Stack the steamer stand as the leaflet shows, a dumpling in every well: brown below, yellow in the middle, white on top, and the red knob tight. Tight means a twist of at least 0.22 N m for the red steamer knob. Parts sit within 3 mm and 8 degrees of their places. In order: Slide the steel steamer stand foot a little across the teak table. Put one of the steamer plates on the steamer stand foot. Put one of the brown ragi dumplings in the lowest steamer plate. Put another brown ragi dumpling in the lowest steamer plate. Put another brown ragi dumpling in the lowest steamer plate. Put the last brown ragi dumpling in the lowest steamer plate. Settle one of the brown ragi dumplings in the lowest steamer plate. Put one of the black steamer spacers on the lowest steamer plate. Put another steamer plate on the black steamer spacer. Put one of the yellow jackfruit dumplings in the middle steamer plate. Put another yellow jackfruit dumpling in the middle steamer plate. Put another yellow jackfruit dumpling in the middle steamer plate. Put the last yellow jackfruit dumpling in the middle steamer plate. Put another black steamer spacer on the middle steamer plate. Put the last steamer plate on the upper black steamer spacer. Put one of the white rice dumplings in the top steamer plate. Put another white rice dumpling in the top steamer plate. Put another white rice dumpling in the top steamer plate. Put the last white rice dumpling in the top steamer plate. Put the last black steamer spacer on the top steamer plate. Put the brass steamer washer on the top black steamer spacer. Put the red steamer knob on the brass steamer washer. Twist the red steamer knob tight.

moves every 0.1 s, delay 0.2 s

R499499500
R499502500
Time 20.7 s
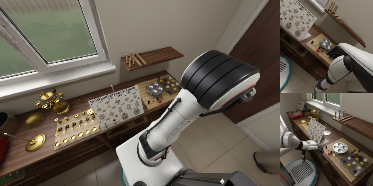C550 R599646348500600501447499585136t521485675i530648677m506649678r482650673l460647646e540532284

R499508500e500508500
R499515500e499517500
R499521500e500522500
R499525500e502522501
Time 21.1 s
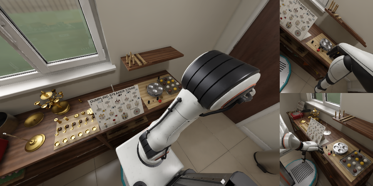C550 R599646348500600501447499585136t521485675i530648677m506649678r482650673l460647646e540532284

R499525500e502521501
R499521500e500520500
R499519500e499520500
R499519499e499520500
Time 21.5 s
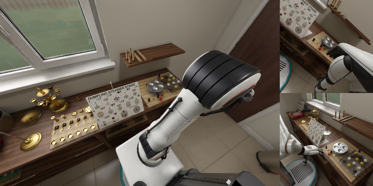C550 R599647348500600501447499585136t521485675i530648677m506649678r482650673l460647646e541531284

R499519499e500520500
R499518500e500519500
R499516500e499519499
R499509500e497515499
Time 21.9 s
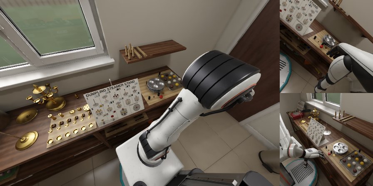C550 R599647348500600501447499585136t521485675i530648677m506649678r482650673l460647646e541531284

hold
hold
hold
hold
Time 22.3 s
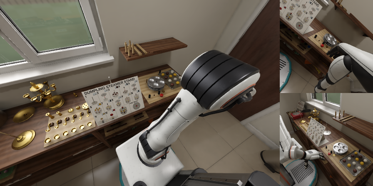C550 R599645348500600501447499584136t521485675i530648677m506649678r482650673l460647646e540532284

hold
Rm500498500
Ri497500500m500479499r500489502l500498501
Ri494500500m500443482r500447494l502472509
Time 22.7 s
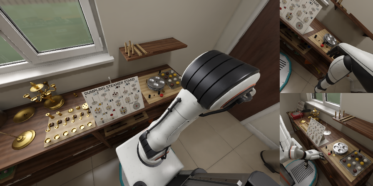C550 R599646348500600501447499585136t521485675i530648677m506649678r482650673l460647646e540532284

Ri493500499m502425449r502413457l508428497
Rm503443434r504429429l510415458
Rm503476452r502470435l506447433
Ri499500500r501496468l502485452
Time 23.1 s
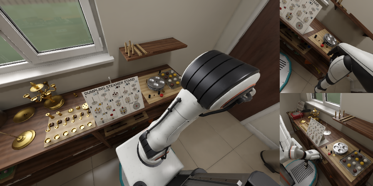C550 R599646348500600501447499585105t521484675i523648676m507574640r484570645l466588650e540532284

Rm500499495l500501479
Rr500500497l501501494
Rl501501496
R498498501t500503501i500490502
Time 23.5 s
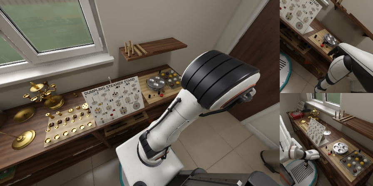C550 R599646348500600501447499585100t521484675i522648676m509562606r485557596l469555588e540532284

R490493505t500509502i500484502
R479488510t500511501i500484501l500500499
R469481515500501500500t500512500i500488500
R462477519499501501500t500510500i500488500
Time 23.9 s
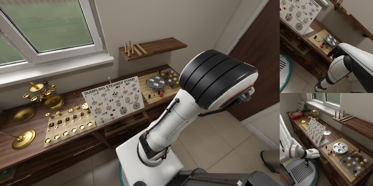C550 R596644349500600501447499585086t522491677i522634678m508562606r485557594l470555585e538532283

R458475521499501502500t500511500i500488500
R457476520500502502500t500512500i500488500
R456476519500502502500t500511500i500488500
R455476519500502503500t500510500i500488500
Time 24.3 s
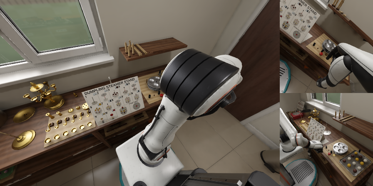C550 R579634358499600499448500586063t522505677i522618678m508562606r485557594l469555585e526529279

R454477519500502503500t500510500i500488500
R454478518500502503500t500510500i500488500
R452478517500502504500t500510500i500495500
R453480515500502504500t500510500i500495500
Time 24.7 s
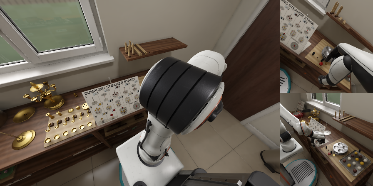C550 R560624366496600498451500587042t522519677i522603678m508562606r485557594l469555585e516529272

R453482514500502504500t499511500i499497500
R451482514500502503500t500503499i500495499m500500499r500500499
R450482514500502503500t501513497i501484496m500500496r500501496l501501497
R451483514500502504500t500504500i499500500m500501500r501500500l501500500
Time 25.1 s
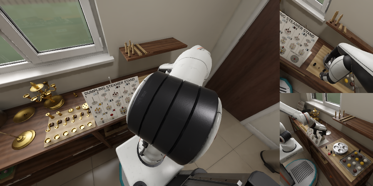C550 R539616372492600496454500589026t521532677i522597678m509562606r485557594l469555585e511529264

R450484513500503504500m500500502r500500501
R450485513500503504500t500501500i500501500m500500502r500500501l500500501
R450485513500502504500t500499500i500502500
R449486514500502504500t500499500
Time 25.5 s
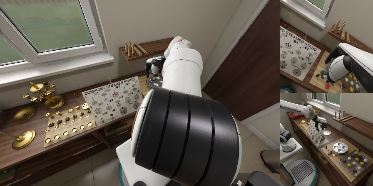C550 R517608378489599494457500590020t521537676i521595678m509562605r486557594l470555584e512530258

R449487514500503504500l501500501
R450487514500503504500r500500501
R451488514500502504500
R451490516500502504500
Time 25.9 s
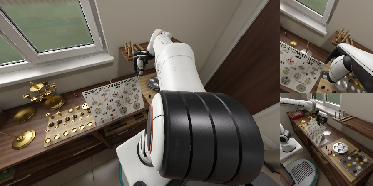C550 R494602384484599493460500592021t521537676i522595678m509562605r486557593l470556585e517530258

R450492518500502504500
R449493519500502504500
R451495521500503503500
R452499524500503503500
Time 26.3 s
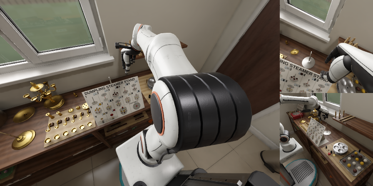C550 R472598391480598492463501593021t521537676i522596678m509562605r486557594l470556585e519529265

R456506527500502504500
R460514529501502504500
R468525527501502503500
R477534522500502503500
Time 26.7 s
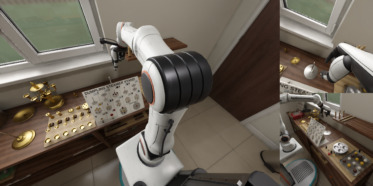C550 R452599402477597491466501594021t521537676i522596678m509562605r486557594l470556585e516529279

R485543517500502503500
R492546511501502503500
R497540505
R501530502
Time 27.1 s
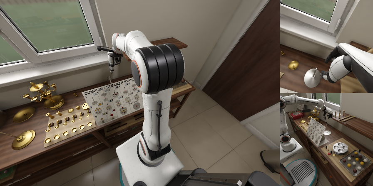C550 R442615411474596490468502595021t521537676i522596678m509562605r486557594l470556585e511531293

R502516500501501501500
hold
hold
hold
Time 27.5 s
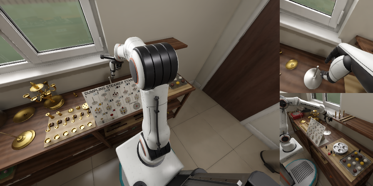C550 R441626412472596491469500595021t521537676i522596678m509562605r486557594l470556585e509532297

hold
hold
hold
R501499499
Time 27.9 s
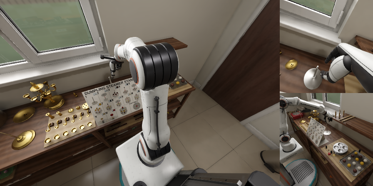C550 R441626412472596491469500595021t521537676i522596678m509562605r486557594l470556585e509532297

hold
hold
hold
hold
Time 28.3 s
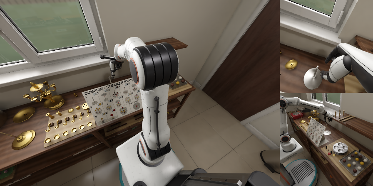C550 R441626412472596491469500595021t521537676i522596678m509562605r486557594l470556585e509532297

hold
hold
hold
R495503497500497500500
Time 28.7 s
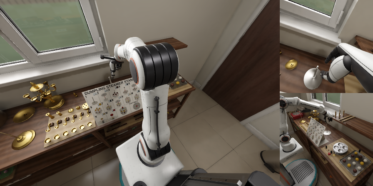C550 R441626412472596491469500595021t521537676i522596678m509562605r486557594l470556585e509532297

R489508494500494500500
R485513493500493500500
R485515493500492500500
R490518495500494500500
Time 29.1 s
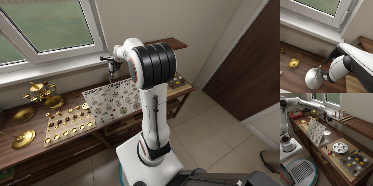C550 R438628410473596489464500593021t521537676i522596678m509562605r486557594l470556585e508533298

R495519497t500502500i500499500
R499517498t500504500i500497500
R500513499500500501500
R501506499t500503500i500496500
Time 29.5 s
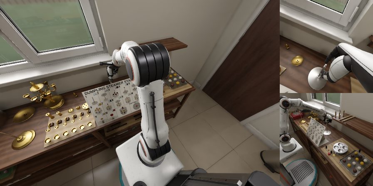C550 R434637408475596487457501590019t522538676i522595678m509562605r486557594l470556585e506534302

Rt500503500
Ri500496500
Rt500503500i500496500
Rt500503500i500496500
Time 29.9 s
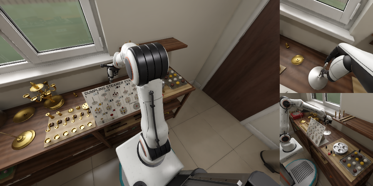C550 R434639408474596487457500590013t522542676i522591678m509562605r486557594l470556585e506535303

Ri500496500
Rt500503500i500496500
Rt499503500i500496500
Rt499503500i500495500
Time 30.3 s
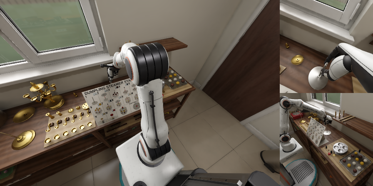C550 R434639408474596487457500590007t522545676i523586678m509562605r486557594l470556585e506535303

Rt499503500i500495500
Rt500503500i500495500
Rt500503500i500499500
Rt500503501
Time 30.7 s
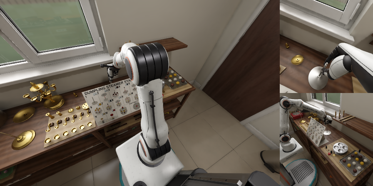C550 R434639408474596487457500590001t521549676i523581678m509562605r486557594l470556585e506535303

Rt500504500
Rt500505500
Rt500503500
Rt500506498i501492498m500500499r500500498l500500499
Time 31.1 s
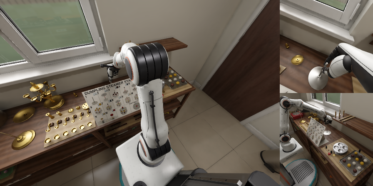C550 R434639408474596487457500590000t521553677i523581679m509562605r486557594l470556585e506535303

Rt501513495i502485495m500500496r500500496l500500496
Rt502518493i504480492m500500495r500500496l501500496
Ri503481493m500500495r500500496l501501496
R501497499t502518494m500500496r500500496l501501496
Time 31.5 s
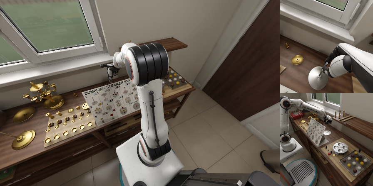C550 R434639408474596487457500590000t521554676i523580678m509562604r486557592l470556583e506535303

R501495499m500500496r500500496
R500493500m500500496r500501496l500501497
R500492500m500500496r500501496l500501497
R501492499501504500500m500500496r500501496l500501497
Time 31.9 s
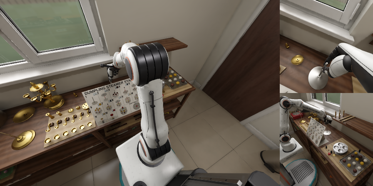C550 R434639408474596487457500591000t521555676i523579678m509562598r486557587l470557578e506535303

R501493499501508500500m500500496r499501496l500501497
R501494498500512500500m500500496l500501497
R501495498500515500500m500501497r499502498l500501498
R501495498500515500500
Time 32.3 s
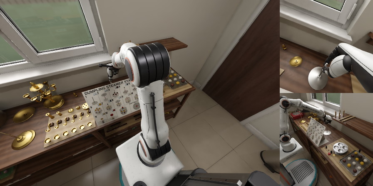C550 R434638408473596489463500593000t521555676i523579678m509562593r486558582l469558574e506534301

R501496498500514500500
R500496499501512500500t505518494m500501499r500502499
R500496499501511500500
R500497499501508500500
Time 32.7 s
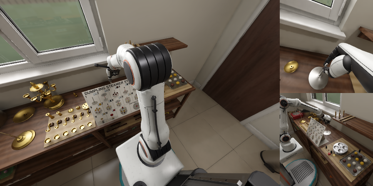C550 R434638408471596495487501599000t519555676i523579678m509564590r486560580l469559572e506533297

R501498500
R501499500t508518494
R501501500
R501502500
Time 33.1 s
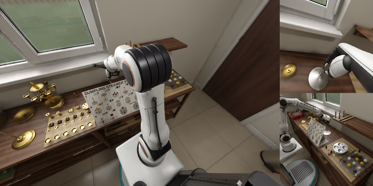C550 R434638408470596499496500600000t518555676i523579678m509565589r486561579l469559572e505532296

R501503500t508516495i503484494
Rt503508498i501493498
Rt499500500i500501500
Rt500499500
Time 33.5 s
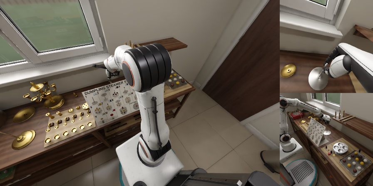C550 R434638408470596499496500600000t518554676i523578678m509565589r486561579l469559572e505533296

R501503499t500499500i499502500
Rt501499500i500503500
Rt501497500i500504500
Rt503490500i499510500m500497505r500498506l501498505
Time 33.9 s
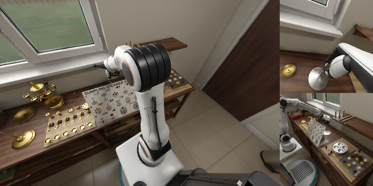C550 R434639408471596499496500600000t517552677i523580678m509565589r486561579l469559572e505533296

Ri498509500m500499505r500498505l500498504
Rt502494500m500499510r500497509l501497508
Rm500500506r500500506l500499505
Rr500500505l500500504
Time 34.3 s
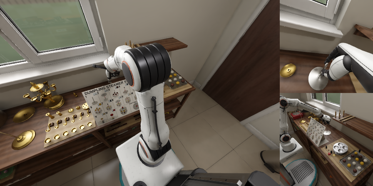C550 R434639408471596499496500600012t520543677i522590678m509563594r486559584l469557576e505533296

Rm500500503r500500503l501500502
Rt501500500r500500503l501500502
Rm499500503r500499502l501500502
Rm499500503r500499502l500500502
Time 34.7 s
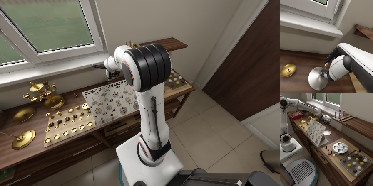C550 R434639408471596499496500600013t521542677i521591678m509562601r486558591l469556582e505533296

Rm500500503l500499502
Rm500500503
Ri501500500m499500502
Rl501500500
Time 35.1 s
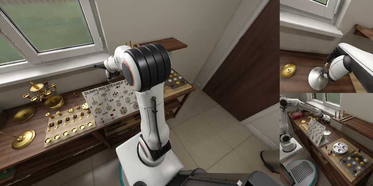C550 R434639408471596499496500600013t521542677i521591678m509562604r486557594l469555585e505533296

hold
hold
R501499500499496500500
R501500501499490500500
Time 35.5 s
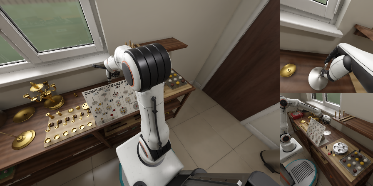C550 R434639408471596499496500600013t521542677i523591678m508562605r486557594l470555585e505533296

R501500502500487500500
R501499502501487500500m499500500
R501499501500486500500
R501499501500485500500
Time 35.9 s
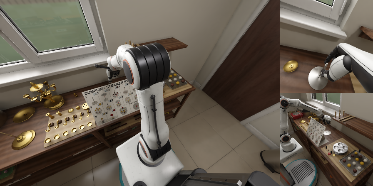C550 R434640408472596494481501598013t521542677i523591678m508562605r486557594l470555585e505533298

R501499502500484501500i501500500m499500500
R501499501500488501500
R501498501500495501500m498500500
Ri501500500m499500500
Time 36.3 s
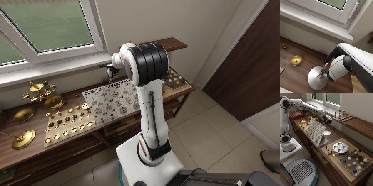C550 R434640409474596488459500591013t521542677i524591678m507562606r486557594l470555585e505534303

hold
R500499499t500505500i501496500
Rm499500500
Rt500505500i500496500
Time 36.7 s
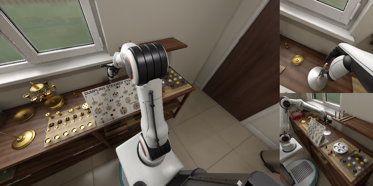C550 R434639409474596488457500590013t521542677i525591678m506562606r486557594l470555585e505535304

Rt500504500i500495500
Rt500504500i501495500
Rt500504500i501495500m499500500
Rt500505500i501495500
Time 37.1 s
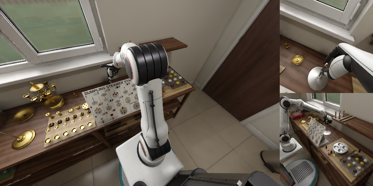C550 R434639409474596488457500590003t522549677i526585679m505562605r486557594l470555585e505535304

Rt500499500i501495500
Ri500495500
Ri500495500
Rt500503499i499498499m501500500
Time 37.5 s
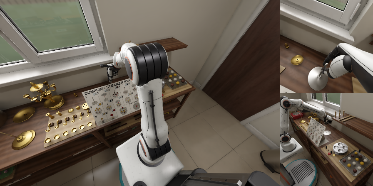C550 R434639409474596488457500590000t522550677i528579679m504562605r486557594l470555585e505535304

Rt501516495i501487494m502500497r500500497l500500498
Rt502524492i502479490m502499495r500500496l501500496
Rt502526491i502476489m502500495r500500496
Rt502527491i498476489m501500495r500500496l501501496
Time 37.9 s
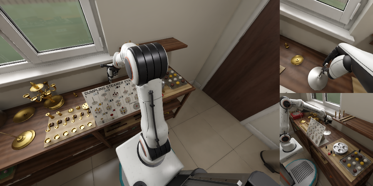C550 R434640409474596487457500590000t522551676i528576678m506562604r486557592l470555583e505535304

Rt504524490i494488494m501500496r500500496l501501496
Rt507523490i496485492m501500496r500501496
R502496500t510523490i499481490m501500496r500501496l500501497
R501493501m501500496r499501496l500501497
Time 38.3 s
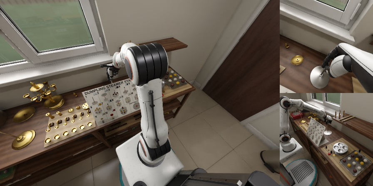C550 R434640409474596487457500590000t516565672i532562673m508561597r486557587l471556578e505535304

R502494500t513519492i503482490m501500496r499501496l500501497
R502495500m501501496l500501497
Rr500502498l500501498
Ri503482491m500502498r500502498l500501498
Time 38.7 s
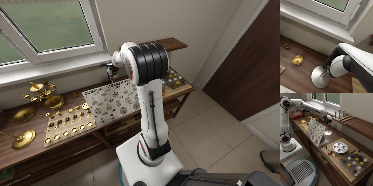C550 R434638409474596487457500590000t511567671i526563673m509562592r486558582l470558574e506535303

Rl500501499
Rr499501499
R501499499t513514495i502488493m500500501r499501501l500500501
Rt510496501i499507500m500499507r500500505l501498505
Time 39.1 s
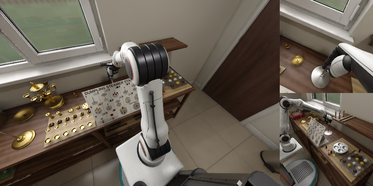C550 R434638409474596488457500590000t511567671i526562673m509564589r486560580l469559572e506535303

R500499499t506477505i496525504m500499508r500497511l502497510
R499499498t505472506i495531506m500498512r500498507l501498505
Rt506474506i495535507m500499510l500499502
R500499499t507489502i498515502r500500503l500500502
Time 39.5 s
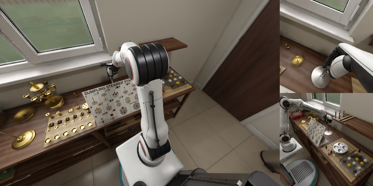C550 R433638409474596488457500590000t512558672i525573674m509563597r486558588l470556580e506535303

Ri499503500
Ri500498499r500500503l501500502
Rr500500502l501500502
Ri500499500
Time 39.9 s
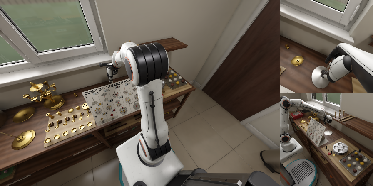C550 R433638409474596488457500590020t521538677i521597678m509562605r486558592l469556582e506535303

Rl500499502
hold
hold
R501493499
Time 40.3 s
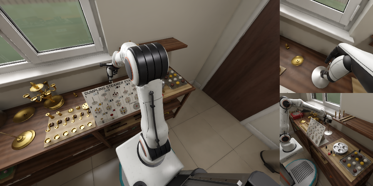C550 R433638409474596488457500590019t522538677i521596678m509562605r486558593l470555585e506535303

R501488499
R501485499
R501487499
R500491499
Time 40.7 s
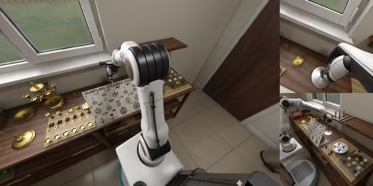C550 R433635409474596488457500591019t522538677i521596678m509562605r486558593l469555585e506534302

hold
hold
hold
Rt500498500i500502500
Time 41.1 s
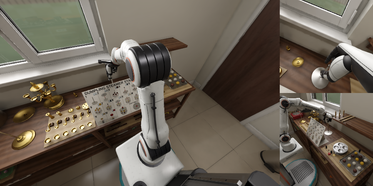C550 R433632409474596488457500591019t522538677i521596678m509562605r486558593l469555585e506534301

Rt499487502i499515502
Rt500469503i499534502
Rt500458500i500539500
Rt501467498i501533496
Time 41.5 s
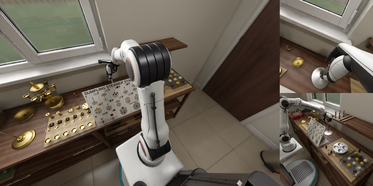C550 R433632409474596488457500590034t521529678i521607680m509562605r486558593l469555585e506534301

Rt500477496i501518496
hold
hold
hold
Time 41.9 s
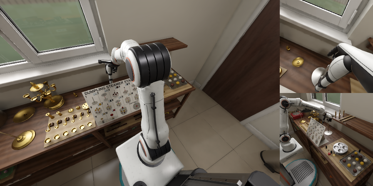C550 R433632409474596488457500590096t521487676i521646677m509562605r486558593l469555585e506534301

hold
R501487500t500508501i500494501
R502474499t500514501i500489501
R506464495t500516501i500489500
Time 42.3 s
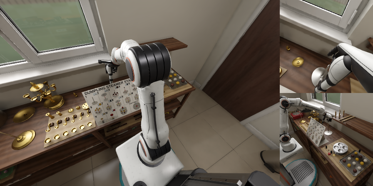C550 R433632408474596487457500590098t521485675i521646677m509562605r486558593l469555585e506534301

R511461491t500513500i500492499
R519463487500499500500t500513500i500491499
R527467482t500514500i500488500
R534473479t500513500i500488500
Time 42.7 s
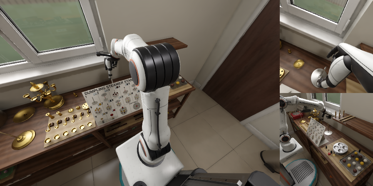C550 R436616406474596488458500591071t521504676i522631678m509562605r486558593l469555585e509532295

R539479477t501511497i500487498
R544484478t500509492i500488491
R546488481t501509484i501488484
R549493486t500506487i502488482
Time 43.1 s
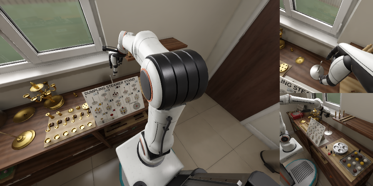C550 R451605397473596489457499590045t522521675i522613676m509562605r486558593l469555585e516529281

R551497490498499499500t501503491i502489489
R551501495t501507493i501492496
R552504500498499500500t501506495i500497499
R551507505t501506497i500498500
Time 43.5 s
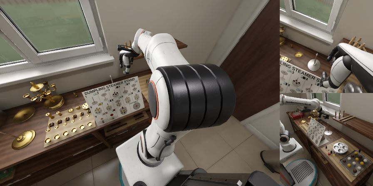C550 R472603392473596489457499590028t523530659i524597657m509562605r486558593l469555585e518529270

R550510510498499500500t500501499
R548513515498498500500i500499500
R547516518t500503500
R544518521499499500500t501503499i501497499m500500499l501500499
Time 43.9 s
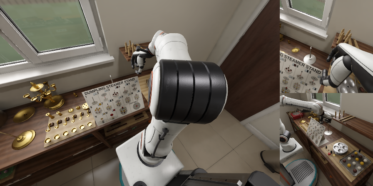C550 R494606395471595487456499590021t523536655i524594657m509562605r486558593l469555585e518528273

R543519523499499500500t501503500i500499500m499500500l501500500
R540521525499499500500
R537523526499499500500m500500501
R535525527499499501500i500501500
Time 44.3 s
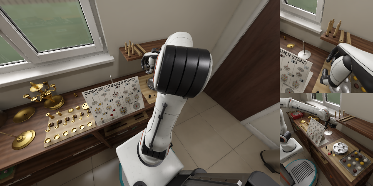C550 R513613404471594485454500589017t524539654i524593657m509562605r486558593l470555585e522530289

R533526527
R531528527500500500500
R529531526500500500500
R527535525501500501500
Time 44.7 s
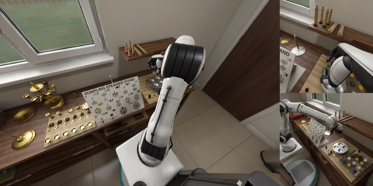C550 R528624416469594483453501588017t524539655i524594657m509562606r486558593l470555585e531536306

R523537522501499501500
R520541519
R515543516501500500500
R510544511
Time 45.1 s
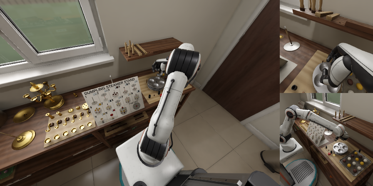C550 R540641427468593481451501587017t524539655i524594657m509562606r486558593l470555585e540547322

R507544507501500500500
R503537503
R501526501
R500513500
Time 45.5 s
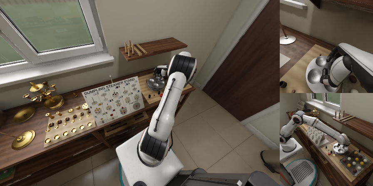C550 R545660431467592480450501587017t524539655i524594657m509562606r486558593l470555585e546558333

hold
hold
hold
hold
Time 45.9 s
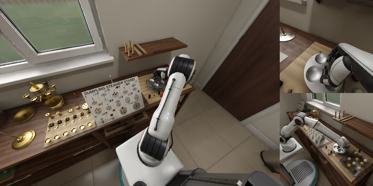C550 R545666432467593481450500587017t524539655i524594657m509562606r486558593l470555585e547561335

hold
R498499498
hold
hold
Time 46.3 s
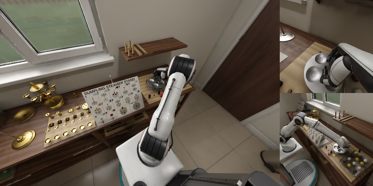C550 R545665432468593481451500587017t524539655i524594657m509562606r486558593l470555585e547561335

hold
hold
hold
hold
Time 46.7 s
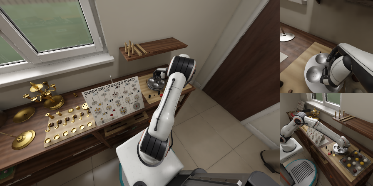C550 R544665432468593481451500587017t524539655i524594657m509562606r486558593l470555585e547560335

hold
hold
R500503499
R500507499
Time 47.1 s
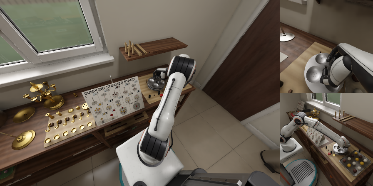C550 R545665432468593481451500587017t524539655i524594657m509562606r486558593l470555585e547560335

R500508499
R500506499
R499502499
R499501498
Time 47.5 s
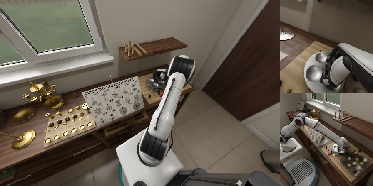C550 R545669432468593481451500587017t524539655i524594657m509562606r486558593l470555585e548562335

hold
hold
R499499499t500505500i500495500
R499497499
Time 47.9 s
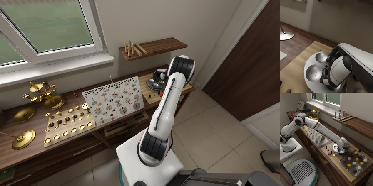C550 R545669432468593482451500587017t524539654i525594656m509562606r486558593l470555585e548562336

Ri500495500
Rt500502500i501495500
Ri501495500
Rt500502500i501495500
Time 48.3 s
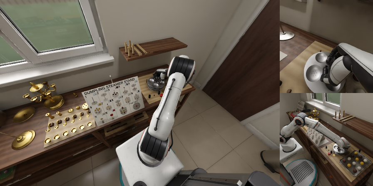C550 R545668432468593481451500587010t524544655i525589656m509562606r486558593l470555585e548562335

Rt500498500i500495500
Ri500495500
R500499499i500495500
Rt500503499i500498499
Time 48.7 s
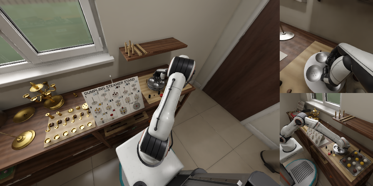C550 R545668432468593481451500587007t524544655i526583657m509562606r486558593l470555585e547562335

Rt501509498i501495497m500500496r500500497l500501497
Rt501512497i502493496m500499495r500500496l501500496
Rt501512496i502491495m500500495r500500496l501501496
Rm500500495r500500496l501501496
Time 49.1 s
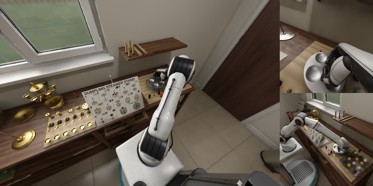C550 R545668432468593481451500587006t525544655i526581657m509562603r486558592l470556583e548562335

R499497499m500500495r500500496l501501496
R499489499m500500496r500501496l500501497
R500478499500502500500m500500496r500501496l500501497
R500466498500506500500m500500496r500501496l500501497
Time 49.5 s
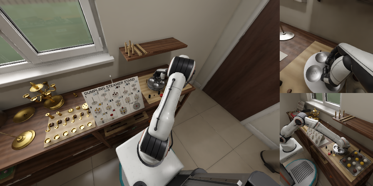C550 R544668432468593481451500587005t524545655i526582657m509561596r486557586l470557578e547561335

R499457496500509500500m500500496r500501496l500501497
R497449494500512500500
R494446492500515500500m500502498r499502498l500501498
R490447489500516500500
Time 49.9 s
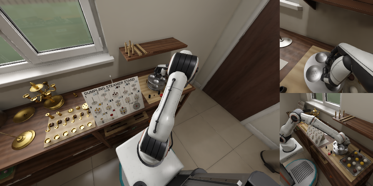C550 R544652431465593485460500592005t524545655i526582657m509561591r486559581l469558574e545554329

R487450485500516499500
R484454482500517499500
R479456479500518500500
R475461476500518500500
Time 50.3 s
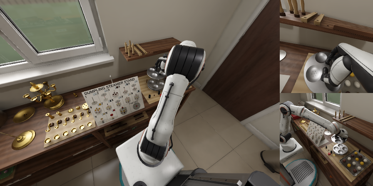C550 R540630427463593494485500599006t524545655i526582657m509563590r485560580l469559572e535540312

R473466475500517499500
R471471475499517499500
R471475476499516500500
R471480478500515500500
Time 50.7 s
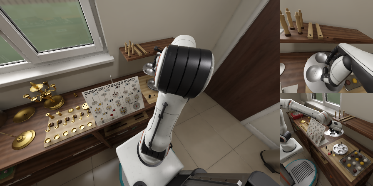C550 R529614417463593506513499599006t524545655i526582657m509563590r485560580l469559572e523530289

R473484481499513500500
R473487483499512500500
R473489483499512499500
R472490483499512499500
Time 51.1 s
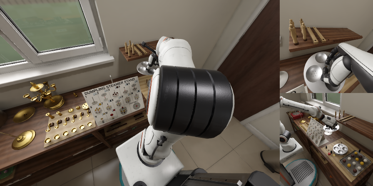C550 R517607408465592514536500593006t524545655i526582657m509563590r485560580l469559572e517529269

R472492485499512500500
R470493485499512500500
R469495485498512500500
R464496484498514500500
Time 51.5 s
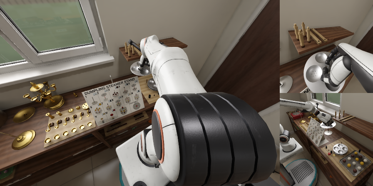C550 R505603401468593521554499584006t524545655i526582657m509563590r485560580l469559572e519530257

R460497483499517500500
R455498482499518500500
R453500482499517500500
R451502484498517500500
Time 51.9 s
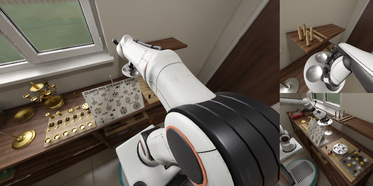C550 R489601394474592529573499568006t524545655i526582657m509563590r485560580l469559572e525531255

R449504484498517500500
R448507484498517500500
R447508485498516501500
R449510486498514501500
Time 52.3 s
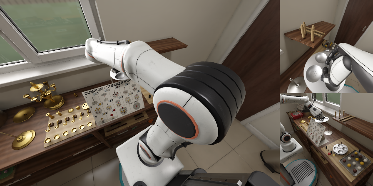C550 R469601387483592535589499546006t524545655i526582657m509563590r485560580l469559572e522529268

R454511487498512501500
R463513490498510501500
R472515493498507500500
R485511496499503500500
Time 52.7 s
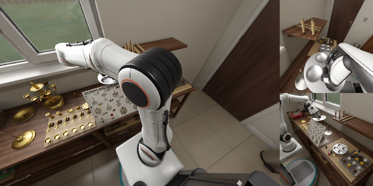C550 R448605381491592537597500525006t524545655i526582657m509563590r485560580l469559572e506530282

R495505498499501501500
hold
hold
hold
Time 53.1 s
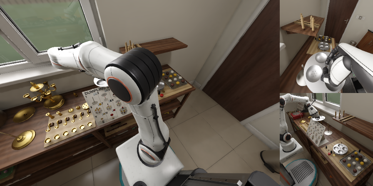C550 R443609380493593537598500520006t524545655i526582657m509563590r485560580l469559572e498532287

hold
hold
R502499501
hold
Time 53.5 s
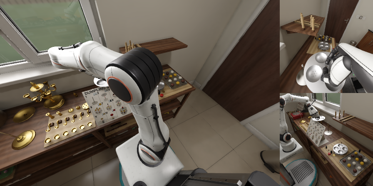C550 R443609380492593536598500520006t524545655i526582657m509563590r485560580l469559572e499532287

R502499500
hold
hold
hold
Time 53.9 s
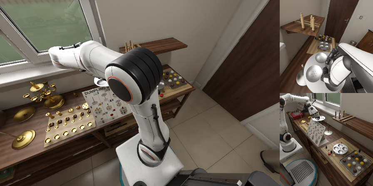C550 R443609380492593536598500520006t524545655i526582657m509563590r485560580l469559572e499532287

hold
hold
hold
Rt502511495i501491496m500501499r500501499
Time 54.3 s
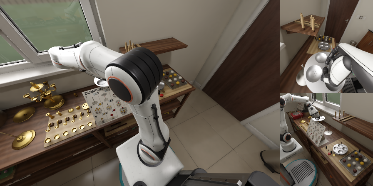C550 R443609380492593536598500520006t524545655i526582657m509563590r485560580l469559572e499532287

R501499502
R499500511500499500500
R497501522500498501500
R495503532500498501500
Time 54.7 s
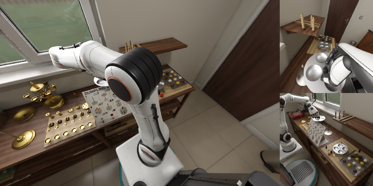C550 R443609381492593536598500521007t525545655i525582658m509564589r486561580l469559572e499532287

R494504538500498502500
R494507541500497502500
R494510541501497502500
R494515538501497502500
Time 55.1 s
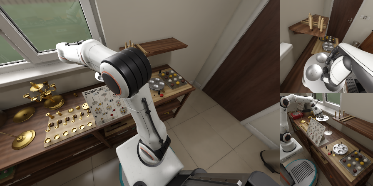C550 R440611396490593535597502523007t525545655i525582658m509564589r486561580l469559572e493535294

R495519533
R497519523
R498518513
R500515506
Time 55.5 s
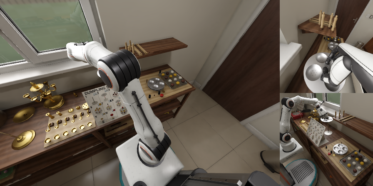C550 R437619411488593534596503527006t525545655i525582658m509564589r486561580l469559572e487540304

R501513503
R501512501
R501512500
R501511499
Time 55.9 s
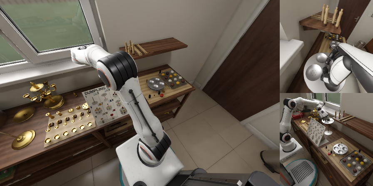C550 R436626415487593535596503527006t525545655i525582658m509564589r486561580l469559572e484543307

R501509499
R501509499
R501510499
R501510499
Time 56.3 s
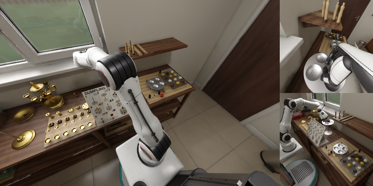C550 R436631415487593536596503527006t525545655i525582658m509564589r486561580l469559572e484543308

R501508499
R501504499
hold
hold
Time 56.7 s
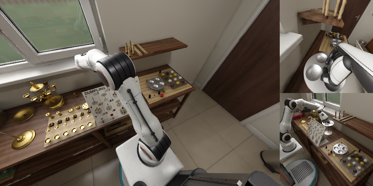C550 R436636415487593536596503527006t525545655i525582658m509564589r486561580l469559572e483544309

Rt500510495i502490494
hold
hold
hold
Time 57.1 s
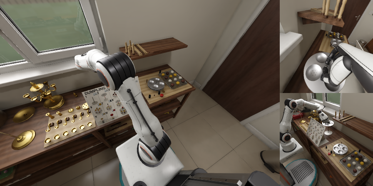C550 R436636414487593536596503527007t525545655i525582658m509564589r486561580l469559572e483544309

R501508499
R501520499
R501528499
R501530500
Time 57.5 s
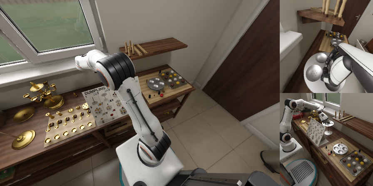C550 R436639414487593535596503527007t525545655i525582658m509564589r486561580l469559572e482545309

R501531499
R501530499
R501529499
R502531499
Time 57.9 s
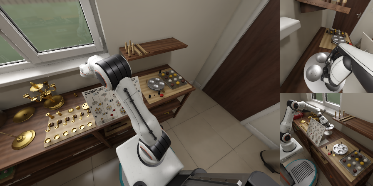C550 R436653414488593536596503526007t525545655i525582658m509564589r486561580l469559572e479548313

R501531499
R501529499
R501523499
R501517499
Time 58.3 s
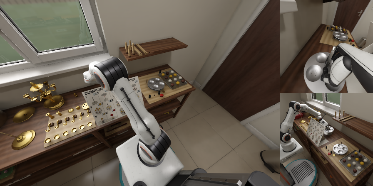C550 R436667415488593536596503527007t525545655i525582657m509564589r486561580l469559572e475553316

R501511499
R501507499
R502504499
hold
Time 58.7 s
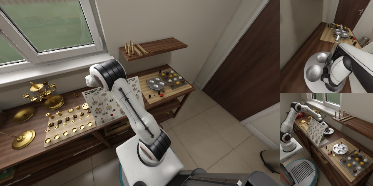C550 R436674415487592536596503527007t525545655i526582657m509564589r486561580l469559572e473556319

hold
R501503499
hold
hold
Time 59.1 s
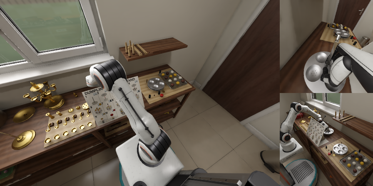C550 R436674415487592536596503527007t525545655i526581656m509564589r486561580l469559572e473556319

hold
R501500499500506500500t500511496i502492497
R501498499500513500500
R501498499500516500500
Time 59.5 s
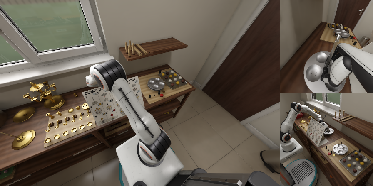C550 R436674415488592536597503526007t525545655i526581656m509564589r486561580l469559572e473556319

R501499499500515500500i501491496
R501499499500509500500
hold
hold
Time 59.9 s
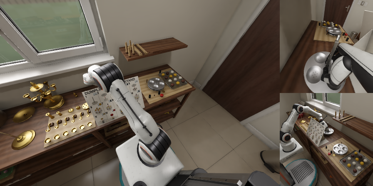C550 R436674414496592538600503504006t523545655i526582657m509564589r486561580l469559572e469561322

hold
hold
hold
hold
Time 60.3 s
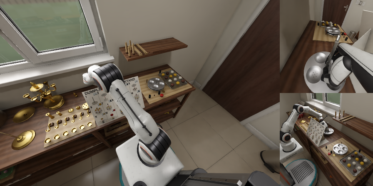C550 R436674414496592538600503503006t523545655i526582658m509564589r486561580l469559572e469562322

R502499499500494500500
R502499499499487500500
R502499499499484501500
R502499499500485501500
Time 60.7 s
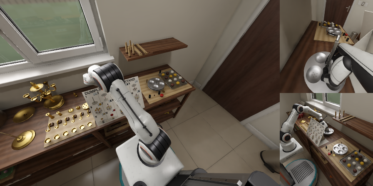C550 R436674414494592538600503510007t524545655i526582658m509564589r486561580l469559572e469561322

R502500499500491500500
hold
R501499499
hold
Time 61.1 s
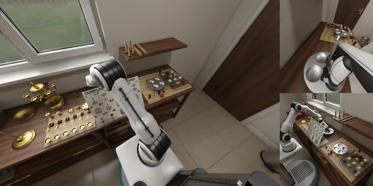C550 R436674415487593535596503526007t524545655i526582658m509564589r486561580l469559572e473556319

hold
hold
hold
hold
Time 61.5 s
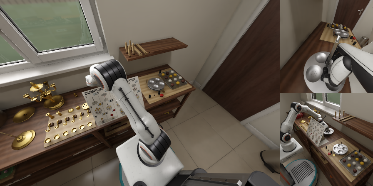C550 R436674414488593535597503526007t524545655i526582658m509564589r486561580l469559572e473556319

R501500499500501500500
hold
Rt501508496i501493496
Rt500503499i500498499
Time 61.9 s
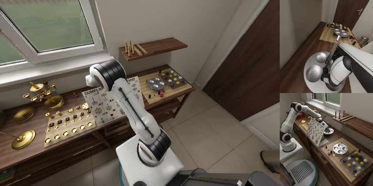C550 R436674414488593535597503525007t524545655i526582658m509564589r486561580l469559572e473556319

Rt500499500i500501500
Rt500498500
Rt500497500i500503500
Rt500497500i500503500
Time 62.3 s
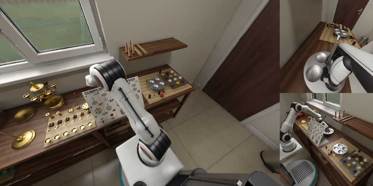C550 R436674414488593535597503525007t525545655i526582657m509564589r486561580l469559572e473556319

Rt500495500i499507500m500499502r500499502l500499502
Rt499497500i498508500m500499508r500500505
Ri498507500m500499508r500498505l501497507
Rt500501500m500500509r500497509l501499504
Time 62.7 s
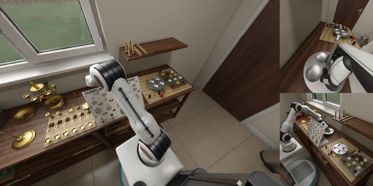C550 R436674414488593535597503525014t525540655i526587657m509564590r486560581l469558573e473556319

Rm500499508r500498507l502497505
Rt500505499i500500499m500499507r500499507l501499506
Rt500507499i500496499m500499502r500500502l501500504
Rt501507498i501495498m500500495r500500496l500501498
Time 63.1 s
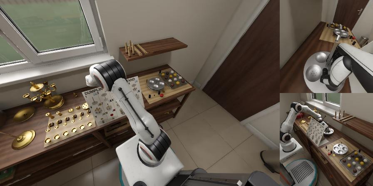C550 R436674414488593535597503525015t524541655i524592656m509562603r486557591l470555580e473556319

Ri501495499m500500495r500500496l501501496
Rt501505498i501496499m500500495r500500496l501501496
Rt500506498m500500496r500501496l501501497
R502497500t499498501i499503502m500500503r500501505l500499506
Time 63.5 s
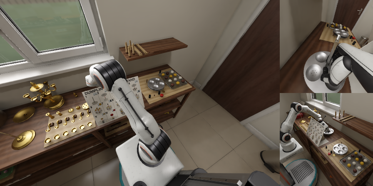C550 R436674414488593535597503525007t525546654i526586655m509562599r486557589l470556579e473556319

R503492498r499501505
R503486495
R502482492t500499500m499500503r500499502
R502481492m499500503
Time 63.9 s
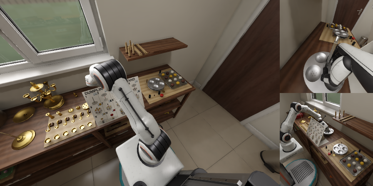C550 R437672414488593535597503525009t524544655i525588656m509562601r486558592l470555584e473556318

R503481492m500500503
R503482493m500501502
R502489496
R501496498500500500500
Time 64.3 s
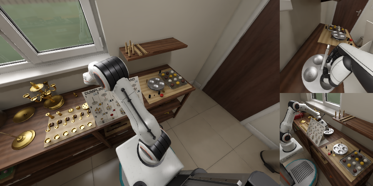C550 R437664410488593536597503525010t524544655i525589657m509561604r486557594l470555585e476551314

Rt500501500m500500501
R501499500
hold
hold
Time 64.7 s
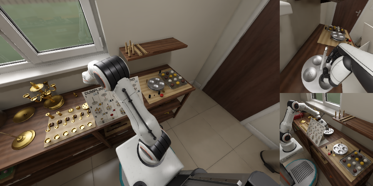C550 R438662410488593536597503525010t524544655i525589657m509562605r486557594l470555585e477549313

R501500500
hold
hold
hold
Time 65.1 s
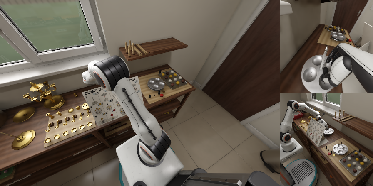C550 R438663410488593535597503525009t524545655i525589657m509561605r486557594l470555585e477549313

Rt500499502i499502503
Rt500490511i497514514
Rt500471521i496535521
Rt500454518i495548514
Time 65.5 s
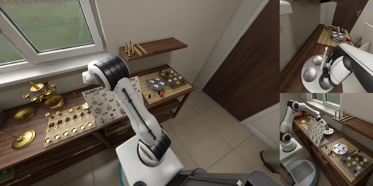C550 R438663410488593536597503525012t524543657i524591660m509562605r486557594l470555585e477549313

Rt500454507i501539503
Rt498472499i502519498
Ri502507498
Rt498496499
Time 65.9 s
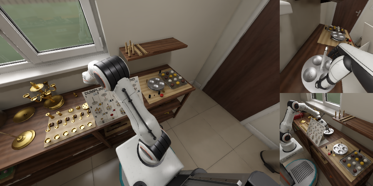C550 R438663410488593536597503525090t524492677i521644677m509562606r486557594l470555585e477549313

hold
Ri500501500
hold
R501497499t500508501i500489502
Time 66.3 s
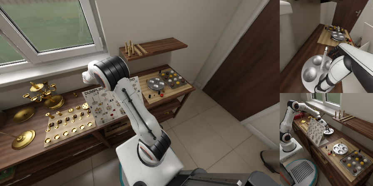C550 R438663410488593536597503525099t521484675i521648676m509562606r486557594l470555585e477549313

R502489496t500514501i500483502
R502479493t500516501i500484501
R498470496t500513500i500487500
R495464500t500513500i500487500
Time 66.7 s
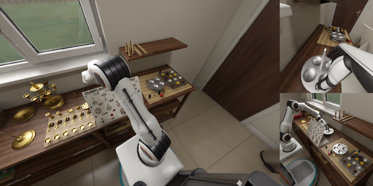C550 R438660409488593536597503525081t522496676i521634678m509562606r486557594l470555585e478549312

R496458504t500514500i500487500
R499453506t500513500i500488500
R507452507t500511500i500488500
R516455506t500510500i500488500
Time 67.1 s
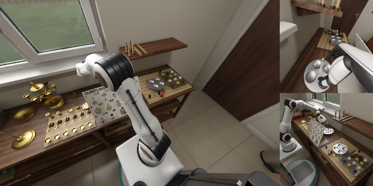C550 R436643409488593535597503525055t522513676i522617678m509562606r486557594l470555585e481545308

R526461503t500509500i500495500
R534466502t500509500i500495500
R540472501t500499500
R545477501t500503499i500491499m500500497r500500498l500500498
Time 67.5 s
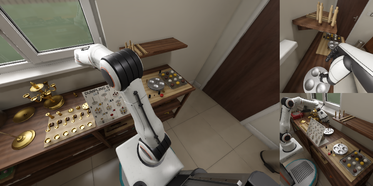C550 R444625411487593535597504526036t522526676i522605678m509562606r486557594l470555585e489539304

R548484502500499499500t500503500i500498500m500501500r500500501l501500500
R550489503500497498500t500505500i500497500m500501500r500501500l501500500
R551493503499494497500t500500501i500502501m500500502r500500501
R552497504498492497500t500501500i500499500
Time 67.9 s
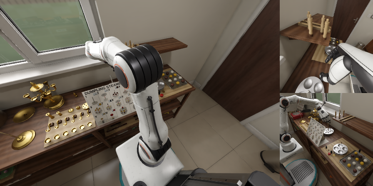C550 R464616412487593535596503527030t521530676i522600678m509562604r486557593l470555584e500533297

R553502506498492497500i500501500
R552506508498491496500t500501500
R549509510498490496500i499501500
R548512512497490496500
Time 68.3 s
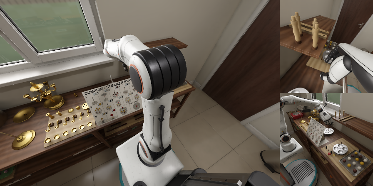C550 R486616414486594530592501539029t522531676i522601678m509562606r486557594l470555584e510530289

R548515513497489496500
R547518514498488496500
R546520515498488495500
R544521517498488495500
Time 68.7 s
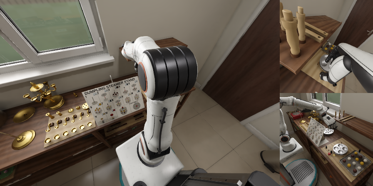C550 R504621418486596524585499553029t521531677i521601678m509562606r486557594l470555584e514530287

R542522519498488496500
R543523520498488496500
R541523521498488495500
R540523522498488495500
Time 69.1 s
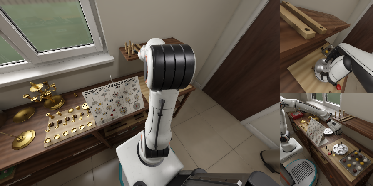C550 R526632427488598515571498570029t521531677i521601678m509562606r486557594l470555584e517531293

R540523524499488496500
R540523525499488496500
R538523526499488496500
R537522528499489496500
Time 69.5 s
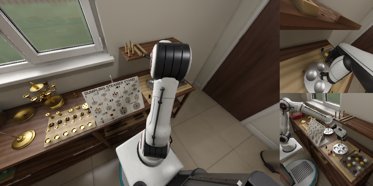C550 R544642436491599508556498583029t521531677i521601678m509562606r486557594l470555584e522535306

R537521530499490496500
R536520531499490496500
R535519533499491496500
R534518535499491497500
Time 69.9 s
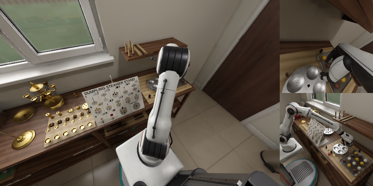C550 R560652448495600503540499591029t521531677i521601678m509562606r486557594l470555584e530544321

R532516536500493498500
R531515537501494498500
R528514536501496498500
R524512534
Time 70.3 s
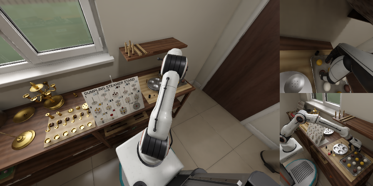C550 R573658462498600499529502596029t521531677i521601678m509562606r486557594l470555584e539559337

R521510530
R516509523
R508505513
hold
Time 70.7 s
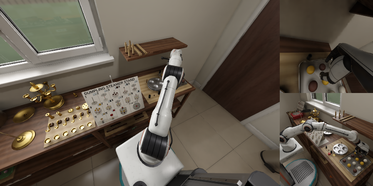C550 R585664477500600498526502597029t521531677i521601678m509562606r486557594l470555584e546580348

R499499501
hold
hold
R500505499
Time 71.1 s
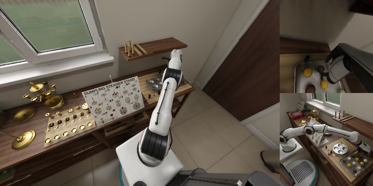C550 R587665480500600499526501597029t521531677i521601678m509562606r486557594l470555584e547587351

R502513500t500502500i500498500
R502517500t500505500i500495500
R501515499t500505500i500495500
R500507498t500504500i500494500
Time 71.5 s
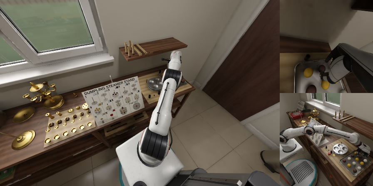C550 R587670480500600499526501597027t522533677i521601678m509562606r486557594l470555584e548588351

R500502498t500504500i500494500
R499499499t500504500i500494500
Rt500504500i500494500
Rt499500500i500497500
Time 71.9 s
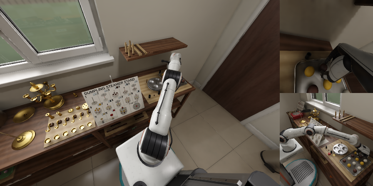C550 R588673480500600500526500597018t522538677i522593678m509562606r486557594l470555584e548590352

Rt500503499i500496499m500500499
Rt501507498i501493497m500500496r500501496l500501497
Rt501511498i501490497m500499495r500500496l501500496
R500498499t501510498m500500495r500500496l501501496
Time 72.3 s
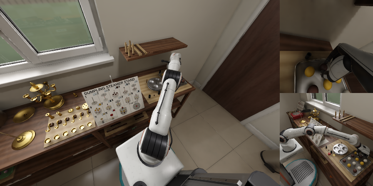C550 R587673480500600500526500597016t521539677i522591678m509562605r486557593l470555584e548590352

Rm500500495r500500496l501501496
Rm500500496r500500496
Rt500509498m500500496r500501496l500501497
R499498498m500500496r500501496l500501497
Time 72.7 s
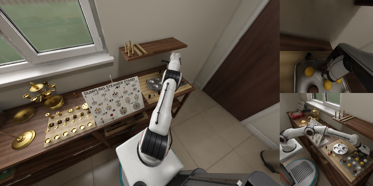C550 R587673480500600500526500597013t522541676i522589678m509562598r486557587l470557579e548590352

Rt500510498i501491498m500500496r499501496l500501497
R499498498m500500496r499501496l500501497
Rm500501496l500501497
hold
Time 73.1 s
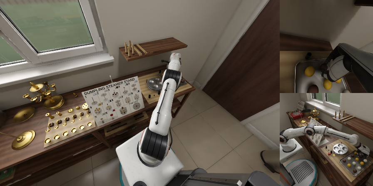C550 R587673480500600500526500597012t522542676i522588678m510562593r486558582l470558575e548589352

Rm500502498r500502499l500501499
R500494499
R500484499
R498477497
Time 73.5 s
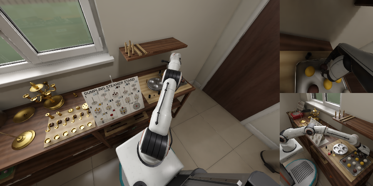C550 R587673480500600500526500597012t522542676i522588678m510564589r486560580l469559572e548589351

R494479491
R488484483500499500500
R481484474500497500500
R475482467500496500500
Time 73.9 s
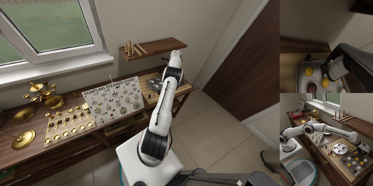C550 R585665478500600500526500597012t522543676i522588678m510564589r486560580l469560572e547583350

R470480462499496500500
R468480461499496500500
R468481461499495501500
R468480461498495501500
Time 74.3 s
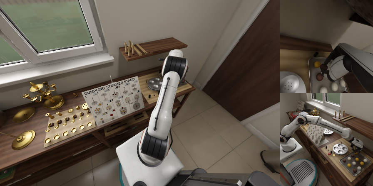C550 R574658463501600501521499598012t522543676i522588678m510564589r486560580l469560572e541562339

R466478461498495501500
R466478463498494501500
R466478464498494501500
R466477465498494501500
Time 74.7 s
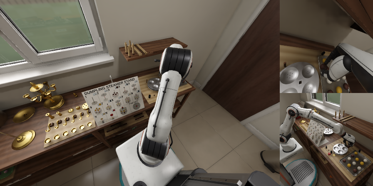C550 R560649447501600502513498599012t522543676i522588678m510564589r486560580l469560572e534546324

R465475466498493501500
R464473468498493501500
R464472470498494501500t501509498i501491498r499501499
R463471472498493501500
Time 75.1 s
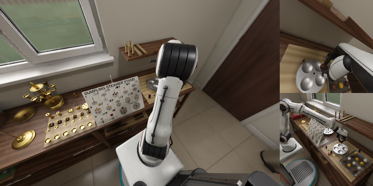C550 R544639432501600502504498600012t522543676i522588678m510564589r486560580l469560572e527536307

R462469473498493501500
R462469475498493501500
R462468476498493501500
R461468477498493501500
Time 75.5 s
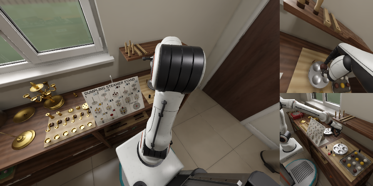C550 R528627420501600501495499600012t522543676i522588678m510564589r485561579l469560572e521530292

R461468479499493501500
R461468481499493501500
R459467482499492501500
R457468483498492501500
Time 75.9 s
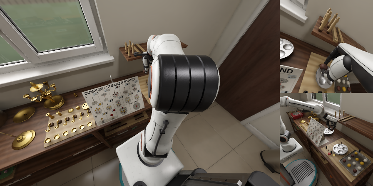C550 R512613410501600501484499599012t522543676i522588678m510564589r485561579l469560572e518529278

R457469485498493501500
R456471487499493501500
R453473488499493501500
R452478491499493501500
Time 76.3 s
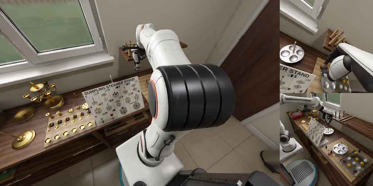C550 R493600403501600500474500596012t522543676i522588678m510564589r485561579l469560572e518529270

R449483496499493501500
R447490501499493501500
R450502509500493501500
R456512517500494502500
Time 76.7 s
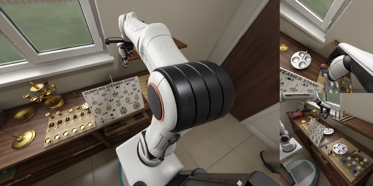C550 R471592400501600500464501593012t522543676i522588678m510564589r485561579l469560572e519528271

R462521524500494502500
R469529528500494501500
R475537529500494502500
R481542527501494502500
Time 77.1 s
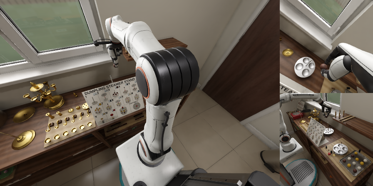C550 R453598408502600499455501589012t522543676i522588678m510564589r485561579l469560572e514529284

R487545523502495502500
R490547520502495502500
R493550517501495501500
R495552514501496501500
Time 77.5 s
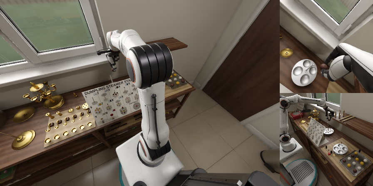C550 R445617418501600499447502585012t522543676i522588678m510564589r485561579l469560572e507533299

R496552510501496501500
R498551507502496501500
R499551505502497501500
R501549503501497501500
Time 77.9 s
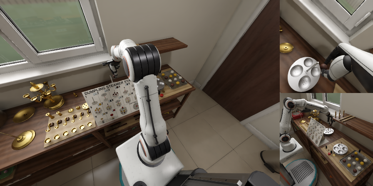C550 R442640424501600499441502580012t522543676i522588678m510564589r485561579l469560572e503538311

R501538501
R502526501
R502512501501500501500
hold
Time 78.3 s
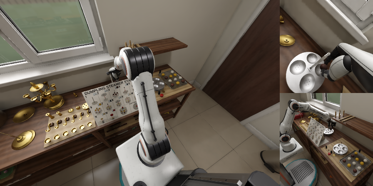C550 R441659425501600499438501578012t522543676i522588678m510564589r485561579l469560572e500544319

R501499500
hold
hold
hold
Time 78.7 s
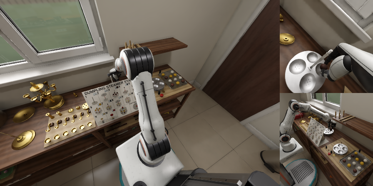C550 R442661425500600500437500578012t522543676i522588678m510564589r485561579l469560572e500545321

hold
R501500500
hold
hold
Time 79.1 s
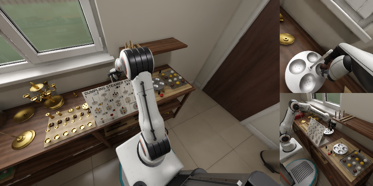C550 R442661425500600500438500578012t522543676i522588678m510564589r485561579l469560572e500545321

hold
hold
hold
hold
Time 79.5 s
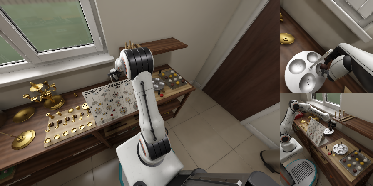C550 R442662426500600500438500578012t522543676i522588678m510564589r485561579l469560572e500545321

hold
hold
R501507500
R501514501
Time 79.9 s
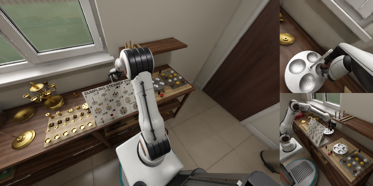C550 R442662426500600500438500578012t522543676i522588678m510564589r485561579l469560572e500545321

R501515500
R501510500t500507498i501493498
R501505499t500502499i500498499
Rt500499500i500501500
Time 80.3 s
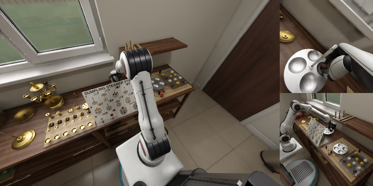C550 R442667426500600500437500578012t522543676i522588678m510564589r485561579l469560572e499546323

Rt500499500i500501500
Rt500498500i500502500
Rt500498500
Rt500495500i499507500m500499502r500499502l500499502
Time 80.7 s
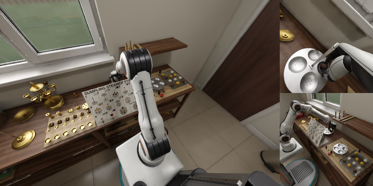C550 R442668426500600500438500578015t522541676i522590678m510564589r485561579l469560572e499547324

Rt500495500i500506500m499501505l500500504
Ri500504500m499500507r500497508l501498505
Rt500499500m500496508r500498506l502497508
Rt500501500m500498509
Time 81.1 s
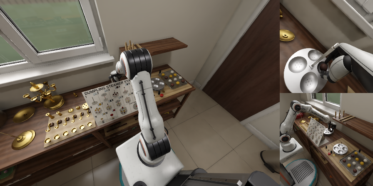C550 R442668426500600500438500578023t521536676i521597678m509564593r485560582l468559575e499547324

Rm500500507r500500503l500500502
Rm500502505r500500503l500500503
Rm500500503r500500503
Rr500500503
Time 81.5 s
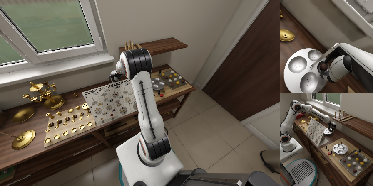C550 R442668426500600500438500578022t521536676i522597678m509562603r486558589l469557581e499547324

Rr500500503l501499501
hold
hold
R500488500r500500501
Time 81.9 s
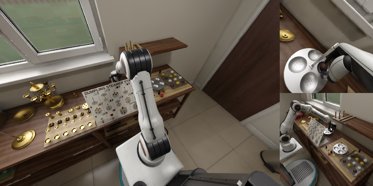C550 R442668426500600500438500578022t521537676i522597678m509562605r486557593l469556584e499547324

R500475500t500497500i500503500
R500461498500502500500t500495500i500504500
R501455496500504500500
R502449494500506500500
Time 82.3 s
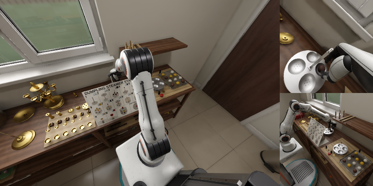C550 R442661426500600500438500578024t521535676i522599678m509562605r486557594l470555585e499545321

R504447491500507500500
R506448486500507499500
R508450481499507499500
R511452476499507499500
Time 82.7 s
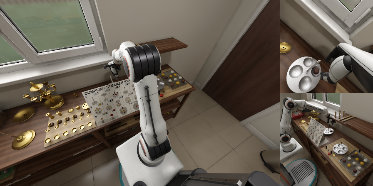C550 R443639423499600501446499584028t521532676i522601678m509562605r486557594l470555585e503538311

R514455472499508499500
R519461468499508499500
R523465466499508499500
R529470466499509500500
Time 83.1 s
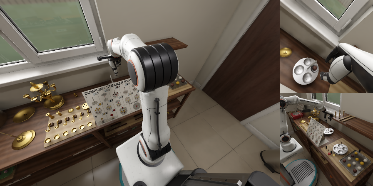C550 R448619412500600501456499590028t521532676i522601678m509562605r486557594l470555585e508532295

R535474467499509499500
R542481471498509499500
R547486477498509499500
R551494486498510499500
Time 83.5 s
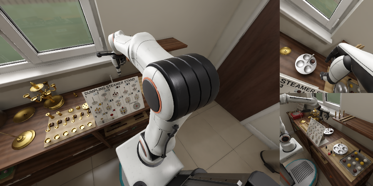C550 R462607398499600501469498595029t521532676i522601678m509562605r486557594l470555585e517529276

R554499493499510498500
R554505499499510498500
R553509504499510499500
R551513509499510499500
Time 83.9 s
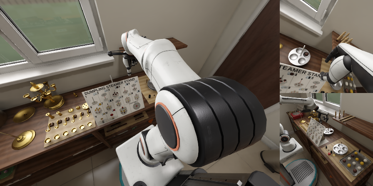C550 R484605393499600501483499599029t521532676i522601678m509562605r486557594l470555585e521529262

R551516512499511498500
R549519516499511498500
R547521518500510498500
R546523521500511498500
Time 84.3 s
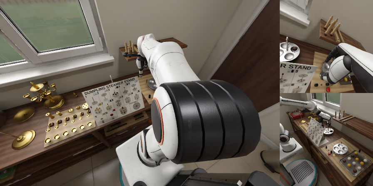C550 R506611397499600500499500600029t521532676i522601678m509562605r486557594l470555585e519529262

R545524522500511499500
R543525524501510499500
R542525525501510498500
R540526527501510498500
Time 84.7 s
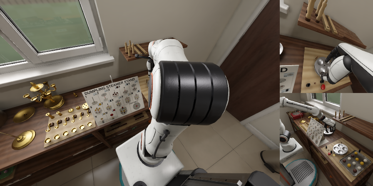C550 R525621406499600499515501599029t521532676i522601678m509562605r486557594l470555585e518528273

R538526528501510499500
R536526529501510499500
R536527531501510498500
R536528532501510498500
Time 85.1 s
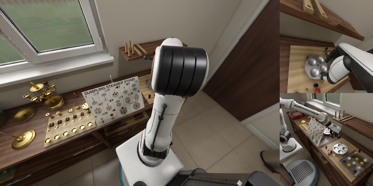C550 R542632418498600499529502596029t521532676i522601678m509562605r486557594l470555585e521530289

R534527532502509499500
R533527533502508499500
R532527533501508499500
R532528534501508498500
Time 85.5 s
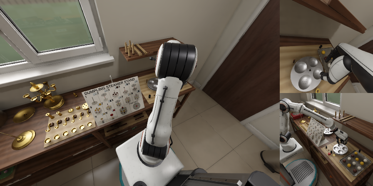C550 R557644432499600499542502591029t521532676i522601678m509562605r486557594l470555585e526536307

R531528534502507498500
R529528535502507499500
R527527533502507499500
R522523526502505498500
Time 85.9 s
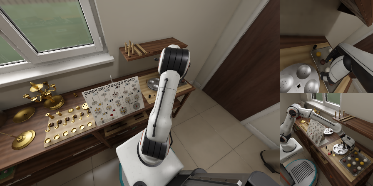C550 R571656447499600498552502586029t521532676i522601678m509562605r486557594l470555585e532547325

R517517519502503498500
R509509510502502499500
hold
hold
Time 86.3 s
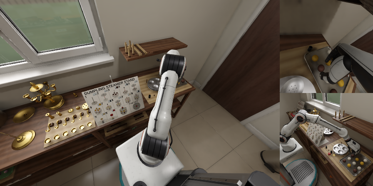C550 R579665458499600499557502582029t521532676i522601678m509562605r486557594l470555585e537559337

hold
R499507500
R499515500t500503500i500497500
R499518499t500505500i500494500
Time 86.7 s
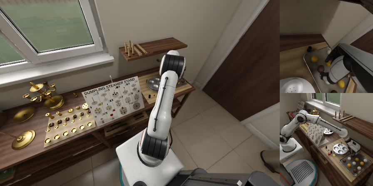C550 R580665458500600500558500582029t521532676i522601678m509562605r486557594l470555585e538560338

R499514499
R499506499t500504500i500494499
Rt500503501i500494500
Rt500503500
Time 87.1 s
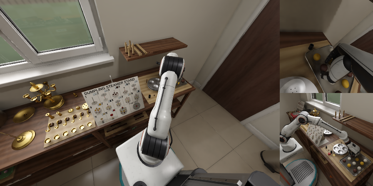C550 R579673459500600500558500582021t521536676i522596678m509562605r486557594l470555585e538562340

Rt500504500i500496500
Rt500505500i500499500
Rt500503499i500496499
Rt500506498i500492498m500500497r500500497l501501498
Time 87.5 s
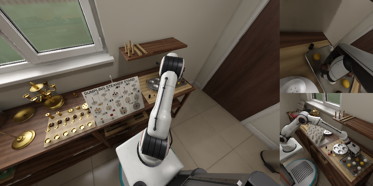C550 R579673459500600500558500582016t522539677i522591678m509562605r486557594l470555585e538563340

R500499499t500509498i501488497m500499495r500500496l501501496
Rr500500496
Rt501510498m500500495r500500496l501501496
Rm500500495r500500496l501501497
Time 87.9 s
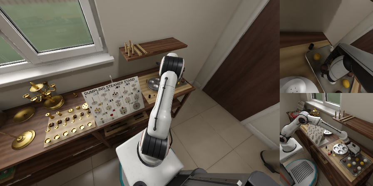C550 R579673459500600500558500582014t521540677i522589678m509561601r486557591l470556582e538563340

Rm500500496r500501496l501501497
Rt501510498m500500496r500501496l500501497
R499498498m500500496r500501496l500500497
Rm500500496r500501496l500501497
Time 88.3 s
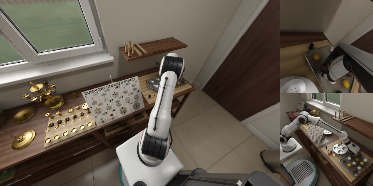C550 R579673459500600500558500582012t522541676i522588678m510561596r486558586l470558577e538563340

Rm500501497r500501496l500501497
hold
Rt500508498m500502498r499502498
R500493499t500509498i501490498l500501499
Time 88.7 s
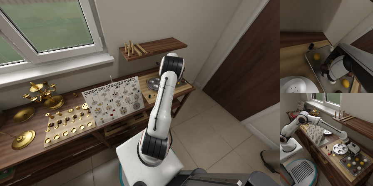C550 R579673458500600500558500582011t522543676i522588678m510562591r486559581l469559573e538562340

R500482499
R497476496
R492478490
R484480480
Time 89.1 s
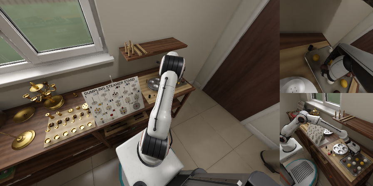C550 R579668458500600500558500582011t521543676i522587678m510564589r486561579l469560572e538561339

R475479471
R468477466
R464478465
R463478465
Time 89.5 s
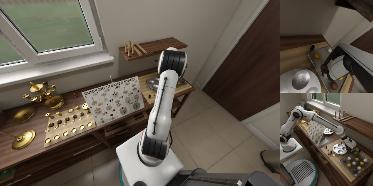C550 R571659449500600501558499582011t521543676i522587678m510564589r486561579l469560572e533551330

R461477466
R460476468
R459477471
R457477473498501501500
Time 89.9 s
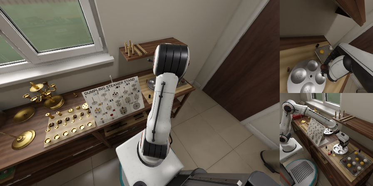C550 R554649435501600502558498581011t521543676i522587678m510564589r486561579l469560572e525539315

R457476476498503501500
R456475478498505501500
R454475481498507501500
R452475483498509501500
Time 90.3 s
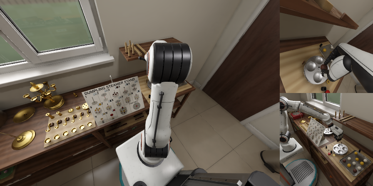C550 R536639424501600502561498580011t521543676i522587678m510564589r486561579l469560572e519533301

R452475485498510500500
R452477486498511500500
R451478487498512501500
R450480487498513501500
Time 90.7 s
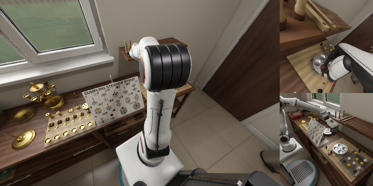C550 R516628417501600501571498570011t521543676i522587678m510564589r486561579l469560572e515531294

R448482487498513501500
R448486487499513501500
R448489487499513501500
R447494486498513501500
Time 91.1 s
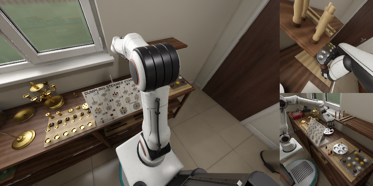C550 R494620411501600501584499555011t521543676i522587678m510564589r486561579l469560572e509532295

R447498486498513501500
R447503486499513500500
R447508487499512500500
R448514490499511501500
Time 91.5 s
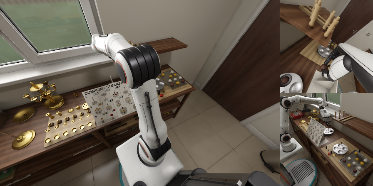C550 R471617405501600501593499536011t521543676i522587678m510564589r486561579l469560572e500535302

R449519493499511502500
R452525495499511501500
R456532497499510501500
R462539499499508501500
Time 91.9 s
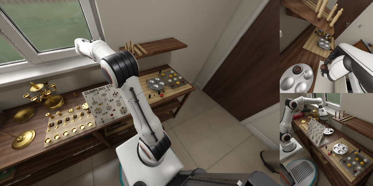C550 R448624401501600501598499519011t521543676i522587678m510564589r486561579l469560572e486544311

R469544500499505502500
R477549501500503502500
R485551501
R491547500
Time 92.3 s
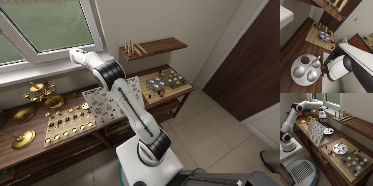C550 R433641401501600500600499508011t521543676i522587678m510564589r486561579l469560572e472558320

R496536500
R499523500
R501510500
hold
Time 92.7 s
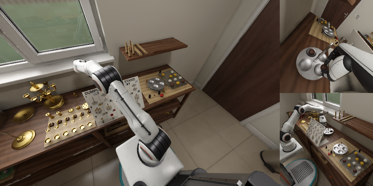C550 R429660401501600500600499508011t521543676i522587678m510564589r486561579l469560572e467566324

hold
hold
hold
hold
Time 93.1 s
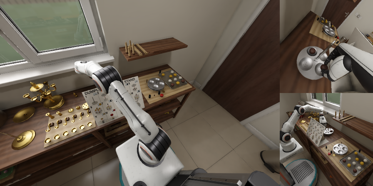C550 R429661401500600500600500508011t521543676i522587678m510564589r486561579l469560572e467566324

R502500500
Rt502509498
hold
hold
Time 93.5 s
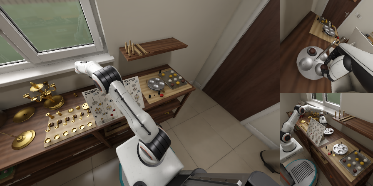C550 R429661401500600500600500508011t521543676i522587678m510564589r486561579l469560572e467566324

hold
hold
hold
hold
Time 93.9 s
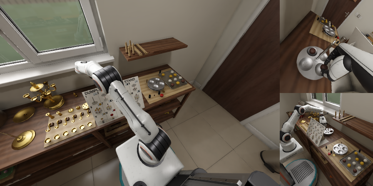C550 R429661401500600500600500508011t522543676i522587678m510564589r486561579l469560572e467566324

hold
R502507501
R502515502
R502516502
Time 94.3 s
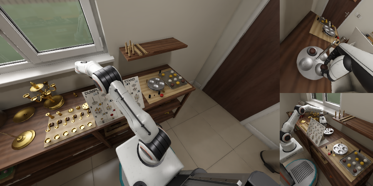C550 R429662401500600500600500508011t522543676i522587678m510564589r486561579l469560572e467566324

R501511501t500506499i501493498
R501505499t500502499i500498499
R501501499t500499500i500501500
Rt500499500i500501500
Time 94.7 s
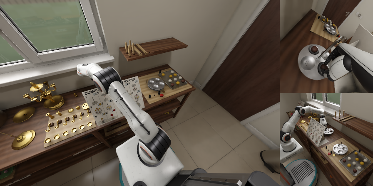C550 R429668402500600500600500508011t522543677i522587678m510564589r486561579l469560572e466569326

Rt500499500i500502500
Rt500498500i499502500
Rt500495500i499507500m500499502r500499502l500499502
Rt500493500i500508500m499501505r501496505l500500504
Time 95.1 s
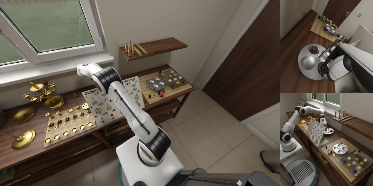C550 R429668402500600500600500508015t522541677i522589678m510564589r486561579l469560572e466569326

Rt500493500i500505500m499499506r500498508l501498505
Rt500498500i500503500m500496507r500499506l502497508
Rt500501500m500499509r500500503l501497506
Rt500502500m500501506r500500503l500500502
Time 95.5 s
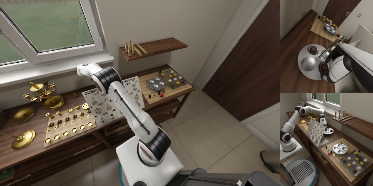C550 R429668402500600500600500508025t522533677i522597678m509563595r486557586l469558577e466569326

Rm499502505r500500503l500500503
Rt500502500m500500504r500500505l501499503
Rt500504499i500497499m500500502r500500503l501499502
Rt500507499i500493499m500500497r500500499l501500498
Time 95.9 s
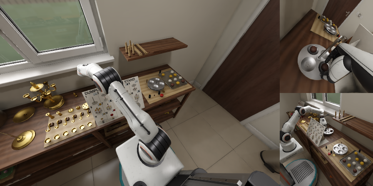C550 R429668402500600500600500508023t522535677i522597678m509562603r486557591l469556583e466569326

Rt499500500i499500500m500500501r500500501l500500501
Rl500500501
hold
Rt500498500
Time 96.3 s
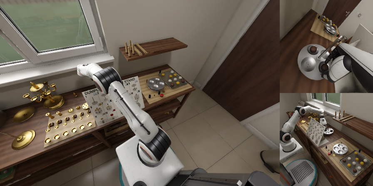C550 R429668402500600500600500508018t521539676i521595678m509561604r486557593l470556584e466569326

hold
R501497500
R501488500
R504479499t500502500i500498500
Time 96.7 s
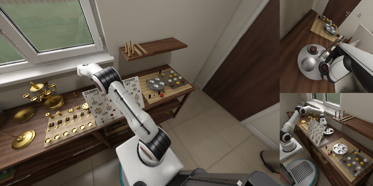C550 R429668402500600500600500508022t521536676i521597678m509561605r486557594l470556585e466569326

R517482494t500508500i500492500
R531492489t500511500i501488500
R532503485t500510500i501489500
R524508483t500502499i500497499m500500499
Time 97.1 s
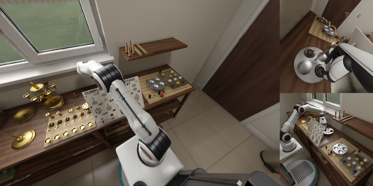C550 R434662400500600500600500508015t521541676i521592678m509561605r486557594l470556585e468564324

R513506488t500499500i500499500m499500500
hold
Rt501503500i501496500m500500499r500500499l501500499
Rt500501500i500498500m500500501r500500501l501500500
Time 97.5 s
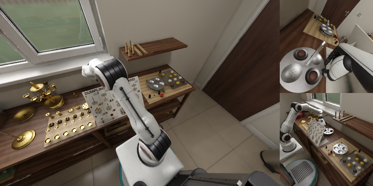C550 R442664395500600501600500508006t521546676i522585678m509562605r486557594l470556585e474556320

hold
Rt500503499i500497499m500500499r500500499l500500499
Rt500500501i500501500m500501500r499500500l500499500
Rt500500501i500499500l500499500
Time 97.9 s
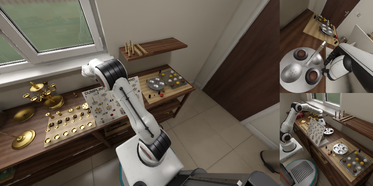C550 R442664395500600500600500508004t521547676i522583678m509562606r486557594l470556585e474556320

Rt500503499i500496499m500500498r500500498l500500499
Rt500502500i500501500m500499500r501500500l500501500
Rr500500501
Rm500500501
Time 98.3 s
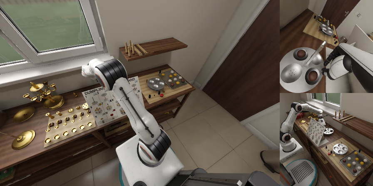C550 R442664395500600500600500508000t522550676i523580677m509562604r486557593l470555584e474556320

hold
hold
hold
R502504500
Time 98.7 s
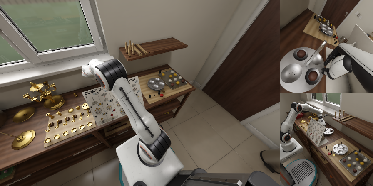C550 R442664395500600500600500508002t521549677i523583678m509562605r486557594l469556584e474556320

R502509501
R502511500
R501508500
R501504500
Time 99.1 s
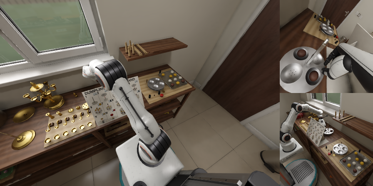C550 R443667395500600500600500508002t521549677i523583678m509562605r486557594l469556584e474557320

hold
R501501499
Ri499501501
R500501499500502500500t501500500
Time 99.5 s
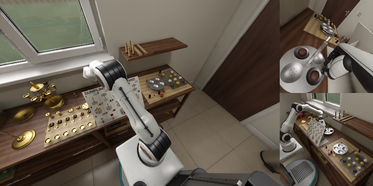C550 R443669396500600500600500508002t521549677i523583678m509562605r486557594l469556584e473558321

R499501498500504500500i499502501
R498501498499505500500
R497501498499505500500
R498500499500505500500
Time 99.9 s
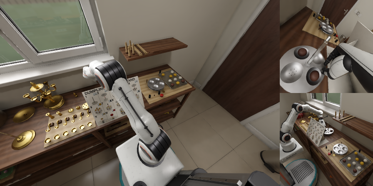C550 R442669395500600500600500504002t522549677i522583678m509562605r486557594l469556584e473558321

R498500499500505500500
Ri500501500
R500499499
R501494499i500501499
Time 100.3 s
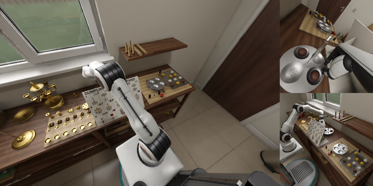C550 R441669395500600500600500498002t522550677i522584679m509562605r486557594l469556584e471561323

R501490499i500500499
R501489500
R501490500
R501494500i500500501
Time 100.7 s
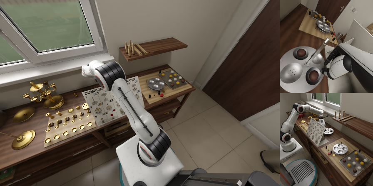C550 R440666394500600500600500497002t522549677i522584678m509562605r486557594l469556584e472560323

R501497500
hold
hold
hold
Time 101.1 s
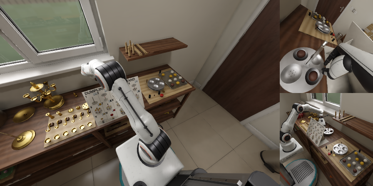C550 R440664395500600500600500497002t522549677i523584679m509562605r486557594l469556584e472559322

hold
hold
R500489503t500495500i499505500
R498477507500498500500t500489500i499510499
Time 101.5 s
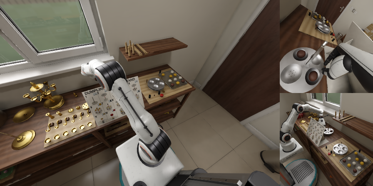C550 R440664395500600500600500497002t522549677i523584679m509562605r486557594l469556584e472559322

R496466515498495499500t500485500i499515500
R495459523497494498500t500487500i499514500
R498455525497493498500
R504452521497491498500
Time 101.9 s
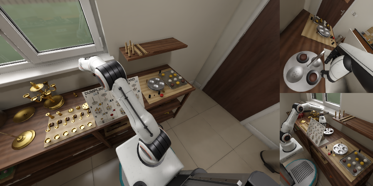C550 R439653400501600498600499502021t521537677i522596678m509562605r486557594l469556584e473559322

R513451514497490498500
R521452507497490498500
R530456499496490497500
R536460493496490497500
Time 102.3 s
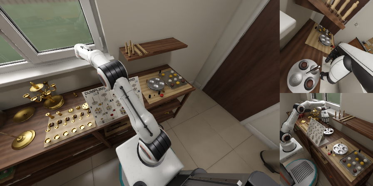C550 R442632407504600493599497515029t522532677i521602678m509562605r486557594l469556584e474560324

R541464490496489497500
R543468488495488496500
R546473487495488496500
R548478488495488496500
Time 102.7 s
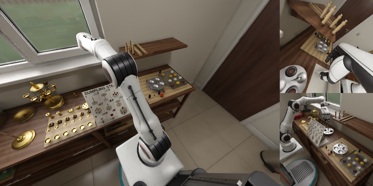C550 R458615404509599488595495532029t522531677i521602678m509562605r486557594l469556584e484548316

R551481490495488496500
R552485492496488496500
R554490495496488496500
R555494498495488496500
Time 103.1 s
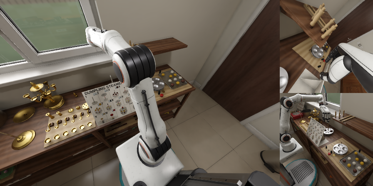C550 R480606399516597483587494549029t522531677i521602678m509562605r486557594l469556584e497537305

R554498501495488496500
R555501503496488496500
R553505505496489496500
R553507508496489496500
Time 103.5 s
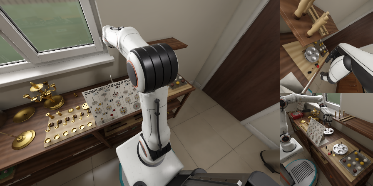C550 R504604399524595480575495565029t522531677i521602678m509562605r486557594l469556584e508532294

R553510510497488497500
R551513512498489497500
R550515513498490497500
R549518515497490497500
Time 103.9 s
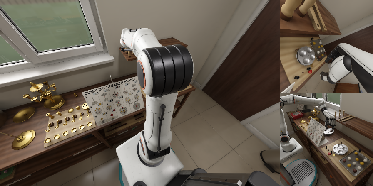C550 R527608403532592478563497578029t522531677i521602678m509562605r486557594l469556584e514530290

R548519516498490497500
R548521517498491497500
R545522518499492498500
R544525519499493498500
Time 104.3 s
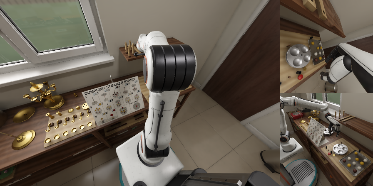C550 R546615409538590478552499585029t522531677i521602678m509562605r486557594l469556584e517531292

R544528519500495498500
R542529519
R539532519
R537537518
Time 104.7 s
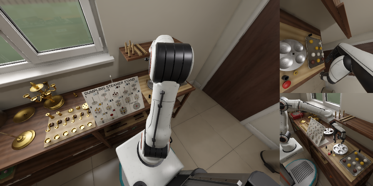C550 R568627418542588478543502590029t522531677i521602678m509562605r486557594l469556584e520533302

R532541517
R528545515
R522549511
R515548508
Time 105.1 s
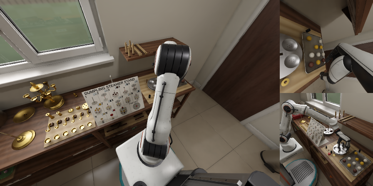C550 R584643426542588478543502590029t522531677i521602678m509562605r486557594l469556584e526539315

R508541504
R503530502
R500516500
hold
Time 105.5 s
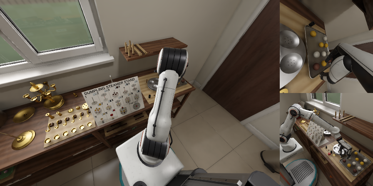C550 R590663429542588478543501590029t522531677i521602678m509562605r486557594l469556584e531547326

hold
hold
R500500499
hold
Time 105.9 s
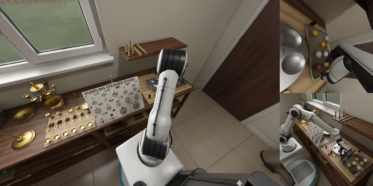C550 R590665429543588480543500590029t522531677i521602678m509562605r486557594l469556584e532548327

R500504499
R500511499
R501516499t500506500i500495500
R500516499
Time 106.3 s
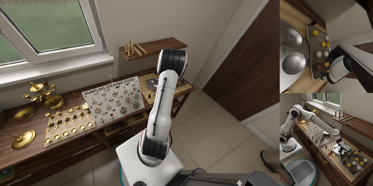C550 R590667429543588480543500590029t522531677i521602678m509562605r486557594l469556584e532549328

R500511499t500505500i500494500
Rt500504500i500494500
Rt500504500i500494500
Rt500504500i500494500
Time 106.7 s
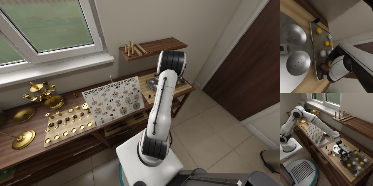C550 R590673429543588479543500590020t522537677i522596678m509562605r486557594l469556584e533552331

Rt499504500i500494500
Rt500502499i500496499r500500499
Rt501506498i501493498m500500497r500501497l501500498
Rt501510497i501490497m500499495r500500496l501501496
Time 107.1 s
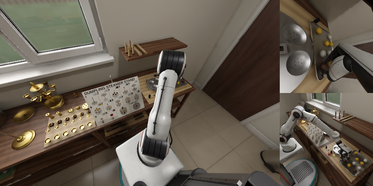C550 R590673429543588480543500590015t521540677i522592679m509562605r486557594l469556584e533552331

Ri501492497m500500495r500500496
Rt500511498i501491498m500500495r500500496l501501496
Ri501491498m500500496r500500496l501501497
Rt501510498m500500496r500501496l500501497
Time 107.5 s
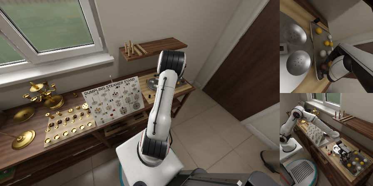C550 R590673429543588480543500590013t522541676i522589678m509562600r486557589l470557581e533552331

R499499499m500500496r500501496l500501497
R498499498m500500496r500501496l500501497
Rm500500496r500501496l500501497
Rm500501496r500501497l500501497
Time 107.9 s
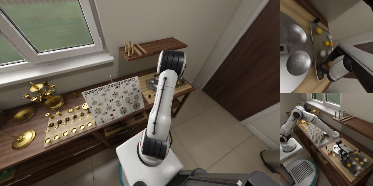C550 R590673429543588480543500590011t521543676i522589678m509562595r486558584l469558576e533552331

hold
Rt501509498i501491498m500502498r499502498
R500496499
R500487499
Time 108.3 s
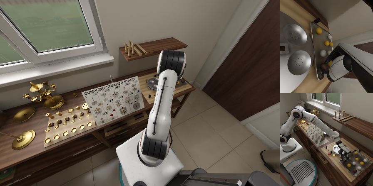C550 R590673429543588480543500590011t522543676i522588678m509563590r486559581l469560573e532551331

R500476499
R498464499
R496455498
R492450497
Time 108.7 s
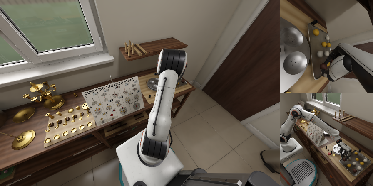C550 R590666429543588480543500590011t522543676i522588678m509564589r486560580l469560573e532549328

R488448495
R481449492
R475451490
R470455488
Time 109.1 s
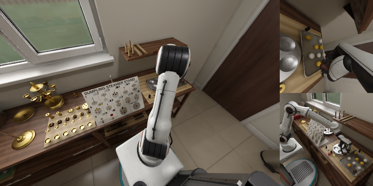C550 R586645427543588480543499590011t522544676i522588678m509564589r486560580l469560573e529542319

R466459487
R462463486
R460467485
R456471484
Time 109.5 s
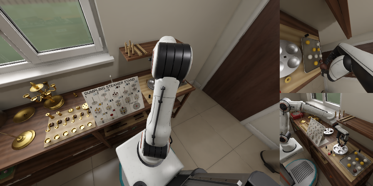C550 R572626422543588481543499590011t522544676i522588678m509564589r486560580l469560573e523535307

R454474483
R453477483
R453479483
R451482483
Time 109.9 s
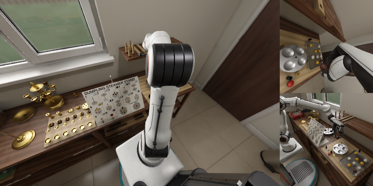C550 R553614416543588481543499590011t522544676i522588678m509564589r486560580l469560573e518532297

R450484483
R450486484
R449487484
R449489484
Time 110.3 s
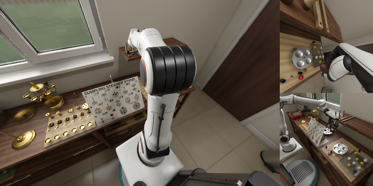C550 R532606409543588481543499590011t522544676i522588678m509564589r486560580l469560573e515530290

R448490485
R447492486
R447495486
R447497486
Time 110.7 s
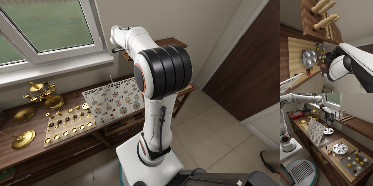C550 R509601402543588481543499590011t522544676i522588678m509564589r486560580l469560573e512530288

R446499487
R447501489
R447503490
R448506491
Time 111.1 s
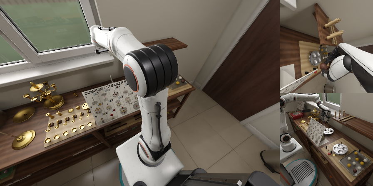C550 R486600397543588481543499590011t522544676i522588678m509564589r486560580l469560573e507531291

R448509492
R447512493
R447514494
R449517497
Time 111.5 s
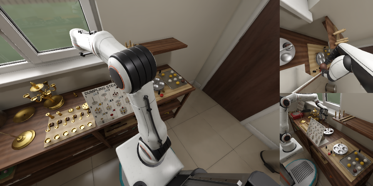C550 R463603393543588480543500590011t522544676i522588678m509564589r486560580l469560573e497535297

R452521500
R454526504
R457530507
R462535512
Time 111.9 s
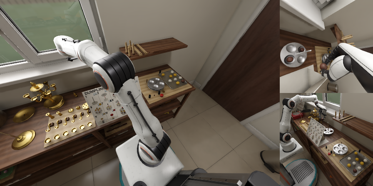C550 R441611392543588480543500590011t522544676i522588678m509564589r486560580l469560573e483543305

R468538516
R477542521
R484545525
R491545528
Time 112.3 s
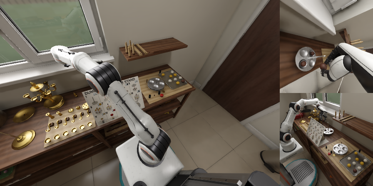C550 R425627398543588479543500590011t522544676i522588678m509564589r486560580l469560573e468556314

R496545530
R501545531
R503544531
R505537525
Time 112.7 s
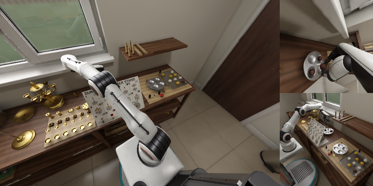C550 R421646410543588478543501590011t522544676i522588678m509564589r486560580l469560573e461572323

R505529519
R504516511
R502505504
hold
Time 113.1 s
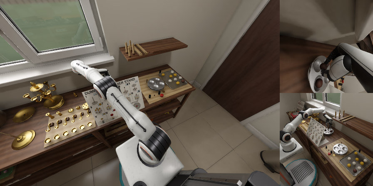C550 R422661420543588478543501590011t522544676i522588678m509564589r486560580l469560573e459586331

hold
hold
hold
R502499500
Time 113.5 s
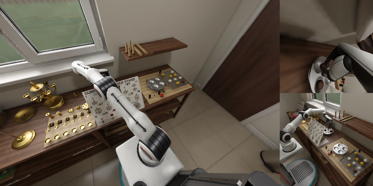C550 R422662421542588479543500590011t522544676i522588678m509564589r486560580l469560573e459587331

hold
R502500500
hold
hold
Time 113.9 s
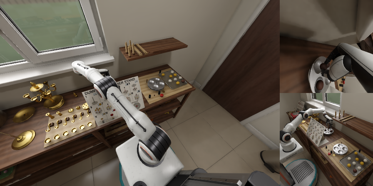C550 R422662421542588480543500590011t522544676i522588678m509564589r486560580l469560573e459586331

hold
hold
hold
hold
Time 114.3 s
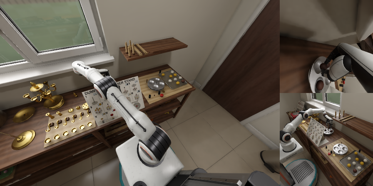C550 R422662421542588480543500590011t522544676i522588678m509564589r486560580l469560573e459586331

hold
hold
R502506500
R503514500
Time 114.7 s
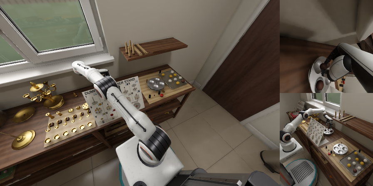C550 R422662421542588480543500590011t522544676i522588678m509564589r486560580l469560573e459586331

R502515500
R501510500t501507499i501493498
R501504500t500502499i500498499
Rt500499500i500501500
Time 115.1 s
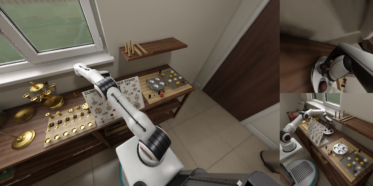C550 R423667421543588479543500590011t522544676i522588678m509564589r486560580l469560573e459588332

Rt500499500i500501500
Rt500498500i500502500
Rt500498500i500502500
Rt500494500i499507500m500499502r500499502l500499502
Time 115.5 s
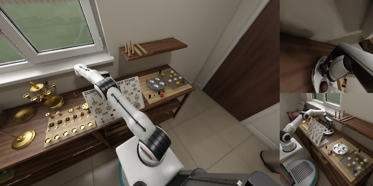C550 R423668421542588479543500590014t522542676i522590678m509564589r486560580l469560573e458588332

Ri500506500m500501505r501496504l500500504
Rm500500507r500498508l500498505
Rt500500501m499498511r500499506l501497508
Rt500501500i500499500r500500504l502497505
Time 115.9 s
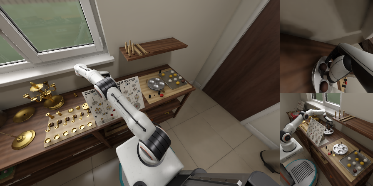C550 R423668421542588480543500590024t521536676i521597678m509564593r486557583l468559576e458588332

Rm500500503r500500503l501498504
Rm500500503r500500503l501500502
Rm500500503r500500503l500500503
Rr500500503
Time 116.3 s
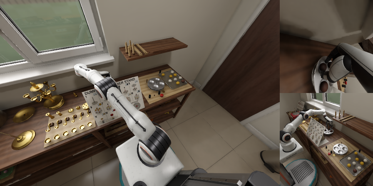C550 R423668421542588480543500590022t521537677i522597678m509562601r486557590l470555582e458588332

Rm500500502
Rr500500502
hold
hold
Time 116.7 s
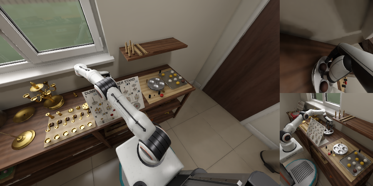C550 R423668421542588480543500590021t521537676i522597678m509562605r486557593l469556585e458588332

R501489499
R501478498t500497500i500503500
R498472492t500495500i500505500
R495472482t500495500
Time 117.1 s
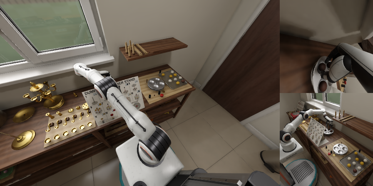C550 R423667421543588479543500590021t521537676i522597678m509562605r486557594l469556585e459588331

R492468472i499502500
R492463465
R496461461
R501463461
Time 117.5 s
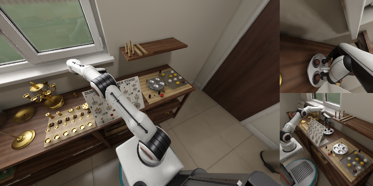C550 R420652412542589480543500590029t521531676i522601678m509562605r486557594l469556585e459578327

R510469467
R520476474
R533486483
R543494491
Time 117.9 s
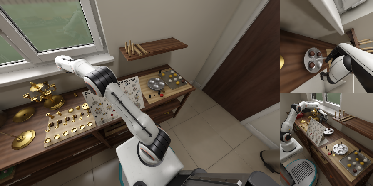C550 R421638397542589481542500591029t521531676i521602678m509562605r486557594l469556585e464562316

R551501498
R554505504
R555508509
R554509512
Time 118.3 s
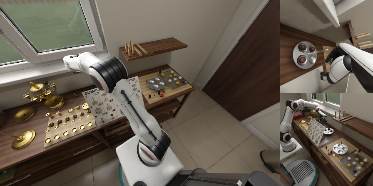C550 R440636394542588480543500590029t521531676i521602678m509562605r486557594l469556585e476548310

R552509513
R552509515
R553509516
R552509517
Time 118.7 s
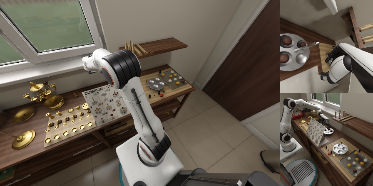C550 R463641399542588479543501590029t521531676i521602678m509562605r486557594l469556585e487542308

R553509518
R552508518
R552508518
R552507519
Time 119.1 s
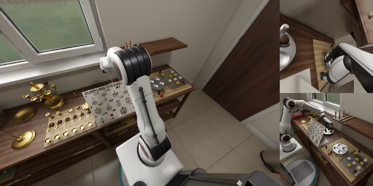C550 R486645407542588479543501590029t521531676i521602678m509562605r486557594l469556585e496539309

R551507519
R551506519
R551506518503502500500
R552506518504505501500
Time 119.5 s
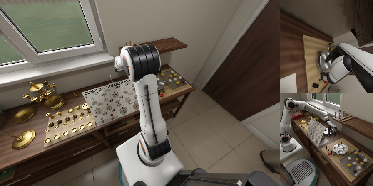C550 R509649415542588479543501590029t521531676i521602678m509562605r486557594l469556585e503539312

R554506519506509501500
R553505519507511501500
R553504518508513501500
R554505517508514502500
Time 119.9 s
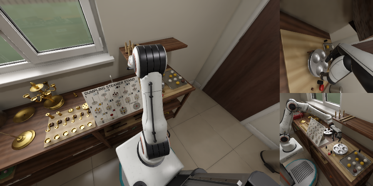C550 R531652423538590479552498585029t521531676i521602678m509562605r486557594l469556585e509541317

R554505516509515502500
R554504515509516502500
R554504514509516502500
R555504513509517502500
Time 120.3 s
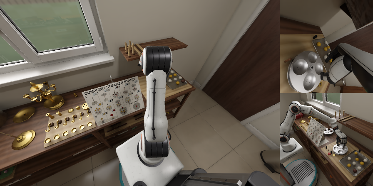C550 R554655430530594482570492571029t521531676i521602678m509562605r486557594l469556585e516545324

R554504512509517502500
R555504512509517501500
R556504511509516501500
R555505510509516502500
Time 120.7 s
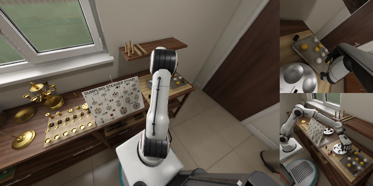C550 R577657436521597487586488550029t521531676i521602678m509562605r486557594l469556585e525551331

R555505509509515502500
R554505508508514501500
R554506508508513501500
R552508507507512501500
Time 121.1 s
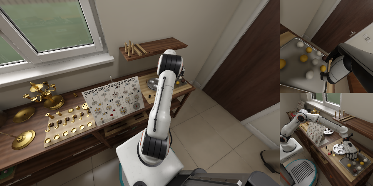C550 R601660441514599494596488527029t521531676i521602678m509562605r486557594l469556585e535559338

R542509505505509500500
R530509504504506499500
R516506502
R504502500501501499500
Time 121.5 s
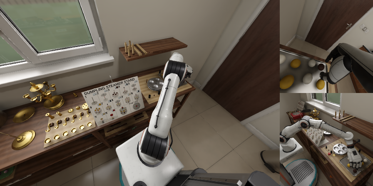C550 R621664444511599499599489510029t521531676i521602678m509562605r486557594l469556585e545571343

hold
hold
hold
hold
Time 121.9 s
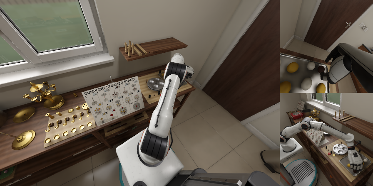C550 R623665444512599500599488508029t521531676i521602678m509562605r486557594l469556585e547574345

R499498499
hold
R499498499
hold
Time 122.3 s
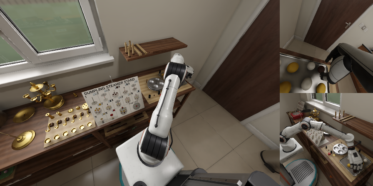C550 R623665444512599500599488508029t521531676i521602678m509562605r486557594l469556585e547574345

hold
R501507498
R502515498t500503500i500496500
R502518498t500505500i500494500
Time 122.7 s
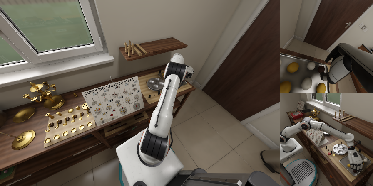C550 R623665444512599501599488508029t521531676i521602678m509562605r486557594l469556585e547574345

R501513499t500505500i500494500
R500507499t500504500i500494500
R499501499t500503500i500494500
Rt500503500i500494499
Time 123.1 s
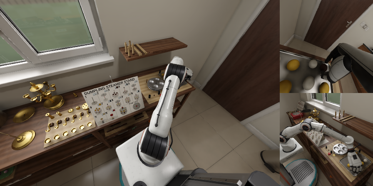C550 R624673444512599500599488508021t521536676i522596678m509562605r486557594l469556585e547576346

Rt500504500i500493499
Rt499500500i500499500
Rt500503499i500496499m500500499r500500499l501500499
Rt501507498i501493498m500500496r500500496l501500496
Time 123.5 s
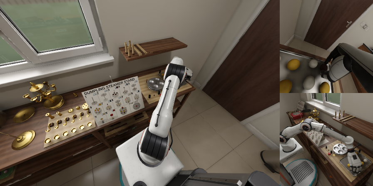C550 R624673444512599500599488508016t522538677i522591678m509562605r486557594l469556585e547577346

Rt501510498i501490498m500499495
Ri501491498m500500495r500500496l501501496
Rt501510498i501491498m500500495r500500496l501501496
R500497499t501510498m500500496r500500496
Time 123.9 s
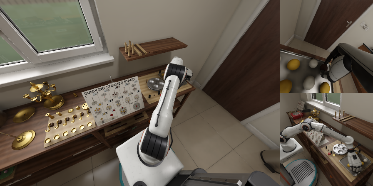C550 R624673444512599500599488508014t521539676i522588678m509561601r486557590l470556581e547577346

R500487499m500500496r500501496l500501497
R499477498m500500496r500501496l500501497
R493472494m500500496r500501496l500501497
R485472489500499501500m500500496r499501496l500501497
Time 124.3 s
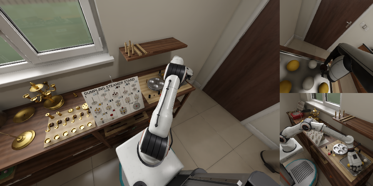C550 R624669444512599501599488508013t522541676i522587678m509562596r486557585l470557577e547576346

R475470483500498501500t500510498i501491498m500501496l500501497
R467468478500498500500r499502498
R461468475499497501500m500502498l500501499
R460471475499497501500
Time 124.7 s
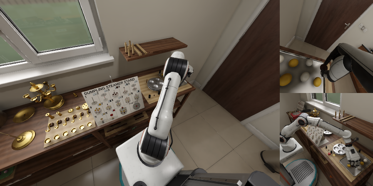C550 R616657438512599502599488510012t521542676i522587678m510563590r486558581l469559573e543564339

R459472475499498501500t501509498r500502499
R457472476498497502500
R457472477498497502500
R457473478498497502500
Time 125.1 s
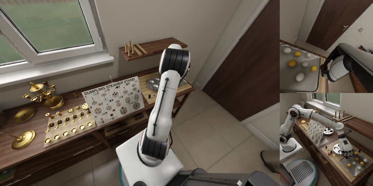C550 R598644428512599502598488514012t521542676i522586678m510564589r486560580l469560572e534548326

R455473479498497502500
R456474481499497502500
R454473483499496502500
R453474484498496502500
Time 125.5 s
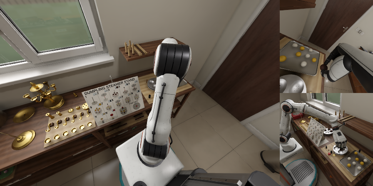C550 R579633419510599502598490519012t521542676i522586678m510564589r486561579l469560572e525538313

R452474485498496502500
R452475487498496502500
R452476488498496502500
R452478489499496502500
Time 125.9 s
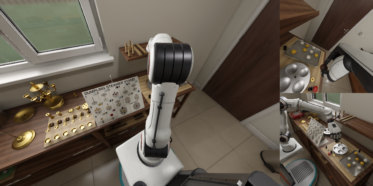C550 R558622413509600502596491526012t521542676i522586678m510564589r486561579l469560572e519533300

R450478490499496502500
R449478491498496502500
R449480492498496502500
R448482492499496502500
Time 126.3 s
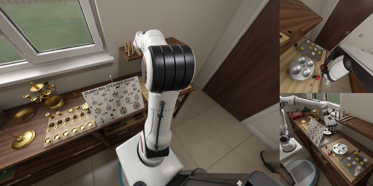C550 R537612408508600502595492531012t521542676i522586678m510564589r486561579l469560572e516531292

R448485493499496502500
R447486494499496503500
R446489494498496503500
R445493494498495502500
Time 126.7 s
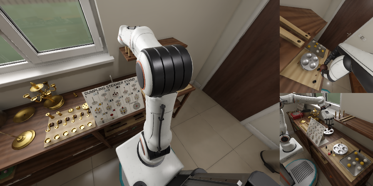C550 R514605405506600502593493537012t521542676i522586678m510564589r486561579l469560572e513530290

R444497496499495502500
R445501497499496502500
R446507499499496502500
R447513500499496502500
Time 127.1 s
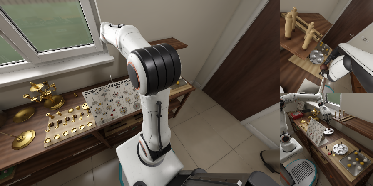C550 R490602403505600501590495543012t521542676i522586678m510564589r486561579l469560572e509531292

R449520502499496502500
R453526503500496503500t502509498
R458534504500496503500
R463540505500496502500
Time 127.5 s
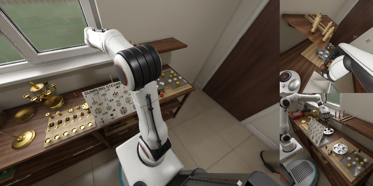C550 R468609404504600500588496548012t521542676i522586678m510564589r486561579l469560572e500534299

R471545504500497502500
R478549503500497502500
R484551503500497503500
R488553503500497503500
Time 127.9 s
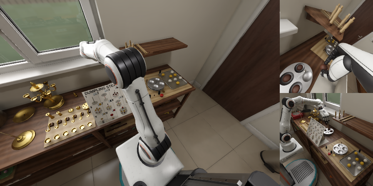C550 R453627406503600500585498552012t522542676i522586678m510564589r486561579l469560572e491540306

R492553501500497502500
R495550500500497502500
R498542499
R500530500501499501500
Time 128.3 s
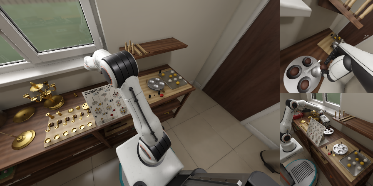C550 R448650407501600499583500556012t522542676i522586678m510564589r486561579l469560572e485545312

R500515500
hold
R501499499
hold
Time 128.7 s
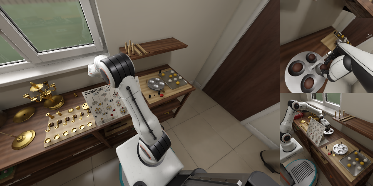C550 R447661407500600500582500557012t522542676i522586678m510564589r486561579l469560572e482548315

hold
hold
R502500500
hold
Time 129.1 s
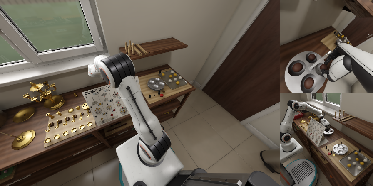C550 R447661407500600500582500557012t522542676i522586678m510564589r486561579l469560572e482548315

hold
hold
hold
hold
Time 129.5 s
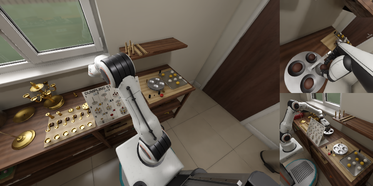C550 R448661407500600500582500557012t522542676i522586678m510564589r486561579l469560572e482548315

hold
hold
hold
R503507501
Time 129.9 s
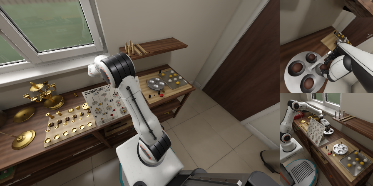C550 R448661407500600500582500557012t522542676i522586678m510564589r486561579l469560572e482548315

R505515503
R504516502
R502511500t500507498i501494498
R501505499t500502499i500498499
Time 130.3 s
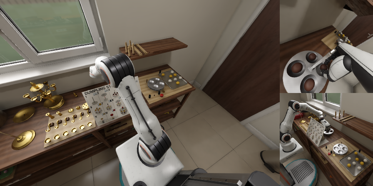C550 R449666408500600500582500557012t522542676i522586678m510564589r486561579l469560572e482549317

Rt500499500i500501500
R501499500t500499500i500501500
Rt500498500i500502500
Rt500498500i499502500
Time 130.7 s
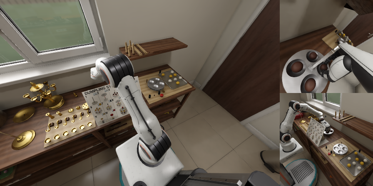C550 R449668408500600500582500557014t522540676i522588678m510564589r486561579l469560572e481550318

Rt500495500i499507500m500499502r500499502l500499502
Rt500495500i500507500m499501505l500500504
Rm499500507r500497508l500498504
Rt500499500i500502500m500498511r500498506l501497508
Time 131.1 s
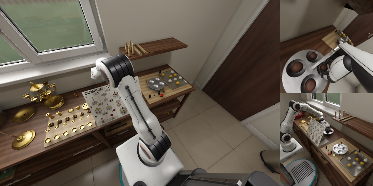C550 R449668408500600500582500557021t522536676i521593678m510564590r486560581l469559573e481550318

Rt500502500m500498509
Rm500500503r500500503l500500504
Rm500500503r500500503l501500503
Rr500500503
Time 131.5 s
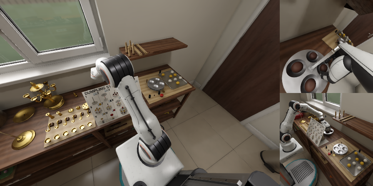C550 R449668408500600500582500557023t522535676i522597678m509562602r486558587l469556582e481550318

Rr500500503
Rm499500502r500500503l501499501
hold
hold
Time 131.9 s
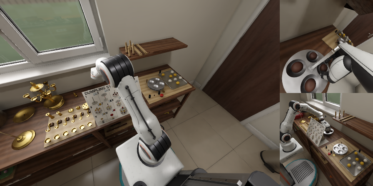C550 R449668408500600500582500557022t522536676i522597678m509562604r486558592l470556584e481550318

R501489499r500500501
R499480499t500498500i500502500
R490480496502503502500
R479486491505506503500
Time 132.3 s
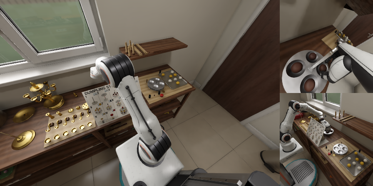C550 R449665408500600500582500557022t522536676i522597678m509562605r486558593l470555585e482549317

R468493486508508504500
R464499485509510505500
R469503487507508504500
R476505490504505503500
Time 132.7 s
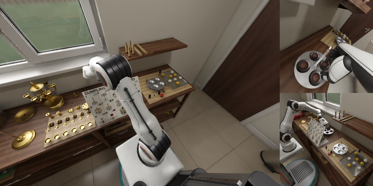C550 R438660404495599509587499548025t522534676i522599678m508562605r486557594l470555585e479548314

R488503495502503502500
hold
hold
hold
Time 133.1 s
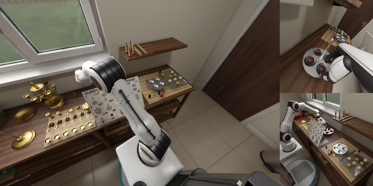C550 R429662401493598516591499541025t522534676i522599678m508562605r486557594l470555585e474551313

hold
hold
hold
R501506501
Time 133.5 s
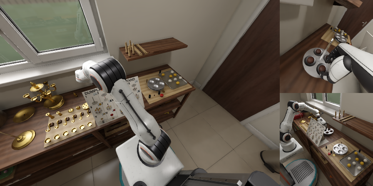C550 R429662401493598516591500542025t522534676i522599678m508562605r486557594l470555585e474551313

R501513501t500503500i500497500
R501515501t500505500i500495500
R501511500
R501505499t499504500i499495500
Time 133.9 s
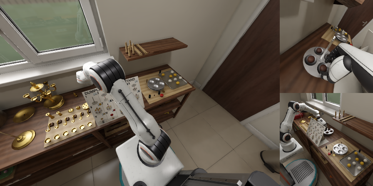C550 R429666402493599516591500541023t522536676i522597678m508562605r486557594l470555585e473552313

Ri499495500
Rt500503500i500494500
Rt501500500i500498499
Rt500503499i500496498r500500499l500500499
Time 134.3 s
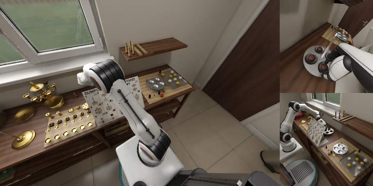C550 R429668402493598516591500542016t521540676i522592679m508562605r486557594l470555585e472554314

Rt501507498i501493498m500500496r500500496l500501497
Rt501511498i501491498l501500496
Ri501491498m500500495r500500496l501501496
Rm500500495r500500496l501501496
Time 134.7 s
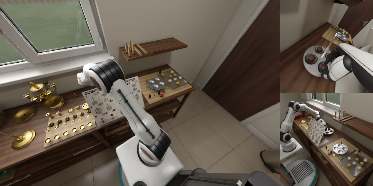C550 R429668401493598516591500542014t521540676i522590678m509562603r486557591l470556583e472554314

Rr500500496l501501496
Rm500500496r499501496l500501497
Rt500508498m500500496r499501496l500501497
Rt500509498i501491498m500500496r500501496l500501497
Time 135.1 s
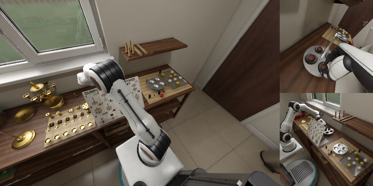C550 R429668401493598516591500542012t522542676i522589678m509562598r486557586l470557577e472554314

R502497500m500500496r500501496l500501497
R503496500m500500496
R503498501m500501496r499502498l500501498
R503501501t501507498i501494498m500501498l500501499
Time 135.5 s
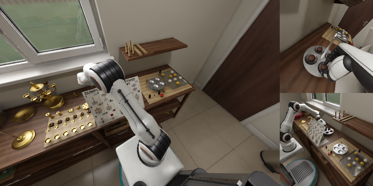C550 R429667402493598516591500542011t521543676i522588678m509563592r486559581l469558574e472553314

Rt500502500i500498500m500500501r500500501l500500501
Rt500499500i500501500m500499502
R501499499t500498500i500501500m500499502
Rt500498500i500501500
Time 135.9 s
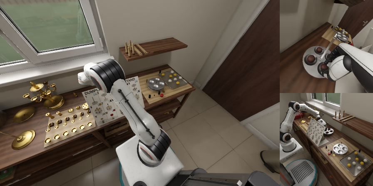C550 R430668402493598516591500542012t521543676i522589678m509563590r486559581l469559573e473553314

Rt500498500i500502500
Rt500495500i499506500m500500503r500499502l501499501
Rm500499507r500500505l500499502
Rm500500506r500499505l501497505
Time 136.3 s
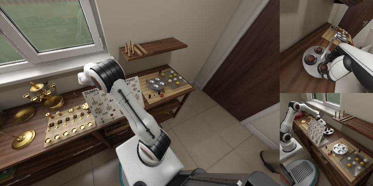C550 R430668402493598516591500542016t521540676i522591678m509562592r486559581l469559574e473553314

Rt501500500m500501506l502497505
Rm500502505r500500503l502497505
Ri500501500m500500503r500500503l500500502
Ri500501500m499500503r500500503l500500503
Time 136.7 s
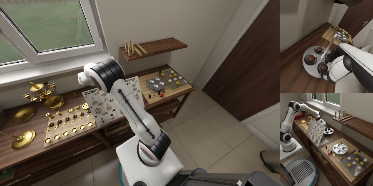C550 R430668402493598516591500542022t521536676i521596678m509562600r486558587l470555579e473553314

Ri500500499m499500503r500500503
Ri500499500m500500503r500500503l501500502
Rr500500503l500501502
Rr500499502
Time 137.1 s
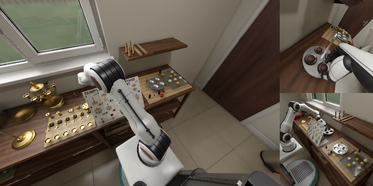C550 R430668402493598516591500542022t522537676i522597678m509562604r486558591l470555583e473553314

hold
hold
R501488500
R501475500t500498500i500502500
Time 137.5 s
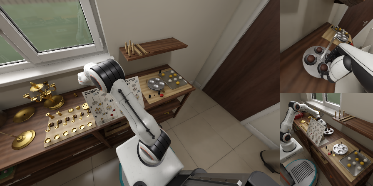C550 R430668402493598516591500542022t522537676i522597678m509562605r486557594l470555584e473553314

R502462500
R504455499
R508450499
R511448499
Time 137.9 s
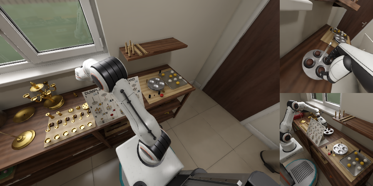C550 R430656402493598516591500542024t522535676i522598678m509562605r486557594l470555584e475550312

R517449498
R523452497
R529455496
R535459495501502500500
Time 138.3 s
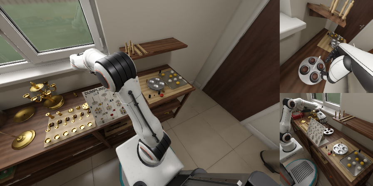C550 R436634401492598516591500542024t522535676i522598678m509562605r486557594l470555584e484542306

R540465494501503500500
R544469493501503500500
R547473491502503499500
R550477490502504499500
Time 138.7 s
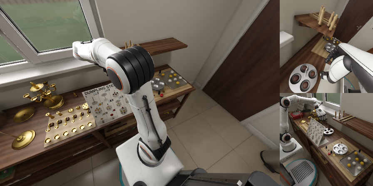C550 R451617399491598517592501540024t522535676i522598678m509562605r486557594l470555584e495535297

R552480490502505500500
R551484490502505500500
R552488489502504499500
R554493489502504499500
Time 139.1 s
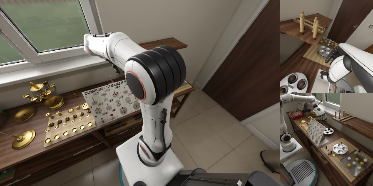C550 R472607395491597521594501535024t522535676i522598678m509562605r486557594l470555584e509530286

R553498491503505499500
R554502492503505499500
R553507494502505500500
R553512496502506500500
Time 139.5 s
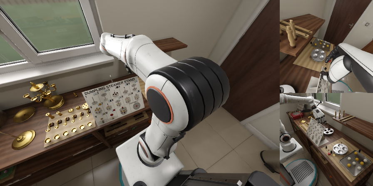C550 R495605391492596526596500529025t522535676i522598678m509562605r486557594l470555584e519528273

R551518497503506499500
R549523499503505499500
R547528500503505499500
R545531502503505499500
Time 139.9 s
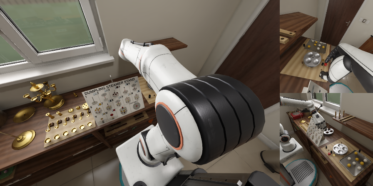C550 R518611389493595530597500523025t522535676i522598678m509562605r486557594l470555584e522529263

R541534503503505500500
R538539503503505500500
R532543503503505499500
R527545503503504499500
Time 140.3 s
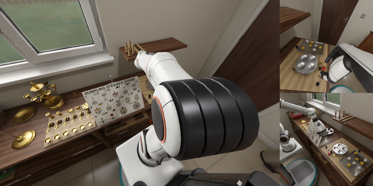C550 R537625391493594534599501517025t522535676i522598678m509562605r486557594l470555584e519529263

R522549502502504500500
R517551501502504500500
R512552501502504499500
R507552500502503499500
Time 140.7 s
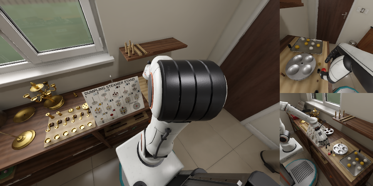C550 R548645392495593537599501511025t522535676i522598678m509562605r486557594l470555584e518528274

R503542500
R501532498
R500517498
hold
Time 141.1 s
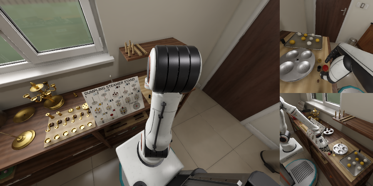C550 R551665393497592539600500509025t522535676i522598678m509562605r486557594l470555584e518530291

hold
R500500500
hold
hold
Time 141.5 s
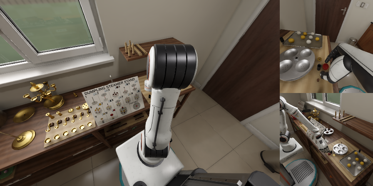C550 R551667393497592539600500508025t522535676i522598678m509562605r486557594l470555584e519531295

hold
hold
hold
R500501508
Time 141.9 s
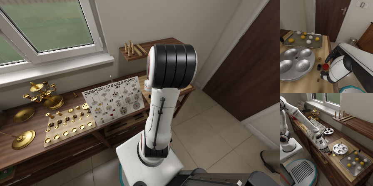C550 R551667393497592539600500508025t522535676i522598678m509562605r486557594l470555584e519531295

R500503516
R500507517
R500510511t500503500i500497500
R500513506t500505500i500494500
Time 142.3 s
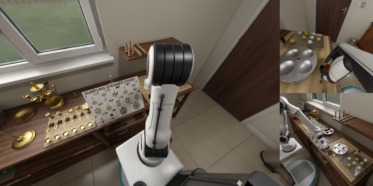C550 R551668397497592539600500508025t522535676i522598678m509562605r486557594l470555584e519532299

R500513501
R500508499t500504500i500494500
Rt500503500i500494500
Rt500503500i500494500
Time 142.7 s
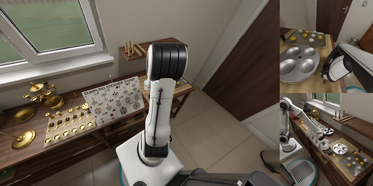C550 R551674400497592539600500508017t522539676i522593678m509562605r486557594l470555585e519535306

R500500499t499504500i500494500
Rt499504500i500494500
Rt500504500i501493500
Rt500504500i500498499
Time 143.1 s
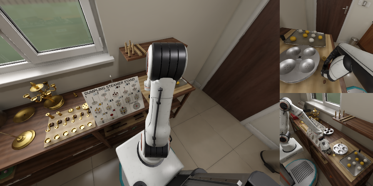C550 R551674400497592539600500508009t521544676i522585679m509562605r486557594l470555584e519535306

Rt500501500i500499499
Rt500504499i501492498m500500499r500500499
Rt501508498i502487497m500500495r500500496l501501497
Rt501512496i502484495l501501496
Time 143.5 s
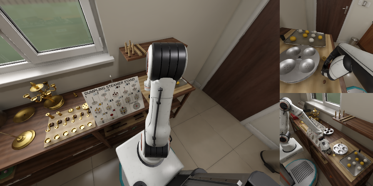C550 R551674400497592539600500508006t521546677i522584678m509562605r486557594l470555584e519535306

Rm500500495r500500496
R499493500m500500496r500500496l501501496
R499482500m500500496r500500496
R498469500i502487496m500500496r500501496l500501497
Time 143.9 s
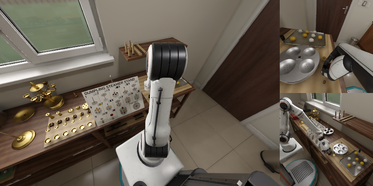C550 R551674400497592539600500508005t521546676i522581678m509563599r486557589l470556580e519535306

R497460500t502512497m500500496r499501496l500501497
R494453502m500500496r499501496l500501497
R488449503t502513497m500500496r499501496l500501497
R481449505m500500496l500501497
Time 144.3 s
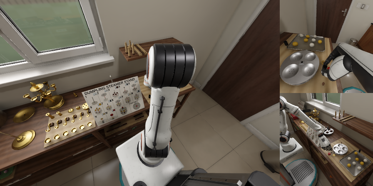C550 R550660400497592539600500508005t521546676i523581678m509563594r486558583l470558576e518531296

R474452506
R468456508m500501498r500502499
R462460509
R458465509
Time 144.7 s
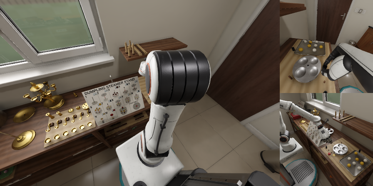C550 R541638402497592539600500508005t521546676i523581679m509563590r486559580l469559573e517529283

R456468508
R454472508
R452474507
R449478507
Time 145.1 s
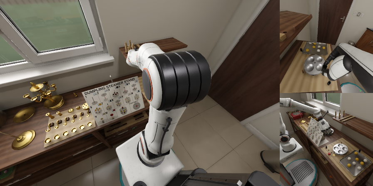C550 R523623406498592539600499508005t521546676i523581679m510564589r486560580l469559572e516529280

R449482506
R448485506
R446487505
R445491504
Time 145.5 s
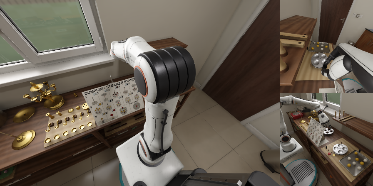C550 R501614408497592539600500508005t521546676i523581679m509564589r486560580l469559572e513530286

R446494503
R446497503
R446500503
R445503503
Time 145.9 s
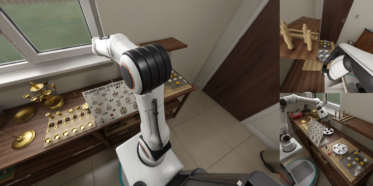C550 R477610410497592539600500508005t521546676i523581679m510564589r486560580l469559572e504532294

R444506503
R447509503
R448513503
R457518502
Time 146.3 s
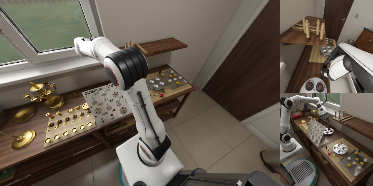C550 R453612411497592538600500508005t521546676i523581679m510564589r486560580l469559572e492538303

R471522501501499501500
R485518501
R495509500
hold
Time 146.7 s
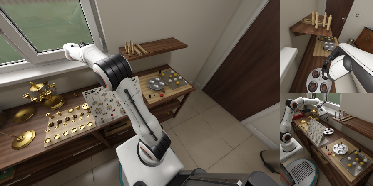C550 R436620412498592538600499508005t521546676i523581679m509564589r486560580l469559572e480546310

hold
hold
hold
hold
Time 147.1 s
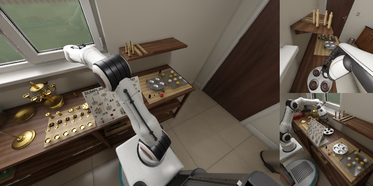C550 R435622412497592539600500508005t521546676i523581679m510564589r486560580l469559572e479547310

R501499500
hold
hold
R502504499
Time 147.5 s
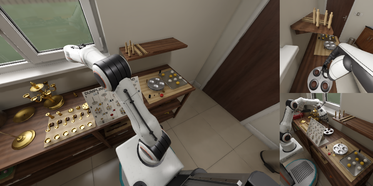C550 R435622413496592539600500508005t521546676i523581679m510564589r486560580l469559572e479547310

R503509499
R503512499
R502511499
R501511499t503513496i502488496r500501499
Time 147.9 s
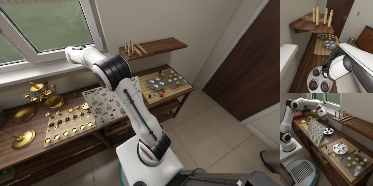C550 R436624413497592539600500508005t521546676i523581679m509564589r486560580l469559572e479547311

R501512500
R501517500
R501522499
R501527499
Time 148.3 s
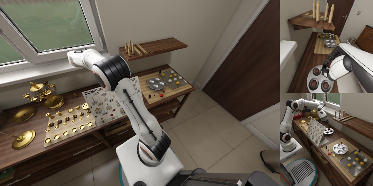C550 R436630413497592539600500508005t522546676i523581679m509564589r486561579l469559572e478548311

R501529499
R501531499
R500531499
R501531499
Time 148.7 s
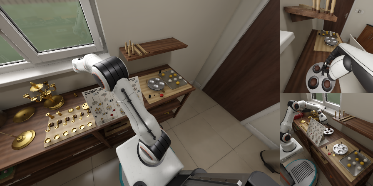C550 R436643413497592539600500508005t522546676i523581679m510564589r486561579l469559572e476550313

R501530499
R501528499
R501523499
R501517499
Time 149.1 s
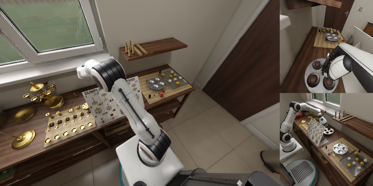C550 R436657413497592539600500508005t522546676i523581679m509564589r486561579l469559572e473554316

R501510499t501509498i502490497
R501504499t500503499i500497499
Rt500499500i500501500
R500499500t500499500i500501500
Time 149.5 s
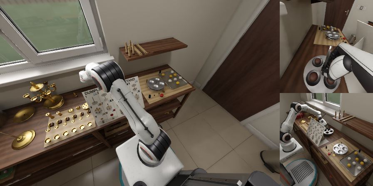C550 R436664412497592539600500508006t522546676i523582679m509564589r486561579l469559572e471557318

Rt500498500i500502500
Rt500498500i499502500
Rt500495500i499507499m500499502r500499502l500499502
Ri499508499m500501505r500496504
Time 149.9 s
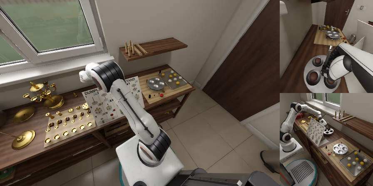C550 R436664412497592539600500508009t522544676i523584679m509564589r486561579l469559572e471557318

Rt499498500m499500507r500498508l501497507
Rt499501500i499502500m499499505r500499506l501499504
Rm500498509r500500504l502497505
Rt500501500i500499500r500500503l501498504
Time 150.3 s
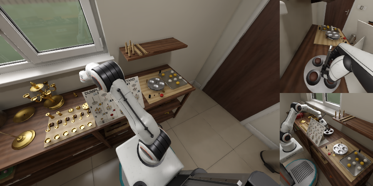C550 R436664412497592539600500508017t521540676i522592678m509564595r486558586l469557577e471557318

Rm500500507r500500503l501498504
Rr500500503
Rr500500503l500501502
Rr500500503
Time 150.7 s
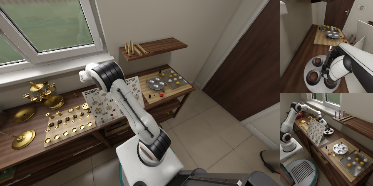C550 R436664413497592539600500508015t521541676i522592678m509562604r486557590l470554582e471557318

Rl500501501
Rl500500501
hold
hold
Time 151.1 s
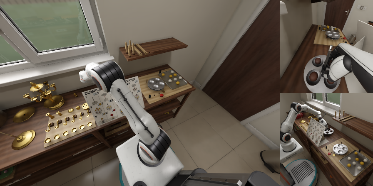C550 R436664413497592539600500508015t521541676i522592678m509562605r486557593l470555584e471557318

Rt500494502i499508502
Rt499477503i498526503
Rt501463502i499542501
Rt500454497i500540497
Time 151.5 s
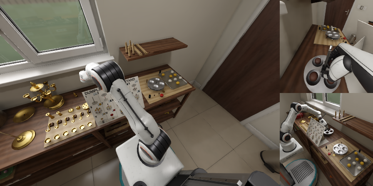C550 R436664413497592539600500508018t521539677i521594679m509562605r486557594l470555585e471557318

Rt501466496i502528495
hold
hold
hold
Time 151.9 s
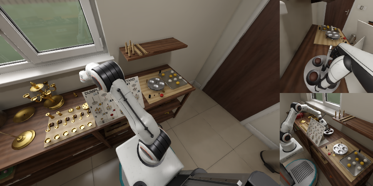C550 R436664413497592539600500508095t521486676i521643678m509562605r486557594l470555585e471557318

hold
R501487499t499507502i499497501
R501474499t499513502i499491501
R500460498500499500500t500516501i500488501
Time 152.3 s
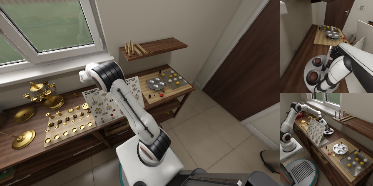C550 R436664412497592539600500508098t522485675i522646677m509562605r486557594l470555585e471557318

R500453497500498500500t500511500i500491500
R500447495500497500500t500509499i500495498
R502449492499497500500t500511500i500494499
R507449492500497500500t500512500i500490500
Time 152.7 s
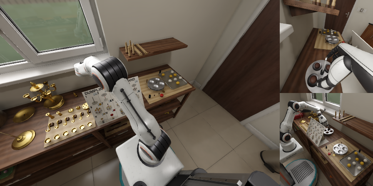C550 R436645411495592539599500511074t521502677i521632679m509562605r486557594l470555585e475551314

R514451493500497499500t500512500i500489500
R525459495500497499500t500509499i500489500
R535465498500496500500t500508494i500489495
R544474501499496500500t500509487i500488487
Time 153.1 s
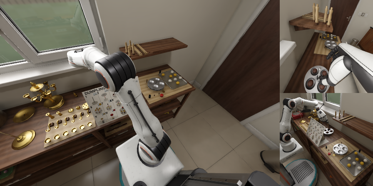C550 R439624408494592538599500516053t521517677i521620678m509562605r486557594l470555585e483543306

R548481503499496499500t501507486i502488479
R552487505500496499500t500503492i502490484
R554491506500496500500t502506491i502490493
R553496507500496500500t502511493i500497499
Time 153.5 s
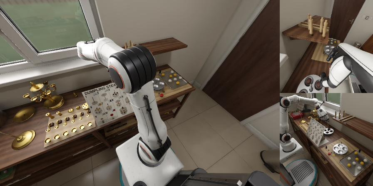C550 R458614409491592537597500523033t522528663i523602660m509562605r486557594l470555585e497535298

R552499509500496499500t501506494i500496500
R553503510500496499500t500501498i500498500
R552506510500496499500
R551509511501496499500t500502500
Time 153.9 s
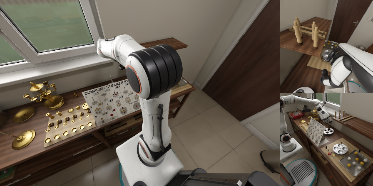C550 R481613413488593536595501531021t524536655i524595656m509562605r486557594l470555585e508531289

R550512512501496499500t500502500i500499500
R549515512500497499500t501504499i501496499m500500498r500500498l501501498
R550518513500497499500t500501500i500499500m500500501r499500500l501500500
R547520514501496499500t501502500i500501500m500500501
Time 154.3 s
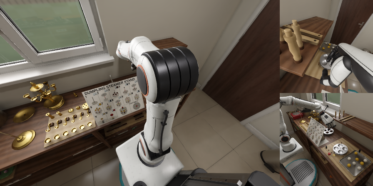C550 R503617418485593534593501537019t524537654i524594657m509562605r486557594l470555585e514529285

R545523514501496500500r500500501l500500501
R543526514501497500500t500501500
R541530513501498499500
R537535512501498499500
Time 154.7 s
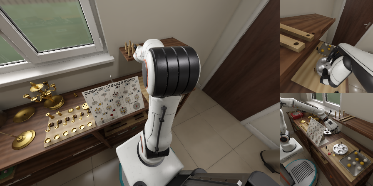C550 R524627424482593533590501544017t524539654i524594656m509562605r486557594l470555585e516530288

R533538512501497499500
R529543510501498499500
R523546508501499499500
R516549506501499500500
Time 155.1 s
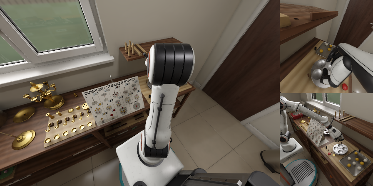C550 R539643429481593532587501548017t524540654i524594656m509562605r486557594l470556585e519532298

R510547504
R505541501
R501530500
R500516499500501499500
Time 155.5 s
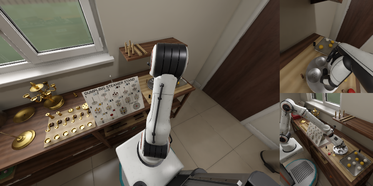C550 R546661432480593532586501550017t524540654i524594656m509562605r486557594l470556585e523538312

hold
hold
hold
hold
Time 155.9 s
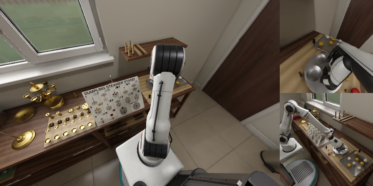C550 R546670432481593532587500550017t524540654i524594656m509562605r486557594l470556585e523540317

hold
R499499500
hold
hold
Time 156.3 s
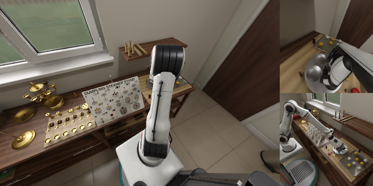C550 R546669432482593532587500549017t524540654i524594656m509562605r486557594l470556585e523540317

hold
hold
hold
hold
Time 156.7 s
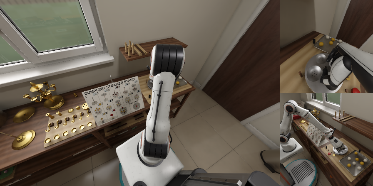C550 R546669432482593532587500549017t524540654i524594656m509562605r486557594l470556585e523540317

hold
hold
R501506500
R502512501500501500500
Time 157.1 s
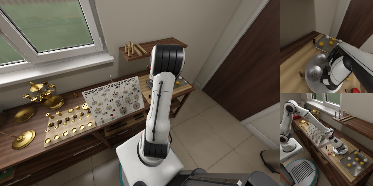C550 R546669432482593532587500549017t524540654i524594656m509562605r486557594l470556585e523540317

R502512500
R501507499
R500503498
hold
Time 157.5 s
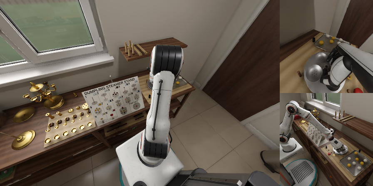C550 R547674433482593532587500549017t524540654i524594656m509562605r486557594l470556585e524542320

hold
R499500499t500504501i500496501
R500498499
R500498499t500504500i500495500
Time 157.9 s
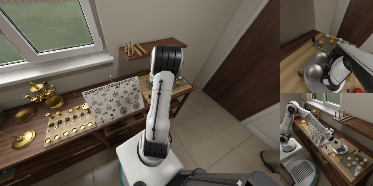C550 R547674433482593532587500549017t524540654i525593656m509562605r486557594l470556585e524542321

Rt500503500i500495500
Ri501495500
Rt500502500i501495500
Rt500503500i501495500
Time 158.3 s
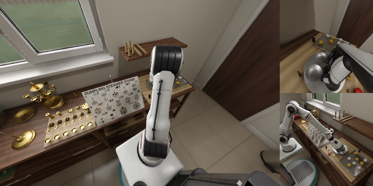C550 R547674433482593532587500549009t524545655i525587657m509562605r486557594l470556585e524542320

Rt500498500i500495500
Ri500498500
Rt500503498i500497498m500500499r500500499l500500499
Rt501508497i501495497m500500495r500500496l501500496
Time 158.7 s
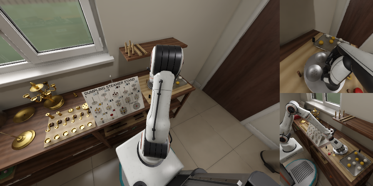C550 R547674433482593532587500549006t524546655i526583657m509562605r486557594l470556585e524542320

Rt501511496i501492495
Rt501510496m500500495r500500496l501501496
Rt501511496i502491495m500500496r500500496l501501496
R500497499m500500496r500500496
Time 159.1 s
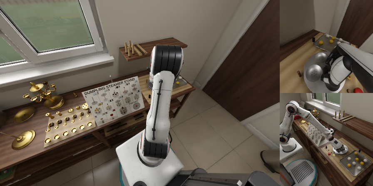C550 R547674433482593532587500549006t524545655i526582657m509562601r486557590l470556581e524542320

R500488499m500500496r500501496l500501497
R500477500m500500496r499501496l500501497
R499465499501500500500m500500496r499501496l500501497
R498456498500501500500m500500496r500501496l500501497
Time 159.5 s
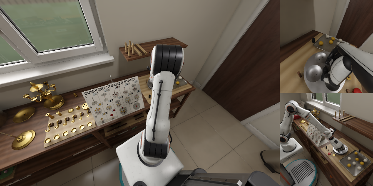C550 R547672432482593532587500549006t524545655i526582657m509562596r486557585l470557577e523541319

R496448496500501500500
R494445494500501500500m500501497r500502498l500501498
R491446490500502500500
R486446487500502500500
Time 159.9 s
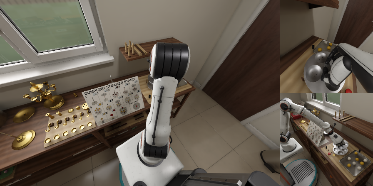C550 R546651431482593533588500547006t524545655i526582657m509562591r486559580l469559573e522536308

R482450483499502500500m500501500r499502499
R479453480499503500500
R475455477499503500500
R471459474499502500500
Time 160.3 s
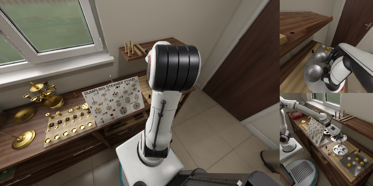C550 R540629425484593534590500543006t524545655i526582657m509564589r486561579l469559572e519531292

R467465473499502501500
R463468472499503501500
R460473472499503500500
R458478473499502500500
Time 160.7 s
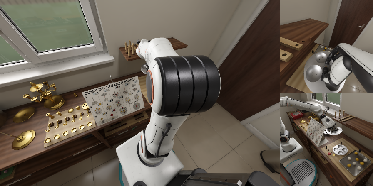C550 R526612414486592535592499539006t524545655i526582657m509564589r486561579l469559572e518529277

R455483474499502501500
R452486474498502501500
R452490476498502501500
R451493478499502501500
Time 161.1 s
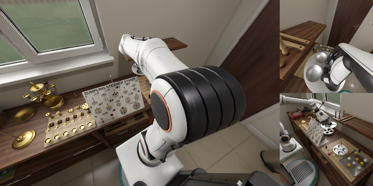C550 R507603402488592536594499535006t524545655i526582657m509564589r486561579l469559572e520529268

R449495479499502501500
R447497480499502501500
R448499482499502501500
R447500483499502501500
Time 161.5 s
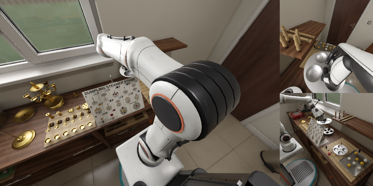C550 R488600393489593536595499531006t524545655i526582657m509564589r485561579l469559572e520529270

R447502485
R448504486499501501500
R451507487
R458511489
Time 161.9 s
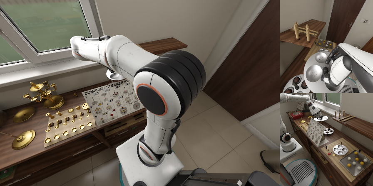C550 R463600385491593536596499528006t524545655i526582657m509564589r485561579l469559572e514529278

R470514492
R482515495
R492509498
hold
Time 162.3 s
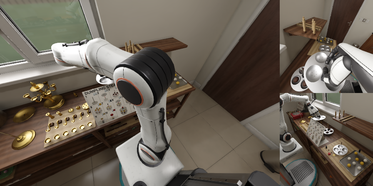C550 R447606381491593536596499527006t524545655i526582657m509564589r485561579l469559572e504530284

R502499500
hold
R501499500500500501500
hold
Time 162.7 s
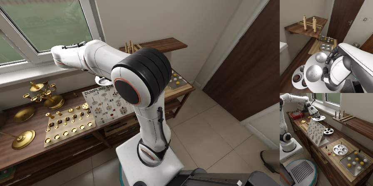C550 R445608381490593536596500527006t524545655i526582657m509564589r485561579l469559572e502531285

hold
hold
hold
hold
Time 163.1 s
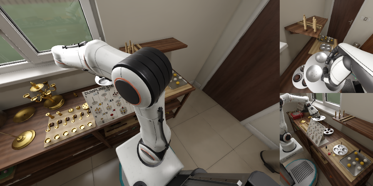C550 R445608381490593536596500527006t524545655i526582657m509564589r485561579l469559572e503531285

Rt502511495i501491496
R500499504
R498500512
R495501521500500501500
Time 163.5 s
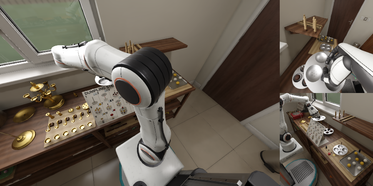C550 R445608381490593536596500527006t524545655i525582657m509564589r485561579l469559572e503531285

R493502528
R492504534500500502500
R491507537500500502500
R492510537
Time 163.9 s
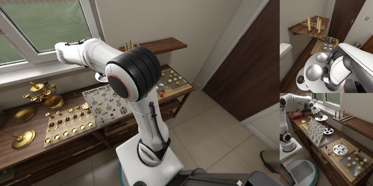C550 R442609391489593535596501527006t525546655i525582657m509564589r485561579l469559572e498532290

R492513534501500502500
R493515529
R495515521501500502500
R497514514
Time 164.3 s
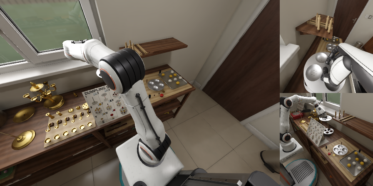C550 R438614407487593535596503526006t525546655i525582657m509564589r485561579l469559572e490538300

R499511508
R500511505
R500515503
R500516502
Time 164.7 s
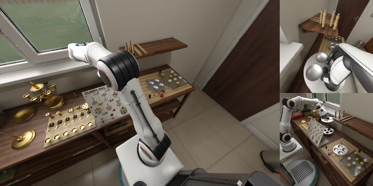C550 R436621413486593535596504526006t525546655i525582657m509564589r485561579l469559572e486541305

R500513501
R501510499
R501509499
R501509499
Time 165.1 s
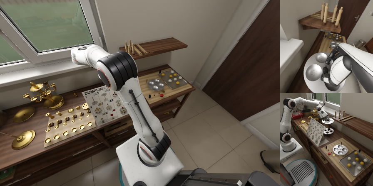C550 R436627414486592536596504526006t525546655i525582657m509564589r485561579l469559572e485543307

R501510499
R501511499
R501510499
R501507499
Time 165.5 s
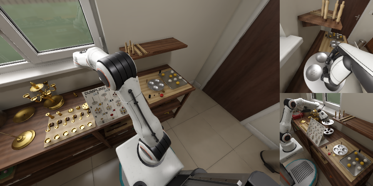C550 R436632414486592536596504526006t525546655i525582657m509564589r485561579l469559572e484543308

hold
R500500499
hold
hold
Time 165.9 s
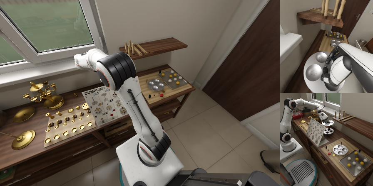C550 R436635414486592536596504526006t525546655i525582657m509564589r485561579l469559572e483544308

R500510499
R500521499
R500528498
R501530498
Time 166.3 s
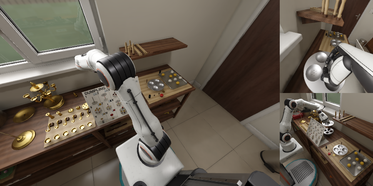C550 R436638414486592536596504526006t525546655i525582657m509564589r485561579l469559572e483544309

R501531498
R501530498
R501524499
R501518499
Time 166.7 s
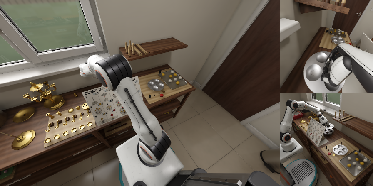C550 R436652414486592536596504526006t525546655i525582657m509564589r485561579l469559572e480547312

R501513499
R501508499
R501503499
hold
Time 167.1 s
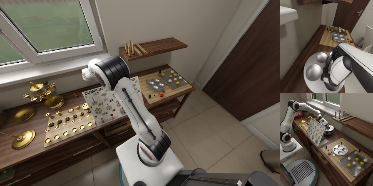C550 R436660414486592536596504526006t525546655i525582657m509564589r485561579l469559572e477550314

Rt500511495
hold
hold
hold
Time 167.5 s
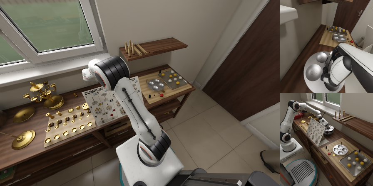C550 R436660414486592536596504526006t525546655i525582657m509564589r485561579l469559572e477550314

hold
R501500499500497500500
R501499499500494500500
hold
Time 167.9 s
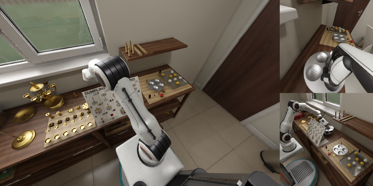C550 R436660414486592536596504527006t525546655i525582657m509564589r485561579l469559572e477550314

Rt499508496i501493496
Rt500503499i501498499
Rt500499500i500501500
Rt500498500
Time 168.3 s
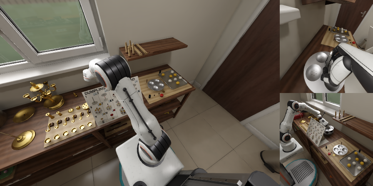C550 R436660414485592535595504531006t525546655i525582657m509564589r485561579l469559572e478549314

Rt500497500i499502500
Rt500497500i499503500
Rt500497500i499506500m500499502r500499502l500499502
Rt500500499m500499508
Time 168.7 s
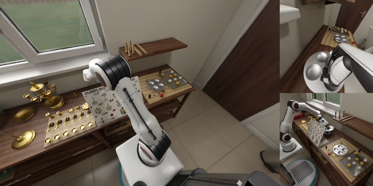C550 R436660414485592535595504531009t525544655i525584657m509564589r485561579l469559572e478549314

Rm500497511r500497508l500499506
Rt500502500m500500508r500499506l501499504
Ri500500499m500500505r500500505
Rr500500503l501500502
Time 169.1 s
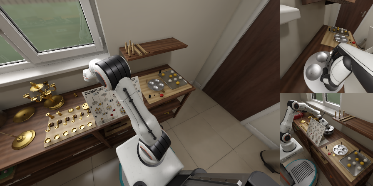C550 R436660414485592535595504531011t525543654i525589657m509561599r486559585l468558576e478549314

Rr500498504l500500502
Rm499500502r500498504l500500502
Rm499500503r500500503l500500502
Rr500500503l501500502
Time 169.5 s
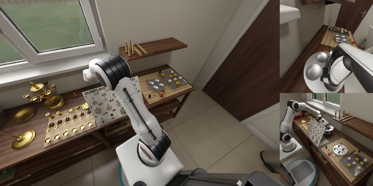C550 R436660414485592535595504531011t525544655i525589656m509562602r486557590l469557579e478549314

Rm500500502l501500502
Ri500499500l500500502
Rl500499502
hold
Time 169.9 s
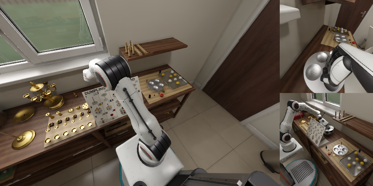C550 R436660414485592535595504531010t525544655i525590656m509561605r486557594l469557582e478549314

R502499500l501499501
Rl501499501
hold
hold
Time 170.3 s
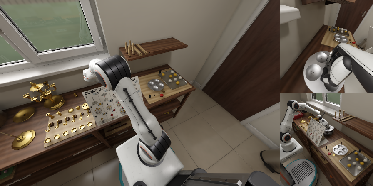C550 R436660414485592535595504531010t525544655i525590657m509561605r486557594l469556584e479549314

R502492496
R503485494
R503482492
R503482492
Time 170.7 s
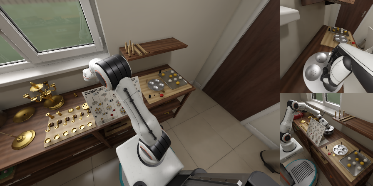C550 R437658413484592535595504531010t525544655i525590657m509561605r486557594l470556584e479548313

R503481492
R503481493
R503488496
hold
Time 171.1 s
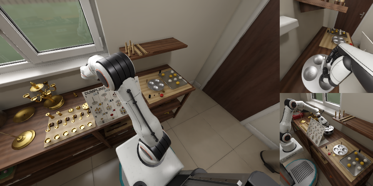C550 R437650410484592535595504531010t525544655i525590657m509561605r486557594l470556584e482544309

hold
hold
R501499499
Rt500496505i499506507
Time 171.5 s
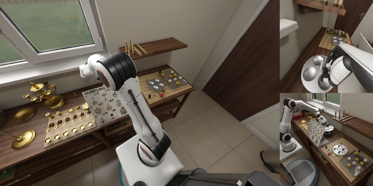C550 R438648409485592535595504531010t525544655i525590657m509561605r486557594l470556584e483543308

Rt499480517i496524519
Rt500459522i496544520
Rt499454514i499543510
Rt498465502
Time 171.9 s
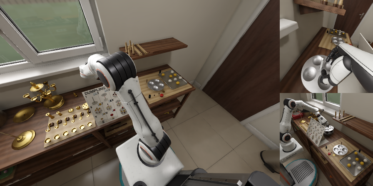C550 R438648409485592535595504531034t524530669i521608673m509562605r486557594l470556584e483543308

Rt497483497i501513497
Rt498492498
Ri500504499
hold
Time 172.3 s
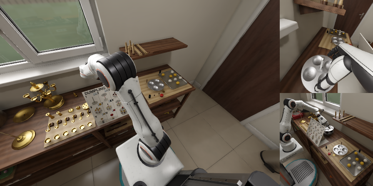C550 R438648409485592535595504531096t522487676i521646677m509562605r486557594l470556584e483543308

R501497499t500507501i500490502
R501488496t500513501i500488502
R501478495499500500500t500515501i500490501
R499469499497500499500t500512500i500490500
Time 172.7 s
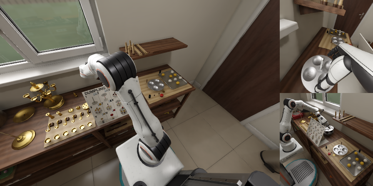C550 R438647409485592535595504531091t521489676i521641678m509562605r486557594l470556584e484543307

R499465505496501498500t500512500i500489500
R505464506495501498500t500513500i500489500
R515467503494501497500t500512500i500489500
R527468499493501497500t500511500i500489500
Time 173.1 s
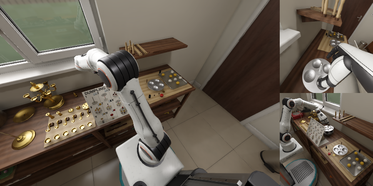C550 R438634409486594531595504531066t522507677i521627678m509562605r486557594l470556584e486541306

R536473496491501497500t500510500i500489500
R544476495491501496500t500509500i500488500
R547479494491502495500t500509500i500488500
R549483494490502495500t500509500i500495500
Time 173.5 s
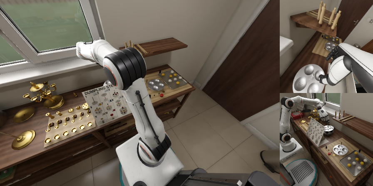C550 R450621407491598520596503529044t521521677i521612678m509562605r486557594l470556584e491539304

R551486496491502496500t500502500i500495500
R552488498492502496500t500503500
R553489500493501496500i500495499r500500499
R553491502495501497500t500502500i500499500r500501500
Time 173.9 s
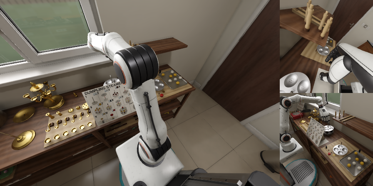C550 R472614405496600506596502526032t521529677i522603678m509562605r486557594l470556584e499535302

R553494503497501498500r500500501
R554495505r500500501
R554496507
R554497509r500500499
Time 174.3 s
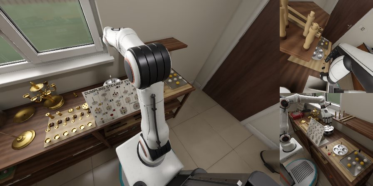C550 R494611405498600500597502526030t521531677i522602678m509562605r486557594l470555584e506533299

R552499510
R551501511
R552502512
R551504513
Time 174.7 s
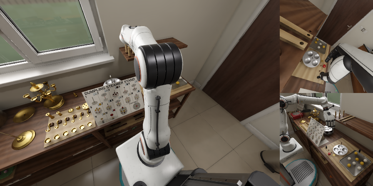C550 R515610409498600499597502526030t521531677i522602678m509562605r486557594l470555584e512532297

R551505513
R551507514
R551509514
R550511514
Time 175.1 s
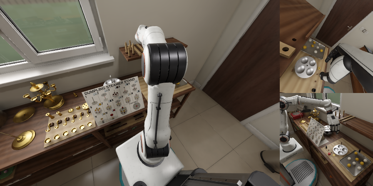C550 R540612415498600499597502526030t521531677i522602678m509562605r486557594l470555584e516533300

R550511514
R549513514
R548515514
R547519514
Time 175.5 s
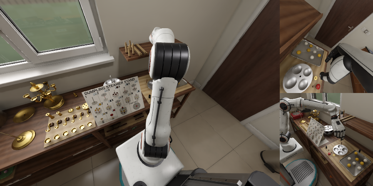C550 R562617421498600499597502526030t521531677i522602678m509562605r486557594l470555584e521535307

R547521514
R545524514
R543527513
R539532511
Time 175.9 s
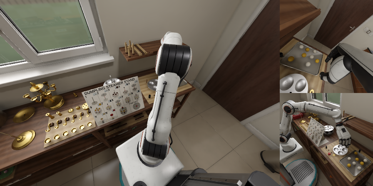C550 R582625428498600499597502526030t521531677i522602678m509562605r486557594l470555584e528540316

R536536510
R531541509
R525544508
R518547505
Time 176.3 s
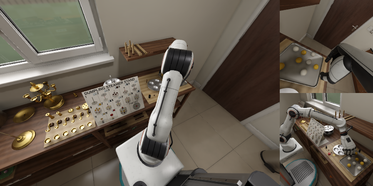C550 R599640433499600498597502526030t521531677i522602678m509562605r486557594l470555584e536548325

R512545504
R507537502
R503528500
R500516499
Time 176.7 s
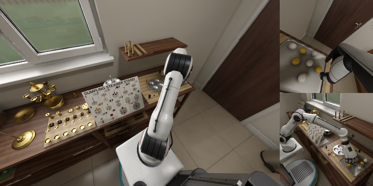C550 R607660435499600499597501526030t521531677i522602678m509562605r486557594l470555584e541556333

hold
hold
hold
hold
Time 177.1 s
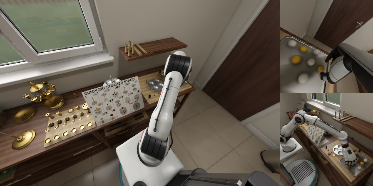C550 R607665435500600500597500526030t521531677i522602678m509562605r486557594l470555584e542558335

hold
R498499499
hold
hold
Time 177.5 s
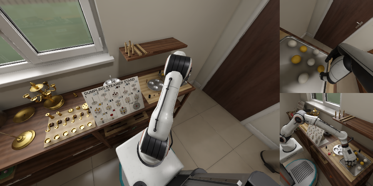C550 R607666435500600500597500525030t521531677i522602678m509562605r486557594l470555584e542558335

hold
R500507499
R500515500t500503500i499496500
R499518500t500505500i499494500
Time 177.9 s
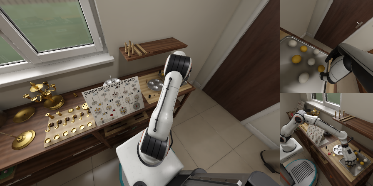C550 R607666436500600500597500525030t521531677i522602678m509562605r486557594l470555584e542558335

R499513500t500505500i500494500
R499507499t500505500i500493500
R500502498t500504500i500493500
Rt500504500i500493500
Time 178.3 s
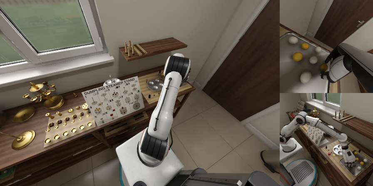C550 R607673436500600500597500525022t522536677i522596679m509562605r486557594l470555584e543561337

R500498499t500504500i501493500
Rt500502499i500495498
Rt500506498i501493497m500500497r500500498l500500498
Rt501511497i501490497m500499495r500500496l501500496
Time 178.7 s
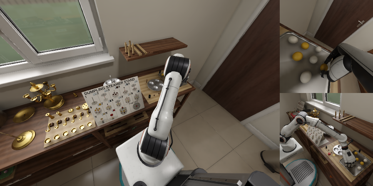C550 R607673436500600500597500525016t522539677i522591679m509562605r486557594l470555584e543561337

Rm500500495r500500496l501501496
Rm500500495r500500496l501501496
Rm500500496r500500496l501501496
R500497499m500500496r500501496
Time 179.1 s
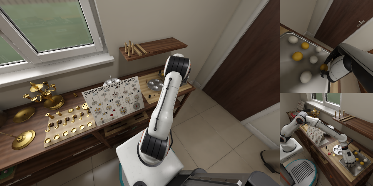C550 R607673436500600500597500525014t522540676i522589678m509562600r486557590l470556580e543561337

R500488499m500500496r500501496l500501497
R499476499m500500496r500501496l500501497
R497464498m500500496r499501496l500501497
R494458497t500510498i501491497m500500496r499501497l500501497
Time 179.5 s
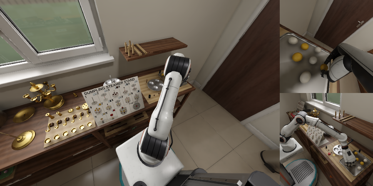C550 R607670436500600500597500525013t522541676i522588678m509562595r486558584l470558576e543560336

R488453495
R481452492i501491498m500502498r500502498l500501499
R473455489
R467459487
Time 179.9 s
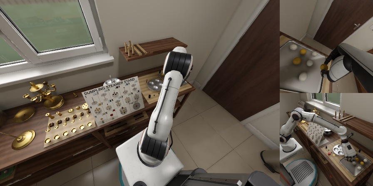C550 R603652434500600501597500525012t522542676i522587678m509562590r486558581l469559573e540553331

R462463485t501508498m500500499r499502499
R459467484
R457471484
R455474484
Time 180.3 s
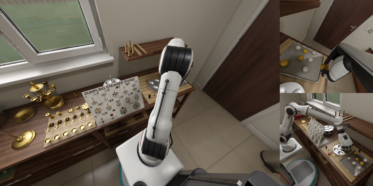C550 R589634429500600501597499525012t522542676i522588678m509564589r486561579l469559572e532543320

R454477484
R453479484
R452480485
R450481486
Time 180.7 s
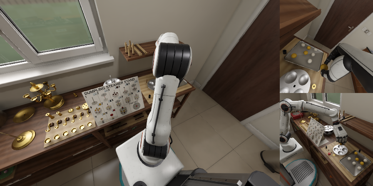C550 R569623422501600501597499525012t522542676i522587678m509564588r485561579l469559572e524537310

R451483486
R449484487
R450486488
R448487489
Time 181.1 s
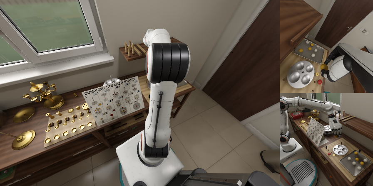C550 R548615416500600501597499525012t522542676i522587678m509564588r485561579l469559572e518533302

R447489489
R447490490
R448493491
R447494491
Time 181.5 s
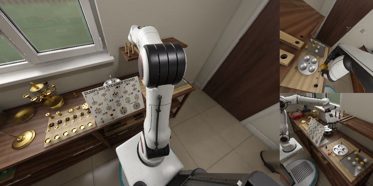C550 R526610412500600501597499525012t522542676i522587678m509564588r485561579l469559572e514532298

R446497492
R447498493
R447501493
R447503494
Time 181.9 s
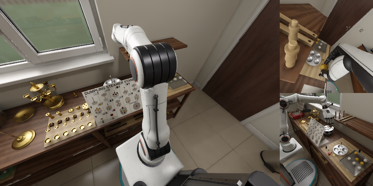C550 R502607408500600501597499525012t522542676i522587678m509564588r485561579l469559572e509533299

R447506494
R447508494
R449510495
R448513495
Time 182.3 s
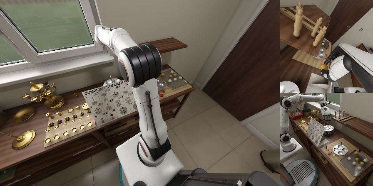C550 R479609406500600500597500525012t522542676i522587678m509564588r485561579l469559572e501535303

R450516495
R450518495
R452522495
R454526495
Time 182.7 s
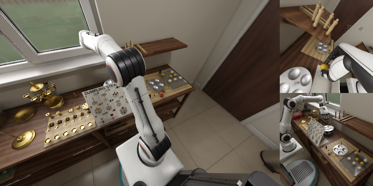C550 R457615404500600500597500525012t522542676i522587678m509564588r485561579l469559572e491541309

R458532495
R463537495
R471542496
R479544498
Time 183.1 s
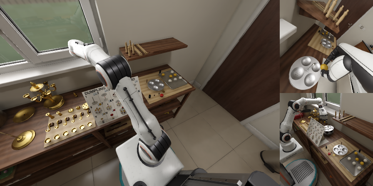C550 R437627402501600500597500525012t522542676i522587678m509564588r485561579l469559572e479550315

R488540498
R495531499
R500516499
hold
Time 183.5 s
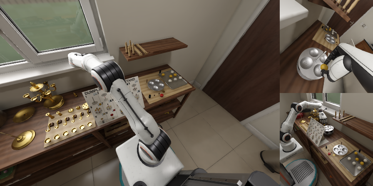C550 R429645401501600499597500525012t522542676i522587678m509564588r485561579l469559572e471557319

R501499500
R501499500500500500500
hold
hold
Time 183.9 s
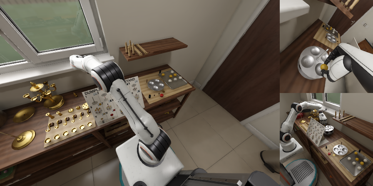C550 R429648401500600500597500525012t522542676i522587678m509564588r485561579l469559572e471558319

hold
hold
R502499500
R503499500
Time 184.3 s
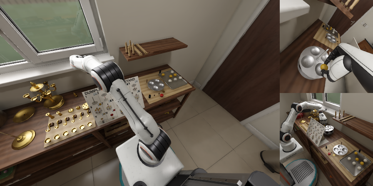C550 R429648401500600500597500525012t522542676i522587678m509564588r485561579l469559572e470558319

hold
hold
hold
hold
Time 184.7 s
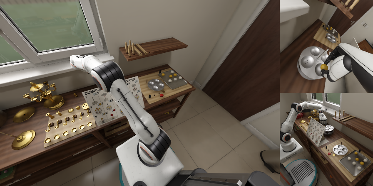C550 R429648401500600500597500525012t522542676i522587678m509564588r485561579l469559572e471558319

hold
hold
hold
hold
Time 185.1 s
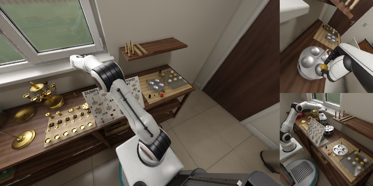C550 R429648401500600500597500525012t522542676i522587678m509564588r485561579l469559572e471558319

R501508500
R501516501
R501516500
R501510499t501506499i501493498
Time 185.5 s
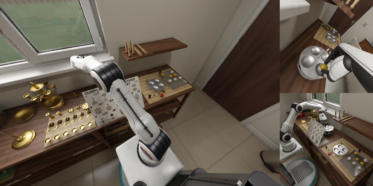C550 R429650402500600500597500525012t522542676i522587678m509564588r485561579l469559572e470558319

R501504500t500502500i500498500
Rt500499500i500501500
Rt500499500i500501500
Rt500498500i500502500
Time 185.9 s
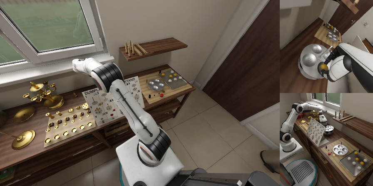C550 R429655402500600500597500525013t522542676i522588679m509564588r485561579l469559572e470560320

R501499499t500498500i500502500
Rt500495500i500506500m500499503r500499502l500499502
Rt500495500i500506500
Rt500497500m500500507r500497508l501497507
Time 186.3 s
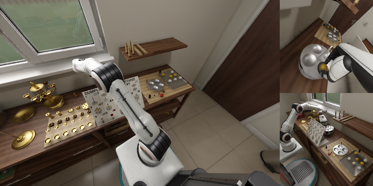C550 R429655402500600500597500525017t522539676i522591678m509563589r485561579l469559572e470560320

Rt500501500m500499506r500498505l501499504
Rm500499505r501496506l501498507
Rt500501500m500497506r501498505l501499506
Rm500498506l501498504
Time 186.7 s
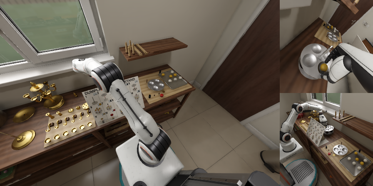C550 R429655402500600500597500525022t522536676i522596679m509562596r486558586l469557578e470560320

Rr500500503l501500502
Rm499501503r499501502
Rr499501502
Rm500501502
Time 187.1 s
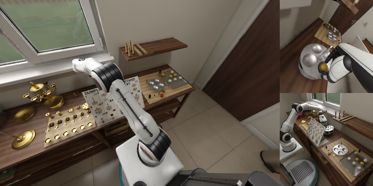C550 R429654402500600500597500525020t522536676i522597679m509559602r487556592l470555584e470560320

Rm500501502
Rm500502502
hold
hold
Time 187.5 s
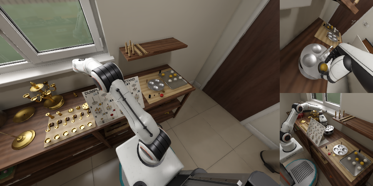C550 R429654402500600500597500525021t522536676i522597679m509561605r486557593l470556584e470560320

R502499499t500504500i500493499
R503500499
hold
Rt499499500i499500500
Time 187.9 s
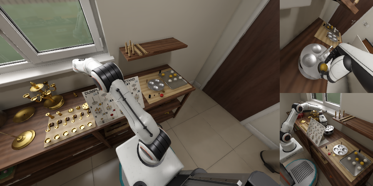C550 R429655401500600500597500525018t522539676i522593678m509562606r486557593l470556584e470560320

Rt500503499i500497499m500500499r500501499
Rt501507498i501493498m500499495r500501496l500500497
Rt501509498i501491498r500500496l501500496
Rm500500495r500500496l501501496
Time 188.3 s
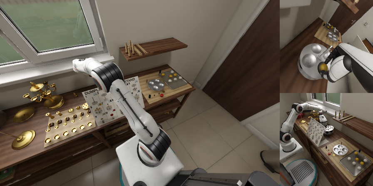C550 R430655401500600500597500525016t522539676i522591678m509562605r486557593l470556584e470560320

Rm500500495r500500496l501501496
Rt500508498r500501496
Rt500509498i501493498m500500496r500501496l500501497
Rm500500496r500501496l500501497
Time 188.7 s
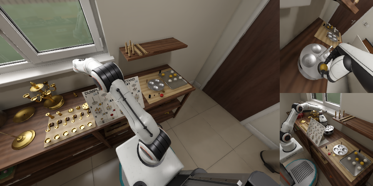C550 R430655401500600500597500525013t522541676i522589677m509562598r486557587l470557579e470560320

hold
Ri501492498m500500496r500501497l500501497
hold
R501497500m500501497r499502498l500501498
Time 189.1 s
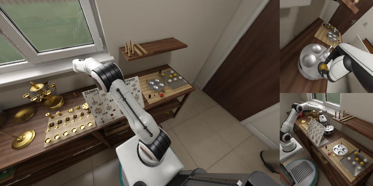C550 R430655401500600500597500525012t522542676i522589677m509562593r486558582l470558575e470560320

R501495499
R501497499m500502498r499502499
R500501499t500506499i500495499m500501499r500501499
Rt500502500i500498500m500500501
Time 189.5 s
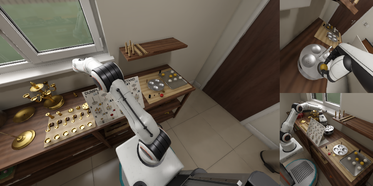C550 R430654401500600500597500525012t522542676i522588677m509563590r486560580l469559573e470559320

R501500500t500499500i500501500m500499501r500499500
Rt500498500
Rt500498500i500502500
Rt500497500i500502500
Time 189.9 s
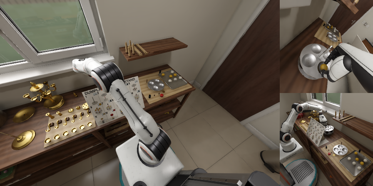C550 R429654401500600500597500525014t521541676i522589678m510563590r486560580l469559573e470560320

Ri500502500
hold
Ri500503500m500501505r500499503l500499502
Rt500499500i499504500m500499506r500498509l501497507
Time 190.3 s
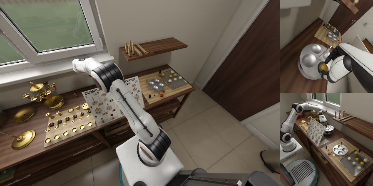C550 R429654401500600500597500525018t521538676i522592678m510563590r486559580l469559573e470560320

Rm500496508l501498505
Rt500499501m499499508r500499504
Rt500499501m499501507r500500503l501498504
Rm499502505r500500503
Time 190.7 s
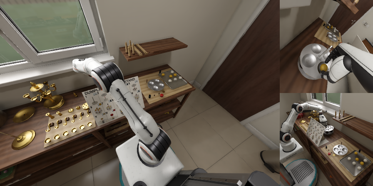C550 R429654401500600500597500525019t521537676i521596678m510560598r486557588l469557578e470560320

Rm500500503r500500503l501499504
Rm500500503r500500503
Rl500501502
Rm500501501
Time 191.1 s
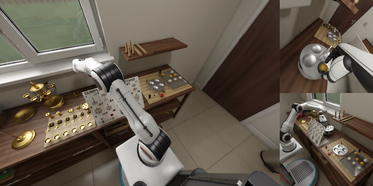C550 R429654401500600500597500525021t521536677i521597678m509561604r486557592l470555583e470560320

hold
hold
R501488499
R501475500t500497500i500503500
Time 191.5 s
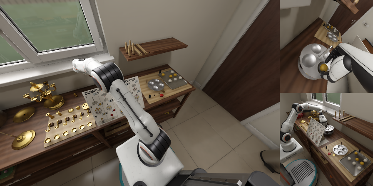C550 R429654401500600500597500525021t521536677i521597678m509561605r486557593l470555584e470560320

R503462500t500495500i500505500
R507456500
R514452500
R521452500500499500500
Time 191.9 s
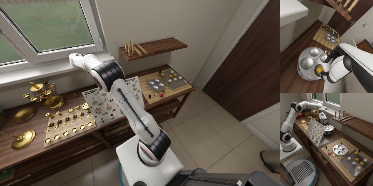C550 R430642401500600500597500525027t521533677i521600678m509562605r486557593l470555584e472557318

R531456501500497500500
R538461502500496499500
R544468502499495499500
R548476503499494499500
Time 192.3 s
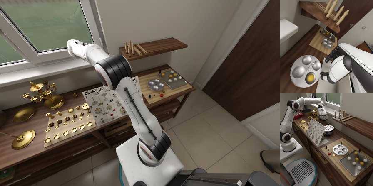C550 R440623402499600500596501529029t521531677i521602678m509562605r486557593l470555584e480548314

R551482504500493499500
R552487505500493499500
R553491507500492499500
R553495509500492499500
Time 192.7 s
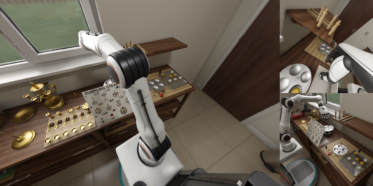C550 R461613403499600500592501538029t521531677i521602678m509562605r486557593l470555584e493538306

R553498509501492500500
R554502510501492500500
R554505510501492499500
R552508511501491499500
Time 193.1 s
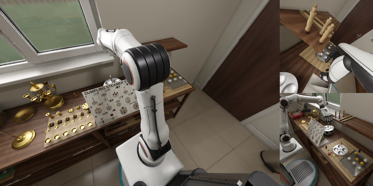C550 R484612407499600499587501550029t521531677i521602678m509562605r486557593l470555584e505533298

R551511512501491499500
R551514512501492499500
R550516513501492499500
R550517513501492499500
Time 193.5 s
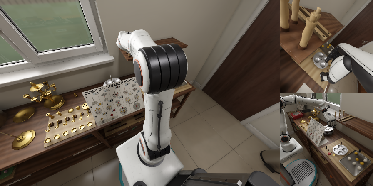C550 R507616413500600499579501561029t521531677i521602678m509562605r486557593l470555584e512531292

R549519514502492500500
R548520514502492500500
R547520515502492499500
R546521516501493499500
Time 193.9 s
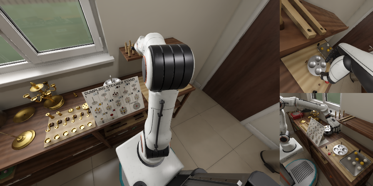C550 R528624419499600499570502571029t521531677i521602678m509562605r486557593l470555584e516531293

R546522518501494499500
R545522519502494499500
R544522520502495500500
R543522522502496500500
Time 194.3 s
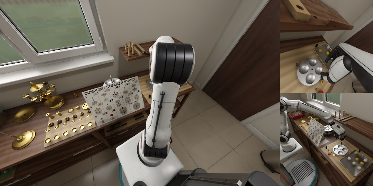C550 R549633426500600498562502579029t521531677i521602678m509562605r486557593l470555584e521533301

R544522525
R543522526
R542522528
R540521529
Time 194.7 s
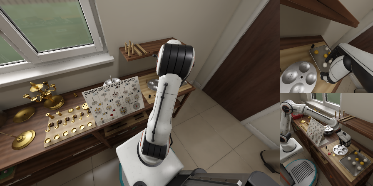C550 R567643436499600499557502582029t521531677i521602678m509562605r486557593l470555584e528539313

R539520530
R539520531
R538520533
R537520533
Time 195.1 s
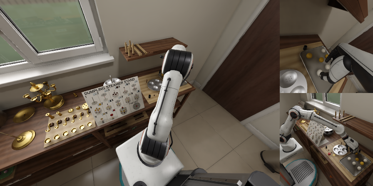C550 R585652449499600498557502582029t521531677i521602678m509562605r486557593l470555584e537550327

R535519533
R534519533
R526516527
R519513520
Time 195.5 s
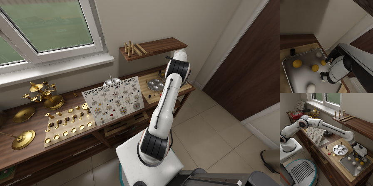C550 R601661464499600498557502582029t521531677i521602678m509562605r486557593l470555584e547568341

R509507511
hold
hold
hold
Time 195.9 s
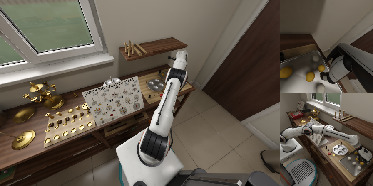C550 R608666471499600499557501582029t521531677i521602678m509562605r486557593l470555584e552585348

hold
hold
R498499498
hold
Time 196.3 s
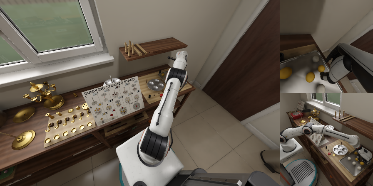C550 R608666471499600500557500582029t521531677i521602678m509562605r486557593l470555584e552584348

hold
R500498499500500499500
hold
R499500499
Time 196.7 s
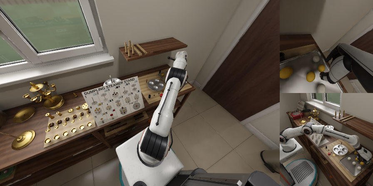C550 R608666471500600500558500582029t521531677i521602678m509562605r486557593l470555584e552584348

R501506500
R502513501t501505500i500498500
R502517500t501507500i500496500
R500514499t500507500i500496500
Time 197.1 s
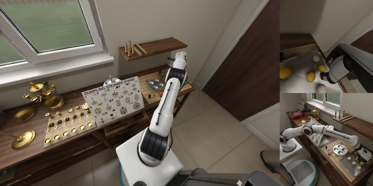C550 R608668471500600500558500582029t521532677i521602678m509562605r486557593l470555584e552584348

R499507499t500505500i500496500
Rt500504500i500496500
Rt500505500i500496500
Rt500505500i500496500
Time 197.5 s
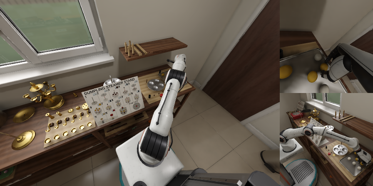C550 R608673472500600500558500582018t521540677i522597678m509562605r486557593l470555584e552588349

Rt500500499i500499500
Rt500503499i500497499
Rt500507498i500493498m500500496r500500497l501501497
Rt501510498i501491498r500500496l501501496
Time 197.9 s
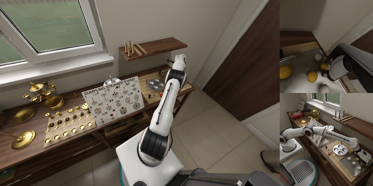C550 R608673472500600500558500582015t522542677i522595678m509562605r486557593l470555584e552587349

Rm500500495r500500496
Ri501491498m500500495r500500496l501501496
Rr500500496
Rt501509498m500500496r500501496l500501497
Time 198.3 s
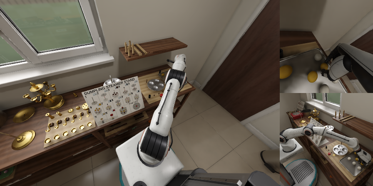C550 R608673472500600500558500582012t522544676i522593678m509562600r486557589l470557580e552587349

R500498498m500500496r500501496l500500497
R500497498t500509498m500500496r500501496l500501497
Ri501492498m500500496r499501496l500501497
R500498499i501491498m500501496l500501497
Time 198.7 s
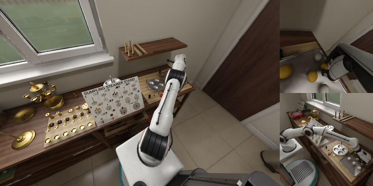C550 R608673471500600500558500582011t522545676i522592677m509562594r486558584l470558576e552587349

Rr499502498l500501498
hold
R500493499
R500483499m500501499r500502499
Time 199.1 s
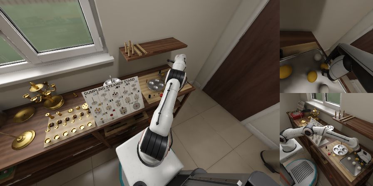C550 R608673471500600500558500582010t521546676i522592677m509563590r486559580l469559573e552587349

R497476496
R491478490
R483482483
R475481475
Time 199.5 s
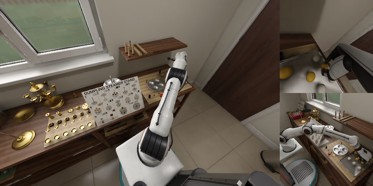C550 R608666470500600500558500582011t521546676i522591677m509564589r486561580l469559572e552584348

R468479469
R465478466
R463479465
R461479465
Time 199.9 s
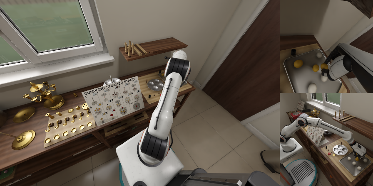C550 R596658460501600501558499582011t521546676i522591677m509564589r486561580l469559572e545565339

R461479467
R460478468
R461478469498501501500
R460479470498503502500
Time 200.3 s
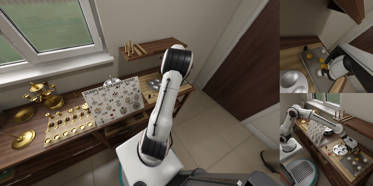C550 R579649445501600502558498582011t521546676i522591677m509564589r486561580l469559572e535548325

R458478471498505501500
R457477472498506501500
R457476475498506501500
R457476477498506501500
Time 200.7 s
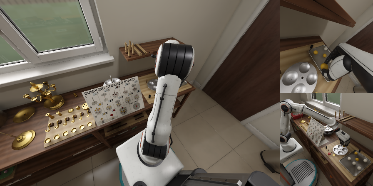C550 R561640432501600502562498578011t521546676i522591677m509564589r486561580l469559572e526537311

R455475478498507501500
R455476479498507501500
R454475481498507501500
R455476482498508500500
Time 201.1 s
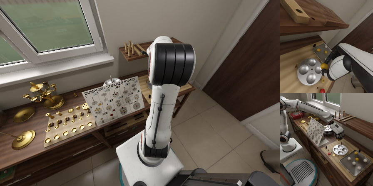C550 R542630422500600501570499571011t521546676i522591677m509564589r486561580l469559572e520532298

R453476483498508500500
R452476485498508501500
R452476487498508501500
R452477487498508501500
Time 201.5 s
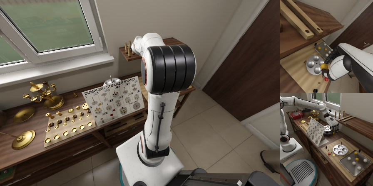C550 R522619414501600501578498563011t521546676i522591677m509564589r486561580l469559572e516530291

R451479488499508501500
R449480488499508501500
R448481489498508501500
R448484491498508501500
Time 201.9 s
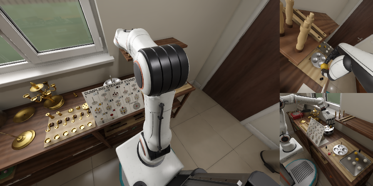C550 R501610409501600502585499552011t521546676i522591677m509564589r486561580l469559572e512530291

R448488493499508501500
R446491495499508501500
R446496500498507501500
R446502506498507501500
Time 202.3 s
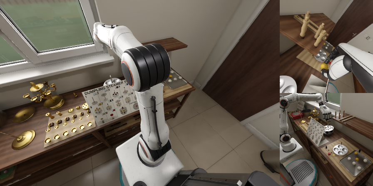C550 R479603405501600501591499541011t521546676i522591677m509564589r486561580l469559572e505533297

R449510513499506501500
R455519521500506501500t501509498
R463528526500505501500
R470536528499504502500
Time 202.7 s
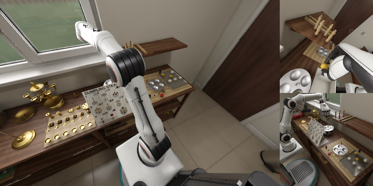C550 R456605409501600500595499531011t521546676i522591677m509564589r486561580l469559572e491541310

R479541525500503502500
R486546521
R491550517
R495550512
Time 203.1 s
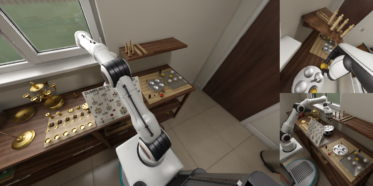C550 R444622420501600499597499526010t522546676i522591677m509564589r486561580l469559572e478558325

R497547507
R498537504
R500525501
R501511500
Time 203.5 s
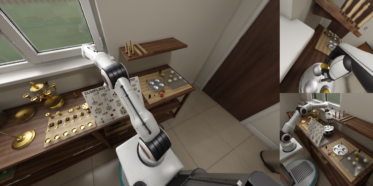C550 R442641424501600499597499526010t522546676i522591677m509564589r486561580l469559572e474566330

hold
hold
hold
hold
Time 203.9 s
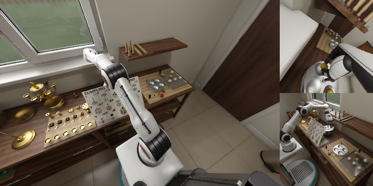C550 R442647425500600500597500526010t522546676i522591677m509564589r486561580l469559572e474567331

hold
R501500500
R502500500
hold
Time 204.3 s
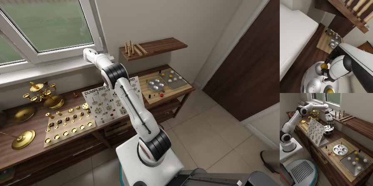C550 R442647425500600500597500526010t522546676i522591677m509564589r486561580l469559572e474567331

hold
hold
hold
hold
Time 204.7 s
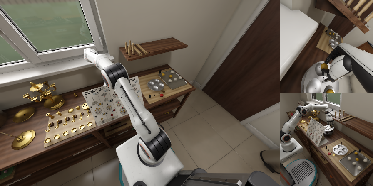C550 R442648425500600500597500526010t522546676i522591677m509564589r486561580l469559572e474567331

hold
hold
hold
R499507500
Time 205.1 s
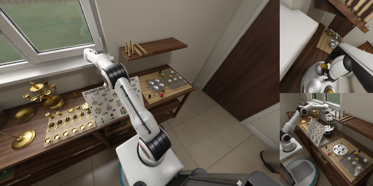C550 R442648425500600500597500526010t522546676i522591677m509564589r486561580l469559572e474567331

R498514500
R499515500
R501509500t501506498i501494499
R502504499t500502500i500498500
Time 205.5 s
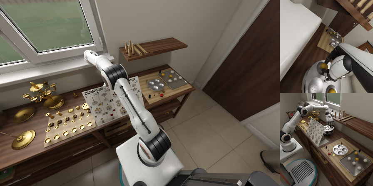C550 R441652425500600500597500526010t522546676i522591677m509564589r486561580l469559572e473568332

Rt500499500i500501500
Rt500499500
Rt500498500i500502500
Rt500498500i500502500
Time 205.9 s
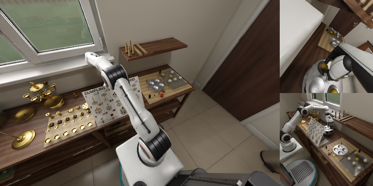C550 R441654425500600500597500526012t522545677i522593678m509564589r486561580l469559572e473569332

Rt500496500i500504500
Rt500493500i500503500m500499505r500498503l501498503
Ri500501500m500499508r500496505l500498505
Ri500499500m499499508r500497509l501496505
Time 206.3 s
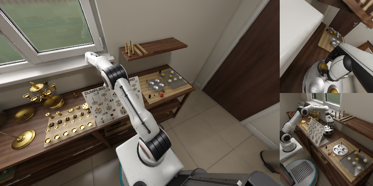C550 R441654425500600500597500526018t521541677i522596678m509564589r486561580l469559572e473569332

Rm499501506l501498507
Rm500502505l501500505
Rm500500503r500500503l500501504
Rm500500503r500500503l500500503
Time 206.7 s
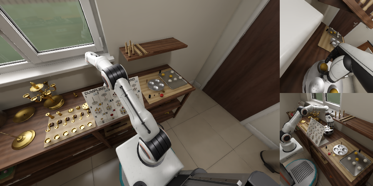C550 R441654425500600500597500526022t521537677i522597678m509563599r486557589l470555580e473569332

Rm500500503r500500503
Rm500500503r500500502
Rl501500501
Rm500499502r500500501
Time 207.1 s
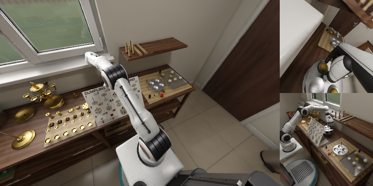C550 R441654425500600500597500526022t521537677i522597678m509563603r486557593l469556584e473569332

hold
hold
R500488500
R501475500t500496500i500503500
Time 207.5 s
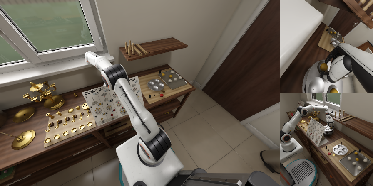C550 R441654425500600500597500526021t521537677i522597678m509562605r486557594l470556585e473569332

R502462499t500495500i500505500
R503456497
R504451494t500498500
R505449491
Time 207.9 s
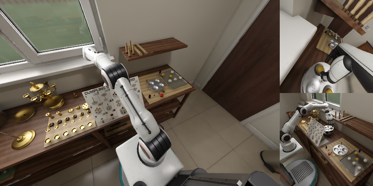C550 R441644425500600500597500526026t521534677i522599678m509562605r486557594l470556585e474567331

R509449487
R513451483
R518455478
R523461474
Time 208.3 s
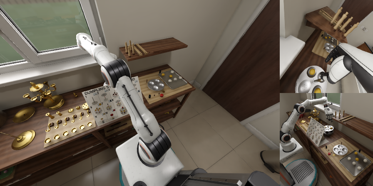C550 R444620421499600501597500526029t521532677i522601678m509562605r486557594l470556585e477560326

R532468473
R539477474
R545488480499497499500
R549497488499493499500
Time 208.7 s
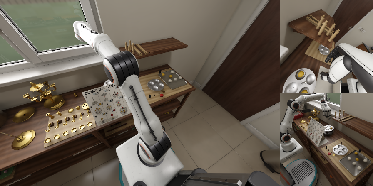C550 R455604410499600501597501526029t521532677i522601678m509562605r486557594l470556585e486546316

R552506496499490499500
R551512503499489499500
R549518508499488499500
R547521511500486499500
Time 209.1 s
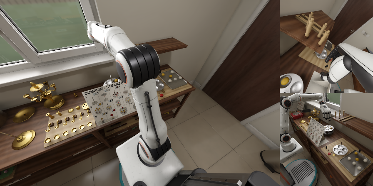C550 R476605406499600500593501537029t521532677i522601678m509562605r486557594l470556585e500535303

R546524512501485500500
R543526513501485500500
R542529515501485500500
R540530515502485500500
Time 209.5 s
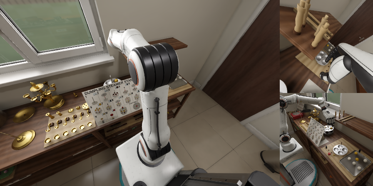C550 R496615412499600499582501557029t521532677i522601678m509562605r486557594l470556585e509532296

R540532515502485499500
R539532515502485499500
R538533517502485500500
R537532518502486500500
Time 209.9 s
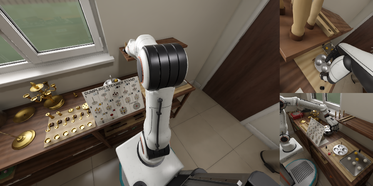C550 R514628419500600498567501574029t521532677i522601678m509562605r486557594l470556585e513531295

R538533519502488500500
R537532520502489500500
R537531522502491500500
R537529525502494500500
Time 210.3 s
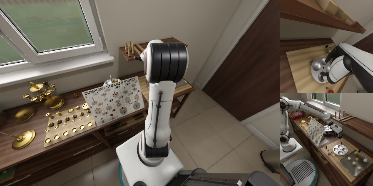C550 R530643427500600498550502587029t521532677i522601678m509562605r486557594l470556585e517533302

R536527527502497500500
R536525530
R536522533
R535518536
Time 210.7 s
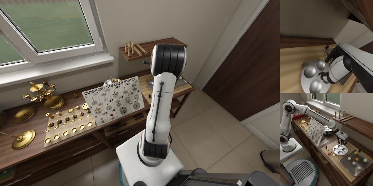C550 R546656438499600498542502591029t521532677i522601678m509562605r486557594l470556585e523540316

R534514539
R533510540
R531507541
R528505540
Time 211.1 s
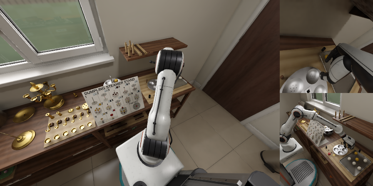C550 R560663454499600498542502591029t521532677i522601678m509562605r486557594l470556585e531551331

R522503533
R515502523
R507500512
R502500504
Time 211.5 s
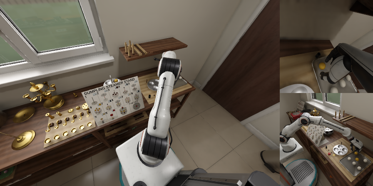C550 R571665470499600498542502591029t521532677i522601678m509562605r486557594l470556585e537566343

hold
R499500499501500499500
hold
hold
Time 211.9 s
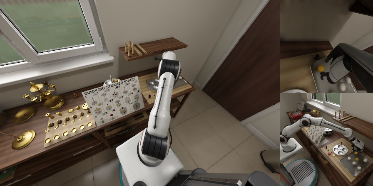C550 R573666472499600500542501591029t521532677i522601678m509562605r486557594l470556585e538570345

R500498499
hold
hold
R499498499
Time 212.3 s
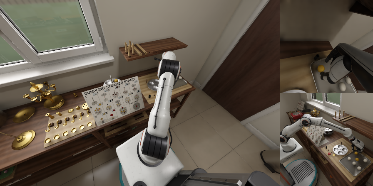C550 R572666472500600500542500591029t521532677i522601678m509562605r486557594l470556585e538569345

hold
hold
R500498499
hold
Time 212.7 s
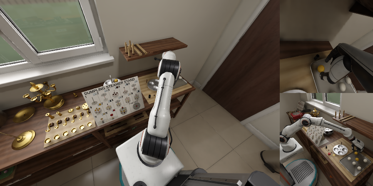C550 R572666472500600500542500591029t521532677i522601678m509562605r486557594l470556585e538569345

R500503499
R500511500
R499516500t500506500i499496500
R499515499
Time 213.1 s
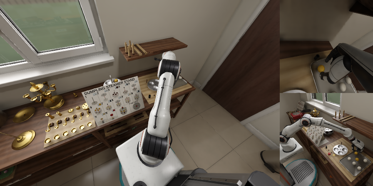C550 R572667472500600500542500591029t521532677i522601678m509562605r486557594l470556585e538570345

R499509499t500505500i500496500
Rt500504500i500495500
R500500499t500504500i500495500
Rt500504500i500495500
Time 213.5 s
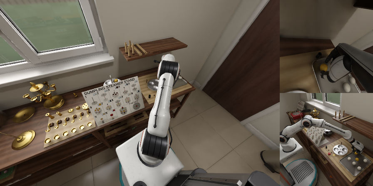C550 R572673473500600500542500591021t521538677i522598678m509562605r486557594l470556585e538572347

Rt500504500i500495500
Rt500500499i500499500
Rt500504499i500496499m500500499r500500499l500500499
Rt501507498i501493498m500500495r500500496l501500496
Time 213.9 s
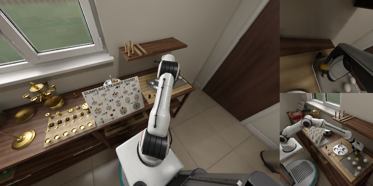C550 R572673473500600500542500591015t521541677i522593678m509562605r486557594l470556585e538573347

Rt501510498i501491497
Rm500500495r500500496l501501496
Ri501492498m500500496r500500496l501501496
R500492498m500500496r500500496
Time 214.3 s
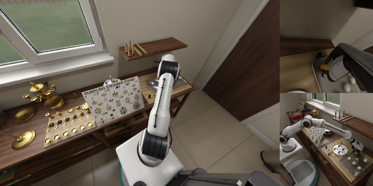C550 R572673473500600500542500591013t522542676i522591677m509562601r486557590l470556581e538573347

R500482498m500500496r500501496l500501497
R497478495m500500496r500501496l500501497
R493483487t500508498m500500496r499501496l500501497
R486489476t500508498m500500496r499501496l500501497
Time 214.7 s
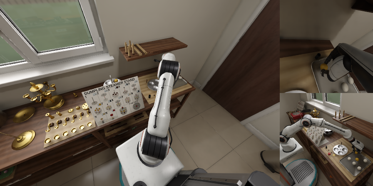C550 R572668472500600500543500591012t522543676i522590677m510563595r486558585l470557577e538571346

R479491465m500501496l500501497
R473490458
R470487456r500502499l500501499
R469483458
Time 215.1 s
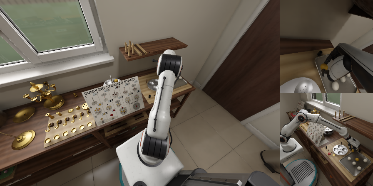C550 R565664461500600501543499591011t521544676i522590677m510563590r486559580l469559573e534560338

R469478461
R468473464
R467469467
R468467471
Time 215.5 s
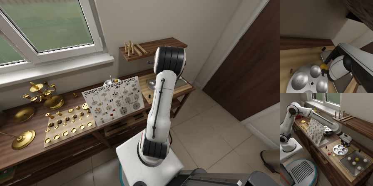C550 R552656443501600502543498590011t521544676i522590677m510564589r486560580l469560572e527545323

R468465472
R467463474
R467462475
R468462477
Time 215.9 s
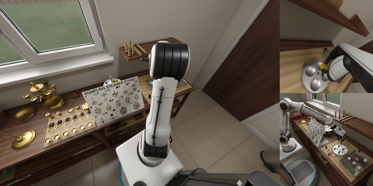C550 R538642431501600502543498590011t521544676i522590677m510564589r486560580l469560572e521535307

R467462477
R466464477
R465464477t502507498r499501499
R464464477
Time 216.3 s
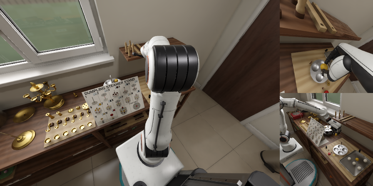C550 R524626421501600501543498590011t521544676i522590677m510564589r486560580l469560572e518530292

R463466477
R462468478
R460470478
R458473479
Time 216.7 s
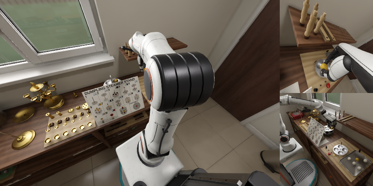C550 R508611411501600501543498590011t522545676i522590677m510564589r485561579l469560572e517529279

R455476481
R452482484
R449488488
R446496494
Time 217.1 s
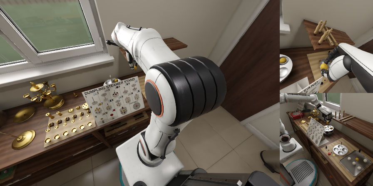C550 R489600402501600501543498590011t522545676i522590677m510564589r485561579l469560572e518528274

R448505501
R450516507
R455527510
R464537510
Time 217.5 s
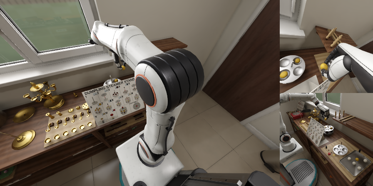C550 R466600400501600501543499590011t522545676i522590677m510564589r485561579l469560572e514529280

R472544509
R479547508
R485550506
R490552505
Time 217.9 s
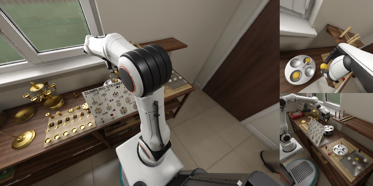C550 R452617405501600499543500590011t522545676i522590677m510564589r485561579l469560572e504532292

R494550503
R497543501
R499534500
R501521500
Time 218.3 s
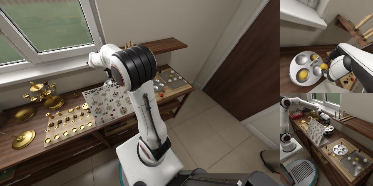C550 R447639407501600499543500590011t522545676i522590677m510564589r485561579l469560572e497535300

R501509500
hold
hold
hold
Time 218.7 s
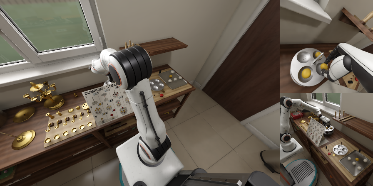C550 R447647407501600500543500590011t522545676i522590677m510564589r485561579l469560572e495537303

hold
hold
R502500500
hold
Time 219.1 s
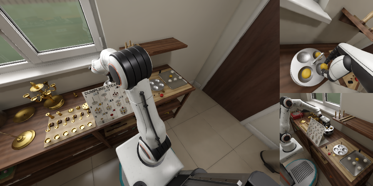C550 R447647407500600500543500590011t522545676i522590677m510564589r485561579l469560572e495537303

R501499499
hold
hold
hold
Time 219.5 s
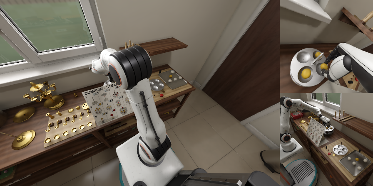C550 R447647407500600500543500590011t522545676i522590677m510564589r485561579l469560572e495537303

hold
hold
hold
hold
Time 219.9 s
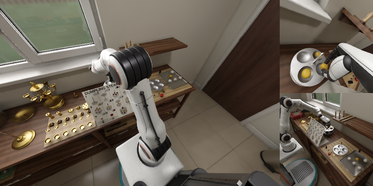C550 R447647407500600500543500590011t522545676i522590677m510564589r485561579l469560572e495537303

R502508500
R503516500
R503516500
R502510500t500505499i501494499
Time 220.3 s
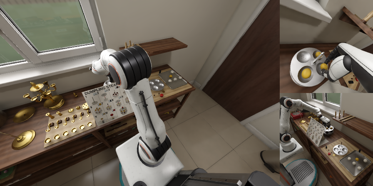C550 R447650407501600500543500590011t522545676i522590677m510564589r485561579l469560572e494537303

R502505499t500502500i500498500
Rt500499500i500501500
Rt500499500i500501500
Rt500498500i500502500
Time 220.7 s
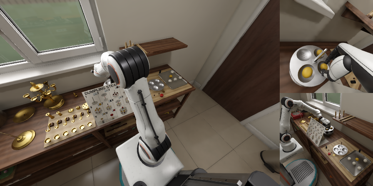C550 R448654407500600500543500590012t522544676i522591678m510564589r485561579l469560572e493538305

Rt500498500i500502500
Rt500498500i500502500
hold
Rt500497500m500499505r500499502l500499502
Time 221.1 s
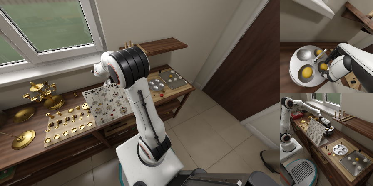C550 R448654407500600500543500590016t522541676i522593678m510564589r485561579l469560572e493538305

Rt500497500i500501500m499499508r501497509l501497507
Rt500497500i500502500m499499508r501499507l500498505
Rm500500506r500499504l501498507
Rt500498501i499501500m500502505r500500503l500500504
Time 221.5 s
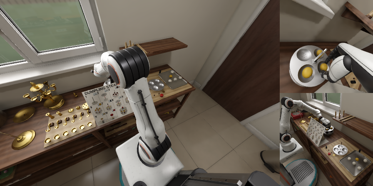C550 R448654407500600500543500590019t521538676i522595678m509562596r486558585l469557577e493538305

Rm500501505l501500502
Rr500500503l501500502
Rm500500503r500500503
Rm500500502r500500503l500500502
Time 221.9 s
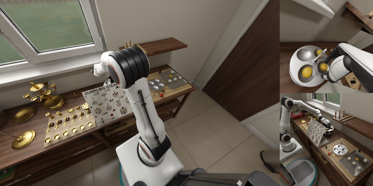C550 R448654407500600500543500590023t521536677i521597678m509563602r486558589l469557581e493538305

Rm500499502l500499502
Rr500499502l501499501
hold
hold
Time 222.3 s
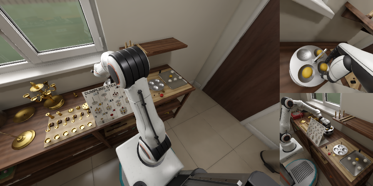C550 R448654407500600500543500590022t521536677i521597678m509562605r486558592l469556584e493538305

R500488500
R501475500t500498500i500503500
R502463499t500495500i500505500
R504456498t500496500i500504500
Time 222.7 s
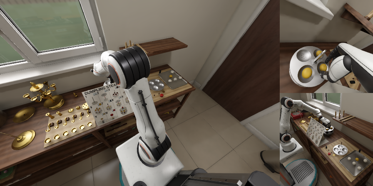C550 R448651407500600500543500590022t521536677i521597678m509562605r486557593l470555584e494538304

R508450496
R512448494
R518450492
R525453490
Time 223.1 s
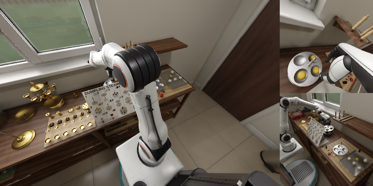C550 R450631406500600501543499590029t521532677i522601678m509562605r486557593l470555584e499534298

R533459487
R539465485
R544473485
R548480486
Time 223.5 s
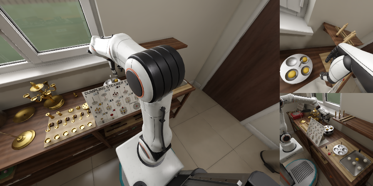C550 R462612401500600500543500590029t521532677i522601678m509562605r486557593l470555584e509530287

R551488489
R554494492499501499500
R555501496499502498500
R553506500499502498500
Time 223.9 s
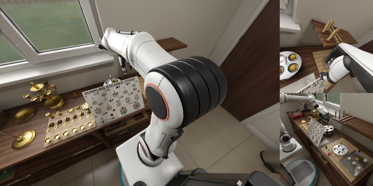C550 R483605396499600500542500591029t521532677i522601678m509562605r486557593l470555584e518528273

R551512503499502497500
R550516507499502497500
R549519510499502497500
R548522513500502497500
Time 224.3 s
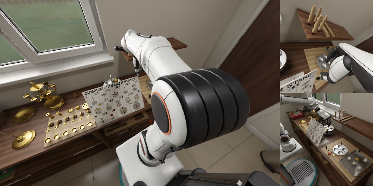C550 R505609396501600498545501590029t521532677i522601678m509562605r486557593l470555584e520529267

R546525515500502497500
R543525517500502497500
R542527519500503497500
R540527521500503497500
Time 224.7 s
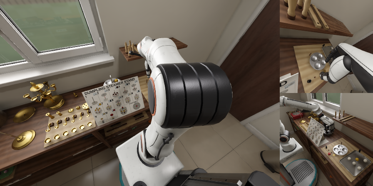C550 R526618402504600496547502588029t521532677i522601678m509562605r486557593l470555584e518528272

R539527523500502497500
R539528526500502497500
R537527527501502497500
R535526529501502497500
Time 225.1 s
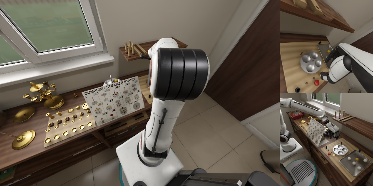C550 R544630411506600494550502587029t521532677i522601678m509562605r486557593l470555584e519529286

R535526531500503497500
R534525532
R533524533501502497500
R533523535501502497500
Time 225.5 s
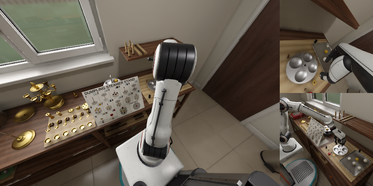C550 R560642424508599492553503585029t521532677i522601678m509562605r486557593l470555584e524534304

R531522537501502497500
R531521539501502497500
R531521540501502497500
R530521539501502497500
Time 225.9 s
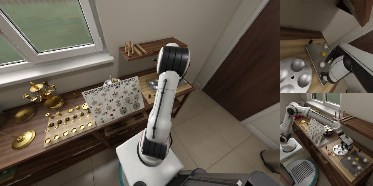C550 R575652439511599490555502583029t521532677i522601678m509562605r486557593l470555584e530544321

R528520539
R528519538502501497500
R522516530
R514512523
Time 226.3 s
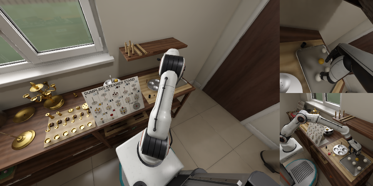C550 R588661456512599489557502582029t521532677i522602678m509562605r486557593l470555584e537560338

R507506512
R501502504501500499500
hold
hold
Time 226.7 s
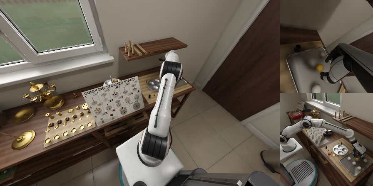C550 R594666464514598489557501582029t521532677i522602678m509562605r486557593l470555584e541573346

hold
hold
hold
R499498499
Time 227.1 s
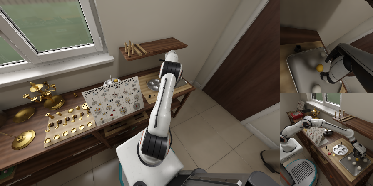C550 R594666465514598489557501582029t521532677i522602678m509562605r486557593l470555584e541573346

hold
R499498499
hold
hold
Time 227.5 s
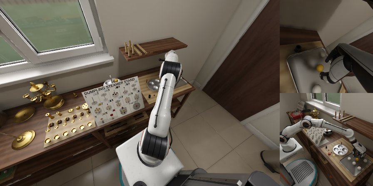C550 R594666465514598490557500582029t521532677i522602678m509562605r486557593l470555584e541573346

R500507500
R500515500t500505500i500498500
R500517500t500507500i500495500
R499513499t500507500
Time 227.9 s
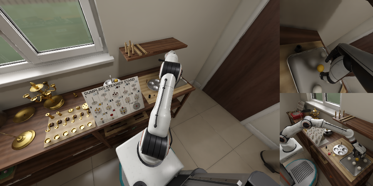C550 R594668465514598489557501582029t521532677i522601678m509562605r486557593l470555584e541573347

R499507499t500506500i500495500
Rt500505500i500495500
Rt500505500i500495500
Rt500505500i500495500
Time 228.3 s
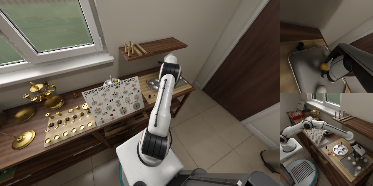C550 R594673465514598489557501582017t521540677i522596678m509562605r486557593l470555584e541576348

Rt500503499i500497499
Rt501506498i501494498m500500497r500500497l500501497
Rt501510497i501491497m500499495r500500496l501500496
Rm500500495r500500496l501501496
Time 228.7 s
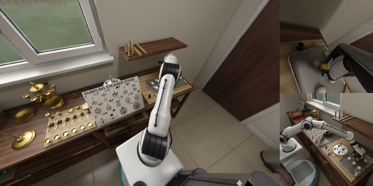C550 R594673465514598489557501582014t521542677i522594678m509562605r486557593l470555584e541576348

Ri501491498m500500495r500500496l501501496
Rm500500495r500500496
Rm500500496r499501496l500501497
Rm500500496r499501496l500501497
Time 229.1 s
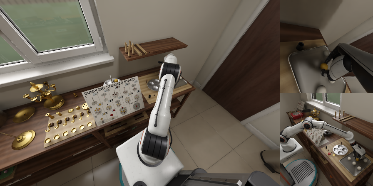C550 R594673465514598490557500582012t522544676i522592677m509562598r486557588l470557579e541576348

R500498498m500500496r500501496l500501497
Rm500500496r500501496l500501497
Rt500509498m500501497l500501497
Rm500502498r499502498
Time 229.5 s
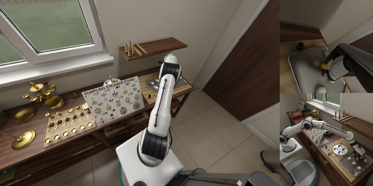C550 R594673465514598489557501582011t522544676i522591677m510562593r486558583l470558575e541576348

hold
hold
R500488499i501492498m500501499r500502499
R499478498
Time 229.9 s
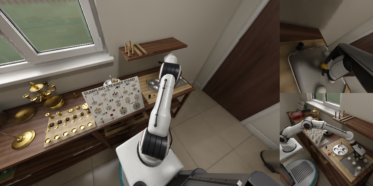C550 R594673465514598490557500582011t522545676i522591677m510564590r486560580l469559572e541576348

R494474493501498500500
R487479486500496500500
R478476478500492500500
R470472472499488500500
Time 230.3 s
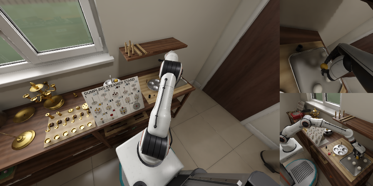C550 R592665463514599491556500583011t522546676i522591677m510564589r486561579l469559572e540571345

R466471468499486500500
R464472467499484501500
R464472466499483501500
R464472466499482501500
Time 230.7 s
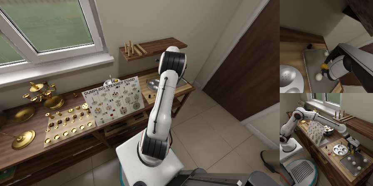C550 R579654452517598494539499592011t522546676i522591677m510564589r486561579l469559572e535554333

R463472467499482502500
R463472468498482502500
R462472469498482501500
R462472470498482502500
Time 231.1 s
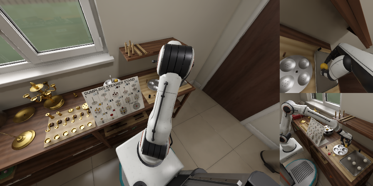C550 R563642438519598499512499599011t522546676i522591677m510564589r486561579l469559572e529540315

R462472471498484502500
R460471471499485502500
R459472472499487502500
R458471473498490502500
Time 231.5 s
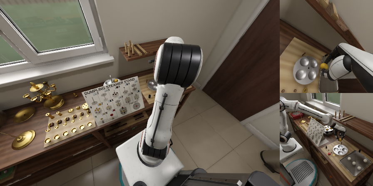C550 R546630425519598503486499599011t522546676i522591677m510564589r486561579l469559572e524532298

R457472475
R457472477
R456472478
R455473479499499501500
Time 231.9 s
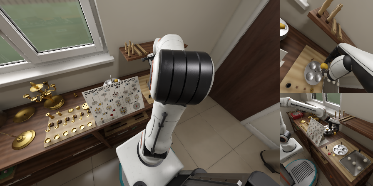C550 R528618414518598505475499597011t522546676i522591677m510564589r486561579l469559572e519529283

R453474481
R452476483
R450478485
R450481487
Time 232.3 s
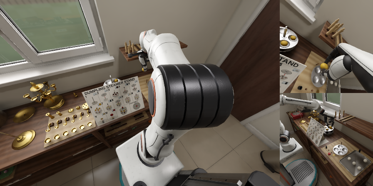C550 R508606406517598505474499597011t522546676i522591677m510564589r486561579l469559572e518529271

R447484490
R445488493
R445494497
R446498501
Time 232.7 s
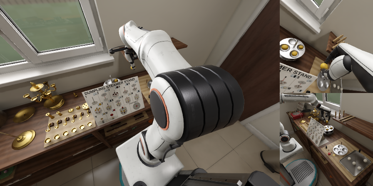C550 R485599400518598505475500597011t522546676i522591677m510564589r486561579l469559572e519529268

R446503505
R446508509
R449513513
R451518516
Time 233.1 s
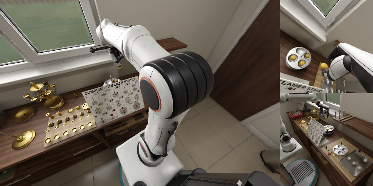C550 R461599402518598504475500597011t522546676i522591677m510564589r486561579l469559572e516529278

R455523519
R458528520
R462534520
R468538519
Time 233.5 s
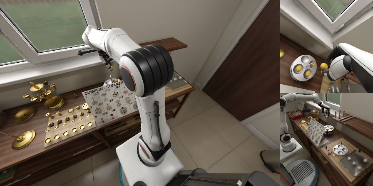C550 R440607409518598503475501597011t522546676i522591677m510564589r486561579l469559572e505531292

R475543516
R480547514
R487549510
R492548506
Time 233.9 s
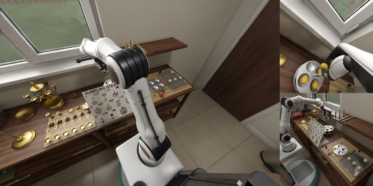C550 R427626417518598503475502597011t522546676i522591677m510564589r486561579l469559572e493538305

R496543503
R500531502
R502516501
hold
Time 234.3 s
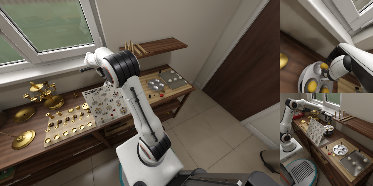C550 R423645420518598504475501597011t522546676i522591677m510564589r486561579l469559572e487544312

R502499499
hold
hold
hold
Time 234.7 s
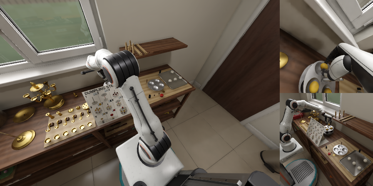C550 R423648420517598504475500597011t522546676i522591677m510564589r486561579l469559572e486545313

hold
hold
hold
R501506499
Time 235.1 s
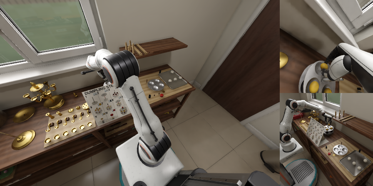C550 R423648420517598504475500597011t522546676i522591677m510564589r486561579l469559572e486545313

R501514499
R501515499
R501510499t501506499i500494499
R501505499t500502500i500498500
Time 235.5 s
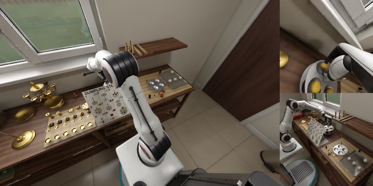C550 R423652420517598504475500597011t522546676i522591677m510564589r486561579l469559572e485545313

R501501499t500499500i500501500
Rt500499500
Rt500498500i500502500
Rt500498500i500502500
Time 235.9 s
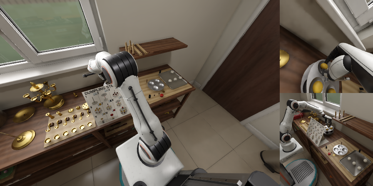C550 R423654420517598504475500597013t521544677i522593678m510564589r486561579l469559572e485546314

Rt500497500i500503500
Rt500495500i500502500m500499503r500499502l500499502
Rt500495500m500498509r500496505l500498505
Rt500496500m499497511r500497509
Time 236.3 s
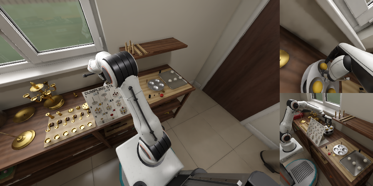C550 R423654420517598505475500597017t521541677i522595678m510564589r486561580l469559572e485546314

Rm499499509r500500506l501498507
Rm499500507r500500504l501500505
Rm500500503r500500503l500501504
Ri499500500m500501503r500500503l500500502
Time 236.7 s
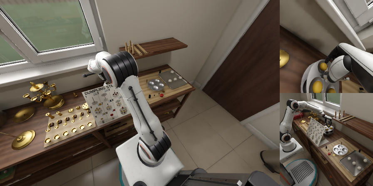C550 R423654420517598505475500597021t521537677i522596678m509561601r486559588l469556580e485546314

Rr500500503l500500502
Rr500500503l501499501
Rm500500501r500499502l501499501
Rl501499501
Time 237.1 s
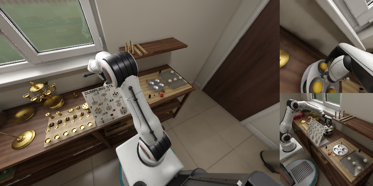C550 R423654420517598505475500597021t521537677i521597678m509562604r486558592l469557583e485546314

hold
hold
hold
hold
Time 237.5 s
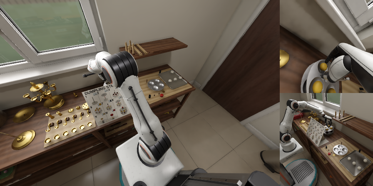C550 R423654420517598505475500597021t521537677i521597678m509562605r486557593l470556584e485546314

R502500500
hold
hold
hold
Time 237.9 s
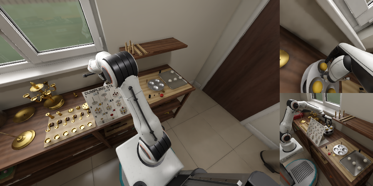C550 R423654420517598505475500597021t521537677i521597678m509562605r486557593l470555584e485546314

R500499501t500505500i500495500
hold
Rt500505500i500495500
R501499500t500504500i500495500
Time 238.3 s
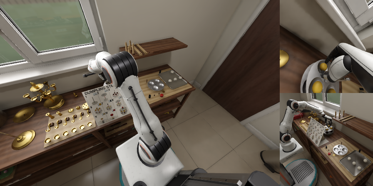C550 R423654420517598505475500597018t521539677i521595678m509562605r486557593l470555584e485546314

Rt500502499i500497499
Rt501506498i501493498m500500497r500500497l500500498
Rt501509497i501491497m500499495r500500496l501501496
Rm500500495r500500496
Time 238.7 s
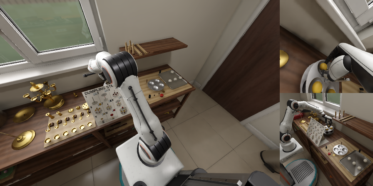C550 R423654420517598504475500597015t521541677i522592678m509562605r486557593l470555584e485546314

Rt500509498i501491498m500500495r500500496l501501496
Ri501492498m500500496r500500496l501501497
Rm500500496r500501496l500501497
Rt501509498m500500496r500501496l500501497
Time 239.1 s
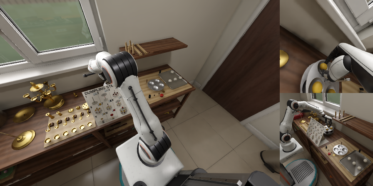C550 R423654420517598505475500597012t521543676i522590678m509562598r486557588l470557579e485546315

Ri501492498m500500496r499501496l500501497
Rm500500496r499501496l500501497
Rm500501496l500501497
R501497499r500502498
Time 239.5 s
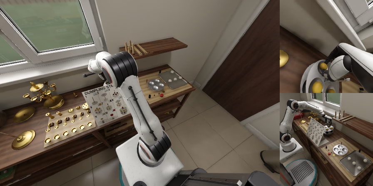C550 R423654420517598505475500597011t521544676i522590677m509562593r486558583l470558575e485546314

R501495500m500502498r500502498
R501497500
R502501500t501506499i501494499
R502502500t500502500i500498500m500499500r500500501
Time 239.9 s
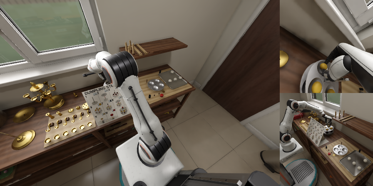C550 R423653420517598505475500597011t522544676i522590677m510564589r486560580l469559572e485546314

Rt500499500i500501500m500499501
Rt500498500i500501500
Rt500498500i500502500
Rt500498500i500502500
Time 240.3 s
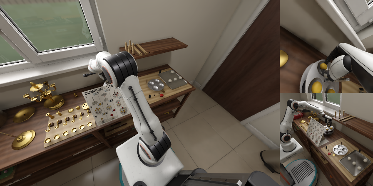C550 R423654421517598504475500597013t522543676i522591678m510563590r486560580l469559572e485546315

Rt500497500i500503500
hold
Rt500497500m500500503r500499503l501498503
Ri500501500m499499508r500500505l500498505
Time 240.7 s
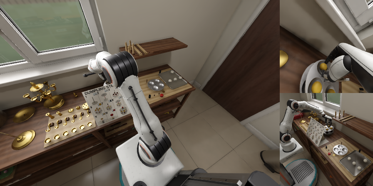C550 R423654421517598505475500597017t521540676i522594678m510563590r486560581l469559572e485546315

Rt500498500i500501500m499500508r500499505l501496506
Rm500500506r500496506l501498507
Ri499501500m500502505r500497505
Rm500500503r500498504l500501504
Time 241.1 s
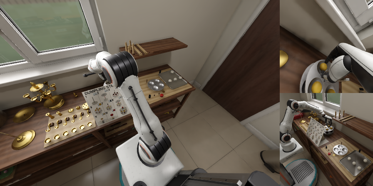C550 R423654421517598505475500597020t521538676i522596678m509562598r486559586l470555578e485546315

Rm500500503r500500503l500500502
Rm500500503l500500502
Rm500500503r500501502
hold
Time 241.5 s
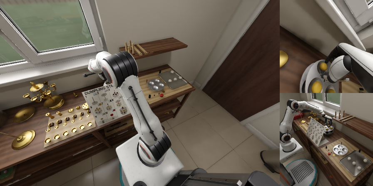C550 R423654421517598505475500597021t521537676i521597678m509563602r486556592l470555584e485546315

Rm500499502
hold
hold
R501488500
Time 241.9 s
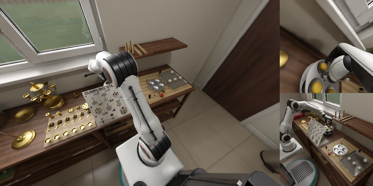C550 R423654421517598505475500597021t521537676i521597678m509562605r486557593l470555584e485546315

R501476500t500497500i500501500
R503463498
R506457496i500501500
R511451492
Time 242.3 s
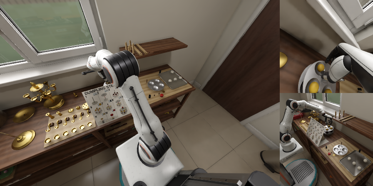C550 R424647420517598505475500597023t521535676i521598678m509562605r486557593l470555584e486545313

R517452488
R524456483
R530461479
R536467477
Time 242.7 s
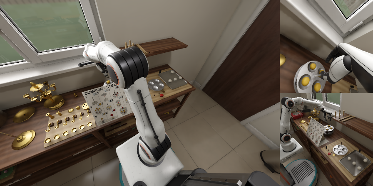C550 R429627416517598505475499597025t521534676i521598678m509562605r486557593l470555584e493539305

R541472476
R543477477
R546479479
R549482482498500501500
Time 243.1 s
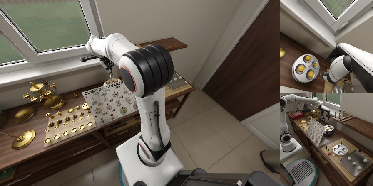C550 R442615408516599505474499597025t521534676i521598678m509562605r486557593l470555584e505531292

R551485485497500502500
R554488488497499504500
R555491491497498506500
R556495494496498507500
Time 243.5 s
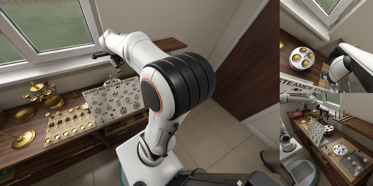C550 R465607399513599504474500596025t521534676i521598678m509562605r486557593l470555584e516529277

R557499497496499508500
R556505499496499508500
R555509500496498508500
R553515500495497509500
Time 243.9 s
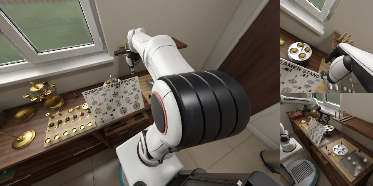C550 R488605396500600500470500596025t521534676i521598678m509562605r486557593l470555584e520529266

R551521500495498509500
R549527499496498509500
R546532498496497509500
R540537497496497509500
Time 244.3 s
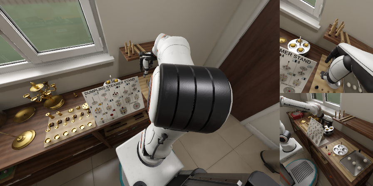C550 R510613396485599493466501594025t521534676i521598678m509562605r486557593l470555584e518529270

R535543496495498510500
R528547495496498509500
R522549496496498508500
R516550496496498507500
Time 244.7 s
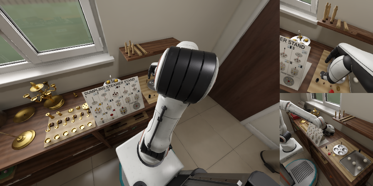C550 R526629394470594487462501593025t521534676i521598678m509562605r486557593l470555584e523529285

R512551497497498507500
R509552498498498506500
R506549499498499505500
R502539498
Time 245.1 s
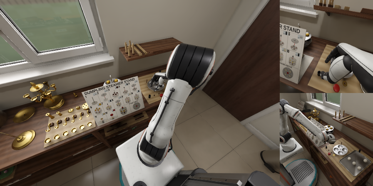C550 R532652393459589481459500591025t521534676i521598678m509562605r486557593l470555584e534535302

R500528498
R500514499
R500504499
hold
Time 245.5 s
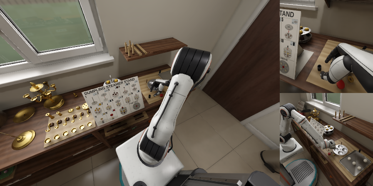C550 R533667392456587479458501591025t521534676i521598678m509562605r486557593l470555584e542542314

hold
hold
hold
R499499500
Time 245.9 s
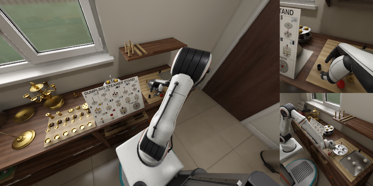C550 R533668393456588480458500591025t521534676i521598678m509562605r486557593l470555584e542542314

R498500500
hold
hold
R500499499
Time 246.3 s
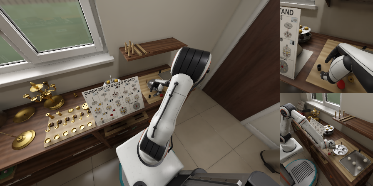C550 R533668393456588479458500591025t521534676i521598678m509562605r486557593l470555584e542542314

hold
hold
hold
hold
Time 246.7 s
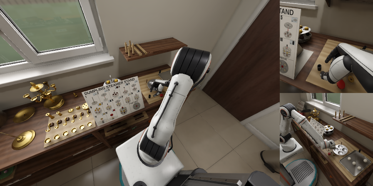C550 R533668393456588480458500591025t521534676i521598678m509562605r486557593l470555584e542542314

hold
hold
R491501496
R483503493
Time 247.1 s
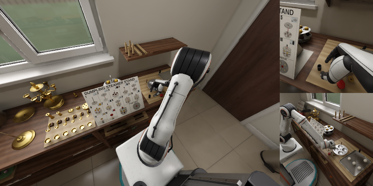C550 R533668393456588480458500591025t521534676i521598678m509562605r486557593l470555584e542542314

R482506493
R487509495t500502500i500497500
R493513497t500504501i500495500
R497514498i500495500
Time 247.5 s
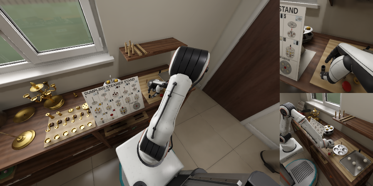C550 R527670391457588480458501591024t521534676i521598678m509562605r486557593l470555584e540541313

R499508499t500504500i500495500
R500502499t500506500i500495500
Ri500494500
Rt500505500i500494500
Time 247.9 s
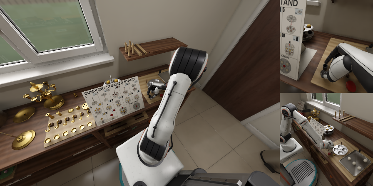C550 R526675390456588479458501591017t521539677i522592678m509562605r486557593l470555584e541543316

Rt500505500i500494500
Rt500505500i501494500
Rt500502500i501494500
Rt500504498i501495498m500500499
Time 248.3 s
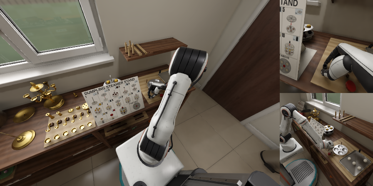C550 R526675390456588480458500591007t521545677i522585679m509562605r486557593l470555584e541543316

Rt501509497i501491497m500500496r500501497l501501497
Rt502514496i502488495m500499495r500500496l501501496
R500498499m500500495r500500496
R500489499i502488496m500500495r499500496l501501496
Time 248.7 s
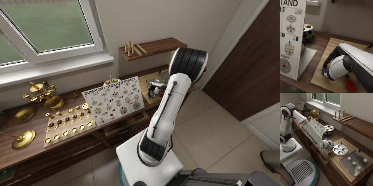C550 R526675390456588480458500591005t521546676i522583678m509562603r486557591l470556583e541543316

R500477500t501513497m500500496r499500496
R499465499m500500496r500501496l500501497
R498457499m500500496r500501496l500501497
R497451498m500500496r500501496l500501497
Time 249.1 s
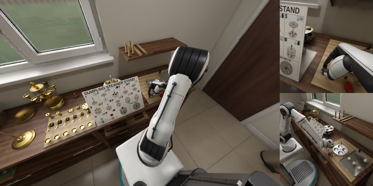C550 R526668390456588480458500591004t522547677i523583678m509562597r486557586l470557578e539541313

R495449496500500501500m500500496r500501496l500501497
R492448495500501501500
R488447493m500501497r499502498l500501498
R484449491
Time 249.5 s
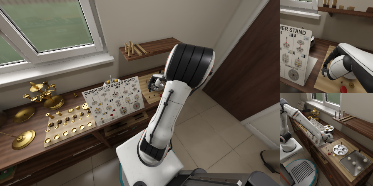C550 R525647389456588481459499591004t522547677i523583678m510562592r486558581l469559574e532534301

R480453489499500501500m500502498r499502499
R475454488499501501500
R470458487
R465463488
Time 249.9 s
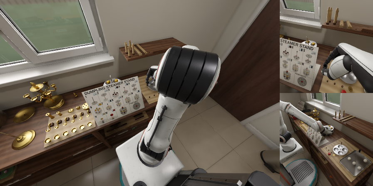C550 R518628385456588482460499592005t522547677i523583678m510563589r485560580l469560573e524529285

R460466490499501501500
R457471493
R454475496500501501500
R450480500
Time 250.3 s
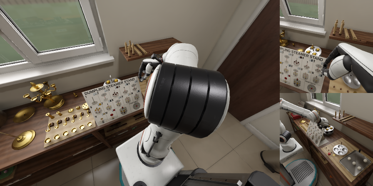C550 R501609380456588482462500593006t522547677i523583678m510564589r485560580l469560573e517529270

R450486504500501501500
R449492507
R449496510501501501500
R450501513501502501500
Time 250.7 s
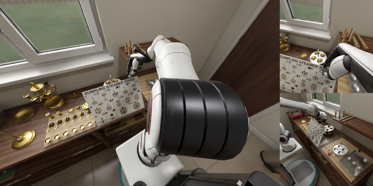C550 R479602381456588481463501593005t522547677i523583678m510564589r485560580l469560573e517529263

R451505516
R452510520
R455514524502502501500
R462519529
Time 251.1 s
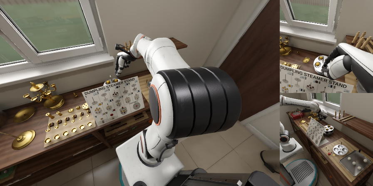C550 R457603387456588481464502593006t522547677i523583678m510564589r485560580l469560573e519529268

R466522534
R474525538501502502500
R481527539
R489525534
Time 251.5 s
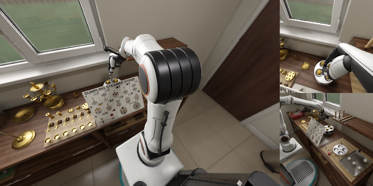C550 R441611400456588482465502594006t522547677i523583678m510564589r485560580l469560573e515529285

R495520525
R499512514
hold
hold
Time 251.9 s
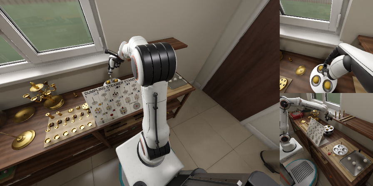C550 R436621413455588482465501594005t522547677i523583678m510564589r485560580l469560573e510533301

hold
hold
hold
R501499500
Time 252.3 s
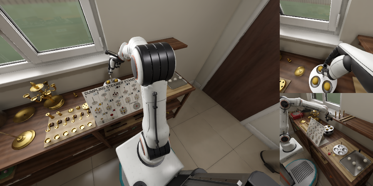C550 R436621414454587483466500594005t522547677i523583678m510564589r485560580l469560573e510534302

R502499500
hold
hold
hold
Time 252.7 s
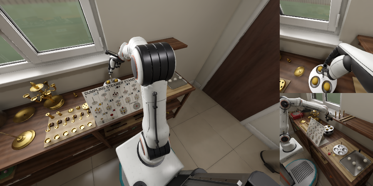C550 R437621414454587483466500594005t522547677i523583678m510564589r485560580l469560573e510534302

hold
hold
hold
hold
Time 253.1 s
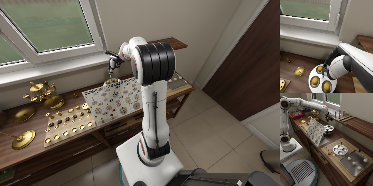C550 R437621414454587483466500594005t522547677i523583678m510564589r485560580l469560573e510534302

hold
R499505499
R497511500
R497513499
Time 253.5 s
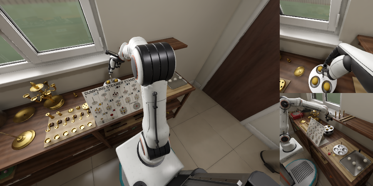C550 R436622414454587484466500594005t522547677i523583678m510564589r485560580l469560573e510534302

R499513499
R501513499
R501514499
R501518499
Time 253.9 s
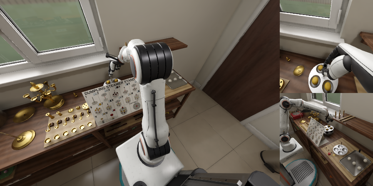C550 R435628414455587483466500594005t522547677i523583678m510564589r485560580l469560573e509535304

R501523499
R501527499
R501530499
R501527499
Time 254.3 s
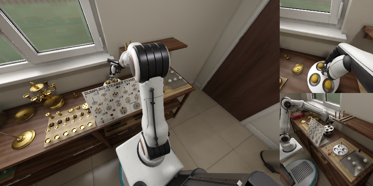C550 R435637414454587483466500594005t522547677i523583678m510564589r485560580l469560573e508536307

R501524498
R501518498
R501511499t500510497i501491497
R500504499t500503499i500497499
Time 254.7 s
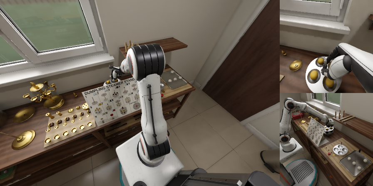C550 R436649414454587483466500594005t522547677i523583678m510564589r485560580l469560573e506539312

R500501499t500499500i500501500
Rt500499500i500501500
Rt500498500i500501500
Rt500498500i500502500
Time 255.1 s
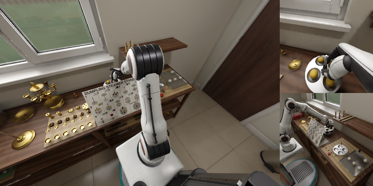C550 R435651414454587484466500594008t522546677i522585678m510564589r485560580l469560573e506539314

Rt500495500i499506500m500499502r500499502l500499502
Rt500497500m500500503r501496504l500500504
Rm499498509r500498508l500498505
Rm499499506r500499506l502497508
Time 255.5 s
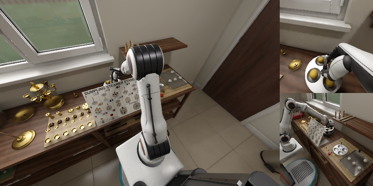C550 R435651414454587484466500594012t522543677i522588678m510564589r485560580l469559573e506539314

Rm499499509r500500504l502497505
Rm500500508r500500503l501498504
Rm500500507r500500503l500500503
Rr500500503l500500503
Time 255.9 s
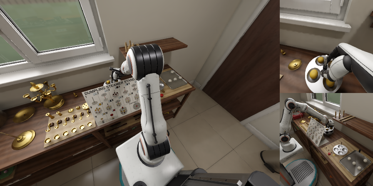C550 R435651414454587484466500594015t522541677i522592678m509562600r486557589l470556582e506539314

Rr500500503
Rm500500501
hold
Rr500500501
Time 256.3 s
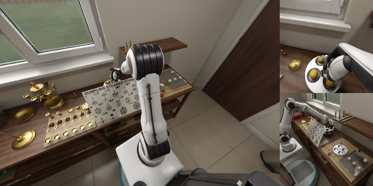C550 R435651414454587484466500594015t522541677i522592678m509562605r486557593l469556585e506539314

hold
hold
hold
hold
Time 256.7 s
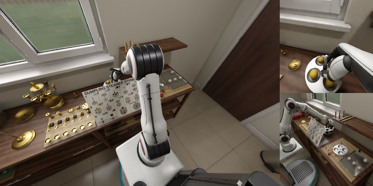C550 R435651414454587484466500594014t522541677i522592678m509562605r486557594l470556585e506539314

hold
hold
Rt500499500i500502500m499500500
Rt499487503i499516503
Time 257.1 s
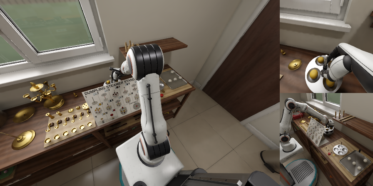C550 R435651414454587484466500594014t522541677i522592678m509562605r486557594l470556585e506539314

Rt499467503i499534503
Rt500455500i500547498
Rt501462497i501534496
Rt501476495i501520495
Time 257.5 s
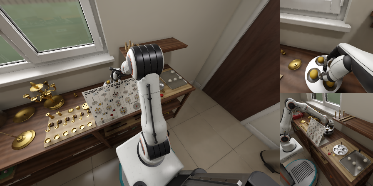C550 R435651414454587484466500594052t521517680i521620682m508562605r486557594l470556585e506539314

Rm501500500
hold
hold
hold
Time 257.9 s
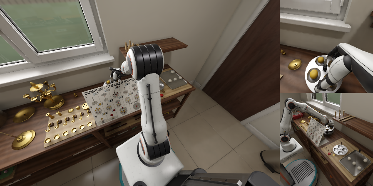C550 R435651414454587484466500594096t521485675i522644678m509562605r486557594l470556585e506539314

R501486499t500511501i500496500
R501472499t500516501i500490500
R501458498t500515501
R501451497500499499500t500513500i500494498
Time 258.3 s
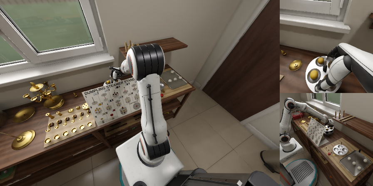C550 R435647414454587484466500594087t522492676i522638679m509562605r486557594l470556585e506539313

R501447494t500514500i500492499
R503446492500498499500t500513500i500488500
R506447488500498499500t500512500i500486500
R509449484500498499500t500510496i500487498
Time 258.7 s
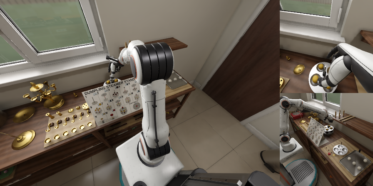C550 R436626412455588484466500594062t522511677i522627678m509562605r486557594l470556585e509534303

R515452478500498499500t500509490i500487490
R522458474500498499500t501509484i501488482
R530467473500498499500t500505488i501489482
R538476474499497498500t501504490i502490490
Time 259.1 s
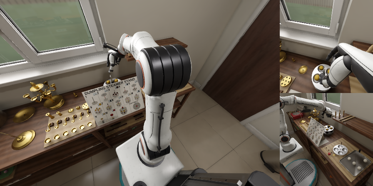C550 R441605404456589484464499593038t522525669i522607670m509562605r486557594l470556585e513530290

R546485476499497498500t501508493i500497497
R550492481t501505496i501497500
R552499487499497499500i500497500
R553505492499497498500
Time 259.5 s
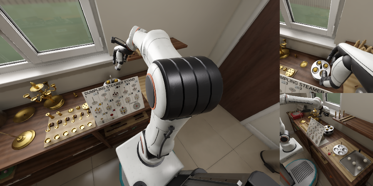C550 R458596394458589484462499593024t523534656i524597657m509562605r486557594l470556585e518528276

R554510498499497498500t500501500
R552513503499497498500t500502500
R551517509t500504499i500497499m500500499r500500499l501500499
R549519513499498498500i500499500m499500500r499500500l501500500
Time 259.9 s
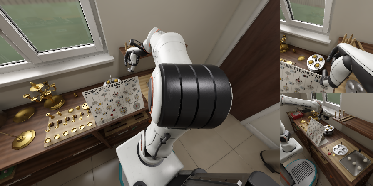C550 R481598391459590484460498591022t523535655i524594657m509562605r486557594l470556585e518528271

R547521517499497497500i500498499r499500500
R545524520i500501500m500500501r500500501
R542525522500498498500
R540526523
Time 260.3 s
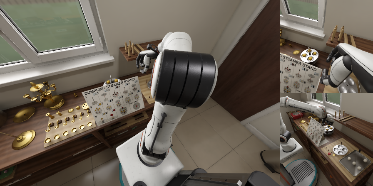C550 R502607397462591482457500590017t524539654i524593656m508561605r485557594l470556585e520529282

R538527524501499498500
R536529525501499498500
R534531527501499498500
R532532527501499499500
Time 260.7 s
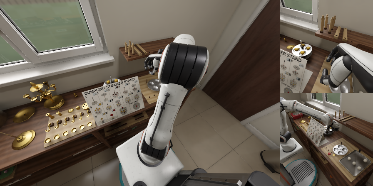C550 R520619408464591481455500589017t524539654i524594656m509561605r486557594l470556585e527532298

R530534526502499499500
R528537526502499498500
R523539523
R521543521501500499500
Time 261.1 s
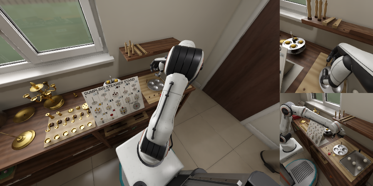C550 R534633420465592481452500588017t524539654i524594656m509561605r486557594l470556585e536541314

R518547518502500499500
R514549515502500499500
R509548510
R506548506
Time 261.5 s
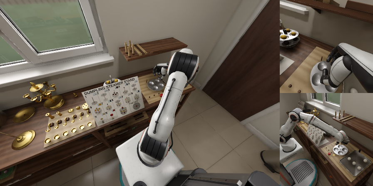C550 R543653429466592480451501587018t524539654i524594656m509561605r486557594l470556585e544553328

R503539503
R501529501
R500515500
R499503499501500499500
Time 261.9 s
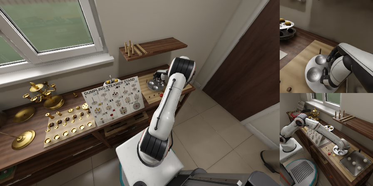C550 R546672432466592481451500587018t524539654i524594656m509561605r486557594l470556585e549563336

hold
R499499499
hold
hold
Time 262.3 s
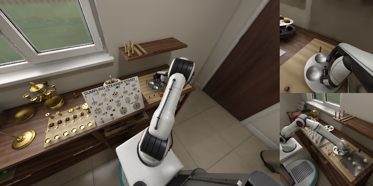C550 R546675432467593481451500587018t524539654i524594656m509561605r486557594l470556585e549565337

R499499499
R498499499
hold
hold
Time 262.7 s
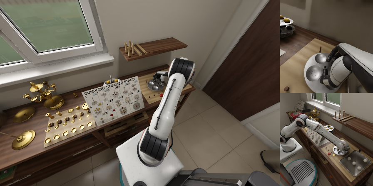C550 R546675432467593482451500587018t524539654i524594656m509561605r486557594l470556585e549564337

hold
hold
hold
hold
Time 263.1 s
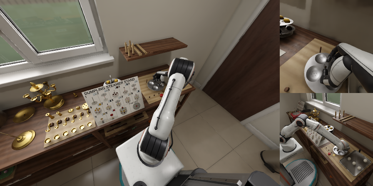C550 R545675432467593482451500587018t524539654i524594656m509561605r486557594l470556585e549564337

hold
hold
R498504500
R497509500500499500500
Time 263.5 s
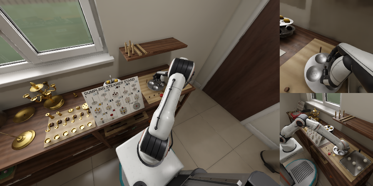C550 R545675432467593482451500587018t524539654i524594656m509561605r486557594l470556585e549564337

R497510499
R499507499
R500503499
hold
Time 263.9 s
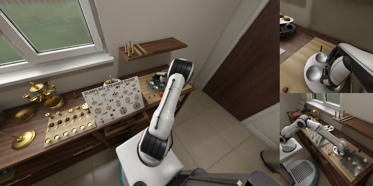C550 R545679432467593481450500587018t524539654i524594656m509561605r486557594l470556585e549566338

Rt501501501
hold
Rt501503501i500498501
R500499499t500504500i500496501
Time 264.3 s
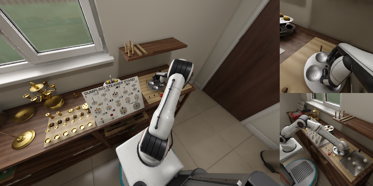C550 R545679432467593481450500587017t524539654i525593656m509561605r486557594l470556585e549567339

R499498499
Rt499503500i500495500
R500498499t500502500i501495500
Rt500502500i501495500
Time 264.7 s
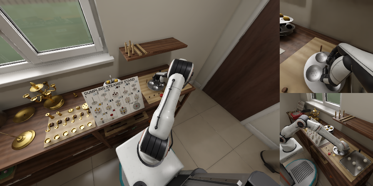C550 R545679432467593481450500587011t525543655i525590657m509561605r486557594l470556585e549566339

Rt500503500i501495500
Rt500499500i500495500
Ri500495500
Rt500500499i500499499
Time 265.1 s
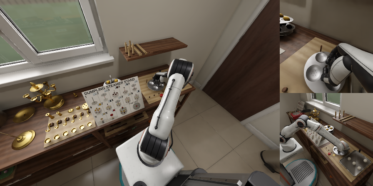C550 R545678432467593481450500587006t524546655i526584657m509561605r486557594l470556585e549566339

Rt501505499i501497498m500500498r500500498l500500498
Rt501508497i501494496m500499495r500500496l500500496
Rt501510497i501492496r500500496l501500496
Rt501510496m500500495r500500496l501501496
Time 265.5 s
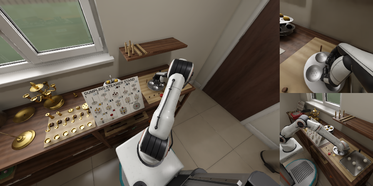C550 R545678432467593481450500587006t525545655i526582657m509561604r486557593l470556584e549566339

Rt501511496i502491495m500500495r500500496l501501496
R499497499m500500496r500501496
R499489499500501500500m500500496r500501496l500501497
R500478499500502500500m500500496r500501496l500501497
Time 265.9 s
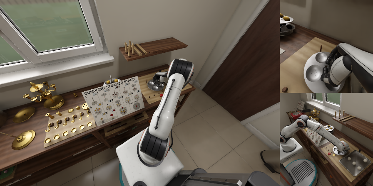C550 R545678432467593481450500587005t524545655i526582657m509561597r486557587l470557578e549566339

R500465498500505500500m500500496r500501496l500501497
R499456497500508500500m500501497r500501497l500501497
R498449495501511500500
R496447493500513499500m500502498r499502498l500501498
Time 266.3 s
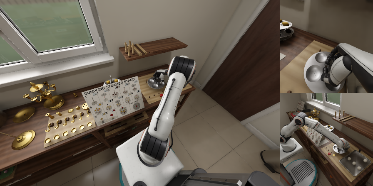C550 R545670432467593482454500589005t524545655i526582657m509561593r486558583l470558575e547561335

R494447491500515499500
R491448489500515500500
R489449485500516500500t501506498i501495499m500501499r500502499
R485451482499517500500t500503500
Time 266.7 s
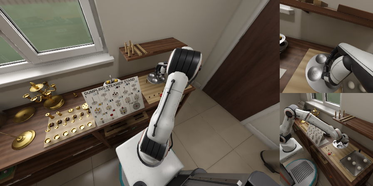C550 R542645429464593492476499597000t525554652i527575653m509563590r486560580l469559572e540546321

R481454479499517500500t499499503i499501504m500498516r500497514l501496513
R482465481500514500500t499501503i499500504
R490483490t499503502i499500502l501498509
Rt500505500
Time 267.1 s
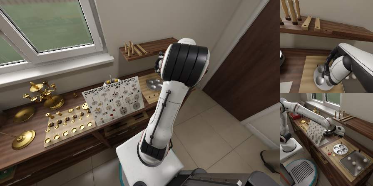C550 R536624422462593501502499600000t525555654i527574656m509561599r486558588l470556580e529534301

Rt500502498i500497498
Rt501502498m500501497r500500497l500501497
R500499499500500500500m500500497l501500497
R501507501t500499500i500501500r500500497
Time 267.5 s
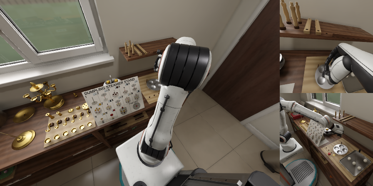C550 R534622421462593502505500600000t524557654i526575657m509561605r486557593l470555584e526532295

R502518503500498500500t500491501i499510500m499500501r500500501l500500501
R504530506500495500500t500485501i498518500m499500503r500500503l500500502
R507539509500494500500t500485502i498517500l500500502
R508545511500492500500t500491501r500500502l500500502
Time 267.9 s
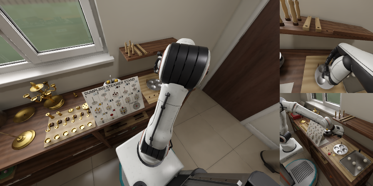C550 R535628422462593501503500600000t524551655i526580656m509562603r486557591l470555582e528532298

R507546511500491500500t499497500
R507547511501491500500t500499499
R508547512501491500500t500500499
R508545511501491500500t500500499
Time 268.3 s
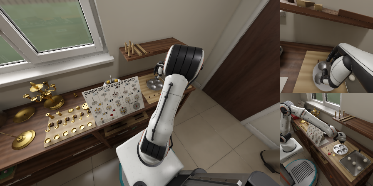C550 R538647427463593495489501599017t524539656i525594656m509562605r486557594l469555585e534539312

R507545511501492500500
R505538508501495500500
R503531503501497500500
R501518500
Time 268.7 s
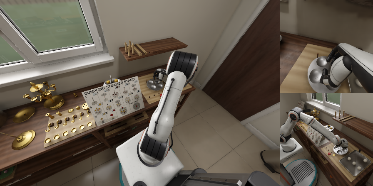C550 R542668432463593490476501597017t524539655i524594656m509562605r486557594l469555585e542551327

R500506499
hold
hold
hold
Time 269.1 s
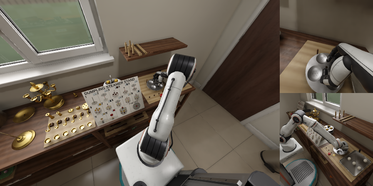C550 R542675432463592490474500597017t524539655i524594656m509562605r486557594l469555585e545557332

hold
hold
R500505501
R501510503499501500500
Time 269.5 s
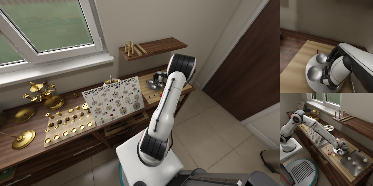C550 R542675433463593491475500597017t524539655i524594656m509562605r486557594l469555585e545557332

R500511502
R500506500
R499503498
hold
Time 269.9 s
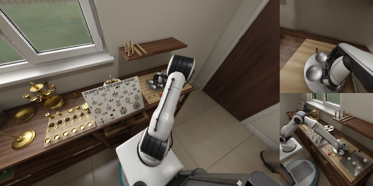C550 R543679434463592490475501597017t524539655i525594656m509562605r486557594l469555585e546559334

hold
R500499498t500505500i500496500
R500498499
R499497499i500496500
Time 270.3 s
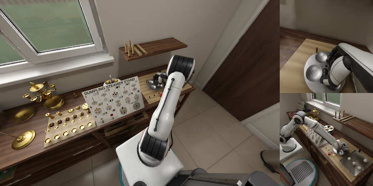C550 R543679434463592490476500597017t524539654i525594656m509562605r486557594l469555585e546559334

Rt500502500i500496500
Ri500496500
Rt500502500i500495500
Rt500503500i500495500
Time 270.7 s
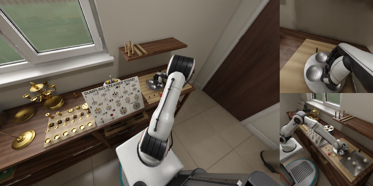C550 R543678434463592490475500597009t524545654i525589656m509561605r486557594l469555585e545559334

Rt500503500i501495500
Rt500499500i501495500
Ri501495500
Rt500502499i500497498r500500499l501500499
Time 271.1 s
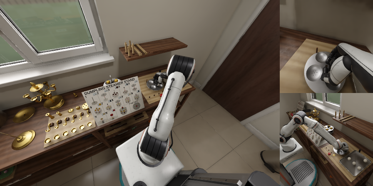C550 R543678434463592490475501597005t524547655i526584657m509561605r486557594l469555585e545559334

Rt501508497i500496497m500500496r500500496l501501496
Rt501511496i501494496
Rm500500495r500500496l501501496
R500498499t502511496i502491496m500500495r500500496l501501496
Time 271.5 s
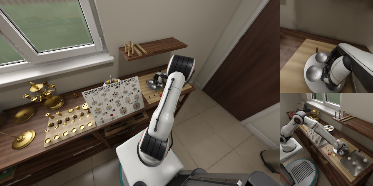C550 R543678434463592490475501597005t524546655i525583657m509562603r486557591l470556582e545559334

R500491499t501511496r500500496
R500483499m500500496r500501496l500501497
R500478499m500500496r500501496l500501497
R500478499i501490495m500500496r500501496l500501497
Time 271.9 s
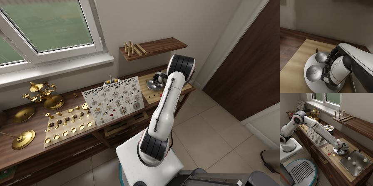C550 R543676433463592490475500597004t524547655i526583657m509562597r486557586l470557578e545558333

R500478500m500500496r500501496l500501497
R499476500
R499474499500501500500m500501497r499502498l500501498
R499469498500503500500
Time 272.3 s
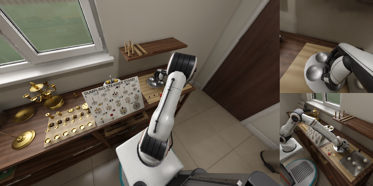C550 R543667434463593490476500597005t524547655i525583657m509562592r486558581l469559574e544554330

R498460496500507500500m500502498r499502499
R497453494500510500500
R495449491500511500500
R492446487500513500500
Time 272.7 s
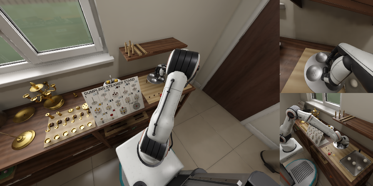C550 R542652433463592494484500599006t524547655i525583657m509564589r486560580l469560572e540548323

R488447482500515500500
R484449478500516499500
R479454473499516499500
R475460471499516500500
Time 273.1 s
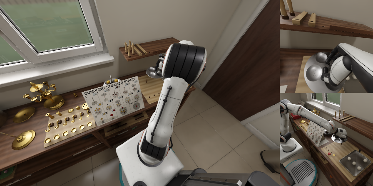C550 R538630427462592502506500600006t524547655i525583657m509564589r486561580l469560572e532536306

R472465472500515500500
R472470474500514499500
R471476476499513499500
R470480477498512500500
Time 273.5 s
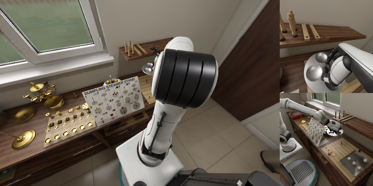C550 R528613416464592512530499595006t524547655i525583657m509564589r486561580l469560572e521529282

R471484479498512500500
R469486481499512500500
R468488482499511500500
R468490483499511500500
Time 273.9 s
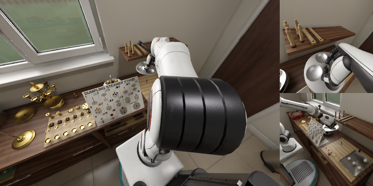C550 R515605406467592519549500587006t524547655i525583657m509564589r486561580l469560572e517529264

R464492482499513500500
R459494481498514500500
R454495481498515500500
R452497482499515500500
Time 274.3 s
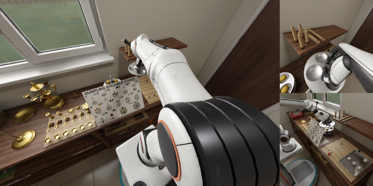C550 R503602400471592525564500577006t524547655i525583657m509564589r486561580l469560572e521530255

R448499482499515500500
R446502482498515500500
R445504482498515500500
R445506483498514500500
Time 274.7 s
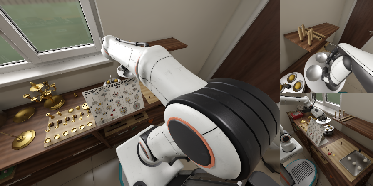C550 R480600391479592533583499556006t524547655i525583657m509564589r486561580l469560572e526530261

R447507485498513501500
R450510486498512501500
R457512488499509501500
R466513491499506500500
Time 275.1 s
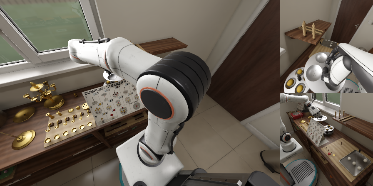C550 R458602384487592536593499536006t524547655i525583657m509564589r486561580l469560572e515529276

R479512494499504501500
R491507497499502501500
hold
R501500500
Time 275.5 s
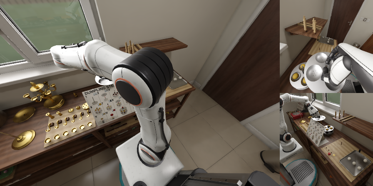C550 R445607380491592537596499527006t524547655i525583657m509564589r486561580l469560572e503530284

R501500500499499501500
hold
hold
hold
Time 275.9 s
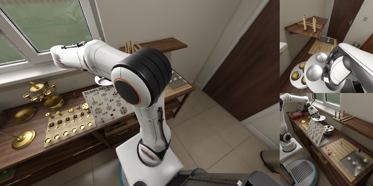C550 R445607380490593536596500527006t524547655i525583657m509564589r486561580l469560572e503531285

hold
R502499500
R503499500
hold
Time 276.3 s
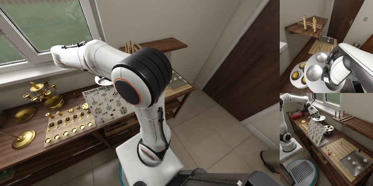C550 R445607380490593536596500527006t524547655i525583657m509564589r486561580l469560572e503531285

R501499500
hold
hold
hold
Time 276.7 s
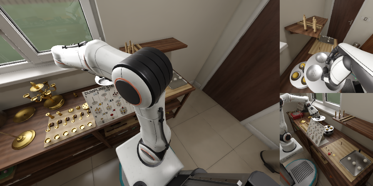C550 R445607380490593536596500527006t524547655i525583657m509564589r486561580l469560572e503531284

hold
hold
hold
R501499501
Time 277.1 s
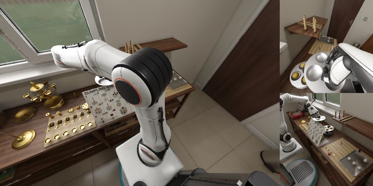C550 R445607380490593536596500527006t524547655i525583657m509564589r486561580l469560572e503531285

R499500508
R496500517501500500500
R494502526
R492503532501499500500
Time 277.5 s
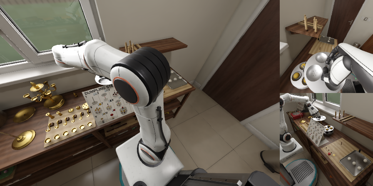C550 R444608383490593536596500527006t524547655i525583657m509564589r486561580l469560572e502531286

R491505535
R490508536502499501500
R491512535
R492514532
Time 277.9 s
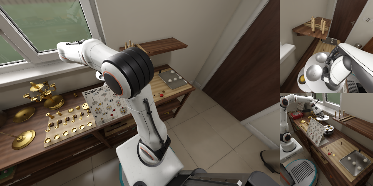C550 R440610397490593536596499528006t524547655i525583657m509564589r486561580l469560572e495534293

R494515524
R496515517502499501500
R498512510
R500510506
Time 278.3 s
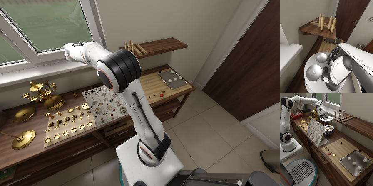C550 R437617410490592537596500528006t524547655i525583657m509564589r486561580l469560572e487540302

R500512503
R500516502
R500514501
R501511500
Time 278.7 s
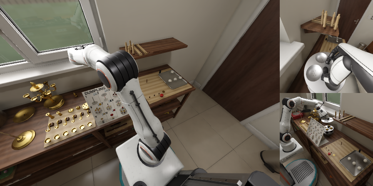C550 R436623413489592538596500529006t524547655i525583657m509564589r486561580l469560572e485541305

R501509499
R501510499
R501510499
R501510499
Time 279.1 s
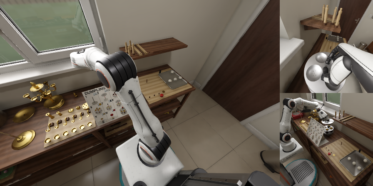C550 R436629413489592539596500529006t524547655i525583657m509564589r486561580l469560572e484542306

R501509499
R501508499
R502506499
hold
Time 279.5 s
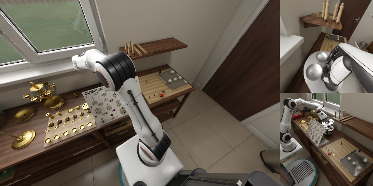C550 R436633414489591539596500529006t525547655i525583657m509564589r486561580l469560572e483543307

hold
hold
R501509498
R501520498
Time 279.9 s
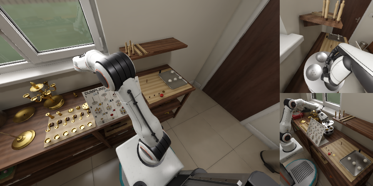C550 R436635414489592539596500529006t525547655i525583657m509564589r486561580l469560572e483544307

R501523498
R501519498
R501512499
R501509498
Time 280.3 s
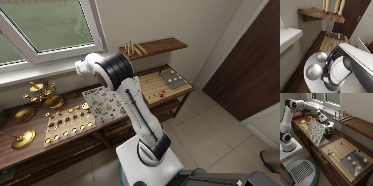C550 R436643414489592539596499529006t525547655i525584657m509564589r486561580l469560572e481545309

R501505498
hold
hold
hold
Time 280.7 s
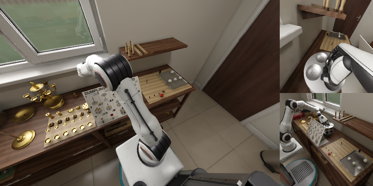C550 R436646414489591539596500529006t525547655i525584657m509564589r486561580l469560572e480546310

hold
hold
hold
R501499498500498500500
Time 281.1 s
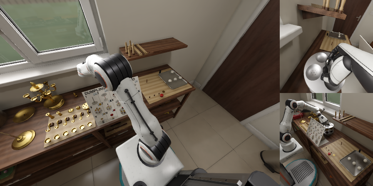C550 R436646414489592539596500529006t525547655i525584657m509564589r486561580l469560572e480546310

R501499498500496500500
hold
Rt499507497i501492496
Rt500502499i501497499
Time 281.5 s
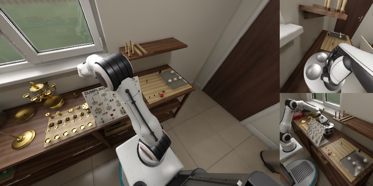C550 R436646414487592538595500532006t526547655i525584658m509564589r486561580l469560572e481545309

Rt500499500i500501500
R501500499t500498500i500502500
Rt500497500
Rt499496500i499506500m500499504r500499502l500499502
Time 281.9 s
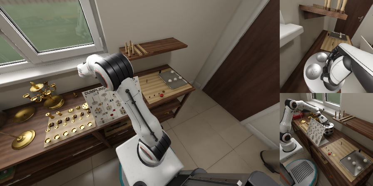C550 R436646413488592538595500532006t526547655i525584658m509564589r486561580l469560572e481545309

Rt499498499i499504499m500499508r500498506l501496504
Rt499500499m500499508r500498505l500498506
Rm500500509r500498509l501497505
Rm500500503l501499507
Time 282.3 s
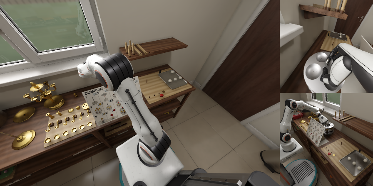C550 R436646414488592538595500532012t525543655i525589657m509563595r486559584l469557575e481545309

Rm500500503r500499506l501499506
Rm500500503r500500503l501500503
Rr500500502l501500502
Rm500500503
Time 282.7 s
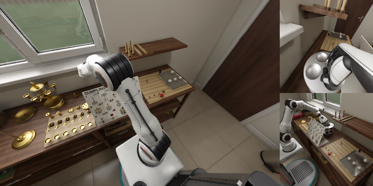C550 R436646414488592538595500532011t525544654i525590657m509562600r486557592l469555584e481545309

Rm500500503
Rt500502500i501497500
Rt500505500i501495500
Ri501495500
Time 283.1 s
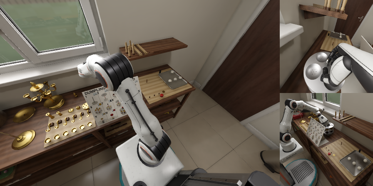C550 R436646414488592538595500532010t525544654i525590657m509562604r486557594l470555585e481545309

Ri500495500
Rt499497500i500495500
R501499499t500499499i500498498l500500499
Rt500503498i500497497m500500497r500501497l500501497
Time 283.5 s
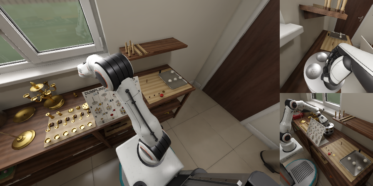C550 R436646414488592538595500532005t525547655i525585658m509562605r486557594l470555585e481545309

Ri501497497m500500495r500500496l501501496
Rt500505499i501495498r500500496l501501496
Rm500500495r500500496l501501496
R501499500500499500500m500500496r500500496l501501497
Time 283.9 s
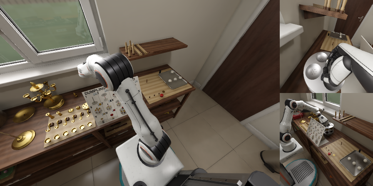C550 R436646413488592538595500532005t524546654i526584656m509562601r486557590l470556581e481545309

R501499500500497500500m500500496r500501496l500501497
R501499500500496500500m500500496r500501496l500501497
Rm500500496r500501496l500501497
Rt500503499i500496499
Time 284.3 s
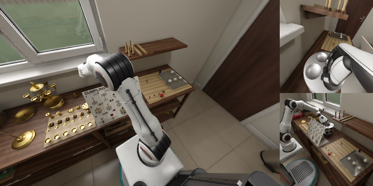C550 R436646413487592538594499535005t525547655i526584657m509562596r486558585l470557577e481545309

Rt500501500i500499500m500500501r500500501l500500501
Rt500499500i500501500m500500503r500499503
Rt500498500i500502500
Rt500497500i500502500r500500501
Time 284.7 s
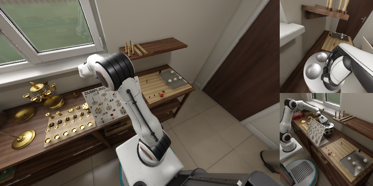C550 R436646414486592538593499536005t524547655i525584657m509562594r486558584l469558575e482544309

Ri500504500m500500503r500500502l500500502
Rm500500506r500500503
Rm500500507r500498504l500499502
Rm500500506r500498504l500500502
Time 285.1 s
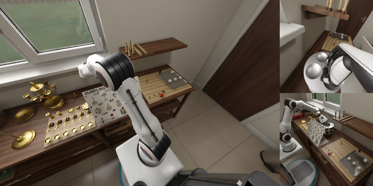C550 R436646414486592538593499536010t524544655i525588657m509562597r486557586l469558577e482544309

Rr500500503l500500502
Rr500500502l500500502
Rm500500501r500501502l500500502
Rr499501502l500500502
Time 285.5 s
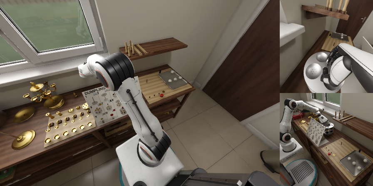C550 R436646414486592538593499536011t524544655i525589657m509562604r486556591l469558580e482544309

hold
Rl501499501
R501498499r500500501l501499501
R501491499
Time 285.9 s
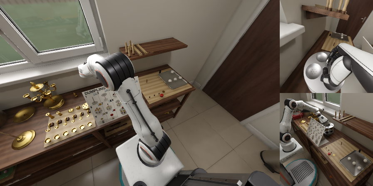C550 R436646414486592538593499536011t524544655i525589657m509562605r486557593l469557582e482544309

R502483499l501499501
R503477496
R505474493l500499501
R506472491
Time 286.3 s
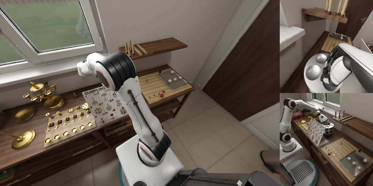C550 R436641413486592538593499536011t524544655i525589657m509562605r486557594l470556584e483543308

R506474490
R504484493
hold
hold
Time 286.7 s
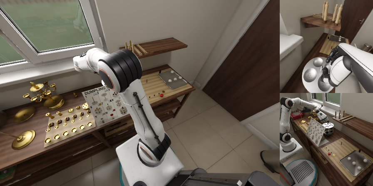C550 R438630409486591538593500536011t524544655i525589657m509562605r486557594l469555584e488539303

hold
hold
Rt500499501i499502502
Rt500491510i497514513
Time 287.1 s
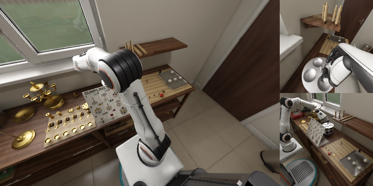C550 R438630409486592538593500536011t524544655i525589657m509562605r486557594l469555584e488539302

Rt500473521i496535521
Rt500455520i497548515
Rt498454508i500538503
Rt497471499i501519498
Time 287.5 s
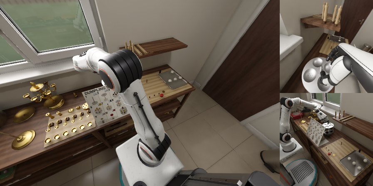C550 R438630409486592538593499536045t524524673i521618677m509562605r486557594l469555584e488539302

Rt498487497i501508498
hold
Ri500501500
hold
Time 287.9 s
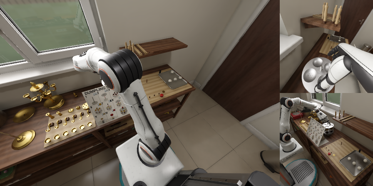C550 R438630409486592538593499536098t522485675i522648676m509562605r486557594l469555584e488539302

R504491495t500511501i500488502
R510478487t500516502i500488502
R516467480t500516501i500490501
R521464476t499513500i499491500
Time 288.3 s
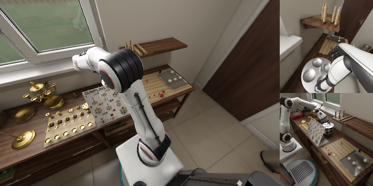C550 R439628408486592538593499536088t522492676i522640678m509562605r486557594l469555584e489538301

R525466474t499511500i499489500
R529469473t500513500i500490500
R534473473t500512500i500490500
R539478474t500510500i500490500
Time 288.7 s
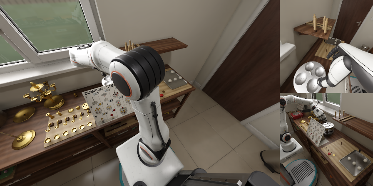C550 R448613397485591538593500536064t521509677i521627678m509562605r486557594l469555584e500532290

R543485476t500509500i500490500
R544492479t500509500i500489500
R546498481t500509500i500488500
R548504484t500499500i500498500
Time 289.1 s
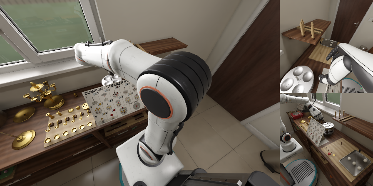C550 R465605386485591538593500537044t521523677i521614678m509562605r486557594l469555584e515529276

R550509486498501499500t501504499i501494499m500500498r500501498l501500499
R548513489498502499500t500502500i500495500m499500500r500501500l501500500
R547516493497503498500t500504500i500495500
R547519495496503498500t500502500i500497500m500500501r500499500
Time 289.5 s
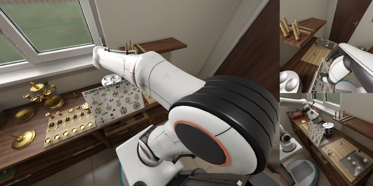C550 R486607379485592537593501536033t522528676i522604678m509562604r486557593l470555584e528530262

R546522498496503498500t500501500i500499500m500500501
R545524501496504498500
R543525504496504497500
R543528506496504497500r500501500
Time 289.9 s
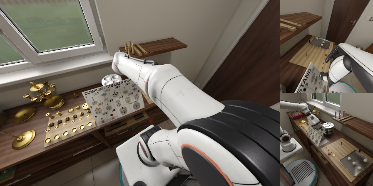C550 R506616377487594532594502533029t522531677i522602678m509561605r486557593l470555584e529532252

R541529509496505498500
R541530511495505498500
R540531513495504497500
R538530516495504497500
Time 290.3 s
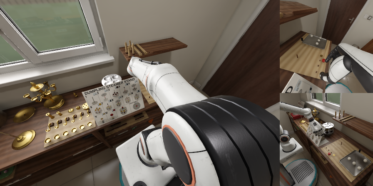C550 R524629380490596526596503528030t522531677i522602678m509561605r486557594l470555584e523531255

R538530519495505497500
R537529521496505497500
R535528524496505497500
R534526527496504497500
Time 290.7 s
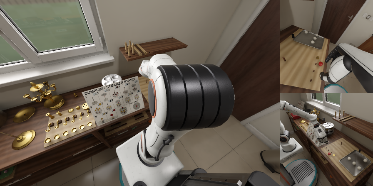C550 R541642387493598518597503523030t522531677i522602678m509561605r486557594l470555584e518529271

R534525530496504497500
R533523532496504498500
R532520535496504498500
R531517538496504497500
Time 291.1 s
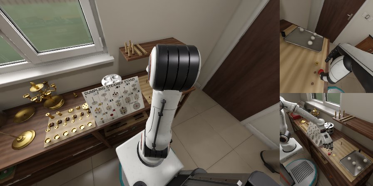C550 R556653398496599511599502517030t522531677i522602678m509561605r486557594l470555584e519531293

R530515541497503497500
R528513542497503498500
R526510542498503498500
R526508545498502498500
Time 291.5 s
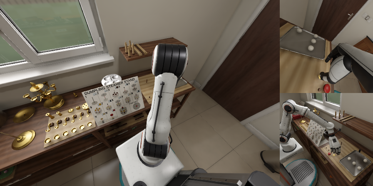C550 R569660414498600503599502512030t522531677i522602678m509561605r486557594l470555584e524539315

R524506544499501498500
R523505543500501498500
R519504537
R514504528
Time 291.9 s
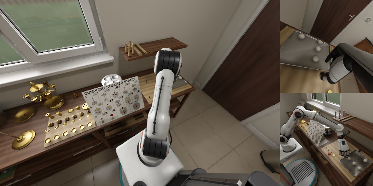C550 R580664433499600499600501509030t522531677i522602678m509561605r486557594l470555584e529553333

R508502518
hold
R500499501
hold
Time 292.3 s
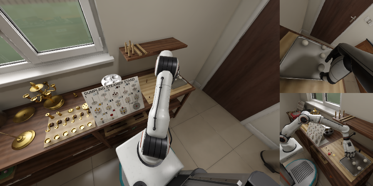C550 R586665444500600499600500508030t522531677i522602678m509561605r486557594l470555584e533564342

hold
hold
hold
R499498498
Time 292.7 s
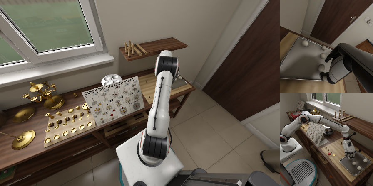C550 R586665444500600500600500508030t522531677i522602678m509561605r486557594l470555584e533564342

hold
hold
R499499499
hold
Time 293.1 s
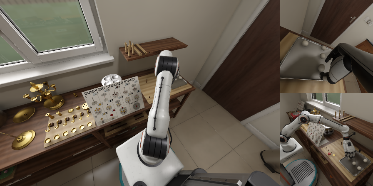C550 R585665444500600500600500508030t522531677i522602678m509561605r486557594l470555584e533564342

R500500499
R504506499
R507512499t500503500i500496500
R505515499t500505500i500494500
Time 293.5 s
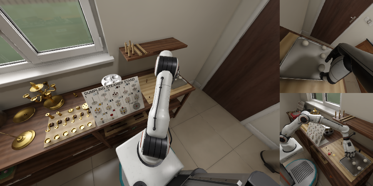C550 R586666444500600500600500508030t522531677i522602678m509561605r486557594l470555584e533564342

R501514499i500494500
R500509499t499504500i499494500
Rt499504500i499494500
Rt500504500i500493499
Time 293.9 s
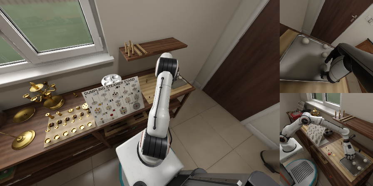C550 R587673444500600500600500508022t522536677i522596679m509561605r486557594l470555584e534567344

Rt500504500i500493499
Rt500501500i500497500
Rt500503499i500496499m500500499
Rt501507498i501493498m500500496r500500496l500501497
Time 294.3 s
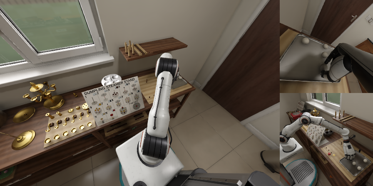C550 R588673444500600500600500508016t521539677i522590678m509561605r486557594l470555584e534567344

Rt501510498i501490497m500500495l501500496
Rt501510498m500500495r500500496l501501496
Rt501510498i501491498m500500495r500500496l501501496
R499497499m500500496r500500496
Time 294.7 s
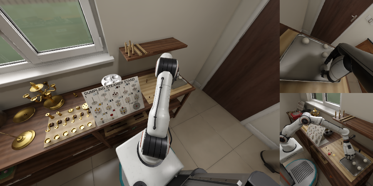C550 R587673444500600500600500508014t521540676i522589678m509562601r486557590l470556581e534567344

R499488499m500500496r500501496l500501497
R499479498m500500496r500501496l500501497
R497479491m500500496r500501496l500501497
R492486481m500500496r499501496l500501497
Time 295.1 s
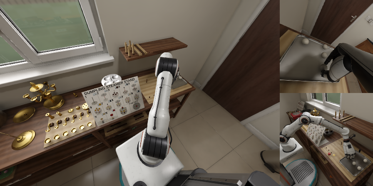C550 R587670444501600500600499508013t522541676i522587678m509562596r486558585l470558576e534566344

R485491470t500510498i501491498m500501496r499501497
R479491460
R474488456m500502498r500502499l500501499
R471484457
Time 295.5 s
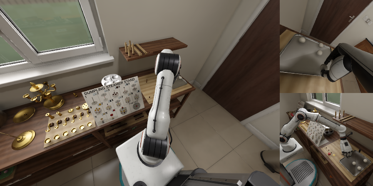C550 R583664435501600501600499508012t521542676i522587678m509563590r486559581l469559573e531557337

R469479461
R468473466t501509498r499502499
R467468471
R466465476
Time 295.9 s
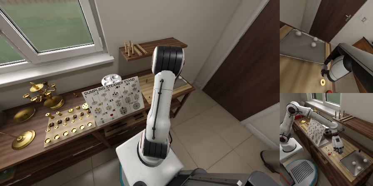C550 R570657417501600502600499508012t521543676i522587678m509564589r486560580l469560572e525543322

R465463481
R465461484
R464461486
R464461489
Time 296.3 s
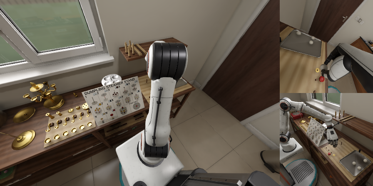C550 R557644408501600502600499508012t521543676i522587678m509564589r485561579l469560572e519535307

R463462492
R460462493
R460465494
R458465496
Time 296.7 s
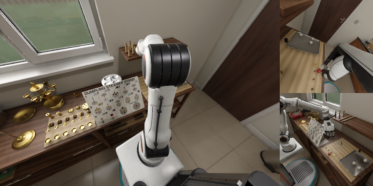C550 R539625403501600501600499508011t521543676i522587678m509564589r485561579l469560572e516532297

R456468497
R454469497
R453473498
R452475500
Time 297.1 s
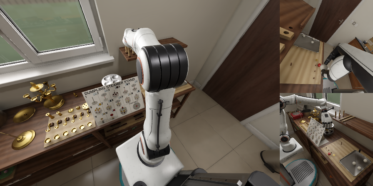C550 R520610401501600501600499508011t521543676i522587678m509564589r485561579l469560572e513531294

R450479500
R449482500
R447485501
R446488501
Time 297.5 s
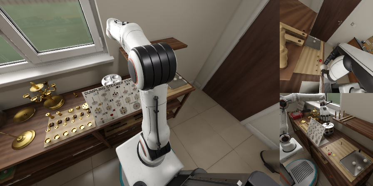C550 R499600400501600501600499508011t521543676i522587678m509564589r485561579l469560572e508532297

R446493500
R445496500
R447501500
R446505500
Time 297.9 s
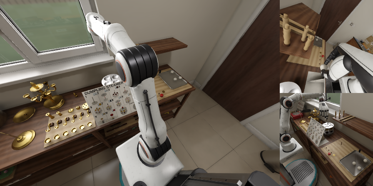C550 R476596401501600500600499508011t521543676i522587678m509564589r485561579l469560572e499536305

R446511500
R449516500
R451522500
R456528500
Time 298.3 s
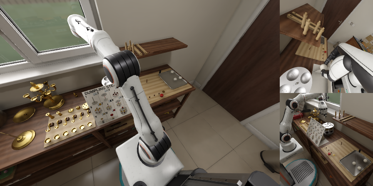C550 R453599401501600500600499508011t521543676i522587678m509564589r485561579l469560572e487544313

R463536500
R469542499
R477546500
R484547500
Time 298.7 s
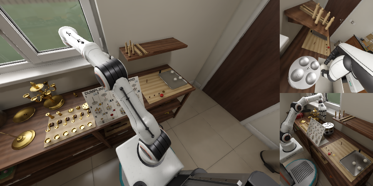C550 R435613401501600500600499508011t521543676i522587678m509564589r485561579l469560572e475555319

R492540500t502508498
R497529499
R499515499
R500504500
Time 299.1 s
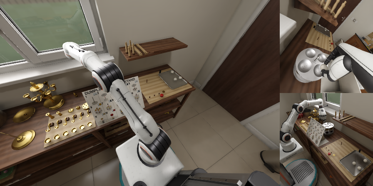C550 R429631401501600500600499508011t522543676i522587678m509564589r485561579l469560572e470561321

hold
hold
hold
hold
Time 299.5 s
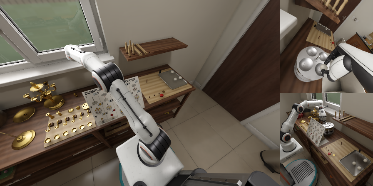C550 R429634401500600500600500508011t522543676i522587678m509564589r485561579l469560572e470561321

R502500500
hold
R502499500
hold
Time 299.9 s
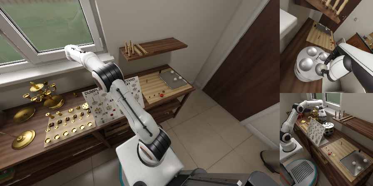C550 R429634401500600500600500508011t522543676i522587678m509564589r485561579l469560572e470561321

hold
hold
hold
hold
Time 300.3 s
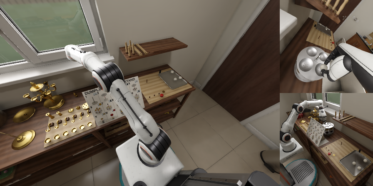C550 R429634401500600500600500508011t522543676i522587678m509564589r485561579l469560572e470561321

hold
hold
hold
R501508500
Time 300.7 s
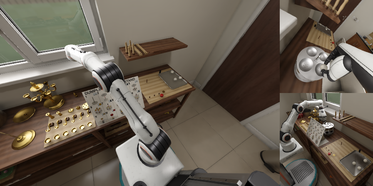C550 R429634401500600500600500508011t522543676i522587678m509564589r485561579l469560572e470561321

R500515500
R501516499
R501510499t500506499i501493498
R501504499t500502499i500498499
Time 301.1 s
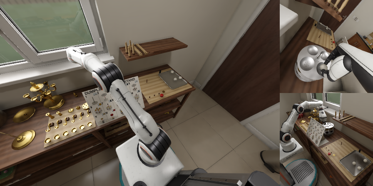C550 R429639401500600500600500508011t522543676i522587678m509564589r485561579l469560572e469561322

Rt500499500i500501500
Rt500499500
Rt500499500i500502500
Rt500498500i499502500
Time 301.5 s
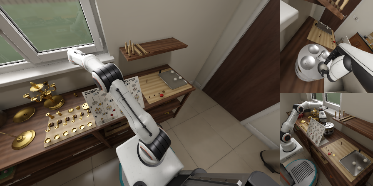C550 R429641401500600500600500508014t522541676i522588678m509564589r485561579l469560572e469562322

Rt500494500i499507500m500499502r500499502l500499502
Rt500494500i499507500m500501505l501497506
Rt500497500i500505500m500499507r500497508l501498504
Rt500501500m500498511r500498505l501498507
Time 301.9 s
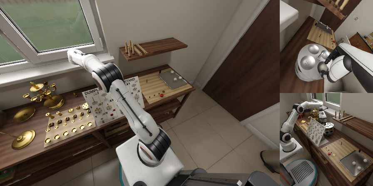C550 R429641401500600500600500508021t521537676i521594678m509564590r485561581l468559573e469562322

Rr501496506l500500504
Rm499501505r501497505l500500504
Rm499500503l501500502
Rm500500503r500500503l501500502
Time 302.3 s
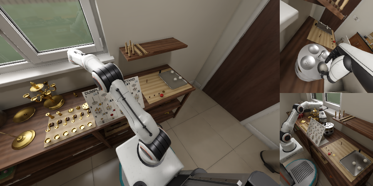C550 R429641401500600500600500508022t521536676i521597678m509562602r486556588l469557581e469562322

Rr499501502l501499502
Rm500500502
Rr500501502
Rr500501501l500499501
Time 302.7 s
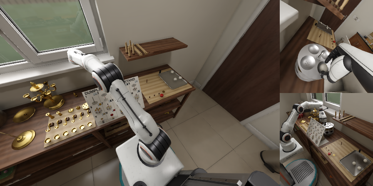C550 R429641401500600500600500508022t521537676i521597678m509562604r486556592l470556584e469562322

hold
hold
R502488500
R502476500t500497500i500502499
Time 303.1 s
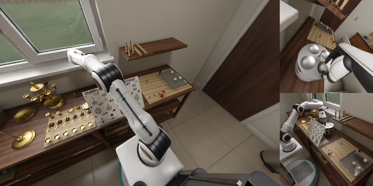C550 R429641401500600500600500508022t521537676i521597678m509562605r486557594l469555585e469562322

R503463500501499500500t500495500i500504499
R505456499502499499500i500504500
R510450500503499499500
R516449500504498499500
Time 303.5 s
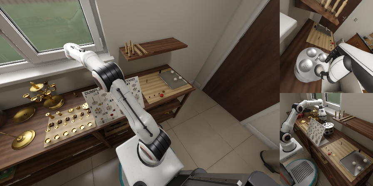C550 R430629401500600501600500509027t521533676i522600678m509562605r486557594l469555585e470560321

R526454501504498499500
R535461502504498499500
R543471504504498499500
R548481504505497499500
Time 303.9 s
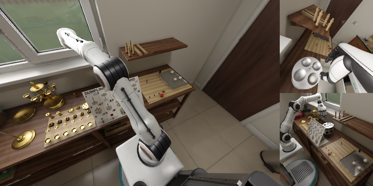C550 R438608402501600507599498512029t521532676i522602678m509562605r486557594l469555585e476552316

R553491504505497498500
R554498504505498498500
R553506506506498499500
R553511506506498499500
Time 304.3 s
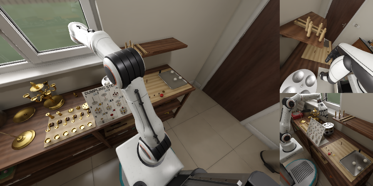C550 R459601404502599514599496516029t521532676i522602678m509562605r486557594l469555585e490540307

R553515506505498498500
R550517507505497498500
R548520507506497498500
R548523507506498499500
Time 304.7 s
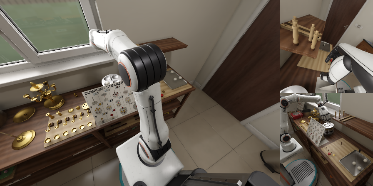C550 R482607408502598522598494520029t521532676i522602678m509562605r486557594l469555585e502533297

R546526508505498499500
R546528509505498499500
R544528510505499499500
R544529510505499498500
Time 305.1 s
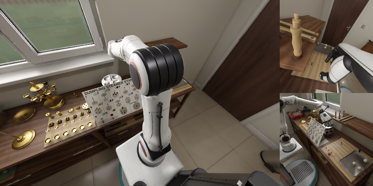C550 R500616412502596528597491523029t521532676i522602678m509562605r486557594l469555585e510531291

R543530511504499498500
R542531511503499499500
R542531513
R542531514
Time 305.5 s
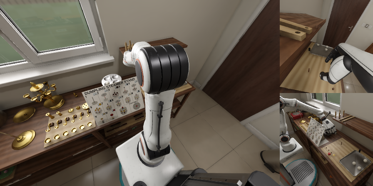C550 R521630418502594535596488525029t521532676i522602678m509562605r486557594l469555585e513531292

R542531516
R541529517
R542529519
R541527520
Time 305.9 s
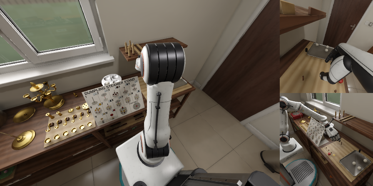C550 R539644425502594535596488526029t521532676i522602678m509562605r486557594l469555585e515533301

R541526523
R541524525
R541520527
R541517529
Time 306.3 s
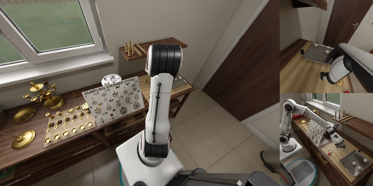C550 R557656434502594535596488526029t521532676i522602678m509562605r486557594l469555585e520539314

R540514531
R540512533
R540508535
R538505536
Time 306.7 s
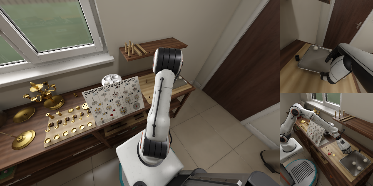C550 R575663448502594535596488526029t521532676i522602678m509562605r486557594l469555585e527548327

R538502537
R538501539
R535499538
R533498537
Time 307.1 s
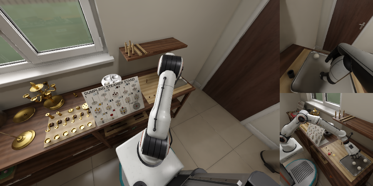C550 R592665464502594534596489526029t521532676i522602678m509562605r486557594l469555585e535561339

R526499529
R519500522
R510499512
hold
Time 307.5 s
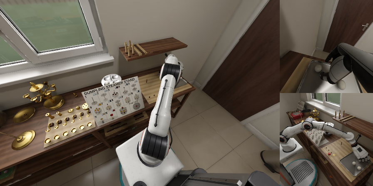C550 R605665478501594534596489526029t521532676i522602678m509562605r486557594l469555585e542577348

hold
hold
R500500499
hold
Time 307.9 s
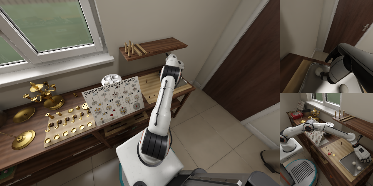C550 R606665480502594535596488525029t521532676i522602678m509562605r486557594l469555585e543582350

R499499498
R499499498
hold
hold
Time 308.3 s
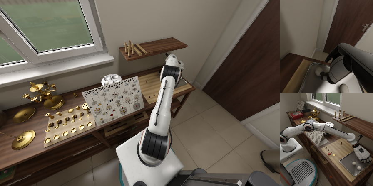C550 R606666480502593535596488525029t521532676i522602678m509562605r486557594l469555585e543582350

R495501504
R490504508
R490508508
R494510505t500503500i500497500
R497512502501500500500t500505500i500495500
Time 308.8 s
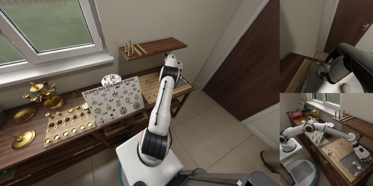C550 R604667482502594535596488525029t521532676i522602678m509562605r486557594l469555585e543584351

R498511500t500505500
R499507499t500504500i500495500
Rt500503500i500495500
Rt500503500i500495500
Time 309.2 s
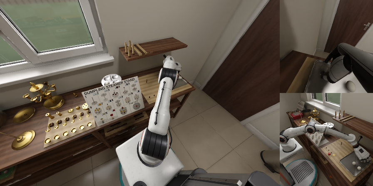C550 R603672484502593536596488525022t522536676i522598678m509562605r486557594l469555585e542588353

Rt500503500i500495500
Rt500504500i500495500
Rt499500500i500498499
Rt500504499i500495498m500500499r500501499l501500499
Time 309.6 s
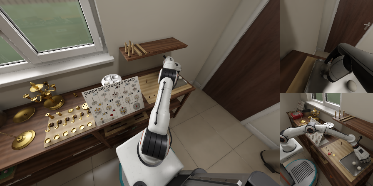C550 R602673484502593536596488525017t522539677i522593678m509562605r486557594l469555585e542588353

Rt500508498i500492498m500499495r500500496l501501496
Rt501510498i501492498r500500496
Ri501492498m500500495r500500496l501501496
Rt501510498i501491498m500500495r500500496l501501496
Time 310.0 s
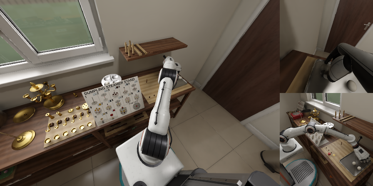C550 R602673484502593536596488525015t521540676i522590678m509562604r486557592l470556583e542588353

Rr500501496
Rt501510498m500500496r500501496l500501497
R500497498m500500496r500501496l500501497
hold
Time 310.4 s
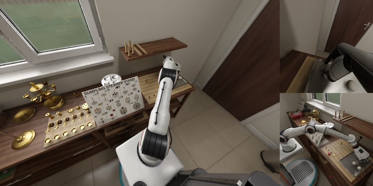C550 R602673484502593536596488525013t521541676i522589678m509561597r486557586l470557578e542588353

Rm500500496r499501497l500501497
hold
Rt501510498i501491498m500501497r499502498l500501498
R499493499
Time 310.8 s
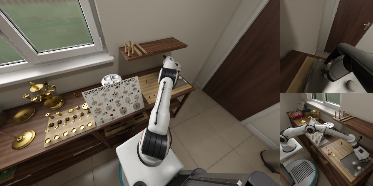C550 R603673484502593536596488525011t522542676i522588678m509562593r486558582l470558574e542588353

R499483499m500502498r500502498
R497478496
R494484490
R487491480
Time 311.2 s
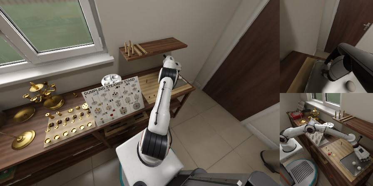C550 R602670484503593536596488525011t522543677i522588678m509563589r486560580l469559573e542586352

R480496470
R475498463
R471499458t500510498i501490498
R468498456
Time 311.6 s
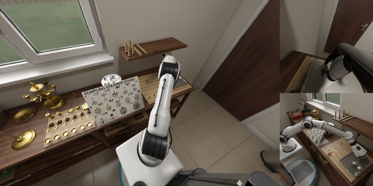C550 R597665476503593537596487525011t522543677i522588678m510564589r486560579l469559572e539573347

R466496456
R466495458498500501500
R464492459
R463489461
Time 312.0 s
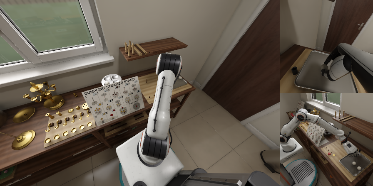C550 R584665458503593538596486525011t521544677i522588678m510564588r486560579l469559572e532556336

R462485463
R462482466
R462479469498500502500
R462476472
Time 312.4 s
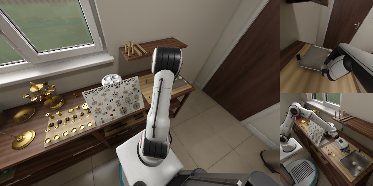C550 R568660441503593537596487525011t521544677i522588678m510564588r486560579l469559572e525544323

R461474474498500502500
R461473477
R461472479498499502500
R461471481
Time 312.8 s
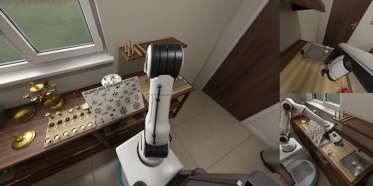C550 R553651430502593537596488525011t521544677i522588678m510564588r486560579l469559572e518536309

R460470482499500502500
R459469483499500503500
R458469484
R458469486498499502500
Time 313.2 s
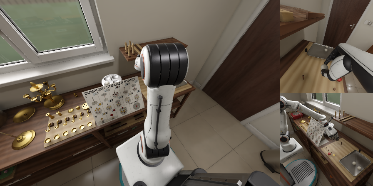C550 R533638420501593536596490525011t521544677i522588678m510564588r486560579l469559572e515532296

R457470487498499502500
R457471488
R456472489498500502500
R454472490499500503500
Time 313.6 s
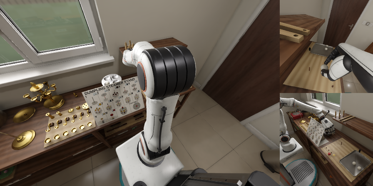C550 R515624414499593536596492525011t521544677i522588678m510564588r486560579l469559572e514530287

R454473491499499503500
R453475493
R451477495499499502500
R451481498499500502500
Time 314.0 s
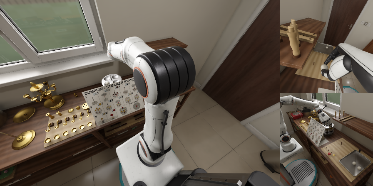C550 R495613409497594535597494525011t521544677i522588678m510564588r486560579l469559572e512529285

R449483502499500503500
R448488507
R449494512499499502500
R452503518499499502500
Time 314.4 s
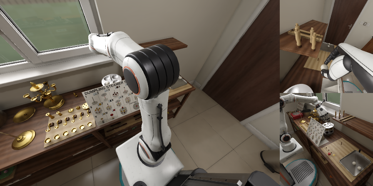C550 R474604408495594535597496524011t521544677i522588678m510564588r486560579l469559572e506531291

R457513523
R463524524500499502500
R472535522
R480542518500499503500t502510497
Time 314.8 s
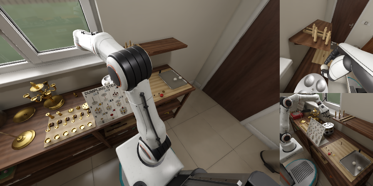C550 R453605415494594533597497525011t521544677i522588678m510564588r486560579l469559572e493538303

R487546512
R493543507
R497536503
R499524501
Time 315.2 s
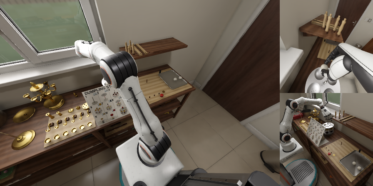C550 R443623423493594532597499525010t521544676i522588678m510564588r486560579l469559572e484546313

R500511500
hold
hold
hold
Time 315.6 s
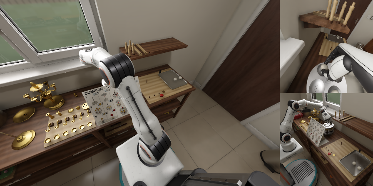C550 R442634424492594533597500525010t522544676i522588678m510564588r486560579l469559572e482548315

hold
R502499500
hold
R502500500
hold
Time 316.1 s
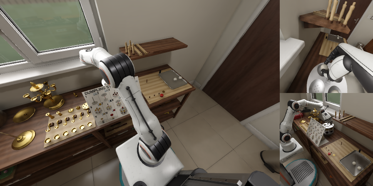C550 R442634424491594533597500525010t522544676i522588678m510564588r486560579l469559572e482548315

R501499500
hold
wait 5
R502507500
R503514501
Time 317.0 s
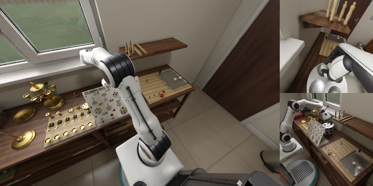C550 R442634424491594533597500525010t522544676i522588678m510564588r486560579l469559572e482548315

R503515501
R502509500t500507499i501492498
R501504500t500502499i500497499
Rt500499500i500501500
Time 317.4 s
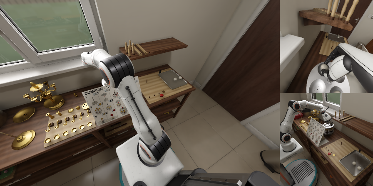C550 R443639425492594533597500525010t522544676i522588678m510564588r486560579l469559572e481549316

Ri500501500
Rt501499500i500502500
R501499499t501498500i500502500
Rt500495500i499507500m500499502r500499502l500499502
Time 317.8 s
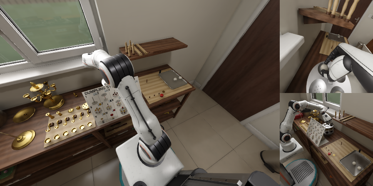C550 R443640425492594533597500525013t521542677i522590679m510564588r486560579l469559572e481549317

Rt500494500m500500503r500496504
Ri500504499m500498510r500498508l501497507
Rt500499500m500499506r500499506l501499504
Rm499499510r500500504l501498507
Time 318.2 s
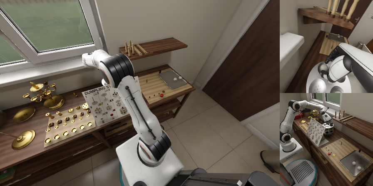C550 R443640425491594533597500525021t522537677i521596679m510563590r486559582l469558574e481549317

Rm499500507r500500503l501499506
Rm499500507r500500503l501498504
Rr500500503l501500502
Rr500500503
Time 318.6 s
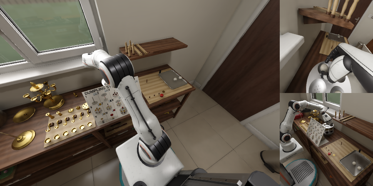C550 R443640425491594533597500525022t522536677i522597678m509561602r486557589l470556582e481549317

Rr500500503
hold
hold
R501487500
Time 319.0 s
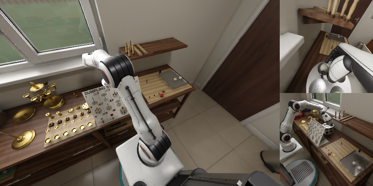C550 R443640425491594533597500525022t522536677i522598678m509561605r486557593l470555584e481549317

R501474499t500496500i500503500
R502462497t500495500i500504500
R505456494
R510451488
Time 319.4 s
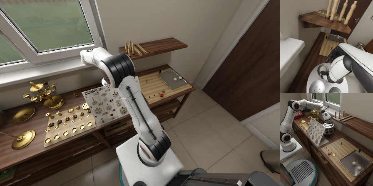C550 R443633425491594533597500525025t522534677i522599678m509561605r486557594l470555584e482548315

R517453481
R526461475500501500500
R534471473499502499500
R542482475498503499500
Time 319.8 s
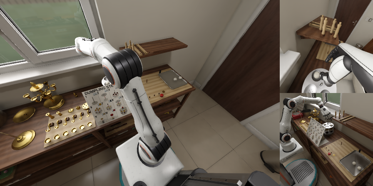C550 R448613418491594533597500526029t522531677i522601678m508562605r486557594l470555584e488541308

R549491479498503499500
R553500486498503499500
R555506492498503499500
R555511498498504499500
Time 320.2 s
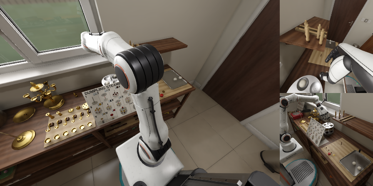C550 R467606409492594532597500523029t522531677i522601678m508562605r486557594l470555584e501533296

R555514501498504499500
R554517503498504499500
R552519504498504499500
R551521505498504499500
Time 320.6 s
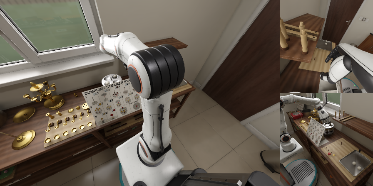C550 R490612408493595530598501518029t522531677i522601678m508562605r486557594l470555584e509530289

R551523506498504499500
R550524507499504499500
R549526506499504499500
R547527506499504499500
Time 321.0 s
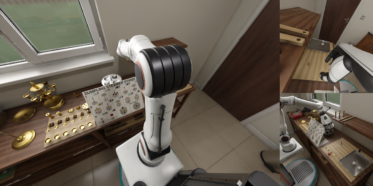C550 R512621410495596527599502513029t522531677i522601678m508562605r486557594l470555584e513530289

R547528506499504498500
R546529506499504498500
R546529506499504499500
R546529507499504499500
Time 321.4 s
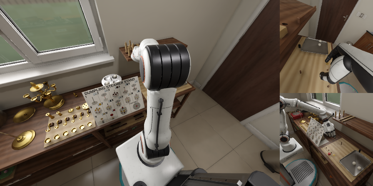C550 R533633413497597525600501508029t522531677i522601678m508562605r486557594l470555584e515531295

R546530509499504499500
R546530510499504499500
R546529511499504499500
R546527514499504498500
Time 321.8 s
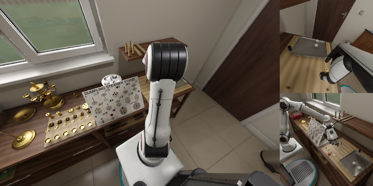C550 R553646417498597522600502503029t522531677i522601678m508562605r486557594l470555584e518534304

R545525516499504498500
R546523519499504499500
R545520523500503499500
R544516527500503498500
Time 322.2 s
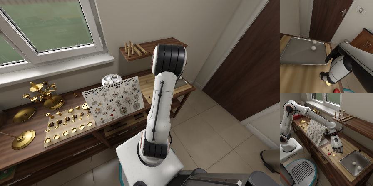C550 R573658423499598519600501497029t522531677i522601678m508562605r486557594l470555584e525541318

R543512530500503498500
R542507534500503499500
R539505535500502499500
R530503530
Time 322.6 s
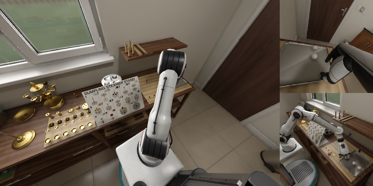C550 R592664435500598517600501493029t522531677i522601678m508562605r486557594l470555584e533552331

R520502522501501499500
R510500511
hold
R500499500
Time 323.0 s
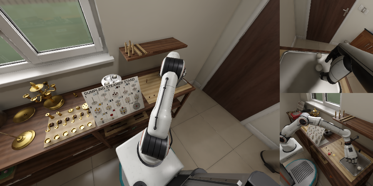C550 R603665447500599516600501491029t522531677i522601678m508562605r486557594l470555584e540565341

hold
R500500501
R501505507
R502510512t500504500i500498500
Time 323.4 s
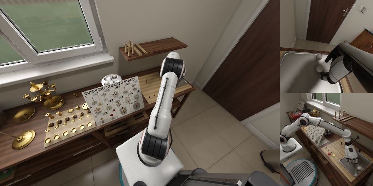C550 R604665447501599517600500491029t522531677i522601678m508562605r486557594l470555584e540566342

R501515509t500506500i500496500
R500516503t500506500
R500510499t499505500i499496500
R500503498t499504500i499496500
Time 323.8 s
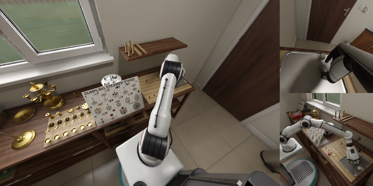C550 R605671451501599517600500491023t522536677i522599678m508562605r486557594l470555584e541572345

Rt500504500i500496500
Rt500504500i500495500
Rt500504500i500495500
Rt500504500i500495500
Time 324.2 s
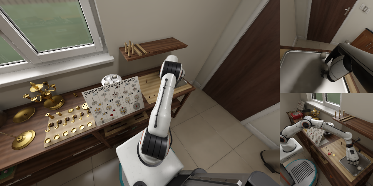C550 R605673451501598517600500491016t521541677i522595678m508561605r486557594l470555584e541573346

Rt500502499i500497499
Rt501506498i501494498m500500497r500500497l500501498
Rt501509497i501491497m501500495r500500496l501500496
Rr500500496l501501496
Rt501509498m500500495r500500496l501501496
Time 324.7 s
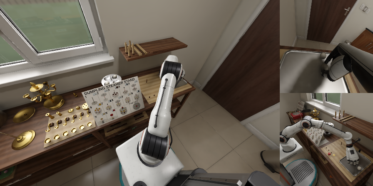C550 R605673451501598517600500491014t521542677i522593678m508561605r486557593l470556584e541573346

Rm500500496r500500496l501501497
R499498499m500500496r500501496l500501497
R499498498i501492498m500500496r500501496l500500497
R499498498m500500496r499501496l500501497
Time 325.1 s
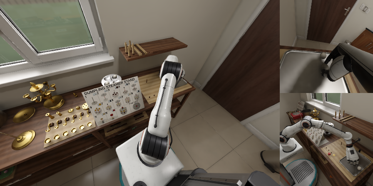C550 R605673451501598517600500491011t522544676i522591677m509562598r486557587l470557578e541573346

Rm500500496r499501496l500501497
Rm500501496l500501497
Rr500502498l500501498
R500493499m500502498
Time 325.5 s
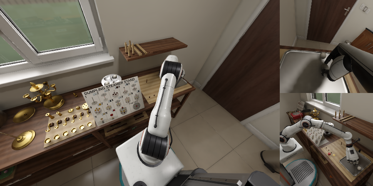C550 R604673451501598517600500491010t522545676i522591677m509562592r486558582l469558574e541572346

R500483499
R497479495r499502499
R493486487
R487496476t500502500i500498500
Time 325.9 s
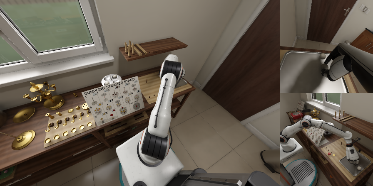C550 R604669451501598517600500491009t522546676i522589677m509564589r486560580l469559573e541571345

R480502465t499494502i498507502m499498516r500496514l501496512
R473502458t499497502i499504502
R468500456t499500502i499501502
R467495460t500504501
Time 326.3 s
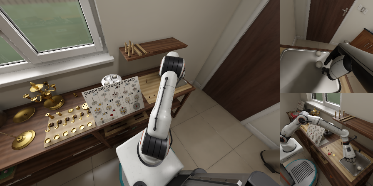C550 R599667441502598518600500491002t522551675i523586676m509562593r486559583l469557576e538561338

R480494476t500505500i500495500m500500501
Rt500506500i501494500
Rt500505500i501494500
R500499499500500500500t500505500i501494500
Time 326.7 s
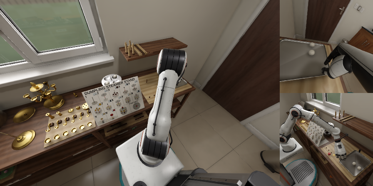C550 R587666427502598519600499491001t522552677i522586678m509562605r486557594l469555584e532549328

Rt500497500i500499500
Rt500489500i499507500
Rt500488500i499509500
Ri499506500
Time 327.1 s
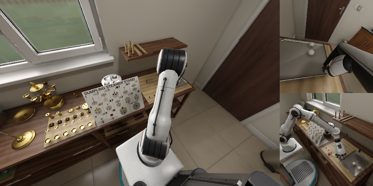C550 R587666426502598519600499491000t522557677i523579678m509562605r486557594l469555584e531549328

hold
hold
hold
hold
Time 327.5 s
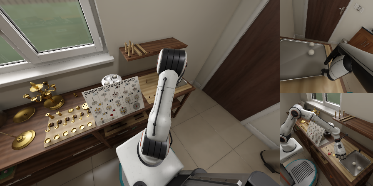C550 R587666426502598518600500491008t522545677i522587678m509562605r486557594l469555584e531549328

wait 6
R506501506t499497500i499504500
R514504514t499492500i499509500
R521506520t500487500i499514500
R526505525500500500500
R526500529500500500500
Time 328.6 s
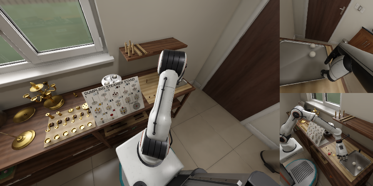C550 R591667431502598518600500491017t521539677i522593678m509562605r486557594l469555584e533551330

R525495529
R518491525
R510490518
R504492510
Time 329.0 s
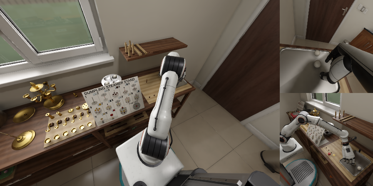C550 R602667443501599517600500491029t521531677i521601678m509562605r486557594l469555584e539562339

hold
R500499499
R500499499500501500500
hold
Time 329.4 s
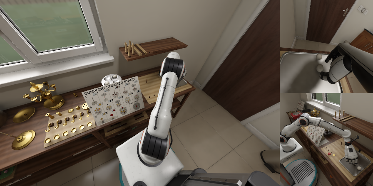C550 R604665447501598517600500491029t521531677i521601678m509562605r486557594l470555584e540566342

R500499499500500500500
hold
hold
hold
R501504506
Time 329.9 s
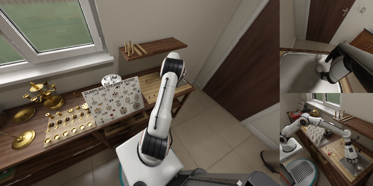C550 R604665447501599517600500491029t521531677i521601678m509562605r486557594l469555584e540566342

R502510512t500505500i500496500
R501516509t500508500i500494500
R500516503i500494500
R500510499t500506500i500494500
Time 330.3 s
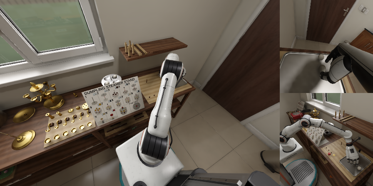C550 R605669450501599517600500491025t522534677i521600678m509562605r486557594l470555584e541570344

Rt500505500i500494500
Rt500505500i500493500
Rt500501499i500497499
Rt500505498i500494498m500500498r500500498l501500499
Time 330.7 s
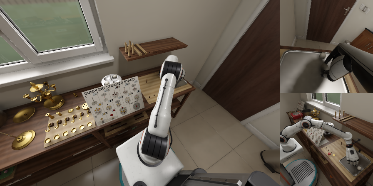C550 R605673451501599517600500491015t522541677i522593679m509562605r486557594l470555584e541573346

Rt500509497i501491497m500500495r500500496l501501496
Rt501510498r500500496
Ri501491498m500500495r500500496l501501496
Rt501509498m500500496r500501496l501501497
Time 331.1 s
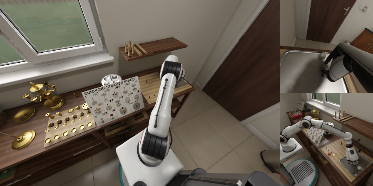C550 R605673451501599517600500491013t521542676i522591678m509562602r486557591l470556582e541573346

Rm500500496r500501496l501501497
R499497499t500509498m500500496r500501496l500501497
R499488499t500510498i501491498m500500496r500501496l500501497
R499480498m500500496r500501496l500501497
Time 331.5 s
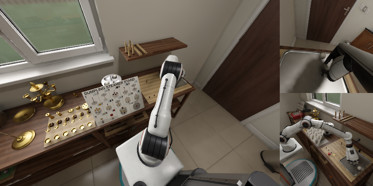C550 R605673451501599517600500491012t522543676i522590678m509562596r486558586l470557577e541573346

R496482491t501509498m500500496r500501496l500501497
R491492481
R483500470m500501497r499502498
R476502461
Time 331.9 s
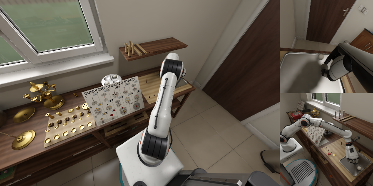C550 R604667448501599517600500491010t521544676i522589678m509562591r486559581l469559573e540569344

R470498458
R466491459
R464482464
R462474470
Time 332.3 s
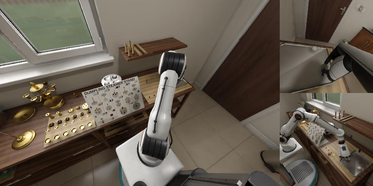C550 R593667432502598518600500491011t521544676i522589678m509563589r485560580l469559573e535555334

R462469475
R462466478
R462465482
R461465484
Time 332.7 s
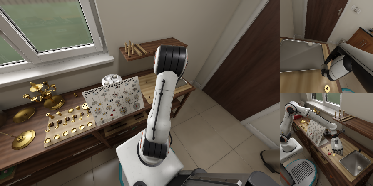C550 R576655419502598518600499491011t521544676i522589678m509563589r485560580l469559573e527542320

R460465486
R460465488
R459465490
R458465492
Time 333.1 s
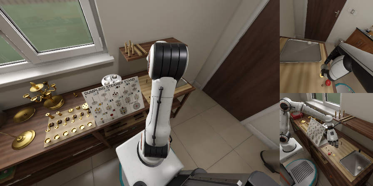C550 R561642413503598518600499491011t521544676i522589678m509563589r485560580l469559573e520535307

R457467494
R455468494
R454469495
R453470496
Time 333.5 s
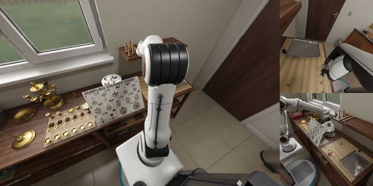C550 R541626409502598518600499490010t521544676i522589678m509563589r485560580l469559573e516532299

R452474497
R451475498
R449477499
R449480499
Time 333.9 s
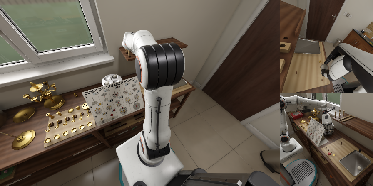C550 R520614407502598518600499490010t521544676i522589678m509563589r485560580l469559573e512532296

R448483499
R447485499
R446489499
R446492499
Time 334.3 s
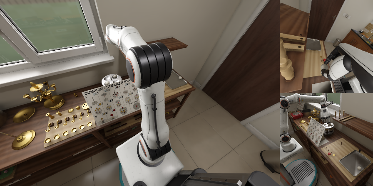C550 R498605406502598517600499490010t521544676i522589678m509563589r485560580l469559573e507533300

R445497500
R445502500500499501500
R447511499
R450519499
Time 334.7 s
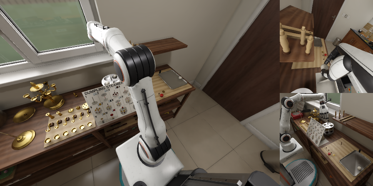C550 R474603406502598517600499490010t521544676i522589678m509563589r485560580l469559573e497538306

R456529500
R464537500
R475544499
R483547499
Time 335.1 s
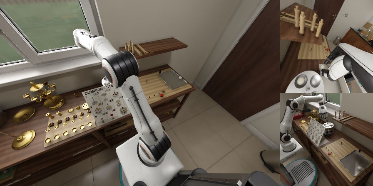C550 R454613406503598517600499490010t521544676i522589678m509563589r485560580l469559573e486545313

R491539500
R496529500
R499515499
hold
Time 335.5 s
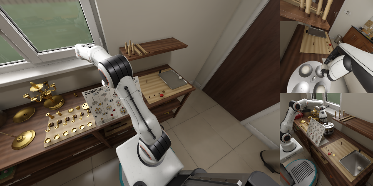C550 R448631406503598517600499491010t521544676i522589678m509563589r485560580l469559573e480550317

hold
hold
hold
hold
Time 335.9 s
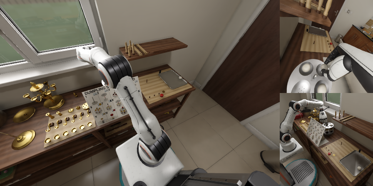C550 R447634406502598517600500491010t521544676i522589678m509563589r485560580l469559573e480551317

R502500500
hold
R502500500
R501499500
hold
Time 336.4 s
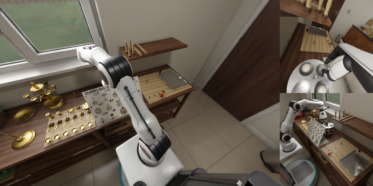C550 R448634406502599517600500491010t521544676i522589678m509563589r485560580l469559573e480551317

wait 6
R501507501
R500515502
R500516501
R501510500t501506498i501494498m500501500
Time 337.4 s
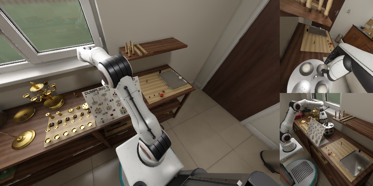C550 R447635407502598517600500491010t521544676i522589678m509563589r485560580l469559573e479551318

R501504499t500502499i500498499m500501500
Rt500499500i500501500m500499500
Rt500499500i500501500m500499500
Rt500498500i500502500
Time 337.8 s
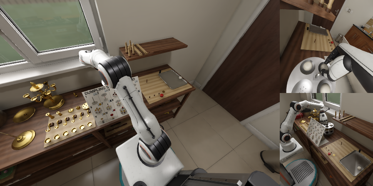C550 R447641407502599517600500491012t522544676i522589678m509564589r485560580l469559573e478552319

Rt500498500i500502500
Rt500495500i500505500m500500503r500499502l500499502
Rt500495500m500499507r501496504l501498505
Rm500499505r500498508l500499504
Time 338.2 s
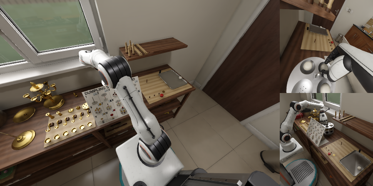C550 R447641407502599517600500491015t521541676i522592678m510563589r485560580l469559573e479552319

Rm499499508r500499506l502496505
Rm499500506r500500504l501497505
Rm500501506r500500503
Rm500502505r500500503
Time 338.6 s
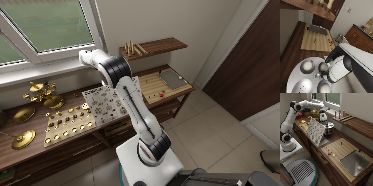C550 R447641407502599517600500491021t521537676i522597678m509561596r486557587l469556578e479552319

Rm500500503r500500503l501501502
Rm500500503r500500503
Rl500501502
Rm500500502r500500502
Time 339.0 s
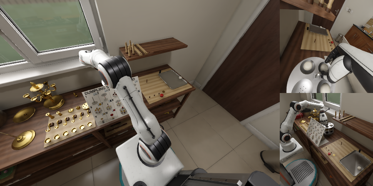C550 R447641407502599517600500491022t521536676i522597678m509562603r486557591l470554582e479552319

Rr500500501
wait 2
Rt500504500i499495500
R502499499
Ri500495500
Rt500503501i501494500
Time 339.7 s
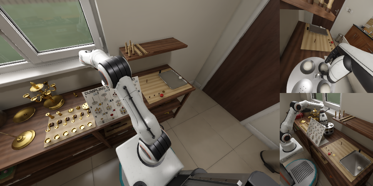C550 R447641407502599517600500491020t521537676i521596678m509562605r486557594l469555584e479552319

Rt500498501i500497500
Rt500502499i500496499m500500499r500500499
Rt501507498i501494498m500500496r500501496l501501497
Rt501511497i501492497m500499495r500500496l501501496
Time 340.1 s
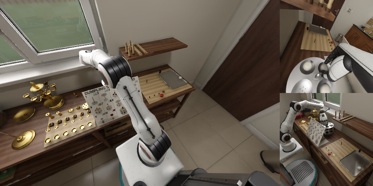C550 R448641407502599517600500491016t521539677i522591679m509562605r486557594l469555584e479552319

Rm500500495r500500496
Rt501510498i501492498m500500495r500500496l501501497
Rm500500496r500500496l501501497
Ri501492498m500500496r500501496l500501497
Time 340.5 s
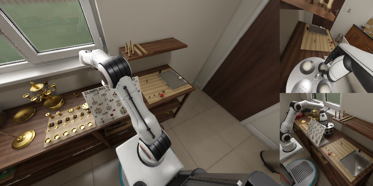C550 R448641407502599517600500491013t521541676i522589677m509562600r486557590l470556581e479552319

Ri501491498m500500496r500501496l500501497
Rm500500496r500501496l500501497
Rm500500496r499501496l500501497
R501497499
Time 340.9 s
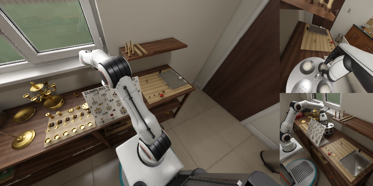C550 R448641407502599517600500491012t522542676i522589678m510562595r486558585l470558576e479552319

R501495499t501509498m500501497r499502498l500501498
R502497499
R502501499t501507499i501494499r500501499
R502502499t500502500i500498500m500500501r500499500l500500501
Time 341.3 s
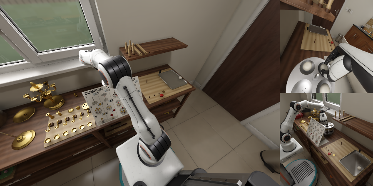C550 R448640407502599517600500491011t522542676i522588678m510562590r486559581l469559573e479552319

Rt500499500i500500499m500499502r500499501
Rt500498500i500501500
Rt500498500i500502500
Rt500498500i500502500
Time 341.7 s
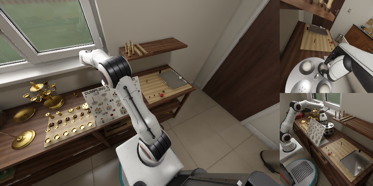C550 R448641407502599517600500491012t522542676i522589678m510562590r486559581l468560573e479552318

Rt500496500i500503500
hold
Rt500499500i500503500m500500503r500499502l501499502
Rt500499500i499503500r500500505l502496504
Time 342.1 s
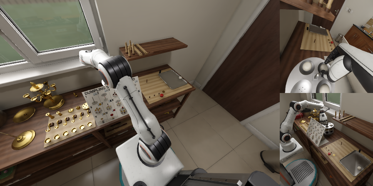C550 R448640407502599517600500491017t521539676i522592678m510562591r486559581l468560574e479552318

Rm499500509r500499505l501498504
Ri500502500
Ri500501500m499500504r500500503l500500502
Rm500500503r500500503l500500502
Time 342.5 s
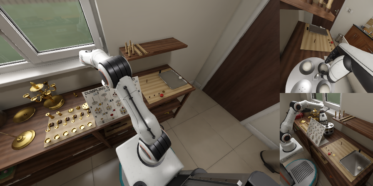C550 R448640407502599517600500491021t521537676i521596678m510562596r486558586l470556577e479552318

Rm500500503r500500503l500500502
Rm500500503r500500503l501500502
Rm500500503r500500503l501500502
Rm500501503r500500503l500500502
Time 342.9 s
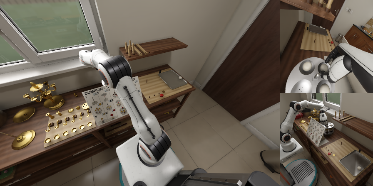C550 R448640407502599517600500491021t521536676i522597678m509561602r486558589l469557580e479552318

Rl500500502
Rr500499502
Rl501499501
Rl501499501
hold
R501497499
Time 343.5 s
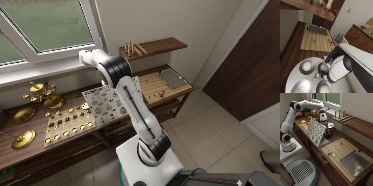C550 R448640407502599517600500491022t521536676i522597678m509562605r486557594l470556584e479552318

R501488499
R501476500t500497500i500503500
R503463500500499500500t500495500i500505500
R506455500499498499500i500504500
R513450500499498499500
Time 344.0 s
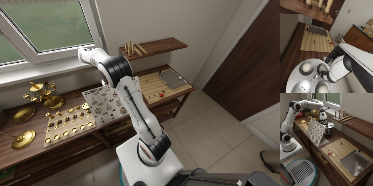C550 R448635407501598517600500491023t521536676i522598678m509562605r486557594l470556584e480551318

R520452501499497499500
R531458501499496498500
R540466501499497498500
R548476502499497498500
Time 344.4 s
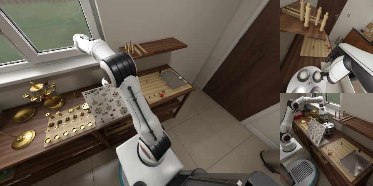C550 R453615407501599516600500495029t521532676i522602678m509562606r486557594l470556584e485546314

R552485502498496498500
R554493502498496498500
R556498502499496498500
R554503502499496498500
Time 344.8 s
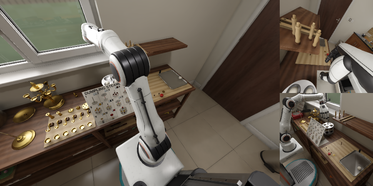C550 R472604407502599514600498501029t521531676i522602678m509562606r486557594l470556584e495539307

R556505502499495497500
R555507502499495497500
R554508503499495498500
R554511504499495497500
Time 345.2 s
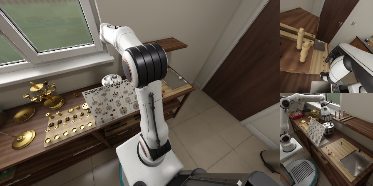C550 R496605409503599512600496509029t521531676i522602678m509562606r486557594l470556584e505534300

R554513504499495497500
R552514505499496498500
R553515506499496498500
R552518507499495497500
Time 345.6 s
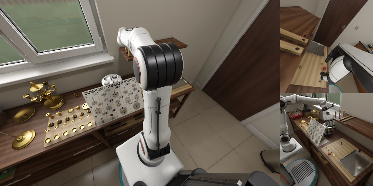C550 R516609410505599510599494516029t521531676i522602678m509562606r486557594l470556584e512531295

R550519508500495497500
R549520509500495497500
R549521510499496498500
R547522512500496498500
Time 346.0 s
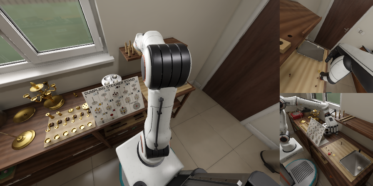C550 R542617413506599508597492525029t521531676i522602678m509562606r486557594l470556584e516531296

R547523514500496497500
R546523514500496497500
R546524517500496498500
R544525519500496498500
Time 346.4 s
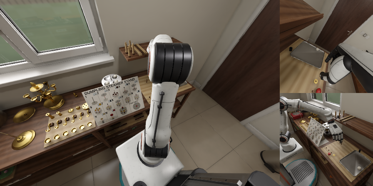C550 R563626419508600506594491532029t521531676i522602678m509562606r486557594l470556584e520533302

R542525520501496498500
R542525522501497498500
R541525524501497498500
R540525527501497498500
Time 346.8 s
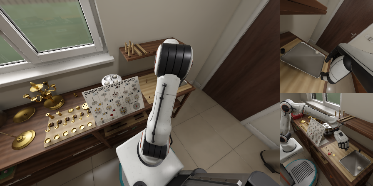C550 R582637427509599505592490538029t521531676i522602678m509562606r486557594l470556584e527539313

R538525529
R538525530
R536525530501500498500
R535526532
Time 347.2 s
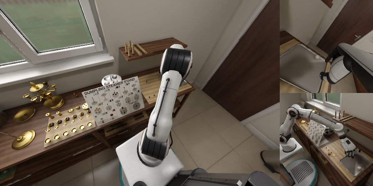C550 R600648439510599504590490541029t521531676i522602678m509562606r486557594l470556584e536549327

R533526531
R526524525
R519521518
R509512510
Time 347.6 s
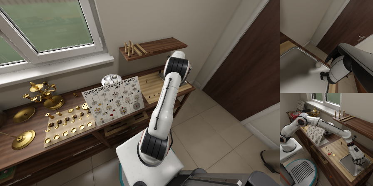C550 R615659452510599503590490542029t521531676i522602678m509562606r486557594l470556584e545566340

hold
hold
hold
R500500500
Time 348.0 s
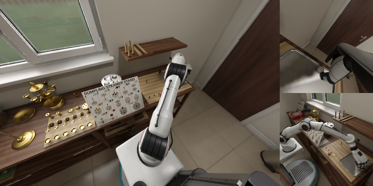C550 R620665457511599504590488541029t521531676i522602678m509562606r486557594l470556584e548575345

hold
R500504499
R499511499
R499516499t500506500i499495500
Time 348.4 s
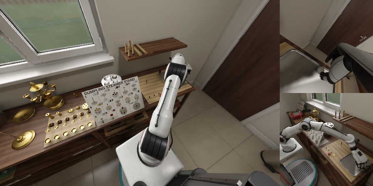C550 R620665458511599505590488541029t521531676i522602678m509562606r486557594l470556584e548575345

R499514499
R499510499t500505500i500495500
Rt500504500i500494500
Rt500503500i500494500
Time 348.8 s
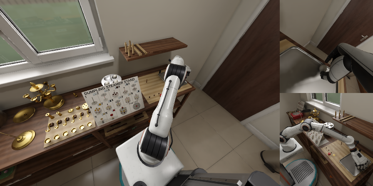C550 R620671458511599505590488541023t521536676i521598678m509562605r486557594l470556584e548577346

Rt500503500i500494500
Rt500504500i500494500
Rt500501500i500497499
Rt501504499i501494498m500500498r500500498l500500499
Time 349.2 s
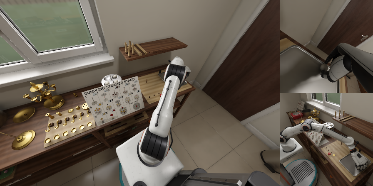C550 R620673458511599505590488541017t521539677i521593679m509562605r486557594l470556584e548578346

Rt501508497i502491497m500499495r500500496l501500496
Rt501511497r500500496
Ri501492498m500500495r500500496l501501496
Rm500500495r500500496l501501496
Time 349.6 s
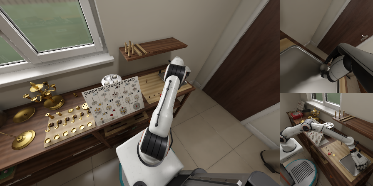C550 R620673458511599505590488541015t522540676i522590678m509562603r486557592l470556582e548578346

Rr500500496
Rm500500496r500501496l500501497
R499498498m500500496r500501496l500501497
hold
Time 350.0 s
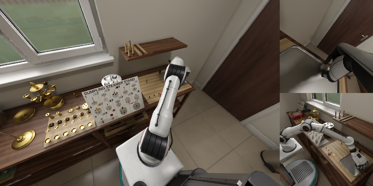C550 R620673458511599505590488541013t522541676i522589678m509562597r486557587l470557577e548578346

Rm500500496r499501497l500501497
hold
Ri500492498m500501497r499502498l500501498
R499497499
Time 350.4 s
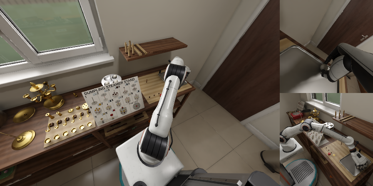C550 R620673457511599505590488541012t522542676i522589678m510562592r486558583l470558574e548577346

R499488499i501492498m500502499r500502498
R499478498
R494476494
R487479489500499501500
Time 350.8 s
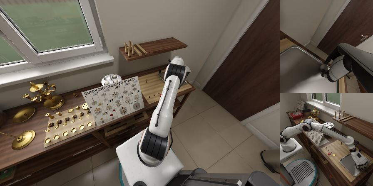C550 R620671457511599505590488541012t522542676i522588677m510563589r486559580l469559572e548576346

R477478482500498501500
R469474475
R463473471499498500500
R462475470498497501500
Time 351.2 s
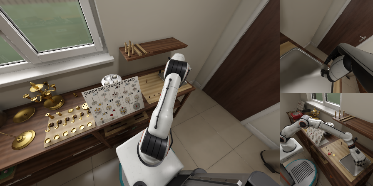C550 R614662453511599505590488543012t522542676i522588677m510564589r486560580l469559572e544566340

R461475471498497502500
R460475471498497502500
R459475473498497501500
R459475474498497501500
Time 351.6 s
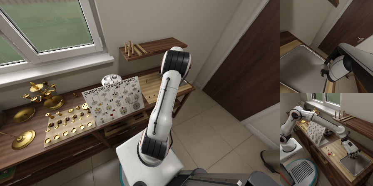C550 R598650441511599506588488546012t522542676i522588677m510564589r486560580l469559572e535549327

R458474474498497502500
R457474475498497502500
R457475477498497502500
R457476478498496502500
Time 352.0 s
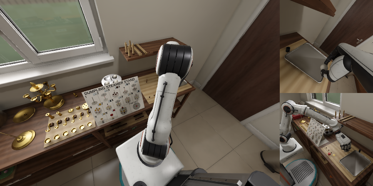C550 R580640430510599506586489550012t522543676i522588677m510564589r486560580l469559572e527538313

R456475479498496502500
R455475481498496502500
R454475482498496502500
R454476483498496502500
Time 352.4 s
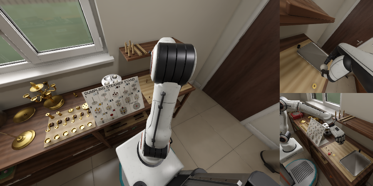C550 R561629420508599505583490555012t522543676i522588677m510564589r486560580l469559572e521532299

R453476484498496502500
R452476485498496502500
R453477487498496502500
R452478488498496502500
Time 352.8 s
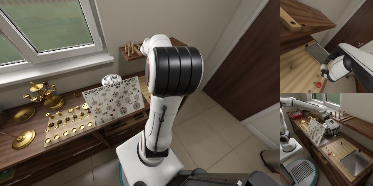C550 R540619413507600505580491560012t522543676i522588677m510564589r486560580l469559572e517530287

R451479489498496502500
R450480489498495502500
R449482490498495502500
R450483491498496502500
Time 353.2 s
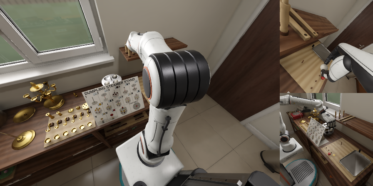C550 R519609408506600504576493564012t522543676i522588677m510564589r486560580l469559572e516529281

R448485491498496502500
R447487492498496502500
R447489494499496502500
R447492496499496502500
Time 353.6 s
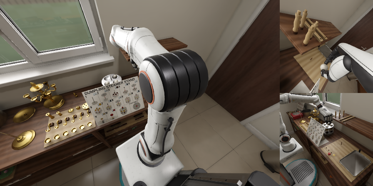C550 R497602403504600503572495569012t522543676i522588677m510564589r486560580l469559572e515529281

R445495498499496502500
R446498501498496502500
R446502504498496502500
R447506508499496502500
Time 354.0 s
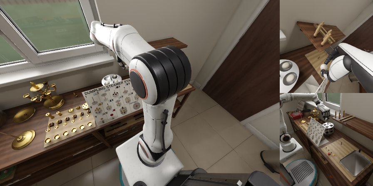C550 R474599401503600503568496573012t522543676i522588677m510564589r486560580l469559572e510530286

R449510512499496501500
R450513516500496502500
R454519520500497502500
R459523522500497502500
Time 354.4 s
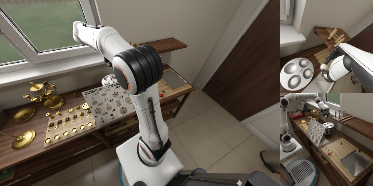C550 R451601405503600501564498577012t522543676i522588677m510564589r486560580l469559572e498534297

R462530523500497502500
R467536521500497502500
R476542518500497502500
R484544514501497502500
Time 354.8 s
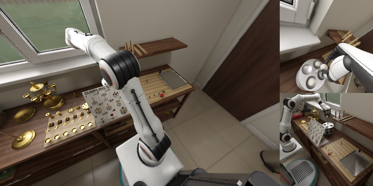C550 R432611414502600500561499579012t522543676i522588677m510564589r486560580l469559572e485543309

R491540508
R497530503
R500515501
R501505501
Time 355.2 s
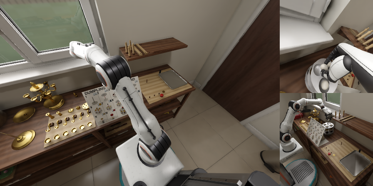C550 R423630420501600499558500582012t522543676i522588677m510564589r486560580l469559572e478551316

hold
R501499500500500501500
hold
hold
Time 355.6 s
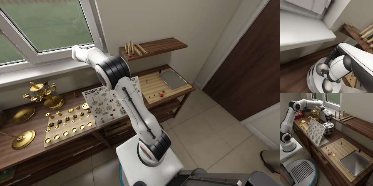C550 R423634420501600500558500582012t522543676i522588677m510564589r486560580l469559572e478551316

hold
hold
R502499500
R503500500
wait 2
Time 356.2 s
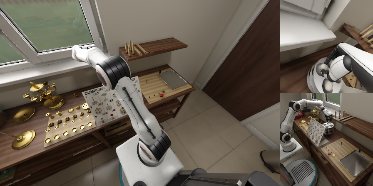C550 R423634420500600500558500582012t522543676i522588677m510564589r486560580l469559572e478551316

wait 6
R501507500
R502514501
R502515501
R501509500t500506499i501494499r500501500
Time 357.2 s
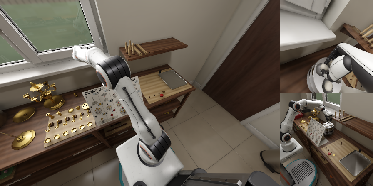C550 R423635421500600500558500582012t522543676i522588677m510564589r486560580l469559572e478551317

R501505499t500502500i500498500
Rt500499500i500501500r500499500
Rt500499500r500499500
Rt500498500i500502500
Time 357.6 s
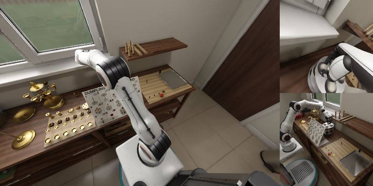C550 R424641421500600500558500582013t522542676i522589678m510564589r486561580l469559572e477552317

Rt500498500i500502500
Rt500497500i500503500
hold
hold
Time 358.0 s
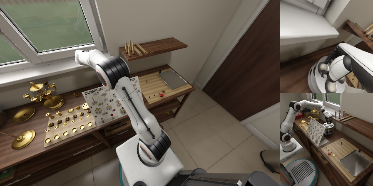C550 R424641421500600500558500582016t522540676i522591678m510564589r486560580l469559572e477552317

hold
hold
hold
Rl499500500
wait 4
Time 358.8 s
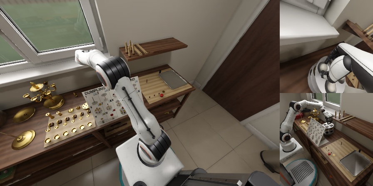C550 R424641421500600500558500582020t521538676i522593678m510564589r486560580l468559572e477552317

Rl501500500
hold
hold
R501487500
R501474500t501498500i500503500m500499502r500500501l501499501
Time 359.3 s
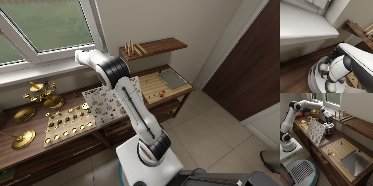C550 R424641421500600500558500582020t521538676i522593678m510564589r486560580l468559572e477552317

R503461499501501500500t500498500i500504500m500499507r500500505l501498505
R504453498501502500500t500498500i500504500m499499508r500499505
R506447496502503500500m499500509r500498510l501498508
R510447494502503500500t500499500m499502505r500498507
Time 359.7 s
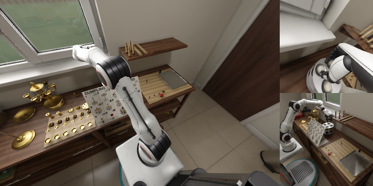C550 R424631421500600501558499581022t522536676i522596678m510563592r486559582l469558574e479550316

R515448491502504500500i499500500m500500503r500499506l500500504
R520449489502504500500i499500500m500500503l500500503
R527453485503504500500r499500502
R535460483503505500500m500500503l501500502
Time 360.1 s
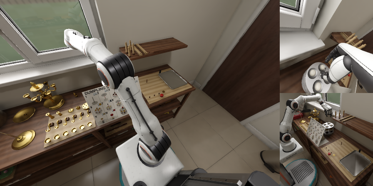C550 R428608419499600504562497578025t522535676i522598678m509563600r486557591l469556582e482546312

R541469481503505500500r500500501
R546477481502505500500m500499502
R550487482502505500500m500499502
R553495485503505499500
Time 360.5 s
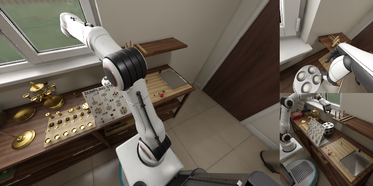C550 R442591412499600510567494574024t522535676i521599678m509562604r486557594l470556584e493537301

R555502488503506499500
R555507491503506500500
R555514495503506500500
R553518498504506499500
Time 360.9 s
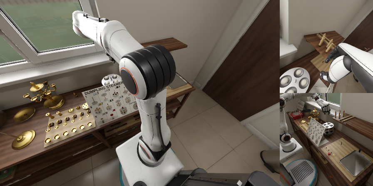C550 R464588406499599515573491568024t522535676i521599678m509561605r486557594l470556584e507530288

R552522502504506499500
R549525504504506500500
R547528505504507500500
R545530506504507499500
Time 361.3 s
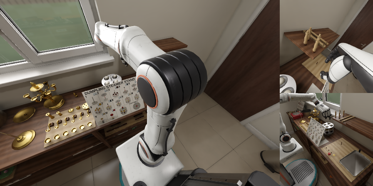C550 R486595405499598520578488561024t522535676i521599678m509561605r486557594l470556584e515529279

R545532508504506499500
R543534509504506500500
R541536510504506500500
R539538511504506500500
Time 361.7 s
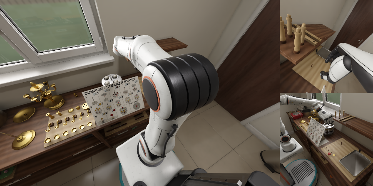C550 R506608408501597526583485554024t522535676i521599678m509561605r486557594l470556584e517529276

R538539512505506500500
R536538513505506499500
R535539515504506499500
R535540518504506500500
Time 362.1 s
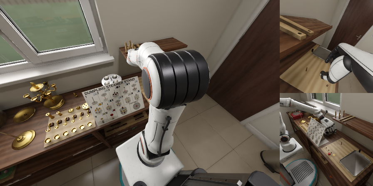C550 R524624414502595531588484545024t522535676i521599678m509561605r486557594l470556584e516529282

R533539520504506500500
R532538522504505500500
R530536526504505500500
R529534529504505500500
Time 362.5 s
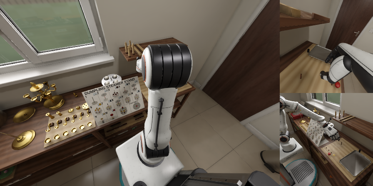C550 R539641422504593535591482537024t522535676i521599678m509561605r486557594l470556584e516532297

R527531534504505499500
R525528538504504499500
R523523543504504499500
R521519546504504500500
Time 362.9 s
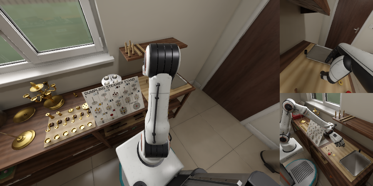C550 R552655435506592539593481530024t522535676i521599678m509561605r486557594l470556584e518540316

R519515549
R516510549
R514507551
R512506549
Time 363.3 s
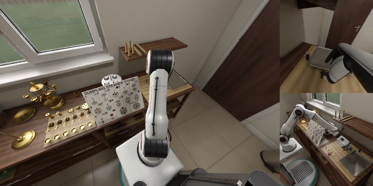C550 R561664455508591542595480525024t522535676i521599678m509561605r486557594l470556584e522553334

R508504539
R505502529502500499500
R503500514
R501500504
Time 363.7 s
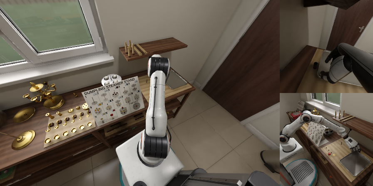C550 R567667476508591541595481525024t522535676i521599678m509561605r486557594l470556584e524568346

hold
hold
hold
hold
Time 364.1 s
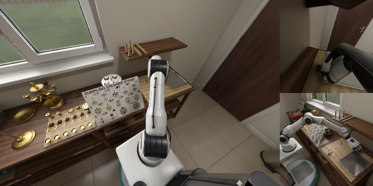C550 R568668480508590542595480525024t522535676i521599678m509561605r486557594l470556584e525571348

R499499499
hold
R499498499
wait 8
R498500507
R496502516
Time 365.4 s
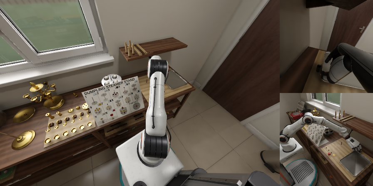C550 R567668480508590543595479525024t522535676i521599678m509561605r486557594l470556584e524571349

R495506516
R496508511t500501501i500497500
R498511506t500503501i500495500
R499513501t500504500i500495500
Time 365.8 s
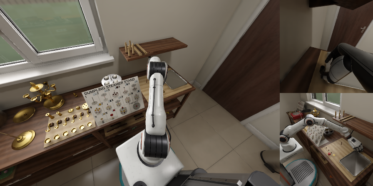C550 R566669485508590542595480525024t522535676i521599678m509561605r486557594l470556584e524577352

R500508499t500506500i500495500
Ri500495500
Rt499504500i500495500
Rt499505500i500495500
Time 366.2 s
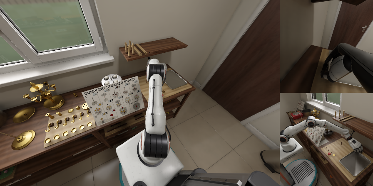C550 R566675487508590542595480525017t522539677i522594678m509561605r486557594l470556584e524581354

Ri500494500
Rt500505500i500494500
Rt500505500i500494500
Rt500503499i500497499
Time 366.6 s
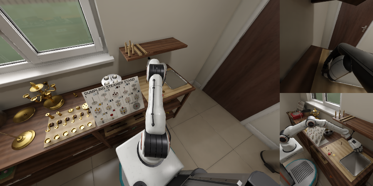C550 R566674487508590543595480525008t521545677i522587678m509561605r486557594l470556584e524581354

Rt501507497i502493497m500500497r500500498l500500498
Rt501511496i502489496m500499495r500500496l500500496
R499497499t501513496i502489496m500500495r500500496l501501496
R499488499t501512497m500500495r500500496l501501496
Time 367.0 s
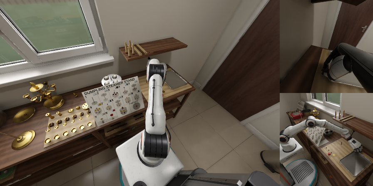C550 R566674487508590543595480525005t521547677i522584678m509562605r486557593l470556584e524581354

R500480497m500500495r500500496l501501497
R502481491m500500496r500500496l500501497
R504489482i501490497m500500496r500501496l500501497
R505496469m500500496r500501496l500501497
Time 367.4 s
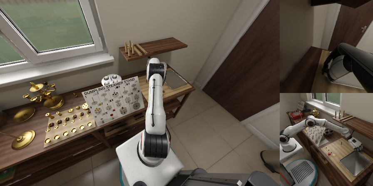C550 R565670487508590543595479525004t521547676i523583677m509562598r486557588l470557579e524579353

R506500457m500500496r499501496l500501497
R505500449m500501496r499501497l500501497
R501498448
R496493448m500502498r500502498
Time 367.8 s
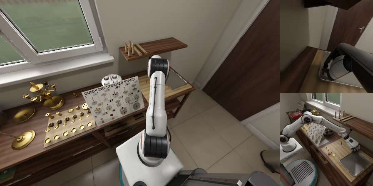C550 R568668474509590543595479525004t521548676i522583678m509562593r486558583l470558575e525567345

R491487450
R484479455
R479474458t502511497m500500499r499502499
R475471463
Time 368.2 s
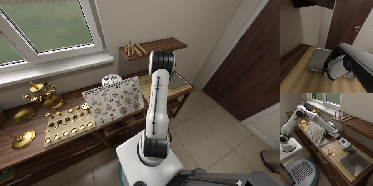C550 R566665452509589544594479525005t521548676i522583678m509564590r486560580l469559573e523551332

R472469467
R469467471
R467466474
R466467477
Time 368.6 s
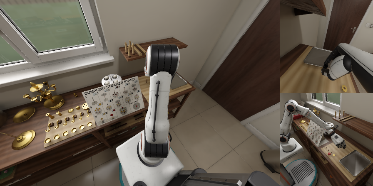C550 R556653436509589544595478525005t522547676i522583678m510564589r485561580l469559573e519539316

R464468479
R462468481
R461469483
R458470484
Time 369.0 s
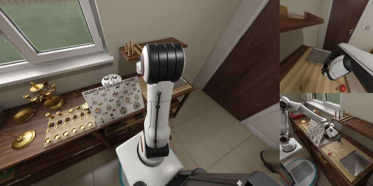C550 R540639425509589544595478524005t522547676i522583678m510564589r485561580l469559573e515533300

R457472486
R455473488
R454474489
R453477490
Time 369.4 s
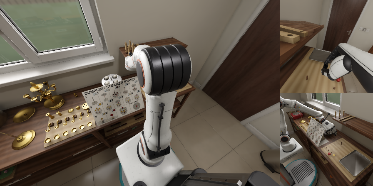C550 R525627419509590544595478524005t522547676i522583678m510564589r485561580l469559573e513530290

R451478491
R451480492
R450482494
R449485496
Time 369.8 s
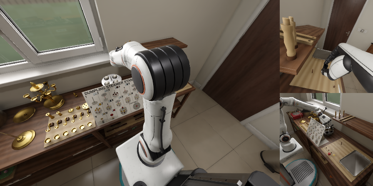C550 R503616413509590543595479524005t522547676i522583678m510564589r485561580l469559573e511530288

R448487497
R447490497
R446492499500499500500
R447496500
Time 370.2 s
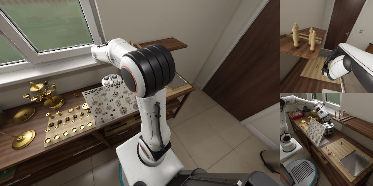C550 R481609411509590543595479524005t522547676i522583678m510564589r485561580l469559573e504532292

R446499501
R446504502
R450510502
R455519502
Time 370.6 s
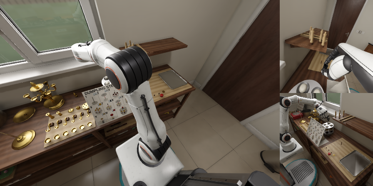C550 R457607411510590543595478524005t522547676i522583678m510564589r485561580l469559573e492536299

R465525503
R478528502
R490525501
R496515499
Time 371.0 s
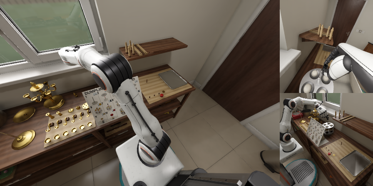C550 R438614412510590543595478524005t522547676i522583678m510564589r485561580l469559573e479545307

R499505499
hold
hold
hold
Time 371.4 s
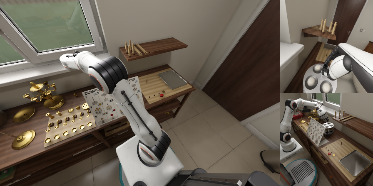C550 R435622412509590543594478525005t522547676i522583678m510564589r485561580l469559573e476547308

hold
R502499500
hold
R502499500
hold
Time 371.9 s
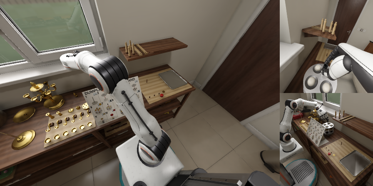C550 R435622412509590543594479525005t522547676i522583678m510564589r485561580l469559573e477547308

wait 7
R502505501
R503510502
R502513501
R501512500
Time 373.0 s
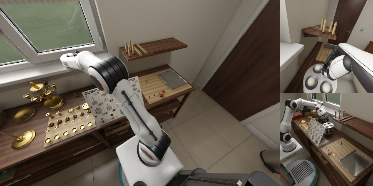C550 R435622413509590543595479525005t522547676i522583678m510564589r485561580l469559573e477547309

R501512499
R502513500
R501515500
R502518499
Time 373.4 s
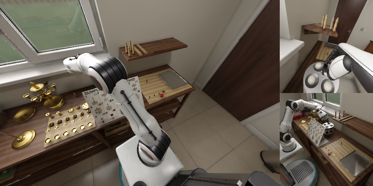C550 R436628413509590543595479525005t522547676i522583678m510564589r485561580l469559573e475549310

R502517499t499512497
R502511500t499509498i501492498
R502504500t500503499i501497499
R502501500t501500500i500501500
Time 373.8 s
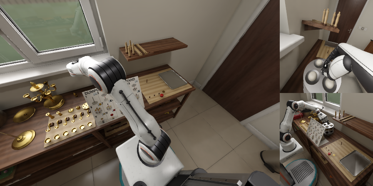C550 R436636413509590543594479525005t523547676i522583678m510564589r485561580l469559573e474550311

Rt500499500i500501500
Rt500499500i500502500
Rt500498500i500502500
Rt500496500i499504500
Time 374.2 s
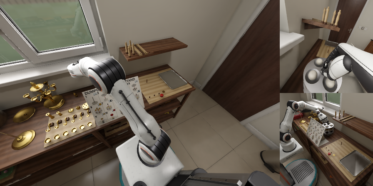C550 R436637413509590543595479525007t523546677i522585678m510564589r485561580l469559573e474551311

hold
Rt499498500i499503500m500500503r500499502l500499502
Rm500498510r501499505l499499505
Rt499500500i500502500m500499507r501498505l501496506
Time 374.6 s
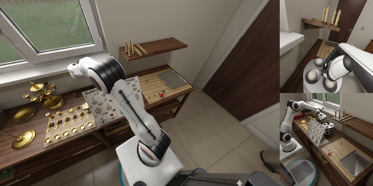C550 R436637413509590543594479525012t523543677i522588678m510564589r485561580l469559573e474551311

Rt499500500m500497507r501498509l501498507
Rm499498506r500498507l501500504
Rr499499507l501501504
Rm499500503r499500503
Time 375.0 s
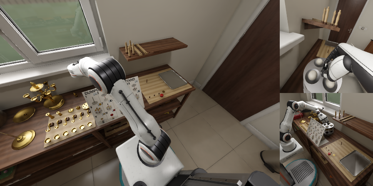C550 R436637413509590543594479525014t522541677i522592678m510562597r487558587l469556579e474551311

Rm500501503r500500502
Rl500499501
Rl500499501
Rm500501502
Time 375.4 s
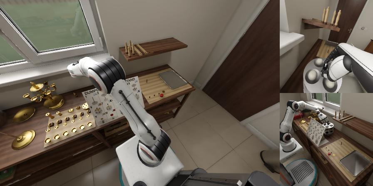C550 R436637413509590543594479525013t522541677i522592678m509560603r486558593l470557583e474551311

R501498499
R501493499
R501487500
R501484500
R502485500
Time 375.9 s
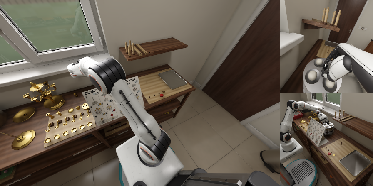C550 R436636413509590543594479525014t522541677i522592678m509561606r486557594l469556584e474550311

R502490500
hold
hold
hold
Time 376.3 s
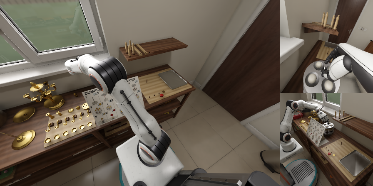C550 R436630413509590543594479525014t522541677i522592678m509561606r486557594l469556584e475549310

R501499499
hold
R501499499
R501499499
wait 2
Rt499498501i499503501
Rt499487503i498516503
Rt499467503i499531503
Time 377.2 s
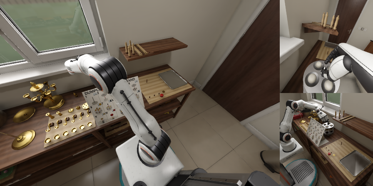C550 R436630413509590543594479525014t522541677i522592678m509561606r486557594l469556584e475549310

Rt500456499i499545498
Rt501459495i501534496
Ri501522495
hold
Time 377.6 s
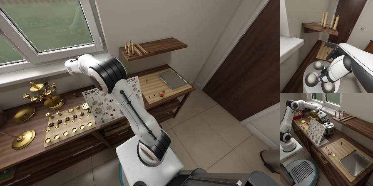C550 R436630413509590543594479525064t521509680i520627681m509561606r486557594l469556584e475549310

hold
hold
hold
R503482499499502501500t500511502i500495502
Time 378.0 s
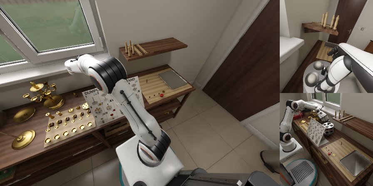C550 R436630413509590543594479525099t522485675i521649676m509561606r486557594l469556584e475549310

R506464499498503501500t500517502i500489502
R511453498498503501500t500515501i500490502
R516454496498503501500t500510500i500490500
R524456495497503501500t500510500i500489500
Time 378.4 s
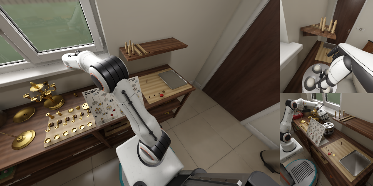C550 R437621412509591541595480523081t522498677i521639678m509561606r486557594l469556584e477547309

R531459494497504502500t500512500i500490500
R538467492497505502500t500511500i500490500
R543475490497505501500t500509500i500490500
R547483490497505501500t500508497i500490500
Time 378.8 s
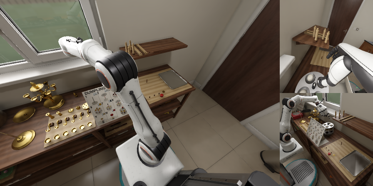C550 R448602410508593537597484519060t522512677i521626678m509561606r486557594l469556584e485542305

R551488490496505501500t500508491i500489494
R552493490496505501500t500509484i500489487
R552497491496506501500t500505488i502489480
R553501492496506501500t500503492i502490485
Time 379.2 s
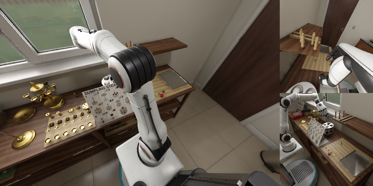C550 R466596406508594532598487514043t522523673i521613677m509561606r486557594l469556584e497535298

R553504494496506500500t501507492i501495492
R553506495496506500500i500497499
R553509496496506501500t501504496i500497500
R552512497496506501500
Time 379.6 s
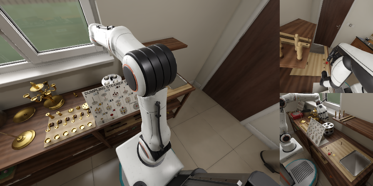C550 R491597402508596526599491506026t523533657i524599656m509561606r486557594l469556584e506531292

R551515498496506501500
R550518499496506501500t500503500i500499500
R549521500496506501500i500498499m500500499r500500499
R548525502496506501500i500499500r499500500
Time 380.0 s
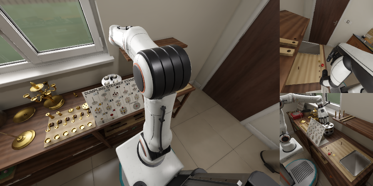C550 R513603400506598519600494498023t523535654i524596657m509561606r486557594l469556584e512530288

R545527503496505501500
R544530503497505500500t501500500i500501500r500500501
R541531503497505500500m500500501
R538535504497505501500
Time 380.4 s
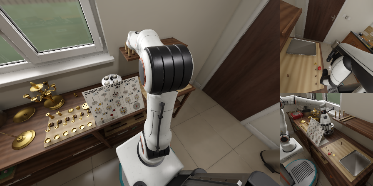C550 R533614401504599512600497491020t523538654i524596657m509561605r485557594l469556584e514530291

R536537505497505501500
R534540505497505501500
R530543505498505500500
R525546505498504500500
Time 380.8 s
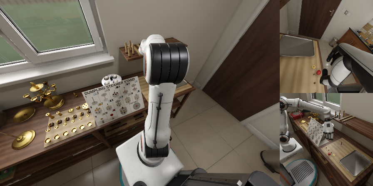C550 R549630403502600507599499483020t524537654i524596656m509561606r486557594l469556584e517533300

R521548504498504501500
R517548503498504501500
R513550502498503500500
R508549501499502500500
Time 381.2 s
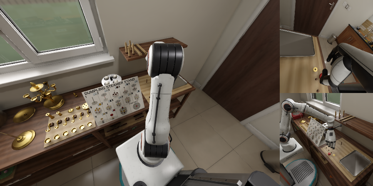C550 R560650404501600502597500477020t524537654i524596656m509561606r486557594l469556584e520538313

R504546500500502500500
R502539499
R501529499
R500514499
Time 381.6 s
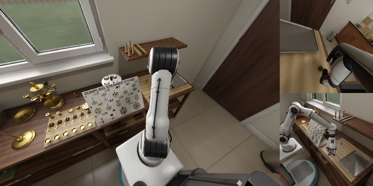C550 R563671405500600499596500474020t524537654i524596656m509561606r486557594l469555584e522545325

R500504499
hold
hold
hold
hold
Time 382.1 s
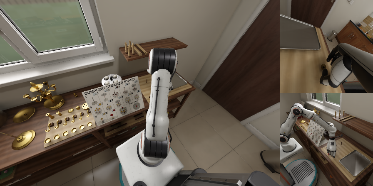C550 R564676405500600500596500474020t524537654i524596656m509561606r486557594l469555584e523548329

R499499500
hold
R499499499
hold
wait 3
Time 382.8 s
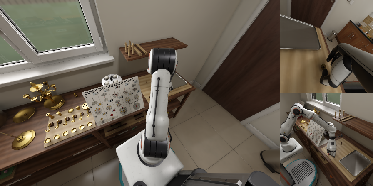C550 R563676405500600500596500474020t524537654i524596656m509561606r486557594l469555584e523548329

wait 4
R499506500
R499513500
R499513500
R499509499
R500506499
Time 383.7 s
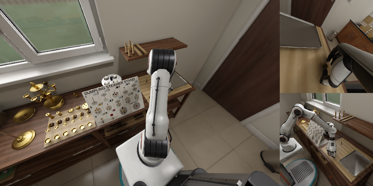C550 R563680405500600500596500473020t524537654i524596656m509561606r486557594l469555584e523550330

R500506499
hold
Ri500500501
hold
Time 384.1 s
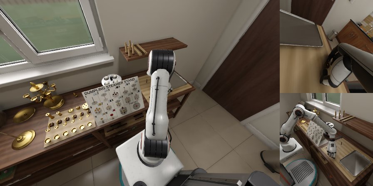C550 R563683406501600500596499473020t524537654i524596656m509561606r486557594l469555584e523551332

hold
Rt500505500i500496501
R499500499
R499500499i500495500
Rt500502500i500495500
R500500499i500495500
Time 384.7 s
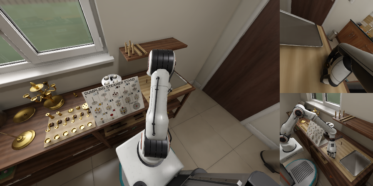C550 R563683406501600500596499474014t524542654i524593656m509561606r486557594l469555584e523551332

Rt500502500i500495500
Rt500499500i500499500m500500499r500500499
Rt500501499i500498499m500500497r500500497l501500498
Rt501504498i501496498m500499495r500500496l501501496
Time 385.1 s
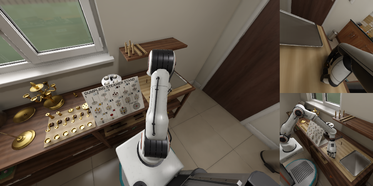C550 R563683406501600500596499474011t524543655i525589657m509561606r486557594l469555584e523551332

Rm500500495r500500496
Rt501506498i501495498m500500495r500500496l501501496
Rm500500495r500500496l501501497
Rt500505499m500500496r500501496l501501497
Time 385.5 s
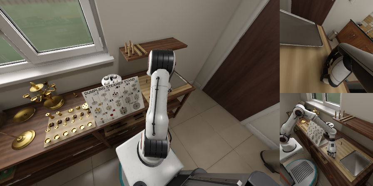C550 R563683406501600500596500474010t525543654i525588656m509561600r486557590l470556580e523551332

Ri501495499m500500496r500501496l500501497
Rm500500496r500501496l500501497
Rt500505498i501494498m500500496r499501496l500501497
hold
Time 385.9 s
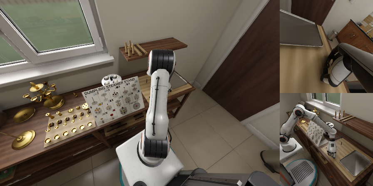C550 R563683406501600500596500474009t525544654i525588656m509561594r486558584l470558576e523551332

Rt500506498m500502498r499501497l500501498
hold
Rm500502498r500502498
R500495499
R500490499
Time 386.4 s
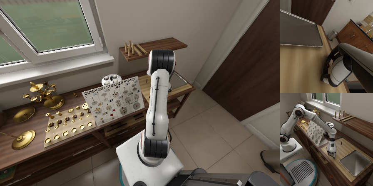C550 R563683406501600500596500474010t525544654i525587656m509563590r485559580l469559573e523551332

R500487499
R499485499
R499476499
R498466499500499500500
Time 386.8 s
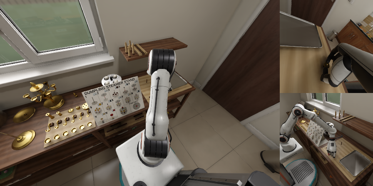C550 R563680405500600500596500474010t525544654i525587656m509564589r486560579l469560572e523550330

R495455498500497500500
R491450496499496500500
R486449495499496500500
R482450494500496500500
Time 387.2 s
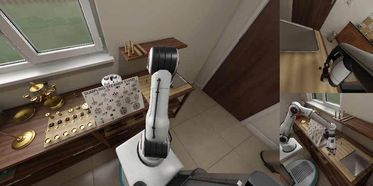C550 R562666405500600501597500476010t525544654i525587656m509564589r486560579l469560572e522544323

R477452493500496500500
R473456492499495500500
R468458491499495500500
R465460491499495500500
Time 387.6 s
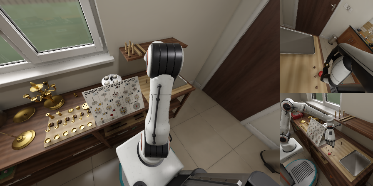C550 R554644403500600501598500482010t525544654i525587656m509564589r486560579l469560572e519536310

R462464492499495501500
R460467493499494501500
R457469495499494500500
R455472496499494500500
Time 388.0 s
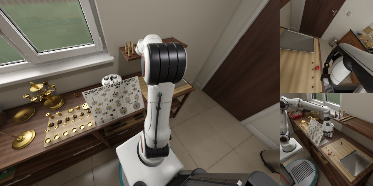C550 R539626399501600501599500490010t525544654i525587656m509564589r486560579l469560572e515532299

R452475498499494501500
R451479500499494501500
R449483502500494501500
R448487504500494501500
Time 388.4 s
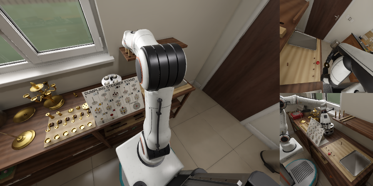C550 R519614398501600500600499499010t525544654i525587656m509564589r486560579l469560572e512531295

R448491505499494501500
R447495507499494501500
R447499508500494501500
R448502509500494501500
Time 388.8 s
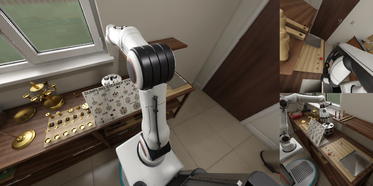C550 R497607399501600500600499508010t525544654i525587656m509564589r486560579l469560572e507533298

R448506510500495501500
R448509511500495501500
R448512511500495502500
R449515511501495502500
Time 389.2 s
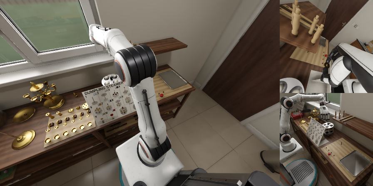C550 R474608403502600500599499516010t525544654i525587656m509564589r486560579l469560572e497538307

R451519512501495501500
R453522512501496501500
R460528511
R465534509500498502500
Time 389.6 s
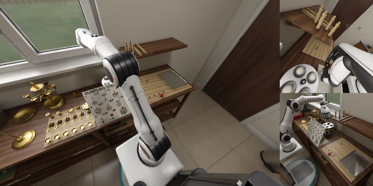C550 R452614408501600500597499523010t525544654i525587656m509564589r486560579l469560572e484547316

R477534506
R488530503
R497518501
R500507500501500501500
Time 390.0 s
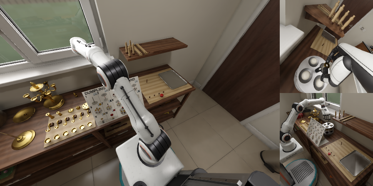C550 R437627412501600499597499525010t525544654i525587656m509564589r486560579l469560572e475558322

hold
hold
hold
hold
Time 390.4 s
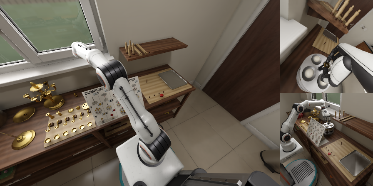C550 R436632412500600500597500525010t525544654i525587656m509564589r486560579l469560572e474559323

R502500501
hold
hold
hold
hold
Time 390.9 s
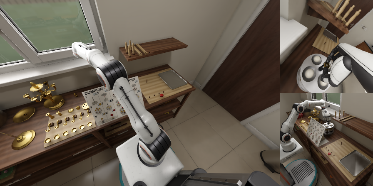C550 R436632413500600500597500525010t525544654i525587656m509564589r486560579l469560572e474559323

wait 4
R501503499
R502508499
R502509500t501505499r500501500
R501508500
R501509499
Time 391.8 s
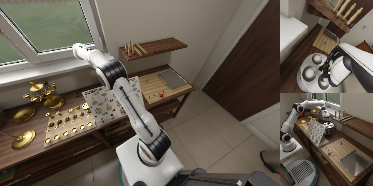C550 R436635413500600500597500525010t525544654i525587656m509564589r486560579l469560572e474559323

R502509499
hold
R501500500
hold
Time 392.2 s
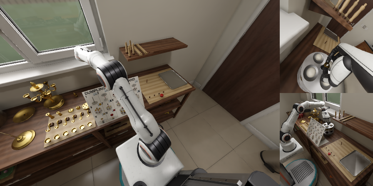C550 R436639413500600500597500525010t525544655i526586656m509564589r486561580l469560572e473560323

hold
hold
hold
R501498499
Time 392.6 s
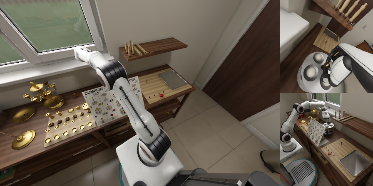C550 R436639413500600500597500525010t525544655i526586656m509564589r486561580l469560572e473560324

hold
hold
hold
Rt500503499i500498500
Rt500499500i500499500
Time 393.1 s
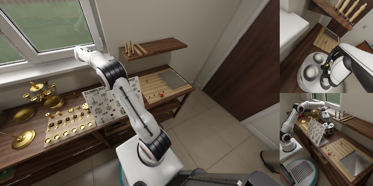C550 R436638413500600500597500525010t525544655i525586656m509564589r486561580l469560572e473559323

Ri500501500
Rt500498500i500502499
Rt500498500
Rt500497500i500503500
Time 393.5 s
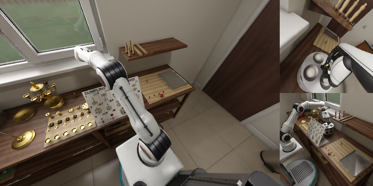C550 R436638413500600500597500525012t525542655i525587656m509564589r486561580l469560572e473560323

Rt500498500i500503500m500499503r500499502l500499502
Ri499503501m500499508r500498506l500500504
Rt499500500m500497510r500498505l501497507
Rm500499510r500498509l500499504
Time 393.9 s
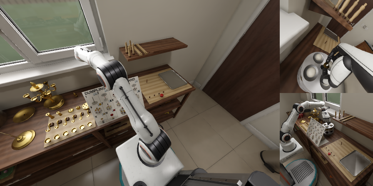C550 R436638413500600500597500525016t525540655i525591656m509563590r486561580l469559573e473560323

Ri500501500m500500508l501497505
Rt500501500r500499506l501498504
Rl501498504
Rm499500501r500500502
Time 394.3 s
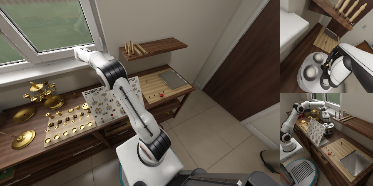C550 R436638413500600500597500525016t524540655i524593657m509561603r486557590l469557580e473559323

Rl500500502
Rm500500501l500501501
hold
R502496500
R502491500
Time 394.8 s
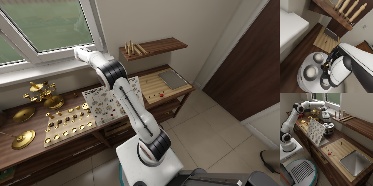C550 R436638413500600500597500525016t524540655i524593656m509561605r486557594l469555584e473559323

R501486499
R501485499
R501489499
R501495500
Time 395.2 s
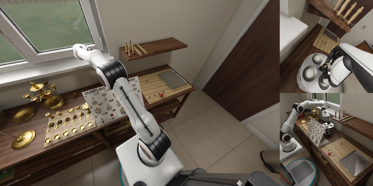C550 R436634413500600500597500525016t524540655i524593656m509562605r486557594l469556584e474559323

hold
hold
hold
Rt500499501i500502503m500500501
Rt500490511i499513514m499501516
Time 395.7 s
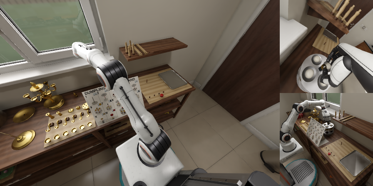C550 R436632413500600500597500525016t524540655i524593657m509562605r486557594l469556584e474559323

Rt500475521i500531521m498513544
Rt501457519i507545515m498554564
Rt500458508m499582550
Rt497472499i504515500m502569522
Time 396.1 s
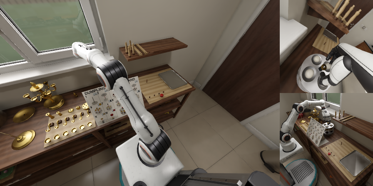C550 R436632413500600500597500525052t524521673i524620677m507568641r486557594l469556584e474559323

Ri504507499m502531502
Ri503505499m502510500
Rm501503500
R504492498t500506501i501494500m500493500
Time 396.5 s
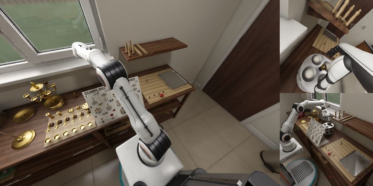C550 R436632413500600500597500525136t522485676i532647678m509646678r486557594l469556584e474559323

R508479496t500512502i500487501m500489500
R515469492t500515501i500487500m500488500
R524467487t499512500i500488500m500488500
R532469483t499510500i500488500m500488500
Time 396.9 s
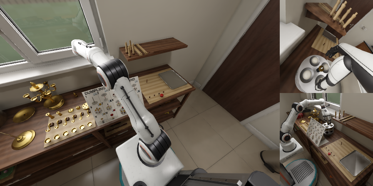C550 R438627412500600500597500525122t522494677i533637678m509639678r486557594l470556584e475557322

R538472480t500511500i500488500m500488500
R542476479500499499500t500511500i500488500m500488500
R545478480500499498500t500510500i500488500m500488500
R547480480500499498500t500509500i500488500m500488500
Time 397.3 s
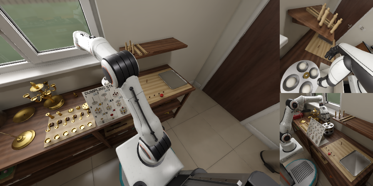C550 R452614404499600501597500526091t521509677i533621678m509623678r486557594l470556584e486545312

R547484482499499497500t500509500i500488500m500488500
R548487483499499497500t500509500i500489500m500488500
R550489485500498497500t500509500i500495500m500495500
R551492487t500510500i500497500m500495500
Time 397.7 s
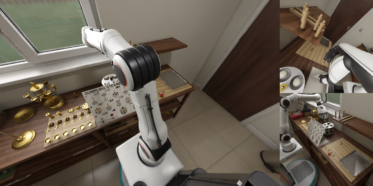C550 R470607397501600501596499528067t521520677i533607678m509609678r486557594l469556584e499534299

R551496489500499497500t500502499i500497499m500497499r500500499
R551501492500498497500t500501500i500499500m500498500r499500500
R552505494500498497500t500501500
R551510496501498497500t500505500i500499500m500498500r500500499l501500499
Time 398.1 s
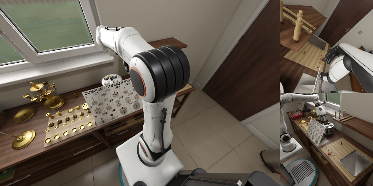C550 R494604391503600502595496531049t521530676i533599678m509600678r486557593l469556584e511530286

R550515498501498497500t500502500i501500500m500499500r500500501l501500500
R549520499501499497500t500501500r500500501
R546523501501499497500i500501500m500501500
R544527502501498497500
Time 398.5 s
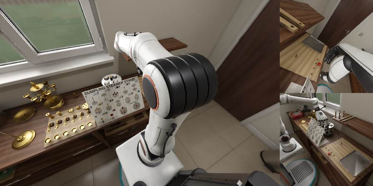C550 R516609390506600502594494535046t521533677i534600678m509599678r486557593l470556584e517529277

R542530503501498497500
R540534504502498497500
R536536504
R533539503501499498500
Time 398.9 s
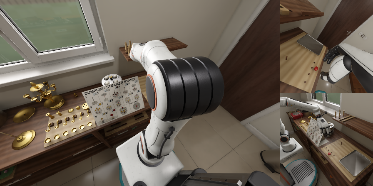C550 R536622391508600503592491537047t521532677i534600678m509600678r486557594l470556584e518528275

R529543503501498497500
R523545503
R519549502502499498500
R514550502502499498500
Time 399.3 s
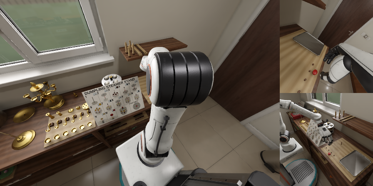C550 R550640392510599504591489540047t521532677i534600678m509600678r486557594l470556584e518529281

R509550500501499498500
R505542500501499499500
R502534500
R501523499
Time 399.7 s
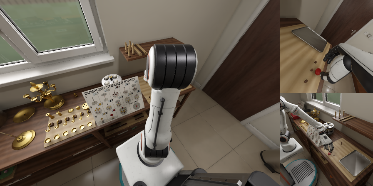C550 R555661393512599505590487541047t521532677i534600678m509600678r486557594l470556584e518531295

R500510499
hold
hold
hold
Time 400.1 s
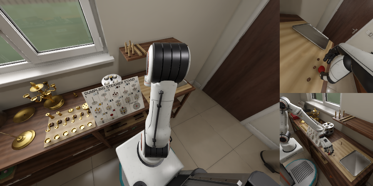C550 R556669393512599506590486541047t521532677i534600678m509600678r486557594l470556584e519533302

hold
hold
R499500500
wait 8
R500508499
R500515498t500503500i500498500m500497500
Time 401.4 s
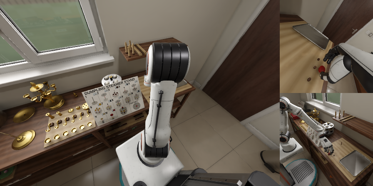C550 R556669393512599506590486541047t521532677i534600678m509600678r486557594l470556584e519533302

R500517498t500505500i500496500m500495500
R500513499t500505500i500496500m500495500
R500508499t500505500i500496500m500495500
Rt500504500i500496500m500495500
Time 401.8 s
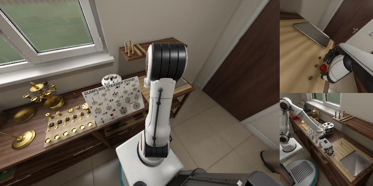C550 R556674393512599506590486541041t521535677i534598678m509597678r486557594l470556584e519535306

Rt500504500i500496500m500495500
Rt500505500i500496500m500495500
Rt500505500i500496500m500495500
Rt500499500i500496500m500500499
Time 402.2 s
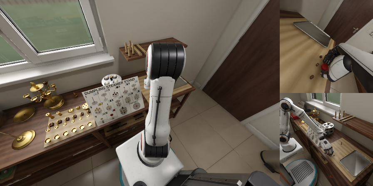C550 R556676393512599506590486541031t522540677i534593678m509591678r486557594l470556584e519536308

Rt500499499i500496500m500501499
Rt500505499i500499500m500497499
Rt501513498i499497499m500493499r500500497l500500497
R500500499t501517496i499496498m500492498r500500496l501500496
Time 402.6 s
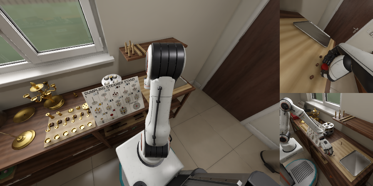C550 R556676393512599506590486541028t522540677i534589678m509590678r486557594l470556584e519536308

R500498499i499495498r500500496
R500489500t500514496i499494498m500492497r500500496l501501496
R500476500500499500500r500500496
R499462500500496500500r500501496l500501497
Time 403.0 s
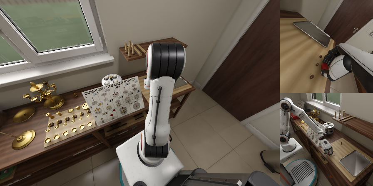C550 R556676393512599506590486541024t522544677i534590678m509589678r486557590l470556581e519536308

R498454500500493500500r500501496l500501497
R494450500500491500500t501516496i499493498m499490496r500501496l500501497
R490448501500490500500t501518495i499492498r500501496l500501497
R485448502500488500500t501519495m499489496l500501497
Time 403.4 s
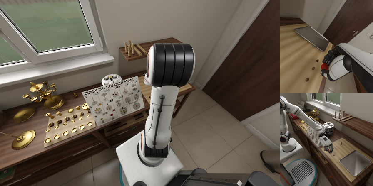C550 R555661393512599507588486546024t522543677i534589678m509589678r486557585l470557577e519531295

R481450502500487500500r499502498
R476453503500486500500r499502498l500501499
R471454504500486500500
R467458504499486500500r500502499
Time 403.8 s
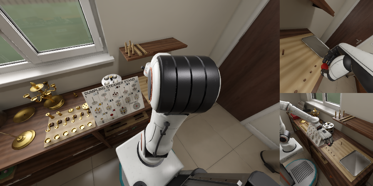C550 R549639394511599509578485561023t522544677i534589678m508589678r486559581l469559573e518528275

R463462504499485501500
R459465504500484501500
R458468503500484501500
R455471504500485501500
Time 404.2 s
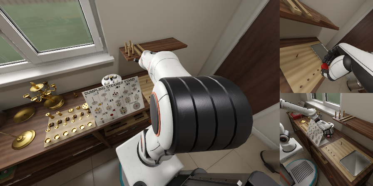C550 R535621396510599511563485576023t522544677i534589678m508589678r486561580l469559572e519529263

R453474504499485501500
R451479503499485502500
R450482503500485502500t500518495
R449487503500486501500
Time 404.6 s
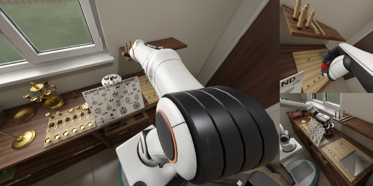C550 R515608397508599513544485589023t522544677i534589678m508588678r486561580l469559572e521530258

R448492504500487501500
R447497505500488502500
R447501506500489502500
R446506507499490502500
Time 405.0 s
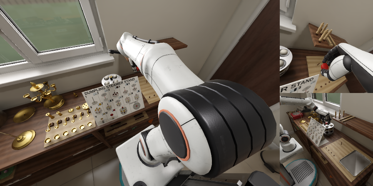C550 R493602399505599514525485596023t522544677i534589678m508588678r486561580l469559572e523529261

R447509508500492502500
R449512510500495501500
R448514512
R450517514
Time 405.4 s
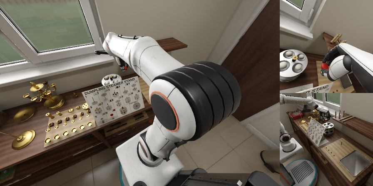C550 R470603402503599514511486598023t522544677i534589678m508588678r486561580l469559572e520529271

R452519516
R456524516
R460528515
R471529511t499518495m500489495
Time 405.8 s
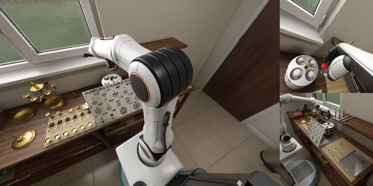C550 R448610408503599513509487599023t522544677i534589678m508588678r486561580l469559572e509530285

R483527506
R494516502501500502500
hold
hold
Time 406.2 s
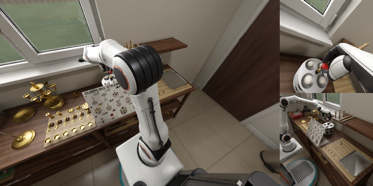C550 R435622413503599513509487599023t522544677i534588678m508588678r486561580l469559572e500533295

hold
hold
hold
hold
hold
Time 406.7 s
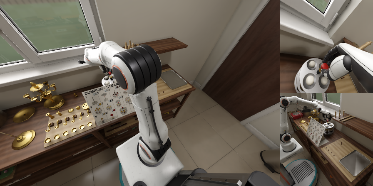C550 R435624413501599514509486599023t522544677i534588678m508588678r486561580l469559572e499533296

hold
R503503500
R504507500
R503508500
R502506500
R501506499
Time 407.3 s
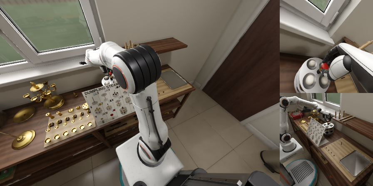C550 R435626413501599514509486599023t522544677i534588678m508588678r486561580l469559572e499534296

R501507499
R501504500
hold
R501502500
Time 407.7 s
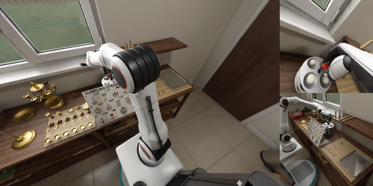C550 R435628413501599514509486599023t521544677i534589678m508589678r486561580l469559572e499534297

hold
R501502500501502500500t499516495
R501502500501509500500t499514496i499494498m500490496
R500502500500518499500t499512496i499495498m500491496
R500502500500526499500t499512497i499496499
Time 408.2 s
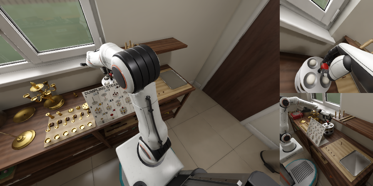C550 R435628413501599514510486599023t521544677i534588678m508589678r486561580l469559572e499534297

R500502501500531499500t500511497
R500502501500532499500t500511498m500492497
R500502501500532499500t500510498
R500502501500532499500i499497499
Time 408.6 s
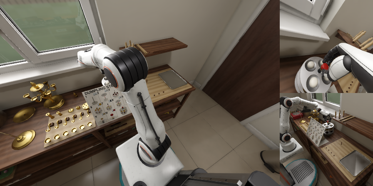C550 R435628413505599512544487589024t520543676i534588678m509589678r486561580l469559572e490538303

R501502501500533498500
R501502501500532498500t501510498
R501502501499530499500t501508498i499498499m500494497
R502502501499527499500t501503499i500499500m500497499
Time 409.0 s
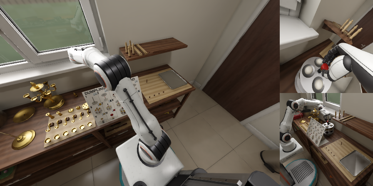C550 R435628414511599509581486557025t520543677i533588677m509589678r486561580l469559572e477550314

R502502500499523499500t500499500i501500500m500501500
R501502500500514499500t500499500i500501500
Rt500499500i500502500m500502500
Rt500498500i500503500m500502500
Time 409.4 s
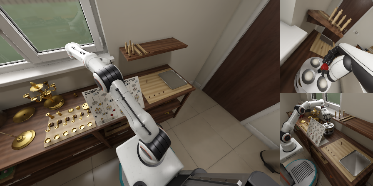C550 R435628414513599503597486520027t520541676i534589678m509590678r486561580l469559572e468567326

Rt501496500i500505500m500505500r500499501l500499501
Rr500497504l501497504
Rt501498500i500503500r500496506l500499504
R502499499t501500500r500498508l501498507
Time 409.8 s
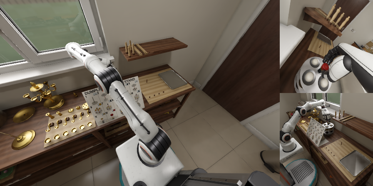C550 R435629414514599503598486517033t520538677i534592678m509593678r486561580l469559573e466570327

Rl501499505
R502499499r500500503l500500504
Rr500500503l500500502
Rr500500503l501499503
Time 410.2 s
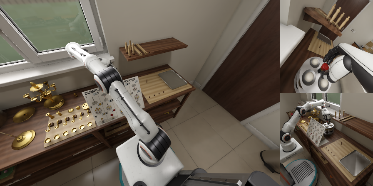C550 R435629414514599503598486517037t521537677i534595678m509596678r486557589l469556580e466570327

Rr500500503l501499503
R501499499500496501500r500500502
R502498499499487501500
R502497499499479501500r500500501
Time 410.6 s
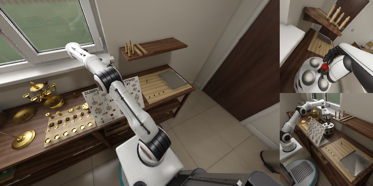C550 R435629413514599503598486517037t521537677i534595678m509596678r486557592l470555584e467569327

R501498498500473502500
R501499498500470503500
R501498498500467503500
R502497498499465502500
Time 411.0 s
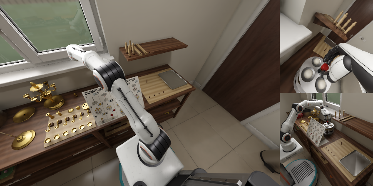C550 R436629414512599505589487544037t521537677i534595678m509596678r486557594l470556585e473556319

R502497498499463502500
R502498499499461503500
R503498499499459503500
R503497499499462502500
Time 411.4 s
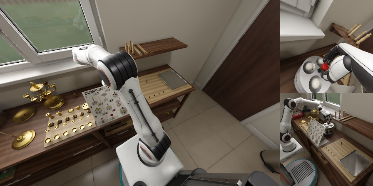C550 R435629414507600507555490583037t521537677i534595678m509596678r486557594l470556585e486542307

R502497499499466502500
R502498500499469502500
R503498501499474502500
R503497501499477501500
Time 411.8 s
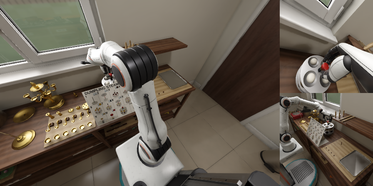C550 R435629413501600506500494600037t521537677i534595678m509596678r486557594l470556585e499534299

R502498501500479501500
R502498501500481501500
R502498501499482501500
R502498501499482501500
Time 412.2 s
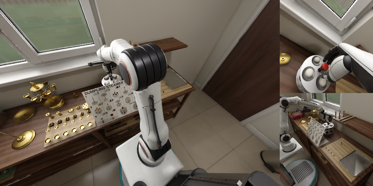C550 R435629413500600504467496594037t521537677i534595678m509596678r486557594l470556585e503533298

R502499501499481500500
R501499500499480500500
R501499500499479500500
R501499500499475500500
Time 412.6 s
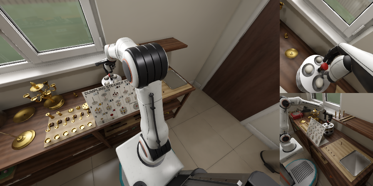C550 R435629414499600503438497579037t521537677i534595678m509596678r486557594l470556585e504534301

R500499500498473500500t500502500i500499501m500497500
R500499500498472500500t500505500i500497501m500495500
R500499500498472500500i500495500m500495500
R501499500499481500500t500504500i500493500m500494500
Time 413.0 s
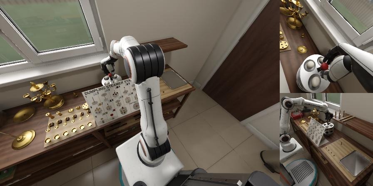C550 R435629414500600502414499552037t521537677i534595678m509595678r486557594l470556585e504537308

Rt500499500i500494500m500495500
Ri500494500m500494500
Rt500504499i499498499m500499499
R502500499499501500500t501509498i499498498m500498498r500500497l501500497
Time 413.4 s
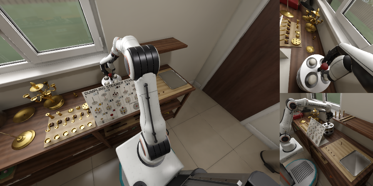C550 R435628414500600501403500526027t521540677i534589679m509589679r486557594l470556585e503541315

R502500499499511500500t501513497i499496498m500497497r500500496l501501496
R501499499500522500500t501510498m500495498r500500496
R501498499501527500500r500500496l501501496
R501498499501527500500r500500496
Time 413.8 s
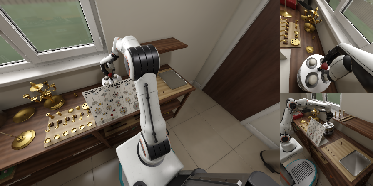C550 R435629414500600499406500533025t521542676i534589678m509588678r486557591l470556582e503540314

R501498499501526500500i499494498r500501496l500501497
R501498499501524499500r500501496l500501497
R501498499501523499500
R501498499502522500500r499501496l500501497
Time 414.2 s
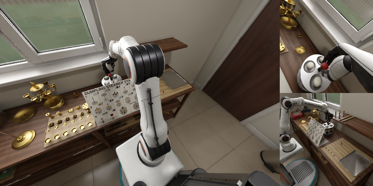C550 R436629414499600499426500567025t521543676i534589678m509588678r486557586l470557578e504536306

R501498499501521500500
R500498499501521499500r499501497l500501497
R500498499501522499500
R500498499501524499500r500502498
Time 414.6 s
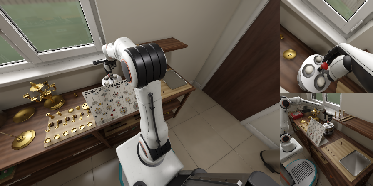C550 R436629414499600499450500587024t521543676i535589678m509588678r486558582l469558574e504534301

R500499499500526499500
R500498499500528499500
R500498499500534499500
R500499500500539499500
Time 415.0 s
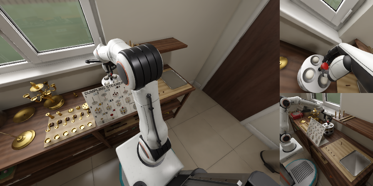C550 R436629413499600499489501599024t521543676i535589678m509588678r486560579l469559572e500534300

R500499500500540498500
R501499500500540498500
R501499500500541498500t503510498r500501500
R500499500499541499500
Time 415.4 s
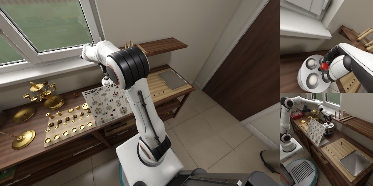C550 R436629413499600500545501590024t520542676i534588678m509587678r486560579l469559572e491539305

R501499500499538499500
R501499500499538499500t503508498i499497499m500498499
R501499500499534499500t501503499i500499500m500499500
R501500500499529499500t500499500i500501500m500501500
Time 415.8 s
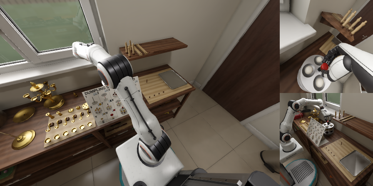C550 R436629413499600501588500548025t520541677i534587677m509587678r486561580l469559572e479551317

R501500500499517500500i500502500m500501500
R501501499498506500500t501499500i500502500m500502500
Rt501498500i500503500m500502500
Rt500496500i500505500m500506500r500499501l500499501
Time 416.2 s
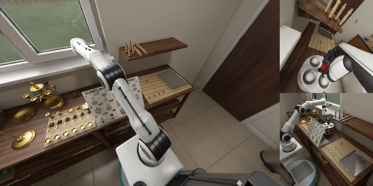C550 R436629413500600501600500508028t520540677i534589678m509588678r486561580l469559572e471565327

Rt501497500i500505500m500506500r500496504l501498505
Rt501499500r500497509l500498504
R501499499500499500500t501501500m500502500r500499506l501498508
R501499500500490500500r500500504l500499505
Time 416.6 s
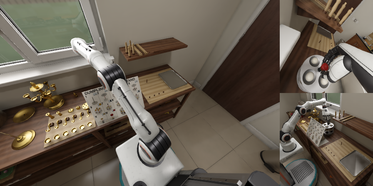C550 R436629413500600500600500507037t520536677i534594678m509594678r486559581l469558574e471566328

R501498500500478501500r500500503l500500504
R501498499500469501500r500500503l501500502
R501498499500464501500r500500503l501500502
R501498499501463501500r500500503l501500502
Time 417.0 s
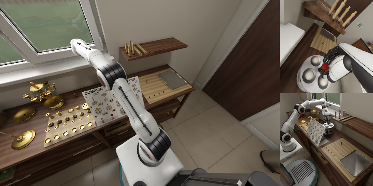C550 R436629413501600499597500523037t521537677i534595678m509596678r486557589l469556581e473560324

R501498499501461501500r500500503l500500502
R501498499501458501500
R500498499501457501500
R500498499501456502500
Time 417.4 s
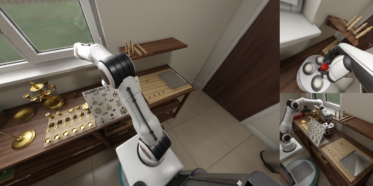C550 R436629414501600499569500572037t521537677i534595678m509596678r486557593l470556584e484545312

R500498499501458502500
R501497499501464502500
R501497499501469502500
R502498500501473502500
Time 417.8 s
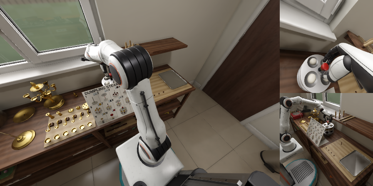C550 R435629414501600499510501599037t521537677i534595678m509596678r486557594l469556585e496536302

R502498500501476502500
R502499500500477501500
R501498500500478501500
R501498500500479501500
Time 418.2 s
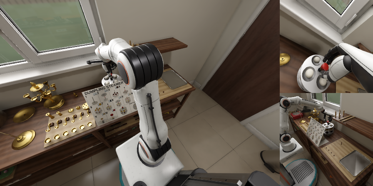C550 R435629414501600500468501595037t521537677i534595678m509596678r486557594l469556585e502534300

R501499500500478501500
R501499499499478502500
R501499499499477502500
R500499500500475501500
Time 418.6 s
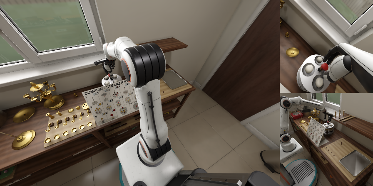C550 R435629414502600500437501578037t521537677i534595678m509596678r486557594l469556585e503535303

R500500499499473501500t500504500i499498501m500496500
R500499499499472501500t500506500i499496501m500495500
R500499499499475501500t500506500i500495500m500495500
R501499499499485501500t500500499i500493500m500495500
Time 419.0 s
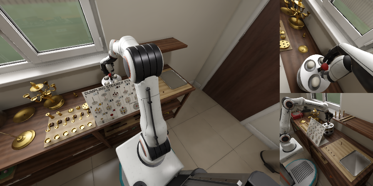C550 R435629413501600501413501549036t521538677i534595678m509595678r486557594l469556585e504538309

R500499500499495501500i500494500m500495500
R500499500t499500500i500494500m500495500
Rt499500500i500493499m500494499
R501499500499503500500t499502500i500498499m500499499
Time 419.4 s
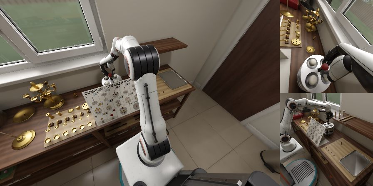C550 R435629413500600501404500526028t522540677i534588679m509589678r486557594l469556585e503541315

R502500500500513500500t500506499i499497499m500498499r500500499l501500499
R502499499501523500500t500510498i499496499m500496498r500500496l501500496
R502498499501527500500t501511497i499495498m499494498
R501499500501527500500r500500496l501501496
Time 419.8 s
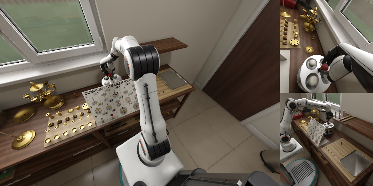C550 R435629413500600499406500535026t522539677i534585678m509587678r486557594l470556584e503540314

R501498500501525500500r500500496l501501496
R501498499501523500500t501509498r500500496
R502498499501523500500r499501496l500501497
R501498499501522499500r499501496l500501497
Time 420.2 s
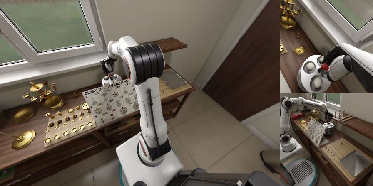C550 R435629414500600499427500569024t522540676i534585678m508587678r486557588l470557579e504536305

R501498499501521499500
R501498499501521499500r500501497l500501497
R501498499500522499500
R501498499500525499500r500502498l500501498
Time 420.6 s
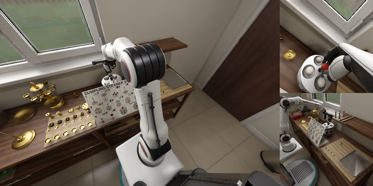C550 R435629414499600499455500589024t522540676i534585678m508587678r486558583l470558575e503534301

R501499499500527499500
R501498499500530499500r499502498
R501499499500535499500
R501499500500540498500
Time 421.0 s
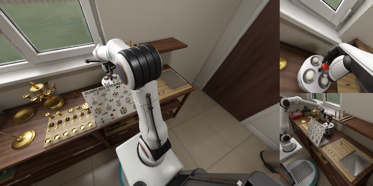C550 R435629414499600499491500600024t522540676i534585678m508587678r486559581l469559573e500535300

R501499500500541498500
R501499500500541498500
R502499499499540498500
R501499499499540499500
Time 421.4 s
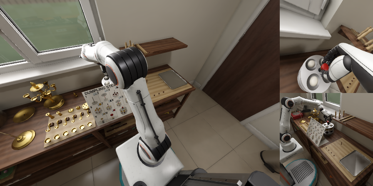C550 R436629414499600500548500588024t522540676i534584678m508586678r485560580l469560572e490540306

R501499499499539499500
R501499499499537499500t501507498i499497499m500497498
R501499499499533499500t501502500i500499500m500499500
R502499499499526500500t501499500i500501500m500501500
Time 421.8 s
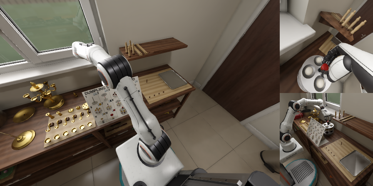C550 R436629414499600501589500545024t521540676i534584678m508586678r485560579l469560572e478552318

R501499499498515500500t501499500i500502500m500501500
R501500499t500498500i500503500m500501500
Rt500498500i500503500m500502500
Rt500495500i500507500m500507499r500499502l500499502
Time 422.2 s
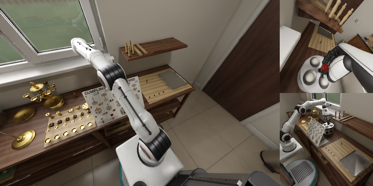C550 R436628414500600501600500507028t521538677i534585678m508588679r485560579l469560572e471566328

Rt500498500i500508500m500507499r500499505l501497504
Rt500501500r500499505l501497508
R501499499500498500500r500498509l500499505
R501499499500487500500t500502500l500500503
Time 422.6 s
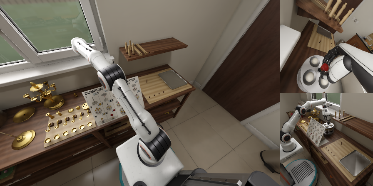C550 R436629414500600500600500507036t521534677i534591678m508593678r486559581l469559574e471567328

R501499500500475500500r500499507l501500502
R501498499500467501500r500500503l501500502
R500498499501464501500r500500502l501500502
R500498499501462501500r500500501l500500502
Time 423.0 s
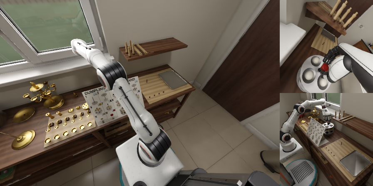C550 R436629414501600499596499527038t522537677i534595678m509596678r486557591l469557580e474560324

R500498499501459501500
R501497499501458501500l501499502
R501498499501457502500
R500498499500455502500
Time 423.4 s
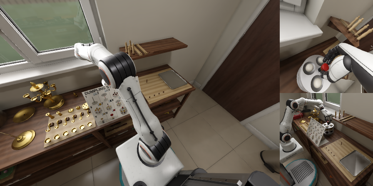C550 R436629414501600499571500570038t521537677i534595678m508596678r486557594l469556583e485544311

R500498499501458501500
R501497499501464502500
R501498498501470502500
R502498499501474502500
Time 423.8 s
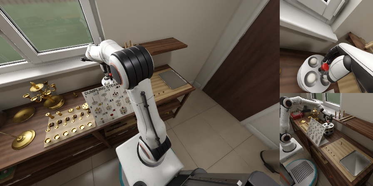C550 R435629414502600499505501600038t521537677i534595678m508596678r486557594l470555584e497536302

R502498500501476502500
R502498500500478502500
R501498500500479501500
R501498500500479501500
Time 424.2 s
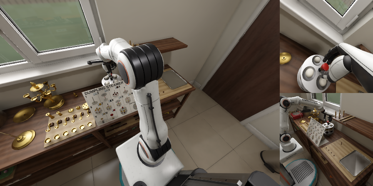C550 R435629414501600500464501593038t521537677i534595678m508596678r486557594l470555584e502534300

R501499500500479501500
R501500499499478501500
R501500499499476501500
R501499499499474501500
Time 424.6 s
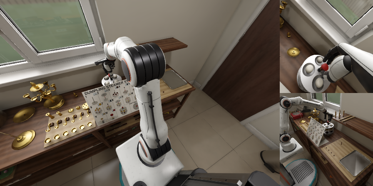C550 R435629414501600501435500576038t521537677i534595678m508596678r486557594l470555584e503535303

R500499499499472501500t500504500i500497500m500497500
R500499500499470501500t500505500i500496500m500496500
R500499499499474501500t500505500i500496500m500496500
R501499500499485502500t499500500i500496500m500495500
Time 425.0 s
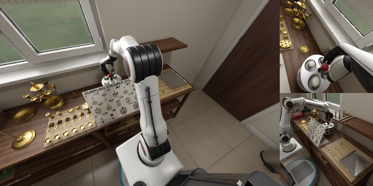C550 R434629413501600501411501545036t521538677i534595678m508595678r486557594l470555584e503538310

Ri500496500m500496500
Ri500496500m500495500
Ri500495500m500495500
Ri500495500m500495500
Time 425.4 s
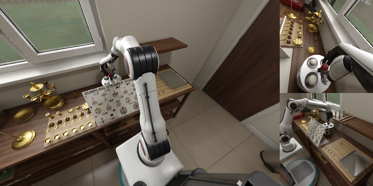C550 R434629413500600501402500522030t522538677i534589678m508589678r486557594l470555584e503541317

R501499499500503500500t500503499i499500500m501500500
R501499499500514500500t500508498i499499499m500499499r500500499
R501499500500524500500t501511498i499497499m500497499r500500496l500501497
R501498499501528500500t502513498i499495499m500495498l501500496
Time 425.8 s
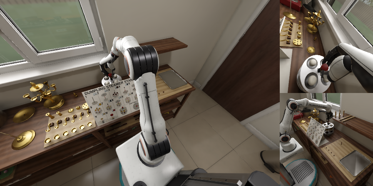C550 R434629413500600500403500524027t521537677i534586678m509586678r486557594l470555584e503541316

R501498499501528499500t502511498r500500496l501501496
R501499500501527500500i499495498r500500496l501501496
R500499500501524500500r500500496
R500498499501523499500r500501496l500501497
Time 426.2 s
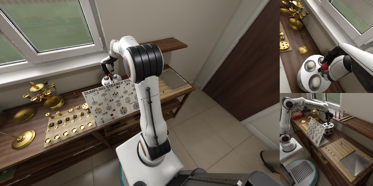C550 R435629414500600499420501560025t521540677i534587678m509586678r486557590l470556580e504537308

R500498499501522499500m499495498r500501496l500501497
R500498499501521500500
R500498499501521500500r500501496l500501497
R500498499501522499500
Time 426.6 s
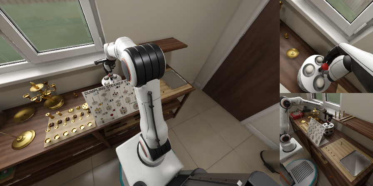C550 R435629414500600499446501584025t521540677i534586678m509586678r486558585l470558576e503535302

R500498499501523499500
R501498500501526499500r499502498l500501499
R501498500501529499500
R501499500500534499500
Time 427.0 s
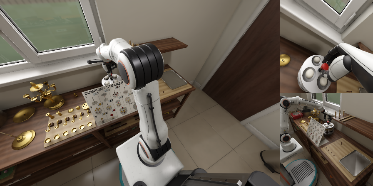C550 R435629414499600499478501597025t521540677i534586678m508586678r486558581l469559573e501534300

R501499500500538498500
R501499500500539498500
R501499500500540498500
R501499500500541498500
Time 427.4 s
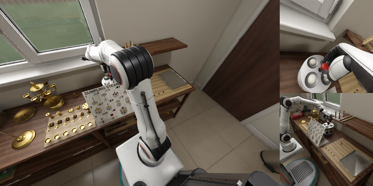C550 R436629414499600500528501596025t521540677i534586678m508586678r486560580l469560572e494537303

R501499500500541499500
R502499500500540499500
R502499500499537499500t502507498i500497499m500497498r500501500
R502499500499533499500t500502500i500499500m500499500r500501500
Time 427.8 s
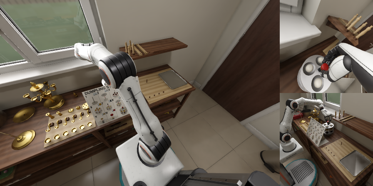C550 R436629414499600501579500561025t521540677i534586678m508586678r486560580l469560572e482547314

R502499500499527499500t500499500i500501500m500501500r500499500
R501499500499515500500i500502500m500502500r500499500
Rt501499500i500503500m500502500
R502500499t501498500i500503500m500502500
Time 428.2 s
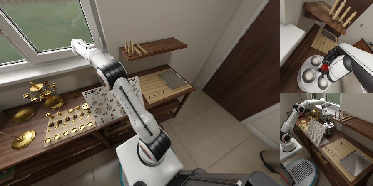C550 R436629413500600501598500520027t520538677i534586678m509586678r486560580l469560572e473562325

Rt501495500i500507500m500508500r500499503l500499502
Rt501497500r500496504l501497507
Rt500500499i500505501r500499508l501498504
R501499499500496500500t500503500r500499506l501497505
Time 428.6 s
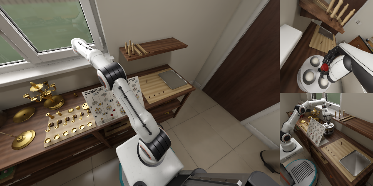C550 R436629414500600500599500512035t521535677i534591678m509591678r486559581l469559573e472564327

R501499500500485500500t500503500i500501500l501498504
R501498500500473500500r500500503l501498504
R501498500500467500500r500500503l501500503
R500498499501463500500r500500503l501500502
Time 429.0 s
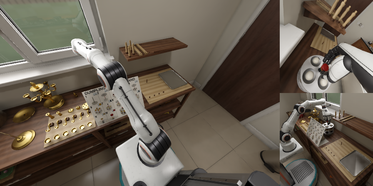C550 R436629414500600500597500523039t521536677i534596678m509596678r486556589l469555580e474560324

R500498499501461501500r500500503l500500502
R500498499501459501500r500501502l500500502
R500498499501457501500
R500498499501456502500
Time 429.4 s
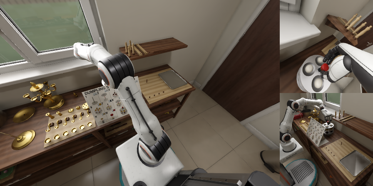C550 R436629414501600499576500565038t521536677i534596678m509596678r486556592l470555583e483546312

R501497499501455502500
R501497499501461502500
R501498499501468502500
R501498499501473502500
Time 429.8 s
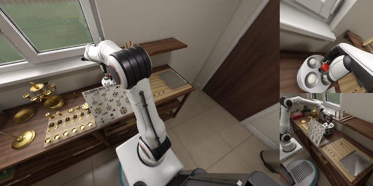C550 R435629414501600499512501599038t521537677i534596678m509596678r486557594l470555585e496536303

R501497499500476502500
R501498499500477501500
R501499500500478501500
R502499500500479501500
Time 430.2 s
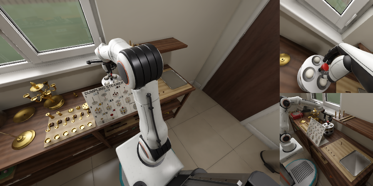C550 R435629414501600499468501595038t521537677i534596678m509596678r486557594l470555585e502534300

R502499500500479501500
R501499499500479501500
R501499499500477502500
R500499499499475502500
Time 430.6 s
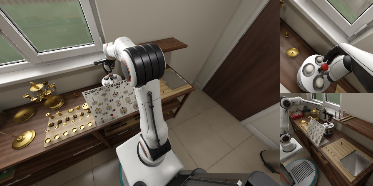C550 R435629414502600500438501579038t521537677i534596678m509596678r486557594l470555585e503535303

R501499500499474501500t500505500i500496500m500496500
R500500499499473501500t500506500i500495500m500495500
R500500499499477501500t500501500i500495500m500495500
R501499500499487501500i500495500m500495500
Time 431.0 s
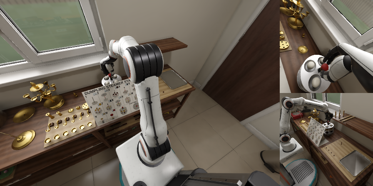C550 R435629413501600501414500551036t521538677i534595678m509595678r486557594l470555585e504537309

Ri500495500m500495500
Ri500495500m500495500
Ri500494500m500495500
R501499499500503500500t500505499i499499499m500499499
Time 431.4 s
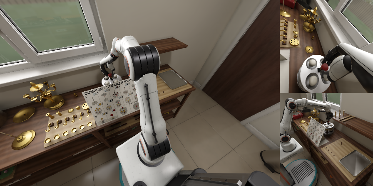C550 R434629413500600500405500531028t522538677i534588678m508588678r486557594l470555585e503540314

R501500499500514500500t500509498i499498499m500498498r500500498l500501498
R501499500500523500500t501512497i499497498m500497497r500500496l501501496
R501498500501526500500i499495498m500496498r500500496
R501499500501526500500t502511498m500495499r500500496l501501496
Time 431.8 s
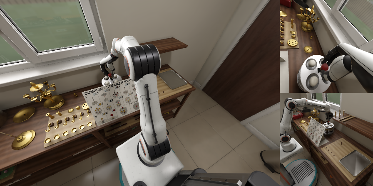C550 R434629413500600500406500535026t521539677i534586678m509586678r486557594l470555585e503539312

R501498500501525500500m500495499r500500496l501501496
R501498500501523499500r500500496
R501498499501522499500t501510498i499494499r499501496l500501497
R501498499501522500500r499501496l500501497
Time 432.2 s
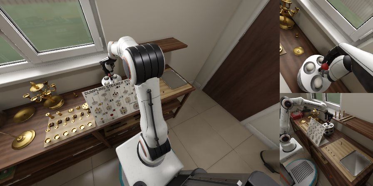C550 R435629414499600499430500572025t522541677i534587678m509586678r486557587l470557579e504536305

R501499499501521500500
R501499499501521499500r500501497l500501497
R501499499500523499500
R501499499500525499500
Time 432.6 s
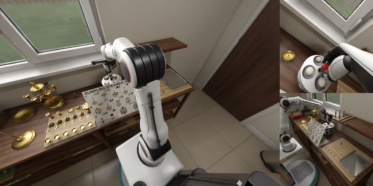C550 R435629414499600499458500591024t521541677i534586678m509586678r486558583l470558575e503534301

R501499500500528499500r500502498l500501499
R501499500500532498500
R501499500500537498500
R502499500500540498500
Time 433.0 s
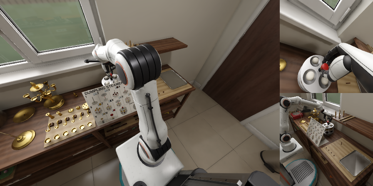C550 R435629414498600500495500600025t521540677i534586678m509586678r486559580l469559573e499535300

R502499500500540498500
R502499500500541498500
R502499499499541499500
R502500499499540499500
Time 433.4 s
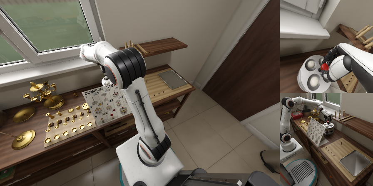C550 R436629414499600500552500585025t521540677i534586678m509586678r486560579l469560572e489540307

R502500499499538499500
R502499499499535499500t501508498i499497499m500497499
R502499499499531499500t501502500i500499500m500499500
R502500499498526499500t500499500i500501500m500501500
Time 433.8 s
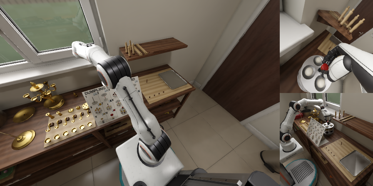C550 R436629414499600501592500540025t521540677i534586678m509586678r486560579l469560572e477553319

R502500499498515500500t501499500i500502500m500501500
Rt501499500i500502500m500502500
Rt501498500i500503500m500503500
Rt501495500i500508500m500508500r500499502l500499502
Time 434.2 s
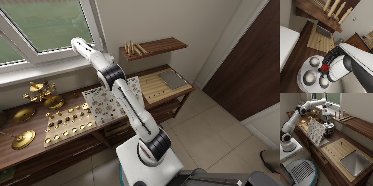C550 R436629413500600501600500504028t520537677i534587678m509587678r486560579l469560572e471567328

Rt501496499m500508500r500499505l501497504
Rt500500499r500499505l501497508
Rt500503500r500498509l501499504
R501499500500493500500t500504500l500500502
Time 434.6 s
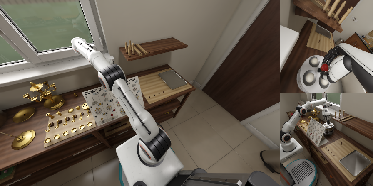C550 R436629413500600500600500504040t521533677i534594678m509594678r486559582l469558574e471567329

R501499500500481500500r500499507l500500502
R500498500500470500500r500500503
R500498500501465501500r499500502l500500502
R500498499501463501500l500500502
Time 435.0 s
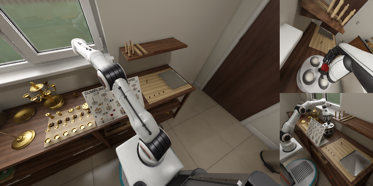C550 R436629414501600499598499518039t522536677i534596678m509596678r486557591l469557580e472562326

R500497499501461501500r500500501l501500502
R500497499501458501500
R501497499500457501500t499501500l501499501
R501498499501457502500l500499501
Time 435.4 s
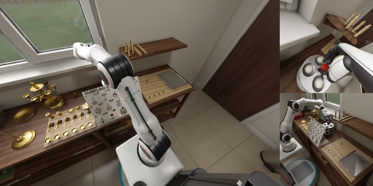C550 R436629414501600499574500568038t522536677i534596678m509596678r486557593l469557583e482547313

R500498499501457502500l500499501
R500497498501463502500
R501497499501467502500
R501497499501471502500
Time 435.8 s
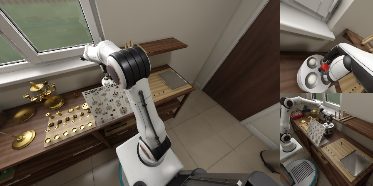C550 R435630414501600499517501599037t521537677i534596678m509596678r486557594l469556584e495537303

R501497499501474502500
R502498499501476501500
R502499500500478501500
R501498500500479502500
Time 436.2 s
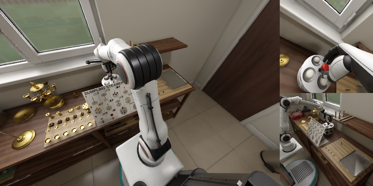C550 R435629414501600500471501596037t521537677i534596678m509596678r486557594l470555584e501534300

R501498500500479502500
R502498500500479501500
R501499499499478501500
R500499499499476501500
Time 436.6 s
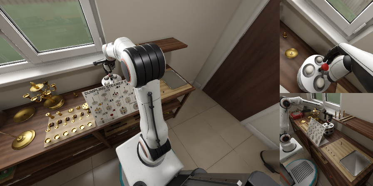C550 R435629414501600500441500581037t521537677i534596678m509596678r486557594l470555584e503535302

R501499499500474501500i500498500m500499500
R501499499500472501500t500505500i500494500m500494500
R500499499499471501500i500494500
R500499499499479501500t500505500i500494500m500494500
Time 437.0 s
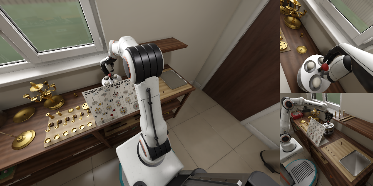C550 R434629413501600501416501554037t521537677i534595678m509596678r486557594l470555584e504537308

R501499500499491501500t500499500i500494500m500494500
R501498500499498501500i500494500m500494500
Ri500493499m500499499
Ri500493500
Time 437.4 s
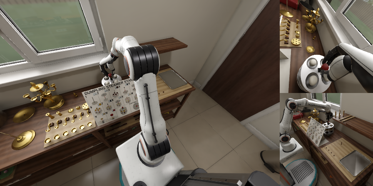C550 R434629413500600501404500527027t522539677i534587678m509588679r486557594l470555584e503541315

R501499500500508500500t500506499i499498500m500496499
R502499500500519500500t500510498i499497499m500494499r500500497l501501498
R502499500500525500500t501513497i498496497m500493498r500500496l501501496
R502499500501527500500i499494497r500500496
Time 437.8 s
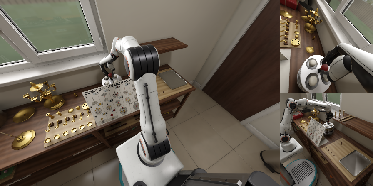C550 R434629413500600500405500531025t522538677i534583679m509587678r486557594l470555584e503540314

R502499500501526500500r500500496l501501496
R501499499501525499500r500500496l501501497
R501498499501523499500r500500496l500501497
R501498499501522499500r500501496l500501497
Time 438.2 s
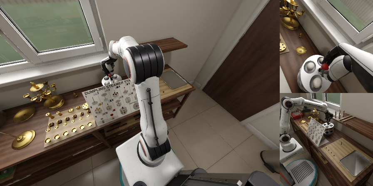C550 R435629414499600499424500565024t522540677i534584678m509586678r486557589l470557580e504536306

R502498499501521500500
R502499499501521500500m499493497r499501496l500501497
R501499499500522499500
R501499499500523499500r499501497l500501497
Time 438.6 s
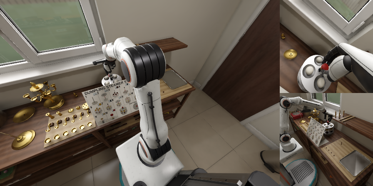C550 R435629414499600499451500587024t522540677i535584678m509587678r486558584l470558576e503534301

R501499499500525499500
R501499499500528499500t500510498r500502499
R502499500500533498500
R502499500500537498500r500502499
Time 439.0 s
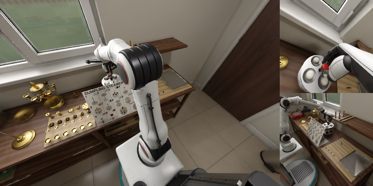C550 R435629414499600500486500599023t522541677i534584678m509587678r486558580l469559572e501535300

R502499499500540498500
R502499499500541499500
R502499499500542499500
R502499499499542498500
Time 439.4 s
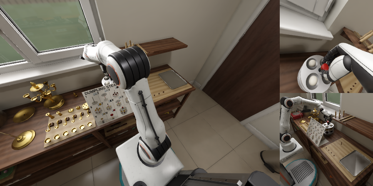C550 R436629414499600500539500592024t522540677i534583678m509586678r486560580l469559572e492539305

R502499499499540498500
R502500499499538499500i499496499
R502500498499535499500t500505499i499498500m500497499
R502499498498531499500t501500500i500501500m500501500
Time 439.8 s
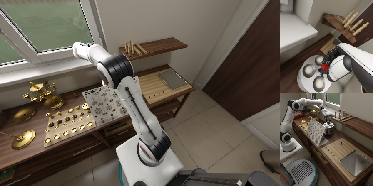C550 R436629414499600501582500558024t522539677i534583678m509586678r486561579l469559572e480550316

R501500499498522500500t500499500
R501500499499510500500t500499500i500502500m500502500
R501500498499502500500t500498500i500503500m500502500
Rt501497500i500504500m500503500
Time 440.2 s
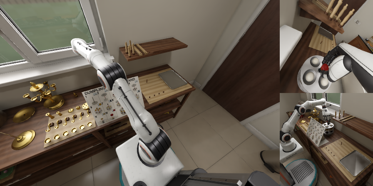C550 R436629414500600501600500509026t521538677i534584678m509588678r486561579l469559572e471565327

Rt500495500i500510500m500507500r500497504l500499502
Rt500499500r500497509l501497507
Rt500502500r500497509l501498505
R501499500500497500500r500499503l501498508
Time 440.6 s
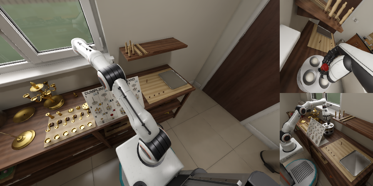C550 R436629413500600500600500507035t522534677i534590678m509592678r486560580l469559572e471566328

R501499500500486500500r500500503
R501499499500475500500r500501505l500499505
R501498499500468501500
R500498500500463501500r500500503
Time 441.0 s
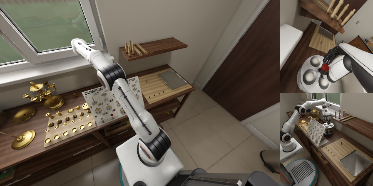C550 R436630414501600500599499516038t522536677i534595678m509596678r486557589l470556582e472563326

R500498499501462501500t499501500l501500501
R500498499501460501500t499501499
R500497499501458501500
R501497499501456501500
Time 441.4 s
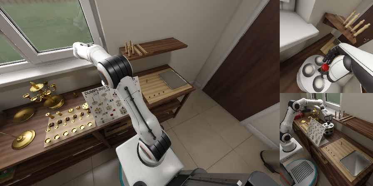C550 R436630414501600499577500564038t522536677i534595678m509596678r486557594l470555584e482548314

R501498498501456502500
R501498498501459502500
R500498498501465502500
R500498499500470502500
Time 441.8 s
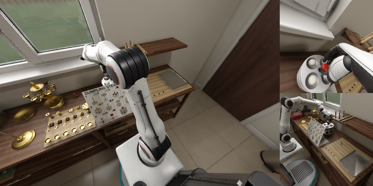C550 R436630414501600499521501598038t521537676i534595678m509596678r486557594l470555585e494537303

R501498499500474502500
R502497500501477502500
R502498500501478501500
R502498500500479501500
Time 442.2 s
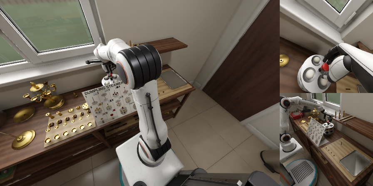C550 R435629414501600499473501596037t521537676i534595678m509596678r486557594l470555585e501535301

R501499499500479501500
R501499499500478501500
R501499499499478501500
R501499500499477501500
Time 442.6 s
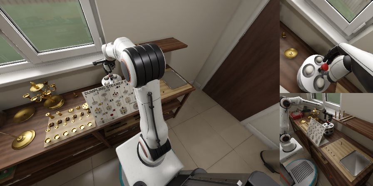C550 R435629414501600500446501584037t521537676i534595678m509596678r486557594l470555585e503535302

R501499499499475501500
R500499499499473502500t500504501i499494500m500494500
R500499499499472502500
R501500499499477501500t500501500i500494500m500494500
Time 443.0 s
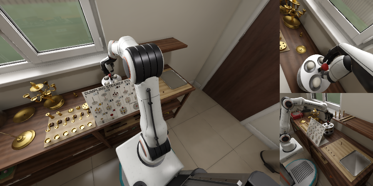C550 R435629413502600500417501556037t521537676i534595678m509596678r486557594l470555585e503537308

R501500500499488501500t500500499i500494499m500494499
R500499500499497501500i500494500m500494500
Ri500495500m500495500
R501499499t500504500i500500499m500500499
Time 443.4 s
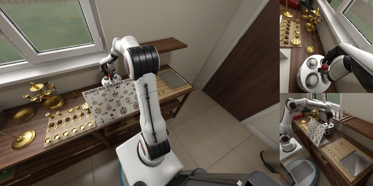C550 R434629413500600501404500527029t522538677i534587678m509588678r486557594l470555585e503541315

R502499499500505500500t500508499i499500499m500499499r500500498l500500498
R502499499500517500500t501512498i499498499m500497498r500500496l501500496
R501499500500525500500i499495499m500495498r500500496
R500499500501527500500t501511498i499493499m500493498r500500496l501501496
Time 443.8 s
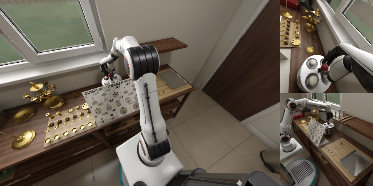C550 R434629413500600500404500529027t521538677i534586678m509586678r486557593l470555584e503540315

R500499500501527500500r500500496l501501496
R501499499501525500500r500500496
R501499499501523499500r499501496l500501497
R501499499501522499500t502511497i499495498r499501496l500501497
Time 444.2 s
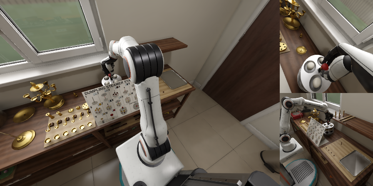C550 R435629414499600499423500564025t521539677i533585678m509586678r486557588l470556579e504536307

R501499499501522499500
R501499499501521499500r500501497l500501497
R501499499501522499500
R501499499500523499500
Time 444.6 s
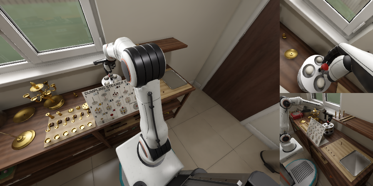C550 R435629414499600499450500586025t521539677i533586678m509586678r486557583l470557575e503534302

R500499499500525499500r499502498l500501499
R500499499500527499500
R501499499500532499500
R501499500500537499500t502511498r500502499
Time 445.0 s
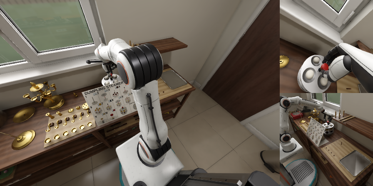C550 R435629414499600499483501599025t521540677i533586678m509586678r486559581l469559573e501535300

R501499500500541498500
R501499500500541498500
R501499500500540498500
R501500499500541499500
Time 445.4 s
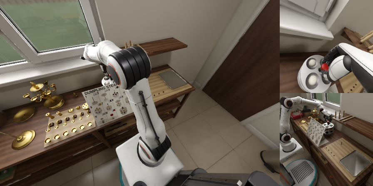C550 R436629414499600500538501593025t522539677i533586678m509585678r486561579l469559572e492538305

R501500499499541499500
R501499500499539499500
R501499500499535499500t501507498i500497499m500497498
R502500499499532499500t500501500i500499500m500499500
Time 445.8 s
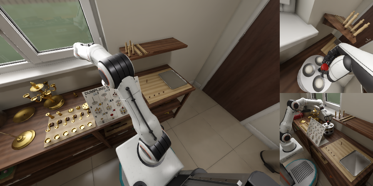C550 R436629414499600501585500553025t521539677i533585678m509585678r486561579l469559572e480549316

R502500499499524499500t500499500i500501500m500501500
R501500500499512500500t501499500i500502500m500501500
Rt501498500i500503500m500502500
Rt501498500i500503500m500502500
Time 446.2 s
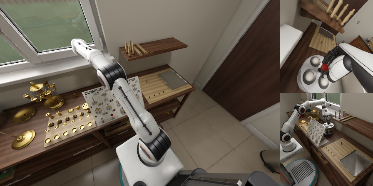C550 R436629413500600501600500510028t520537677i534586678m509586679r486561579l469559572e472564327

Rt500496500i500508500m500510499r500499502l500499502
R501499499t500498500m500508499r500497509l501497508
Rt500501500i500505500r500499507l501498505
R501499499500495500500t500503500r500499504l502497505
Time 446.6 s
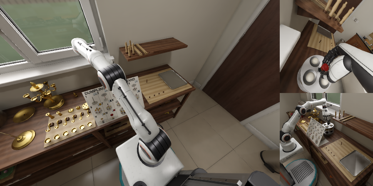C550 R436629414500600500600500507035t521535677i534591678m509591678r486561580l469559573e471566328

R501499500500483500500r500500503l501498504
R501498500500473500500
R501498499500466501500r500500503l500500503
R500498499501463501500r500500503
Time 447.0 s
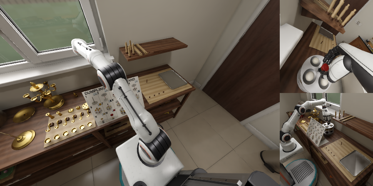C550 R436630414500600500598500518038t521536677i534595678m509596678r486558588l470555580e473562325

R500498499501461501500r500500503l500501502
R500498499501460501500r500499502
R500498499501458501500r500499502
R501497499501456501500r500499501
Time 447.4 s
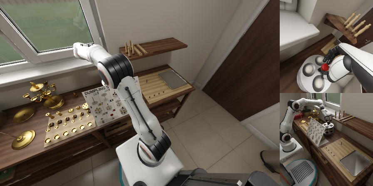C550 R436630414501600499574500567038t521536677i534595678m509596678r486558592l469555584e482547313

R501497498501455501500
R501497498501460502500
R501498499501467502500
R501498500500471502500
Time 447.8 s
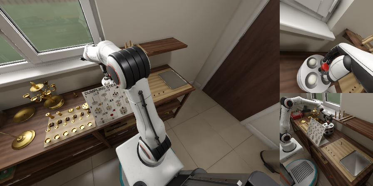C550 R435630414502600499517501599038t521536677i534595678m509596678r486557594l469555584e495537303

R501498500500474502500
R502498500501477502500
R502499499501479501500
R501498500500479501500
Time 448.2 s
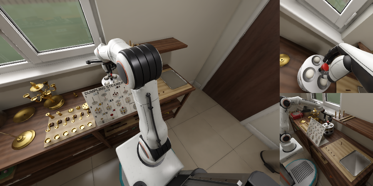C550 R435629414501600499471501596038t521536677i534595678m509596678r486557594l469555584e501535301

R501498500500479501500
R502499500500479501500
R501500499499478501500
R500499499499476501500
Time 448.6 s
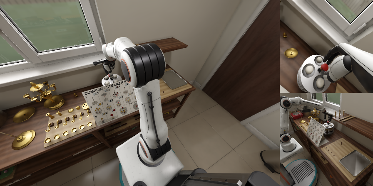C550 R435629414501600500441500581038t521536677i534595678m509596678r486557594l469555584e503535302

R500499499499474501500t500502500i500499500
R501499499499472501500t500507500i500495500m500495500
R501499499499471501500
R500499499499479501500t500501499i500495500m500495500
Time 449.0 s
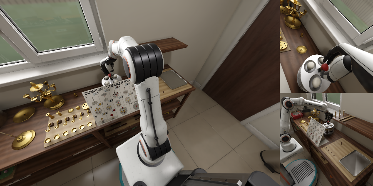C550 R434629413501600501416501554038t521537677i534595678m509596678r486557594l469555584e503537308

R500499500499491501500i500495500m500495500
Ri500495500m500495500
R501499500499500501500i500495500m500495500
Rt500501500i500495500m500499500
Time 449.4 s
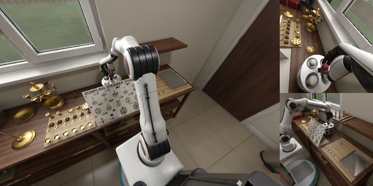C550 R434629413501600501404500526029t522538677i534589678m509590678r486557594l469555584e503541315

Ri500497500
R501500499500508500500t500505499m500498499
R501500499500519500500t500509498i499497498m500495498r500500496l501501497
R502499500500525500500l501501496
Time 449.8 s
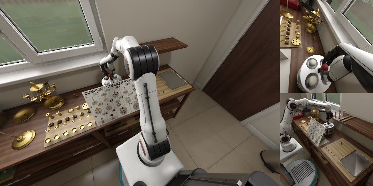C550 R434629413500600500404500526027t522538677i534584679m509587678r486557594l469555584e503541316

R501498500501527500500t502508498i499496498r500500496
R501498500501527499500t502509498m499494498r500500496l501501497
R502498499501524499500i499495499r500500496l501501497
R502498499501523500500r500501496l501501497
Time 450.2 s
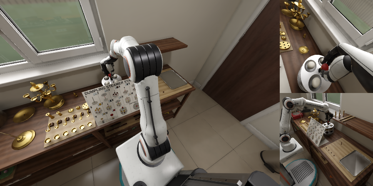C550 R434629414500600499418500558025t521540676i534585678m509587678r486557590l470556581e504537308

R501498499501522500500r500501496l500501497
R501498499501521499500r500501496l500501497
R501498499501521499500
R501498499501522499500i499494498r499501497l500501497
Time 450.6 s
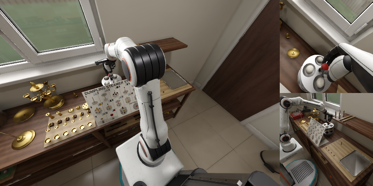C550 R435630414499600499445500583024t522540676i534585678m508587678r486558585l470558577e504535302

R501498499501523499500
R501498499500525499500r499502498
R501499500500528499500
R501499500500533498500
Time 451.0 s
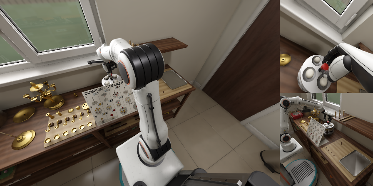C550 R435630414499600500471500596024t522540676i534585678m508587678r486559581l469559573e502534300

R501498500500538498500
R501499500500541498500
R502499500500540498500
R502499500500540499500
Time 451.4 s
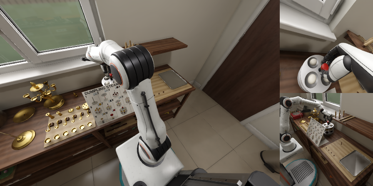C550 R436630414499600500526501597024t522540676i534585678m508586678r486560580l469559573e495537303

R501499499500541499500
R501499499499539499500
R501499499499538499500t500509498m500496498r500501499
R502499499499536499500t500504499i499498499m500498499
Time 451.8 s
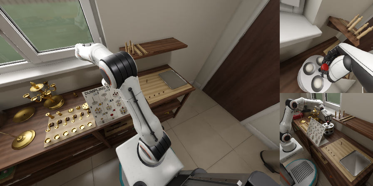C550 R436629414499600501577500564024t522540676i534584678m508586678r486560580l469559573e483546313

R502499499499531499500t501500500i500501500m500499500r500499500
R501499499498521500500t501499500m500501500r500499500
R501499499498509500500t501499500i500502500m500502500
R501499499499502500500t501498500i500502500m500502500
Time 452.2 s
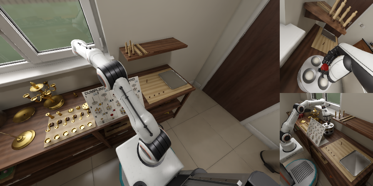C550 R436629414500600501599500515026t521538676i534585678m508586678r486560580l469559572e473562325

R501500499t500497500i500503500m500503500
Rt500496500i500510500m500508500r500499502l500499502
Rt500498500i500508500r500498509l501497507
Rt500501500l500498505
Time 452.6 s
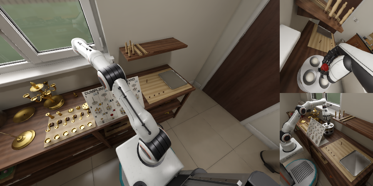C550 R436629414500600500600500507031t522536676i534588678m508589678r486560580l469559572e471566328

R501499499500492500500t500503500i499501500r500499505l501497505
R501499500500480500500r500500503l501498504
R501498500500470500500r500500503l501498504
R500498500500465501500r500500503l501500503
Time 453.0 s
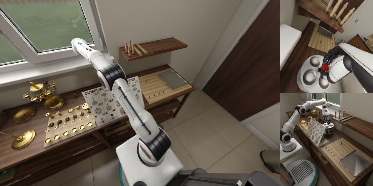C550 R436630414500600500599500512039t521536676i534595678m508596678r486557588l469556579e472564327

R500498499501463501500r500500503
R500497499501461501500l500501502
R500497499501459501500
R501498499501457501500
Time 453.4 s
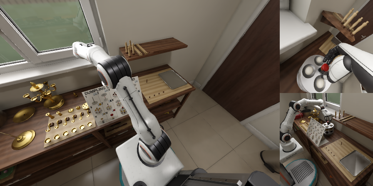C550 R436630414501600499581500559038t522536676i533596678m508596678r486557592l470555583e480549316

R501498498501455501500
R500497498501457502500
R501497499501462502500
R501498499501468502500
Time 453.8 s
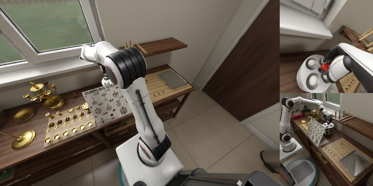C550 R436630414502600499529501596038t521537676i533596678m508596678r486557593l470555585e493538305

R501498499501472502500
R501497500501476502500
R502498500500478501500
R502499500500478501500
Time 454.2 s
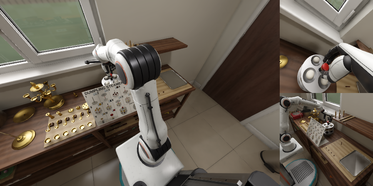C550 R435630414501600500477501597038t521537676i533596678m508596678r486557593l470555585e501535300

R501498500500478502500
R501498499500479502500
R501499499500478501500
R501500499499477501500
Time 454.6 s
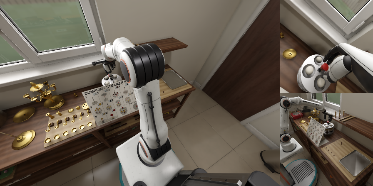C550 R435629414501600500446501584038t521537676i533596678m508596678r486557593l470555585e503535302

R500499499499475501500
R501499499499475501500t500501500i500498500m500497500
R501499499499473501500t500504500i500495500m500494500
R500499499499472501500
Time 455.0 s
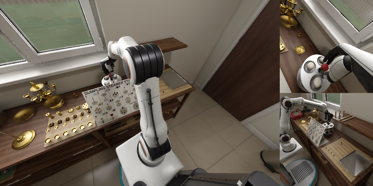C550 R434629413501600500420501559038t521537676i533596678m508596678r486557593l470555585e504537307

R500499500499482501500t500504500i500495500m500494500
R501499500499493501500t499499500i500495500m500494500
Rt499499500i500495500m500494500
Ri500495500m500499500
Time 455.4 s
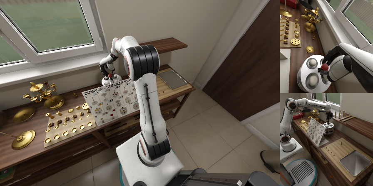C550 R434629413501600500404500527030t522539677i533590678m508590678r486557593l470555585e503541315

Ri500495500
Ri500495500
R501500499t500505499i500499499m500496498
Rt500509498i499498498m500494498r500500497l501501497
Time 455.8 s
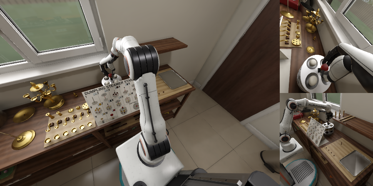C550 R434629413500600500403500526027t522537677i534585678m509587679r486557593l470555585e503541316

Rt500512498i499496498m500493498r500500496l501501496
Rt500509498m500495498r500500496
Rt500509498r500500496l501501496
Rm500494498r500500496
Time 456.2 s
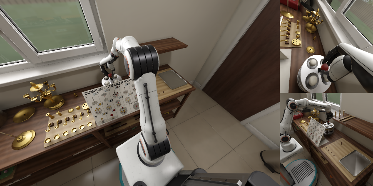C550 R434629413500600500403500526024t522539677i534584678m509586678r486557590l470556581e503541316

R501500500500506500500r500501496l500501497
R501500500500517500500r500501496l500500497
R502499500501525500500t500510498r499501496l500501497
R502499500501527500500r499501496l500501497
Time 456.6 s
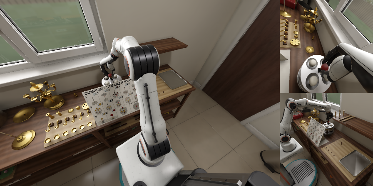C550 R434629413500600499406500533024t522539676i534584678m509586678r486558585l470557577e503541315

R502499500501526500500l500501497
R502499500501525500500r500502498l500501498
R502499500501523499500
R502499500501522499500
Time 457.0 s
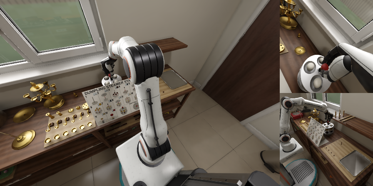C550 R435629414499600499423500564024t522540676i534584678m509586678r486559581l469559574e504536307

R502499499501521499500i499495498r499502499
R501500499501521499500
R501500499500522500500
R502499499500522500500
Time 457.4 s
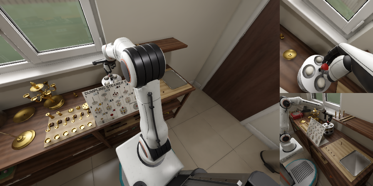C550 R435630414500600499454500589024t522540676i534585678m509586679r486561580l469559573e503534302

R502500499500525499500
R501500499500527498500
R502500500500532499500
R502500500500538499500
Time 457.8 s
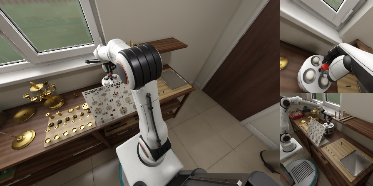C550 R435630414499600500488500599024t522540677i534585678m509586679r485561580l469559572e501535300

R502500500500540498500
R502500499500540498500
R502500499499542499500
R502500499499542499500
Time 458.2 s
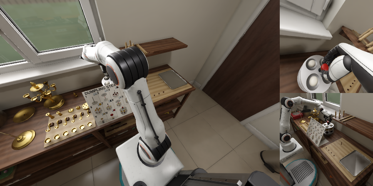C550 R436629414499600501544500590024t522539677i534584677m509585678r485561580l469559572e493538305

R502500499499540499500t501511497i499496499
R502501499499538499500
R502501499498535499500t501506499i500498500m500497499
R501500498498532500500t500501500i500501500m500500499
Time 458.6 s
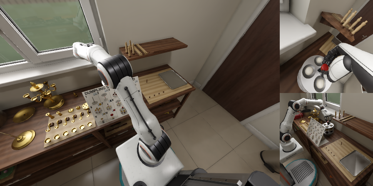C550 R436629414499600502588500547024t521538677i533583677m509585678r485561580l469559572e480549316

R501501498498524500500t500499500m500501500
R501501499498511500500i500502500m500502500
Rt501498500i500503500m500502500
Rt501498500i500503500m500503500
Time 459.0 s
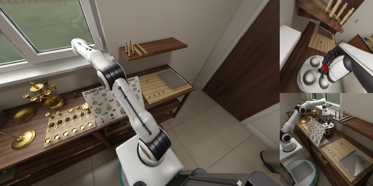C550 R436629414500600501600500507027t521537677i533584677m509587678r485561580l469559572e472564327

Rt500496500i500509500m500509500r500499502l500499502
R501499499500500500500t500499500r500497508l500499505
Rt500502500i500507501r500498505l501498505
R501499499500498500500t500503500r501496506l502496505
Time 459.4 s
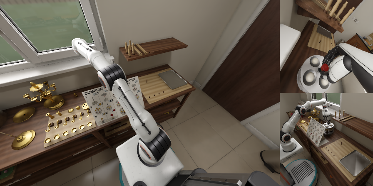C550 R436630414500600500600500507037t521534677i534591677m509594678r485560581l468559574e471566328

R501499499500488500500i500501500m500500499r501497505l501497505
R500499499500477501500t500501500l501498504
R500498499500469501500t500501500r500500503
R500498500500464501500r500501502l501500502
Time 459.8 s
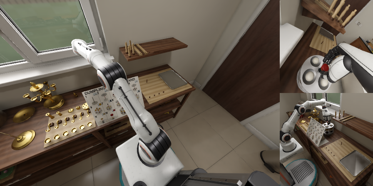C550 R436630414501600500598499519039t522536677i533595678m509596678r486556590l470555581e472563326

R500498500501462501500r500501502
R501498499501460501500r499501502l500501502
R501498499501459501500
R500498499501457501500
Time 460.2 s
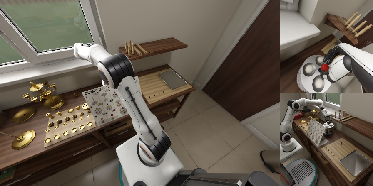C550 R436630414501600499573500568038t522537677i534595678m509596678r486557593l470554584e481548315

R500498499501455501500
R501497498501457502500
R501497499501464502500
R501497499501469502500
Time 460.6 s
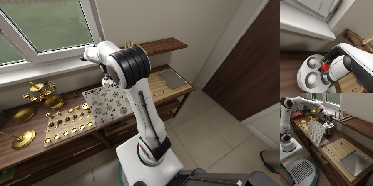C550 R435630414502600499516501599038t522537677i534595678m509596678r486557594l470555585e494538304

R501498499500474502500
R502498500500476502500
R502499500500477501500
R501498500501479501500
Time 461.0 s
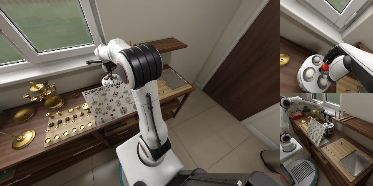C550 R435630414501600499470501595038t522537677i534595678m509596678r486557594l470555585e501535301

R501498500500479502500
R502499500500479501500
R501499500500478501500
R500499499499477501500
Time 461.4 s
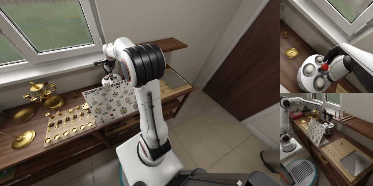C550 R435630414501600500440501580038t522537677i534595678m509596678r486557594l470555585e503535302

R500499499499475501500
R501500499499474501500t500505500i500497500m500497500
R501499499499472501500t500506500i500496500m500496500
R500499499499474502500t500505500i500496500m500496500
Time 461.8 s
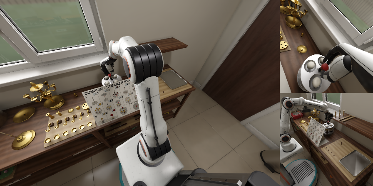C550 R435630413501600501415501553038t522537677i534595678m509596678r486557594l470555585e503537308

R500499500499486502500t499500499i500496500m500496500
R501499500499496501500t499500499i500496500m500496500
Ri500496500m500496500
Ri500496500m500496500
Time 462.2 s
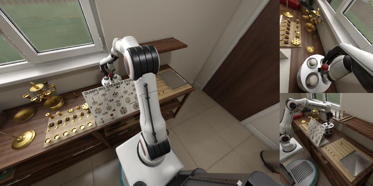C550 R434630413500600500404500527031t522538677i534590678m509591678r486557594l470555585e503541315

Ri500495500m500496500
R501499500500504500500t500502500i500499500m499500500
R501499500500515500500t500506499i500499499m500499499r500500499l500500499
R501499500500524500500t500510498i499498499m500498499r500500496l501500496
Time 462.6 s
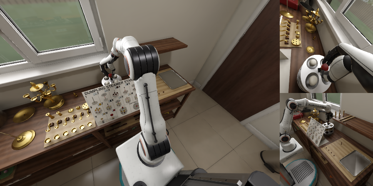C550 R434629413500600500404500527027t522538677i534586678m509587678r486557594l470555585e503541316

R501499499501527500500t501511498i499496499m500496499l501501496
R501499499501527500500r500500496l502501496
R501499499501525500500t502510498i499494498m500495498r500500496l501501496
R500499500501524499500r500501496
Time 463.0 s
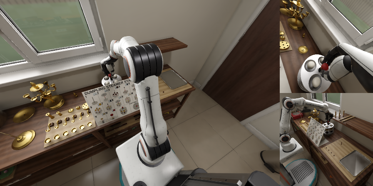C550 R435630414500600499419500559025t521540676i534587678m509587678r486557590l470556581e504537309

R500499500501522499500r500501496l500501497
R500498499501521500500t502510498r500501496l500501497
R500498499501521500500
R500499499501522499500r500501496l500501497
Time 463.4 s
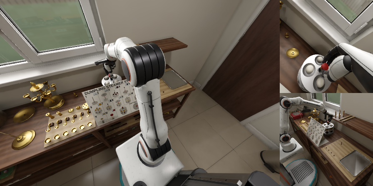C550 R435630414499600499445501584025t521540677i534586678m509586677r486558585l470557576e503535303

R500499499501522499500
R500499499501525499500
R501499500500527499500r499502499l500501499
R501499500500532499500
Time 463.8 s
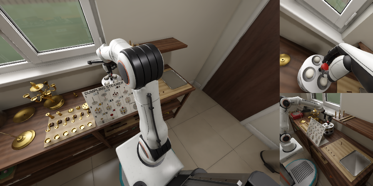C550 R435630414499600499477500597025t521540677i534586678m509586677r486558581l469558573e502534300

R501499500501536499500
R501499500501540498500
R501499500500541498500
R501499501500542498500
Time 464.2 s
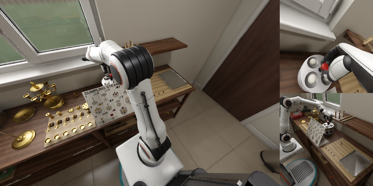C550 R436630414498600500527500596025t521540677i534586678m509586677r485560580l469559572e496536303

R501499501500542498500
R502499500499541499500t503512497m499497499r500501499
R502499500499538499500
R502500500499536499500t502507498i500497499m500498499
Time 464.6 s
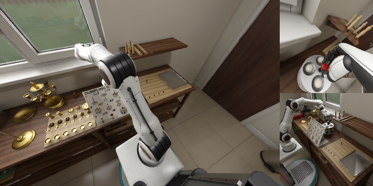C550 R436630414499600501579500561025t520539677i534586678m509586677r485560580l469559572e483546312

R502500500500533499500t500501500i500499500m501500500r500499500
R502499500499525499500t500499500i500501500m501501500
R502500500499513500500t501499500i500502500m500502500
Rt501499500i500503500m500502500
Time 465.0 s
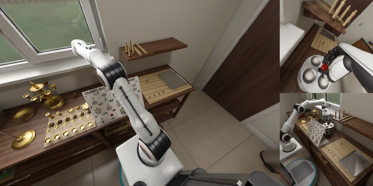C550 R436630414500600501599500514027t520538677i534586678m509587678r486560580l469559572e473561325

Rt500498500i500503500m500503500
Rt500496500i500507500m500507500r500499502l501498503
R501499499i500507500r500498509l500498505
Rt501500500l501497505
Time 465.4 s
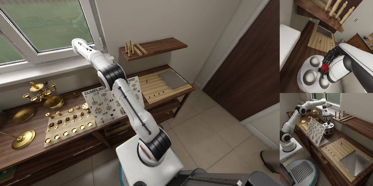C550 R436630414500600500600500507033t520536677i534589678m509590678r486559580l469559572e471566328

R501499499500496500500t501503500r500499504l501498506
R501499500500485500500m500501500r500500503l501500505
R501498500500474500500t500502500r500500503l500501504
R500498499500467500500r500500503l500500503
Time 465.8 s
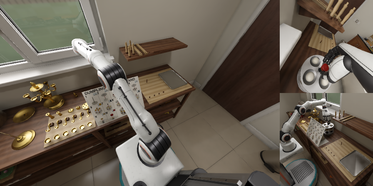C550 R436630414500600500599500513039t521535677i534595678m509595678r486557588l469556580e472565327

R500498499500464501500r500500503
R500498500501461501500r500500503
R501497500501459501500l501500501
R500498499501458501500
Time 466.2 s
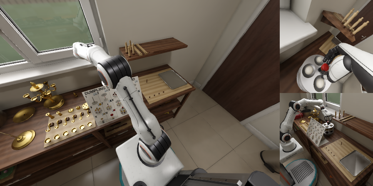C550 R436630414501600499580500560038t521536677i534595678m509596678r486557592l469556584e479551317

R500498499501456502500
R501498498501456502500
R501497498501461502500
R501497499501467502500
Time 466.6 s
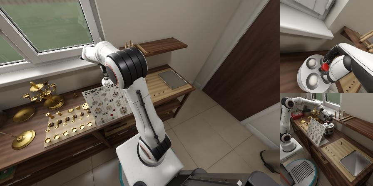C550 R436630414501600499526501597038t521536677i534595678m509596678r486557594l470556584e492539305

R501497500501470502500
R501498499501474502500
R502498499501477501500
R502498500500479501500
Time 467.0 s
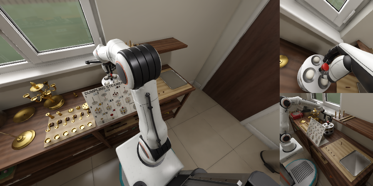C550 R435630414501600500476501597038t521536677i534595678m509596678r486557594l470556584e500535301

R501498500500479501500
R501499500500479501500
R502499500499478501500
R501499500499478502500
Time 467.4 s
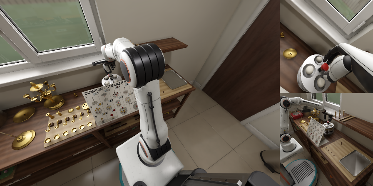C550 R435630414502600500445501583038t521536677i534595678m509596678r486557594l470556584e503535302

R501499499499477502500
R501499499500475501500
R500499499500473501500t500506499i500496500m500496500
R500499499499471501500t500506499
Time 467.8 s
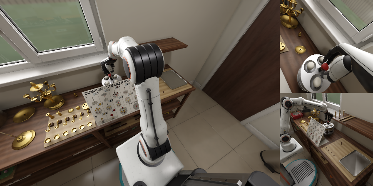C550 R435630413501600500419501559038t521536677i534595678m509596678r486557594l470556584e504536306

R500499499498478501500t500505500i500496500m500496500
R501499500499489501500t500499500i500496500m500496500
Ri500496500m500496500
Ri500496500m500495500
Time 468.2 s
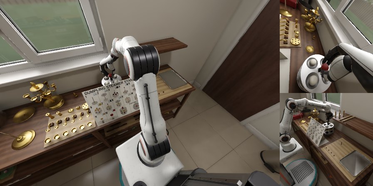C550 R434630413500600501404500527030t521539677i534591678m509591678r486557594l470556584e503540315

Ri500496500m500495500
R501499500499507500500i500496500m500501500
R501499500500519500500t500503500i499500500m500499500
R501499499500526500500t501506499i499499499m499497499r500500498l500500499
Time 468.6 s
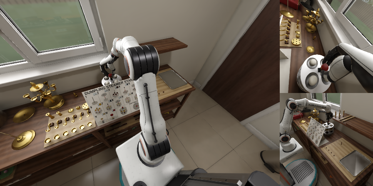C550 R434630413500600500404500528028t521538677i534586678m509587678r486557594l470556584e503541316

R501498499501527500500t501510498i499497498m499495498r500500496l500500496
R501498500501526500500t502510498i499495499r500500496l501501496
R501498499501525500500t502510498i499494499m500495498r500500496l501501496
R501498499501524500500r500500496l501501497
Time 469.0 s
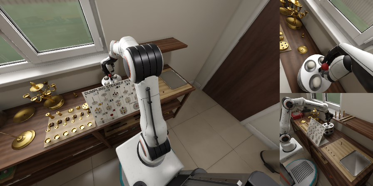C550 R435630414500600499421501561025t521540676i534587678m509586678r486557591l470556582e504537308

R500498500501522499500r500501496l501501497
R500498500501522499500r500501496l500501497
R501498499501521499500
R501498499501522499500r499501496l500501497
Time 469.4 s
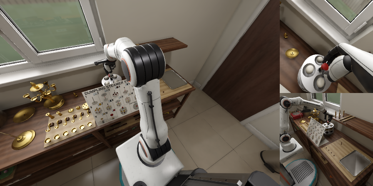C550 R435630414500600499448501585025t520540676i534586678m509586678r486558586l470558577e503535303

R500498499501523499500
R500498499501524499500r500501497l500501497
R501498500501525499500r500502498
R501498500501519499500
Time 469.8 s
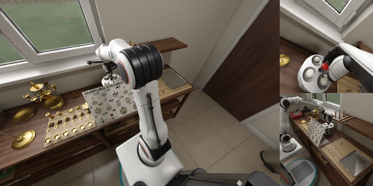C550 R435630414499600499479501598025t520540676i534586678m509586678r486559582l469559574e501534300

hold
R501498500500502499500r499501499
hold
hold
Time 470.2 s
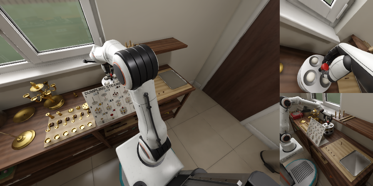C550 R436630414500600500501500600025t520540676i534586678m509586678r486560580l469559572e499535301

R501498500500506500500
R501499500500513500500t504516496i499492497m500493497r500500501l501500501
R501499500500517500500t505525493i498489496m499489496
R501499500500520500500t506525493i498489496r500501500
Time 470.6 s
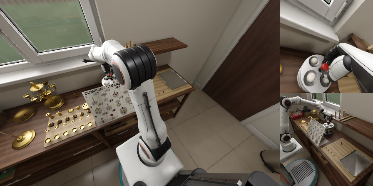C550 R436630414500600500508500600025t519540676i534586678m509586678r485561580l469559572e498536301

R502499500500521499500t506526492i498488496m499488495r500501499l500500499
R502499500500522499500
R501500500500522499500
R501500500500521499500
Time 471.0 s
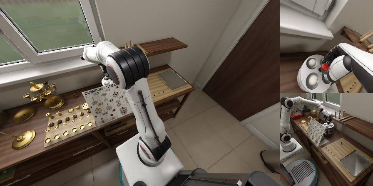C550 R436630414500600500537500593023t519540676i534585678m508585678r486561580l469560573e493538304

R502500500500521500500
R502500500500521500500t508527493r500500499
R502501500500519499500
R502501500499516499500
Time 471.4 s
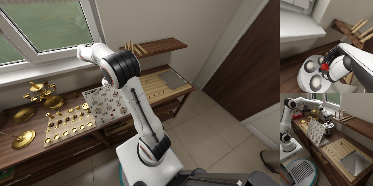C550 R436630414499600500564500577023t518540676i534584677m508585677r486561580l469559572e487542309

R502501500499509500500
hold
R502501500500501499500
Rt510527492
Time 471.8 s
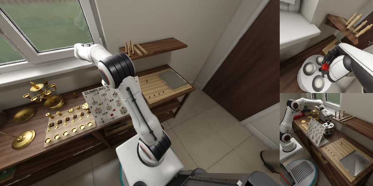C550 R436630414499600500577501564023t518540676i534584677m508585678r486561579l469559572e482547313

hold
hold
hold
R502501500500507500500
R502501500500513500500
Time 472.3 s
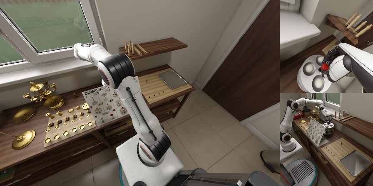C550 R436630414500600500577500564023t518540676i534584677m508585678r486561579l469559572e482547314

R502501500500514500500t511527492
R502501500500514500500
R502501500500509500500
hold
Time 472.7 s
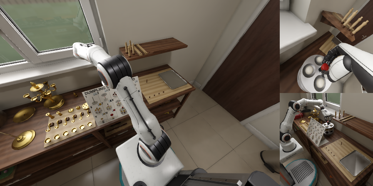C550 R436630414500600500586500551023t518540676i534584677m508585678r486561579l469559572e479550316

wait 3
Rt512527492
hold
hold
R502501500500507499500
R502501500500513499500
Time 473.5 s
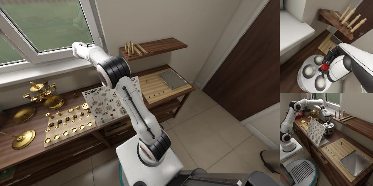C550 R436630414500600500588500547023t519540676i534584677m508585678r486561579l469559572e478552318

R502501500500515500500
R502501500500514500500
R502501500500509500500
Rt513528492i497488496
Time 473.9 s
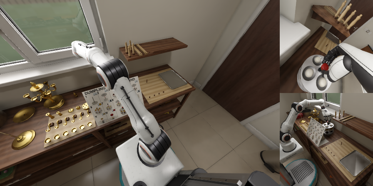C550 R436630414500600500594500534023t519540676i534584677m508585678r486561579l469559572e475556321

hold
hold
hold
hold
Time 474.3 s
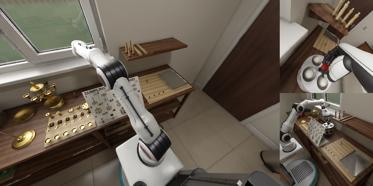C550 R436630414500600500596500527023t519540676i534584678m509586678r486561579l469559572e474558323

hold
R502501500500507500500
R502501500500513500500
R502501500500515500500
R503501500500514499500
R502501499499509500500
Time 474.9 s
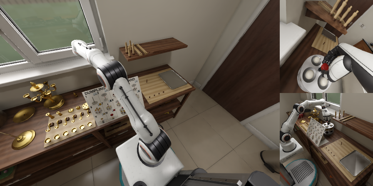C550 R436630414500600500598500519023t519540676i534585678m508586678r486561579l469559572e473561325

Rt506526492
hold
hold
Rt505526492i498490496
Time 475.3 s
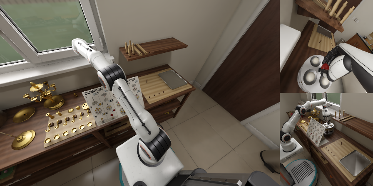C550 R436630414500600500600500507021t525542677i533583677m508586678r486561579l469559572e471566328

hold
Rt504526492
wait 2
R502499498t502513497i499495499m500494498
R502498498t501500500i500500501m500499500
Rt500499500i500501500m500501500
Rt500499499i500502499m500502499
Rt500499499i500502499m500502499
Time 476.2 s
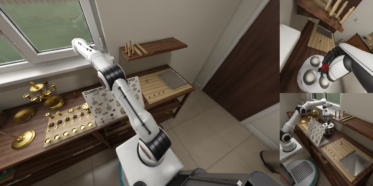C550 R436630414500600500600500506024t525539677i534584678m509587678r486561579l469559572e471566328

Rt500499500i500503500m500503500
Rt498496500i500509500m500507500r500498505l501498504
Rt497496500i500509501
Rt497499500r500496506l501497508
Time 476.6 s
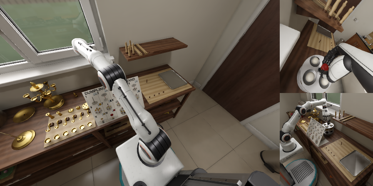C550 R436630414500600500600500506030t525537677i534587677m509590677r486561579l469559572e471566328

R501499499500498500500t498502500m500502501r500498507l500499505
R501499500500488500500i500501500r500499506l500499503
R501499500500477500500r500501505l501500502
R501498499500470500500r500500503l501500502
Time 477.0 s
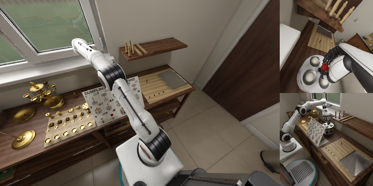C550 R436630414500600500600500510038t522536677i534595678m509596678r486557589l469556580e471566328

R500498500501465500500r500500503l501500502
R500498500501462501500t500501500l500500502
R500498499500461501500l500500502
R501498499501459501500
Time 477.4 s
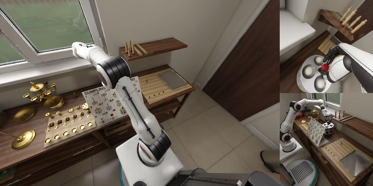C550 R436630414501600499584500555038t521536677i534596678m509596678r486557593l470556583e478552318

R501498499501457502500
R501498498501456502500
R501497499501459501500
R501497499501464501500
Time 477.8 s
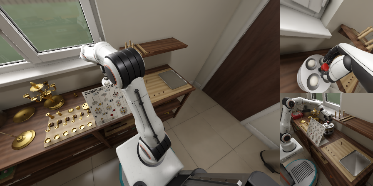C550 R436630414501600499535501594038t522537677i534596678m509596678r486557594l469556584e490540307

R501498499501468502500
R501498499501472502500
R501498500501475502500
R502498500500477501500
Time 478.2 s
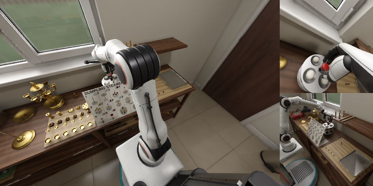C550 R435630414501600499482501598038t522537677i534596678m509596678r486557594l469556584e499535301

R502498500500479501500
R502498500500480502500
R501499500500479501500
R501499500500479501500t500505500i500495500m500494500
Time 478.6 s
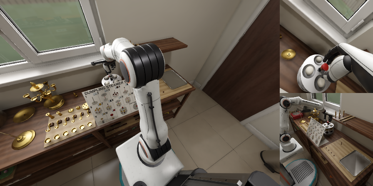C550 R435630414501600500449501586038t522537677i534596678m509596678r486557594l469556584e503535301

R501500499499480501500
R501499499499486501500t500505500i500495500m500494500
R501499500500493501500t499499500i500495500m500494500
Ri500495500m500494500
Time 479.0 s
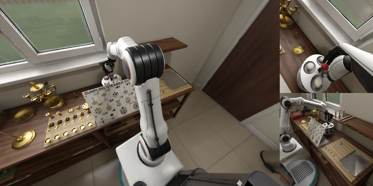C550 R435630414501600500426501567030t522540677i534591678m509591678r486557594l469556584e504536305

Ri500495500m500499499
Ri500495500
R501499499500504501500i500498500
R501499499500509501500t500512497i499496498m500494498r500500498l501500499
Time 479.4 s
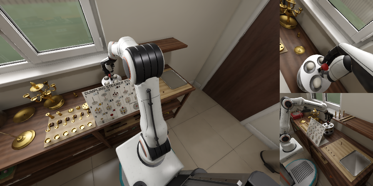C550 R435630414500600500423500564027t522538677i534585678m509587678r486557594l469556584e504536306

R501500499500513500500t501520495i498493497m500490497r500500496l501501496
R501500499500516500500t503527492i498489496m499487495r500500496
R501500500500517500500i498489496m499487495r500500496l501501496
R502500500501516500500t506525493m499486495r500500496l501501497
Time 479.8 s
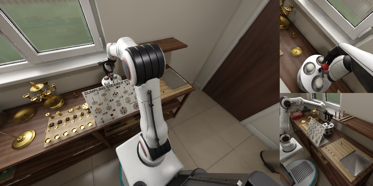C550 R435630414500600500432500573024t520540676i534584678m509587678r486557592l470556582e504535304

R501500500501511499500m500487495r500500496l500501497
Rt509525493r500501496l500501497
Rr500501496l500501497
hold
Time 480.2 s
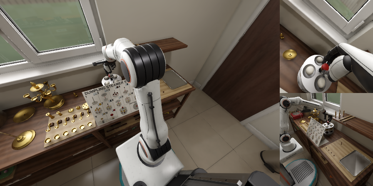C550 R435630414500600500450500587022t516542676i534583677m509586678r486557586l470558577e503534302

Rt511525493r499501497l500501497
hold
Rt512525493r499502498
hold
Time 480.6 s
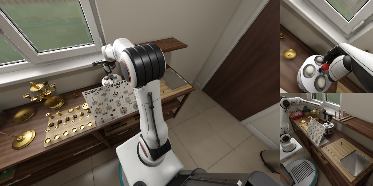C550 R435630414500600500450500586022t517542676i534583677m509586678r486558582l469559573e503534302

Rt513525493r500502498
hold
hold
hold
Rt514525492i497489496m499486494
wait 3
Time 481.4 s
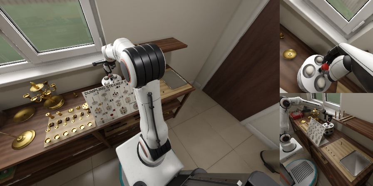C550 R435630414500600500449500586022t518542676i535583677m509586678r486560580l469560572e503534302

R502500500500507500500
R502500500500513500500
R501500500500517500500t514525493
R501500500500518500500
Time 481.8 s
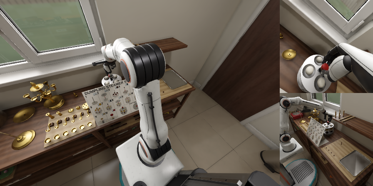C550 R435630414500600500453500588021t519542676i535583677m508585678r486560580l469560572e503534301

R501500500500517500500
R501500500500515500500
R501500500
R501500500500504499500
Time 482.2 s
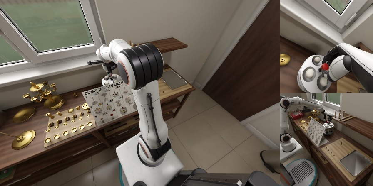C550 R435630414499600500475500597022t520541676i535583677m508585678r486560580l469560572e501534300

hold
hold
hold
hold
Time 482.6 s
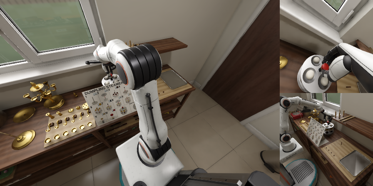C550 R435630414500600501482499598022t520541676i535583677m508586678r486560580l469560572e501535300

hold
R502499500t507513497i498494498m500493497
R502498500t499500500i500499500m500499500
Rt500499500i500501500m500501500
R502498499t501499500i500502500m500501500
Rt501499500i500502500m500502500
Rt501498500i500502500m500503500
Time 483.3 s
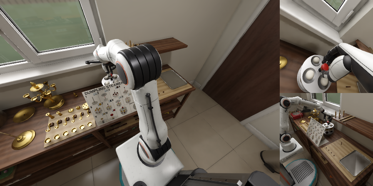C550 R435630414500600500483500599026t519539677i535585678m508587678r486560580l469560572e501535300

Rt501492500i500511500m500510500r500500504l501497503
Rt501495500i498513500r500498505l501497505
Rt501499500i498510500r500496506l501498508
Ri499502500r500498507l500499506
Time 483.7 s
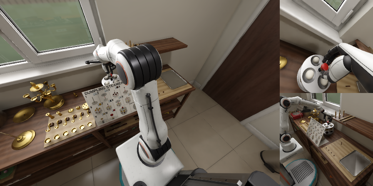C550 R436630414500600500483500599039t521534677i535593678m509594678r486560582l469558574e501535300

Rr500499506l500499505
Rr500501505
R500498499r500500503l501500502
Rr500500503l501500502
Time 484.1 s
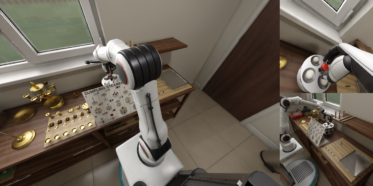C550 R435630414500600500483500599042t521535677i534598678m509598678r486557590l469556582e500535300

hold
hold
R501489499t500495500i500506500m500506500
R502479498t500489500i500511500m500512500
R508474488
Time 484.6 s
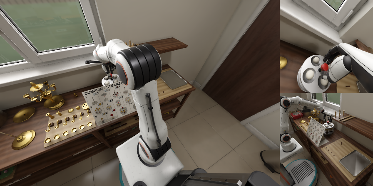C550 R435630414500600500483500599042t521535677i534598678m509598678r486557594l470555585e500535300

R515476477
R520478467
R522480463
R519483468
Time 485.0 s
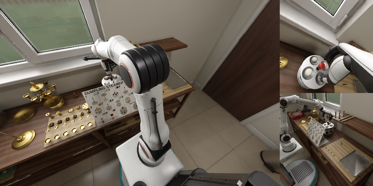C550 R438620409500600501483499599064t521524677i534609678m509609678r486557594l470555585e505532293

R515486477
R509492487
hold
hold
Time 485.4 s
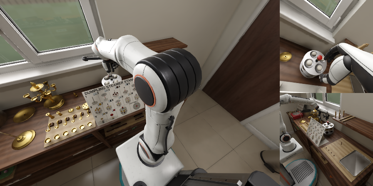C550 R446613396499600502483498599064t521524677i534609678m509610678r486557594l470555585e514529280

hold
hold
hold
hold
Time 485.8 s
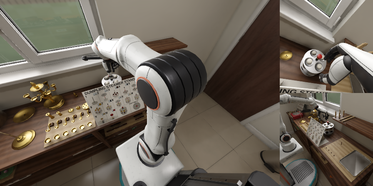C550 R447612395500600500483500599064t521524677i534609678m509610678r486557594l470555585e514529279

hold
hold
hold
hold
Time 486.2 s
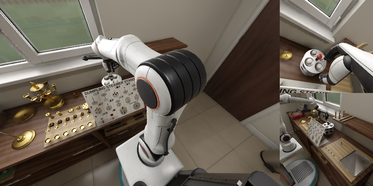C550 R447612395500600500483500599064t521524677i534609678m509610678r486557594l470555585e514529279

hold
hold
hold
hold
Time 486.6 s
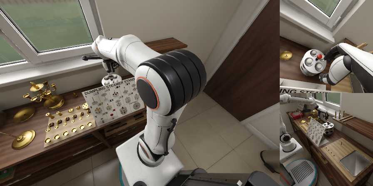C550 R447612395500600500483500599064t521524677i534609678m509610678r486557594l470555585e514529279

done
